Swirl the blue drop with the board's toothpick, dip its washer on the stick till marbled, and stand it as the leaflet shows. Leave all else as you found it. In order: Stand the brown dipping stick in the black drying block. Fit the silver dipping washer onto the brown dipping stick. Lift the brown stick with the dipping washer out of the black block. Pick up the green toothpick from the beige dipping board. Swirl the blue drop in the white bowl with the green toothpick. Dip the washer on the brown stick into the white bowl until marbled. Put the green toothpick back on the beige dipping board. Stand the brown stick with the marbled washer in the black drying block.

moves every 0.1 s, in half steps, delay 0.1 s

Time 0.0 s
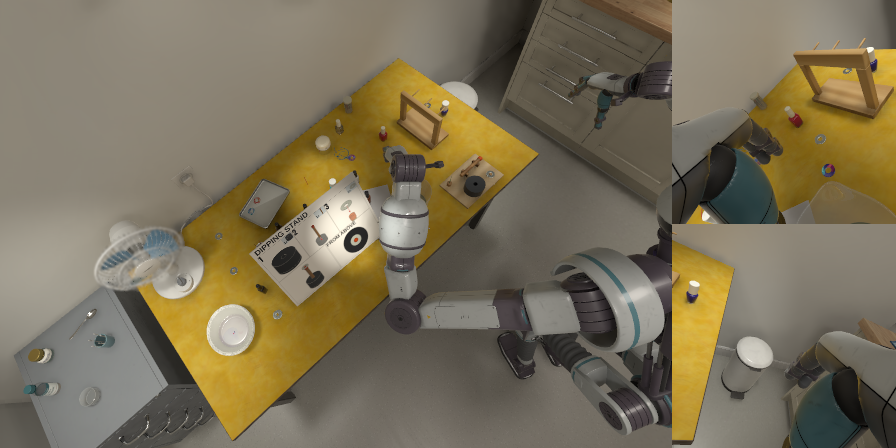C566 R671766452500600500471500596119t521486652i530630654m506630655e786752416 L514781410501600500528499404119t521513652i530370654m506370654e512795296

hold
R500496500 L500496500
R500488500e494506500 L500488500e496482495
R500478500e489508500 L500478500e494468489
R499468498e487498498 L499468498e494458489
R501462497e489488498 L502462499e497454491
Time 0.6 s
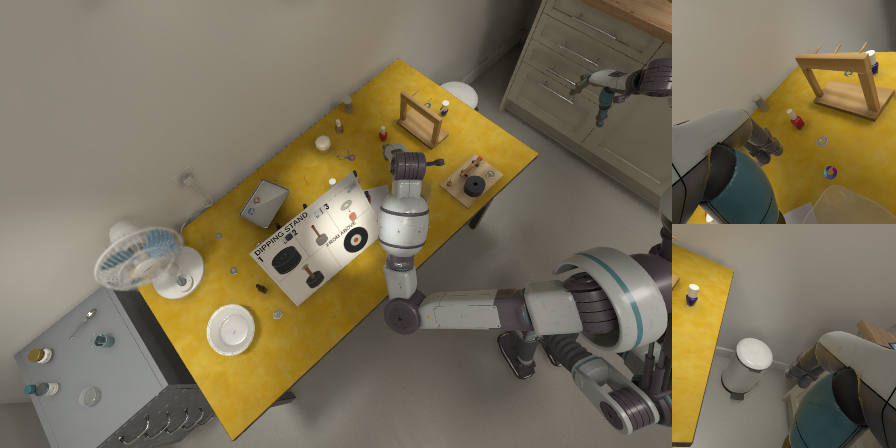C566 R671763452500600500471500596119t521486652i530630654m506630655e785753416 L514777410500600499528499404119t521513652i530370654m506370654e511791295

R500452500e487480498 L500450500e495446493
R500446500e485476499 L500444500502500499500e494442496
R500448500e487474500 L500448500e496446495
R500456500e490472497 L500454500e499450496
R500454500e492468496 L500454500e499450496
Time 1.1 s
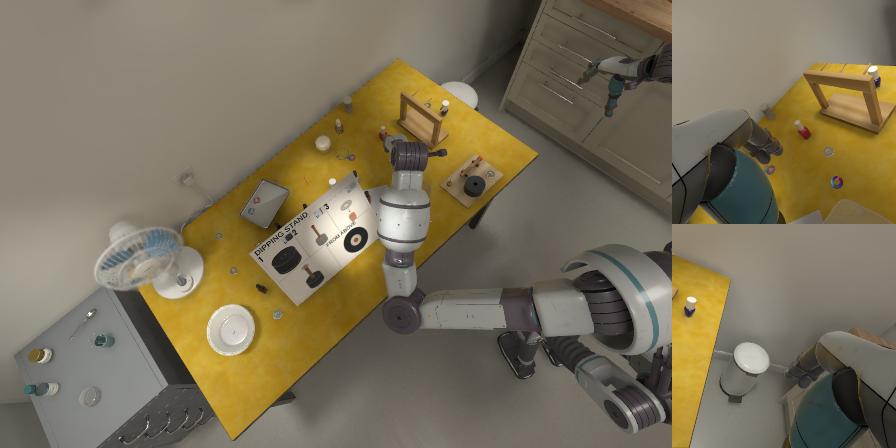C566 R671749452500600500471500596119t521486652i530630654m506630655e781748416 L514764410501600500528500404119t521513652i530370654m506370654e510777293

R500454500502500499500e492466496 L500454500e499450496
R500454500e494466496 L500454500e499452498
R500454500e494466496 L500454500e499452498
R500452500e492464496 L500452500e499450498
R500452500e494464496 L500452500e499450496
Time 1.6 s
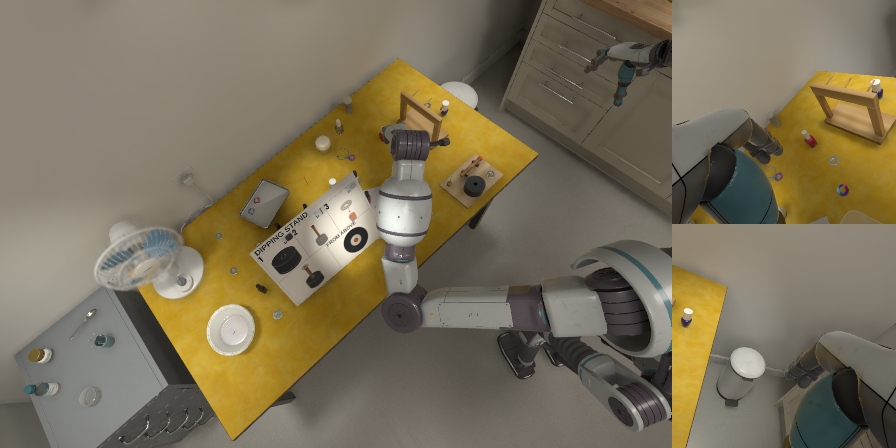C566 R671737452500600501471499596119t521486652i530630654m506630655e779739415 L514751410501600500528500404119t521513652i530370654m506370654e510764293

R500454500e494464496 L500454500e499450496
R500456500e496464495 L500456500501500502500e501454496
R500456500e496464495 L500456500e501454496
R500456500e496464495 L500454500e501454497
R500458500e497464492 L500456500e502454495
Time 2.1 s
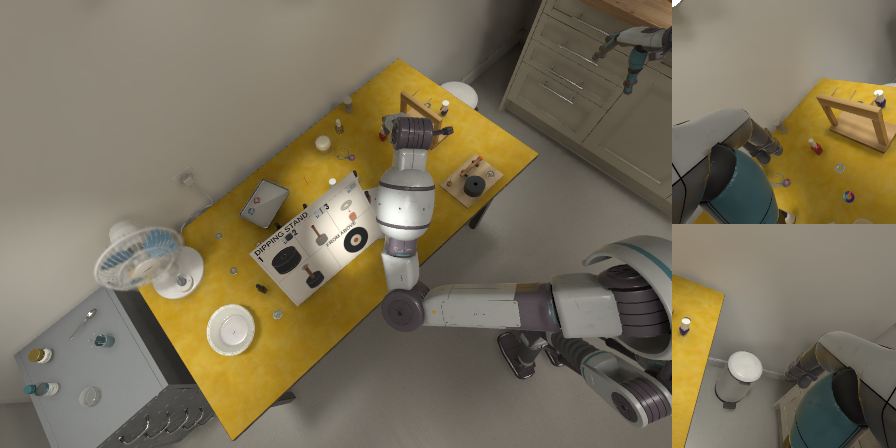C566 R671724452500600501471499596119t521486652i530630654m506630655e778729414 L514739410500600500528501404119t521513652i530370654m506370654e510751292

R500458500e497462491 L500456500e502452495
R499454498e497460491 L500454500e502450495
R499454498e496460489 L500454500e502450495
R500456500e497460486 L500456500e504450492
R500456500e497460486 L500458500e505448492
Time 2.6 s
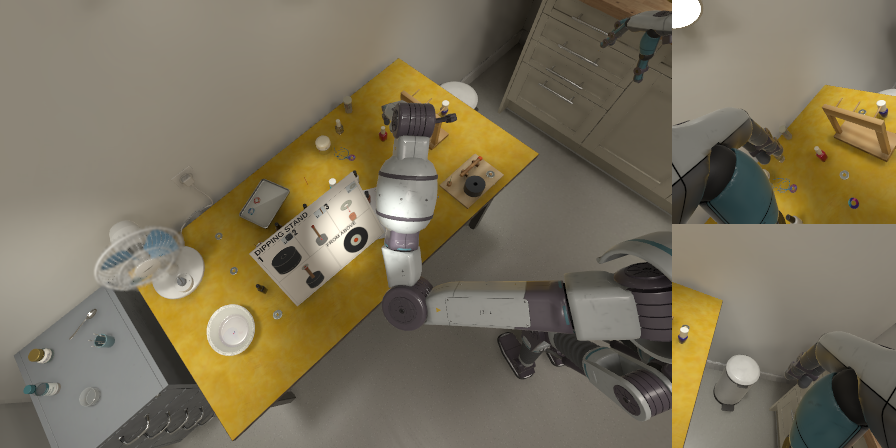C566 R671713452500600501471499596119t521486652i530630654m506630655e776719412 L514727410500600501528501404119t521513652i530370654m506370654e511738291

R500462500e496464482 L500462500e505450490
R500472500e499468479 L500470500e509454488
R500484500e499478479 L500484500499500498500e509464488
R498496501498500501500e495496487 Le505478492
R498508501e492510495 L500506500
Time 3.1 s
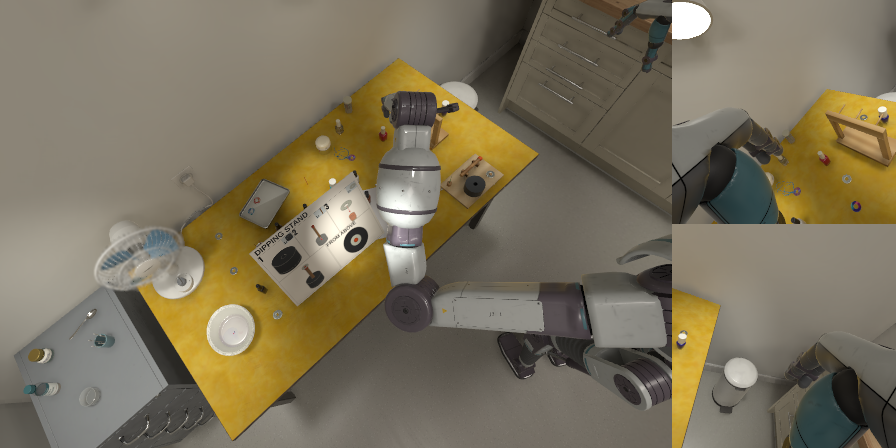C566 R671705452500600500471500596119t521486652i530630654m506630655e775710407 L514720410501600500528500404119t521514652i530370654m506370654e513724288

L499506503498500501500
L499496503
hold
hold
hold
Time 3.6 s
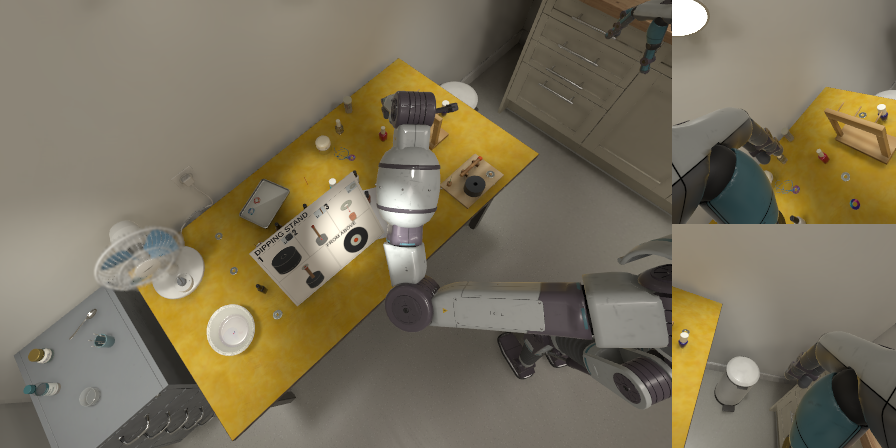C566 R671706452500600500471500596119t521486652i530630654m506630655e775711406 L514721411500600499528499404119t521513652i530370654m506370654e513724289

B498504500
B496509500
B493515500
B490520500
B487525500
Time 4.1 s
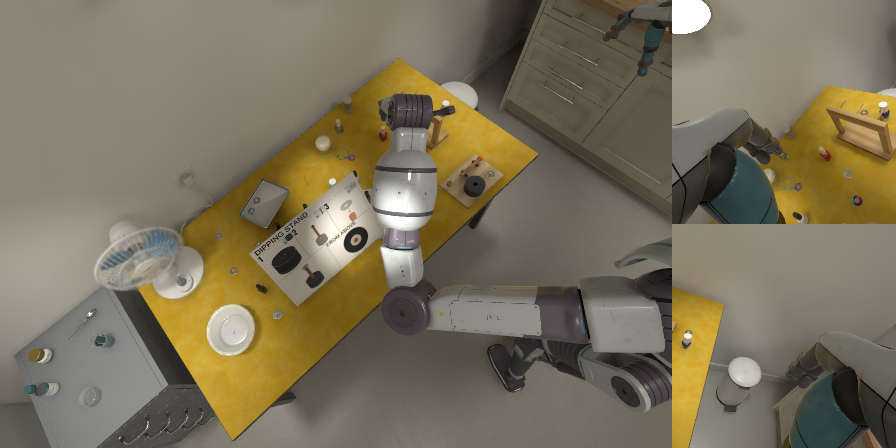C566 R668706449499600499471500596119t521486652i530630654m506630655e772711404 L511721408500600499528499404119t521513652i530370654m506370654e510724286

B486529500
B484532500
B483534499
B482536499
B482537500
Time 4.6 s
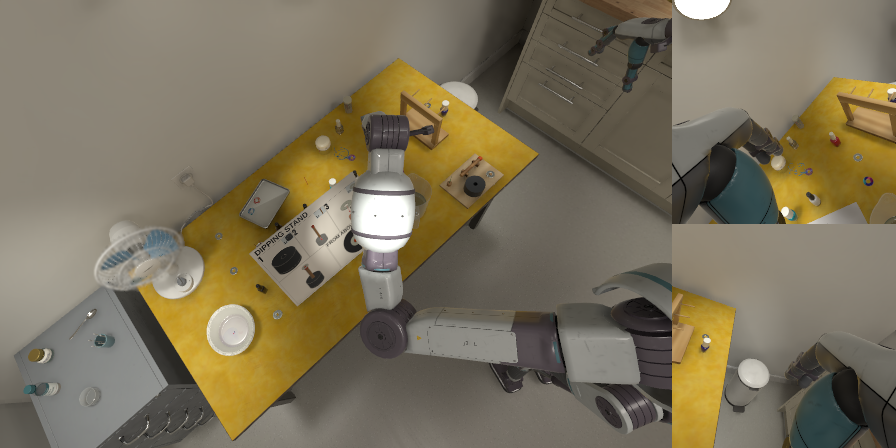C566 R653706435500600500471500596119t521486652i530630654m506630655e757711389 L496721394500600499528499404119t521513652i530370654m506370654e494724272

B482537500
B483536500
B483534500
B485531500
B486528499
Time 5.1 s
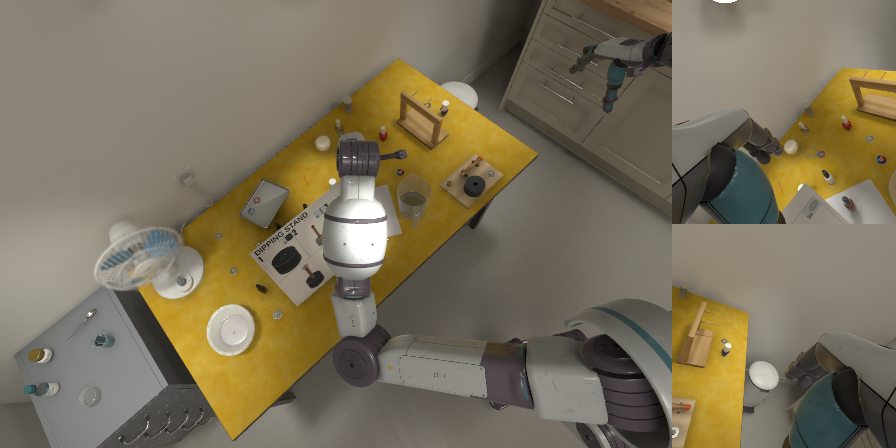C566 R638706422500600500471500596119t521486652i530630654m506630655e744711378 L481721381500600499528499404119t521513652i530370654m506370654e482724260

B488524499
B491519500
B494513500
B496507500
L503500503500500500500
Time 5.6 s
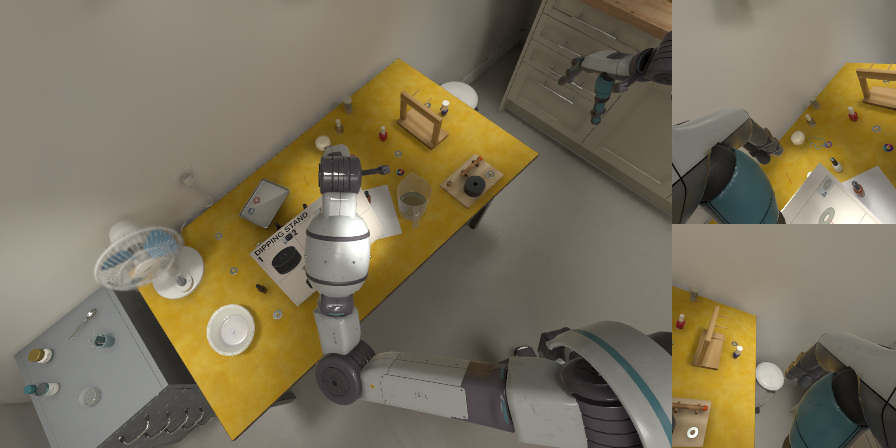C566 R630706414500600500471500596119t521486652i530630654m506630655e735711369 L473721373501600499528499404119t521513652i530370654m506370654e472724252

L505498502
hold
hold
hold
hold
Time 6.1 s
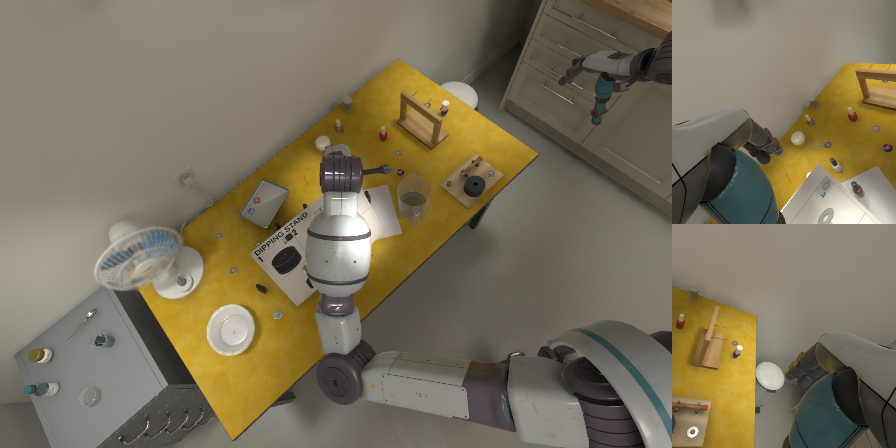C566 R630706414500600500471500596119t521486652i530630654m506630655e735711368 L473720373500600499528499404119t521513652i530370654m506370654e472724251

hold
hold
hold
Ri499500500m500495500
Ri496500500m500471496
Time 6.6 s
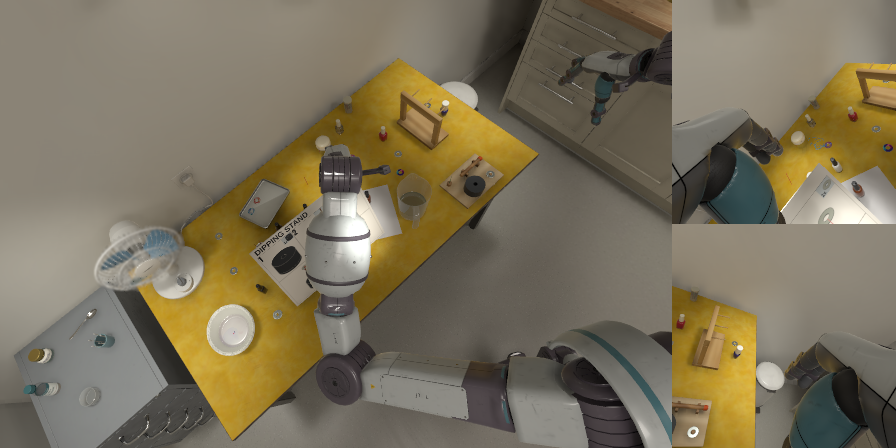C566 R630706414500600500471500596119t521486652i530630654m506630654e734711368 L473720373501600499528499404119t521513652i530370654m506370654e472724251

Ri494500499m501438475
Ri493500499m502438452
Rm502462449
Rm502486470
Rm501496490
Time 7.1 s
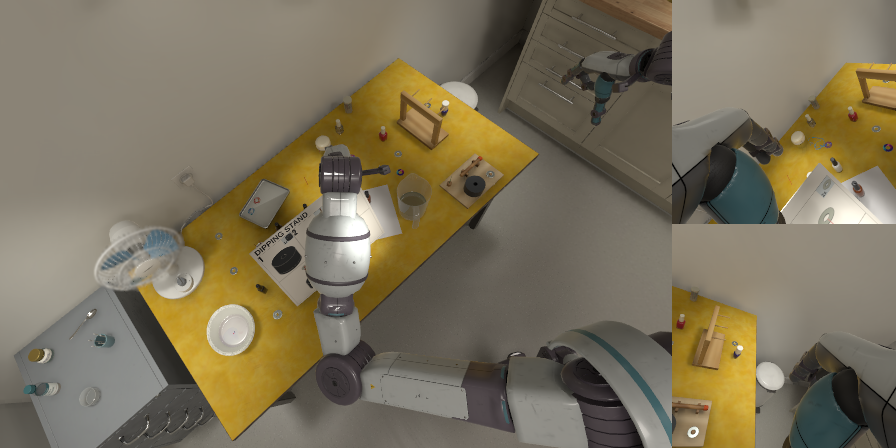C566 R630706414500600500471500596087t521486652i522629653m508557602e734711368 L473720373501600499528499404119t521513652i530370654m506370654e472724251

Rm500498493
hold
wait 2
Li501500500m501500500
Li503500500m502500500
Li503500500m503500500
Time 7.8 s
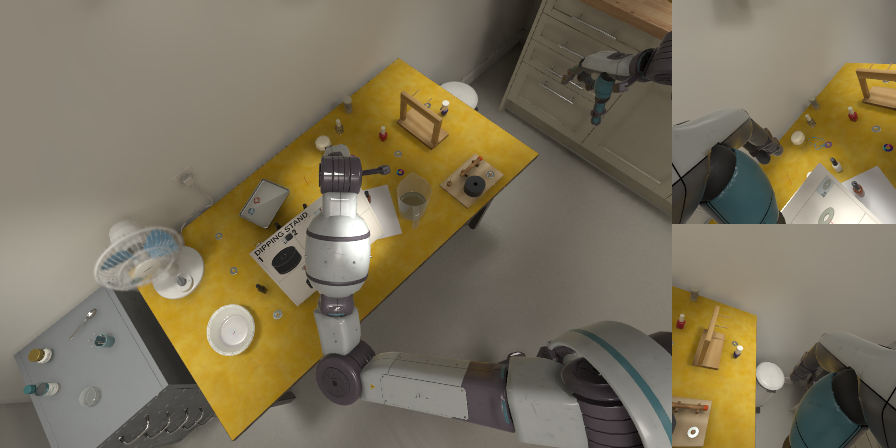C566 R630706414500600500471500596085t521486652i521629653m508554593e734711368 L473720373501600499528499404119t521514652i530371654m506370654e472724251

hold
hold
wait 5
R497512503499498503500t500503501i500490502 L508506499501498497500t500498501i501505501m500503500
R492524507499496503500t500506501i500487502 L521514499502498495500t500494501i501509501m500506500
R488534509497496503500t500509501i500486501 L536526500504496494500t500491501i500511500m500509500
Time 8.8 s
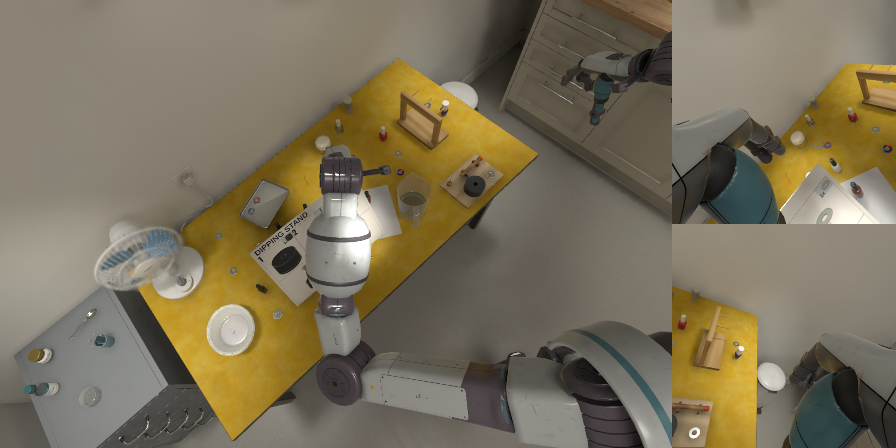C566 R630707414499600499470500595081t522488652i521623654m508554593e735711368 L474721373502600500529499404119t521513652i534374654m509372654e472725251

R486536509498496505500t500510500i500489500 L549532499505494492500t500489501i500510500m500510500
R487538511498494507500t500510500i500490500 L561544499506492487500t500489501i500510500m500511500
R489538510498494505500t500510500i500490500 L574552499507490485500i500510500m500511500
R488538509498494505500t500510500i500489500 L583558500509488484500i500510500m500511500
R486538509498494507500t500511500i500489500 L585560499509488484500t500499498i500510500m500510500
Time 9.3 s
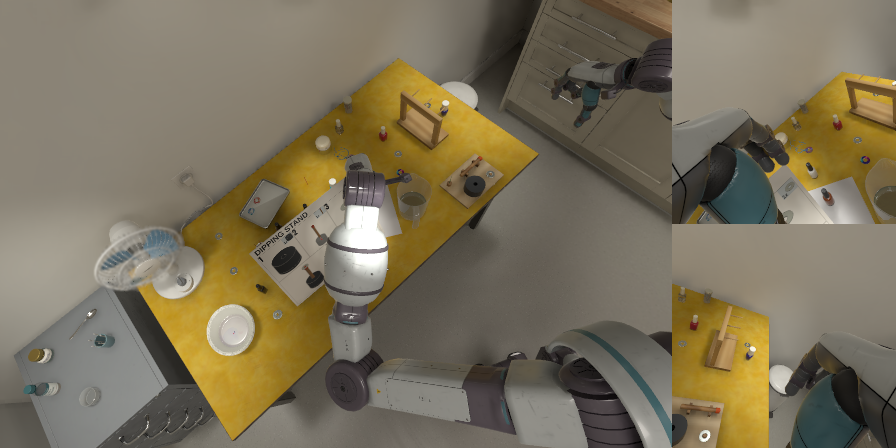C566 R626717417495600497465501594055t522504653i522604654m508554593e735717365 L491732373512599506535502407086t522497655i534392655m509388654e476734247

R485538512496494508500t500511500i500489500 L587560498508488482500t500495499i500511500m500510500
R487538511496494506500t500511500i501490500 L587560498508488482500t500492499i500511500m500511500
R487540511498494505500t500511500i501490500 L587562498508490482500t500490500i500511500m500511500
R487540511498494505500t500510500i500496500 L587562498509490484500t500490500i500510500m500511500
R486538509498494505500t500510500i500496500 L587562498509488484500t500489500i500505500m500510500
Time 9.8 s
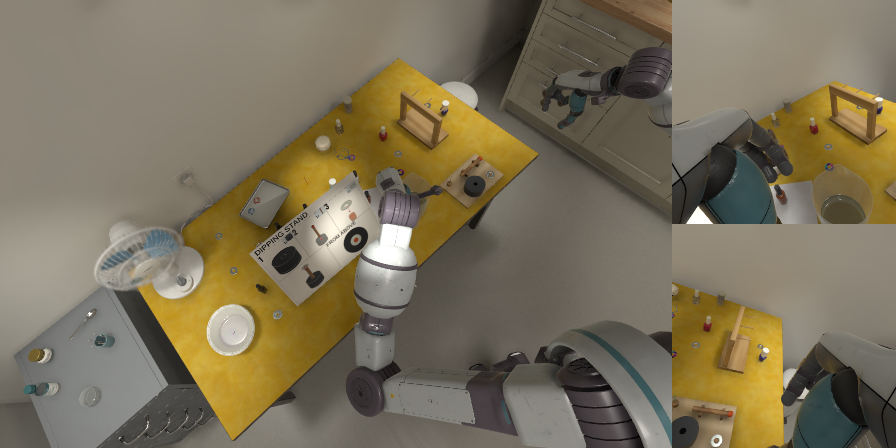C566 R622727420490599493460502592030t522521653i523588655m508554593e735723363 L514748373526595516546503411060t522488653i534409655m509406654e486750242

R486538509498496507500t500501500i500497500 L587562498508488482500t500489500i500504500m500505500
R486538509498496507500t501509498i502486497m500500498 L586562497508488482500t500489500m500504500
R484540510498494505500t500501500i500499500m500500501 L586560497509490484500t500501500i500501500m500501500
R485538512498494505500t499503501m500500501 L584558497509490484500t500494499i500504499m500505499
R487540511498494505500t500507499i500496499m500500499e501514491 L578556499507490485500t500499500i501500500m501500500
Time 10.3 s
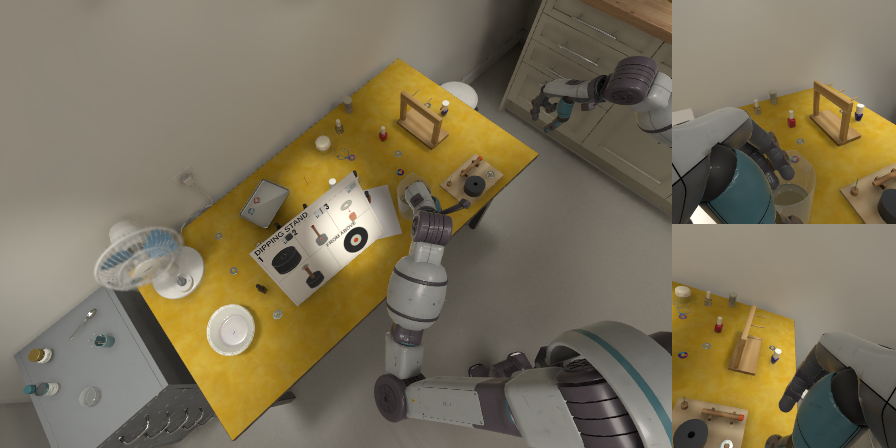C566 R618738423485598490455503589019t522529653i523583654m508554593e734730360 L539765372539588528556502417041t522476653i534415654m509415654e507771236

R486538509498494507500t499500500i500502500m501500500 L568550499506490487500t500495500i500499500
R487538511498494507500t500499500m500500501 L555538499505492490500t500497500i499500500m500501500
R486542509496494506500 L538528499504496492500t501488498i499505499m499505498
R486540509498494505500i499502501 L523518500502498495500t500498500i500499500m500499500
R484538510498494507500 L510510498
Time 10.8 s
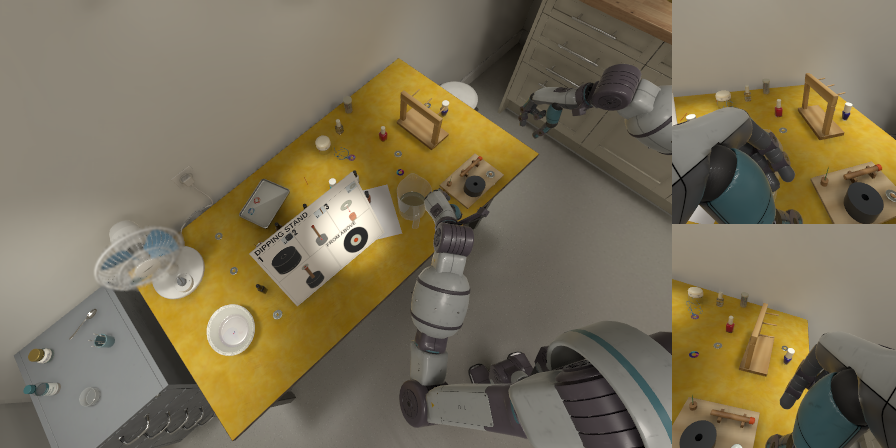C566 R614747425481597486450503587019t521530653i523585654m508554593e733733358 L552773372544583534561500421028t522466652i533418654m509418653e519779232

R484540510498496505500 L504502499502500499500t499504501
R486538509498496505500
R487538511498494505500
R487540511496494508500
R487540511496494508500
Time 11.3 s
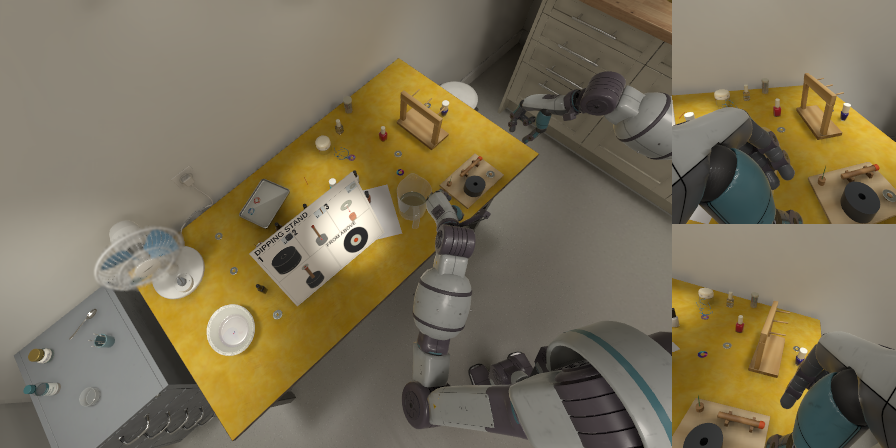C566 R610757428477596483446502584019t521530653i522586655m508554593e730738357 L553774372545582535561500421035t522470653i534414654m509414654e521780231

R486540509498494505500
R486538509498494505500
R486538509498496505500
R484538510498496505500
R484540510498494505500
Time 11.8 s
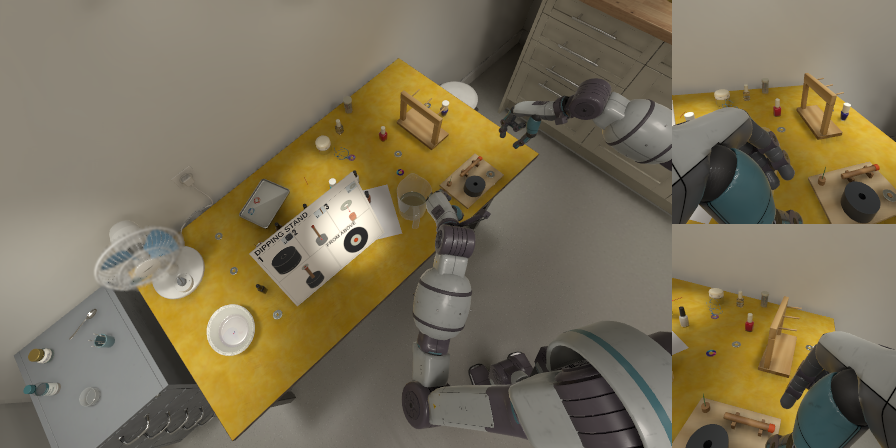C566 R607767430473594479442502581019t521530653i522586655m508554593e727742355 L553774372545582535561500421035t522470653i534414654m509414654e521780231

R487540511498494507500
R487538511498494505500
R486538509498496505500
R484538508498496505500
R486540509499496504500
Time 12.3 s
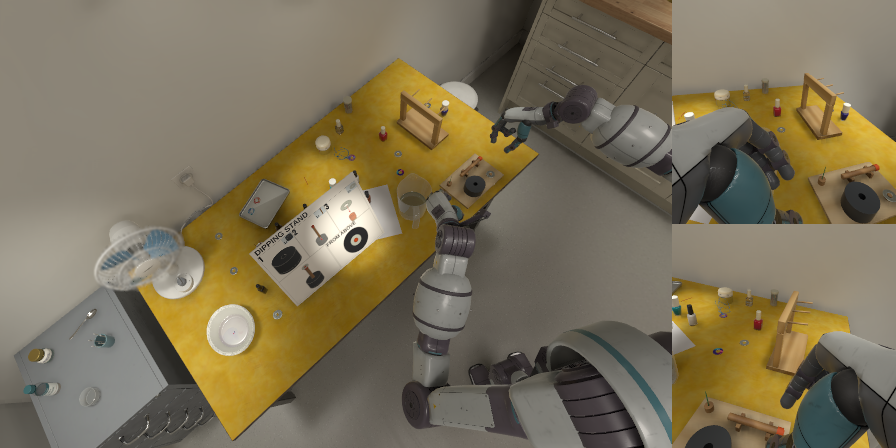C566 R603778433470592475437501578019t521530653i522586655m508554593e722746354 L553774372545583535561500421035t522470653i534414654m509414654e521780231

R484538508499496503500
R486540507499498503500
R486538507499498503500e485508499
R486538507
R484536508501498502500
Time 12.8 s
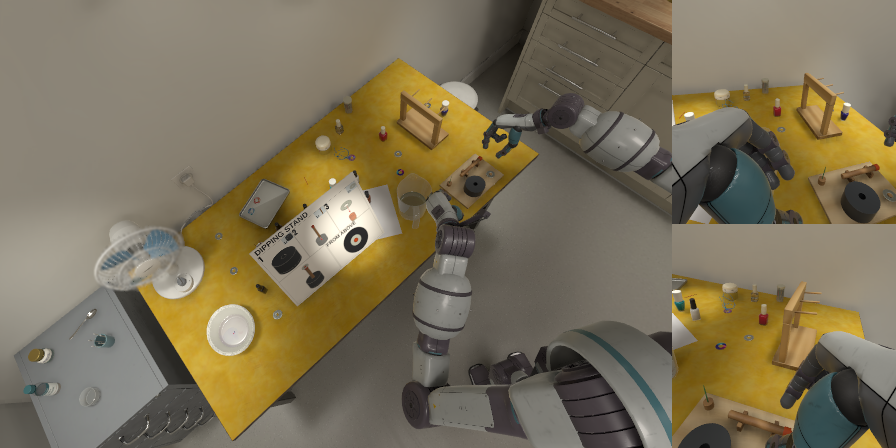C566 R599788435469591472435501576019t521530653i522586655m508554593e717750354 L553774372545583535561500421035t522470653i534414654m509414654e521780231

R485538505
R487534505
R489524504
R494514502
hold
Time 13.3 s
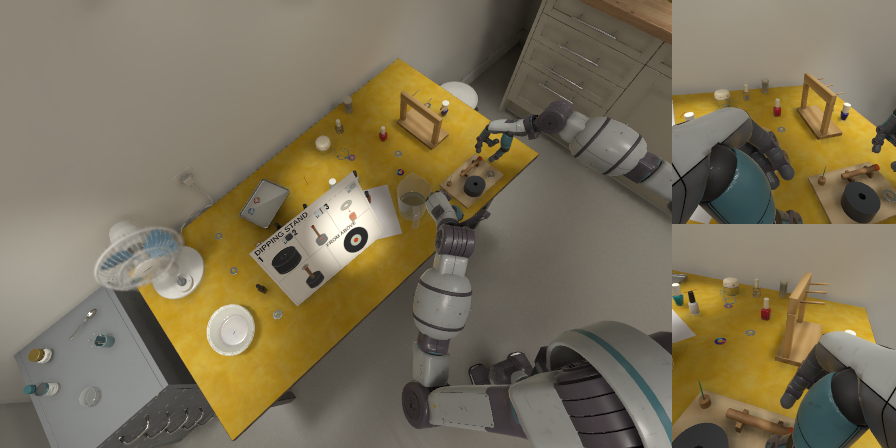C566 R595796437468591472434500575019t521530653i522586655m508554593e712752354 L553774372545582535561500421035t522470653i534414654m509414654e521780231

hold
hold
R494508502500502500500
R488520502500506500500
R479534501499508498500
R475540501499510498500
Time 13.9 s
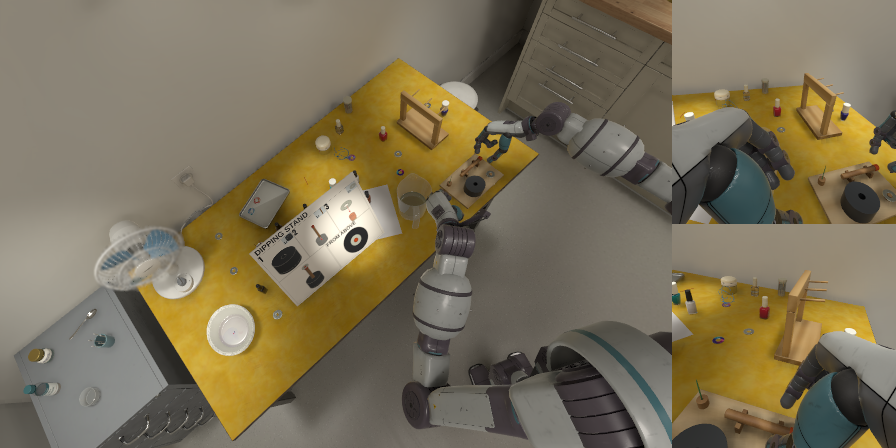C566 R594798437468591473436500577019t521530653i522586655m508554593e711753353 L553774372545582535561500421035t522470653i534414654m509414654e521780231

R477540500499508498500
R484534497500506500500
R486528497
R490528495502502499500
R490524495
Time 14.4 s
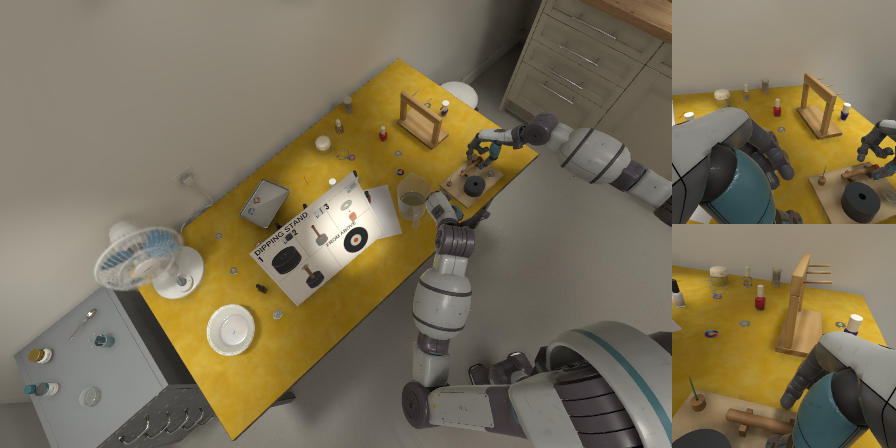C566 R589808437467591474441501580019t521530653i522586655m508554593e705757352 L553774372545582535561500421035t522470653i534414654m509414654e521780231

R492520495
hold
hold
R500500500
Rt500503500i501495500
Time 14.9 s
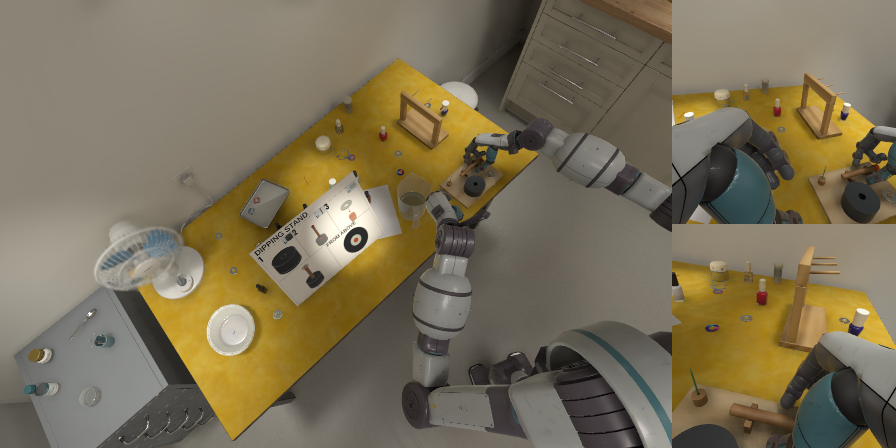C566 R587811436467591475441501581019t521530653i522586655m508554593e703758351 L553774372545582535561500421035t522470653i534414654m509414654e521780231

Rt500505500i501494500
Ri501494500
Rt500504500i500494500
Rt500503500i500494500
Rt500504500i501494500
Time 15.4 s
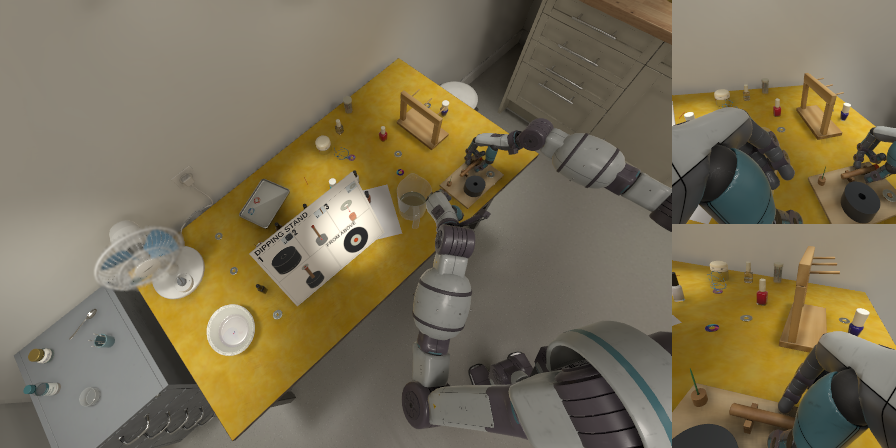C566 R587812436467591475441501581010t522536653i523578655m508554593e703758351 L553774372545582535561500421035t522470653i534414654m509414654e521780231

Rt500504500i501494500
Rt500504500i501494500
Rt500504500
Rt500504500i500499499
Rt500503499i501494498m500500499
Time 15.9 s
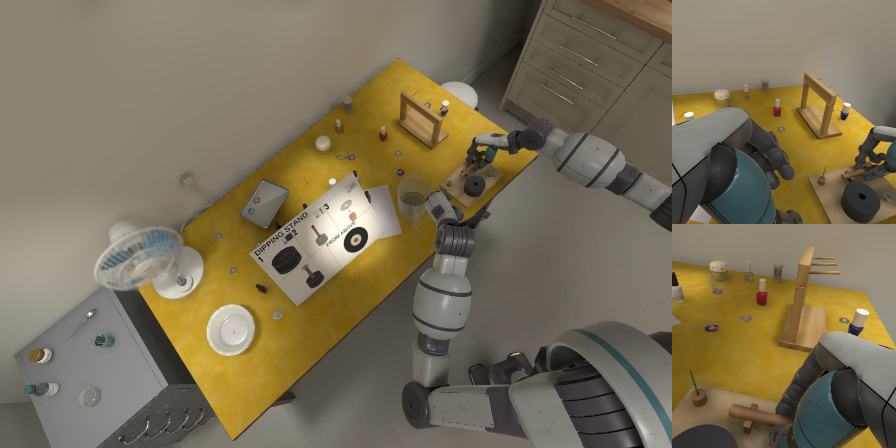C566 R587812436467591475441501581002t522540653i524572656m508554593e703758351 L553774372545582535561500421035t522470653i534414654m509414654e521780231

Rt501508497i502489496m500500496
Rt501512496i503483495
Rt501513496m500500496
Rm501500496
Rm501500496 L500500500
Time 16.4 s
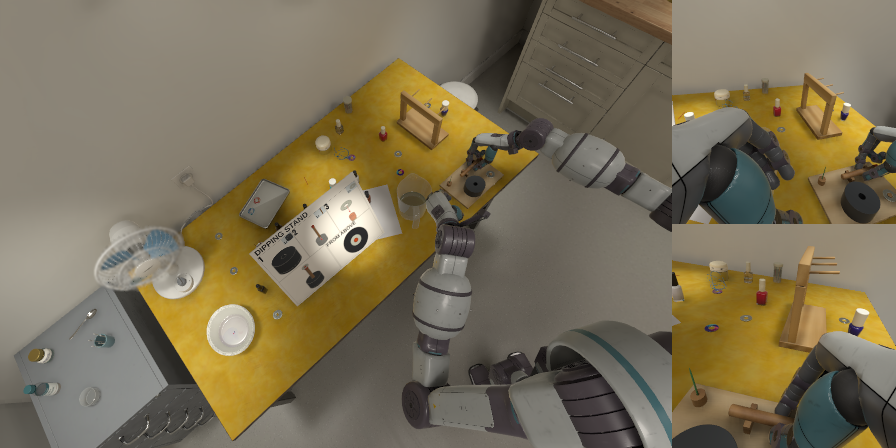C566 R587812437467591475441501581000t522541653i525570655m508554588e703758351 L553774372545582535561500421035t522470653i534414654m509414654e521780231

Rm500500496
Rm500500496
hold
R501494497m500500496
R502482499
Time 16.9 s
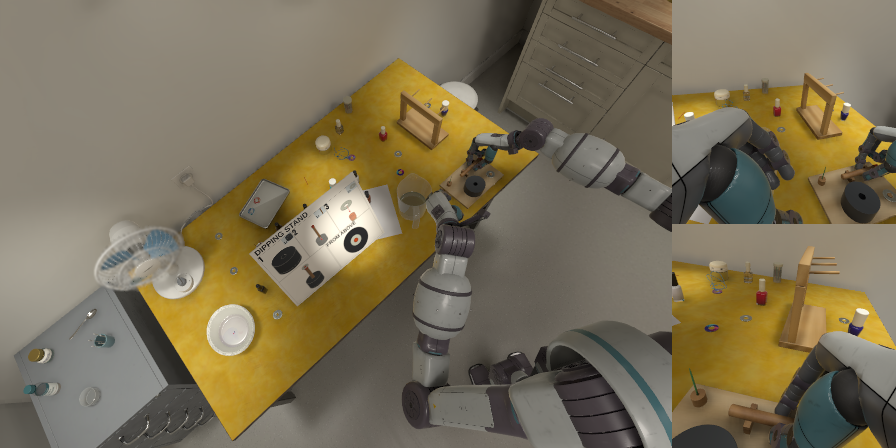C566 R587812436467591475441501581000t522541653i525570656m509554582e703758351 L553774372545582535561500421035t522470653i534414654m509414654e521780231

R500464500
R498446501502498499500t502513496m500501498e514482514
R499442496507494502500e519482512
R502454493516486503500
R502470487522480503500
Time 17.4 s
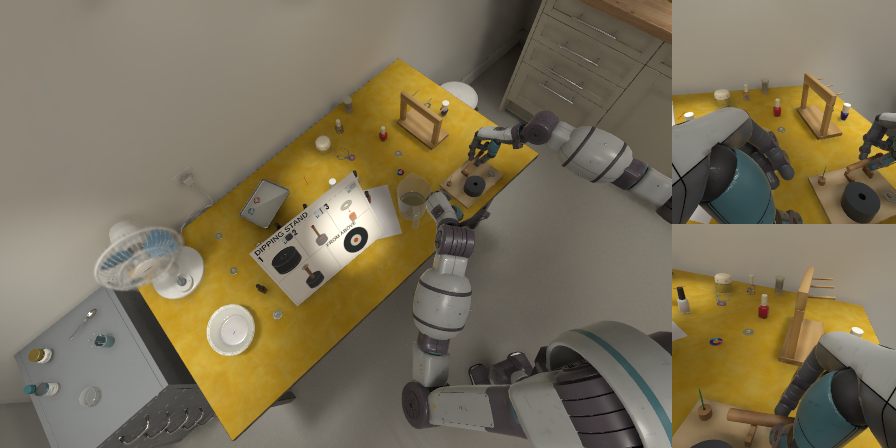C566 R587800436467592478439497579001t521542653i525570656m509555579e706755353 L553774372545582535561500421035t522470653i534414654m509414654e521780231

R498482484527476503500
R498486484527476505500
R498490482527474505500
R500488483529474504500
R500490483529476502500
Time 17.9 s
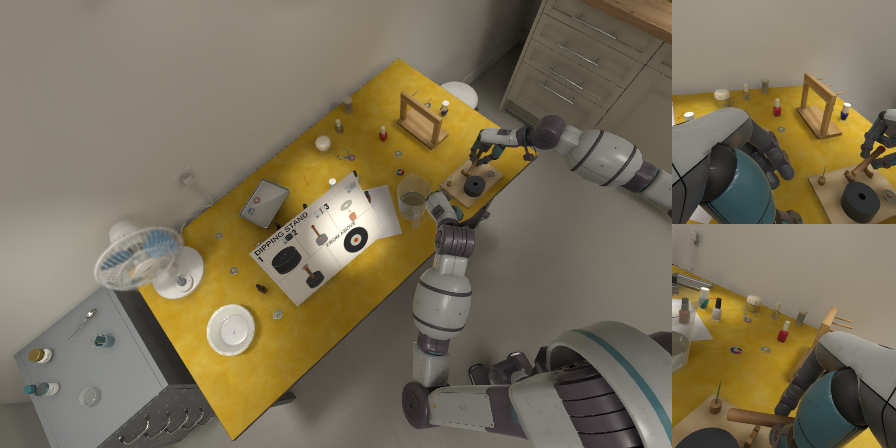C566 R587796432468595494423478560001t521542653i525570656m509556578e713755351 L553774372545582535561500421035t522470653i534414654m509414654e521780231

R500490483527476503500
R500492481527474505500
R502492482527474505500
R500490483527476505500
R501488485529476504500
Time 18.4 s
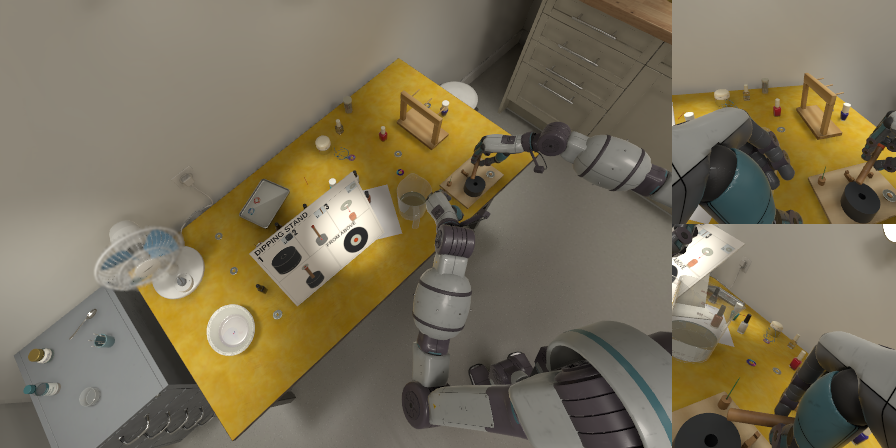C566 R587793428464592514413461531001t521542653i525570656m509556578e721754348 L553774372545582535561500421035t522470653i534414654m509414654e521780231

R500492483529474502500
R500492481527474503500t503513496
R500492483527474505500
R503494484527476505500
R501492485529476504500
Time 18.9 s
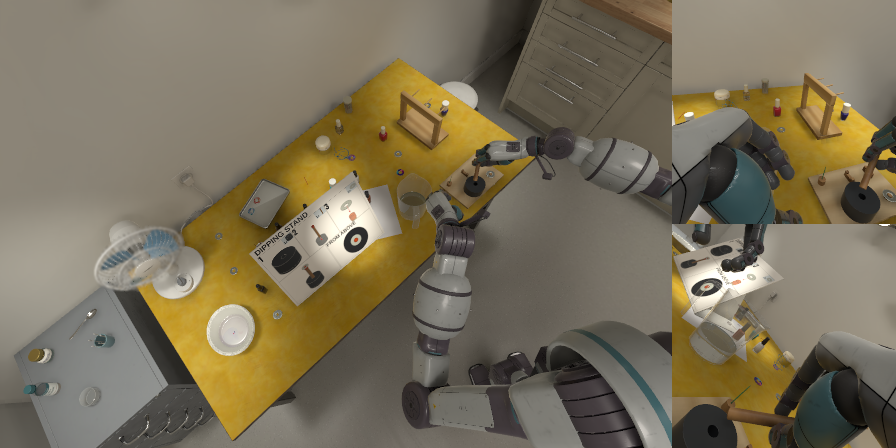C566 R587791424457586527411455502001t522542653i525570656m509556578e724754347 L553774372545582535561500421035t522470653i534414654m509414654e521780231

R500492483529474502500
R500492483529474502500
R501492485527474505500
R501494485527474505500
R502494487529476502500
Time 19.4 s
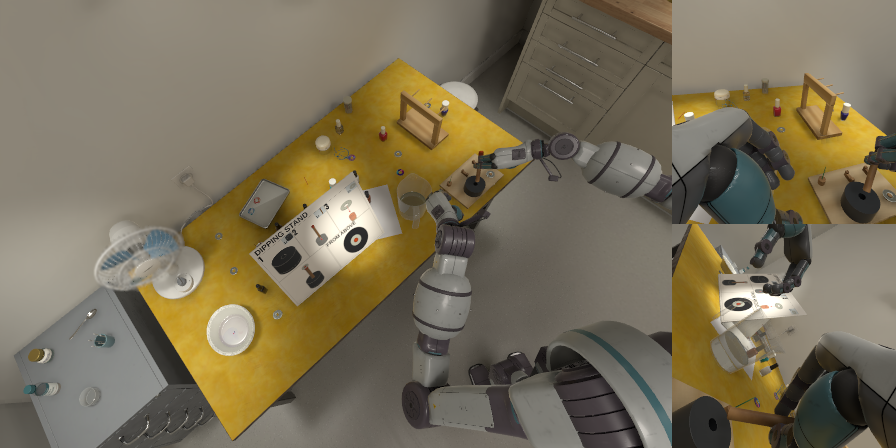C566 R586788421447576538415456470001t522542653i525570656m509556578e726756343 L553774372545582535561500421035t522470653i534414654m509414654e521780231

R502492487529476502500
R501492485529476502500
R501494485529474502500
R502494487529474502500
R502494487527476505500
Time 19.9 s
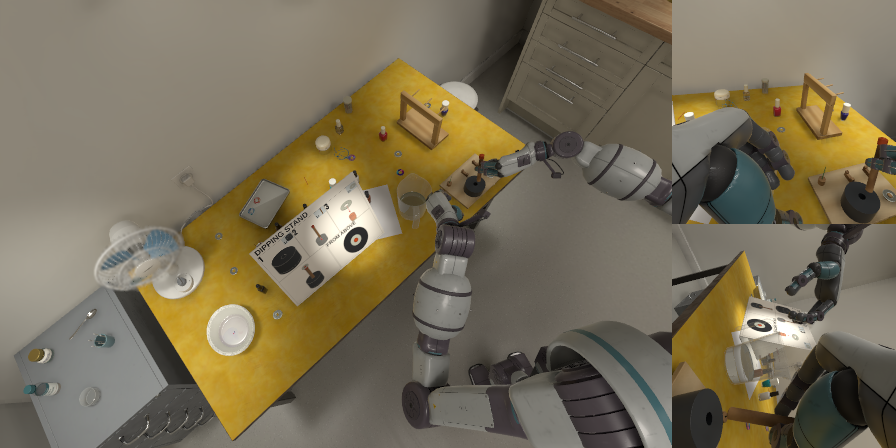C566 R586785417436563544426466442001t522542653i525570656m509556578e725760340 L553774372545582535561500421035t522470653i534414654m509414654e521780231

R502494487527476505500t503513496
R502492487529476502500
R500492489529476502500
R500494489529476502500
R501502491524478502500
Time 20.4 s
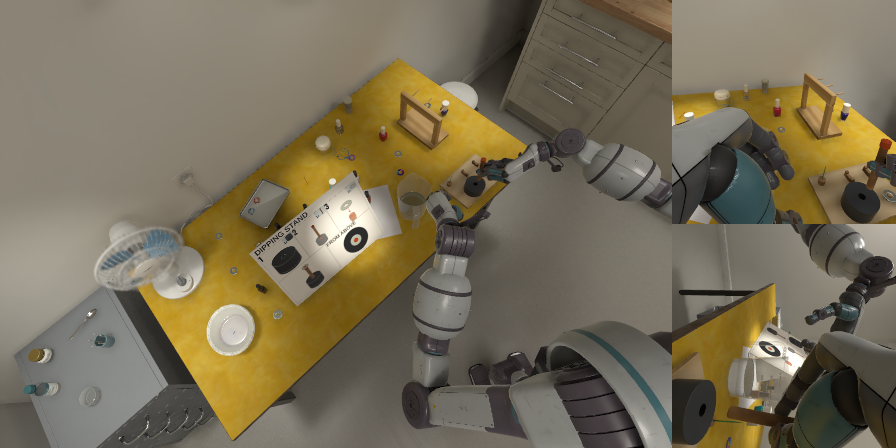C566 R586783413424549543443482420001t522542653i525570656m509556578e724762339 L553774372545582535561500421035t522470653i534414654m509414654e521780231

R501514491520482501500
R500526494513488502500
R501528496
R499520498
R500510500499500498500
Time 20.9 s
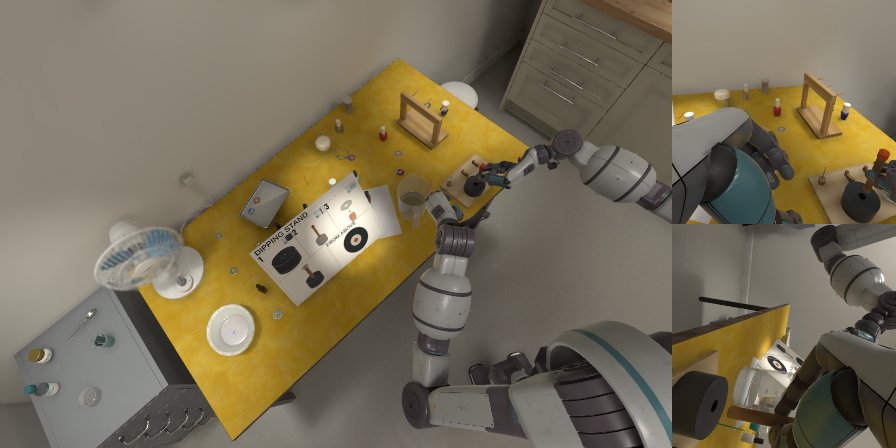C566 R586787412419542540452492412001t522542653i525570656m509556578e722764338 L553774372545582535561500421035t522470653i534414654m509414654e521780231

hold
hold
hold
R500508500499500503500
R500514500498500505500e496506495
R499518498
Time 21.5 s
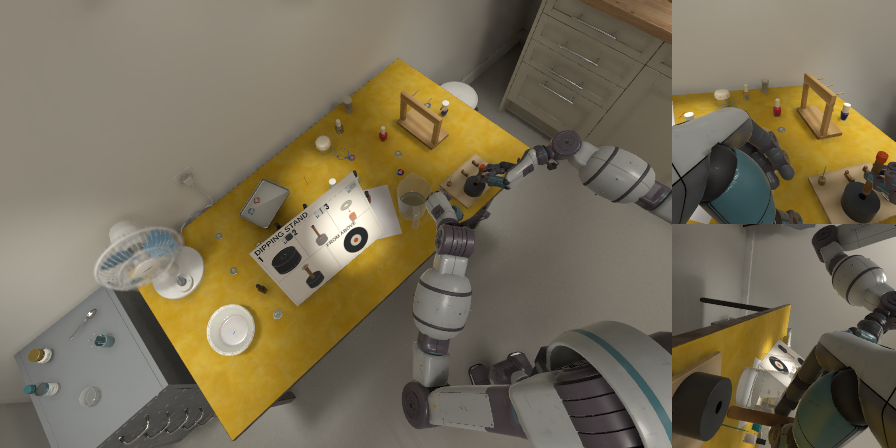C566 R586788412419542540453492412001t522542653i525570656m509556578e721764337 L553774372545582535561500421035t522470653i534414654m509414654e521780231

R500514500
R500514500
R500512500
R500510500
R500510500
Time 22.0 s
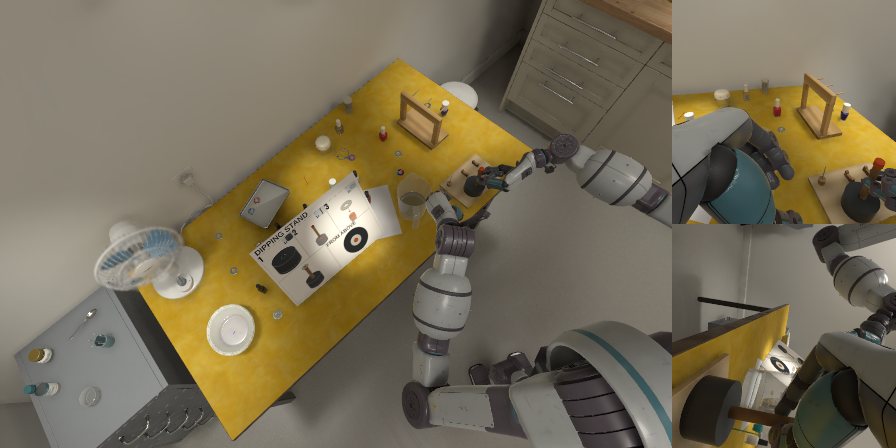C566 R586792412418541540453491412001t522542653i525570656m509556578e720765336 L553774372545582535561500421035t522470653i534414654m509414654e521780231

hold
hold
Rt503513497
hold
R500502500498500501500
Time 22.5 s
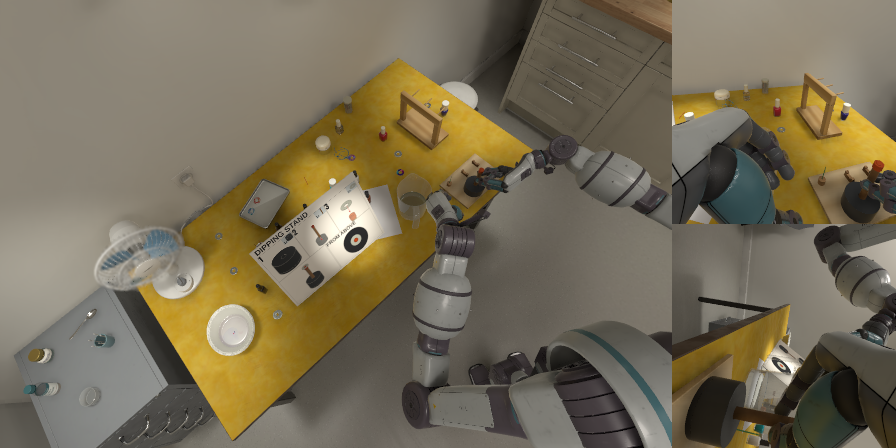C566 R586793412418541540453491412001t523542653i525570656m509556578e720766336 L553774372545582535561500421035t522470653i534414654m509414654e521780231

R500506500497500503500
R503514501498500505500
R503520501498500505500
R502522499
R500522500
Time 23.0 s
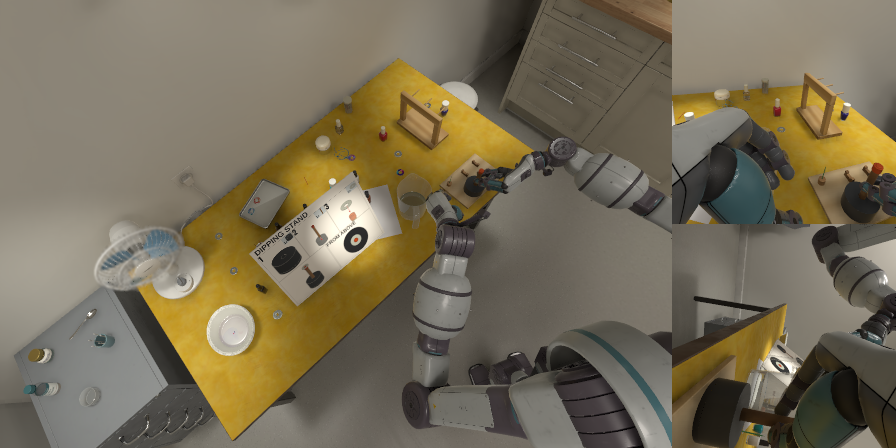C566 R586796412417539539453488413001t523541653i525570656m509556578e718768335 L553774372545582535561500421035t522470653i534414654m509414654e521780231

R500518500
hold
hold
hold
Rt503511497i501489496
Rt502497501i498507501m500500502
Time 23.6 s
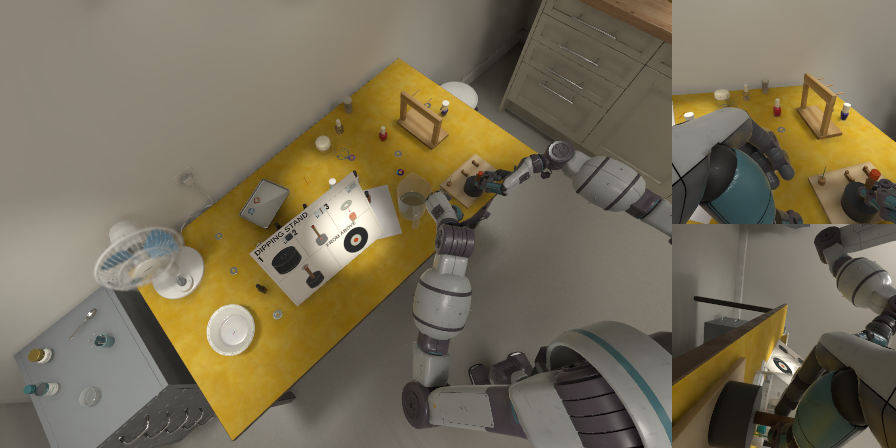C566 R587799412417539539453487413001t523541653i525570656m509556578e717769334 L553774372545582535561500421035t522470653i534414654m509414654e521780231

Rt500477503i497526503m500499507
Rt498457502i497542502m500499511
Rt498452498i498547497m500499506
Rm500500507
Rt500484496i500517495m500500505
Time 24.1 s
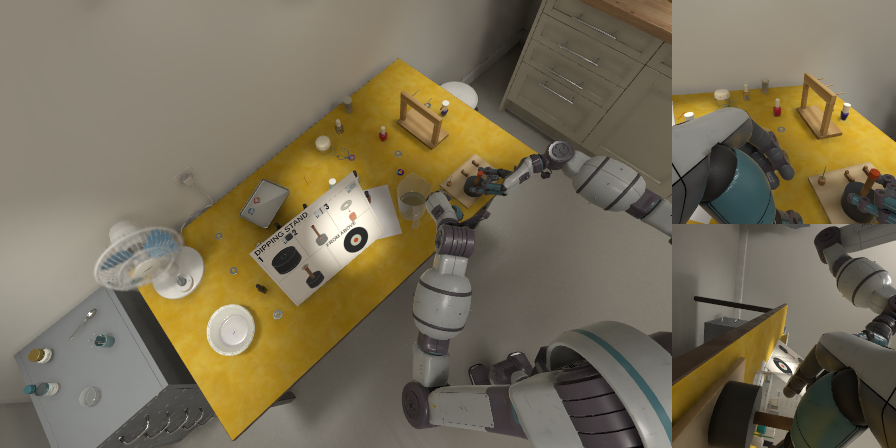C566 R587799412417539539453487413061t522502656i522612657m509554588e717769334 L553774372545582535561500421035t522470653i534414654m509414654e521780231

Ri500507498
hold
hold
R509496497t500507502i500499501
R522490490t500510502i500496502
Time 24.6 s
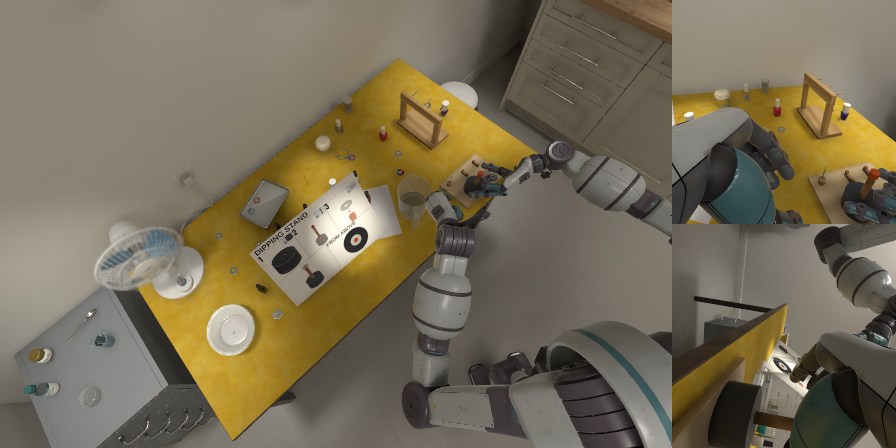C566 R587799412417539539453487413085t521486652i521630653m509554593e717769334 L553774372545582535561500421035t522470653i534414654m509414654e521780231

R538484482t500512501i500493502e543490489
R549478478497500499500t500512500i500490501e556486484
R555476482492508496500t500510499i500490500e562484482
R552478490485516495500t500510500i500491499e562482482
R541484502480520492500t500509499i500492499
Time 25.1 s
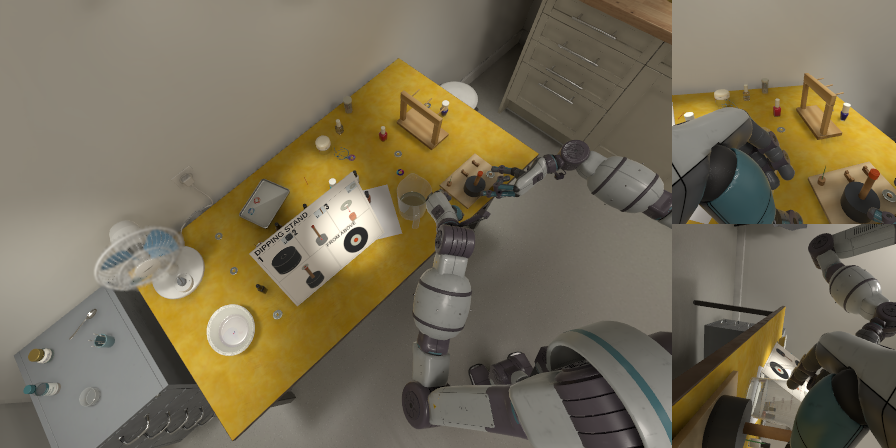C566 R597795408418542540451486414061t522504653i522617655m509554593e729766330 L553774372545582535561500421035t522470653i534414654m509414654e521780231

R527490511478522491500t500509495i500491500
R519494517477524489500t501511487i500490496
R517496517476526487500t502511482i501489490
R519494517476526487500t502507486i502490485
R521494516477526489500t501506493i502491486
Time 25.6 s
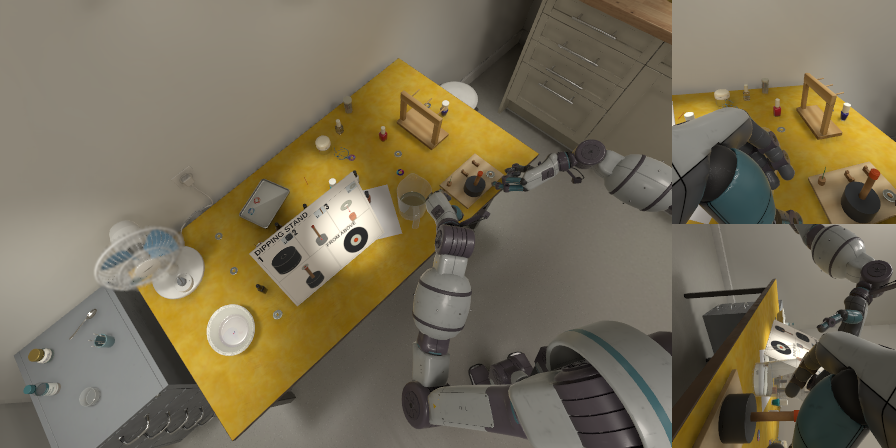C566 R605793410432558546432476431035t523521641i522600650m509554593e739760330 L553774372545582535561500421035t522470653i534414654m509414654e521780231

R521496516477526489500t500503497i501495495
R519496517477526489500t500505499i499500503m500500499e525462521
R519494517476524487500t500498500i500501498m499500500
R519494517476524487500t500501500i501498496
R515500518476526487500m500500501
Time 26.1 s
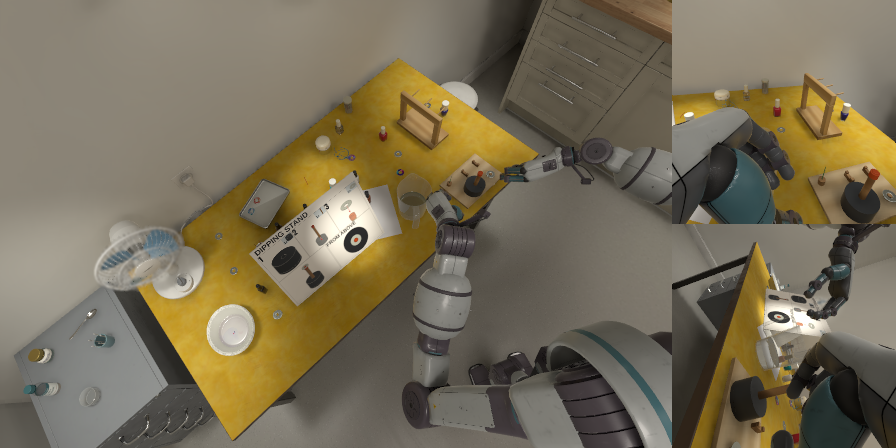C566 R611793415451574545416471455025t524527633i524592639m508554592e745751335 L553774372545582535561500421035t522470653i534414654m509414654e521780231

R509502518477526489500t500499500i500502500
R502506516477526489500t500504499i500497498m501500499
R493510515476526487500t500501500i500498499m500500499
R485516516476526487500t500502500i500497499
R480520516476526487500t501504499i501495499m500500497
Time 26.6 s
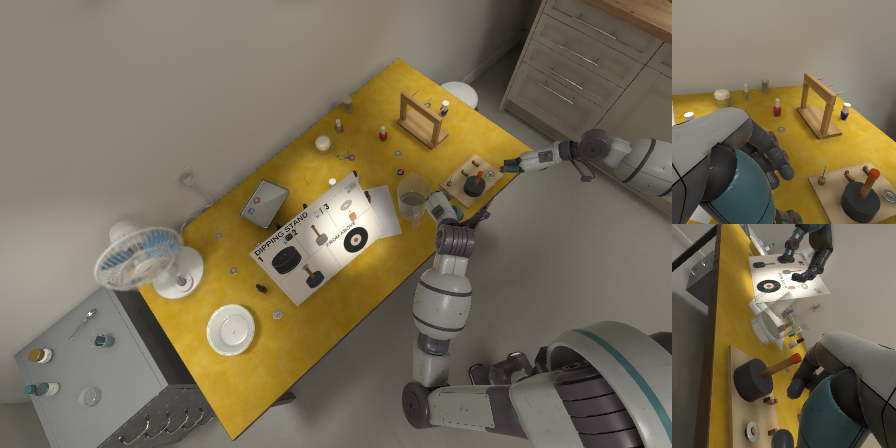C566 R613795419469588537405474482022t524529633i525589634m509554592e744746341 L553774372545583535561500421035t522470653i534414654m509414654e521780231

R478524514476526487500t500499500i500500501m500500501e461504527
R476524515476526487500e457504528
R476524515477526489500m500500502
R476524515477526489500i500501500
R476524515476524487500
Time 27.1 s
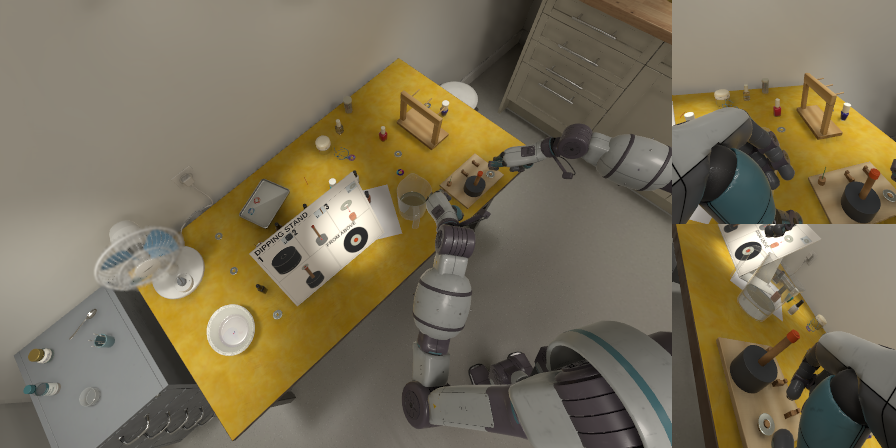C566 R608801422486597521402484510022t524529633i525588635m508554593e734748347 L553774372545583535561500421035t522470653i534414654m509414654e521780231

R478524514478524487500
R479522514481522490500
R484518510485518493500
R490512508489512493500
R494506506494508496500
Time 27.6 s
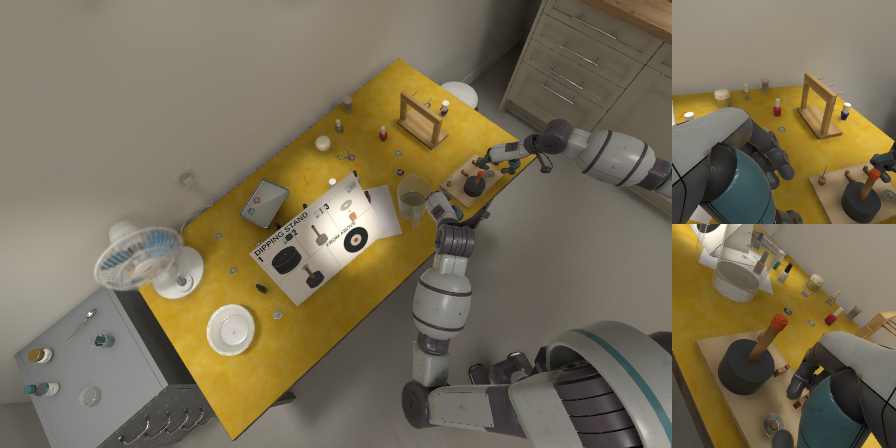C566 R603808425497600503405497532023t524528633i525589635m509554593e721750352 L553774372545583535561500421035t522470653i534414654m509414654e521780231

hold
hold
hold
R501510502
R501522504
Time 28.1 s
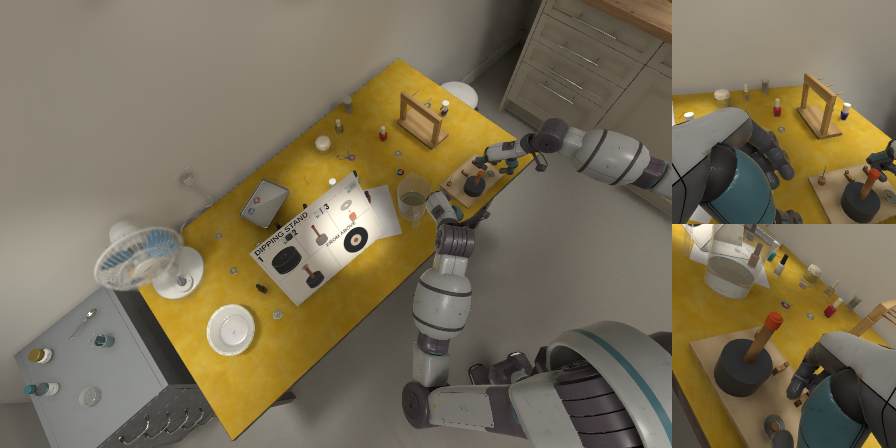C566 R602808426499600500406499535023t524528633i525589635m509554593e719750353 L553774372545582535561500421035t522470653i534414654m509414654e521780231

R501530504
R502530506
R501526502
R500522500
R500518500
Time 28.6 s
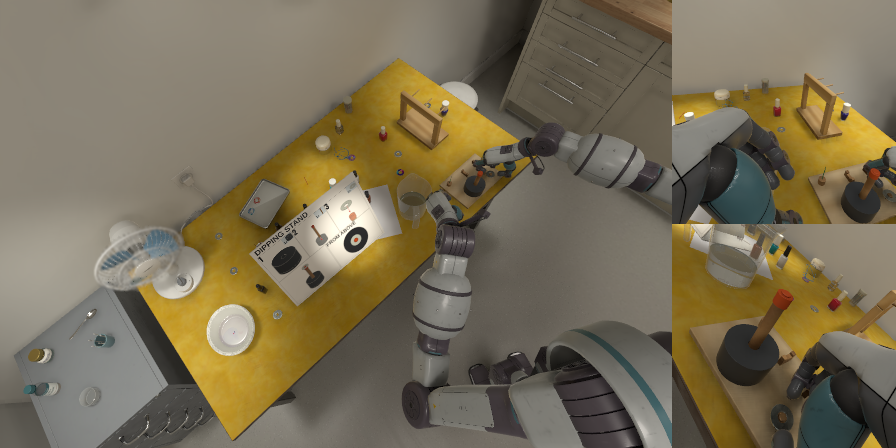C566 R603816427499600500406499535023t524528633i525589635m509554593e717752352 L553774372545582535561500421035t522470653i534414654m509414654e521780231

R500516500
R500510500499500498500
hold
hold
Rt500501500i500498500
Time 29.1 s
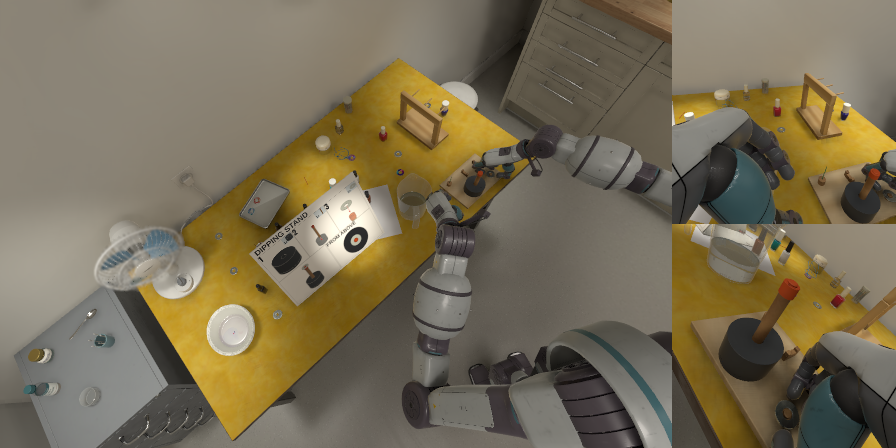C566 R603818427500600500406500535023t524528633i525589635m509554593e716753352 L553774372545582535561500421035t522470653i534414654m509414654e521780231

Rt500504500i500495500
hold
Rt500504500i501495500
Ri501495500
Ri501495500
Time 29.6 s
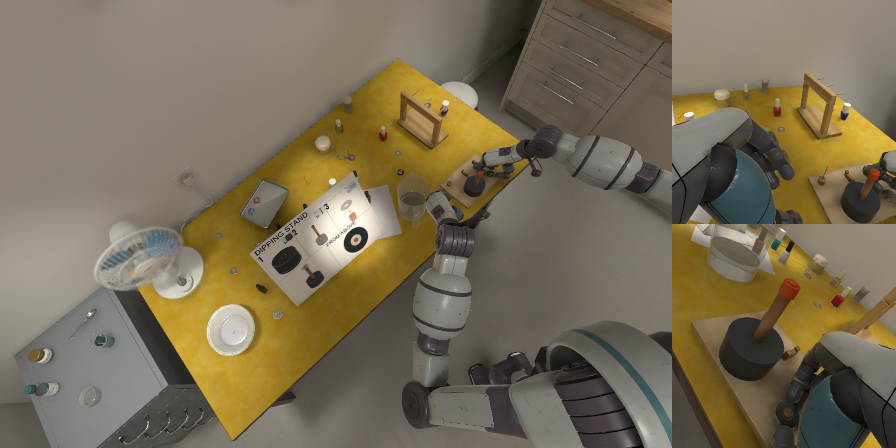C566 R603818427500600500406500535015t524533633i526583635m509554593e716753352 L553774372545582535561500421035t522470653i534414654m509414654e521780231

Rt500502500i500501500
Rt500503500
Rt500499500i500497499
Rt500501499i500494498m500500496
hold
Rm500500496
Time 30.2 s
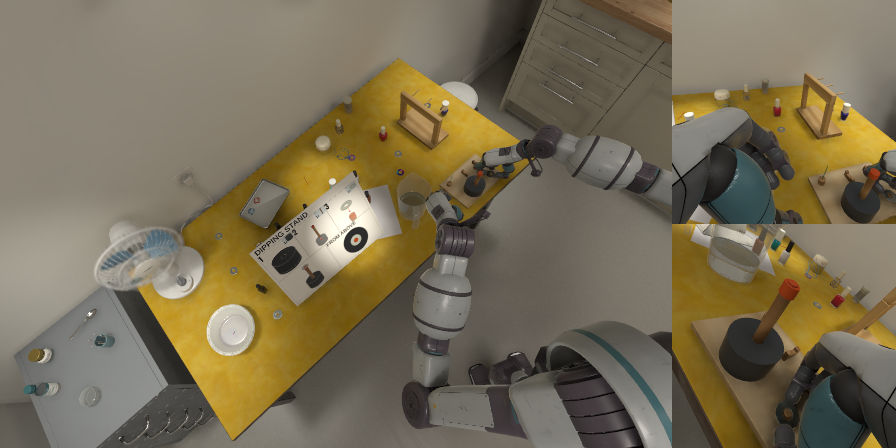C566 R602818427500600500406500535013t524534633i526580635m509554590e716753352 L553774372545582535561500421035t522470653i534414654m509414654e521780231

Rm500500496
Rm500500496
Rm500500496
Rt501503499i501495498m500500496
R502494499t501507498i502491497m500501497
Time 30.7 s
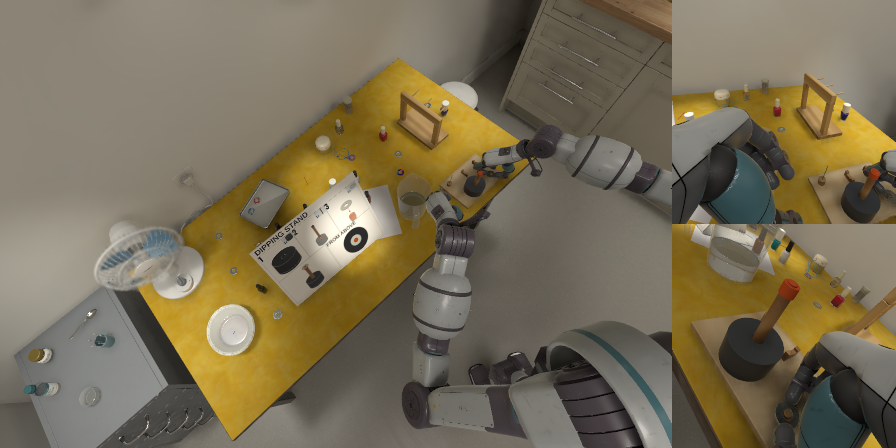C566 R603818427500600500406500535012t524535633i526580635m509554584e716753352 L553774372545582535561500421035t522470653i534414654m509414654e521780231

R502488499t501512496i502486495m500501498
R502484499t501511496i502487495m500501498
R500482500t501508497i502489496
R501468502t501505498i502492497
R500456500t500503499i501495498m500499501
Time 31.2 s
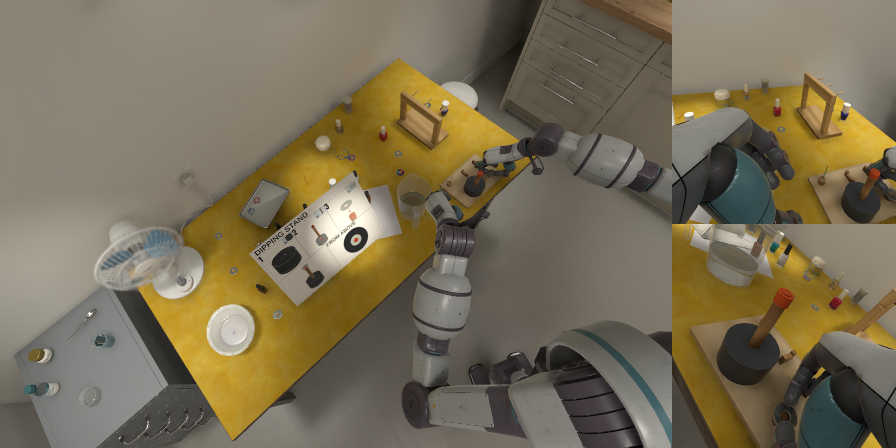C566 R603815427500600500406500535010t524536633i527577635m509556581e717752352 L553774373545582535561500421035t522470653i534414654m509414654e521780231

R500442500t500502499i500498499m500499503
R499428503m500499505e514472516
R499416503e514466521
R496412499e511468519
R485416488m500500502e502474518
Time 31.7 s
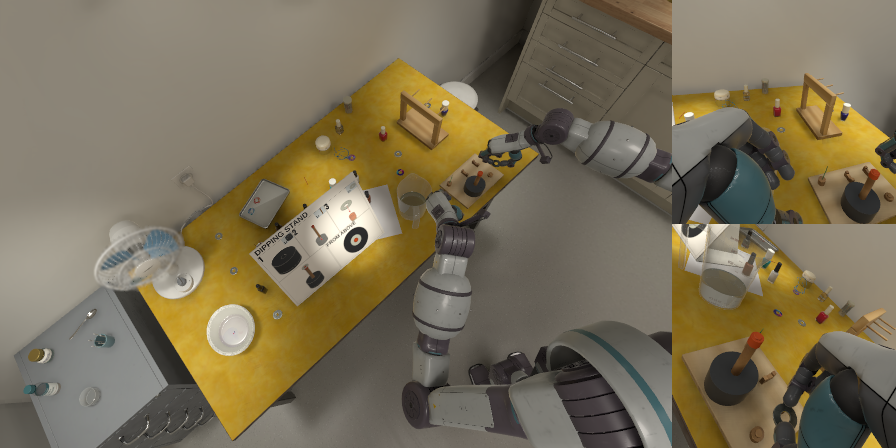C566 R603796427500600500406500535009t524536633i527577635m509554586e720746355 L553774372545582535561500421035t522470653i534414654m509414654e521780231

R471428479
R451456465500500500500
R438486452
R441502453
R453504464
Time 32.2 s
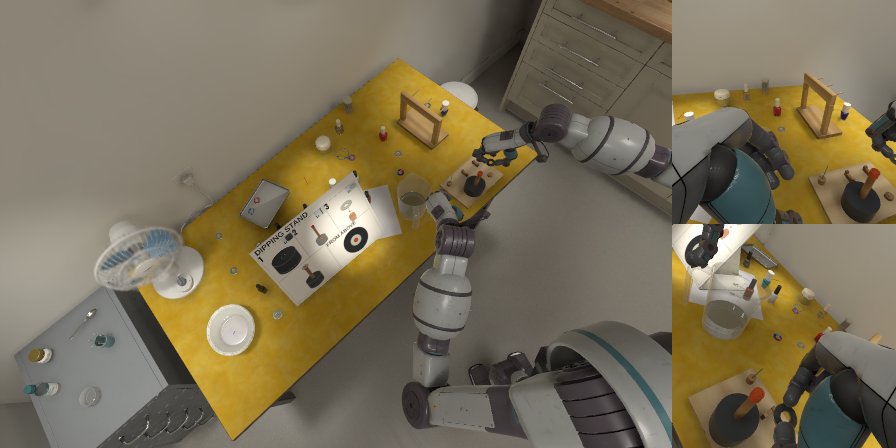C566 R592785418500600500406500535009t524536633i527577635m509554587e717744359 L553774372545582535561500421035t522470653i534414654m509414654e521780231

R467504474
R479502484
R491500493
hold
hold
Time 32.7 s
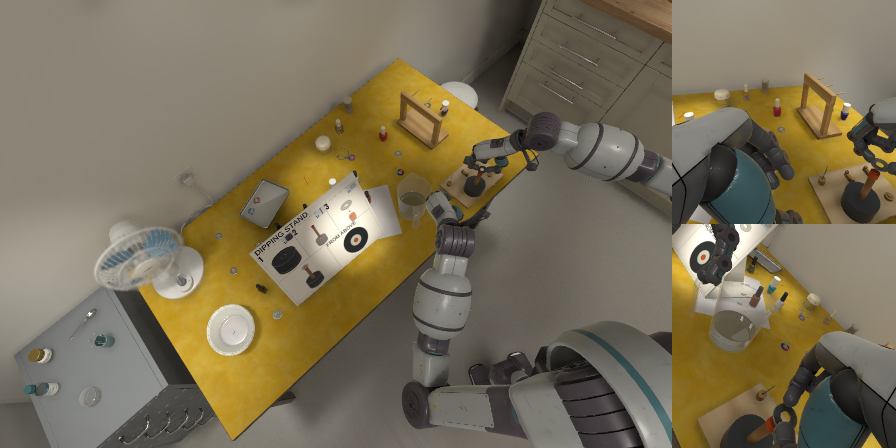C566 R585785413500600500406500535009t524536633i527577635m509554587e711746359 L553774372545582535561500421035t522470653i534414654m509414654e521780231

hold
R498510501
R497518499
R497520499
R500514500
R500512500
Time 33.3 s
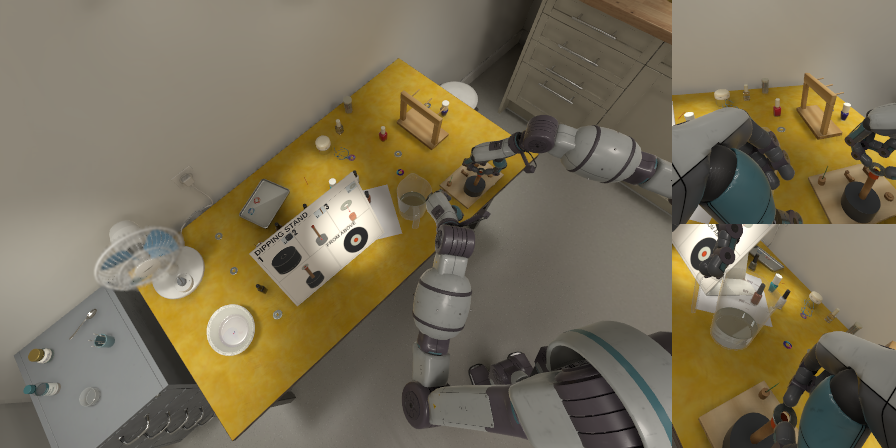C566 R585788413500600500406500535009t524536633i527577635m509554587e711747358 L553774372545582535561500421035t522470653i534414654m509414654e521780231

R499510498
R499510498
R500516500
R500520500
R502522499
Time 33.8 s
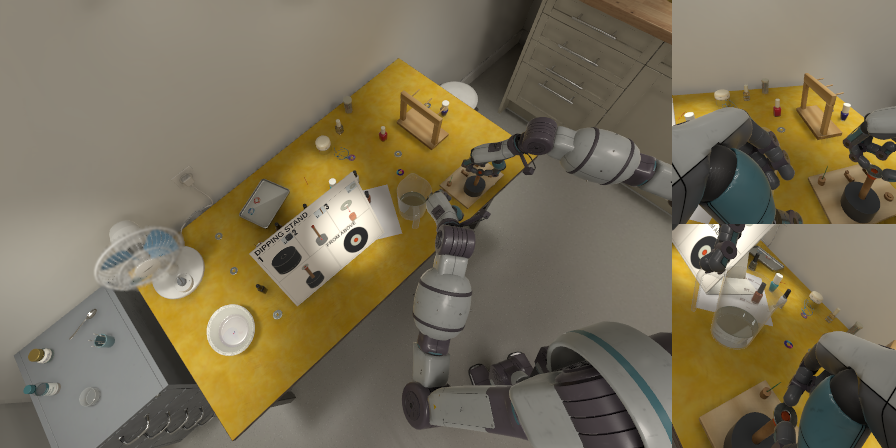C566 R585790413500600500406499535009t524537632i527578634m509554587e711748357 L553774372545582535561500421035t522470653i534414654m509414654e521780231

R503522501
hold
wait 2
R503510501
R503500501
R503488501
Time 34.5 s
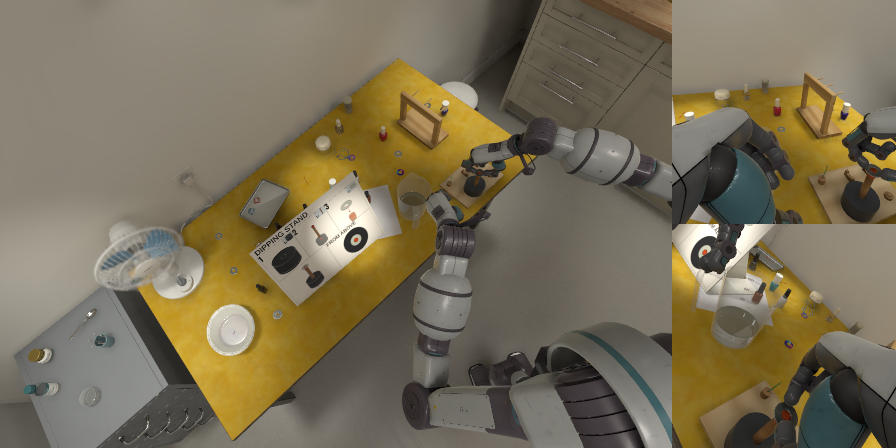C566 R585790413500600500406500535009t524537632i526578634m509554587e711748357 L553774372545582535561500421035t522470653i534414654m509414654e521780231

R503478501
R501472502
R500476500
hold
hold
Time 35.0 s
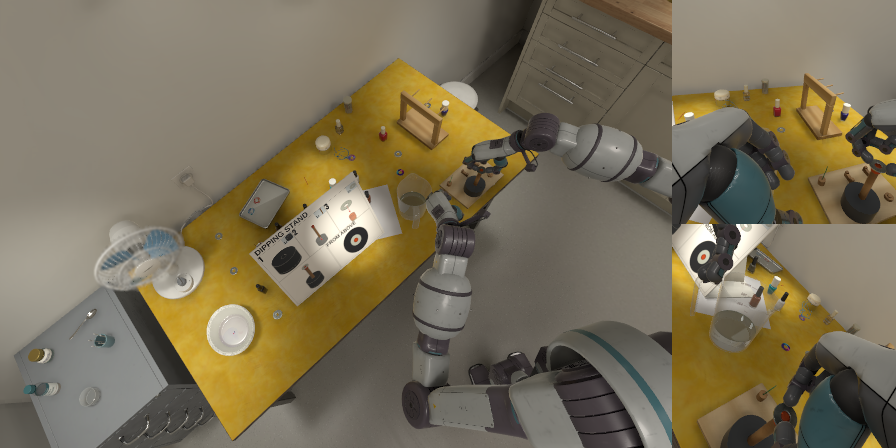C566 R585785413500600500406500535009t524536633i527578635m509554587e711747358 L553774372545582535561500421035t522470653i534414654m509414654e521780231

hold
R500500500
R500498500
R500488500e505490507 L501498504501500496500
R500474500 L503496508498500490500
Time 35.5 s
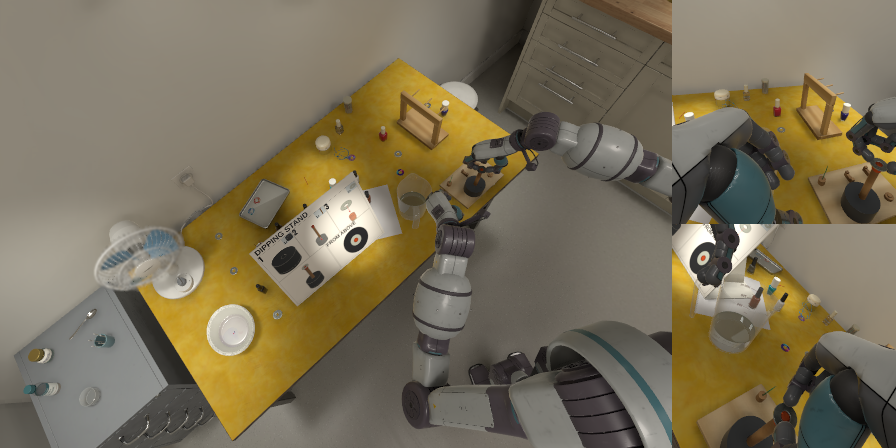C566 R585785413500600500406500535009t524536633i527578635m509554587e711746359 L553774372545582535561500421035t522470653i534414654m509414654e521780231

R503456501496502501500 L503492514498500484500
R503446501492506503500 L505490519498500477500
R507458502486512507500 L507488525497502469500
R509476501478518510500 L508486527498502465500
R513490502472522512500 L508484529499502462500
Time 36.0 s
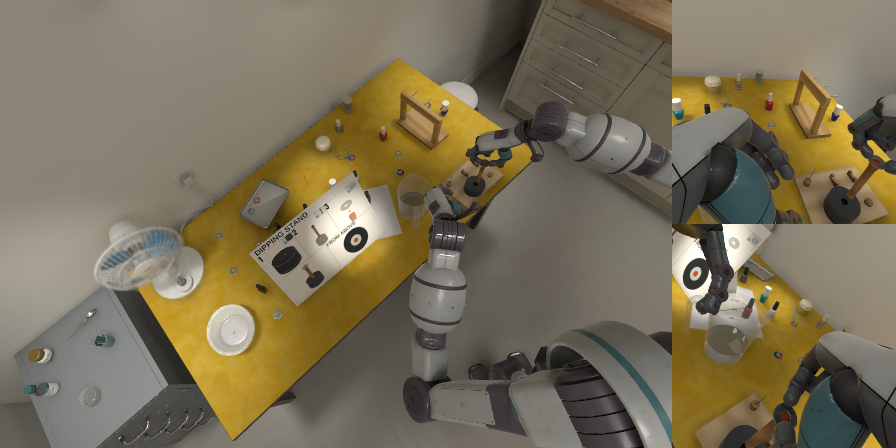C566 R585774413497600495408499539009t524536633i526578635m509554587e712743361 L555771377559574533560488421035t522470653i534414654m509414654e522781235

R513490502471524515500 L509482531499500462500
R513492502471524515500 L511484530499500462500
R511490502471524513500 L511484530499502462500
R513490500471524513500 L510484528497502463500
R513492500473522514500 L510486528497502463500
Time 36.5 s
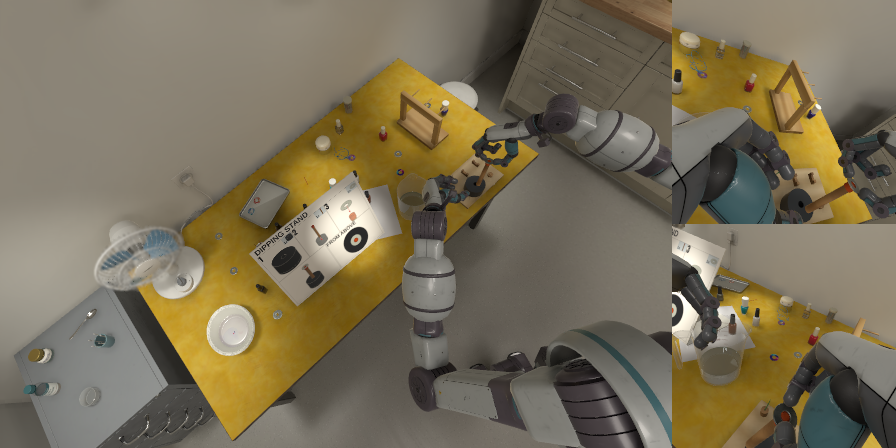C566 R588771412482594472418501557009t524536633i526578635m509554587e715746358 L559766384581550531551468420035t522470653i534414654m509414654e527783243

R513494500473522514500 L511486530500500464500
R513492500471524515500 L513486531499500462500
R513490500471524513500 L513484529497502463500
R513494500472522512500 L512486528498502465500
R513492500473522514500e520512480 L511488524499500468500
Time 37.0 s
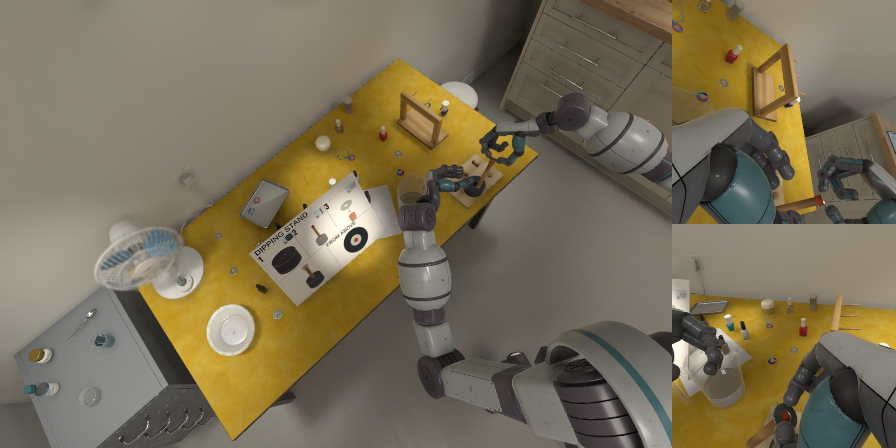C566 R590768412463581455432509572009t524536633i526578635m509554587e719750353 L562760392593520529536451421035t522470653i534414654m509414654e534786251

R514494497471524515500 L509492520499500475500
R514490497471524515500 L507492514500500481500
R514494497472524512500 L503496509500500487500
R511494496472522512500
R511492496471522515500 L501500502
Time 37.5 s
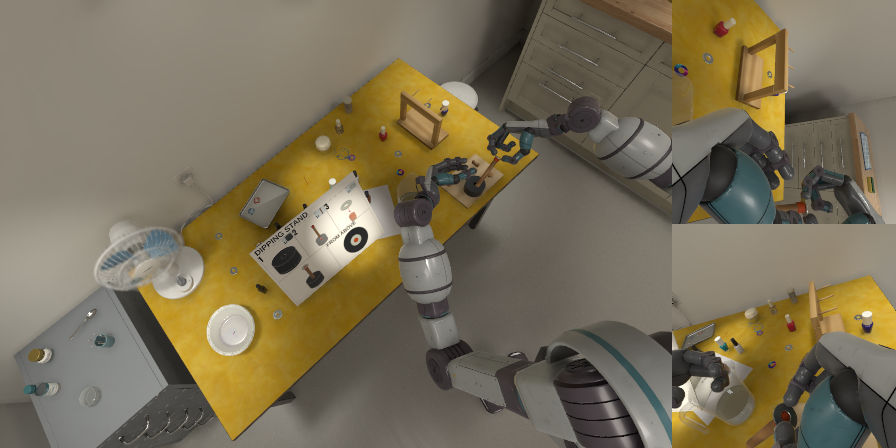C566 R593765411443562446446521582009t524536633i526578635m509554587e724754347 L564757397596500529524444421035t522470653i534414654m509414654e540787256

R511492496471524515500
R514494497473524514500
R513494495473522514500
R512494493471522513500
R511492494471524513500
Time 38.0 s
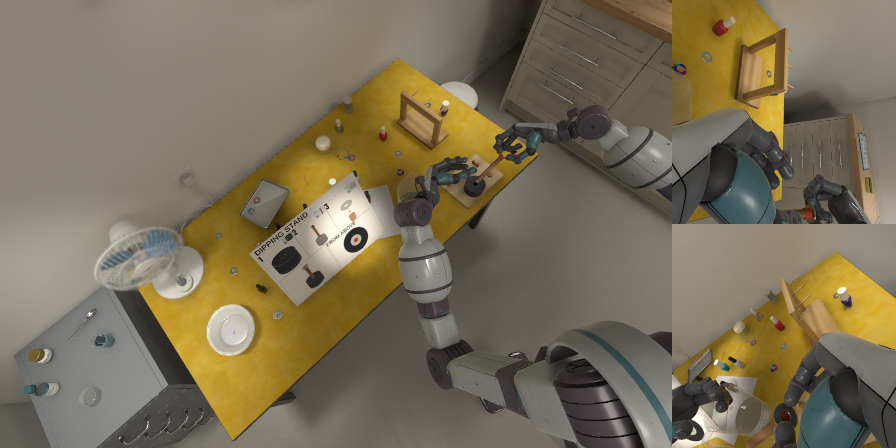C566 R596762410425540447460537584009t524536633i526578635m509554587e728759339 L564757397596500529524444421035t522470653i534414654m509414654e540787256

R511494496473524514500
R512494493473524514500
R512492493471524515500
R511492494471522515500
R510494492473522514500e515512471
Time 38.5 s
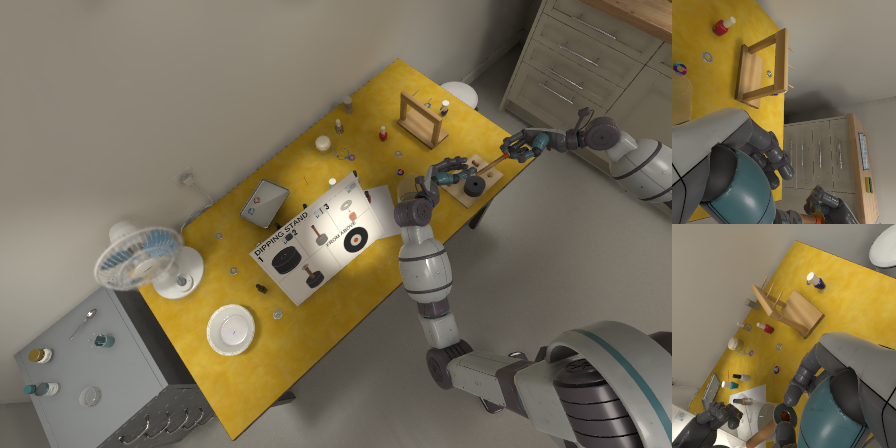C566 R598759409411517457472554579009t524536633i526578635m509554587e732764330 L564757397596500529524444421035t522470653i534414654m509414654e540787256

R508494493476520511500 L500500500
R507492495480516509500
R505494496486512507500
R503498497491508505500
hold
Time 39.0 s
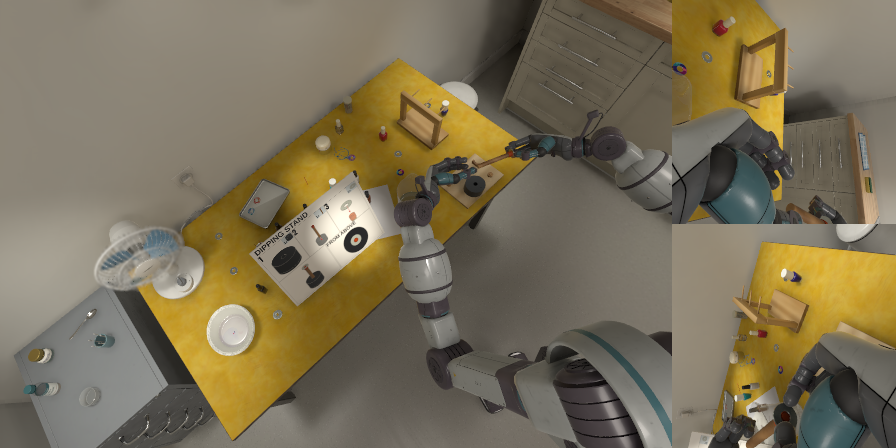C566 R600756408405501470479567571009t524536633i526578635m509554587e735767323 L564757397596500529524444421035t522470653i534414654m509414654e540787256

hold
hold
hold
L508502497499496503500
L516502496498492505500
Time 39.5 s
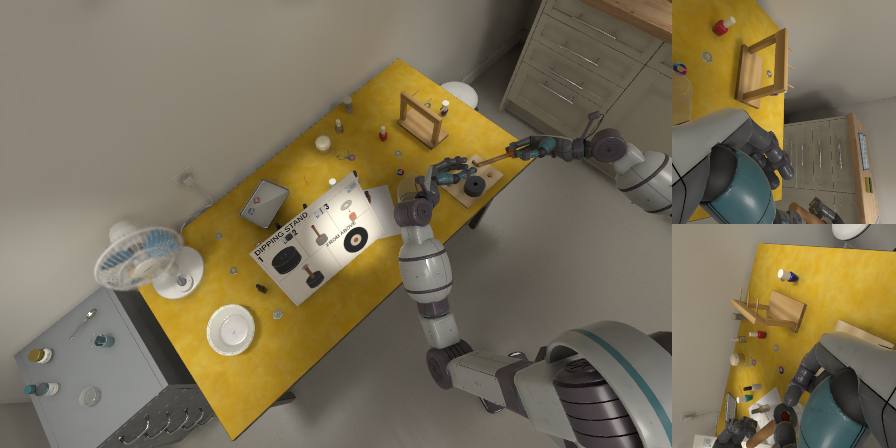C566 R600756408404500472479568570009t524536633i526578635m509554587e736767323 L564757397596500529524444421035t522470653i534414654m509414654e540787256

L525502497498488505500
L532502499498486505500
L537502503499490504500
L539500509
L534500511500498500500
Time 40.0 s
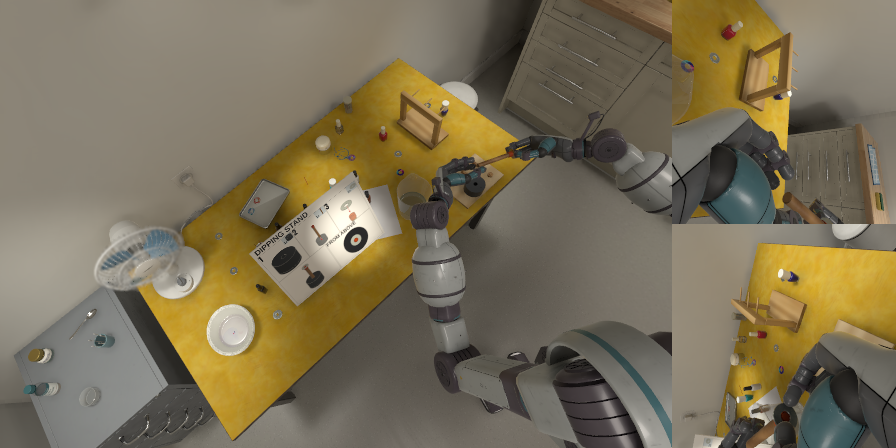C566 R600756408404500472479568570009t524536633i526578635m509554587e736767323 L573758398593505538534444424035t522470653i534414654m509414654e547790254

L525502510
L515500505
hold
hold
Lt500498500i500501500m500501500
Lt500494500i500504500m500505500
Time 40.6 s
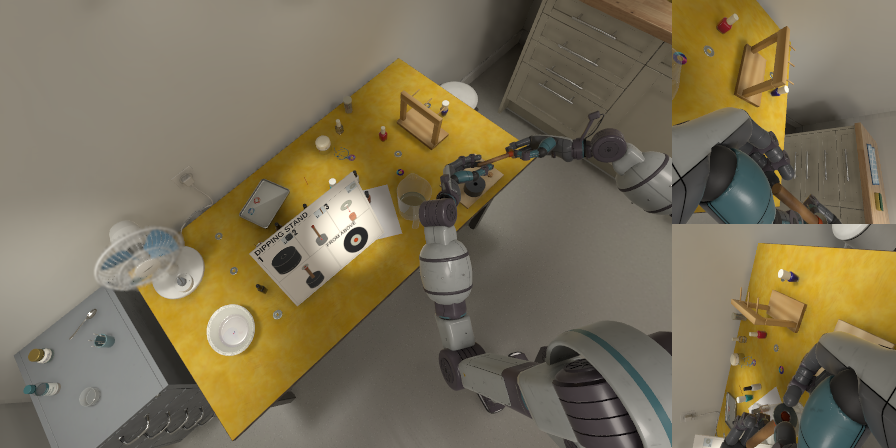C566 R600756408404500472479568570009t524536633i526578635m509554587e736767323 L577758399592504538534444425035t522470653i534414654m509414654e549790255

hold
Lt500495500i500504500m500505500
Lt500496500i500504500m500505500
Lt500496500i500504500m500505500
Lt500496500i500504500m500505500
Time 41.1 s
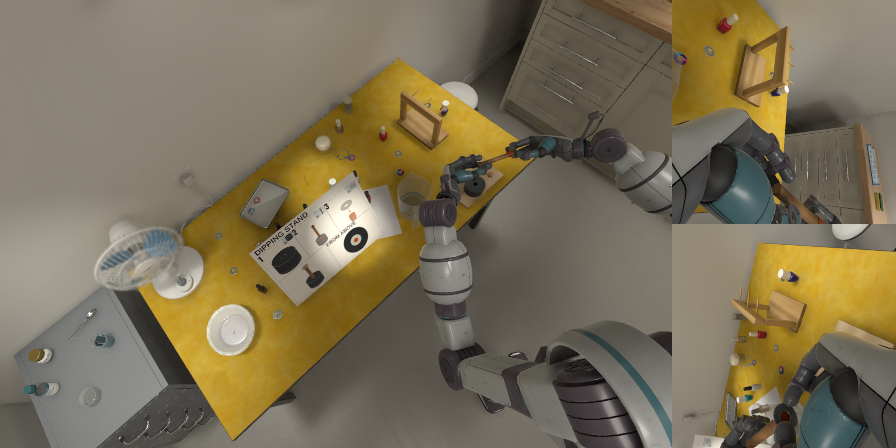C566 R600756408404500472479568570009t524536633i526578635m509554587e736767323 L577758399592505538534444425022t522463653i534419654m509421654e549790255

Lt500496500i500504500m500505500
Lt499496500i500504500m500505500
Lt499496500i500504500m500505500
Lt500496500i500505500m500505500
Lt500496500i500505500m500502500
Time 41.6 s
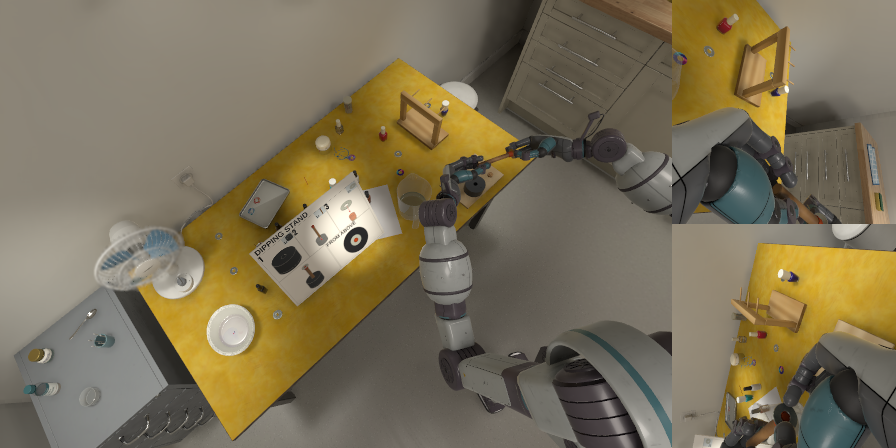C566 R600756408404500472479568570009t524536633i526578635m509554587e736767323 L577758399592505538534444425008t521456653i534426655m509429655e549790255

Lt500501500i500505500m500499500
Lt500498499i500501499m500502499
Lt501492498i499502499m499505498
Lt501488497i499502499m499506498
Li499503499
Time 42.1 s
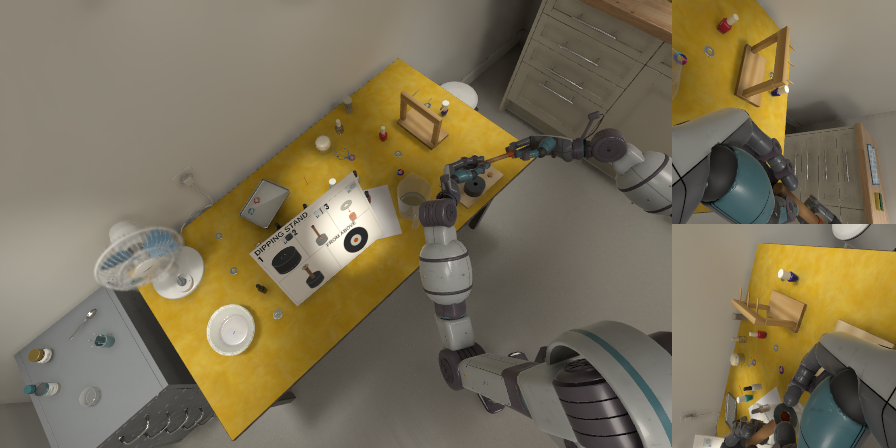C566 R600756408404500472479568570009t524536633i526578635m509554587e736767322 L577758399592505538534444425003t521454653i534429654m509432654e549790255

Li499505498
Li499506498
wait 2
Rt501501499i500499500
Rt501500500i500499500
Rt500499500i500501500
hold
Rt500498500i500502500
Ri499503500
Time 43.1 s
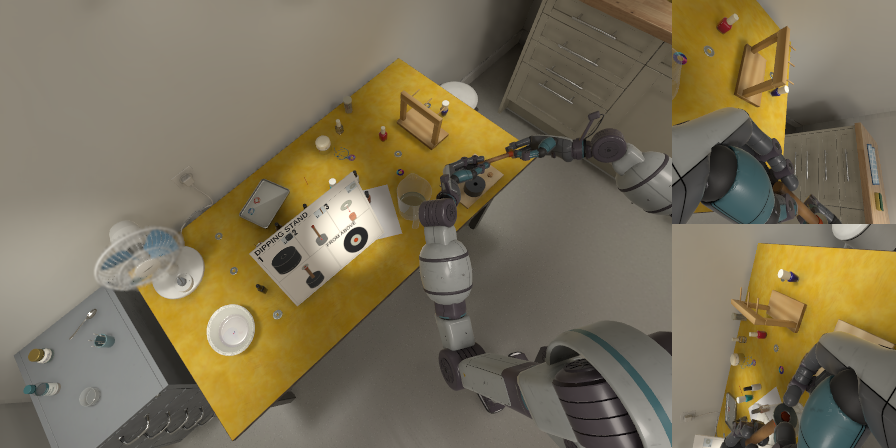C566 R600756408404500472479568570010t524536633i527578635m509554587e736767323 L577758399592505538534444425002t521453653i534429654m509433654e549790255

Rt500493501i499506500
Rt500490501i499509500m500500503
Rt501488500i499510500m500500504
Rt500489500i499507500m500500504
Rt500493499m500500503
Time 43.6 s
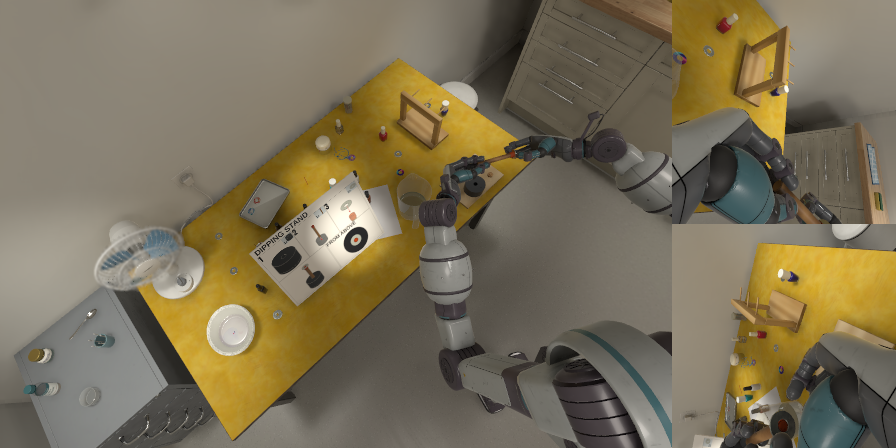C566 R600756408404500472479568570028t524524634i525589635m509554590e735767323 L577758399592504538534444425002t521453653i534429655m509433654e549790255

Lt500489497i498507498m500504499
R505500502t500503499 Lt500491497m500502499
R512500504t500505500 Lt501493498m500501500
R524500506t500505500 Lt501493497
R533502509
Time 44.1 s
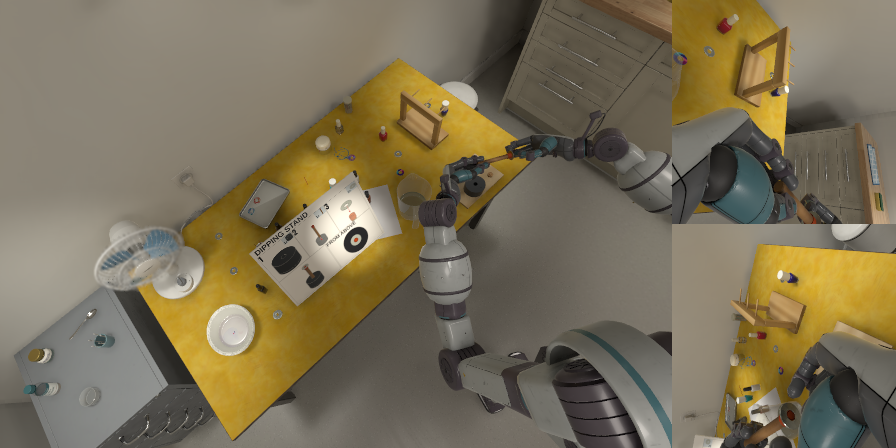C566 R602756408404500472479568570029t524523633i525591635m509554593e736767322 L576758399592505538534444425000t521452653i534429655m508434654e549790255

R536502510
R529500509
R517500505
hold
hold
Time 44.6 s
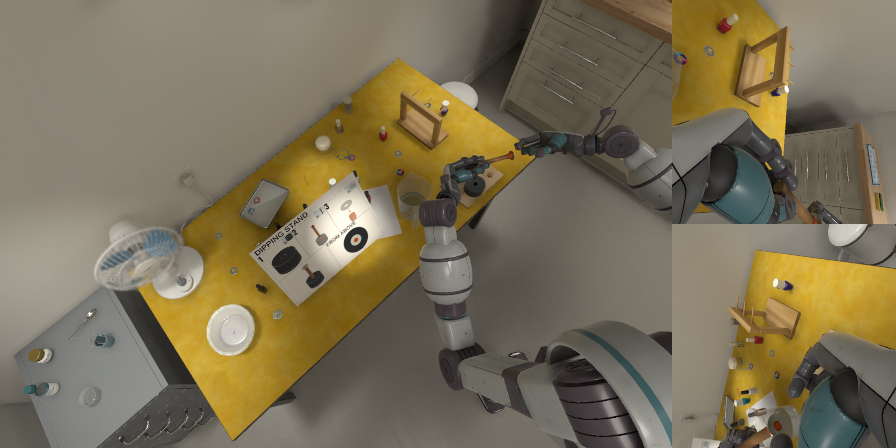C566 R608756410404500472479568570028t524525633i525591635m509554593e740765321 L577758399592505538534444425001t521453652i534429655m508434654e549790255

hold
Rt500500502i499502503
Rt501494510i498509512
Rt502481518i497523518
Rt500470517i498529514
Rt500470508i500522505
Rt497482501
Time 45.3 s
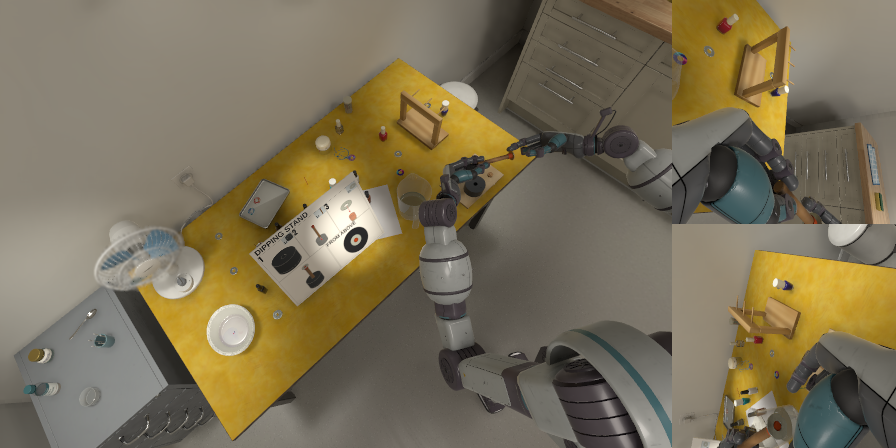C566 R608756410404500472479568570060t525505652i521617654m509554593e740765321 L577758399592505538534444425001t521453652i534429655m508434654e549790255

Rt497493499i500506499
Rt497497499
hold
hold
R498502501502498499500t500504501i500497501 L499502496499500504500
R497502503508494499500t500508501i500494501 L495504493500500511500
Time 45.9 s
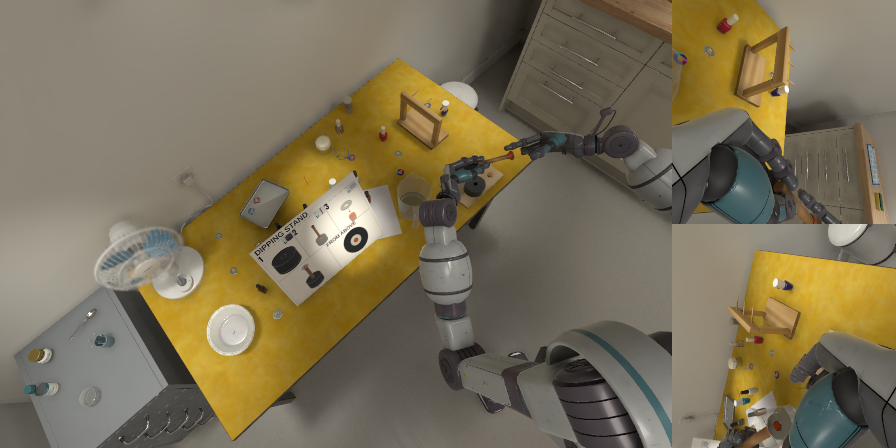C566 R608756410404500472479568570085t521486652i521628653m509554593e740765321 L577758399592505538534444425001t521453652i534429655m508434654e549790255

R494504506515488501500t500510501i500491501 L491506488500500517500
R493506509520484501500t500510500i500491500 L488508483498502524500i499508497m501500500
R491508510523482500500t500510500i500493499 L486512479498502530500
R489508510527478499500t500511500 L486512478498502537500
R490510512530476500500t500511500i500495499 L485514476499502539500
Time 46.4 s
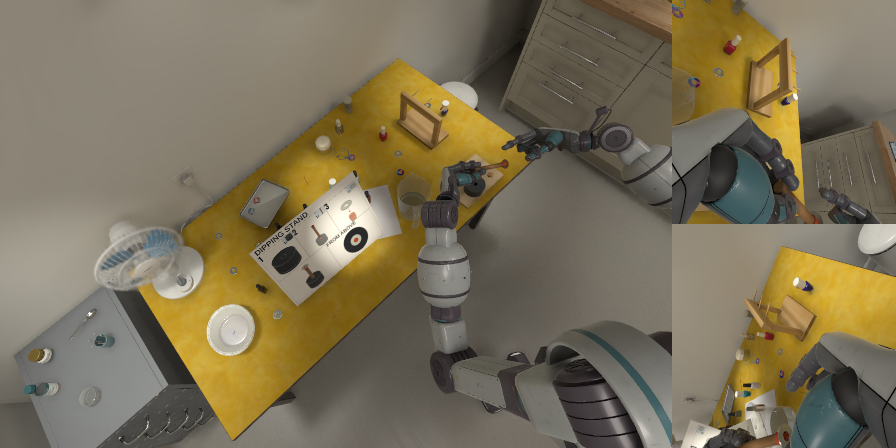C566 R607758412409505460469555577061t522502653i522612655m509554593e737766324 L574761395590524537544451425000t521453652i534430654m509434654e543789252

R490508512530476500500t500511500i500493499 L485512476498502537500t500491498
R487510511530478500500t500511500i500491500 L487514475497502537500t500492498
R488508513532478499500t500510500i500490500 L487514475497502539500
R489508510532476499500t500509500i500490500 L487514475499502539500
R489508510530476500500t500509500i500489500 L487514475498502537500
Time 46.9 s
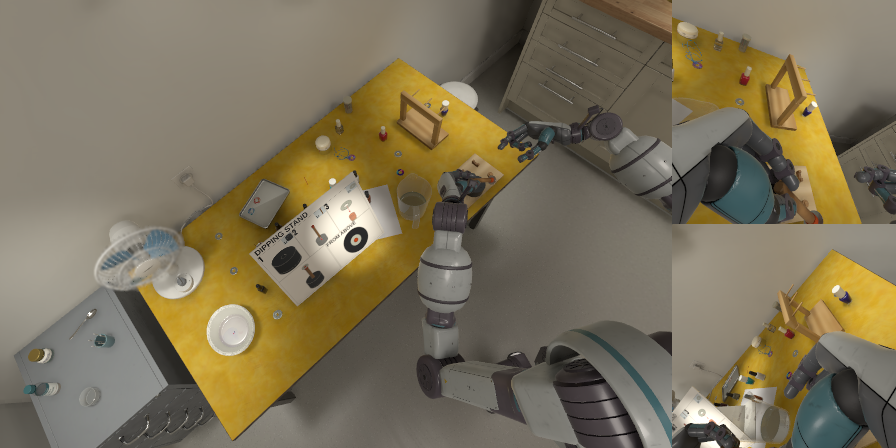C566 R604761414419519445452533582038t521519653i522600655m509554593e729766330 L569766388576555535558468425000t521453653i534430654m509434654e532785249

R489510510530476500500t500509500i501489500 L487514475497502537500
R487508511530478500500t500509500i501489500 L489516474497502537500t501492497
R487508511530478500500t500509500i501489500 L489516474498502537500
R488506509530476500500t500509500i501490500 L489516476498502537500t501492498
R488506509530476500500t500508500i500496500 L491512480499502532500
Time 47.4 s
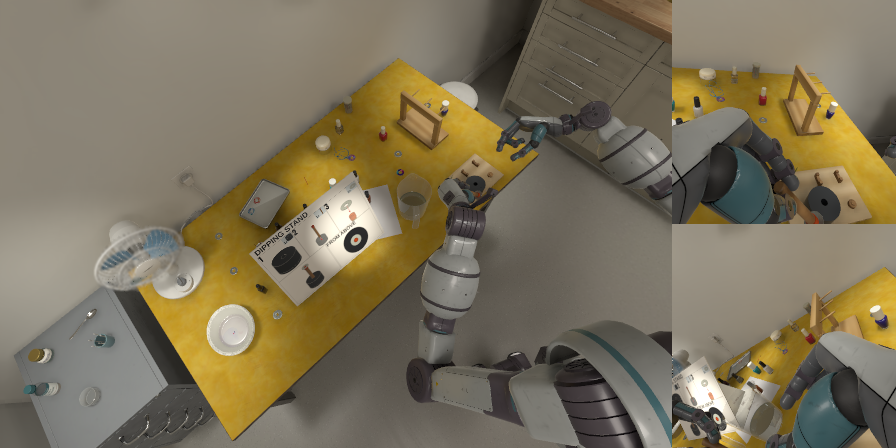C566 R602764417432536437435510576015t521533653i523583655m509554593e720764338 L565771381554578533564488424000t521453653i534430654m509434654e525782246

R488508509530476500500t500503500i500495500 L492512484499500526500
R488508509530476500500i500499500 L495510487499500520500
R488508509532478499500i500498500m500500499 L497506491498500513500
R488506509532478499500t500501500i500499500m500500501
R488508507530476500500m500501500
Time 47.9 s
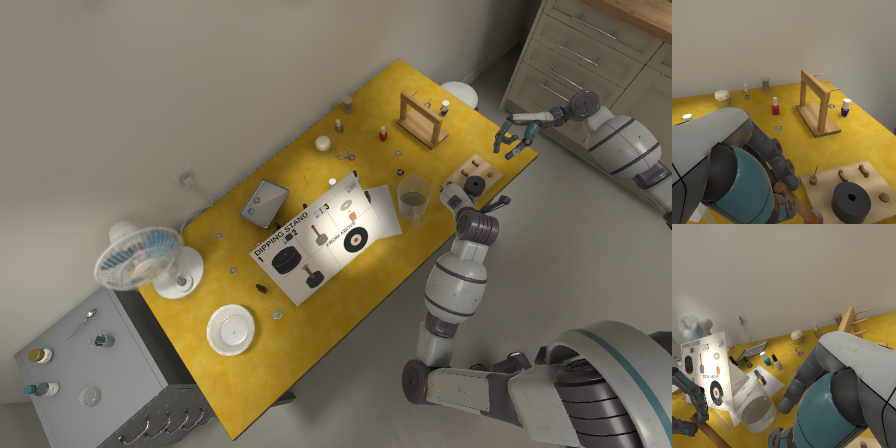C566 R599767419445554436421491561008t521537653i523578655m509554592e712761345 L563774378537587533565500424000t521453653i534430654m509434654e522781244

R486506507530476500500m500500499
R488508507530476500500t500501500i500499500m499500500
R485510505532476499500t500501500m500500499
R482510504532476499500t500501500m500500501
R477510502530476500500 Lt502492497
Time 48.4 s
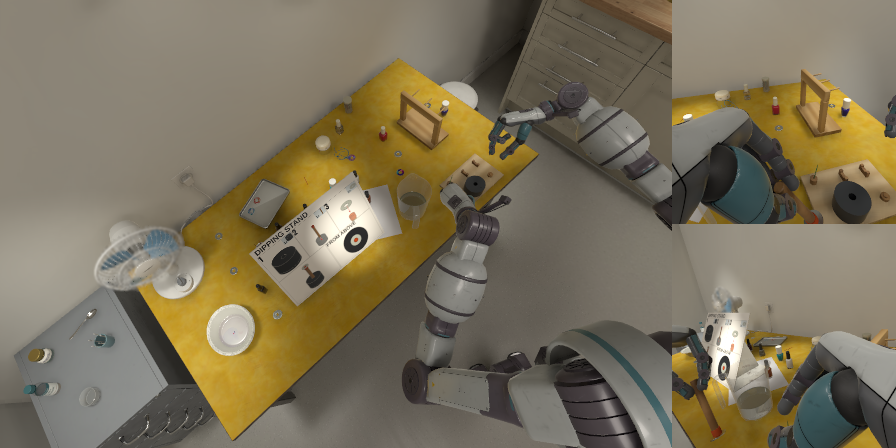C566 R596770421458571444410477537006t522539653i524576655m508555592e704757351 L563774378538587532565500424000t521453653i534430654m509434654e522780244

R475512501530478500500
R470514498530478500500
R469518496530476500500
R464518494532476499500
R461518493532476501500
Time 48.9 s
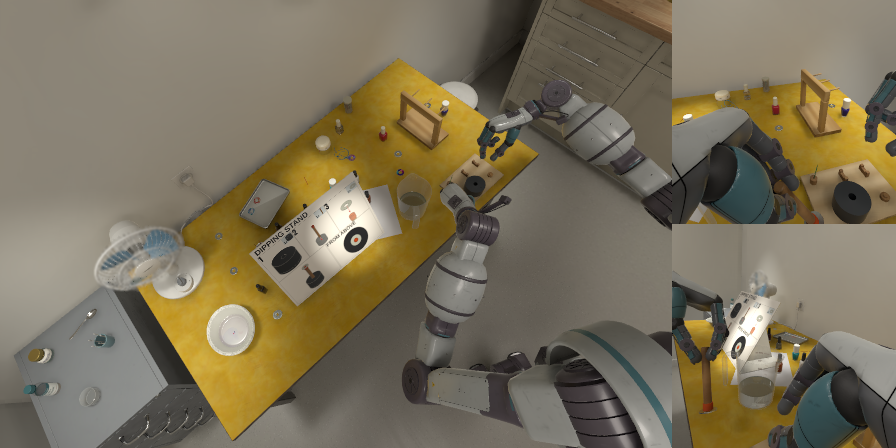C566 R589774421469585458405470510005t522539653i524576655m508554593e697754356 L563774378538587532565500424000t521453653i534430654m509434654e522780244

R461518493530478502500
R464518494530478500500
R461520493532476499500
R461520493532476499500
R463520492530478500500
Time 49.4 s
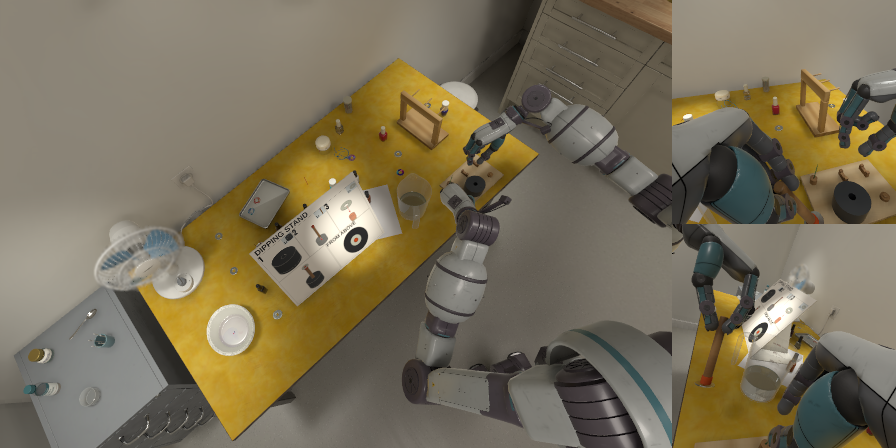C566 R579780420476594478406471481005t522539653i524576655m508554593e689753358 L563774378538587532565500424000t521453653i534430654m509434654e522780244

R463520492530478500500
R462520490530476500500
R463520492530476502500
R463522492530478502500
R466520493528480501500
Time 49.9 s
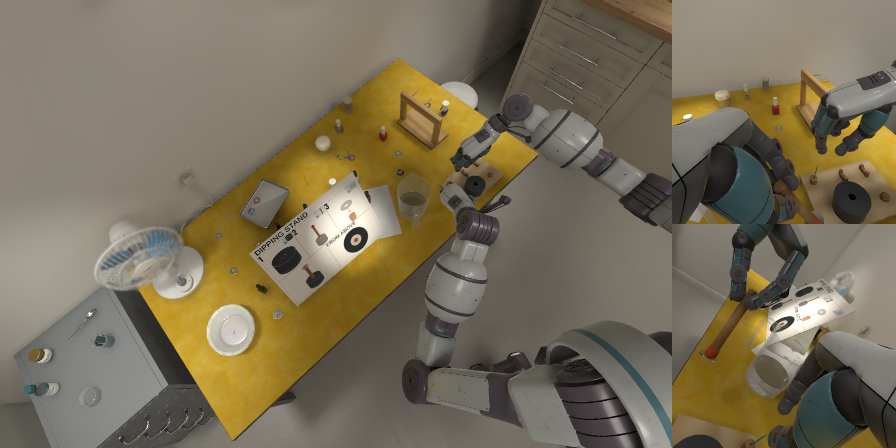C566 R569786419477597500413480455005t522539653i524576655m508554593e682752359 L563774378538587532565500424000t521453653i534430654m509434654e522780244

R472522493523482500500
R479524495519486500500 L500500500
R486530497513492500500
R493532498506496500500 Lt503492498
R497532499
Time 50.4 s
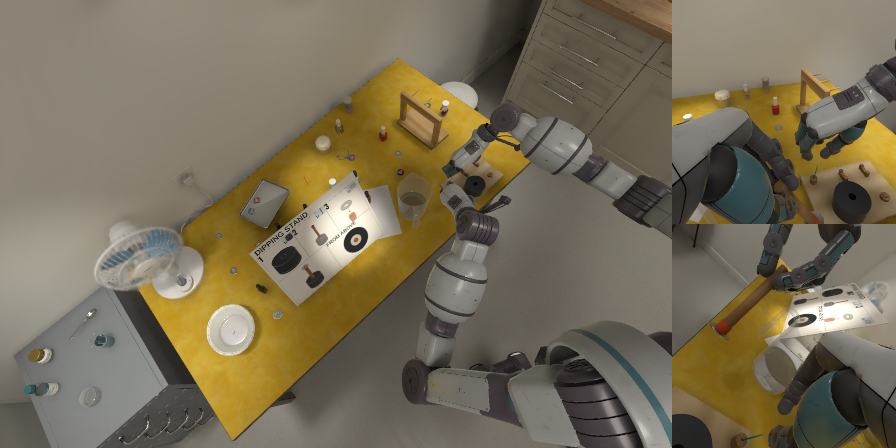C566 R563793419477596514419489442005t522539653i524576655m508554593e678753358 L563774378538587532565500424001t521453653i534430654m509434654e522780244

R499526498
R499514498
hold
R500500500
hold
R503502501
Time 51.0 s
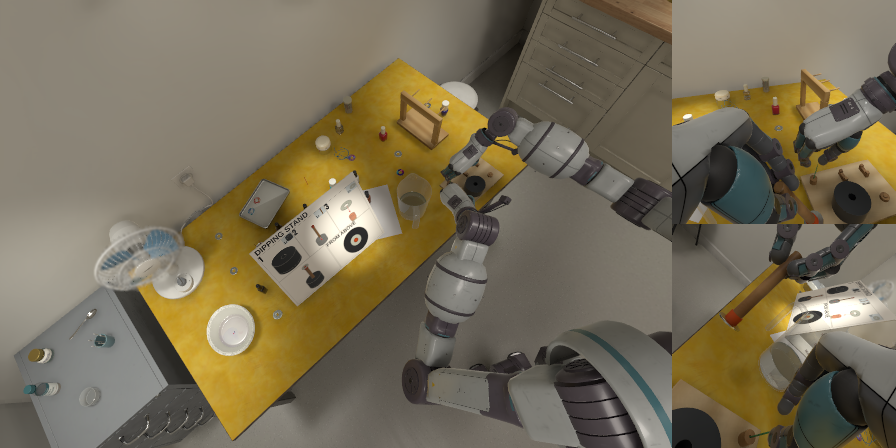C566 R563797419477596514420489441005t522539653i524576655m508554593e677754357 L563774378538587532565500424001t522453653i534430655m509434654e522780244

R506506504
R508514505
R506522504
R501528502
R498530501
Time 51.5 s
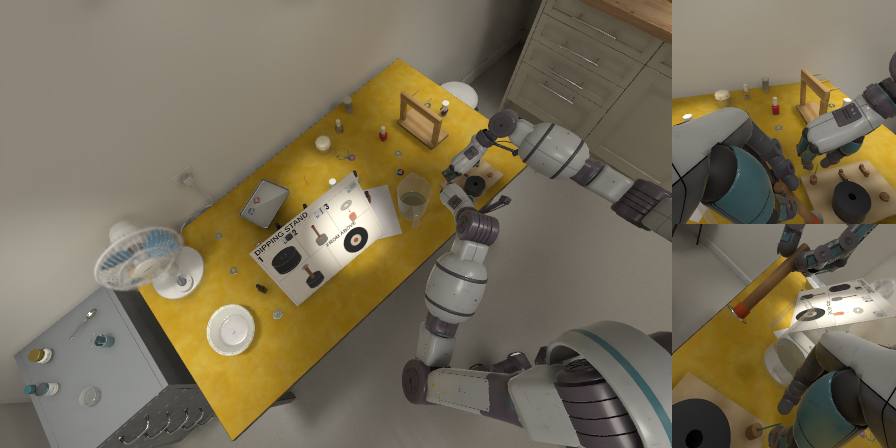C566 R564801419477596514420489441005t522539653i524576655m508554593e677755357 L563774378538587532565500424001t522453653i534430655m509434654e522780244

R497530499502498499500
R497526497
R497520499
R499512498
hold
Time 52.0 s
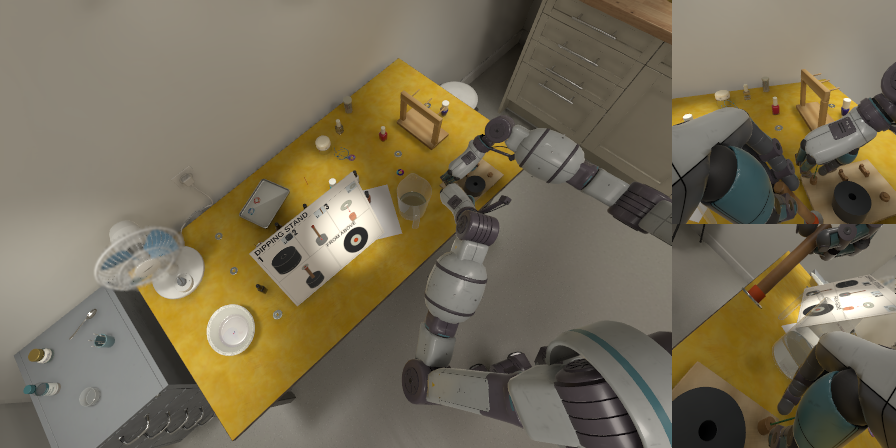C566 R564808420477596514420490441005t522539653i524576655m508554593e676756355 L563774378538587532565500424001t522453653i534430655m509434654e522780244

hold
Rt499502500i500498500
Rt500505500i501495500
Rt500505500
Rt500505500i501495500
Rt500505500i501495500
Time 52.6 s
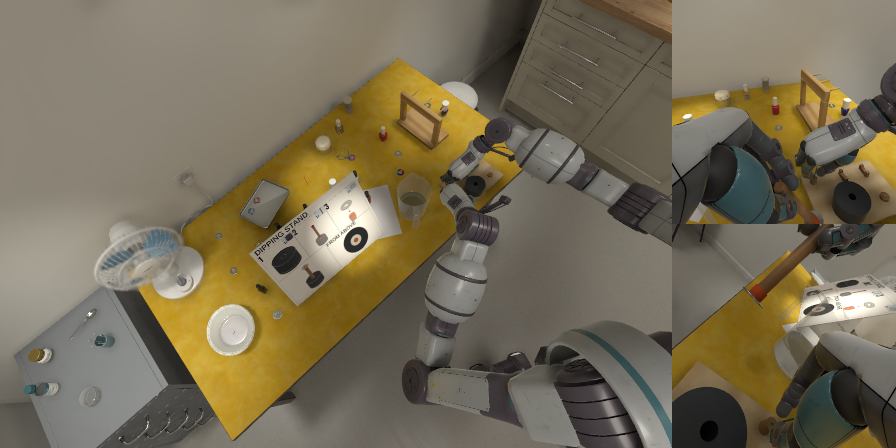C566 R564808419477596514420490441000t522544653i524572655m508554593e676756355 L563774378538587532565500424001t522453653i534430655m509434654e522780244

Rt500505500i500495500
Rt500505500i500495500
Rt500501499i500498499
Ri500499499m500500499
Ri500499499m500500498
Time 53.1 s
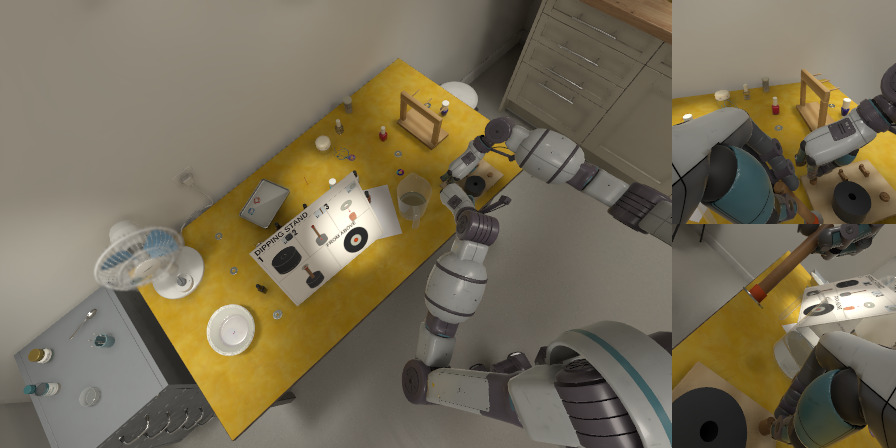C566 R564808419477596514420490441000t522548653i525566655m508554593e676756355 L563774378538587532565500424001t522453653i534430655m509434654e522780244

Ri500502500
Rt500502500
hold
Rt500502500i500502500
Rt500500499i500501500
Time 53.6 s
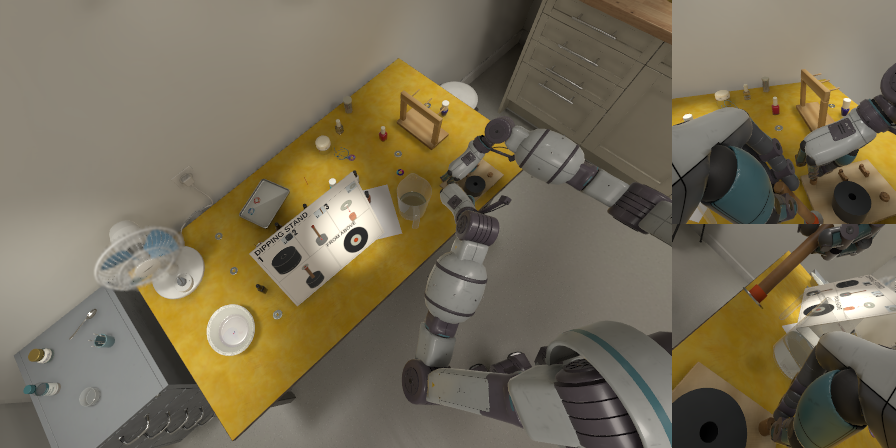C566 R564808419477596514420490441000t522547654i525564655m508554591e676756355 L563774378538587532565500424001t522453653i534430655m509434654e522780244

hold
Rt500499500
Rt500499500i499502501
Rt500499500i499503501
Rt500497500i499505501
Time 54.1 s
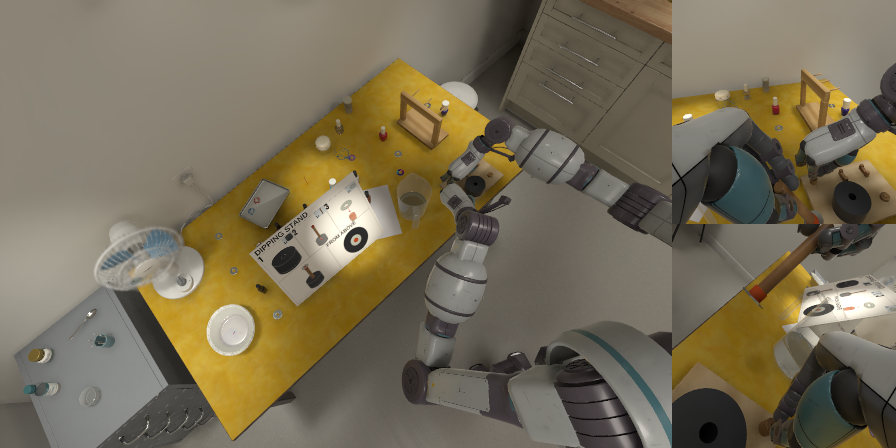C566 R564808419477596514420490441000t521545653i525565655m508554591e676756355 L563774378538587532565500424001t522453653i534430655m509434654e522780244

Rt500493500i499509500m500500501
Rt500491500i498515499
Rt500494500
Rt500498500i499505499m500500501
Rt500501500i500498500
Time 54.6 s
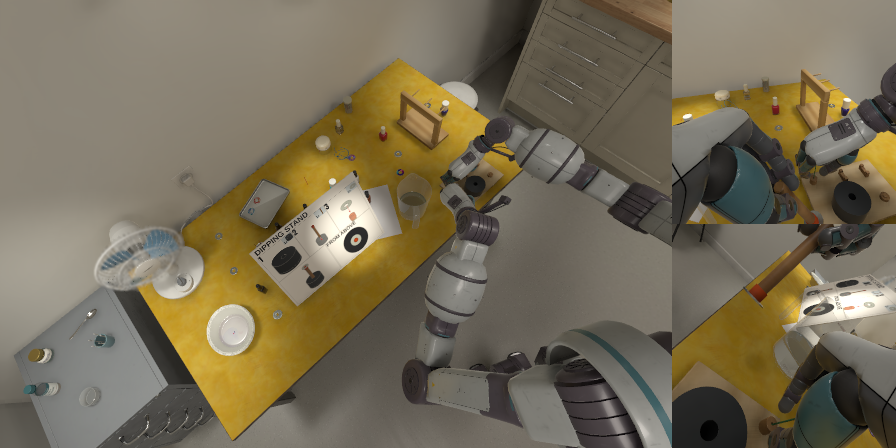C566 R564808419477596515420490441010t521537653i523580655m508554592e676756355 L563774378538587532565500424001t522453653i534430655m509434654e522780244

Rt500502500
Rt500502500
Rt500502500
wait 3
R499500503
R497500503
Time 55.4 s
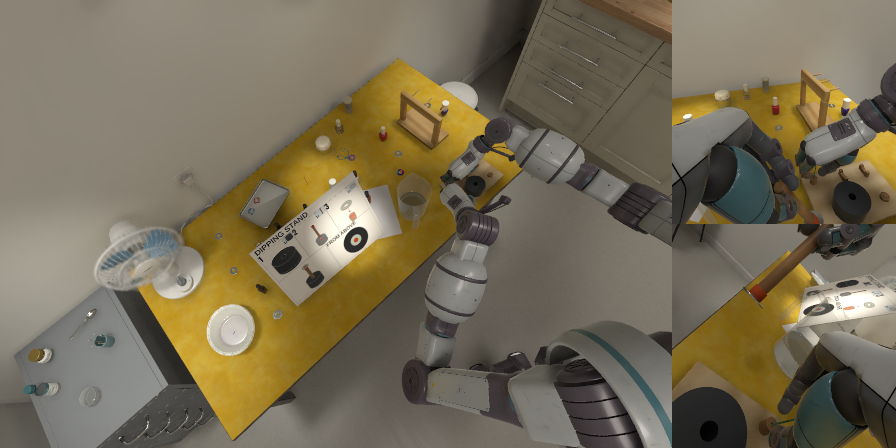C566 R564808419477596514420490441006t521540653i524577655m508554593e676756355 L563774378538587532565500424001t522453653i534430655m509434654e522780244

R497500503
hold
hold
Rt500501500i500499500
Rt500504500i501496500
Rt500504500i501495500
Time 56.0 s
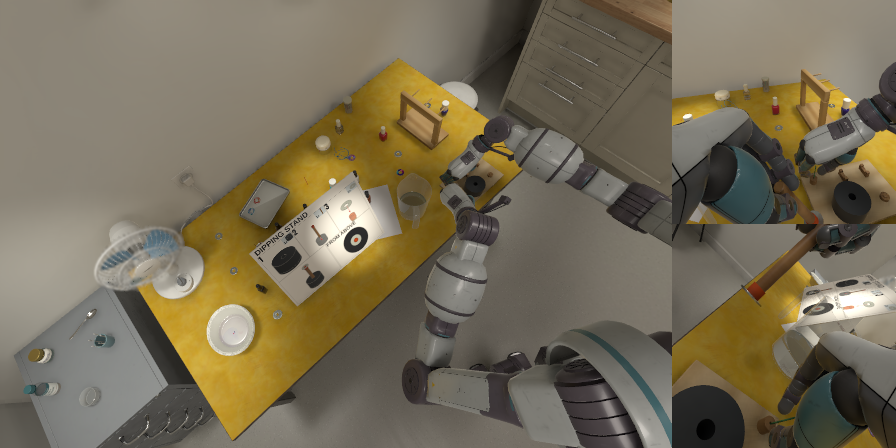C566 R563808420477596514420490441005t521540653i524577655m508554593e675756355 L563774378538587532565500424001t522453653i534430655m509434654e522780244

Rt500504500i501495500
Rt500504500i500495500
Rt500504500i500495500
Rt499504500i500495500
Rt500504500i501495500
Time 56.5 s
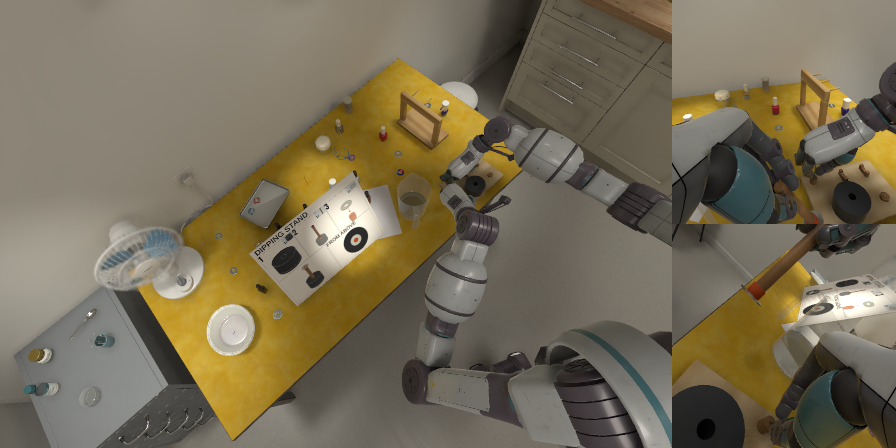C566 R563808420477596514420490441000t522546653i524569655m508554593e675756355 L563774378538587532565500424001t522453653i534430655m509434654e522780244

Rt500501500i500499500
Ri500499499m500500499
Ri500499499
Rm500500498
hold
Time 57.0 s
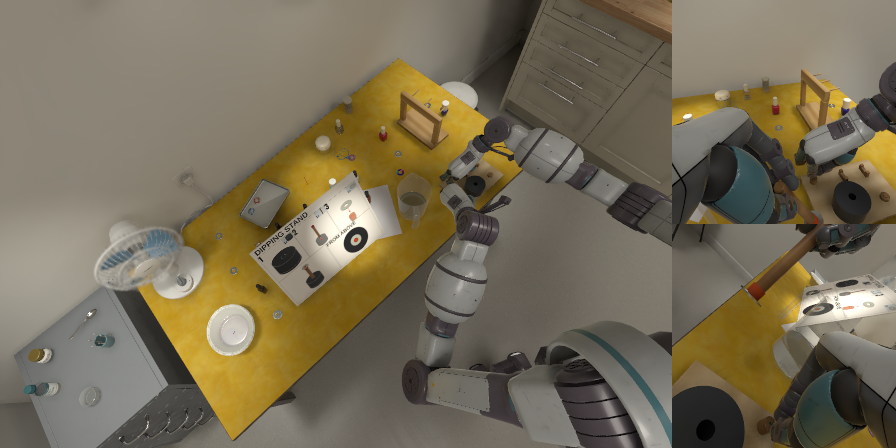C566 R563808420477596514420490441000t521546654i525565655m508554592e675756355 L563774378538587532565500424001t522453653i534430655m509434654e522780244

R501500502 L500498500
R501492502 L498488501
R501482504 L494474500
R501474504 L487454500
R501470502 L483436500
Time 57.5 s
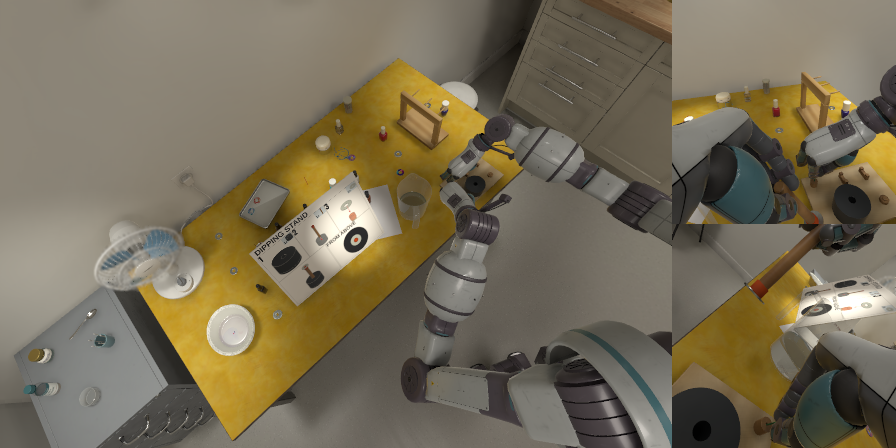C566 R563805420477596515420490441000t521546654i525565655m508554591e675756356 L562770378538587532565500424001t522453653i534430655m509434654e521780245

R500460500e510486511 L477416502
R500448500 L475402503
R497432499 L471392502e464462566
R497422497t500504500i500502501 L468394501498504501500t503490497i497508497e460456566
R494402496m500500501 L456396503499510503500t503489497i497509497m500501500e453450558
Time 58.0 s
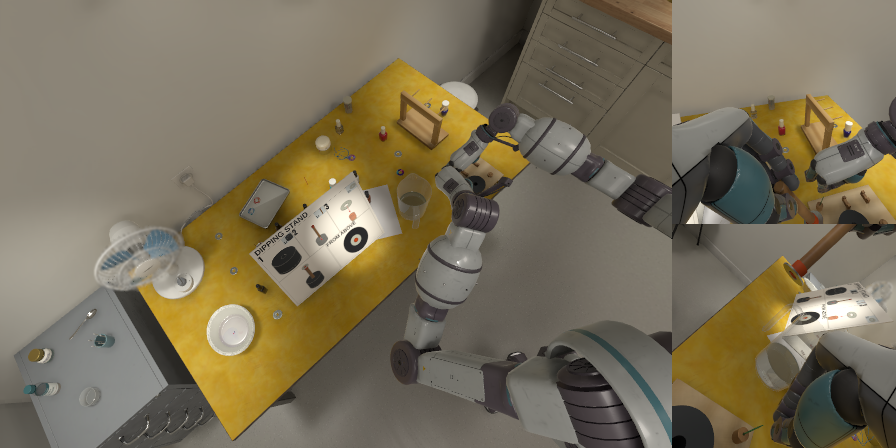C566 R563792420477596515420490441000t521547654i525562654m508554591e677752359 L555746378538587533565500424001t522453653i534430655m509434654e515774258

R492394495 L446404503501516504500t503488496m500502499e447448542
R489392493498500501500 L431422504502524506500t502490497m500501500
R490390495498502501500 L420440503500532506500t502492497i498509496
R487388494500506500500 L419462506500538506500t502493498i498509497m500499500
R484392491497510499500 L422478507503538508500t502491497m500500499
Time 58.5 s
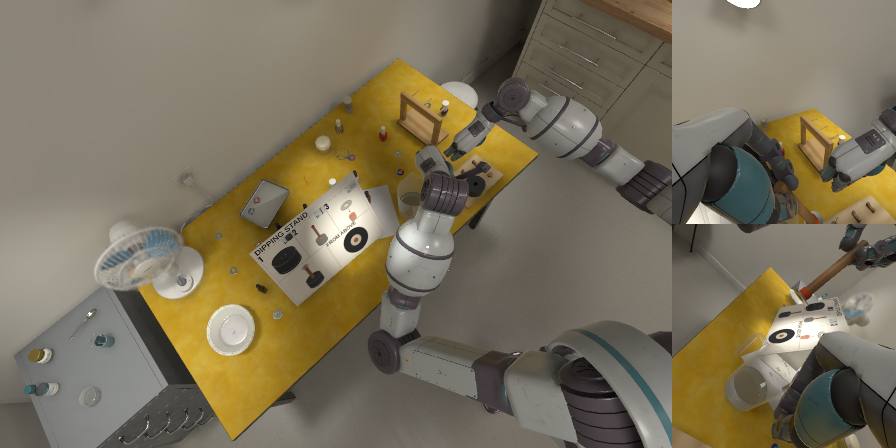C566 R561763418477596515419490442000t521549654i525566656m508554591e678744365 L539726379539589525548503412000t522453653i534429655m509434654e500760266

R480404486497518499500 L424492506505538507500t502489497i498509497m500501500
R475416484497528499500 L425492506505538507500i498510496
R474444482496536499500 L425496506505538507500m500501500
R474468482495538498500e500496500 L425494506503538508500t502489496
R477488483495538498500 L427496505503536508500
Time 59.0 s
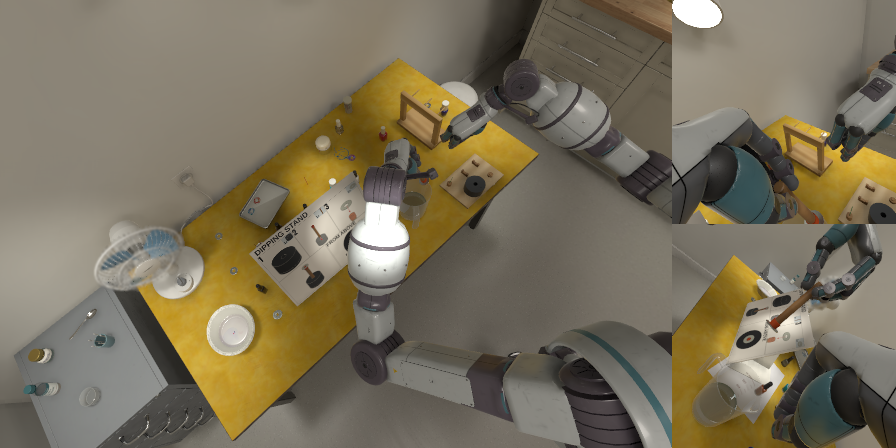C566 R555743414482597517408490462000t521549654i525566656m508554591e676738369 L519723380540591513514509401000t522452653i534429654m509434654e490751261

R476490485497538499500 L427492505503536508500e481470513
R477496483497538499500 L427496505503538508500
R477494483497538499500 L428494507503538508500
R477494483497538499500 L428494507503536509500
R477496483497538497500 L429494504503536509500
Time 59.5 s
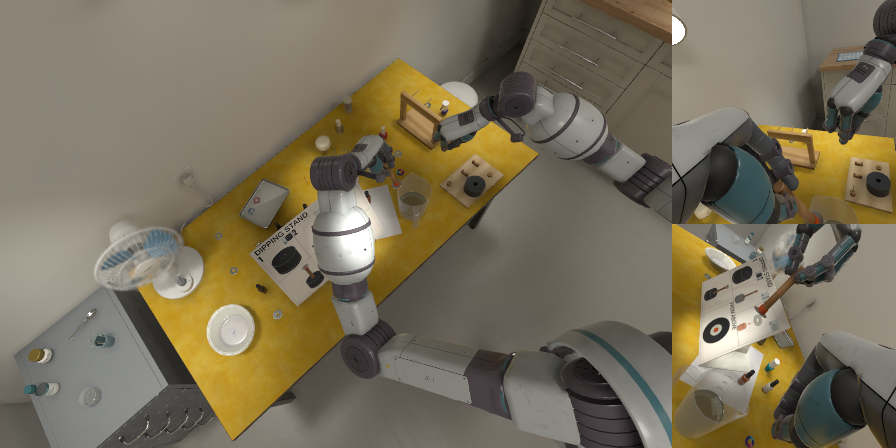C566 R549741410491598517400491496000t521549654i525566656m508554591e674739368 L500722381536593503479511403000t522452653i534429654m509434654e484742264

R477494483497538497500 L429494504503538508500
R477492483497538497500 L430494506501536508500
R475494484497538499500 L440496505501532508500
R475494484497536499500 L450494503501526508500
R477494483497536497500 L465496502502518506500
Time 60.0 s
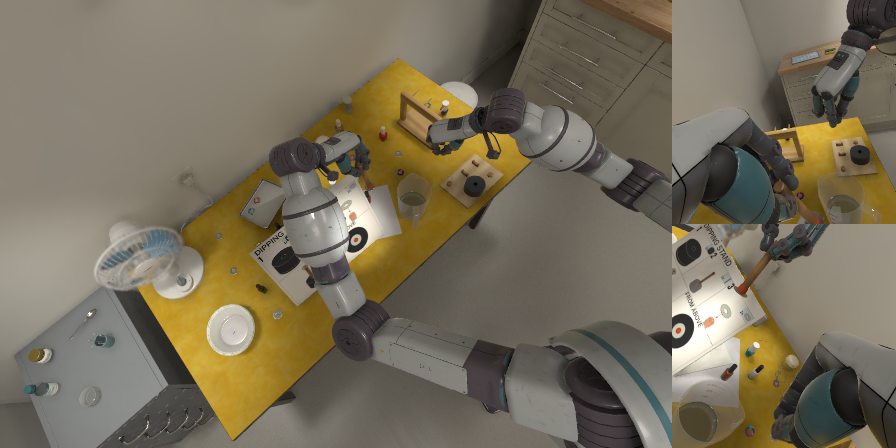C566 R543740405499599515405494531000t521549654i525566656m508554591e666741366 L482721382529595494448511415000t522452653i534429654m509434654e480730274

R477492483497538497500 L477496502501512504500
R477492483497538497500 L489500500
R477494483497536497500e458490496 Lt501491498
R480496486499532496500e470478506 Lt501494498i498508497m500499500
R484496491499526496500e482468515 Lt501493498
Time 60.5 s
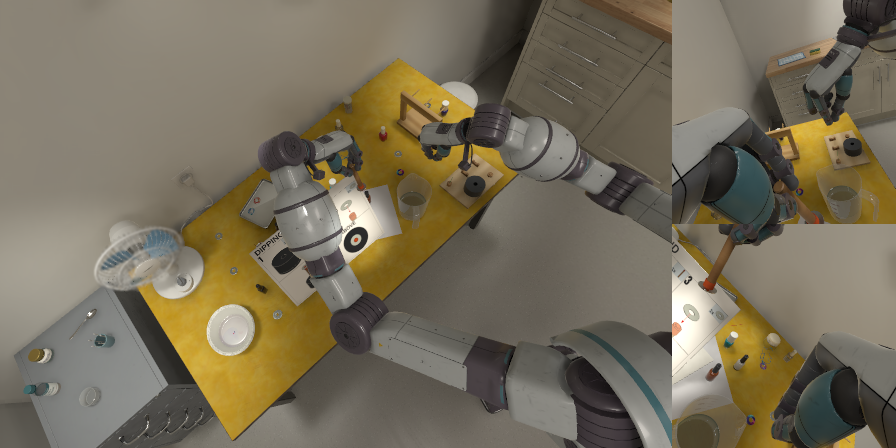C566 R538738401505599510421498561000t521549654i525566656m508554591e655740364 L477720382527596493442510419000t521453653i534429654m509434654e480726278

R489498493499518498500e487476511
R494498494499512498500
hold
R497498499500502500500
R501500502
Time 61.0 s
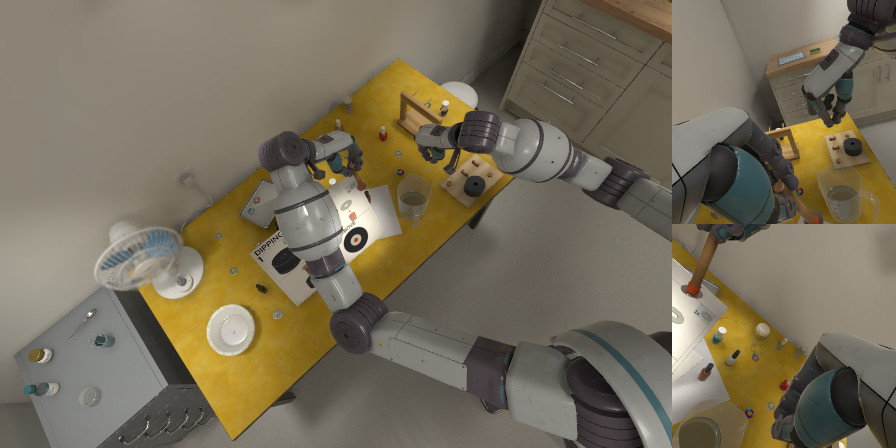C566 R536738399508599509429500571000t521549654i525566656m508554591e651736365 L477720382527596493442510419001t521453653i534429654m509434654e480726278

hold
hold
hold
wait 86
R505504502500496500500
R508508505500490500500t500500499i499500500m500500501
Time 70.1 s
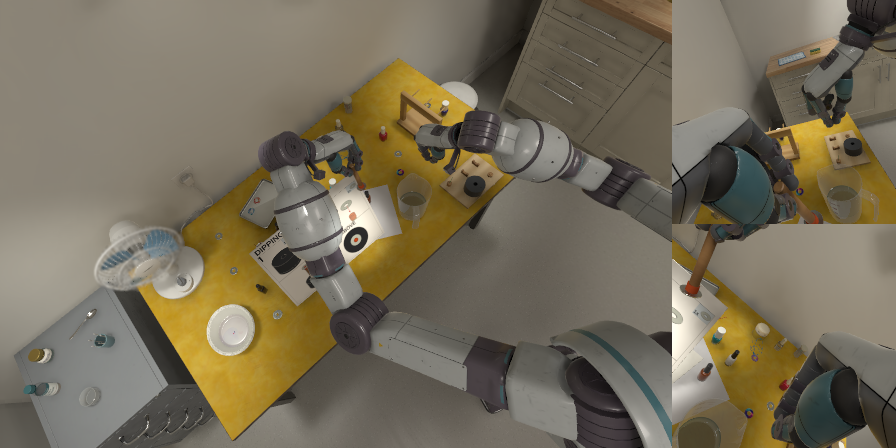C566 R536738399508599508429500571000t521549654i525566656m508554591e651736365 L477720382527596493442510419001t521453653i534429654m509434654e480726278

R517516511503482501500t501495499i499507500
R522520513503476503500t500491500i498512501m500500501
R530526517503470503500i498513501
R533528520503464503500t500495500i499512500
R536532523503462503500
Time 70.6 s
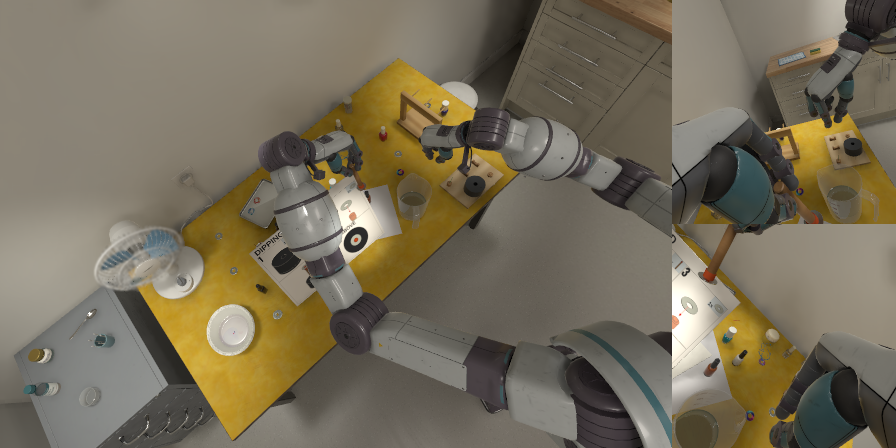C566 R540742402505599512418497557001t521542654i524572657m508554593e660739366 L477720382527596493442510419001t521453653i534429654m509434654e480726278

R536534523503462503500
R535534521501462504500i500498498
R535532521501460504500
R536532523503460503500
R536532523503462503500
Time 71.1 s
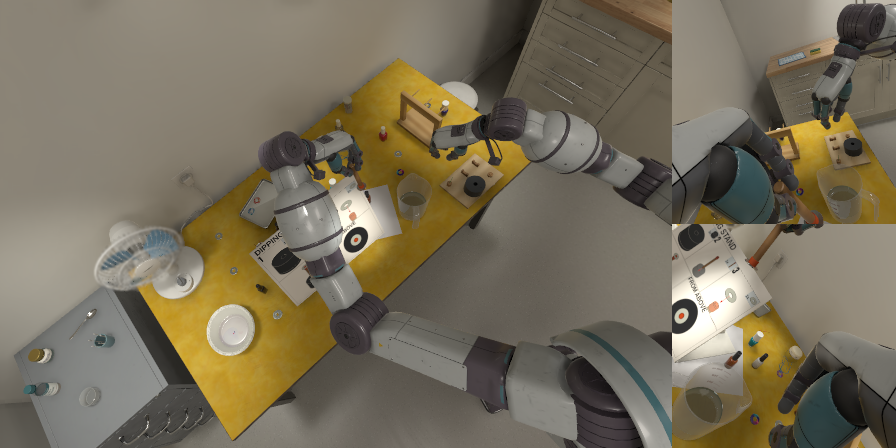C566 R549750408498599516403494525005t521540653i523577655m508554593e676741366 L477720382527596493442510419001t521453653i534429654m509434654e480726277

R536534523503462503500
R534534524503462503500
R536534523503462503500
R533534522501462502500
R531544521501462502500
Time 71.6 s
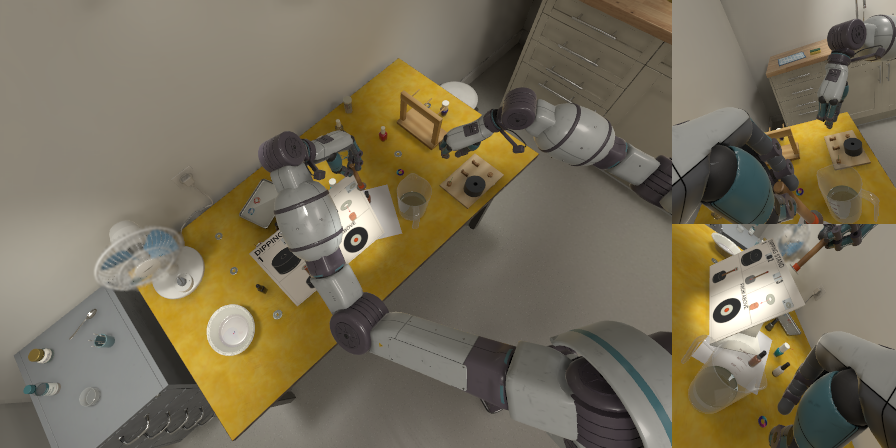C566 R558758414489598519401491490005t521540653i524577655m508554593e686742366 L477720382527596493442510419001t521453653i534429654m509434654e480726277

R525554516503462503500
R521572511503464503500
R513584508503466501500
R508592504503468501500
R502590499503472501500
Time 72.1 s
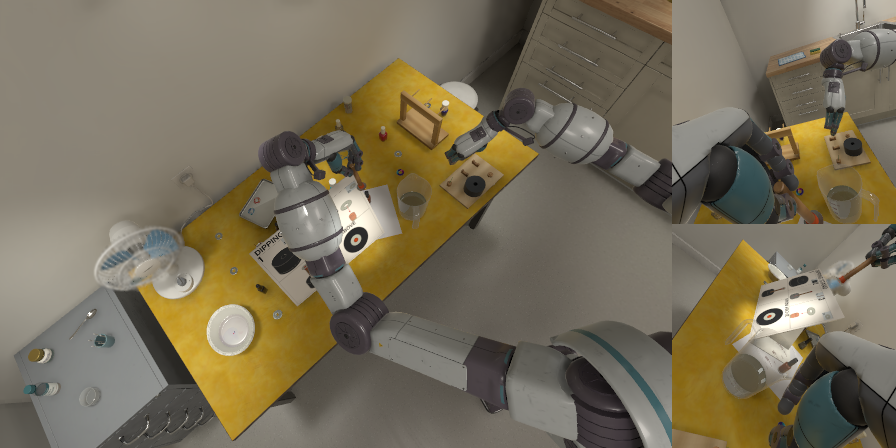C566 R564774418481597516410489458005t521540653i524577655m508554593e688744365 L478720382527596493442510419001t521453653i534429654m509434654e480726278

R502578499503478501500
R499564498502484499500
R500550500502490499500
R498540501
R498536501
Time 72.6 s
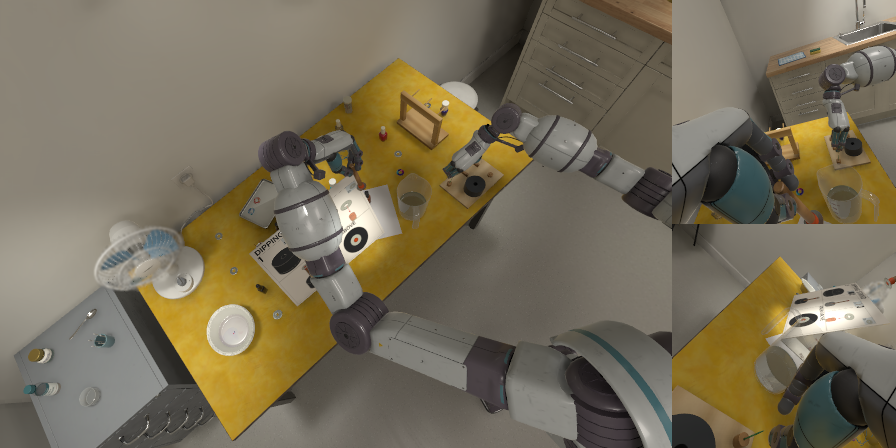C566 R564794418477596514420489441005t521540653i524577655m508554593e682749361 L477720382527596493442510419001t521453653i534429654m509434654e480726278

R496536499
R498538501500500500500
R498536501
R498532501
R498524501
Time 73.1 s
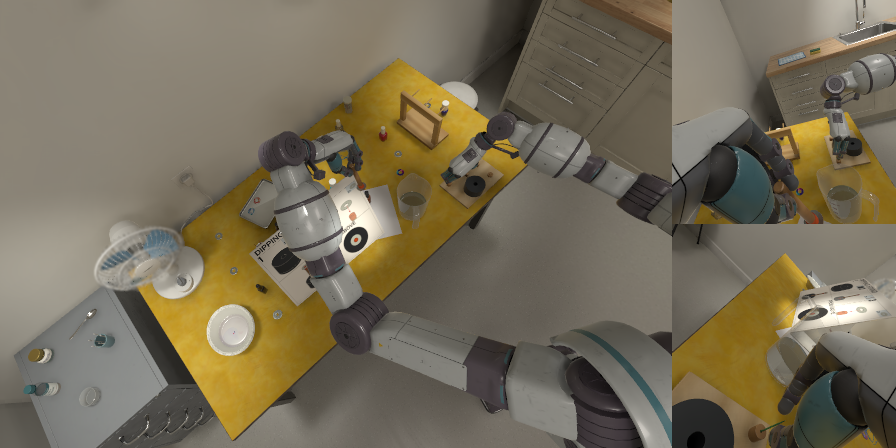C566 R563803419477596514420489441005t521540653i524577655m508554593e680751359 L477720382527596493442510419001t521453653i534429654m509434654e480726278

R500514500
hold
hold
hold
Rt500503500i500498500
Rt500504500i500496500
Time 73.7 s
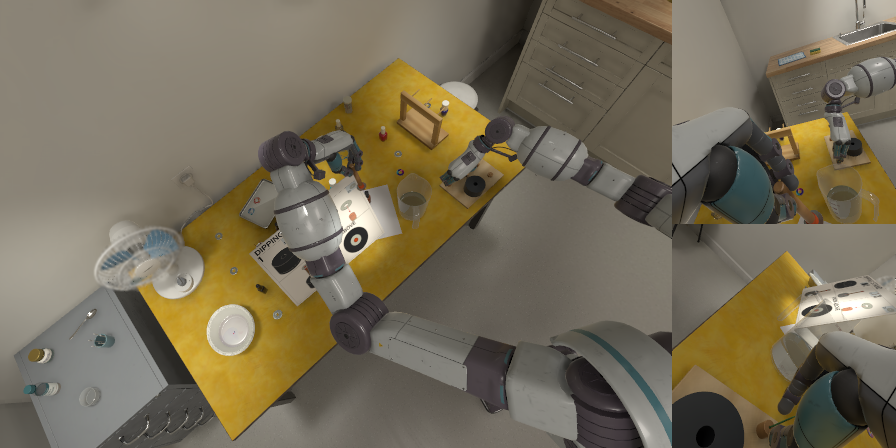C566 R563807419477596514420489441005t521540653i524577655m508554593e679752359 L477720382527596493442510419001t521453653i534429654m509434654e480726278

Rt500504500
Rt500504500i501496500
Rt500504500i501496500
Rt500504500i501496500
Rt500504500i500496500
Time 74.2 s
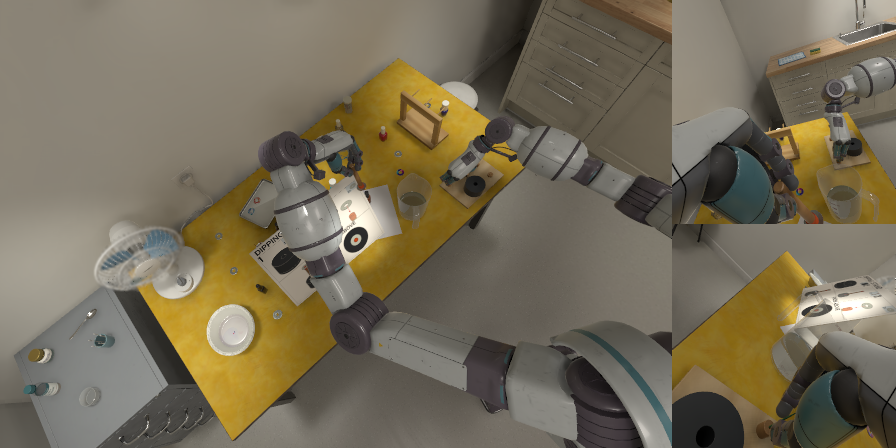C566 R563807419477596514420489441000t522546653i525571655m508554593e679752359 L477720382527596493442510419001t521453653i534429654m509434654e480726278

Rt500504500i500496500
Rt499500500i500498500
Rt500500499i500500499m500500499
hold
Rm500500498
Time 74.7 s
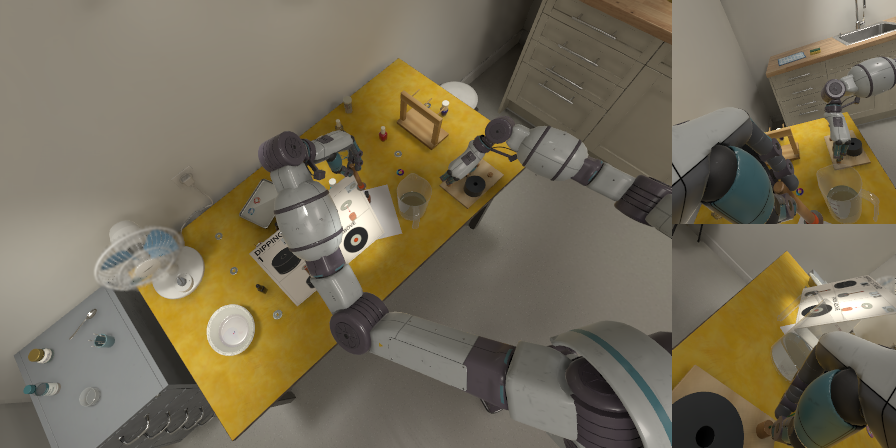C566 R563807419477596514420489441000t521548653i525568655m508554592e679752359 L477720382527596493442510419001t521453653i534429654m509434654e480726278

hold
R500494500
R500484500
R500476500
R500474500
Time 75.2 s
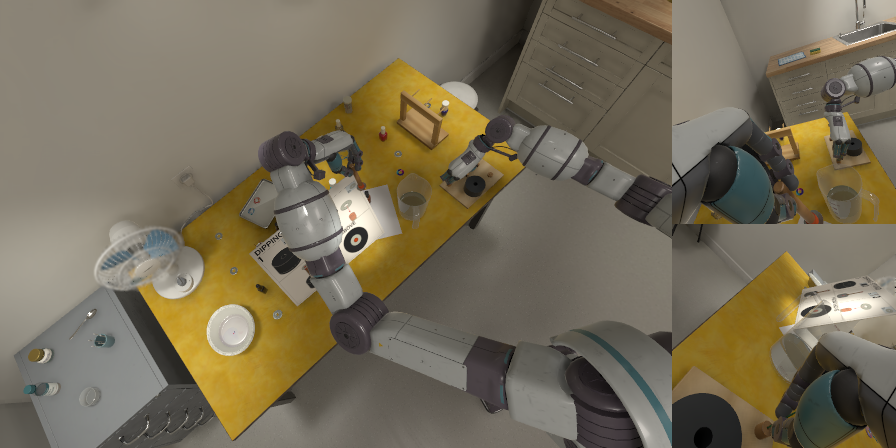C566 R563805419477596514420489441000t521548653i525569654m508554591e680752359 L477720382527596493442510419001t521453653i534429654m509434654e480726278

R500470500e509486512
R501460502
R500444500
R497426499
R493410498
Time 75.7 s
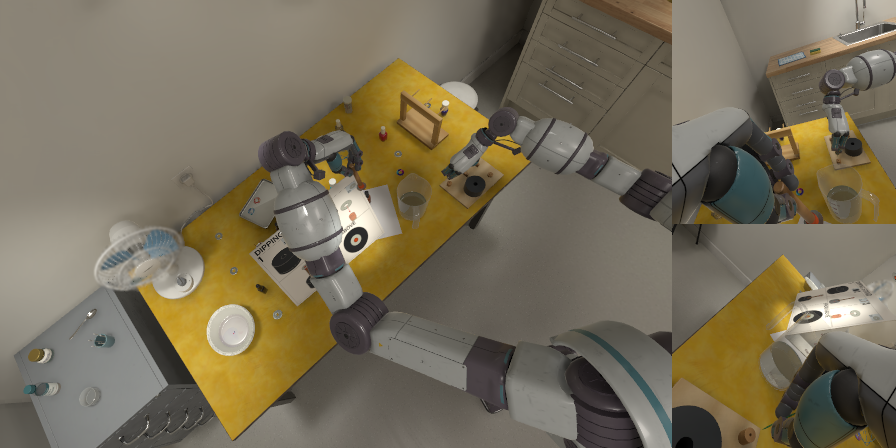C566 R563795419477596514420489441000t521548653i525569654m508554591e682749362 L477720382527596493442510419001t521453653i534429654m509434654e480726278

R492400496
R490394495
R490390495e499456528
R489390493500502500500
R487392492499506498500
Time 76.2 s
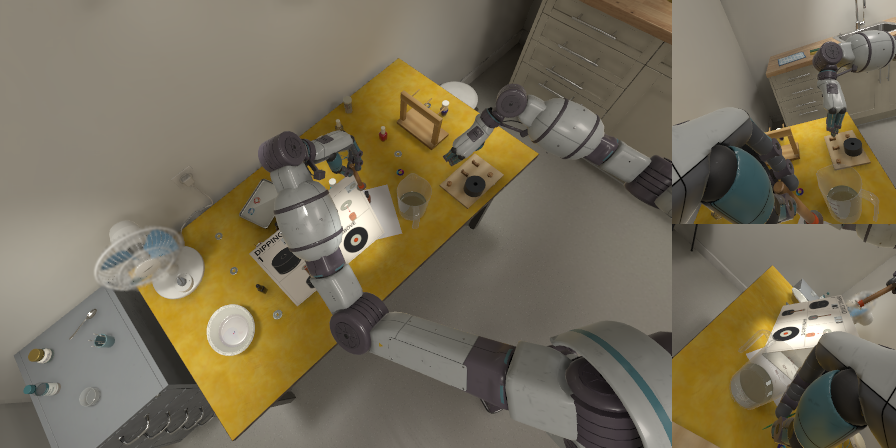C566 R561769417477596515420489441000t521548653i525569654m508554591e682740367 L477720382527596493442510419001t521453653i534429654m509434654e480726278

R481400488497514499500
R475408484496524499500
R474430482496532499500
R472456482497536497500
R475478484497538497500
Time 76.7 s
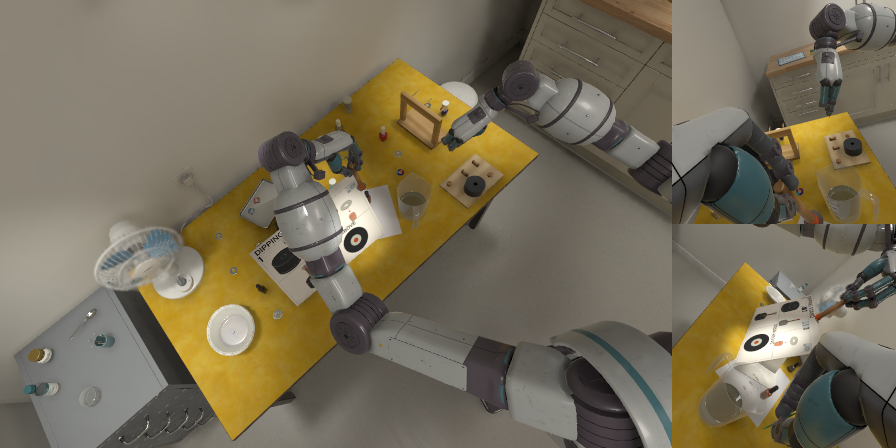C566 R556744414481597516411490455000t521548653i525569654m508554591e681732372 L477720382527596493442510419001t521453653i534429654m509434654e480726278

R475490484497538499500
R475494484497538499500e497502499
R475496484497538499500
R475492484497538499500
R476494481496538499500
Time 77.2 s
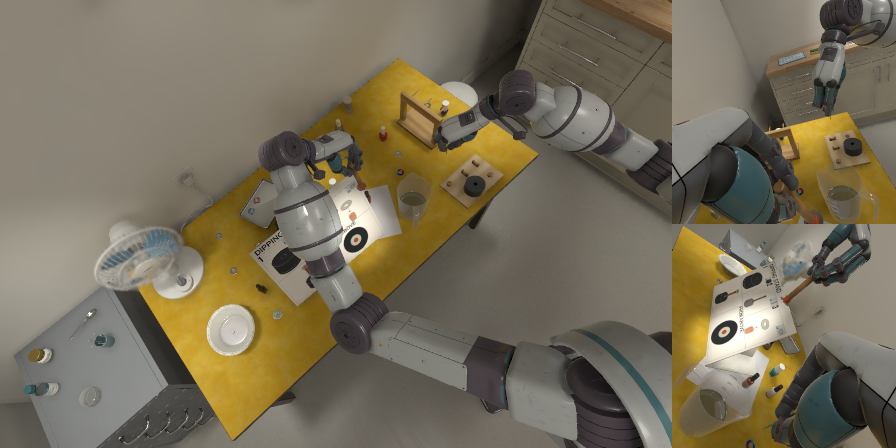C566 R550741409489598518401491489000t521548653i525569654m508554591e679731372 L477720382527596493442510419001t521453653i534429654m509434654e480726278

R474494482497538497500
R475496484497538497500
R476494485497536499500
R477496483497536497500
R477494483497538497500
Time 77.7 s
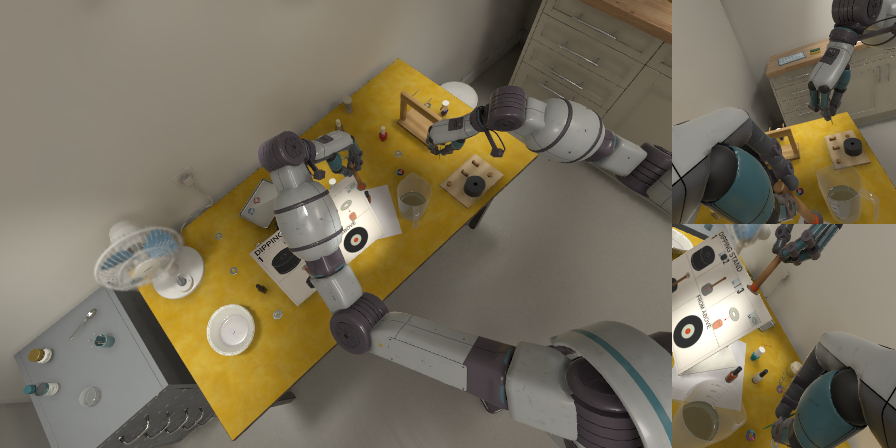C566 R544739405497599516403494524000t521548653i525569654m508554591e672733371 L477720382527596493442510419001t521453653i534429654m509434654e480726278

R475492484497538497500
R475494484499538496500
R475494484499538496500
R477494485499534496500
R481496488499528496500
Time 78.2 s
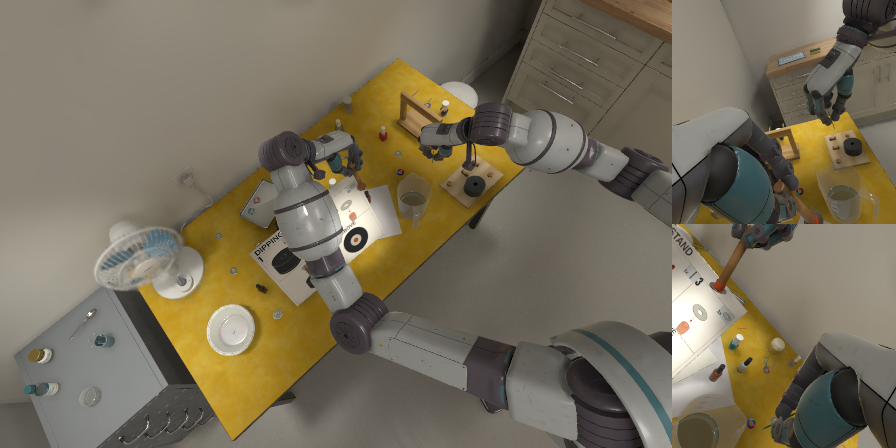C566 R538738401505599512417498556000t521548653i525569654m508554591e660733369 L477720382527596493442510419001t521453653i534429654m509434654e480726278

R486496490499522498500e470490498
R492498495499516498500
R495498498
hold
R500500500500502500500
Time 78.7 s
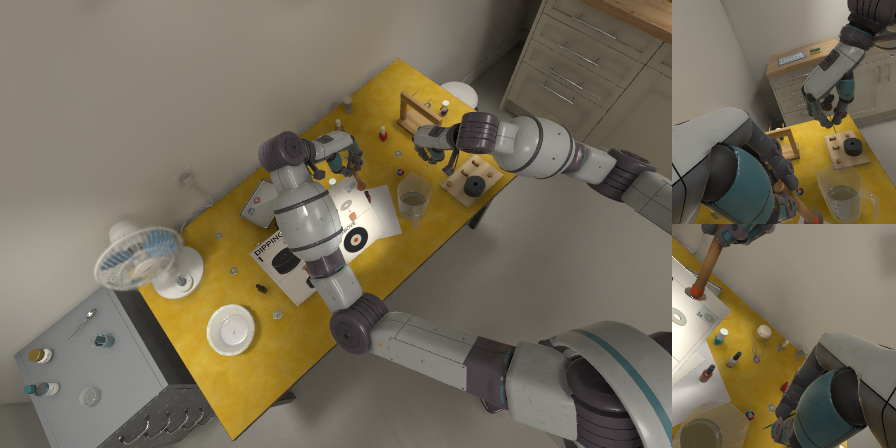C566 R534738398508599509428500570000t521548653i525569654m508554591e653731369 L477720382527596493442510419001t521453653i534429654m509434654e480726278

hold
R500500500500500500500
hold
B500503502
B501507505
B501510508
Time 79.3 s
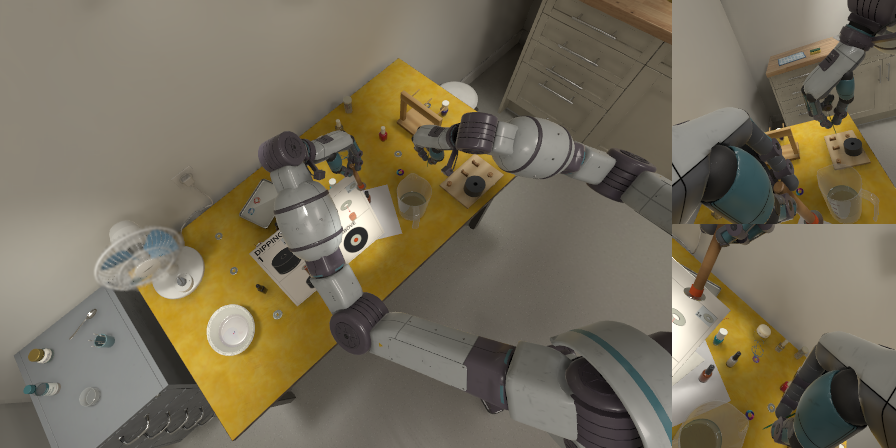C566 R534737398508599509429500570000t521548653i525569654m508554591e651731368 L477720381526596493442510419001t521453653i534429654m509434654e478726276

B501513511
B502517514
B502520516
B502523518
R497502499 B502526520
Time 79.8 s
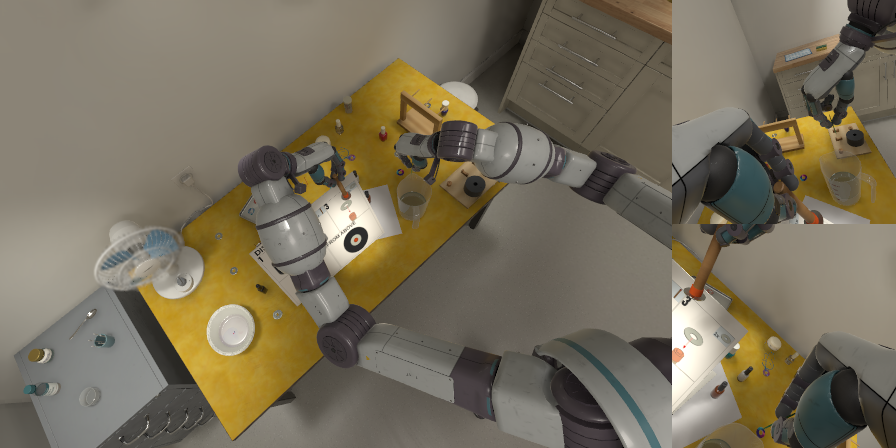C566 R520737392508599509426500567000t521548653i525569654m508554591e639731368 L464720373527596494446510417001t521453653i534429654m509434654e470726269

B503528522
B503530524
B503533526
B503535528
B503536529
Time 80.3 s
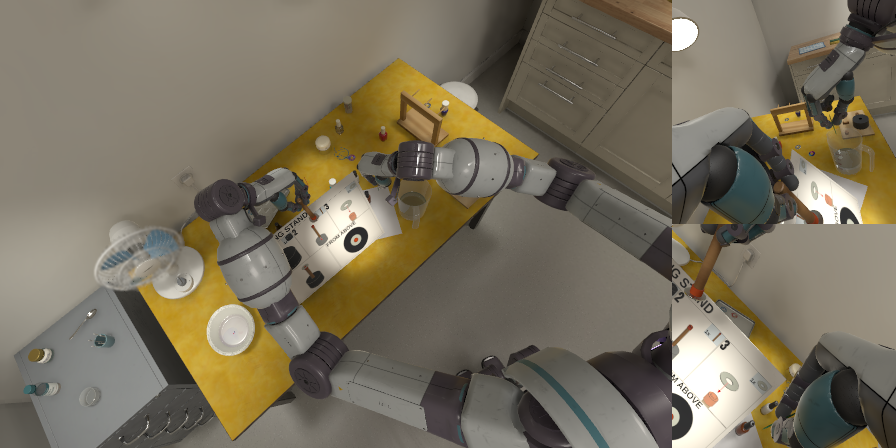C566 R492738379507599510420500560000t521548653i525569654m508554591e613731364 L438720355527596497453510412001t521453653i534429654m509434654e454726252

B503538530
B503539531
B503540532
B503540532
B503541532
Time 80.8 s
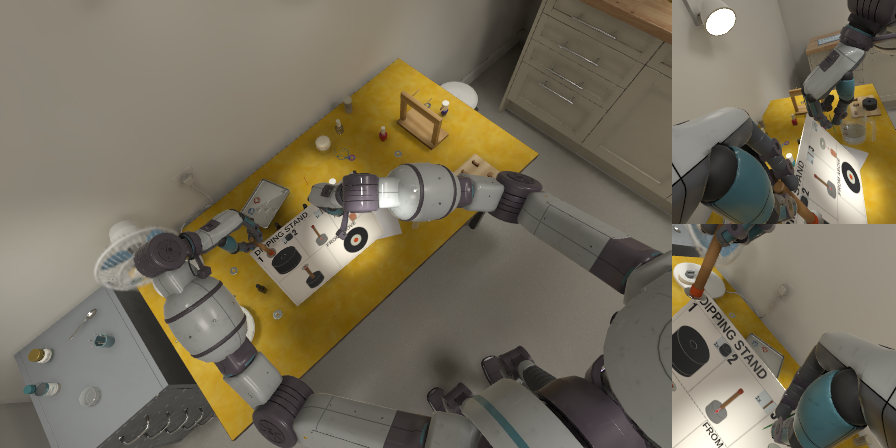C566 R455738355506599511413500550000t521548653i525569654m508554591e573731354 L404720325528596500464510407001t521453653i534429654m509434654e430726221

B503540532
B503540532
B504539531
B504538531
B503537530
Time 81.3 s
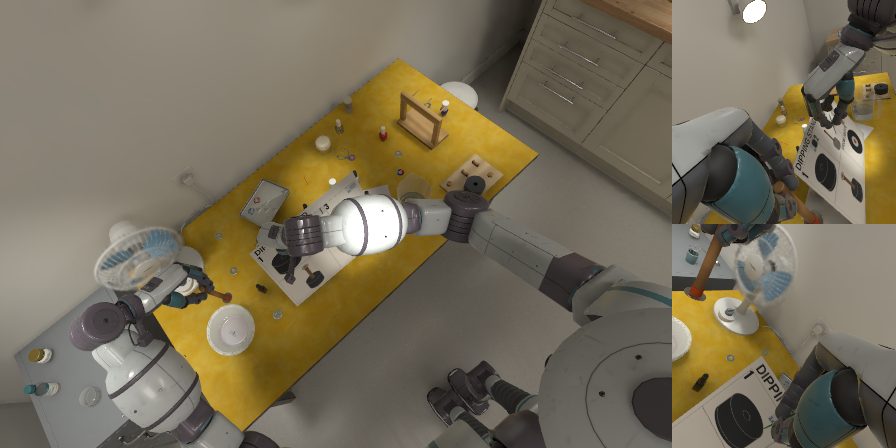C566 R425738331505599511409500541000t521548653i525569654m508554591e546731344 L377720296527596503474510404001t521453653i534429654m509434654e416726199

B503536528
B503534526
B503532525
L503498501498502501500 B502529524
B502527522
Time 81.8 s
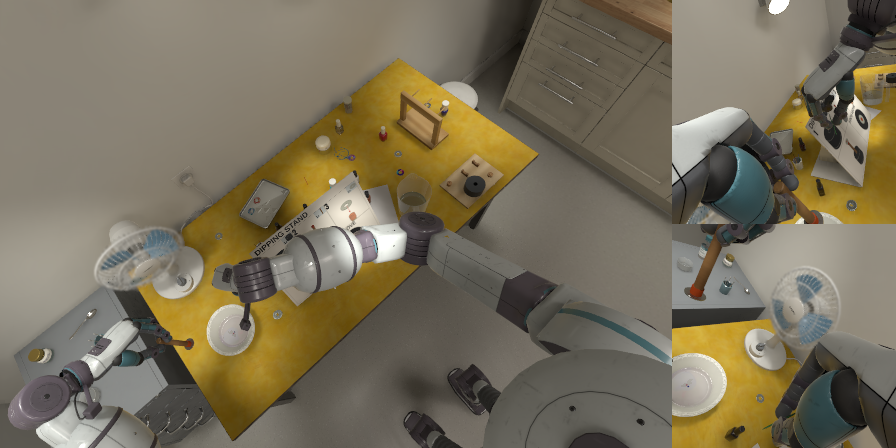C566 R399738305504599512405500531000t521548653i525569654m508554591e518731331 L355720265527596506484511402001t521453653i534429654m509434654e404726172

B502524519
L501500502 B502521517
B502518514
B502515512
B501512509
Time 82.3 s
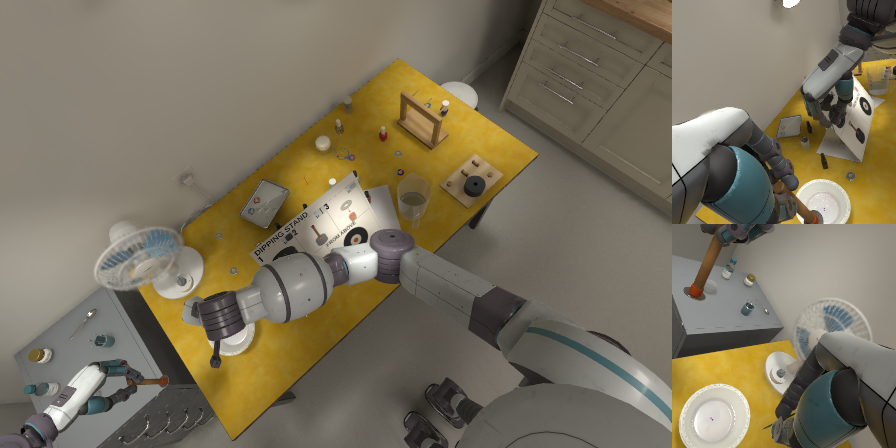C566 R383738286503599512403500525000t521548653i525569654m508554591e500731320 L342720243527596507490510401001t521453653i534429654m509434654e397726154

B501508507
B500504504
hold
hold
hold
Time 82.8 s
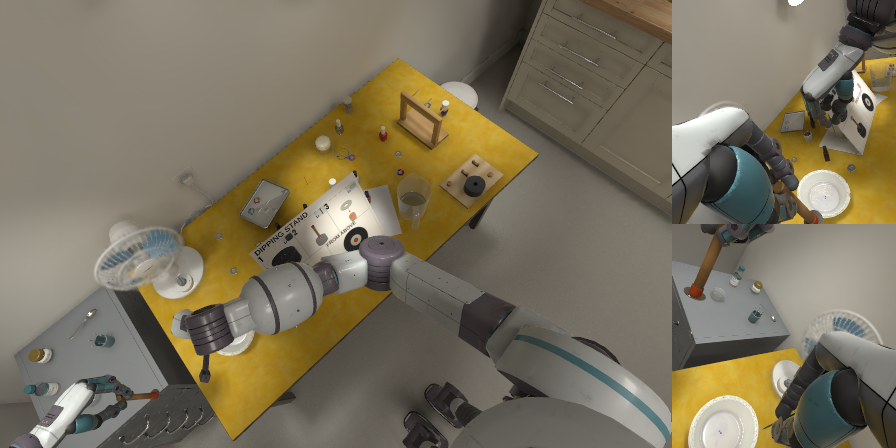C566 R378738279503599512403500522000t521548653i525569654m508554591e495731316 L338720236526596507492510401001t521453653i534429654m509434654e395726149

L500500500
hold
hold
hold
hold
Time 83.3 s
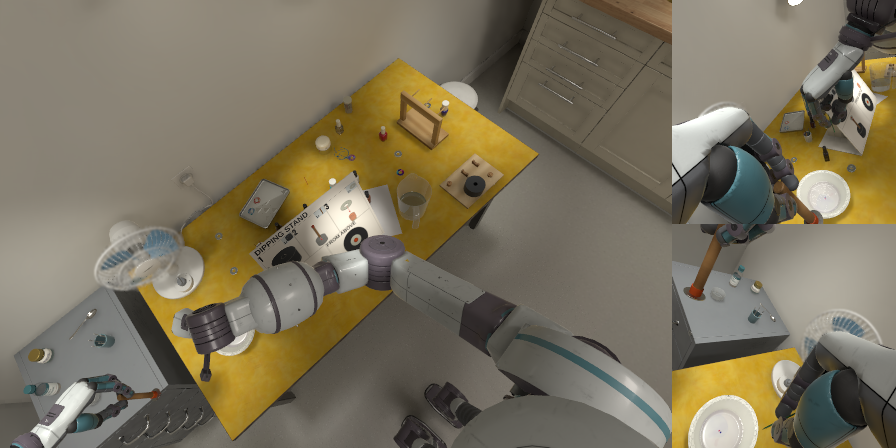C566 R378738280503599512403500522000t521548653i525569654m508554591e495731316 L338720236526596507492510401001t521453653i534429654m509434654e395726149

R497510503 L495508504
R491524505 L486518507
R482544509 L475530513
R474556511 L467540520
R468574516 L458552526
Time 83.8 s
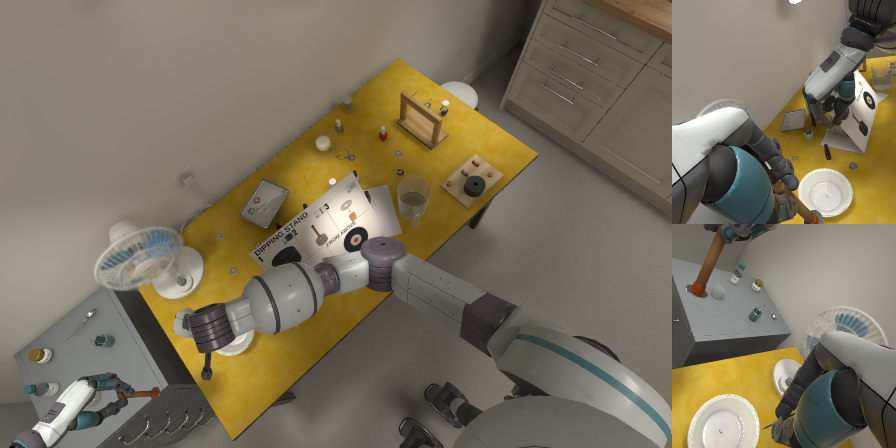C566 R377742281503599512403500522000t521548653i525569654m508554591e495733315 L336724237526596507492510401001t521453653i534429654m509434654e395726151

R464586517 L451560528m500501500
R461594521500498500500 L447566530t502491497
R461596521e503520484 L450564531t502489497i498509497
R464592519 L456554526501500502500m500501499
R471586515 L465542521i498510496
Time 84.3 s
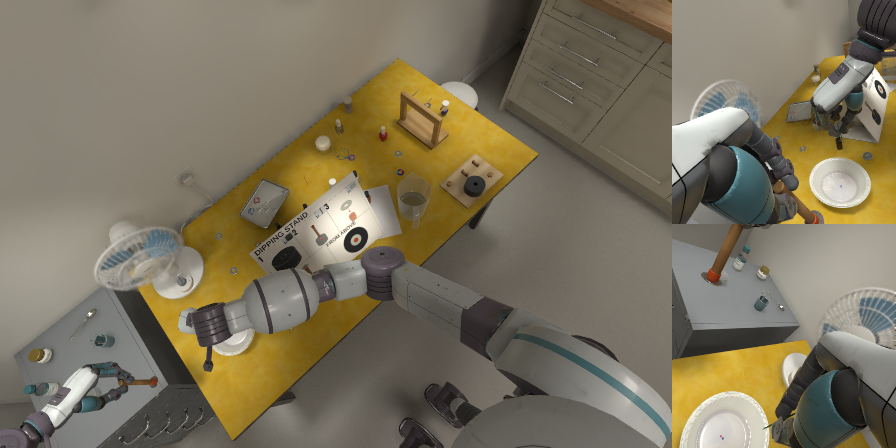C566 R367765286504599512402501522000t521548653i525569654m508554591e495738311 L323739245527596507492510401000t521452653i534429654m508434654e393724162

R482576509 L477530513
R489570504i500499500 L486518507
R494564502 L492508503t502491497i498509497m501501500
R498558501 Lt502494498i498507498
R500544500
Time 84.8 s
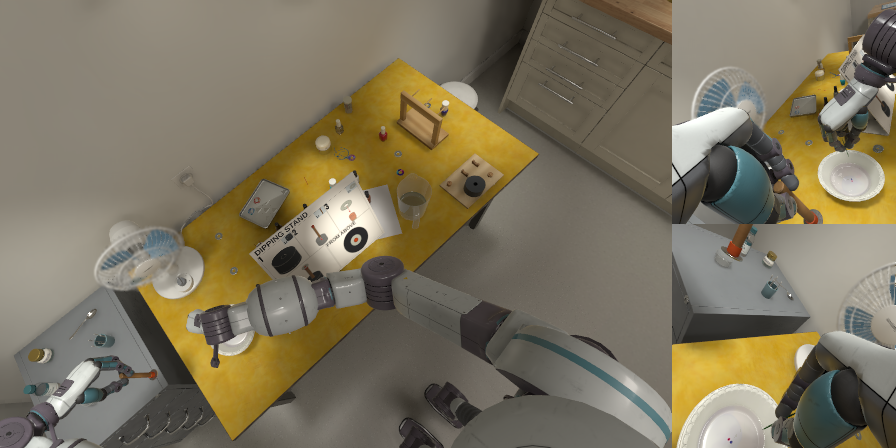C566 R362785288504599512402501522000t521548653i525569655m508554591e496744305 L318747248527596508492510401000t521452653i534430654m509434654e392722168

R500532500 Lm500501500
R500514500e504502505 L500500500t501493498m500499500
Re503498508
hold
hold
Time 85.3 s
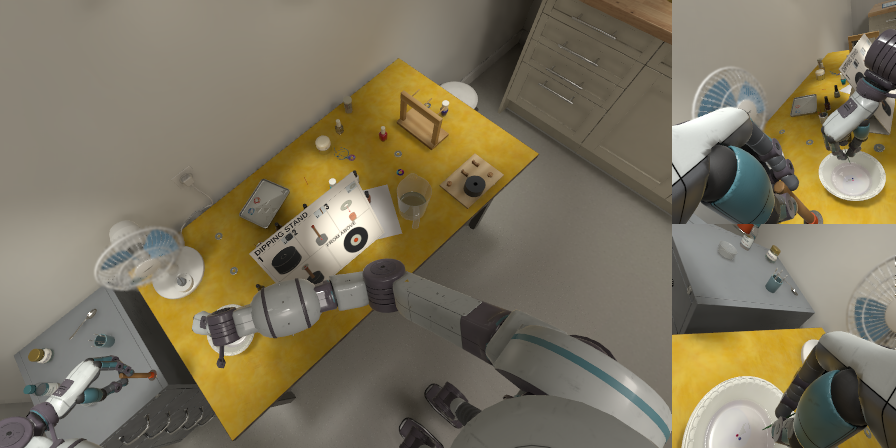C566 R362792288503599512402500522000t521548653i525569655m508554591e497746305 L317747248526596508492510401001t521453653i534429655m509434654e392722168

R500510500
R499522498500498500500
R499536496
R499542498
R501546497
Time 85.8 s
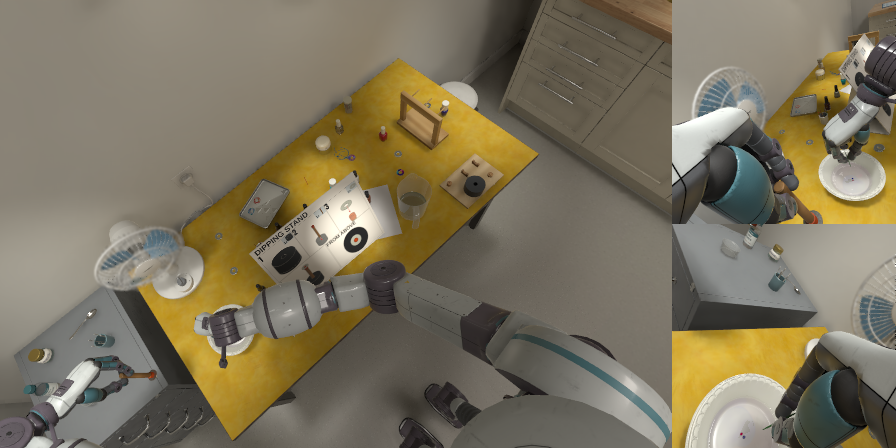C566 R362796288503599512402500521000t521548653i525569655m508554591e497747304 L317747248526596508492510401001t521453653i534429655m509433654e392722168

R501542496
R501534496
R499524498
R500520500
R500518500
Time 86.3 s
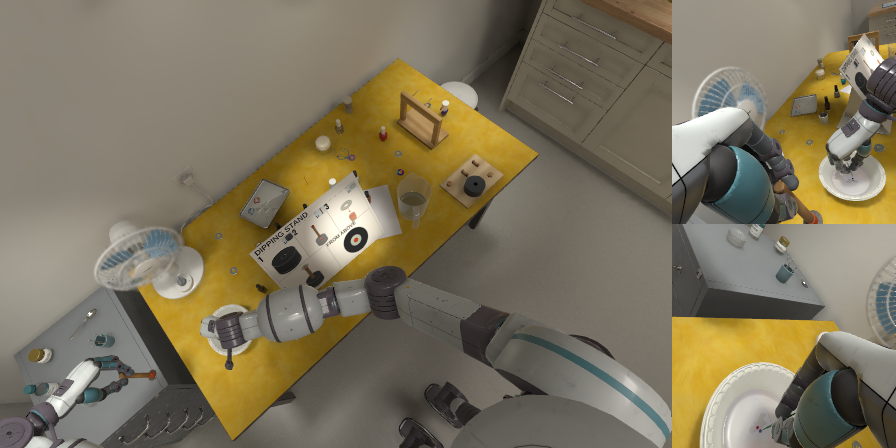C566 R362806287503599512402500521000t521548653i525569655m508554591e498751301 L317747248526596508492510401001t521453653i534429655m509433654e392722168

R501512496
R500504494
R505500496
R510500503
R508500510
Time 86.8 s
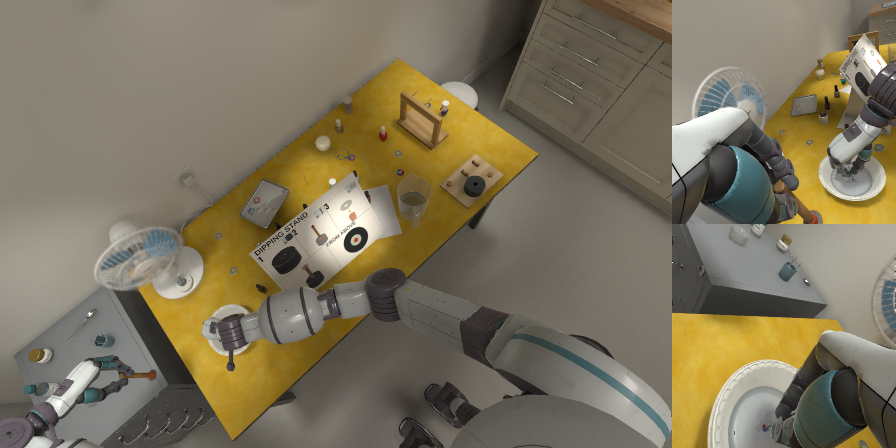C566 R362808287503599512402500521000t521548653i525569655m508554591e498752300 L317747248526596508492510401001t521453653i534429655m509433654e392722168

R499498515
R490498512
R485500505
R483500493
R486500486e486490490
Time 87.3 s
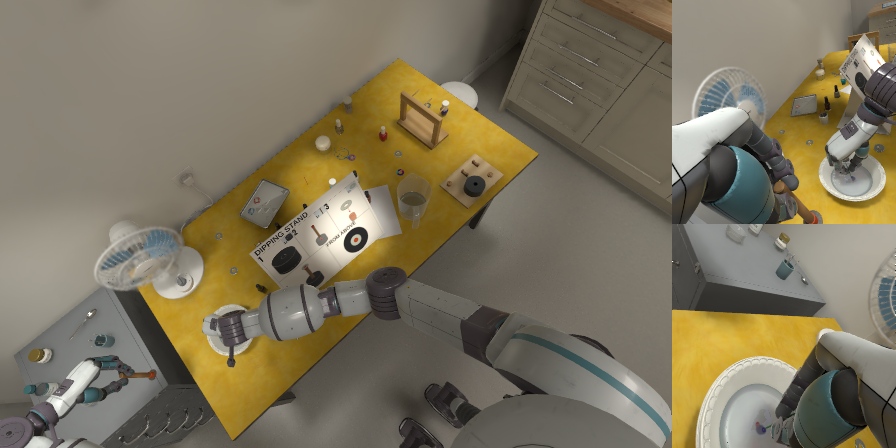C566 R361808289503599512402500521000t521548653i525569655m508554591e498751300 L317747248526596508492510401001t521453653i534429655m509433654e392722168

R497500480
R506500481
R516502486
R521500493
R523500504
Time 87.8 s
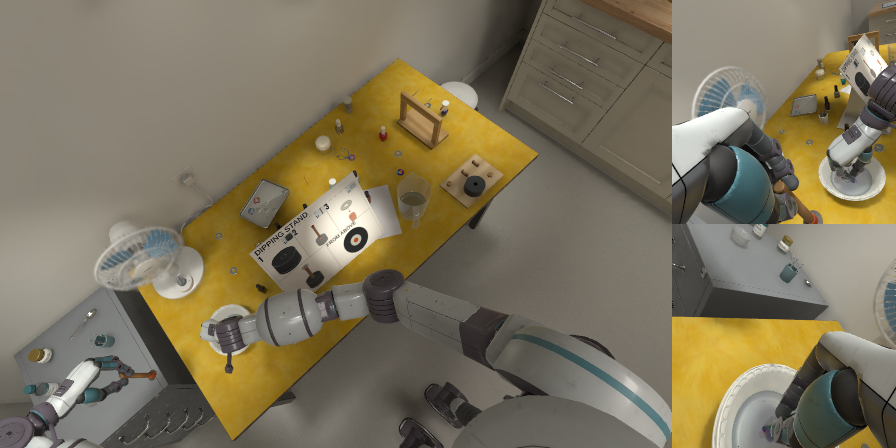C566 R361808285503599512402500521000t521548653i525569655m508554591e497751299 L317747248526596508492510401001t521453653i534429655m509433654e392722168

R520500514
R510500522
R501500525
R490500525
R482500519
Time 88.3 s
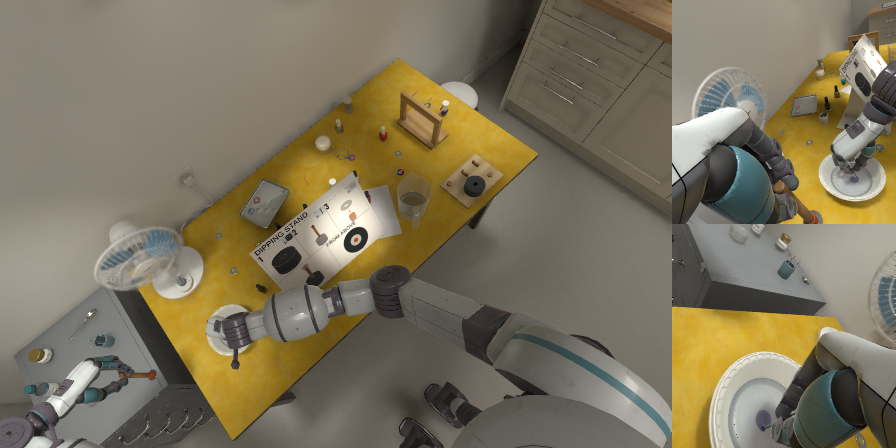C566 R365808289503599512402500521000t521548653i525569655m508554591e501752302 L317747248526596508492510401001t521453653i534429655m509433654e392722168

R475500507
R473500497e474482488
R476498485e473476495
R480498480e477474502
R492500473e488484502
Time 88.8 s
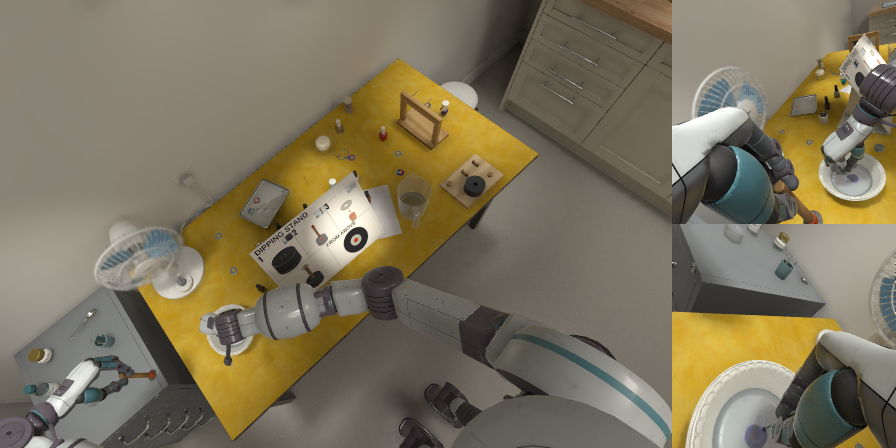C566 R359808290503599512402500521000t521548653i525569655m508554591e495748300 L317747248526596508492510401001t521453653i534429655m509433654e392722168

R504500469e496488508
R516498473e505488519
R525500480e514498522
R531500493e523508523
R533500503e527510522
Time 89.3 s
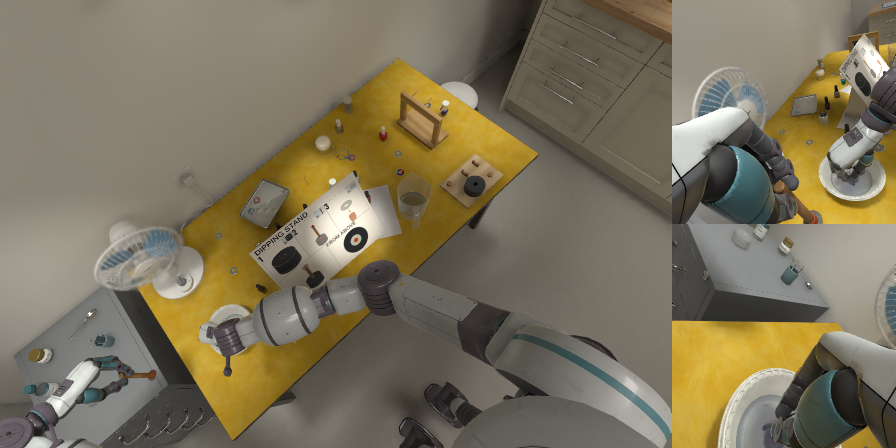C566 R360808283503599512402500522000t521548653i525569655m508554591e495745303 L317747248526596508492510401001t521453653i534429655m509433654e392722168

R527500516
R522500526
R512502532
R500502534
R487500530
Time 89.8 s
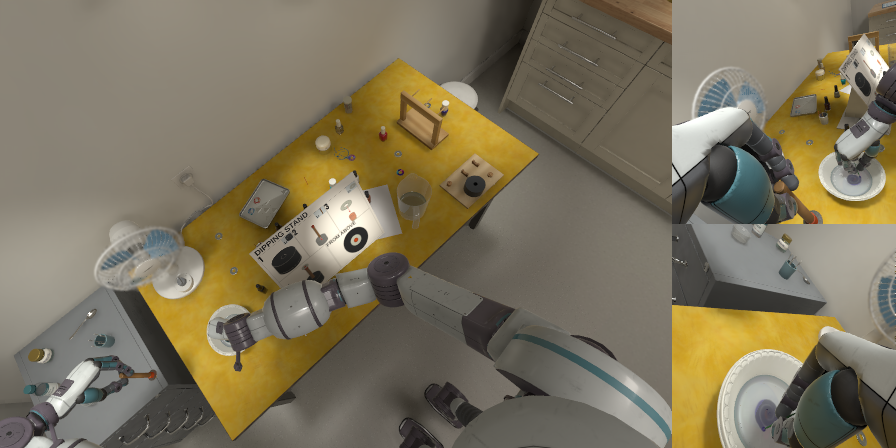C566 R367808288503599512402500521000t521548653i525569655m508554591e501747309 L318747248526596508492510401001t521453653i534429655m509433654e392722168

R479500525
R472500517
R469500507
R467500497
R470498487
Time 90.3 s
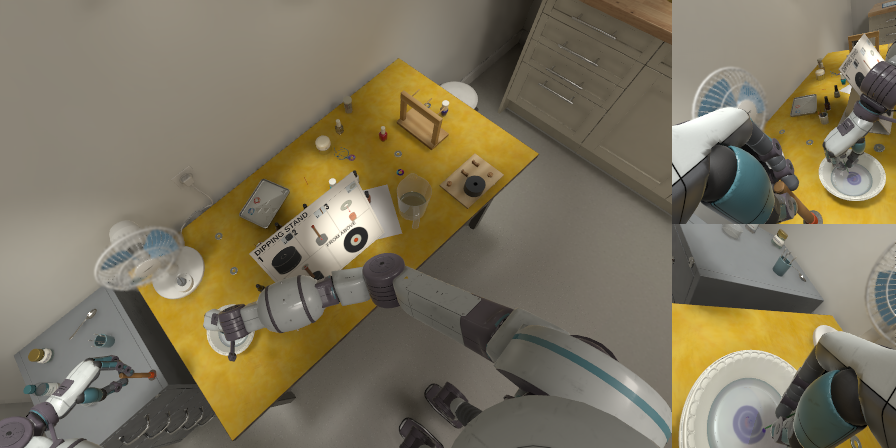C566 R361808293503599512402501522000t521548653i525569655m508554591e497744307 L317747248526596508492510401001t521453653i534429655m509433654e392722168

R475498477e474488482
R481500471e477482489
R490500467e483480500
R500498466e492488503
R513498466e505502502
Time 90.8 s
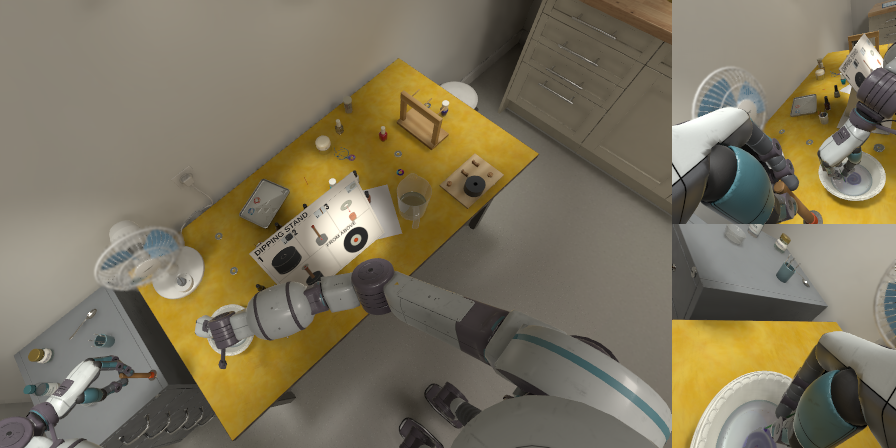C566 R355808287503599512402500522000t521548653i525569655m508554591e490740303 L317747248526596508492510401001t521453653i534429655m509433654e392722168

R521500471e515510505
R527498480
R532502488
R533500499
R534500505
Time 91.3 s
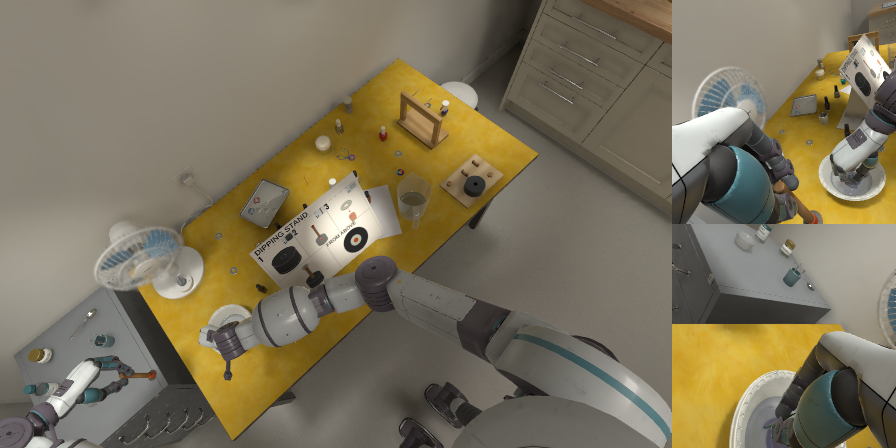C566 R361808281503599512402500522000t521548653i525569655m508554591e494742305 L317747248526596508492510401001t521453653i534429655m509433654e392722168

R531500514
R525502523
R519502529
R513500529
R505500519
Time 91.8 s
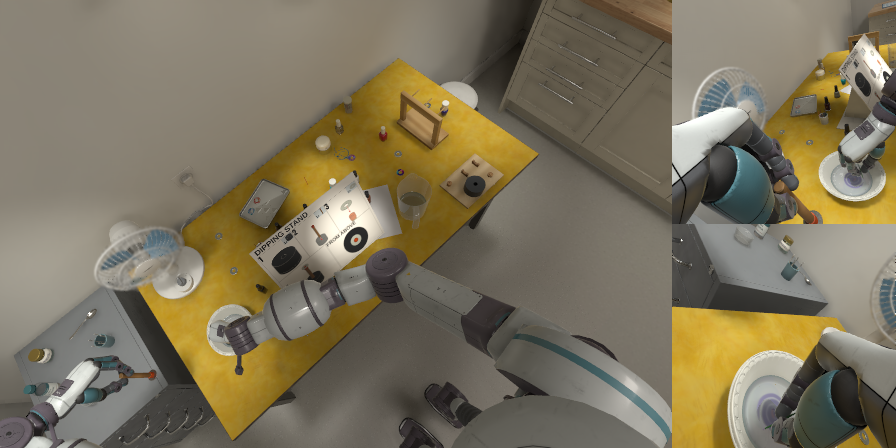C566 R368808285503599512402500521000t521548653i525569655m508554591e501744311 L317747248526596508492510401001t521453653i534429655m509433654e392722168

R501500508
hold
hold
R500488500e498492507 L509502507500496500500
R500476500e498486511 L521504516499492503500
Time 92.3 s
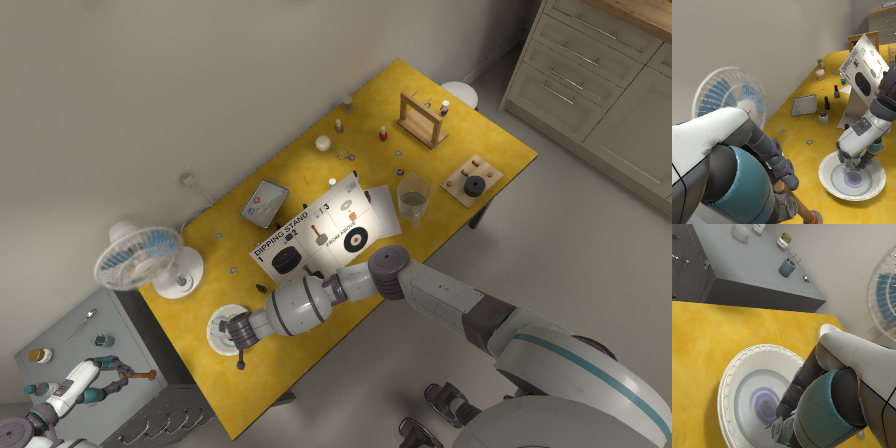C566 R369808287503599512402500522000t521548653i525569655m508554591e502744313 L317747248526596508492510401001t521453653i534429655m509433654e392722168

R500458500e498482513 L535508528498486505500
R500444500e497480516 L550510537498480505500
R503426501e499474522 L566516548498474507500t501492497i498509496m500501500
R510422503499502503500e505474526 L576520558496470508500t502490497
R526420508498504505500e524480538 L583518564496468508500t502489496i498510496m500502500
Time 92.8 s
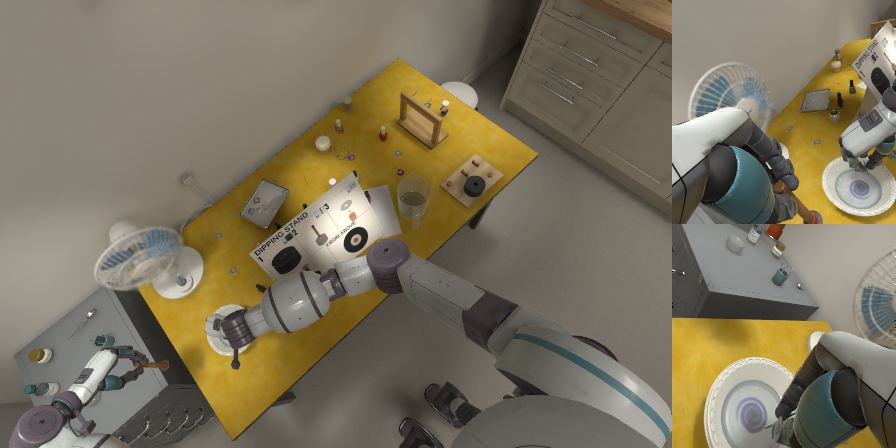C566 R369796287503599512402500521000t521548653i525569655m508554591e501739317 L328749256521597509507507400001t521453653i534429655m509434654e398734161

R549426512497504510500 L587518569497466510500
R574442518495506515500 L588522568497466510500t502489497
R590452519493508517500 L588520568497468510500
R597458520494508519500e606520553 L583530564497470510500
R599462520494508519500e609518550 L577546559496472508500
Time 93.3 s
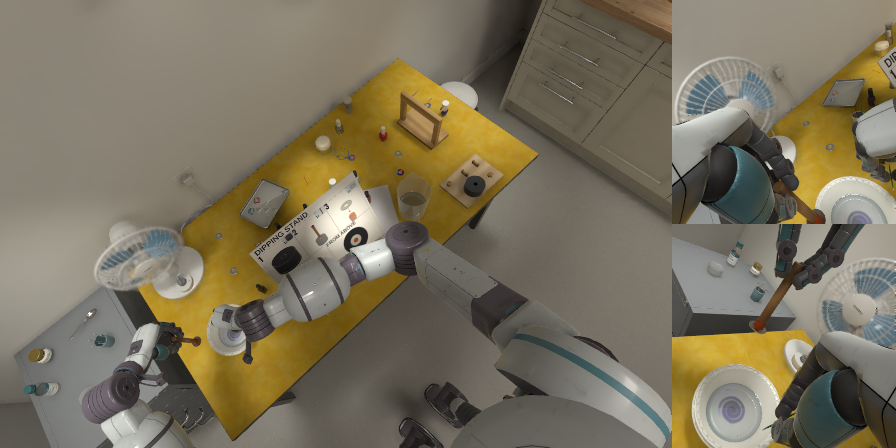C566 R383778290492599509404490526000t521548653i525569655m508554591e516739329 L350755274510599509536505407000t521452653i534430654m509434654e407747157

R599464520492508520500e611518543 L559562545496476506500
R596466518492508518500e613516536 L542574534498484505500
R594464519493508517500e608512529 L522570520499492504500
R587466517495506517500e602508525 L512564509499496503500
R575474513495506515500e590506519 L504550501t502492497i498509497m500500499
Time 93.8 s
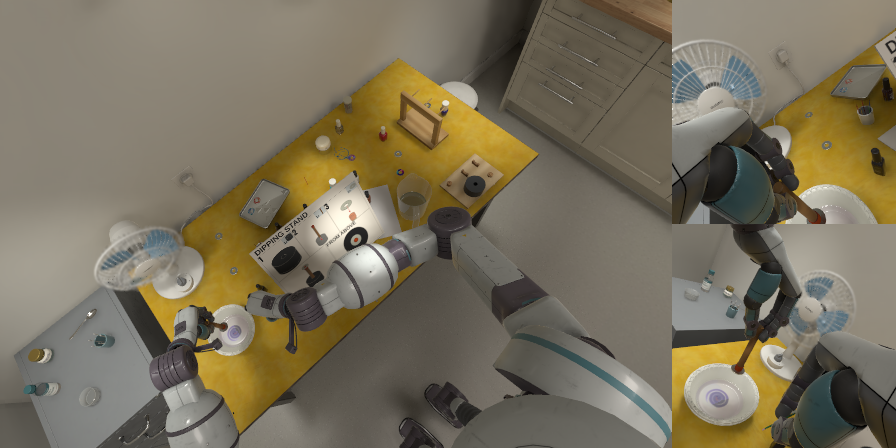C566 R408767295474596505410474534000t521548653i525569655m508554591e545743340 L363770285503600508552505415000t521452653i534430654m509434654e415758160

R559478511496506512500 L502532499t502494498i498507498
R541486508496504508500 L498512501t502493498
R525494506498502505500
R511498502 L498502501
hold
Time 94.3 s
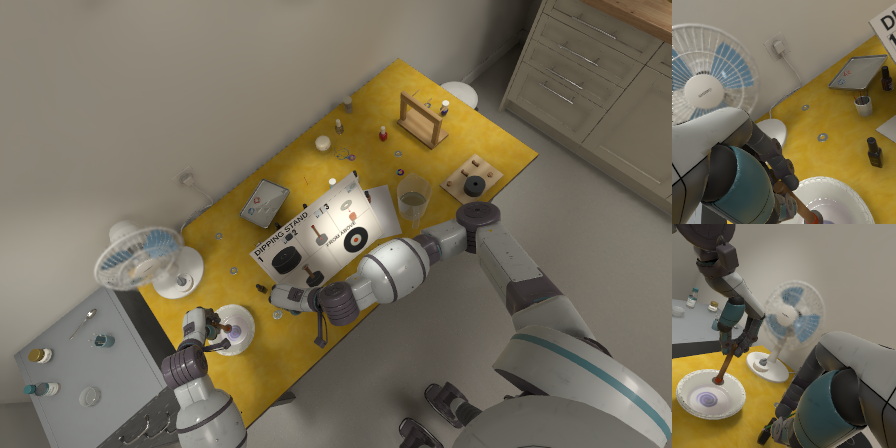C566 R422762297464593503414466538000t521548653i525569655m508554591e562744342 L364778285502600507552505415001t521452653i534429655m509434654e418761159

R500500500
hold
L500502500
L501510497
L501524497
L502540495503500501500
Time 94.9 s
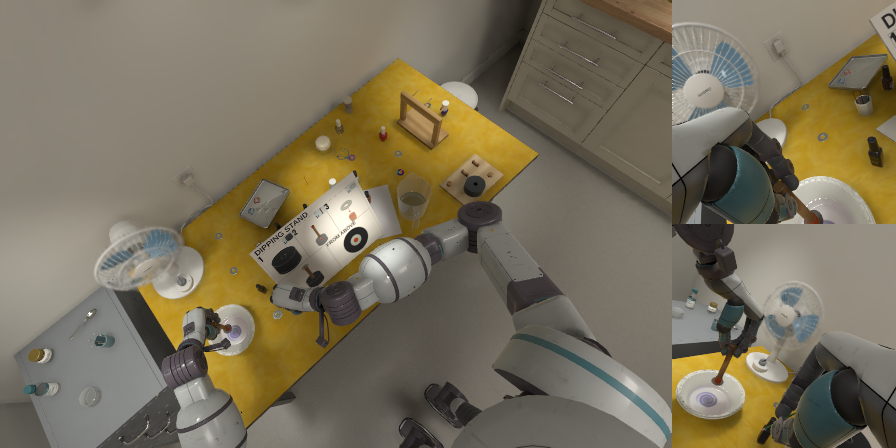C566 R423762297464593503414466538000t521548653i525569655m508554591e563744342 L364779285502600507552505415001t521452653i534429655m509433654e418761159

L502550495
L502550495503500501500i498508497m500501500
L501542497
L501532497501500502500
L501526497501500502500
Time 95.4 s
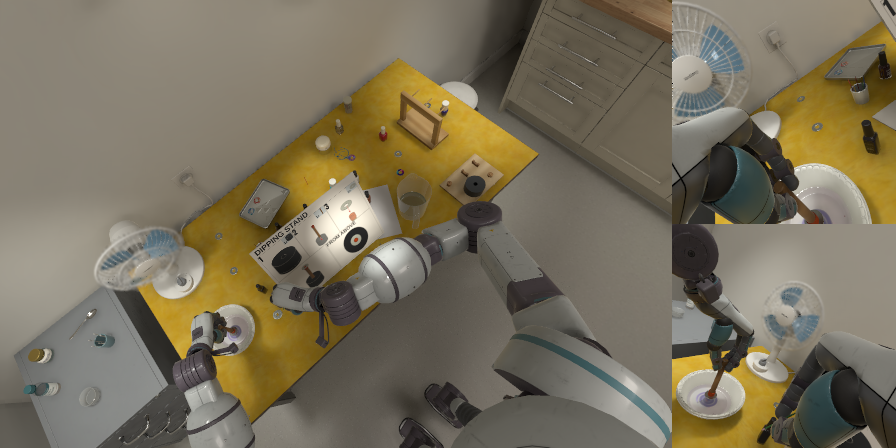C566 R423762297464593503414466538000t521548653i525569655m508554591e563744342 L365790284502600509552507415001t521453653i534429654m509434654e422765156

L500522500
L498520501
L497512503
L493506505
L490500502
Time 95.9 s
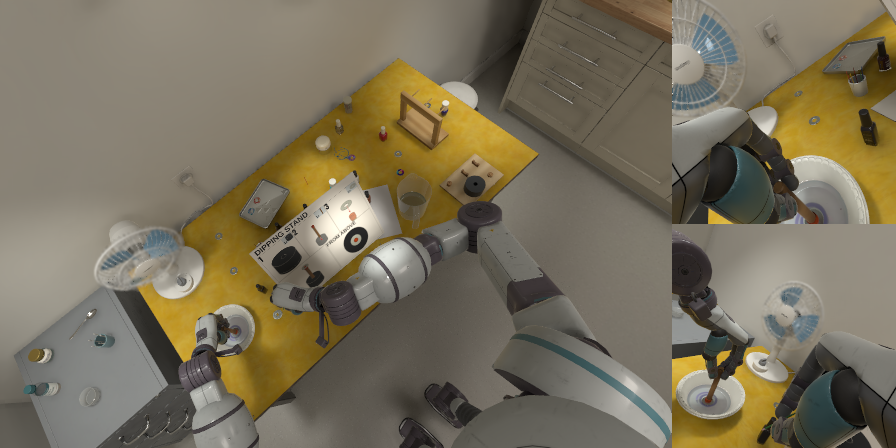C566 R423762297464593503414466538000t521548653i525569655m508554591e563744342 L364796284501600509552507415001t521453653i534429654m509434654e424766156

L488500496
L491500486
L496500482
R500500500 L505500483
L513500489
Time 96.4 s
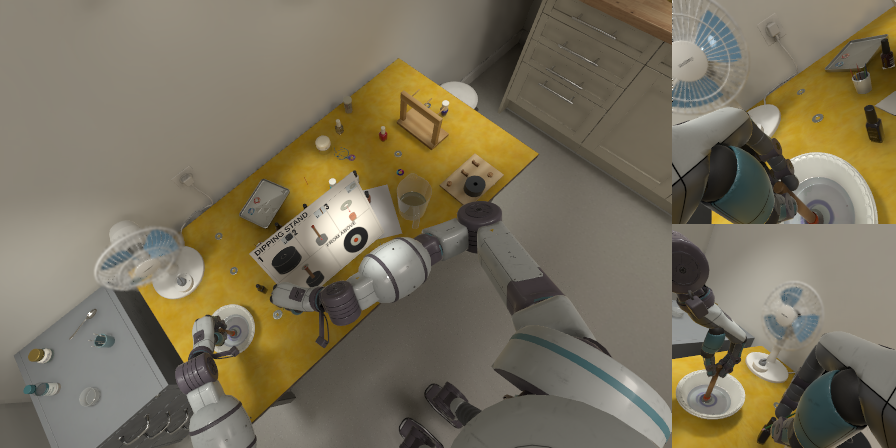C566 R423762297464593503414466538000t521548653i525569655m508554591e563744342 L362796282501600509552507415001t521453653i534429654m509434654e424766154

L519502495
L520502501
L517500507
L515500512
L510500516
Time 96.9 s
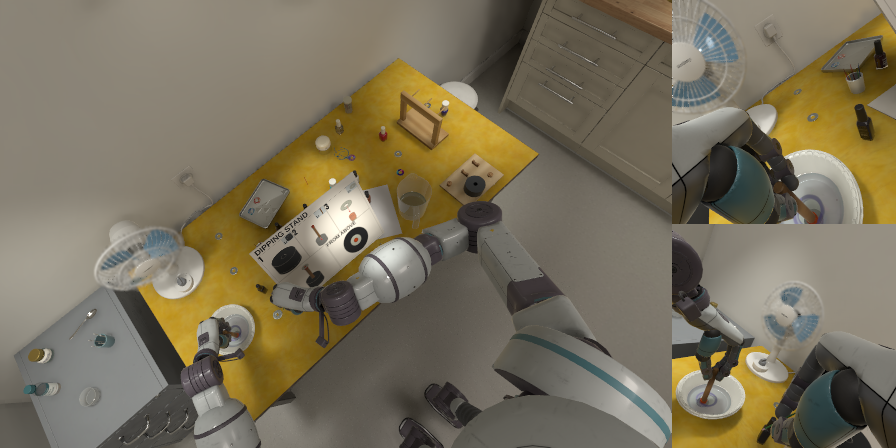C566 R423762297464593503414466538000t521548653i525569655m508554591e563744342 L366796281501600509552507415001t521453653i534429654m509434654e425767152

L505500519
L499500520
L493500517
L488500513
L484500510
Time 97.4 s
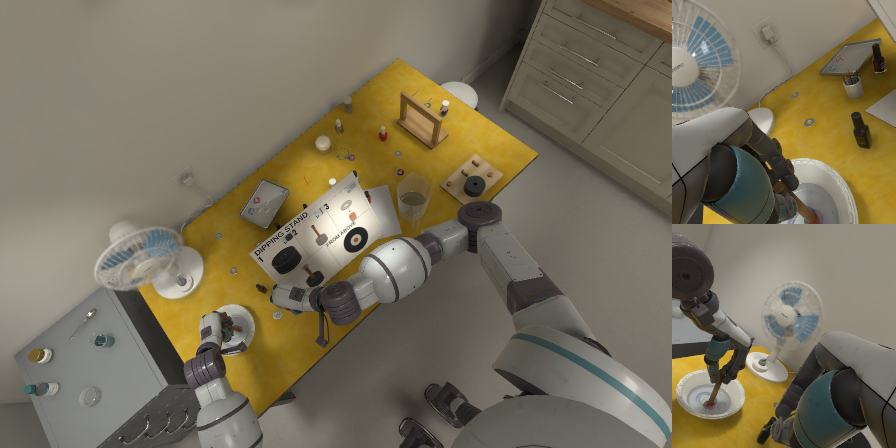C566 R423762297464593503414466538000t521548653i525569655m508554591e563744342 L367796286501600509552507415001t521453653i534429654m509434654e425767157

L482500504
L482500498
L484500491
L487498488
L492490490
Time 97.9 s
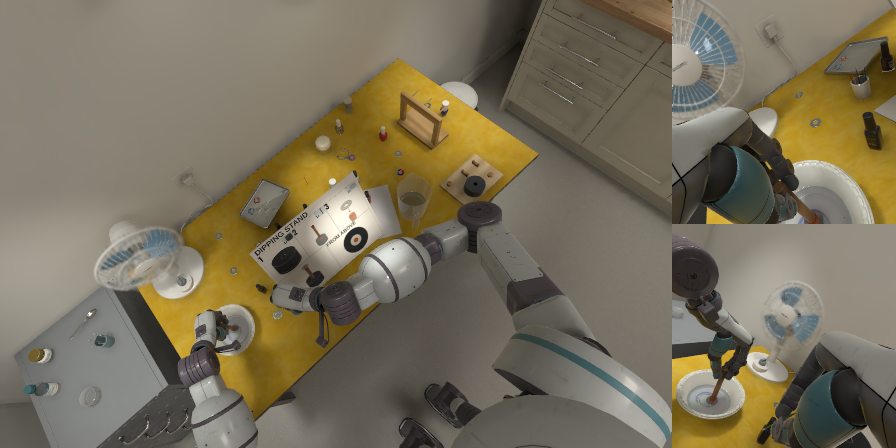C566 R423762297464593503414466538000t521548653i525569655m508554591e563744342 L363796286501600509552507415001t521453653i534429654m509434654e423766158

L496478495
L500466500
L500460500
L500464500
L498474501
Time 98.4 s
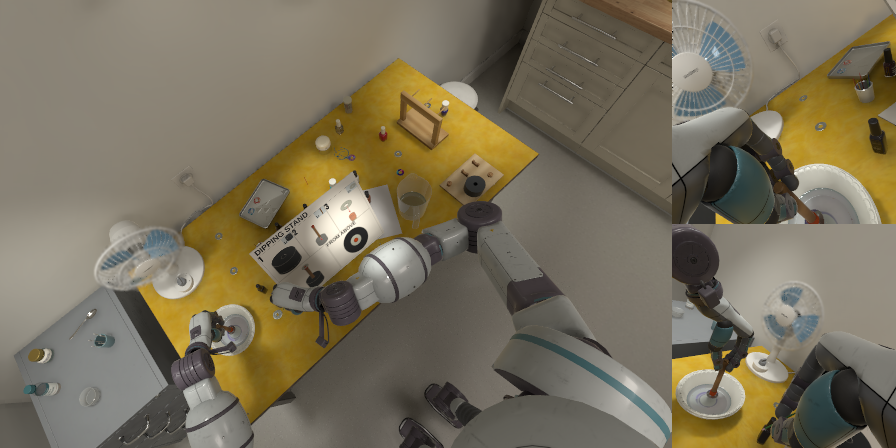C566 R423762297464593503414466538000t521548653i525569655m508554591e563744342 L362790285501600509552507415001t521453653i534429654m509434654e422764158

L500486500
hold
hold
hold
hold
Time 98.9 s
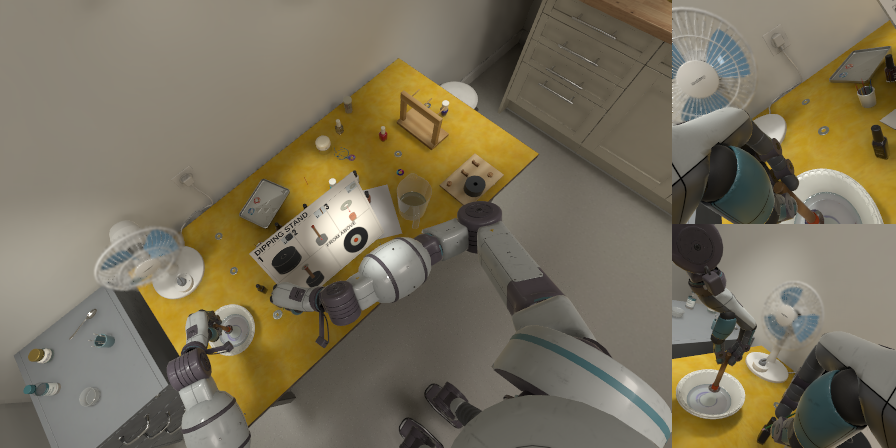C566 R423762297464593503414466538000t521548653i525569655m508554591e563744342 L362787285501600509552507415001t521453653i534429654m509434654e420763158

hold
hold
hold
R498488501 L502488499
R494474502 L504474501
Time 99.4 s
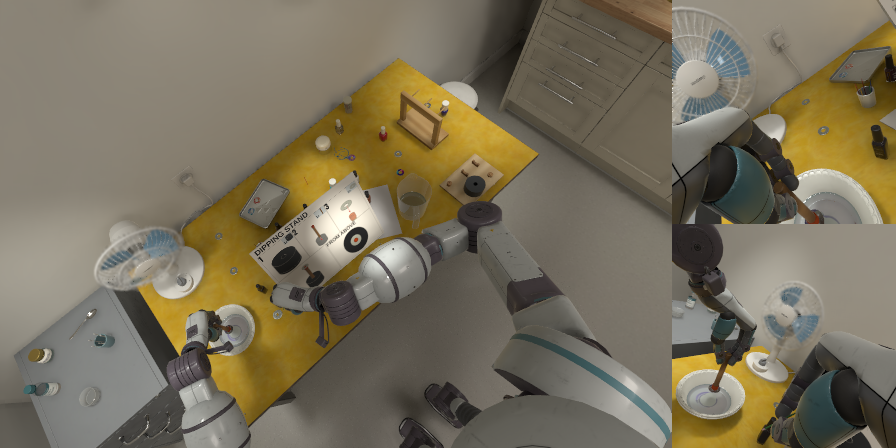C566 R423762297464593503414466538000t521548653i525569655m508554591e563744342 L362787285501600509552507415001t521453653i534429654m509434654e420763158

R491452505502498499500 L508454499
R488438507502494499500e478462523 L512442498
R483428511504484499500e479444531 L516420498
R479430512506474498500e485436535 L521408499
R479450512508466497500 L528402496501496497500
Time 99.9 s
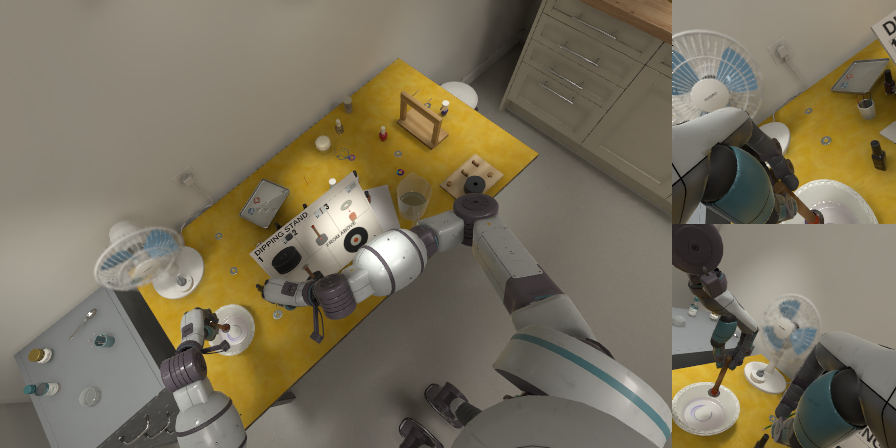C566 R420749299465593502412466533000t521548653i525569655m508554591e558737347 L364773285501600509552508415001t521453653i534429654m509434654e417760158

R483476511510462498500 L538404495504492494500t502491497i498509497
R484490510510462498500 L550412492507484491500t502490497m500502500
R486496507508462499500 L562424490510478488500t502489496i498510496m500502499
R486498507508462497500 L571448489512474485500
R486496507508462497500 L572468489513472483500
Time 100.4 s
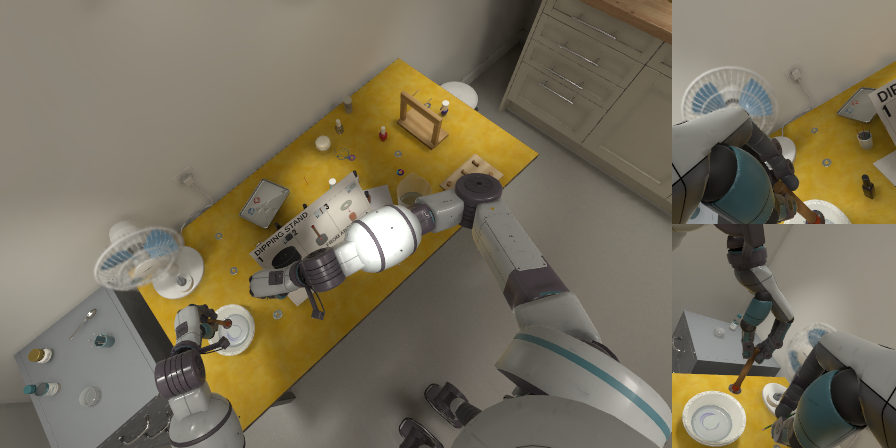C566 R415742301466594500406466500000t521548653i525569655m508554591e558724353 L376750283505599515562509422000t521452653i534430654m509434654e415758160

R484496508509460497500 L572484489513470483500
R484498508510460498500 L571492489515468482500
R484498508508462499500 L571496489515470482500
R486498509508462497500 L571496489514470484500
R484496508509462497500 L569494490514470484500
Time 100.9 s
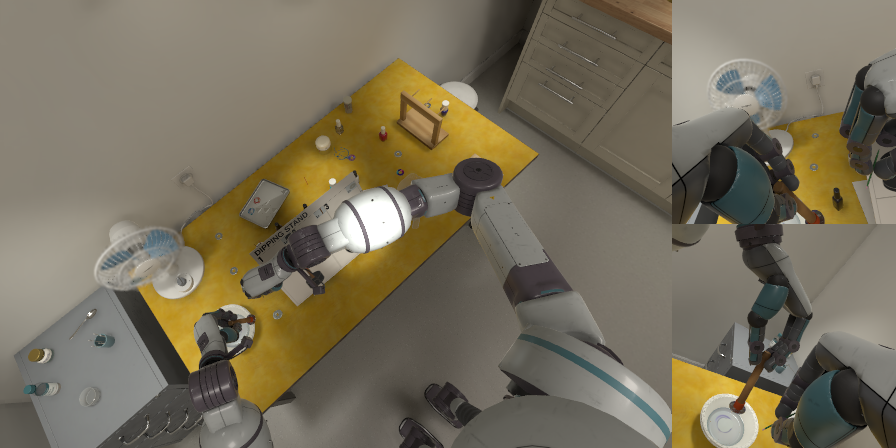C566 R411741303468595497411469465000t521548653i525569655m508554591e555712357 L395744281513594531581507442000t521452653i534430654m509434654e426768162

R484496508509462497500 L567496491514472484500
R483498506509462497500 L559498492512476485500
R484496508509462497500 L549498495509480488500
R484496508509462497500 L535500498505484492500
R484496508509462497500 L523500498502490495500
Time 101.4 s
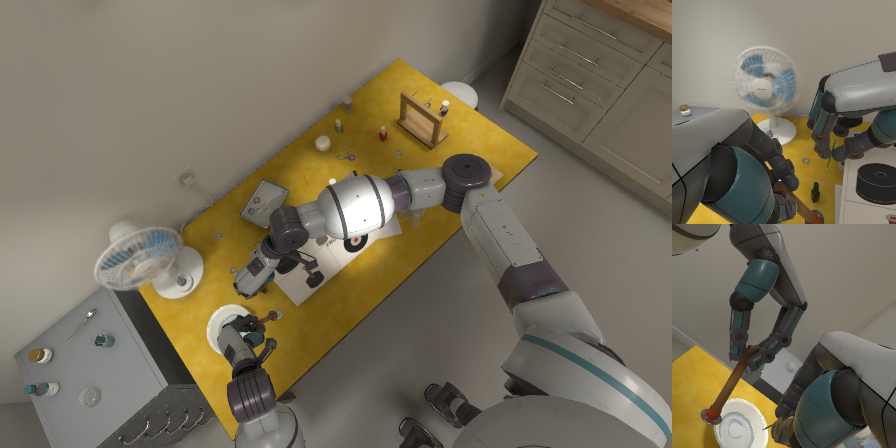C566 R407739305471596495428475435000t521548653i525569655m508554591e546707357 L411742279516588545593502464000t521452653i534430654m509434654e439778165

R483498506509464497500 L510500498501496496500t502493498i498507498m501500500
R485498505509466497500
R487498505508468497500
R489498506508474497500 L500500500
R491498505506482498500
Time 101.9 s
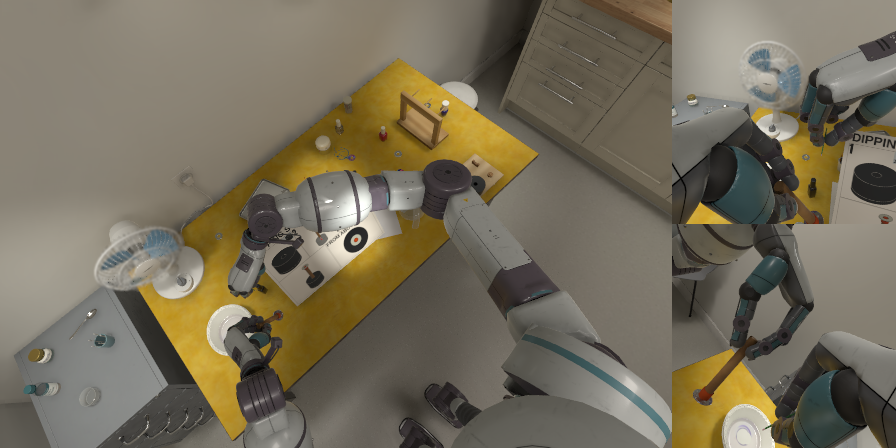C566 R404738306475597494453482413000t521548653i525569655m508554591e534707353 L414742279516587547595499468001t522453653i534430655m509434654e442779167

R494498502504488499500
hold
R500498500501498497500
hold
hold
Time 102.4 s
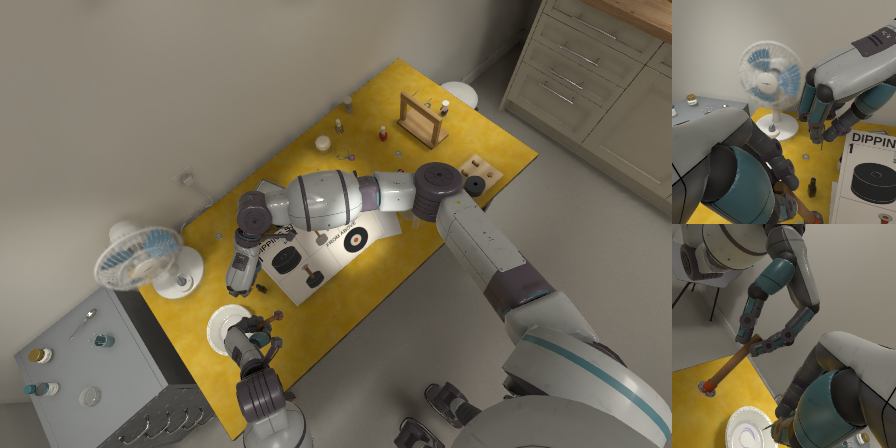C566 R402738307476597494462486409000t521548653i525569655m508554591e529706352 L414742279516587547595499468001t522453653i534430655m509434654e442779167

hold
B500498499
B499495496
B499492493
B499488491
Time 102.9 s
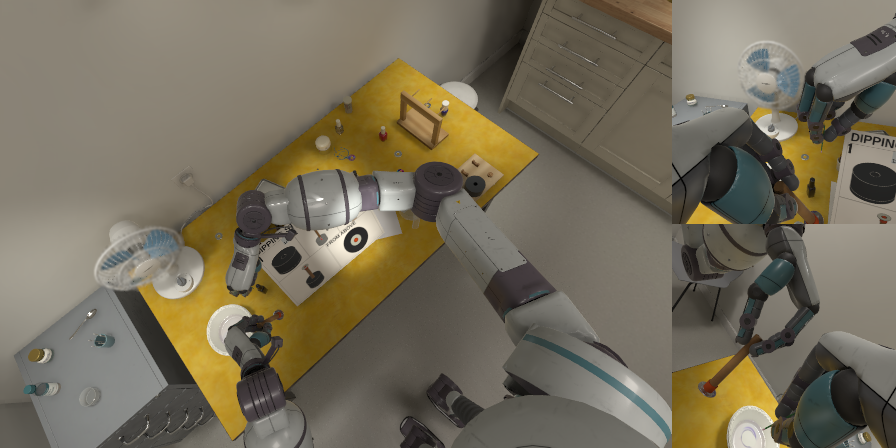C566 R403738308477597495462486409000t521548653i525569655m508554591e530706352 L415742279517587547595499468001t522453653i534430655m509434654e442779168

B498485488
B498482486
B497479483
B497475481
B496473478
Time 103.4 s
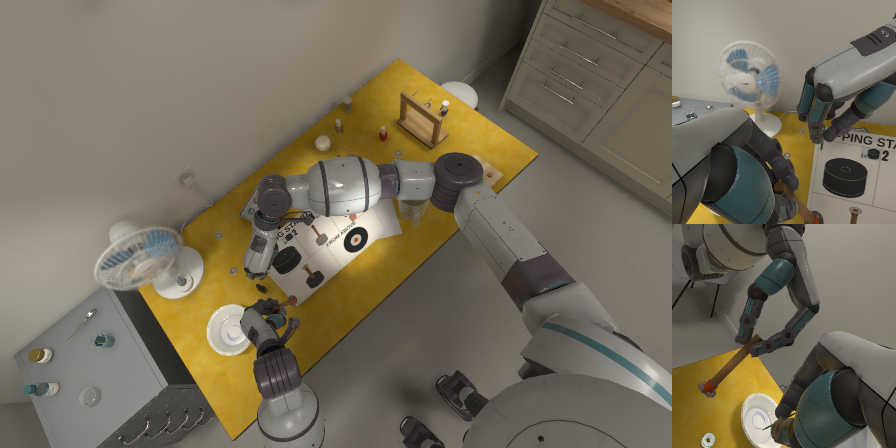C566 R415738320477597496457486411000t521548653i525569655m508554591e544706358 L425742291519587546593499464001t522453653i534430655m509434654e447779178

B496471477
B496468475
B496466473
B495465471
B494463471
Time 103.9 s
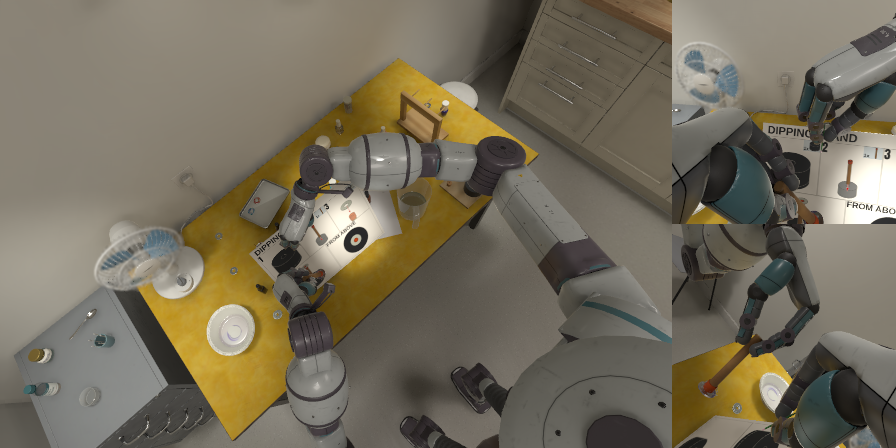C566 R439738341476597498450486415000t521548653i525569655m508554591e571706368 L446742312523587544590499455001t522453653i534430655m509434654e458779197

B494462470
B495461469
B495460468
B494460468
B494460468
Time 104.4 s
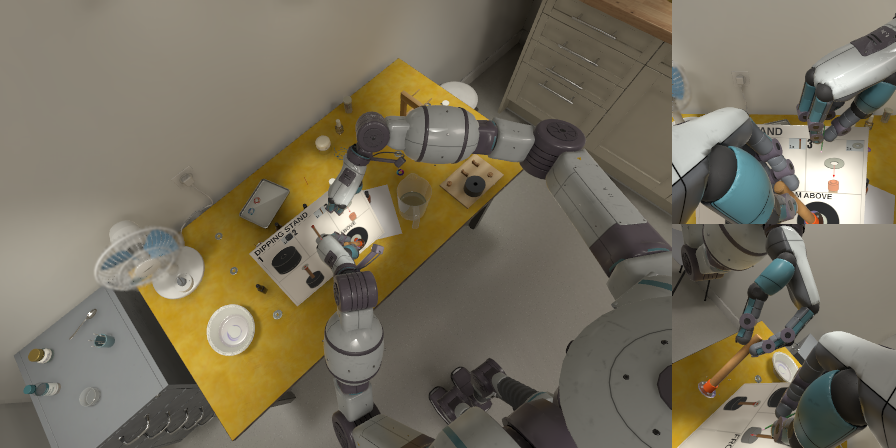C566 R472738365476597501440486421000t521548653i525569655m508554591e606706377 L476742335527587541584499446001t522453653i534430655m509434654e475779220

B494460468
B495460469
B495461470
L500500500502500499500 B495463470
B495465471
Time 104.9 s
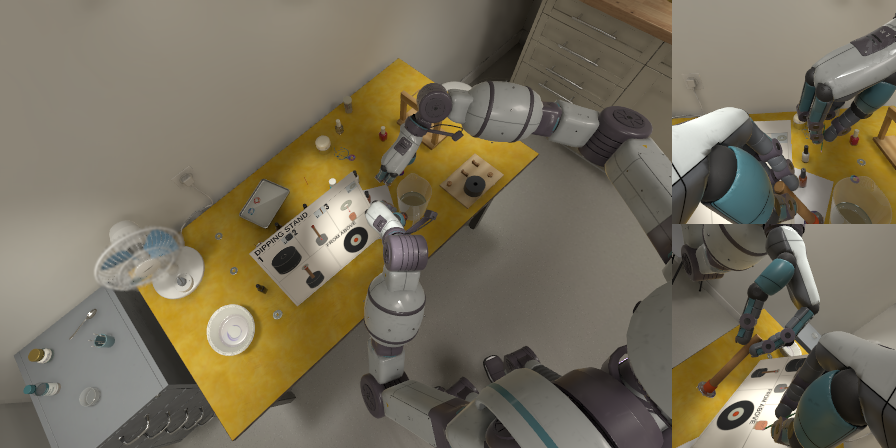C566 R508738386476597503432486428000t521548653i525569655m508554591e643706382 L509742355532587538577499436001t522453653i534430655m509434654e494779241

B495466473
B495468475
B496470476
B497473478
B497475480
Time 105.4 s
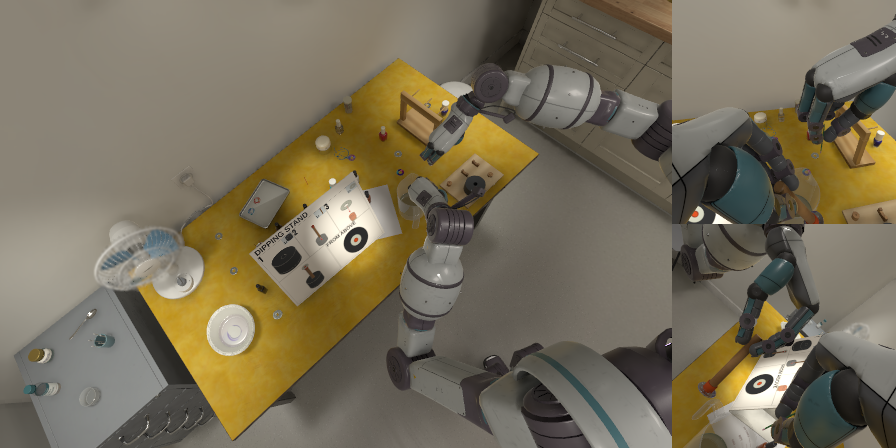C566 R541738400477597506425486435000t521548653i525569655m508554591e674706383 L539742369536587535570500429001t522453653i534430655m509434654e513779256

B497478483
B497481485
B498485488
B499488490
B499491493
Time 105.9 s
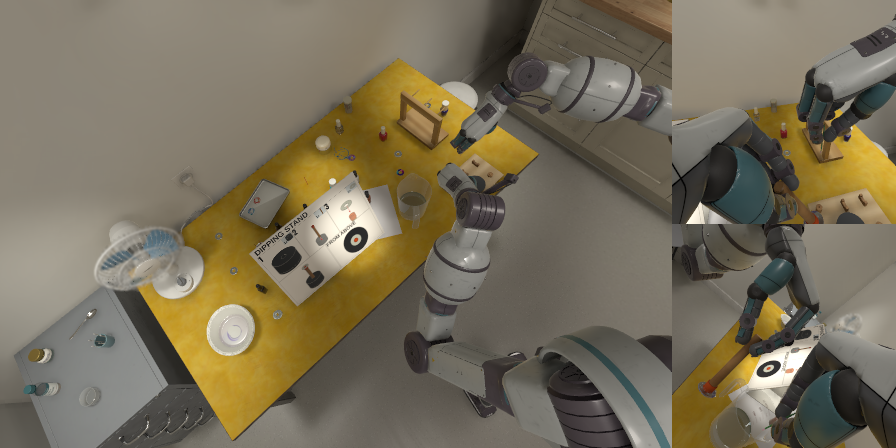C566 R562738407477597507421486440000t521548653i525569655m508554591e694706382 L558742376538587533566500425001t522453653i534430655m509434654e525779265

B499494496
hold
hold
hold
hold
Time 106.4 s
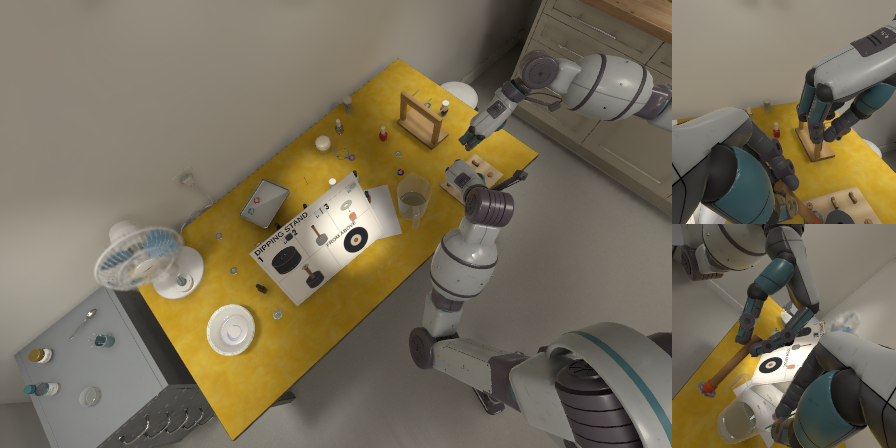C566 R567738408477597507420486441000t521548653i525569655m508554591e698706381 L562742378538586533565500424001t522453653i534430655m509434654e528779267

hold
hold
hold
hold
hold
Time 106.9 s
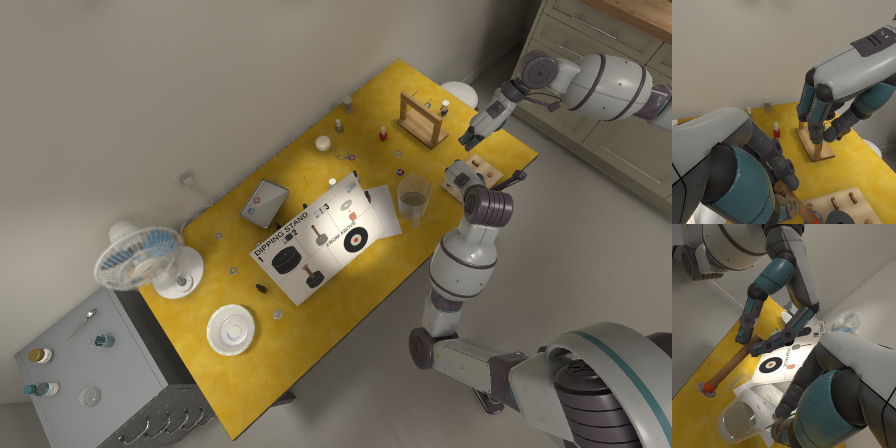C566 R567738408477597507420486441000t521548653i525569655m508554591e698706381 L562742378538586532565500424001t522453653i534430655m509434654e528780267

R499512503 L500510500
R498526505 L500522500
R497544510 L500536500
R496558512 L501546502
R495578517e490532491 L501564502
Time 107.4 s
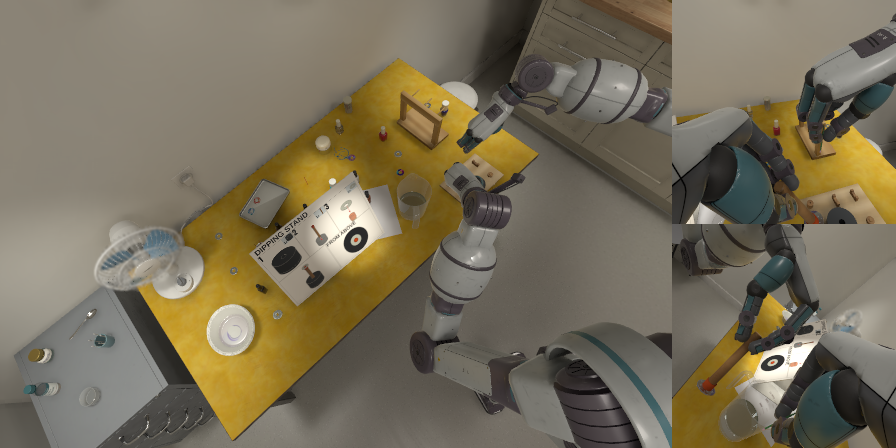C566 R566743409477597507420486441000t521548653i525569655m508554591e697708381 L562746378538586532565500424001t522453653i534430655m509434654e529781264

R494594519e488536490 L501578502
R493600522e483542489 L502580499
R492604520e478546487 L502580499501500502500t502491498i497509497m500501500
R492602520502502499500e477544485 L503566501t502490497i497509496
R493598522e475540484 L501552502t502493498i498507497m499500500
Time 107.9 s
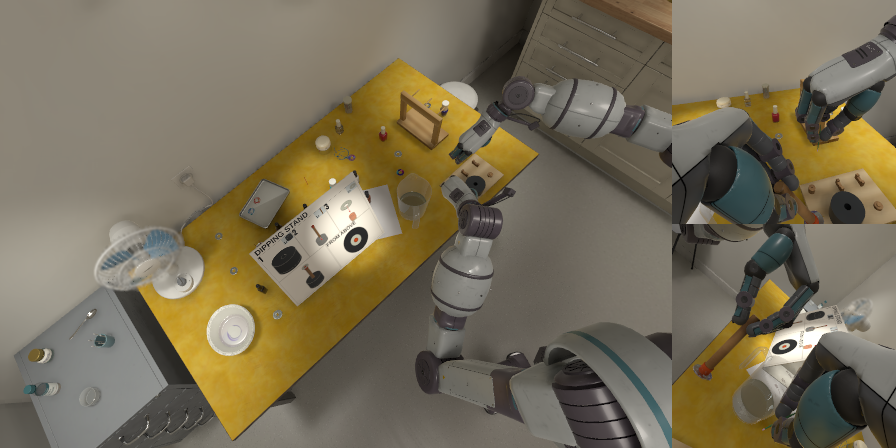C566 R564767414477597507420486441000t521548653i525569655m508554591e693719378 L562766378538587532565500424001t522453653i534430655m509434654e532785250

R495594515e474538486 L500538500500500500500
R497580514e478532487 L500524500
R497562510e481524490 L500510500m501500500
R498550505
R498546501
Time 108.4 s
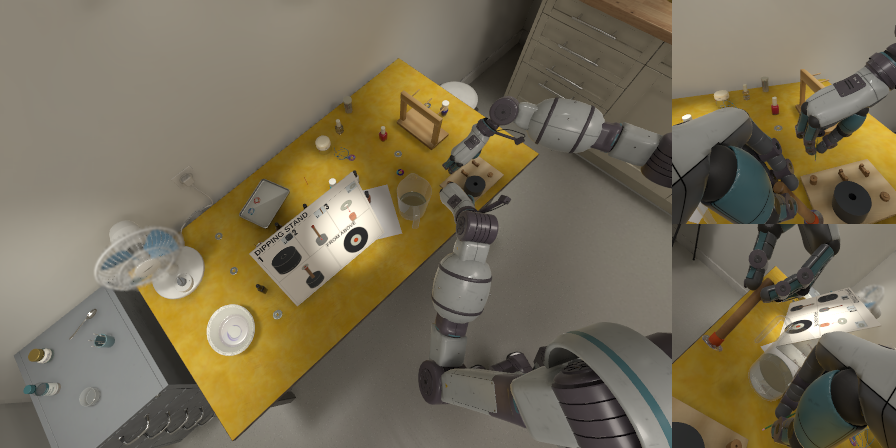C566 R563789419478597507420486442000t521548653i525569655m508554591e686728374 L562774378538587532565500424001t522453653i534429654m508434654e533786244

R498542501
R500536500
R502526499
R502514499
hold
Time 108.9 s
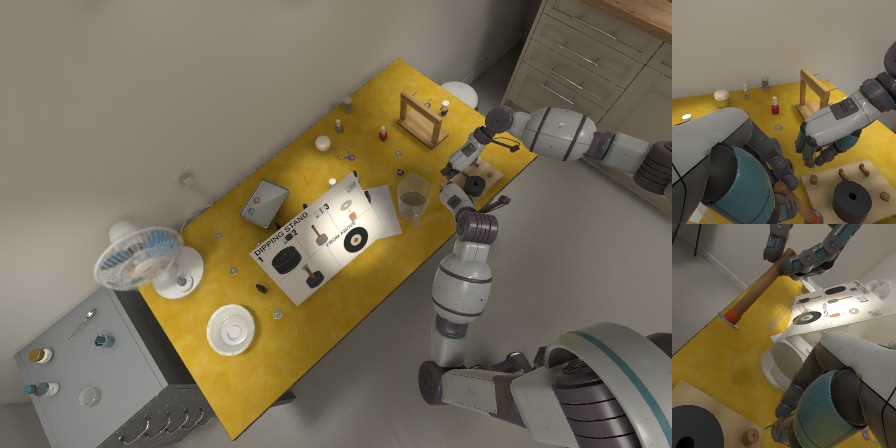C566 R563800419478597508420486442000t521548653i525569655m508554591e684733372 L562774378538587532565500424001t522453653i534429654m509434654e533786244

hold
hold
R500506500
R502512499503500501500
R502514499
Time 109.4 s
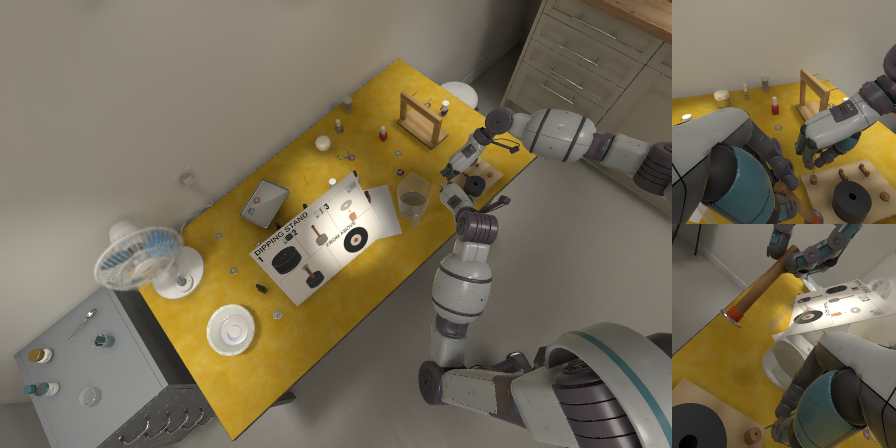C566 R563800419478597508420486442000t521548653i525569655m508554591e684733372 L563774378538587532565500424001t522453653i534429654m509434654e533786244

R502510499501500502500
R500508500
R500510500
R500512500
R500514500
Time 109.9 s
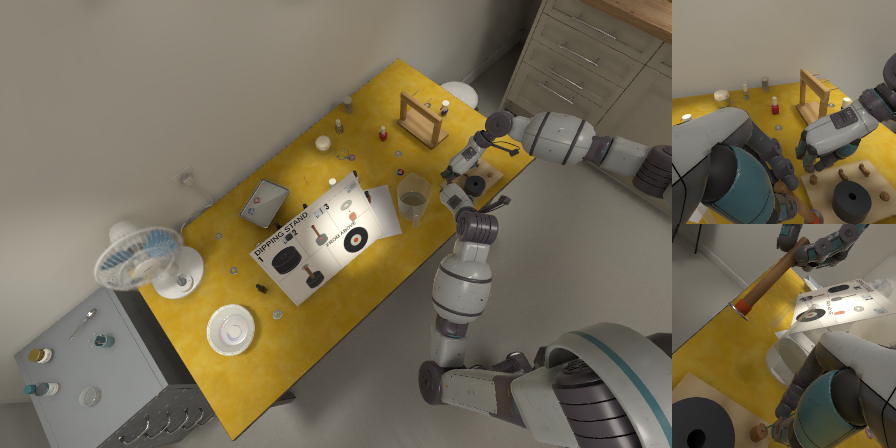C566 R563804419477597509420486442000t521548653i525569655m508554591e684735371 L563774378538587532565500424001t522453653i534429654m509434654e533786244

R500514500
R500512500
hold
hold
hold
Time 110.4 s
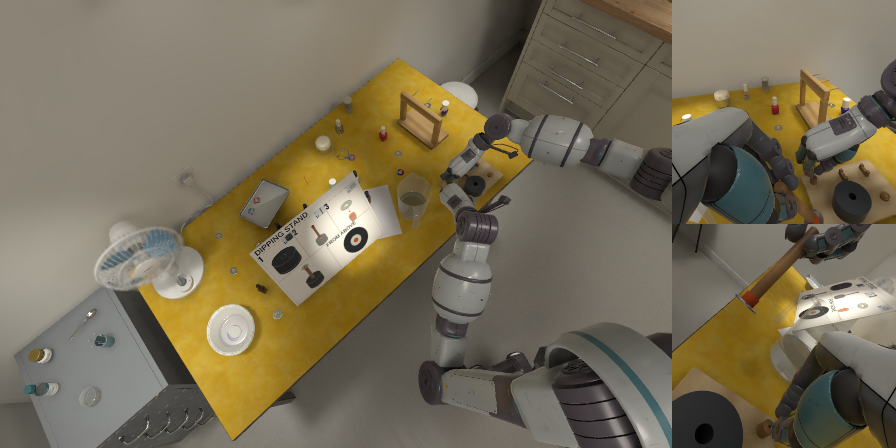C566 R563807419477597509420486442000t521548653i525569655m508554591e683737370 L563774378538587532565500424001t522453653i534429654m509434654e533786244

hold
hold
hold
Rt500499500i500501500 Lt501493498
hold
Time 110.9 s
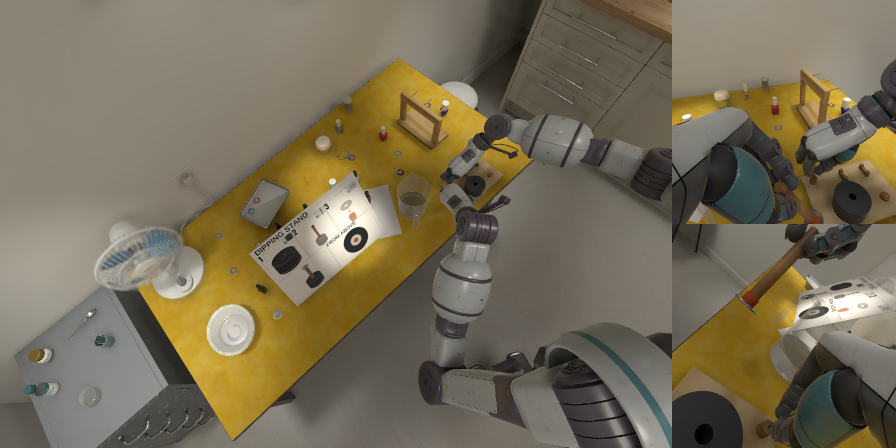C566 R563807419477597509420486442000t521548653i525569655m508554591e683736370 L563774378538587532565500424001t522453653i534429654m509434654e533786244

Rt500499500i500502500
Rt500497500i500503500
Rt500493500i499506500m500500501
Rt500492500i499507500m500500502
hold
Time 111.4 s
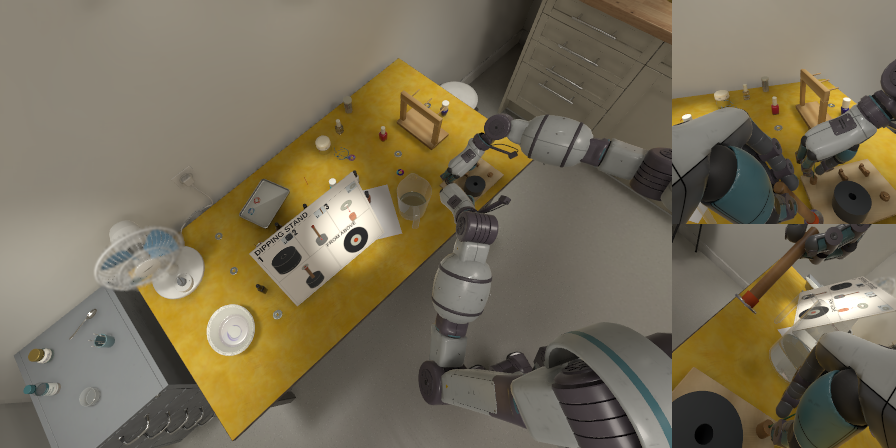C566 R563807419477597509420486442000t521544653i524572654m508554591e683736370 L563774378538587532565500424001t522453653i534429654m509434654e533786244

hold
hold
R498492501i500501500e502490506
R498484501
R501470502t500499501
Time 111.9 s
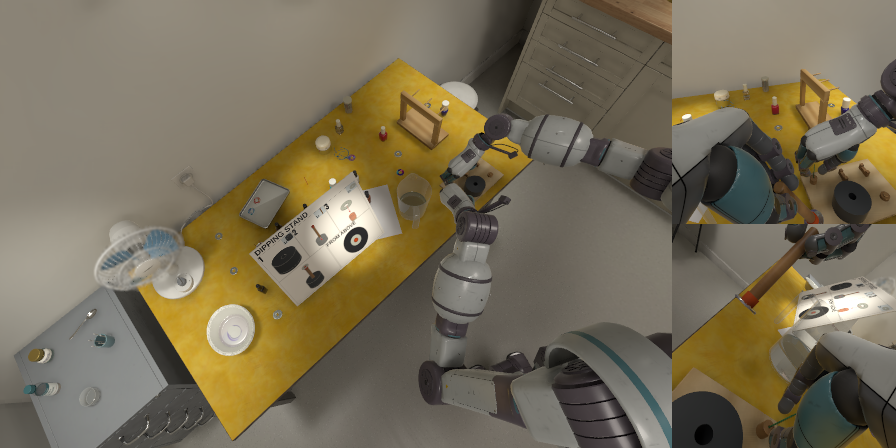C566 R563806419477597509420486442007t521539653i524578654m508554593e683736370 L563774378538587532565500424001t522453653i534429654m509434654e533786244

R502464499
R501458502
R500462500
R501470502
R501480502
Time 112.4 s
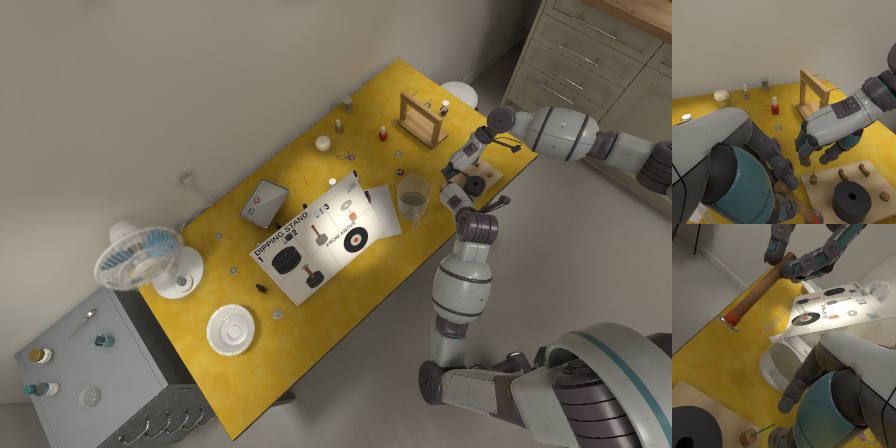C566 R563797419477597509420486442008t521538654i524578654m508554593e686732372 L563774378538587532565500424001t522453653i534429654m509434654e533786244

R500490500
hold
hold
hold
R506496500498504501500t500497500i499504501 L501498502501500496500
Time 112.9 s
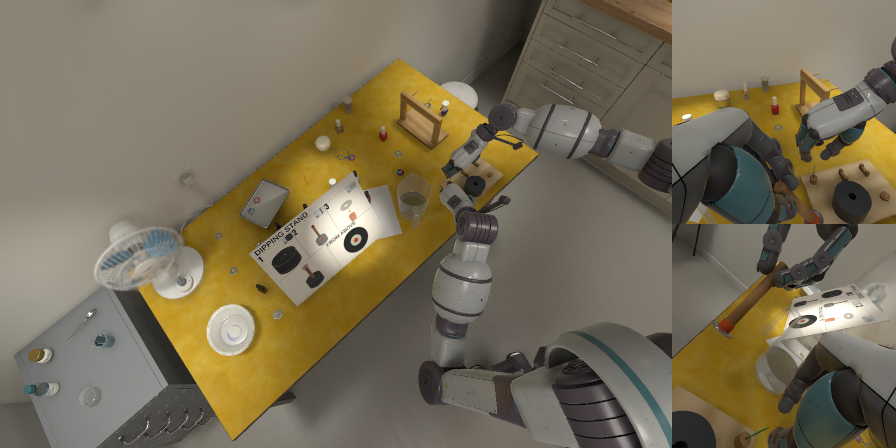C566 R563794419477597509420486442008t521538654i524578654m508554593e686731373 L563774378538587532565500424001t522453653i534429654m509434654e533786244

R513490500496510501500t500493499i499507500 L500498506500500489500
R525482499494516500500t500493500i499507500e543490501 L499496509500500483500
R533474499492522501500 L500492511501500478500
R544468499488528502500 L500492513502500476500
R552468496486532503500 L501492515503498473500
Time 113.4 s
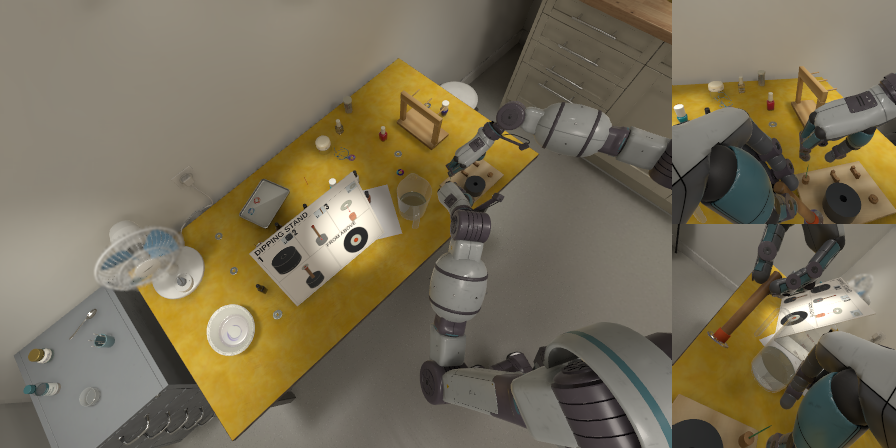C566 R568790419477597508414484452019t521531653i523585655m508554593e694730373 L563773380547582532564493424001t522453653i534429654m509434654e535787245

R554464497484534504500 L499494515503498473500
R552460498484534504500e579480490 L501492515501498474500
R552462498484534502500 L500494513501500474500
R552462498485534501500 L500494513503500473500
R554464495486534503500 L500494513503498473500
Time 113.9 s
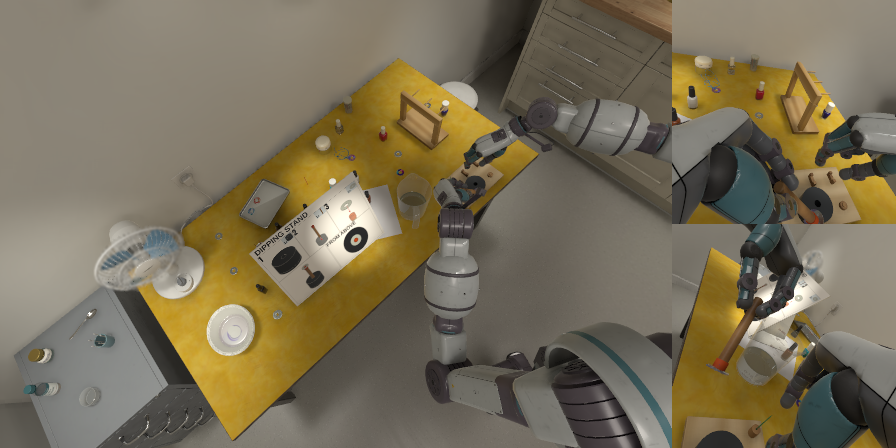C566 R582781418477597501404478483020t521530654i523586655m508554593e715726370 L564771384565568534562479424001t522453653i534429654m509434654e539788246

R554464495486536503500 L501494515501498474500
R554464497484536504500 L501494515501498474500
R554462497484534504500e567464480 L501494515501498474500
R554464497485534501500e565462481 L501496515501500474500
R552460498485534501500e560464478 L501494515503500473500
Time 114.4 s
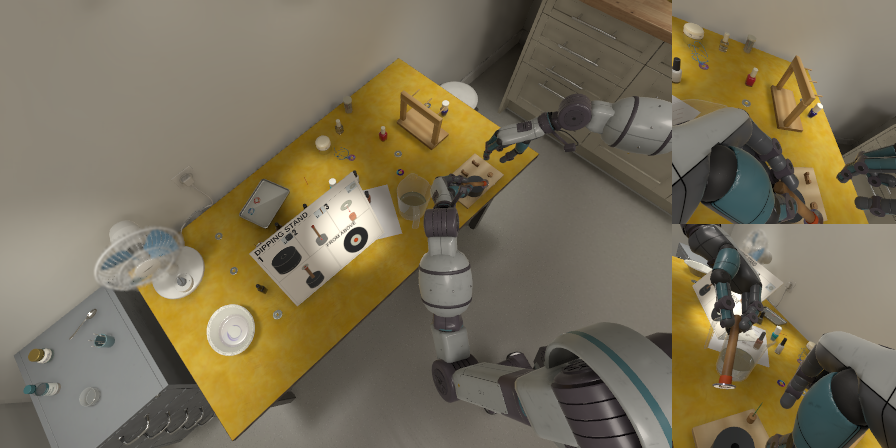C566 R596771417474597496405476517020t521530654i523586655m508554593e734719365 L565768388579550536556466425001t522453653i534429654m509434654e544790247

R554466495485534501500e559472474 L501496515503498473500
R554460497486534503500e557470475 L501492515501498474500
R552464496486534503500e553472475 L503496514501500474500e511504507
R545464496485534501500 L503496514501500474500e494498500
R535466498484536502500 L501492515503498473500e481494494
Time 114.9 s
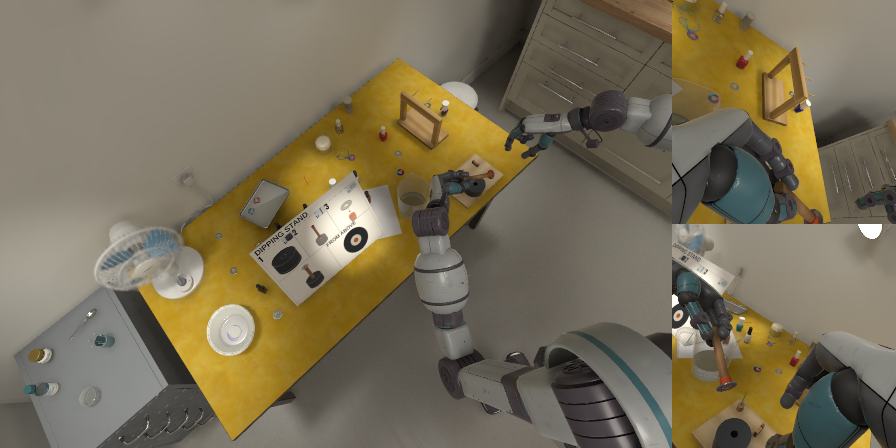C566 R610762415471595492416479549020t521530654i523586655m508554593e750710359 L566766391588529537546454424001t522453653i534429654m509434654e549791250

R524474496484536502500 L501496515501498474500e495498498
R512480493485534501500 L505498513501498474500t500493497i498508497e512504504
R500480494485534501500 L510494516502498476500t500493498e503500503
R490488495485534501500 L518496515501500480500e489498498
R482486496485536501500 L525496516501500485500e497498503
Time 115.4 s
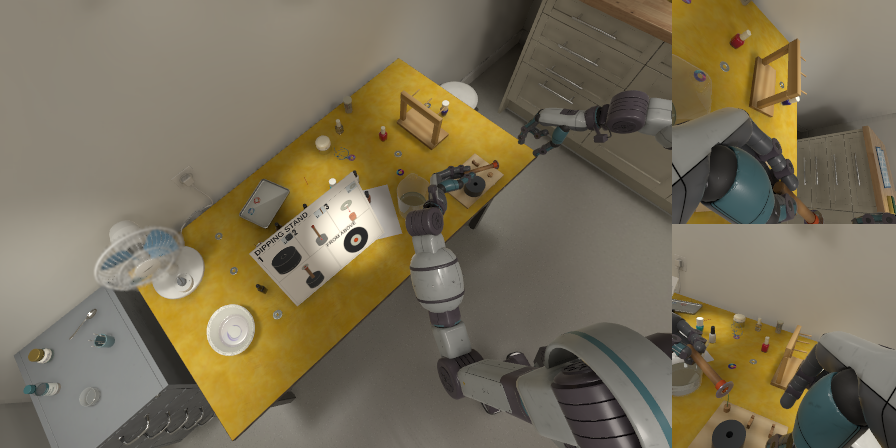C566 R615755414466593488436487576020t521530654i523586655m508554593e756707355 L567764395592507538536446424001t521453653i534429654m509434654e547791250

R478488493485534501500 L531500514500500489500
R478488493488534502500 L532498512
R483490495490530502500 L531498510e508502504
R486494497492524501500 L526500508e494498500
R488494496494516500500 L512500504e491498499
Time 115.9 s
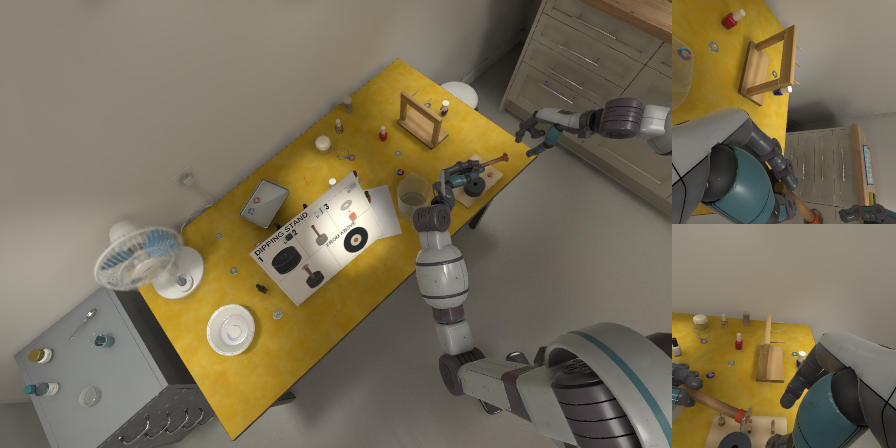C566 R610751412461591487462496592020t521530654i523586655m508554593e751711357 L575763399593499538531443424001t521453653i534429654m509434654e549791251

R492496496496510499500 Le497500499
R497498499497506499500
hold
R500500500
hold
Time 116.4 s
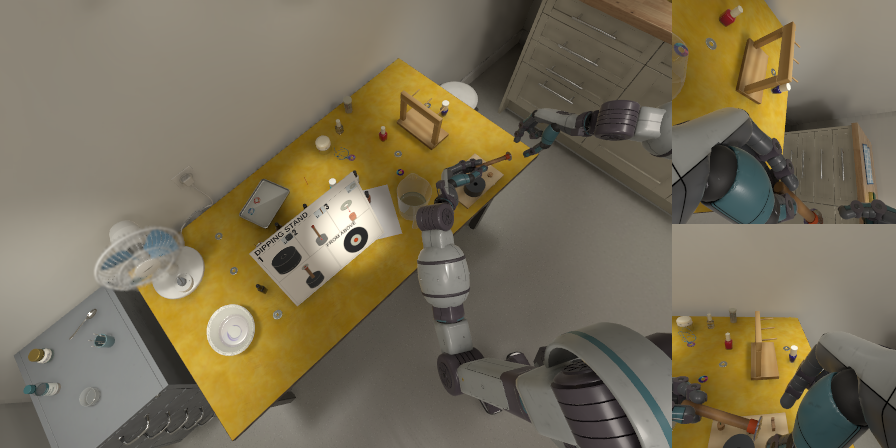C566 R609750412460591488471500596020t521530654i523586655m508554593e749712359 L576763399592499538531443424001t521453653i534429654m509434654e548790251

R497500499
R488502496
R476504494500502500500
R460506489498504501500
R448508485498506501500e457516522
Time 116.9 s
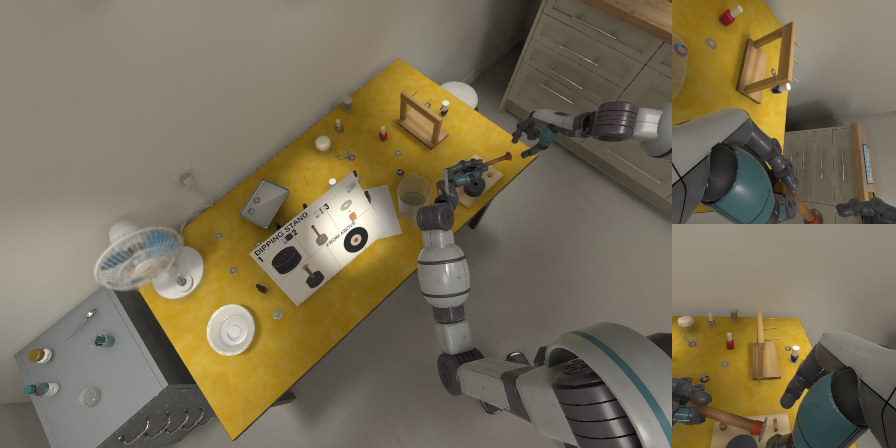C566 R606751411460591488471500596020t521530654i523586655m508554593e746713360 L576763399592500538531443424001t521453653i534429654m509434654e548790251

R444512482e453518523
R450512484500504500500e457520518
R463518486e465520510
R473518491e477516506
R481526494e484518502
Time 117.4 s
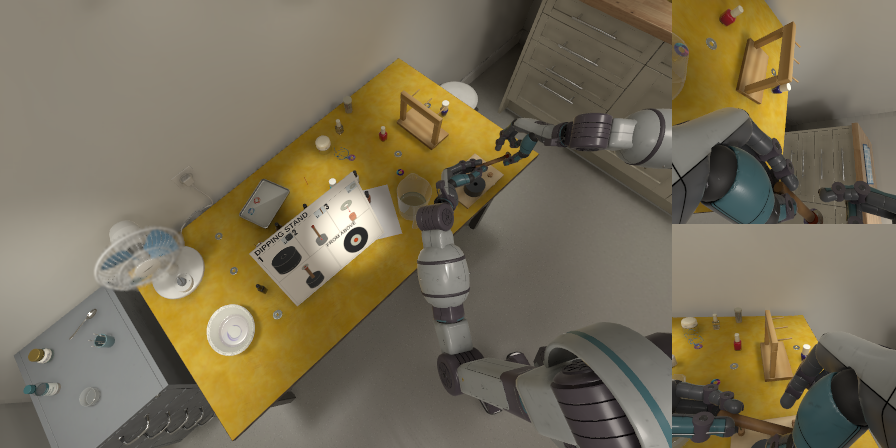C566 R594754407459590488475501597020t521530654i523586655m508554593e735718364 L576763399592499538531443424001t521453653i534429654m509434654e548790251

R486528497e487518500
R488522496501502502500e491514499
R490522495
R495512498
R498504501
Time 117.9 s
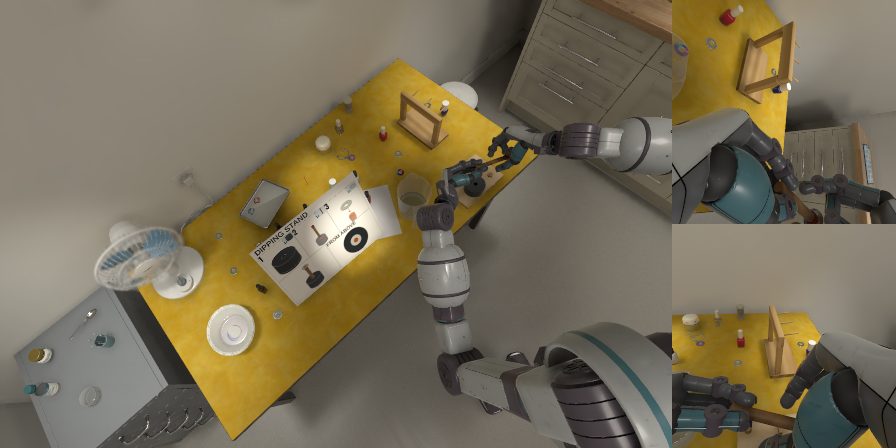C566 R590760406458590488476501597020t521530654i523586655m508554593e732722365 L576763399592499538531443424001t521453653i534429654m509434654e548791251

hold
Rt500504500i500498500
Rt500508500i500495500
hold
Rt500506500i500495500
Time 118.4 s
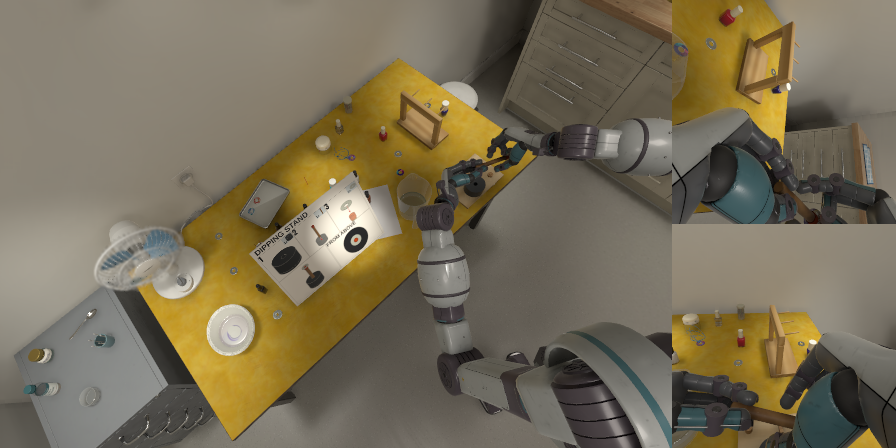C566 R589761406458590488476501597015t521534654i523584655m509554593e732723365 L576763399592499538531443424001t521453653i534429654m509434654e548791251

Rt500505500i500495500
Rt500505500i500495500
Rt500505500i500495500
Rt500505500i501495500
Rt500501500i501495500
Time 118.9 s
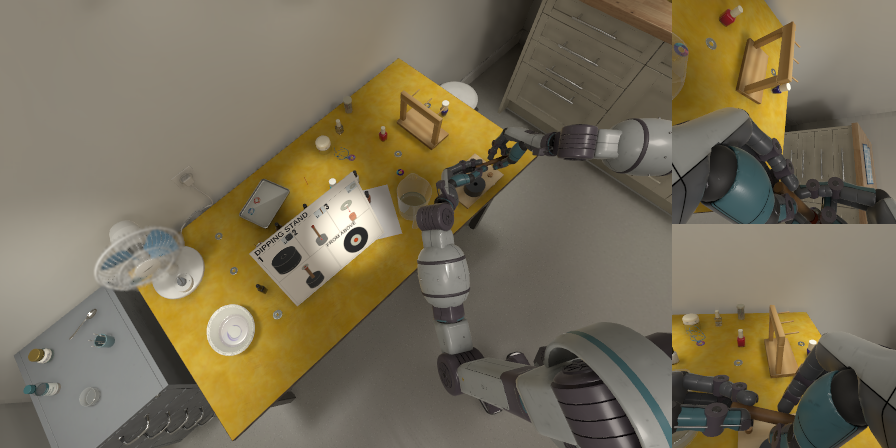C566 R589761406458590488476501597002t521543654i524575655m508554593e732723365 L576763399592499538531443424001t521453653i534429654m509434654e548791251

hold
Rt501507498i501495498m500500499
Rt501513496i501491497m500500496
Rt502517494i502488495
Rt502515495i502488496m500500496
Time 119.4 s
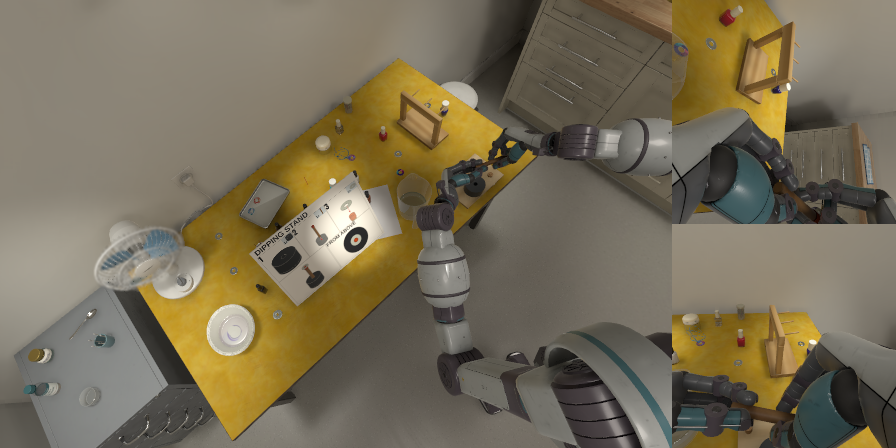C566 R589761406458590489476501597000t521545653i524572655m509554591e732723365 L576763399592499538531443424001t521453653i534430654m509434654e548791251

Rm500500496
Rt502511497m500500496 Lt502491497
Rm500500496 Lt502490497i498508497m500501500
Rm500500496 Lt503488496i498509497m500502499
hold
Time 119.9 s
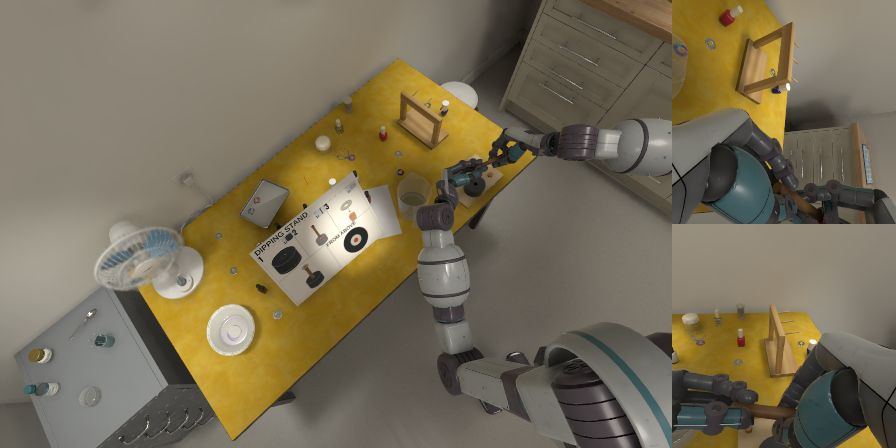C566 R589761406458590489476501597000t521549652i525569654m509555584e732723365 L576762399592499538531444424001t521453653i534430654m509434654e548791251

Ri501490497m500500496 L500502500500500500500
R501496502 Lt502489497
Rt503506498i501495498m500501497
hold
hold
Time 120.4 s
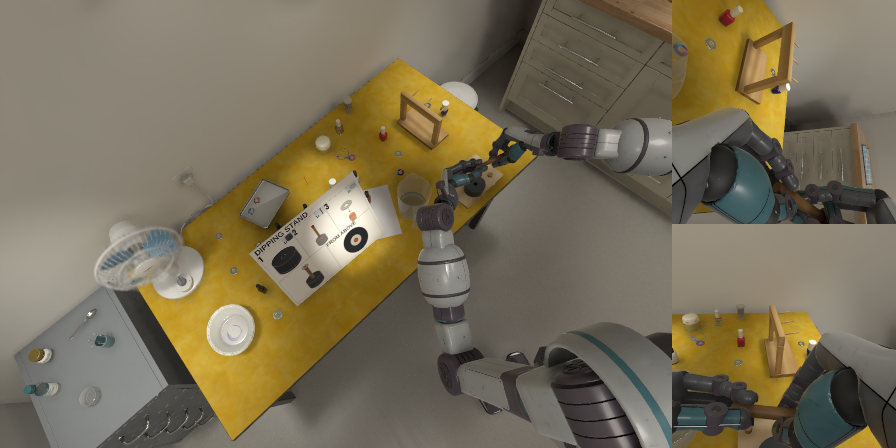C566 R589761406458590489476501597000t521549652i525568654m509555579e732722365 L576763400592499538531444423000t521452653i534429654m509434654e548791251

R500498500t502507498
R500498500500500500500t501504499i500498499
Rt500499500i499500500
Ri500501500
Rt500499500
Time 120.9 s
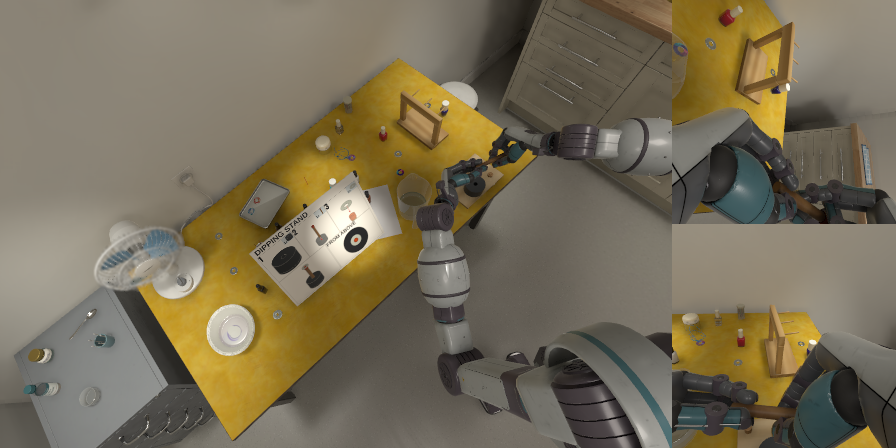C566 R589761406459590488475501597000t521548652i525569654m509556578e732722365 L576763400592499538531444423000t521452653i534429654m509433654e548791251

Ri500501500 Lt502492497i498509497m500501499
Rt501499500i500501500 Lt502494498i498507498
Rt501495500i500505500m500500501
Rt501488500i498511500m500500502
Rt501484499i498516500m500498509 Li498508497
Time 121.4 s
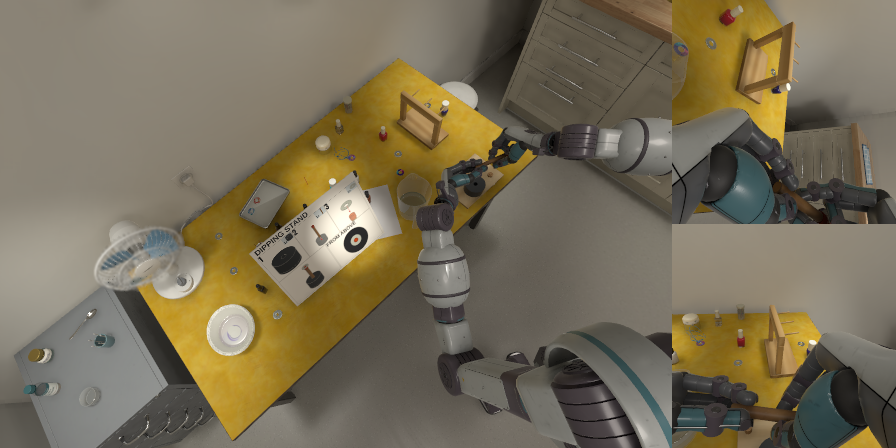C566 R589761406459590489475501597000t521544653i525573654m509556578e732722365 L576763399592499538531443424001t521453653i534429655m509434654e548791251

Rt500486500i498511501m500498511
Rt500495501i499504501m500500506
Rt500500501m500501504
R502494499m500500503 Lm500499501
R504486501m500499504
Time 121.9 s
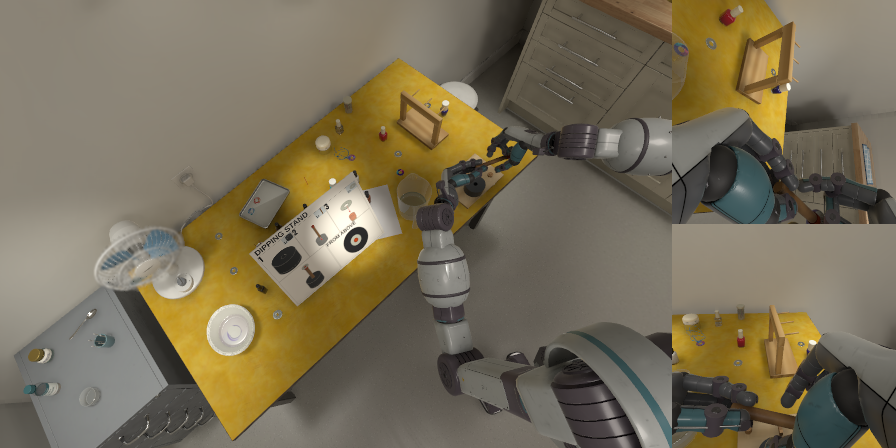C566 R589761406458590488475501597021t521529653i522587655m509555588e732722365 L576763399592499538531443424001t521453653i534429655m509434653e548791251

R510472503m500500502
R514460503m500500502
R517450505
R519446506
R529458511e525468499
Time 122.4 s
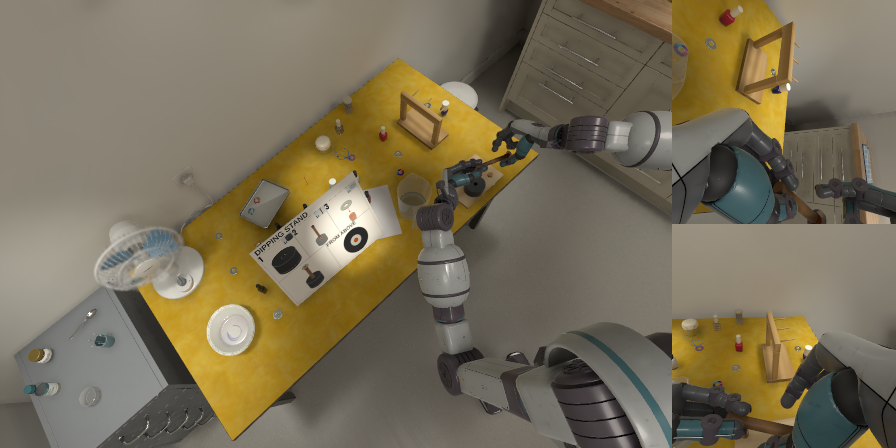C566 R592752407458590489476501597020t522530653i522586655m509554593e734719365 L576763399592499538531444424001t521453653i534429655m509434654e548791251

R546478515e538470488
R554498519
R553510517
R543516514 L502500499
R529512511
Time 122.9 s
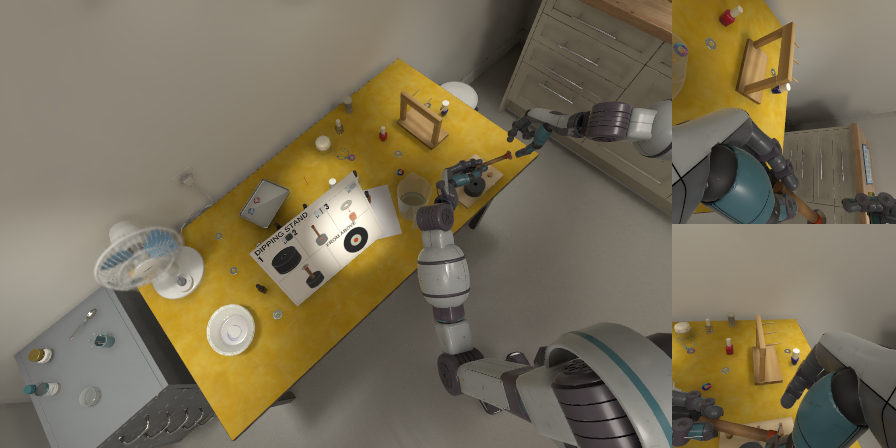C566 R603748410458590489476501597020t522530653i522586655m509554593e744713362 L576763399592499538531444424001t521453653i534429655m509434654e548790251

R517508507
hold
hold
hold
hold
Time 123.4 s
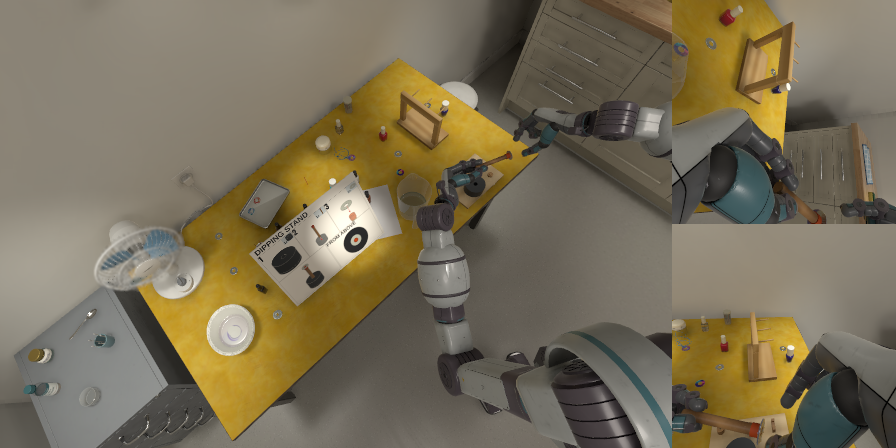C566 R608749412458590488475501597020t522530653i522586655m509554593e747713359 L576763399592499538531444424001t521453653i534429655m509434654e548791251

hold
R500502500
hold
hold
hold
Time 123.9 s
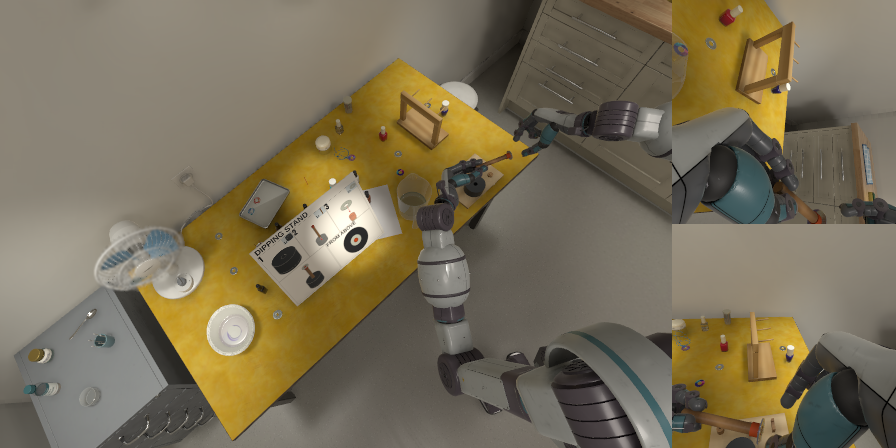C566 R608750412458590489476501597020t522530653i522586655m509554593e747713359 L576763399592499538531444424001t521453653i534429655m509434654e548791251

R490502495
R478504491501500497500
R459506485501500496500
R446506481502498495500e451510528
R444510482502498495500e450510527
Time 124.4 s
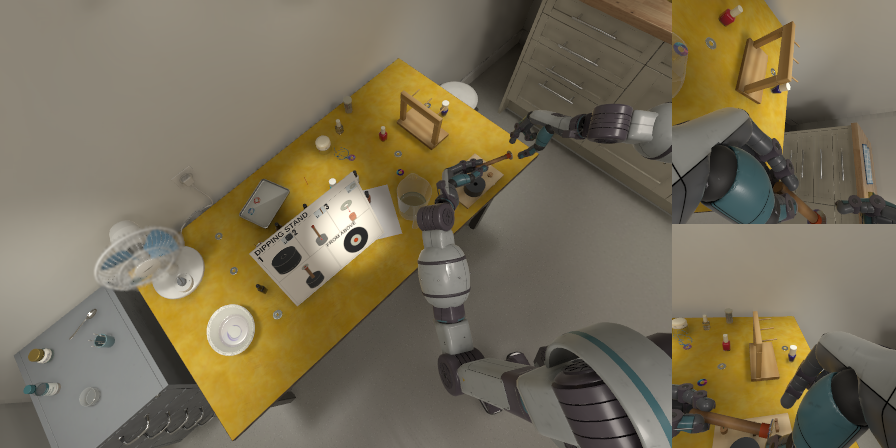C566 R603750410460591489475501597020t522530653i522586655m509554593e743715361 L577763399592499538531444424001t521453653i534429655m509434654e548791251

R454512485501500496500e454512521
R466516487
R475522490501500497500
R483524493
R485526495
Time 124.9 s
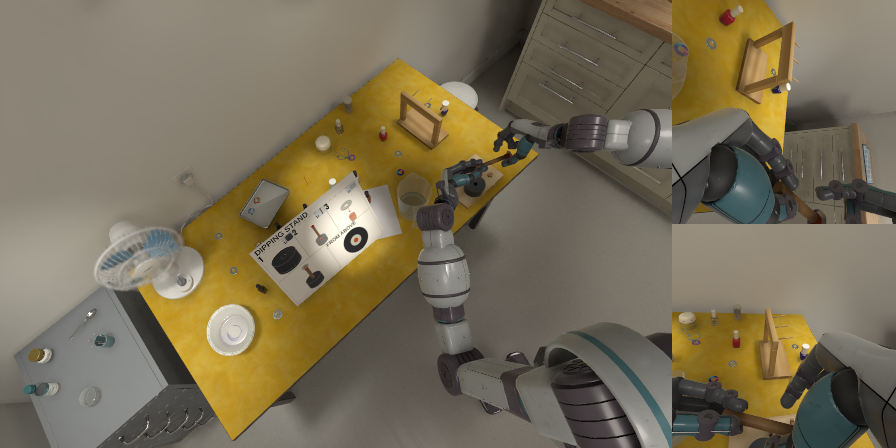C566 R592755407463592489475501597020t522530653i522586655m509554593e732718366 L576763399592499538531443424001t521453653i534429655m509434654e548791251

R489526498
R490520497
R496510499
L500500500
hold
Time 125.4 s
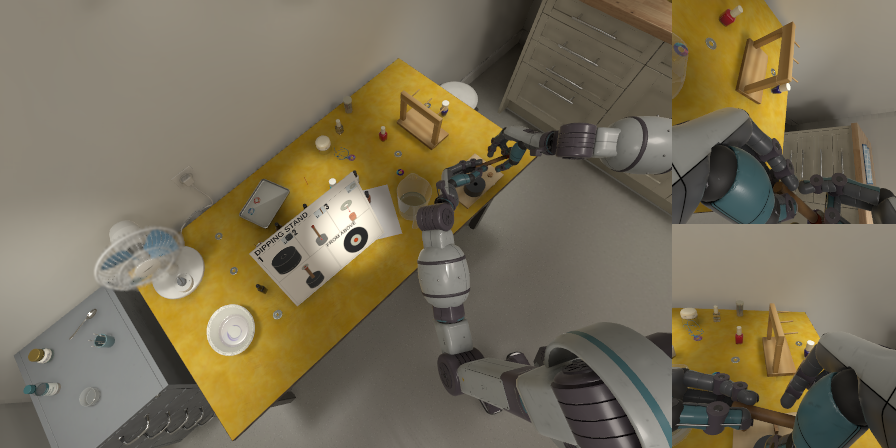C566 R590760406463592490475501597020t522530653i522586655m509554593e730721366 L576763399592499538531444424001t521453653i534429655m509434654e548791251

Rt500502500i501497500
Rt500505500i501494500
Rt500505500
Rt499505500i500494500
Rt499504500i500495500
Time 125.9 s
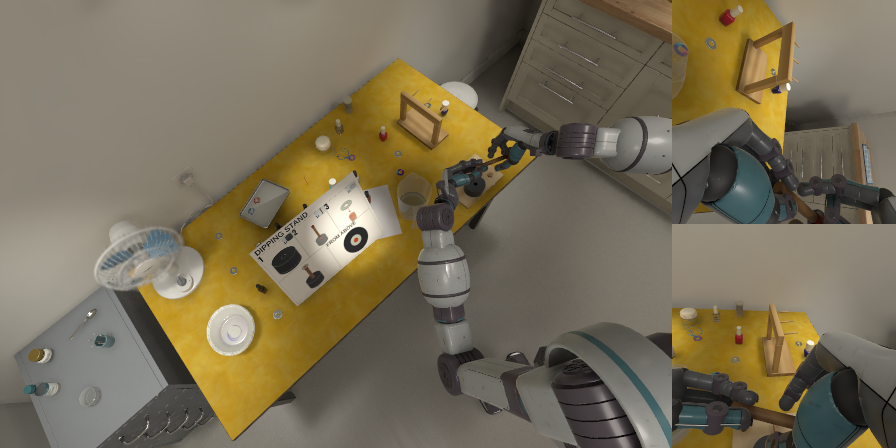C566 R590760406463592490475501597012t522534653i523581655m509554593e730722366 L576763399592499538531444424001t521453653i534429655m509434654e548791251

Rt500505500i501494500
Rt501505500i501494500
Rt500505500i500494500
Rt500505500i500494500
Rt500501500i500498500
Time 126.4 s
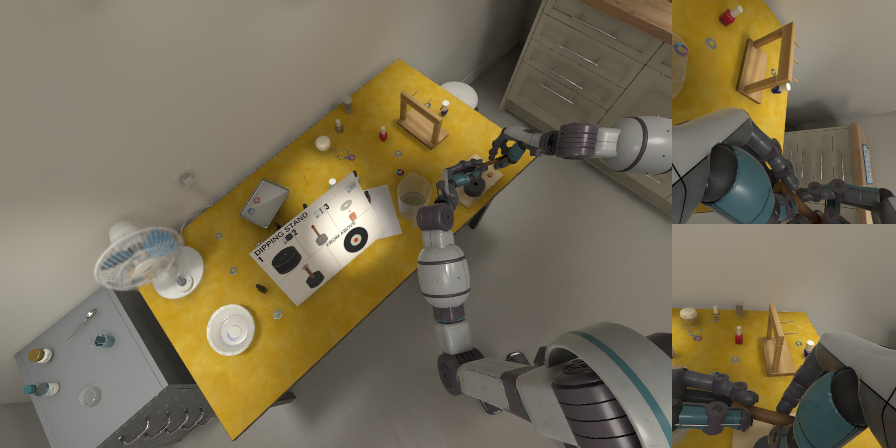C566 R590760406463592490475501597002t522541653i524573655m509554593e730722366 L576763399592499538531444424001t521453653i534429655m509434654e548791251

Rt500505498i501494498m500500499
Rt501511497i502489496m500500496
Rt501514495i502486494
Rm500500496
Rt501514495i502486495m500500496
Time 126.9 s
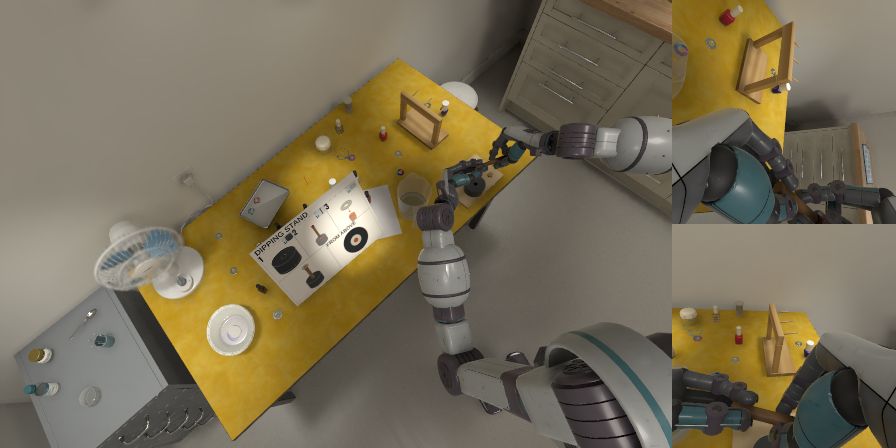C566 R590760406463592490475501597000t522543653i524571655m509554590e730721366 L576763399592499538531444424001t521453653i534429655m509434654e548791251

Rt501509498i501490498m500500496
Rt502505499i501495499m500500496 Lt501492498m500501499
Rt502506499i501494498m500500496 Lt501491497i498509497m500502499
Rm500500496 Lt501493498i498507497m500501499
Ri500495499m500500496
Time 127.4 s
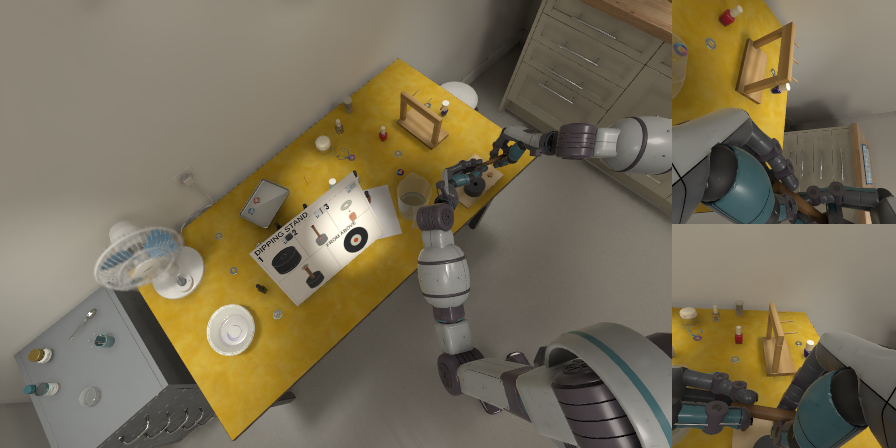C566 R590760406463592490475501597000t521546652i525567654m509554583e730722366 L576763399592499538531444423001t521453653i534430654m509434654e548791251

R499498498t501503499i500498499m500501497
hold
R500498500t501504499i501496498
Rt501505499i501494499 Lt501492497i498508497
Rt502506498i501493498 Lt502490497i498509497m500502499
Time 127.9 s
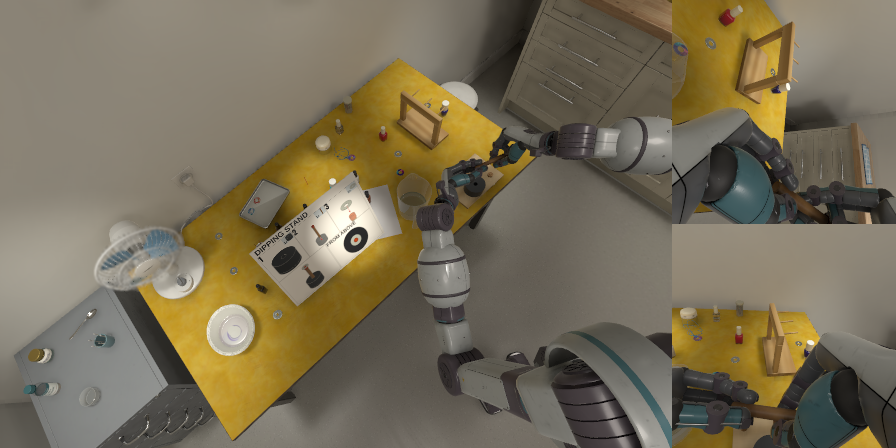C566 R590760406463592490475501597000t521546652i525568654m509555579e730722366 L576763399592499538531444423001t521453653i534429654m509434654e548791251

Rt501503499i501497499 Lt502489497
Rt500499500i500500499 Li498510497
Ri500501500
Rt500499500i500501500
Rt500499500i500501500 Lt502491497i498509497
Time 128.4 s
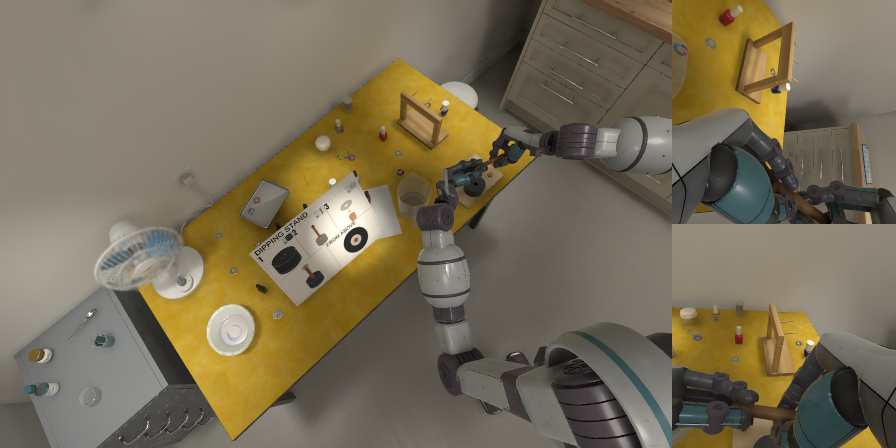C566 R590760406463592490475501597000t521545652i525568654m509555579e730722366 L576763399592499538531444423000t521452653i534430654m509434654e548791251

Ri500501500 Lt502494498i498507498m500501500
Rt500495500i499505500m500500501
Rt500489500i498512499m500499506 Li498507497
Rt501484500i498517499m500499505
Rt500490500i498511500m500499509
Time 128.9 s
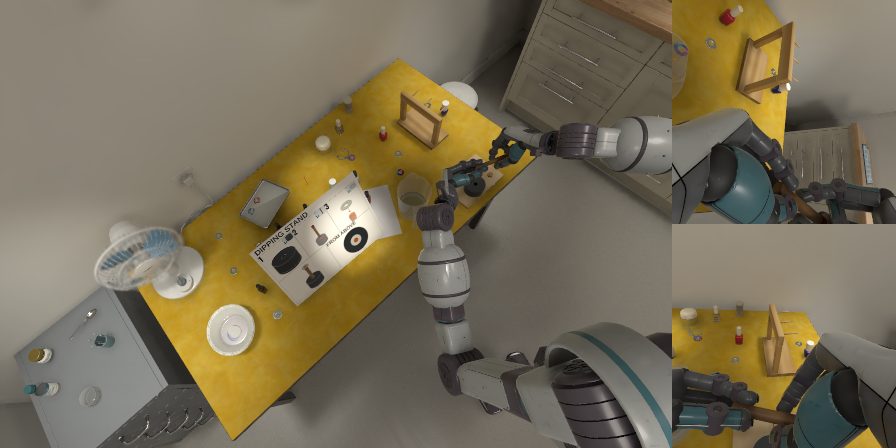C566 R590760406463592490475501597005t521539652i524575654m509555581e730721366 L576763399592499538531443424001t521453653i534430655m509434654e548791251

Rt500496501
Rt500501501i500500501m500500503
R502496499m500500503
R504486501t500501500
R508470504m500500503
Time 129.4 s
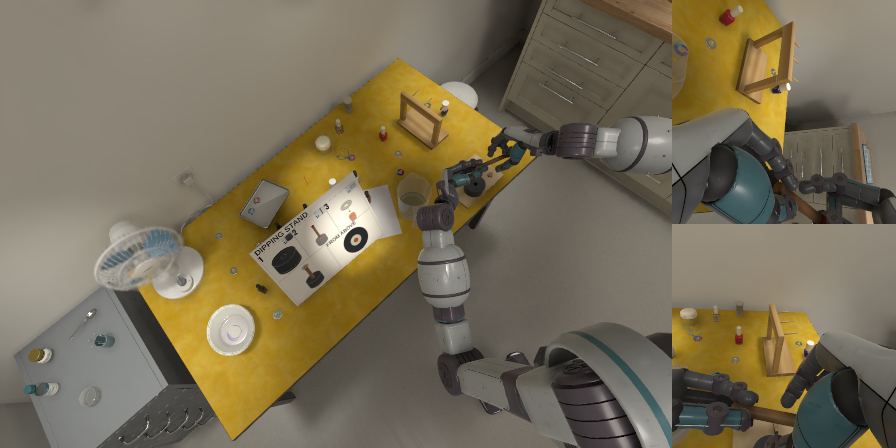C566 R590760406463592490475501597020t521530653i522586655m509554590e730721366 L576763399592499538531443424001t521453653i534430654m509434654e548791251

R512458504m500501502e511472507
R515450505
R517446507
R526456508
R543474514
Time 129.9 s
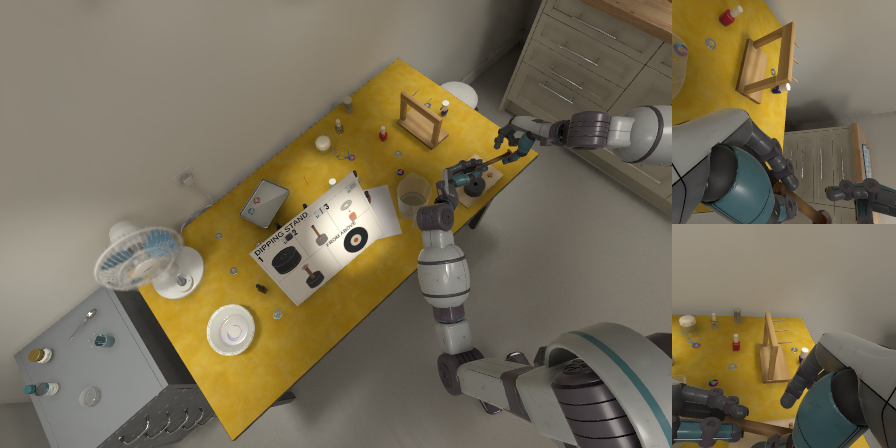C566 R593749407463592490475501597019t521530653i523586655m509554593e733715367 L576763399592499538531444424001t521453653i534430654m509434654e548791251

R556496518
R554508519e547486477
R544512516e539488479
R529510511e527492486
R517508505
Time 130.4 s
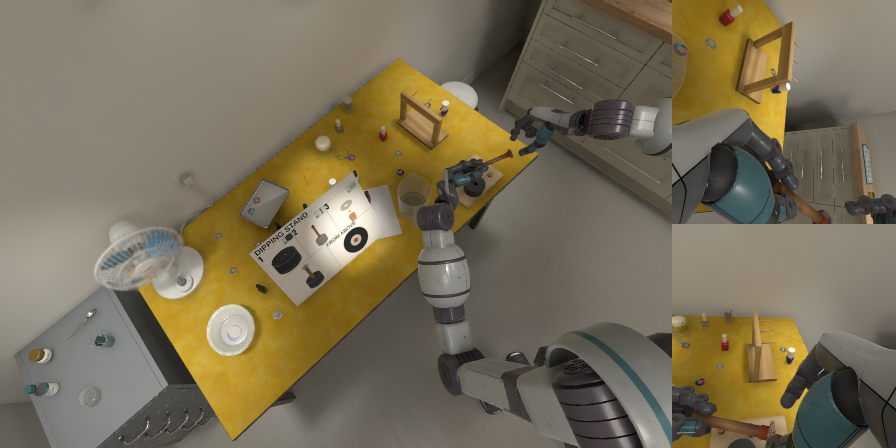C566 R605747411463592490475501597019t521530653i523586655m509554593e743711363 L576763399592499538531444424001t521453653i534430654m509434654e548790251

hold
hold
hold
hold
hold
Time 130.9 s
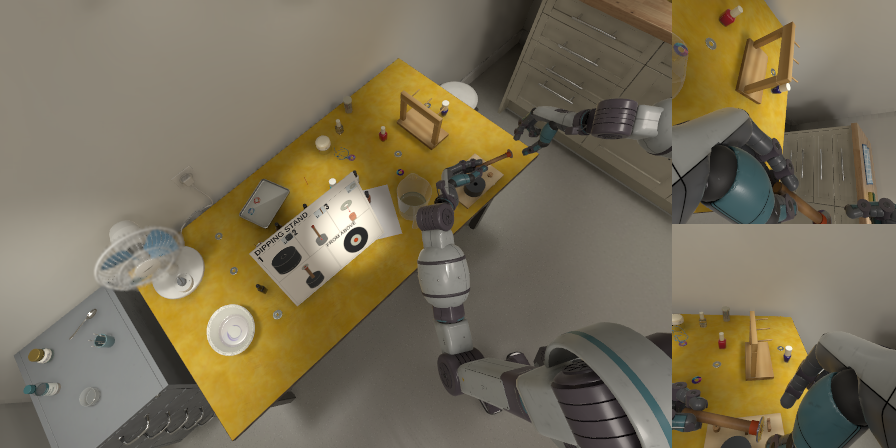C566 R607748411463592490475501597019t521530653i523586655m509554593e745711361 L576763399592499538531444424001t521453653i534430654m509434654e548791251

hold
R500502500
hold
hold
hold
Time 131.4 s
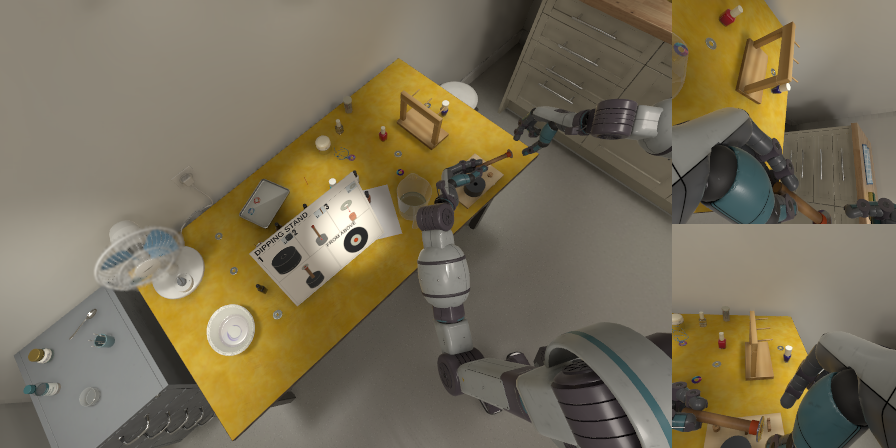C566 R607748411463592490475501597019t521530653i523586655m509554593e745711361 L576763399592499538531444424001t521453653i534430654m509434654e548791251

R488502496499500498500
R476504492501500496500
R457506486504500492500
R447508483503500490500
R444512482503500490500
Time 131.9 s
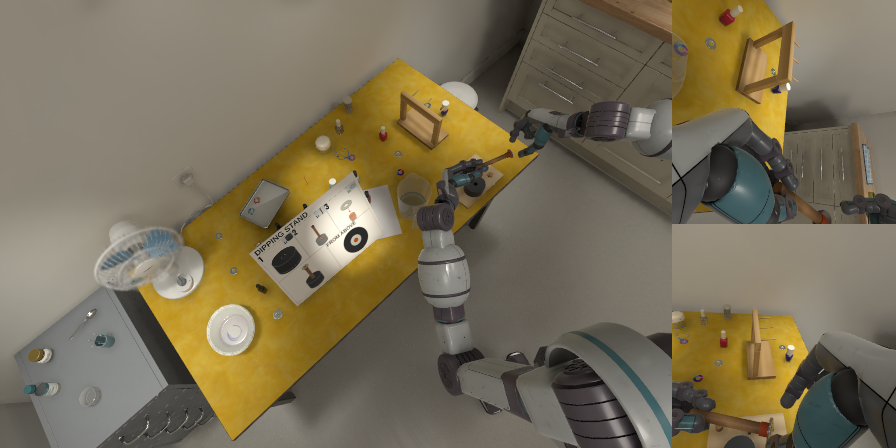C566 R603749410466593490475501597019t521530653i523586655m509554593e740713364 L576763399592499538531444424001t521453653i534430654m509434654e548791251

R452514484504500492500e445508524
R464518488504500494500
R476520492
R485526493
R488526496
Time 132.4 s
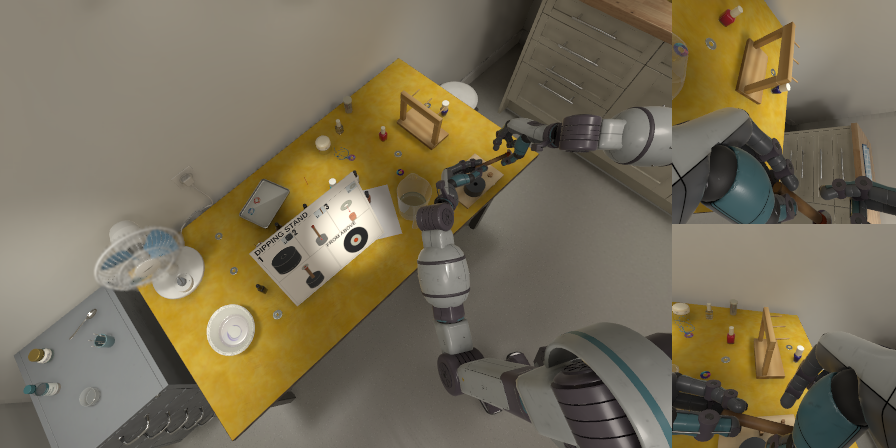C566 R591754406472596493475500597019t521530653i523586655m509554593e727717369 L576763399592499538531443424001t521453653i534430654m509434654e548790251

R490526497499500498500
R493524498
hold
hold
hold
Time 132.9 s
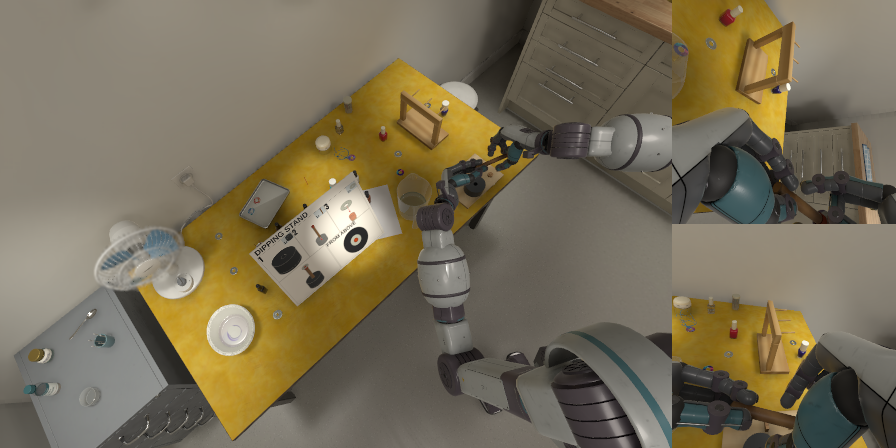C566 R589759406473596492475501597019t521530653i523586655m509554593e725719369 L576763399592499538531443424001t521453653i534430654m509434654e548790251

Rt500504500i500497500
Rt500505500i500496500
Rt500505500i500495500
Rt500504500i501495500
Rt500504500i501495500
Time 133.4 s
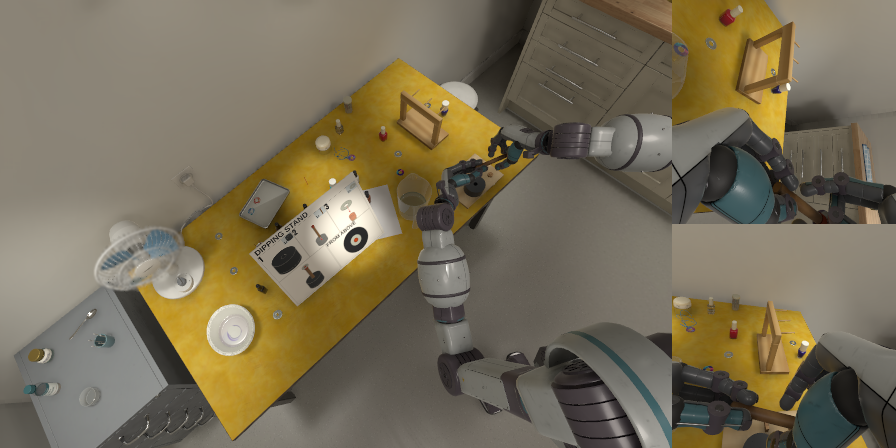C566 R589759406472596492475500597013t521535653i523582655m509554593e725719369 L576763399592499538531444424001t521453653i534430654m509434654e548790251

Rt500504500i501495500
Rt500504500i500496500
Rt500505500i500496500
Rt500505500i500496500
Rt500505500i501495500
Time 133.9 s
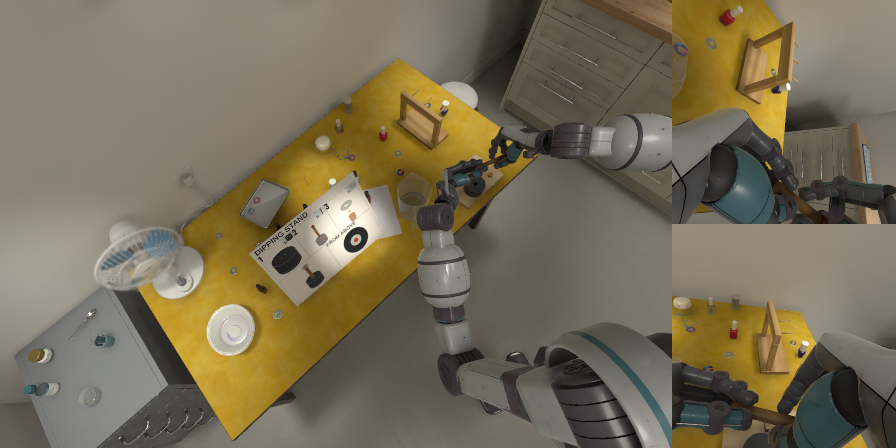C566 R589759406472596492475500597003t522541653i524575655m509554593e725719369 L576763399592499538531444424001t521453653i534430654m509434654e548790251

Rt500501500i500499500
Rt500506498i501494498m500500498
Rt501511496i502489496m500499496
Rt501514495i502487495
Rm500500496
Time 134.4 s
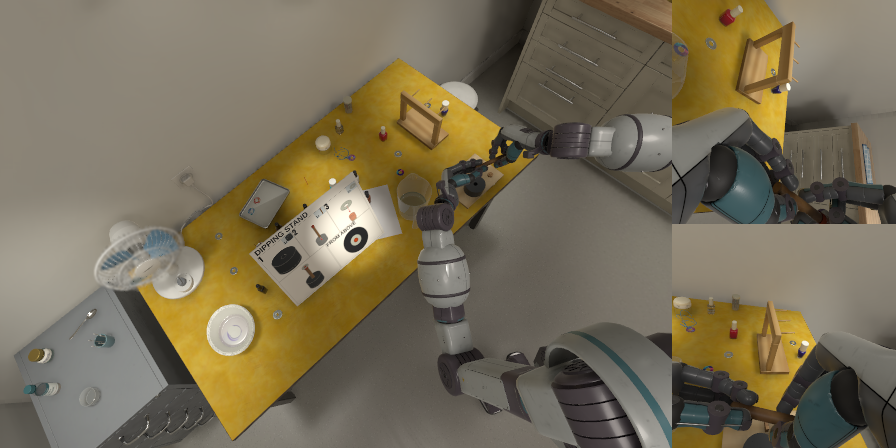C566 R590759406472596492475500597000t522544653i524572655m509554590e725719369 L576763399592499538531444424001t521453653i534430654m509434654e548790251

Rt501514496i502487496m500500496
Rm500500496
Rm500500496
hold
Rm500500496 Lt500496499i499503499
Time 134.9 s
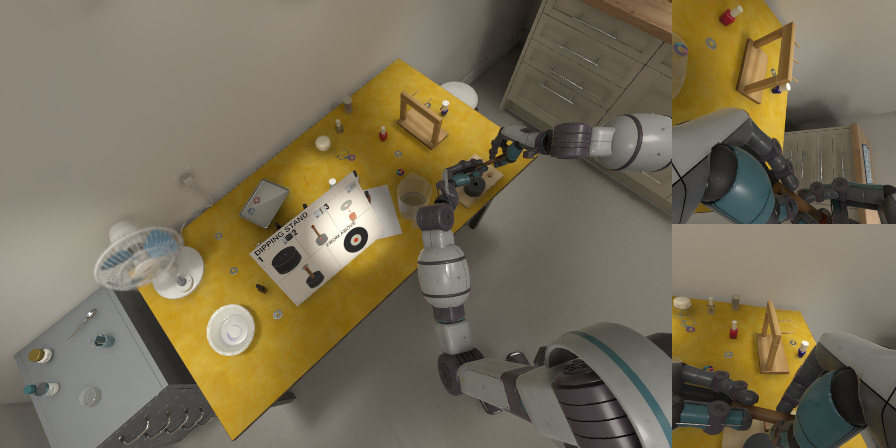C566 R589759406472596492475500597000t521544653i524573655m509554585e725719369 L576763399592499538531444424001t521453653i534430654m509434654e548790251

Lt501500500i500501500
Rm500500497 Lt500501500i500499500m500499500
Rm500501498 Lt500501500
Lt500501500i500499500m500498500
Lt500501500m500497500
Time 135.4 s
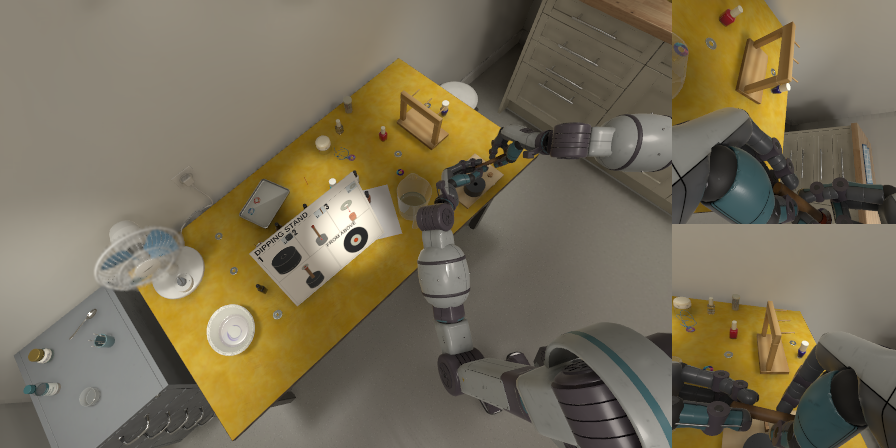C566 R590759406472596492475500597000t521544653i524573655m509554580e725719369 L576763399592499538531444424004t521455653i534428655m509434654e548790251

Lt500505499i500495499m500493500
Lt500509499i500490499m500486500
Lt500511500i499488500m500486500
Lt500510501i499490501m500488501
Li500495501
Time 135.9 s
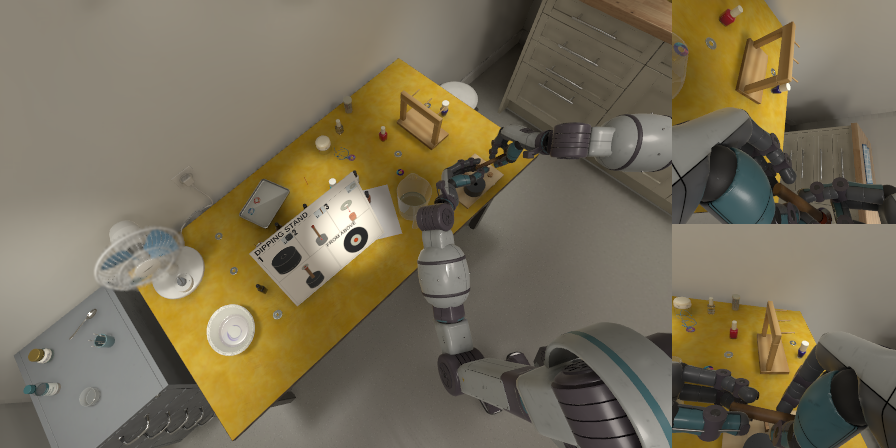C566 R589759406472596492475500597000t521544653i524573655m509555580e725719369 L576763399592499538531444424024t521464653i534418654m509420654e548790251

Li500499500
hold
Li500501500
L495500498
L485500493
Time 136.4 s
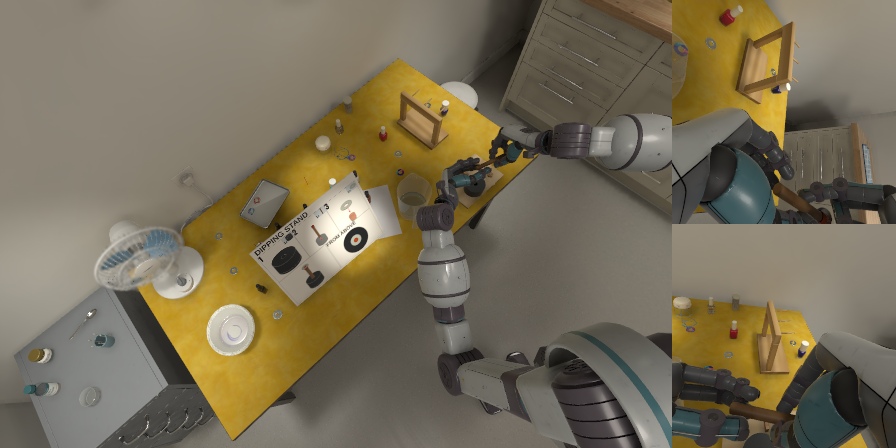C566 R589759406472596492475500597000t521544653i524573655m509555580e725719369 L576763399592499538531444424035t521470653i534414654m509414655e548790251

L470500487
L458500483
L458500483
L467500486
L480502492
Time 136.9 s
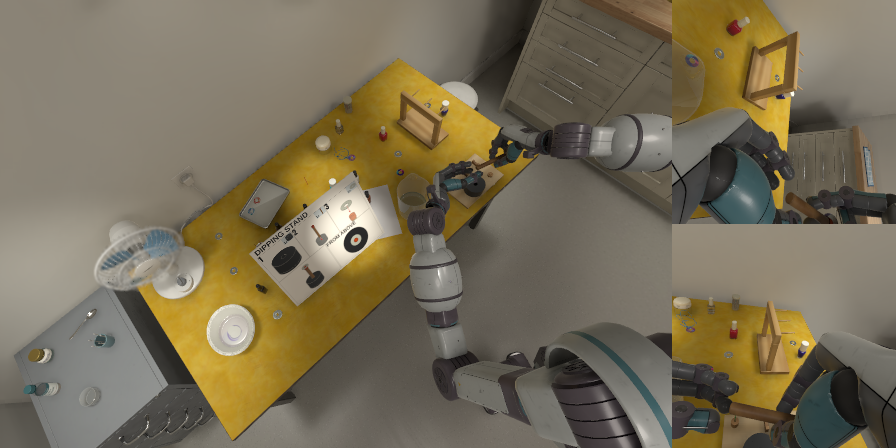C566 R589759406472596492475500597000t521544653i524573655m509555580e725719369 L568763396592499538531444424035t521470653i534414655m509414655e543789248

hold
hold
L500500500
hold
R499502498503498501500 L499500496501500502500
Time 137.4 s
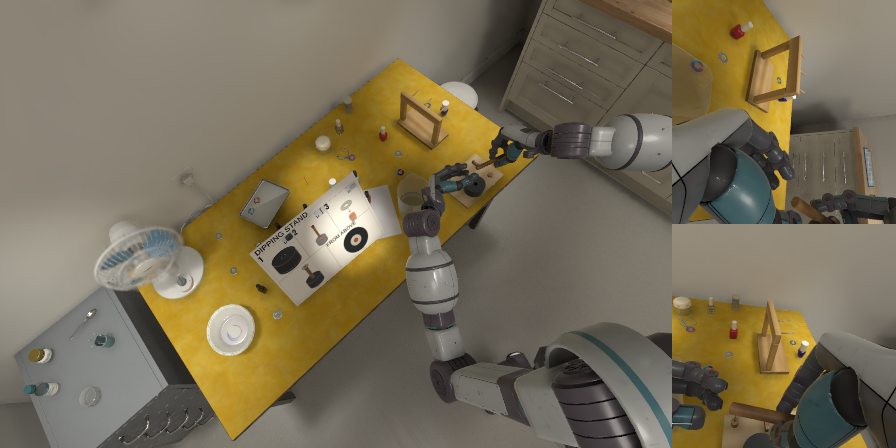C566 R590759406472596492475500597000t521544653i524573655m509555580e725719369 L566763395592499538531443424035t521470653i534414655m509414655e542789247

R499502498504496501500 L496502495500500506500
R500504500508492499500t503513496m500501499 L495504491500500513500
R498504501515486499500 L491504486501502521500
R498510501518480498500 L489508481499502528500
R498510501523476498500e519496493 L486510478499502532500
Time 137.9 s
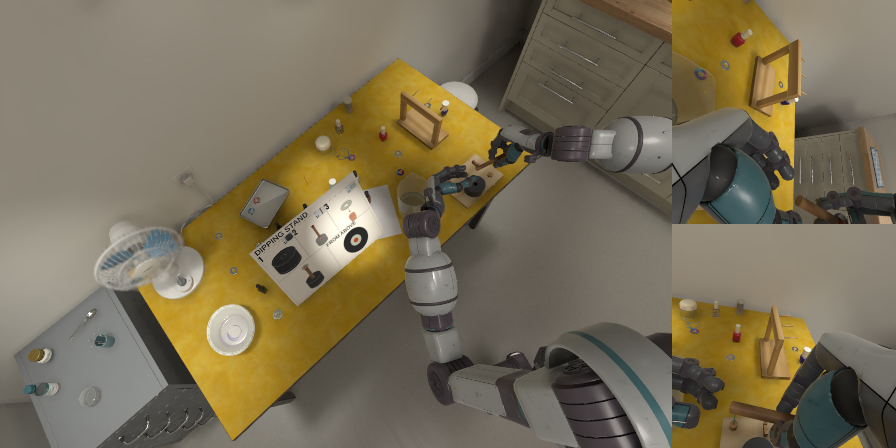C566 R589760406473596497469494595000t522544653i524573655m509556579e727719368 L565764393592507538536447423035t521470653i534414655m509414655e539788245

R497510499525474499500e523496492 L485512476500502536500
R499512498525472499500 L485510476501502538500
R499512498525472499500 L487510475499502539500
R500512500525474499500 L487510477499502539500
R500514500525474497500 L486512478501502538500
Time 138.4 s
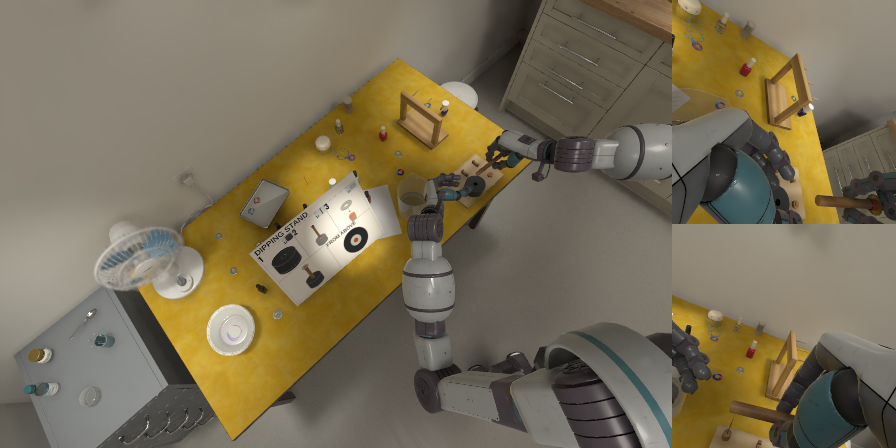C566 R589762407474596512447475581000t522544653i524573655m509556579e732719366 L561768387586537536550461423035t521470653i534414655m509414655e529785240

R498514501525472497500 L487512475501502538500
R498512501525472499500 L489512474499502539500
R500514500525472499500 L487512475499502539500
R500514500525472499500 L489514476500502536500
R501512502525472499500 L489514476500502536500
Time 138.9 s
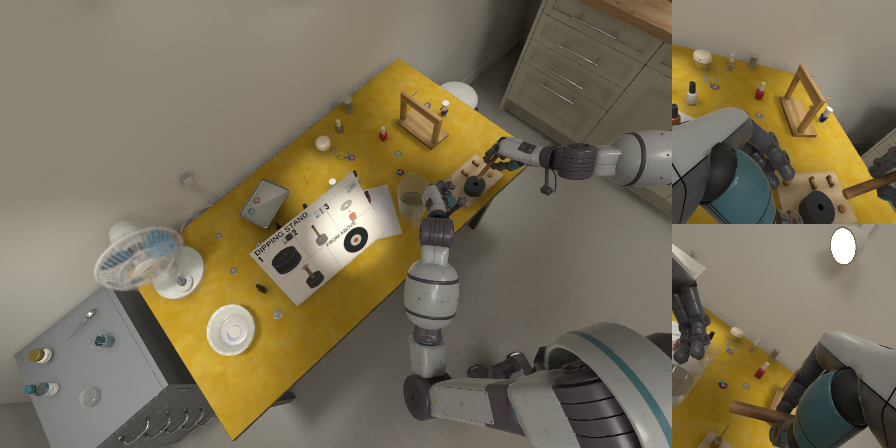C566 R588766407471592527429460558000t522544653i524573655m509556579e737720363 L556773380568564535559481422035t521470654i534414655m509414655e522781236

R500514500525474499500e515492495 L490512478500502534500
R500516500523474498500e513490495 L491510480500502530500
R498514501525472497500e511494496 L495508485499502522500
R501514502525472499500 L497506491499502515500
R501516502525472499500 L498506494499500509500
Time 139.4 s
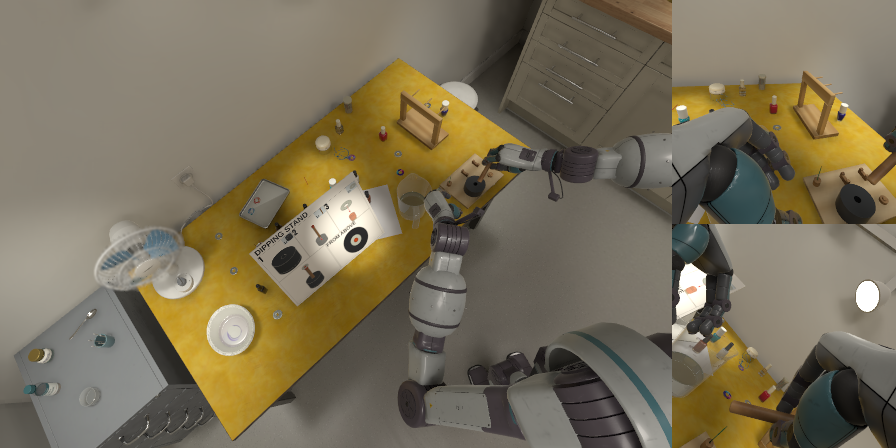C566 R588769408464584540417451528000t522544653i524573655m509556579e740718362 L553776375548580535561498421035t521470654i534414655m509414655e518779232

R501514504525472497500 L499500498499500504500
R501514502525472497500
R501514502523472498500
R500516500523472498500
R499512503525474497500 L500500500
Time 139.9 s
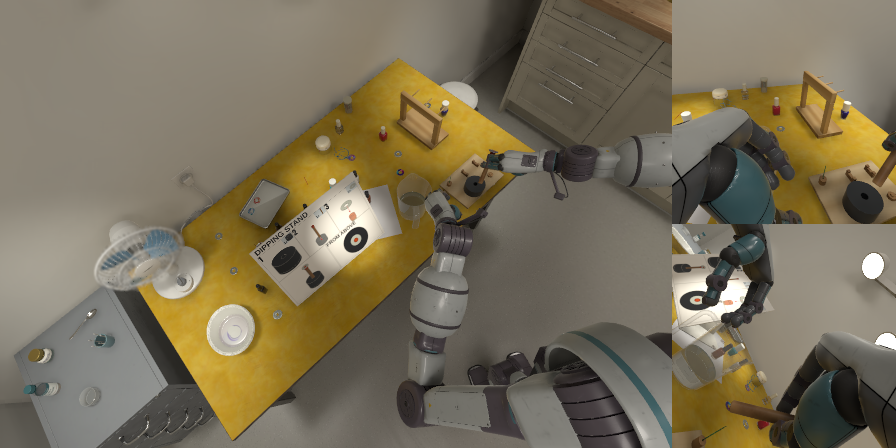C566 R588772409454575549413450495000t522544653i524573655m509556579e742717361 L553777374545583534561500420035t521470654i534414655m509414655e517778231

R499514503525474497500
R499516504525472497500
R501516502525472497500
R501514504525472497500
R501514504523472498500
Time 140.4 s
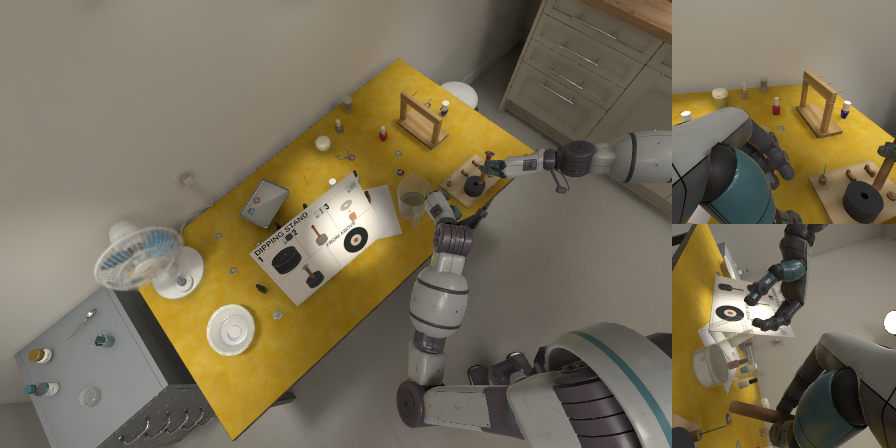C566 R587775410443563552418457463000t522544653i524573655m509556579e741717361 L553777374545583534561500420035t521470654i534414655m509414655e517778231

R499514504523472498500
R499516504525474497500
R500514506525474497500
R501514504525472497500
R499514504525472497500
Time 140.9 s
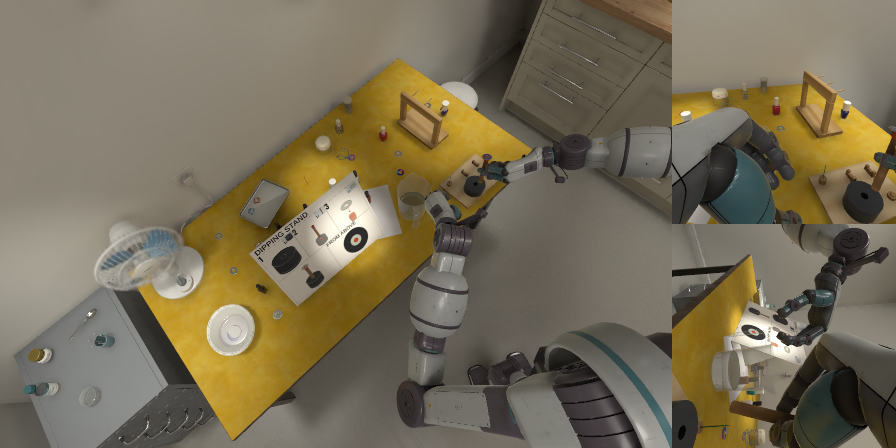C566 R587779411431553550430470435000t522544653i524573655m509556579e739718363 L553777374545583534561500420035t521470654i534414655m509414655e517778231

R500514506525474497500
R500514506525474497500
R499518504520478497500
R499530503516482496500
R499536503510490498500
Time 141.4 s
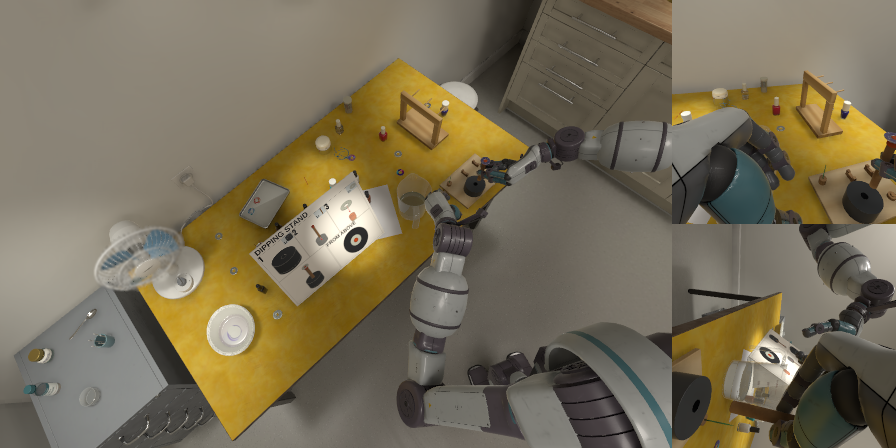C566 R586782412421543543448488416000t522544653i524573655m509556579e734719365 L553777374545583534561500420035t521470654i534414655m509414655e517778231

R501532502504496499500
R500520500
hold
R499502498500500500500
hold
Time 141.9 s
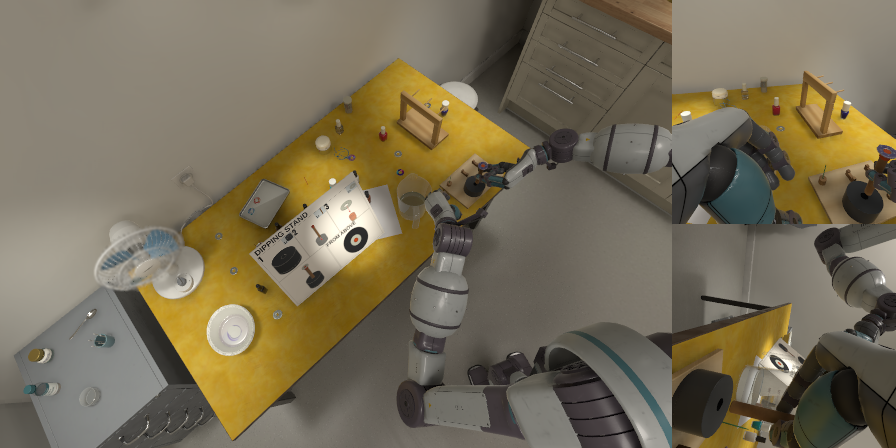C566 R586788412419542541452493413000t522544653i524573655m509556579e731722365 L553777374545583534561500420035t521470654i534414655m509414655e517778231

hold
R501508502
R499514503501500502500
R498516501
R498514501
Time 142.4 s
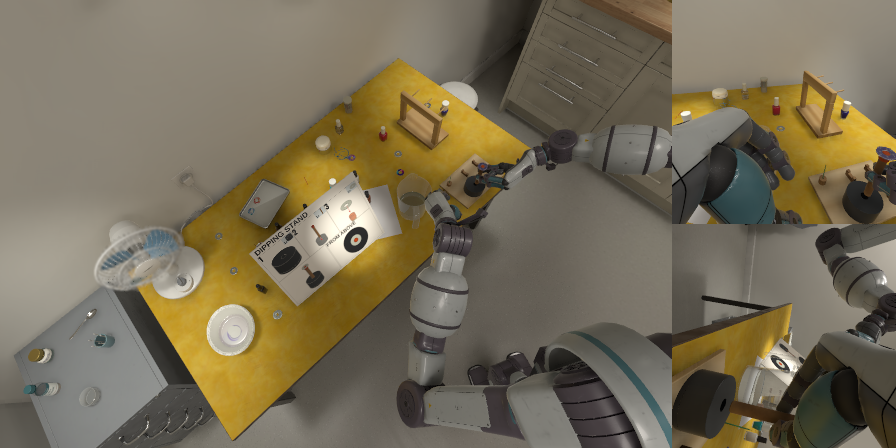C566 R586790412419542541452493413000t522544653i524573655m509556579e731723365 L553777374545583534561500420035t521470654i534414655m509414655e517778231

R500512500
R500514500
R500510500
R499508498
R500504500
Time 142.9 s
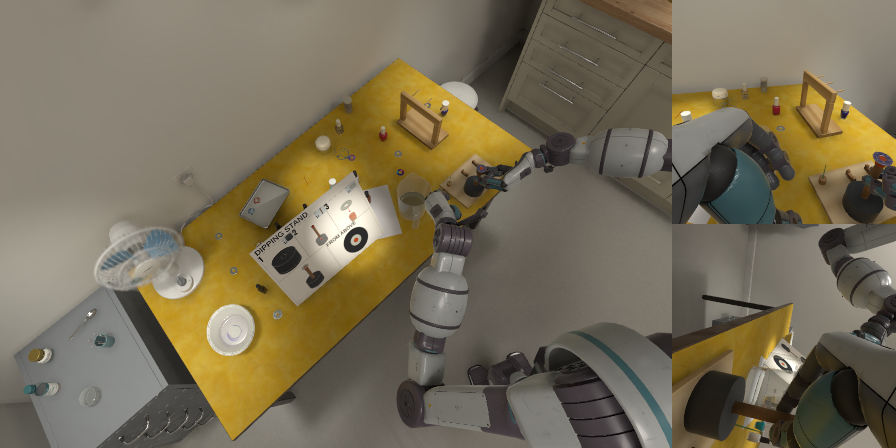C566 R586793412419541541452493413000t522544653i524573655m509556579e730726364 L553777374545583534561500420035t521470654i534414655m509414655e517778231

R500502500
Rt501513496i502486495
hold
R500502500
R502508499499500504500
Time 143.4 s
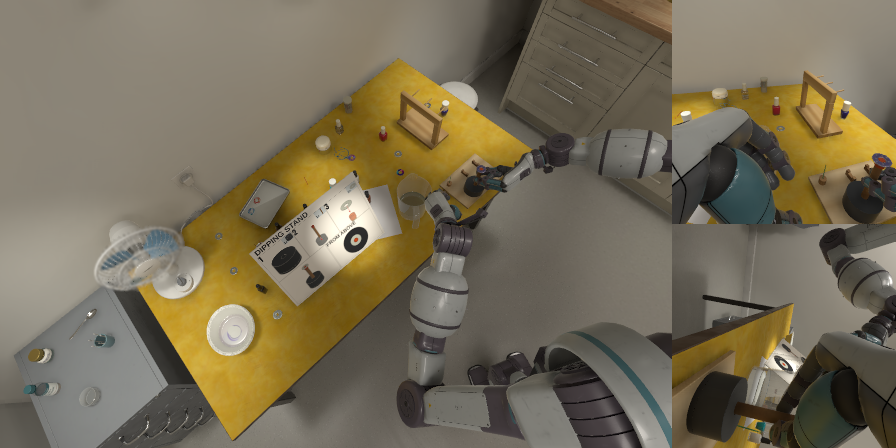C566 R586794412419541541452493413000t522544653i524572655m509556579e730726364 L553777374545583534561500420035t521470654i534414655m509414655e517778231

R504514499500500506500
R504520501499500504500
R503520501499500504500
R500522500
R500520500
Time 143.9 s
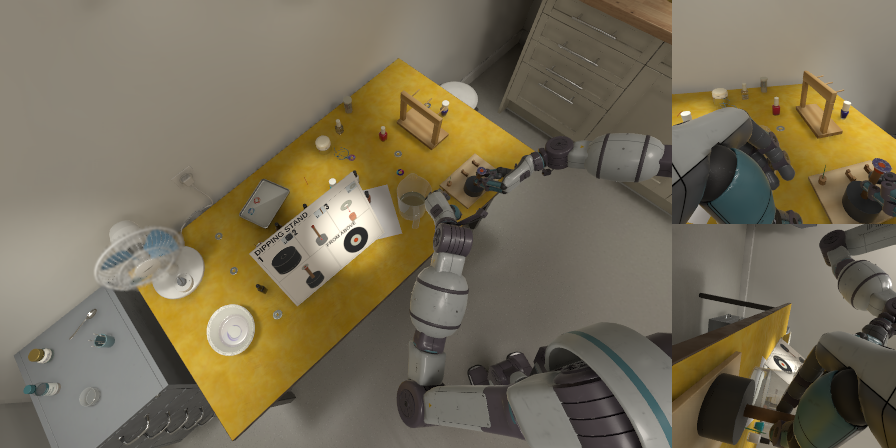C566 R586797412417538541453490412000t522544653i524572655m509556579e729730362 L553777374545583534561500420035t521470654i534414655m509414655e517778231

R500508500
hold
hold
hold
Rt501507498i501493498
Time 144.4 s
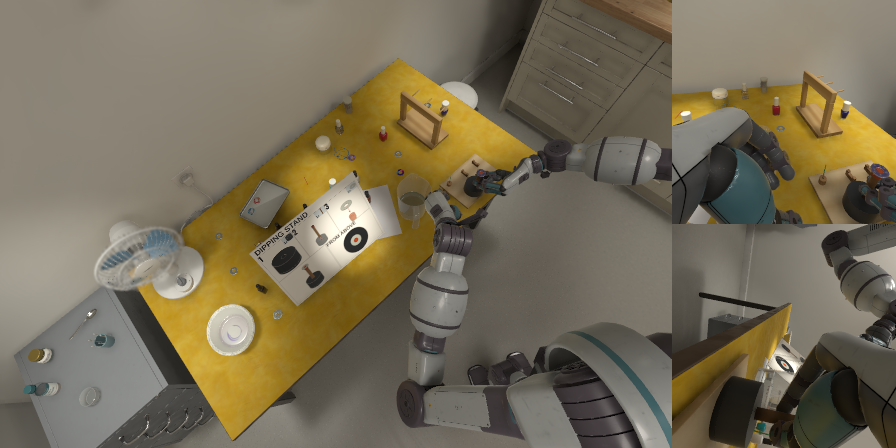C566 R586800412417538541452490413000t522544653i524572655m509556579e728732361 L553777374545583534561500420035t521470654i534414655m509414655e517778231

Rt501500500i500499500
Rt500499500i500501500
hold
Rt500500499i500501500
Rt500499500
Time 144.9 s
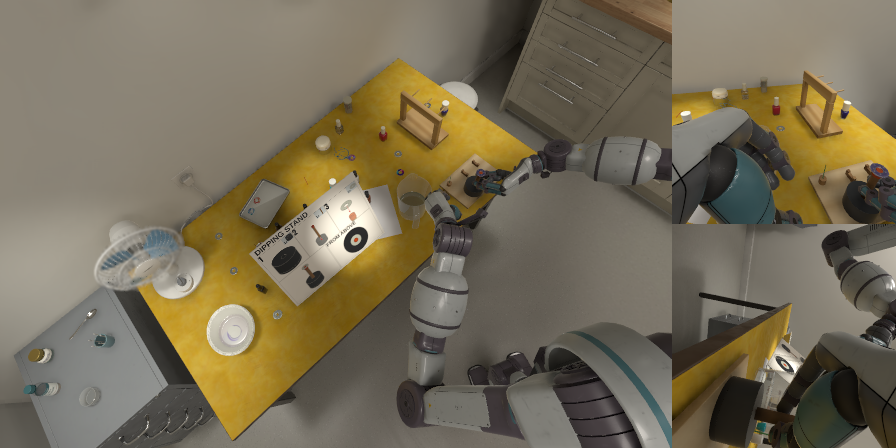C566 R587800412417538541452490413003t522542653i524574655m509556579e728732361 L553777374545583534561500420035t521470654i534414655m509414655e517778231

Rt500495500i499505500m500500501
Rt500490500i499509499m500501504
Rt500489500i499511500m500498508
Rm500498510
hold
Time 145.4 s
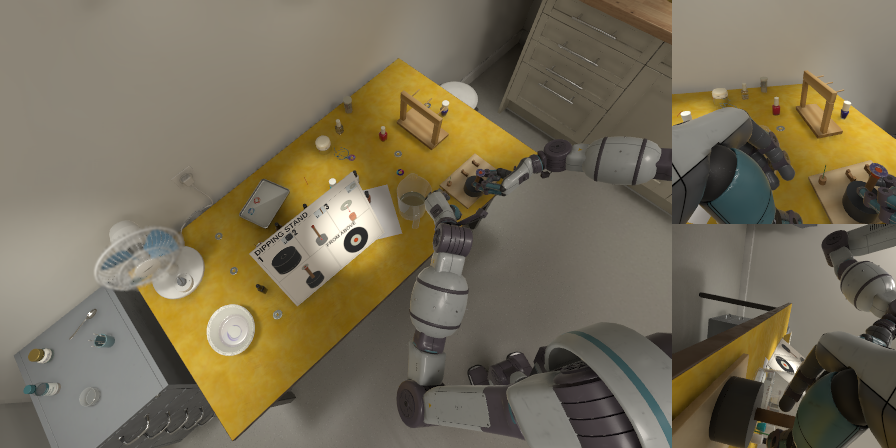C566 R586800412417538541452490413016t522533653i523583654m509556583e728732361 L553777374545583534561500420035t521470654i534414655m509414655e517778231

Rm499501504
Rm499500503
hold
R506498498t500497500i499502500m500500502
R514492493t500494500i499506500
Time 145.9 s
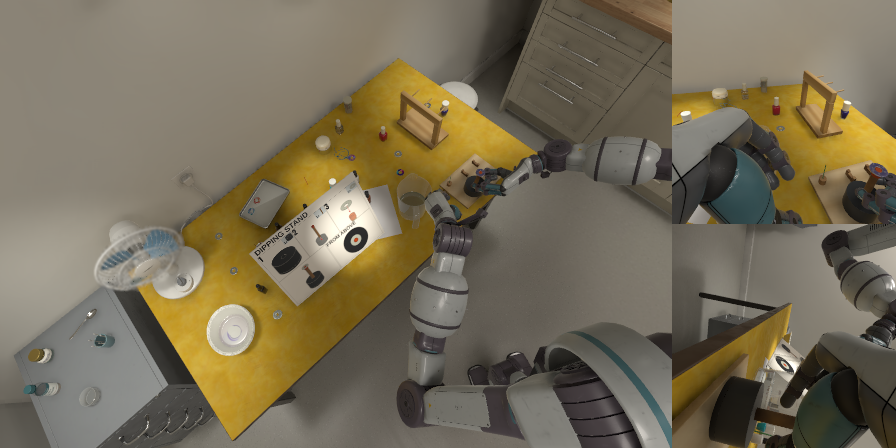C566 R587800412417538541452490413020t521530653i523587655m508554592e728732361 L553777374545583534561500420035t521470654i534414655m509414655e517778231

R529486485t500494500i499506500
R542482481
R549474482t500498500
R552464492
R551452507
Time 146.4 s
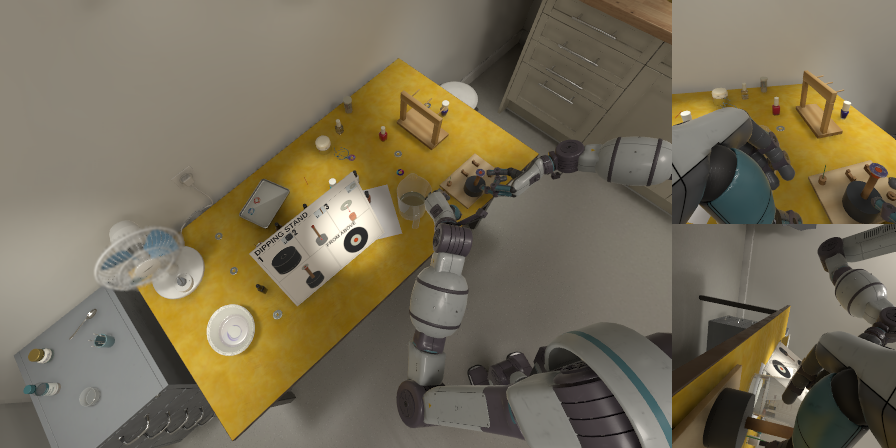C566 R595796409417538541452491413030t521524653i522593655m508555593e737729358 L553777374545583534561500420035t521470654i534414655m509414655e517778231

R551440524
R546436532
R539442533
R530456523
R521468516
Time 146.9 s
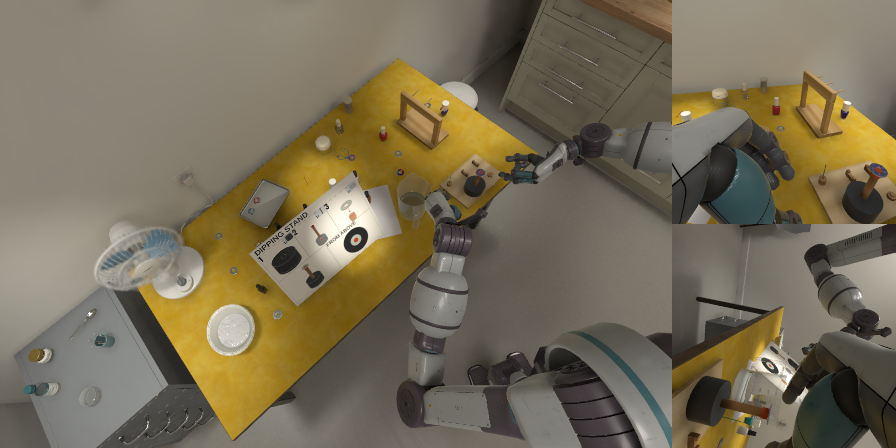C566 R608780414417538541452490413030t521523653i522593655m508555593e749717356 L553777374545583534561500420035t521470654i534414655m509414655e517778231

R512482509
R504492505500500500500
hold
hold
hold
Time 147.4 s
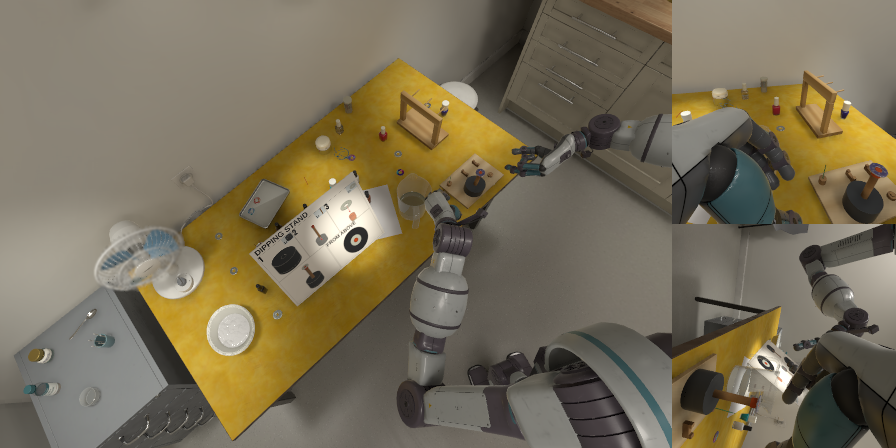C566 R610777416417538541452490413030t521523653i522593655m508555593e750716356 L553777374545583534561500420035t521470654i534414655m509414655e517778231

hold
hold
hold
hold
hold
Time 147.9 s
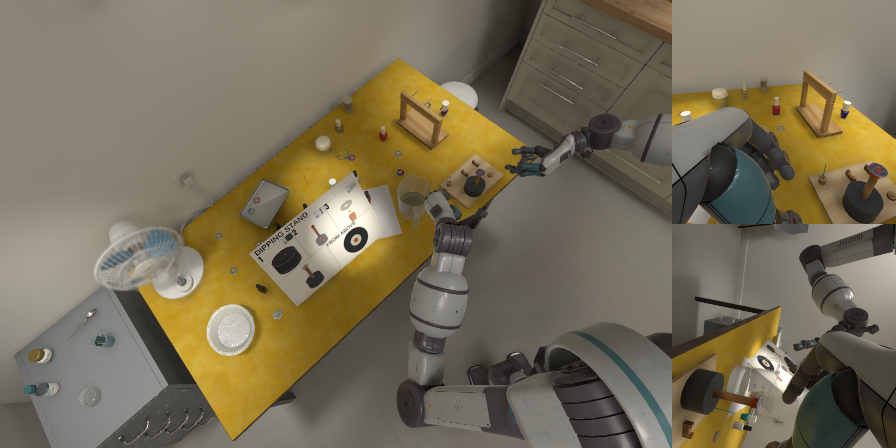C566 R610777416417538541452490413030t521523653i522593655m508555593e750716356 L553777374545583534561500420035t521470654i534414655m509414655e517778231

hold
hold
hold
hold
hold
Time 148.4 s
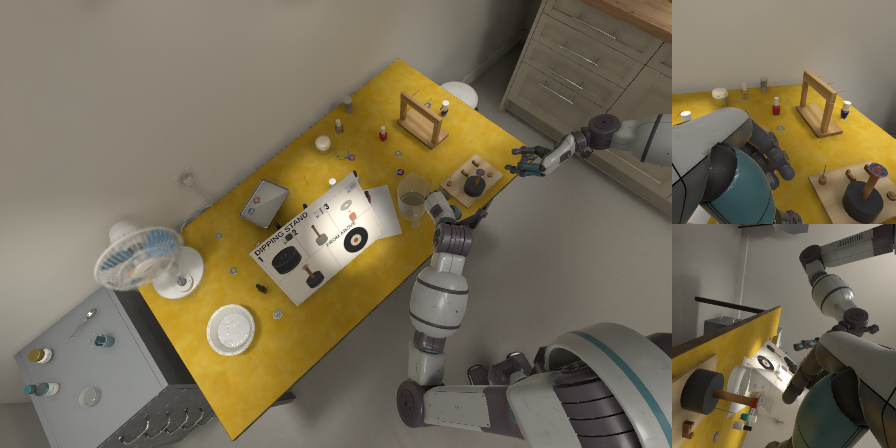C566 R610777416417538541452490413030t521523653i522593655m508555593e750716356 L553777374545583534561500420035t521470654i534414655m509414655e517778231

hold
hold
hold
hold
hold
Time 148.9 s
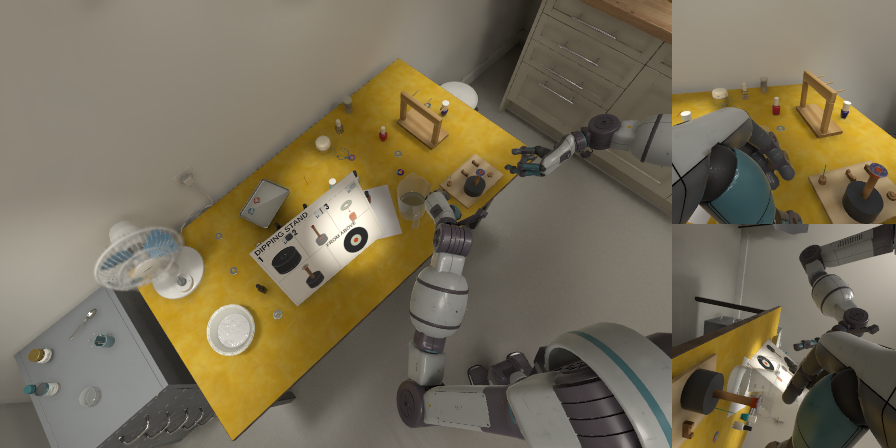C566 R610777416417538541452490413030t521523653i522593655m508555593e750716356 L553777374545583534561500420035t521470654i534414655m509414655e517778231

done
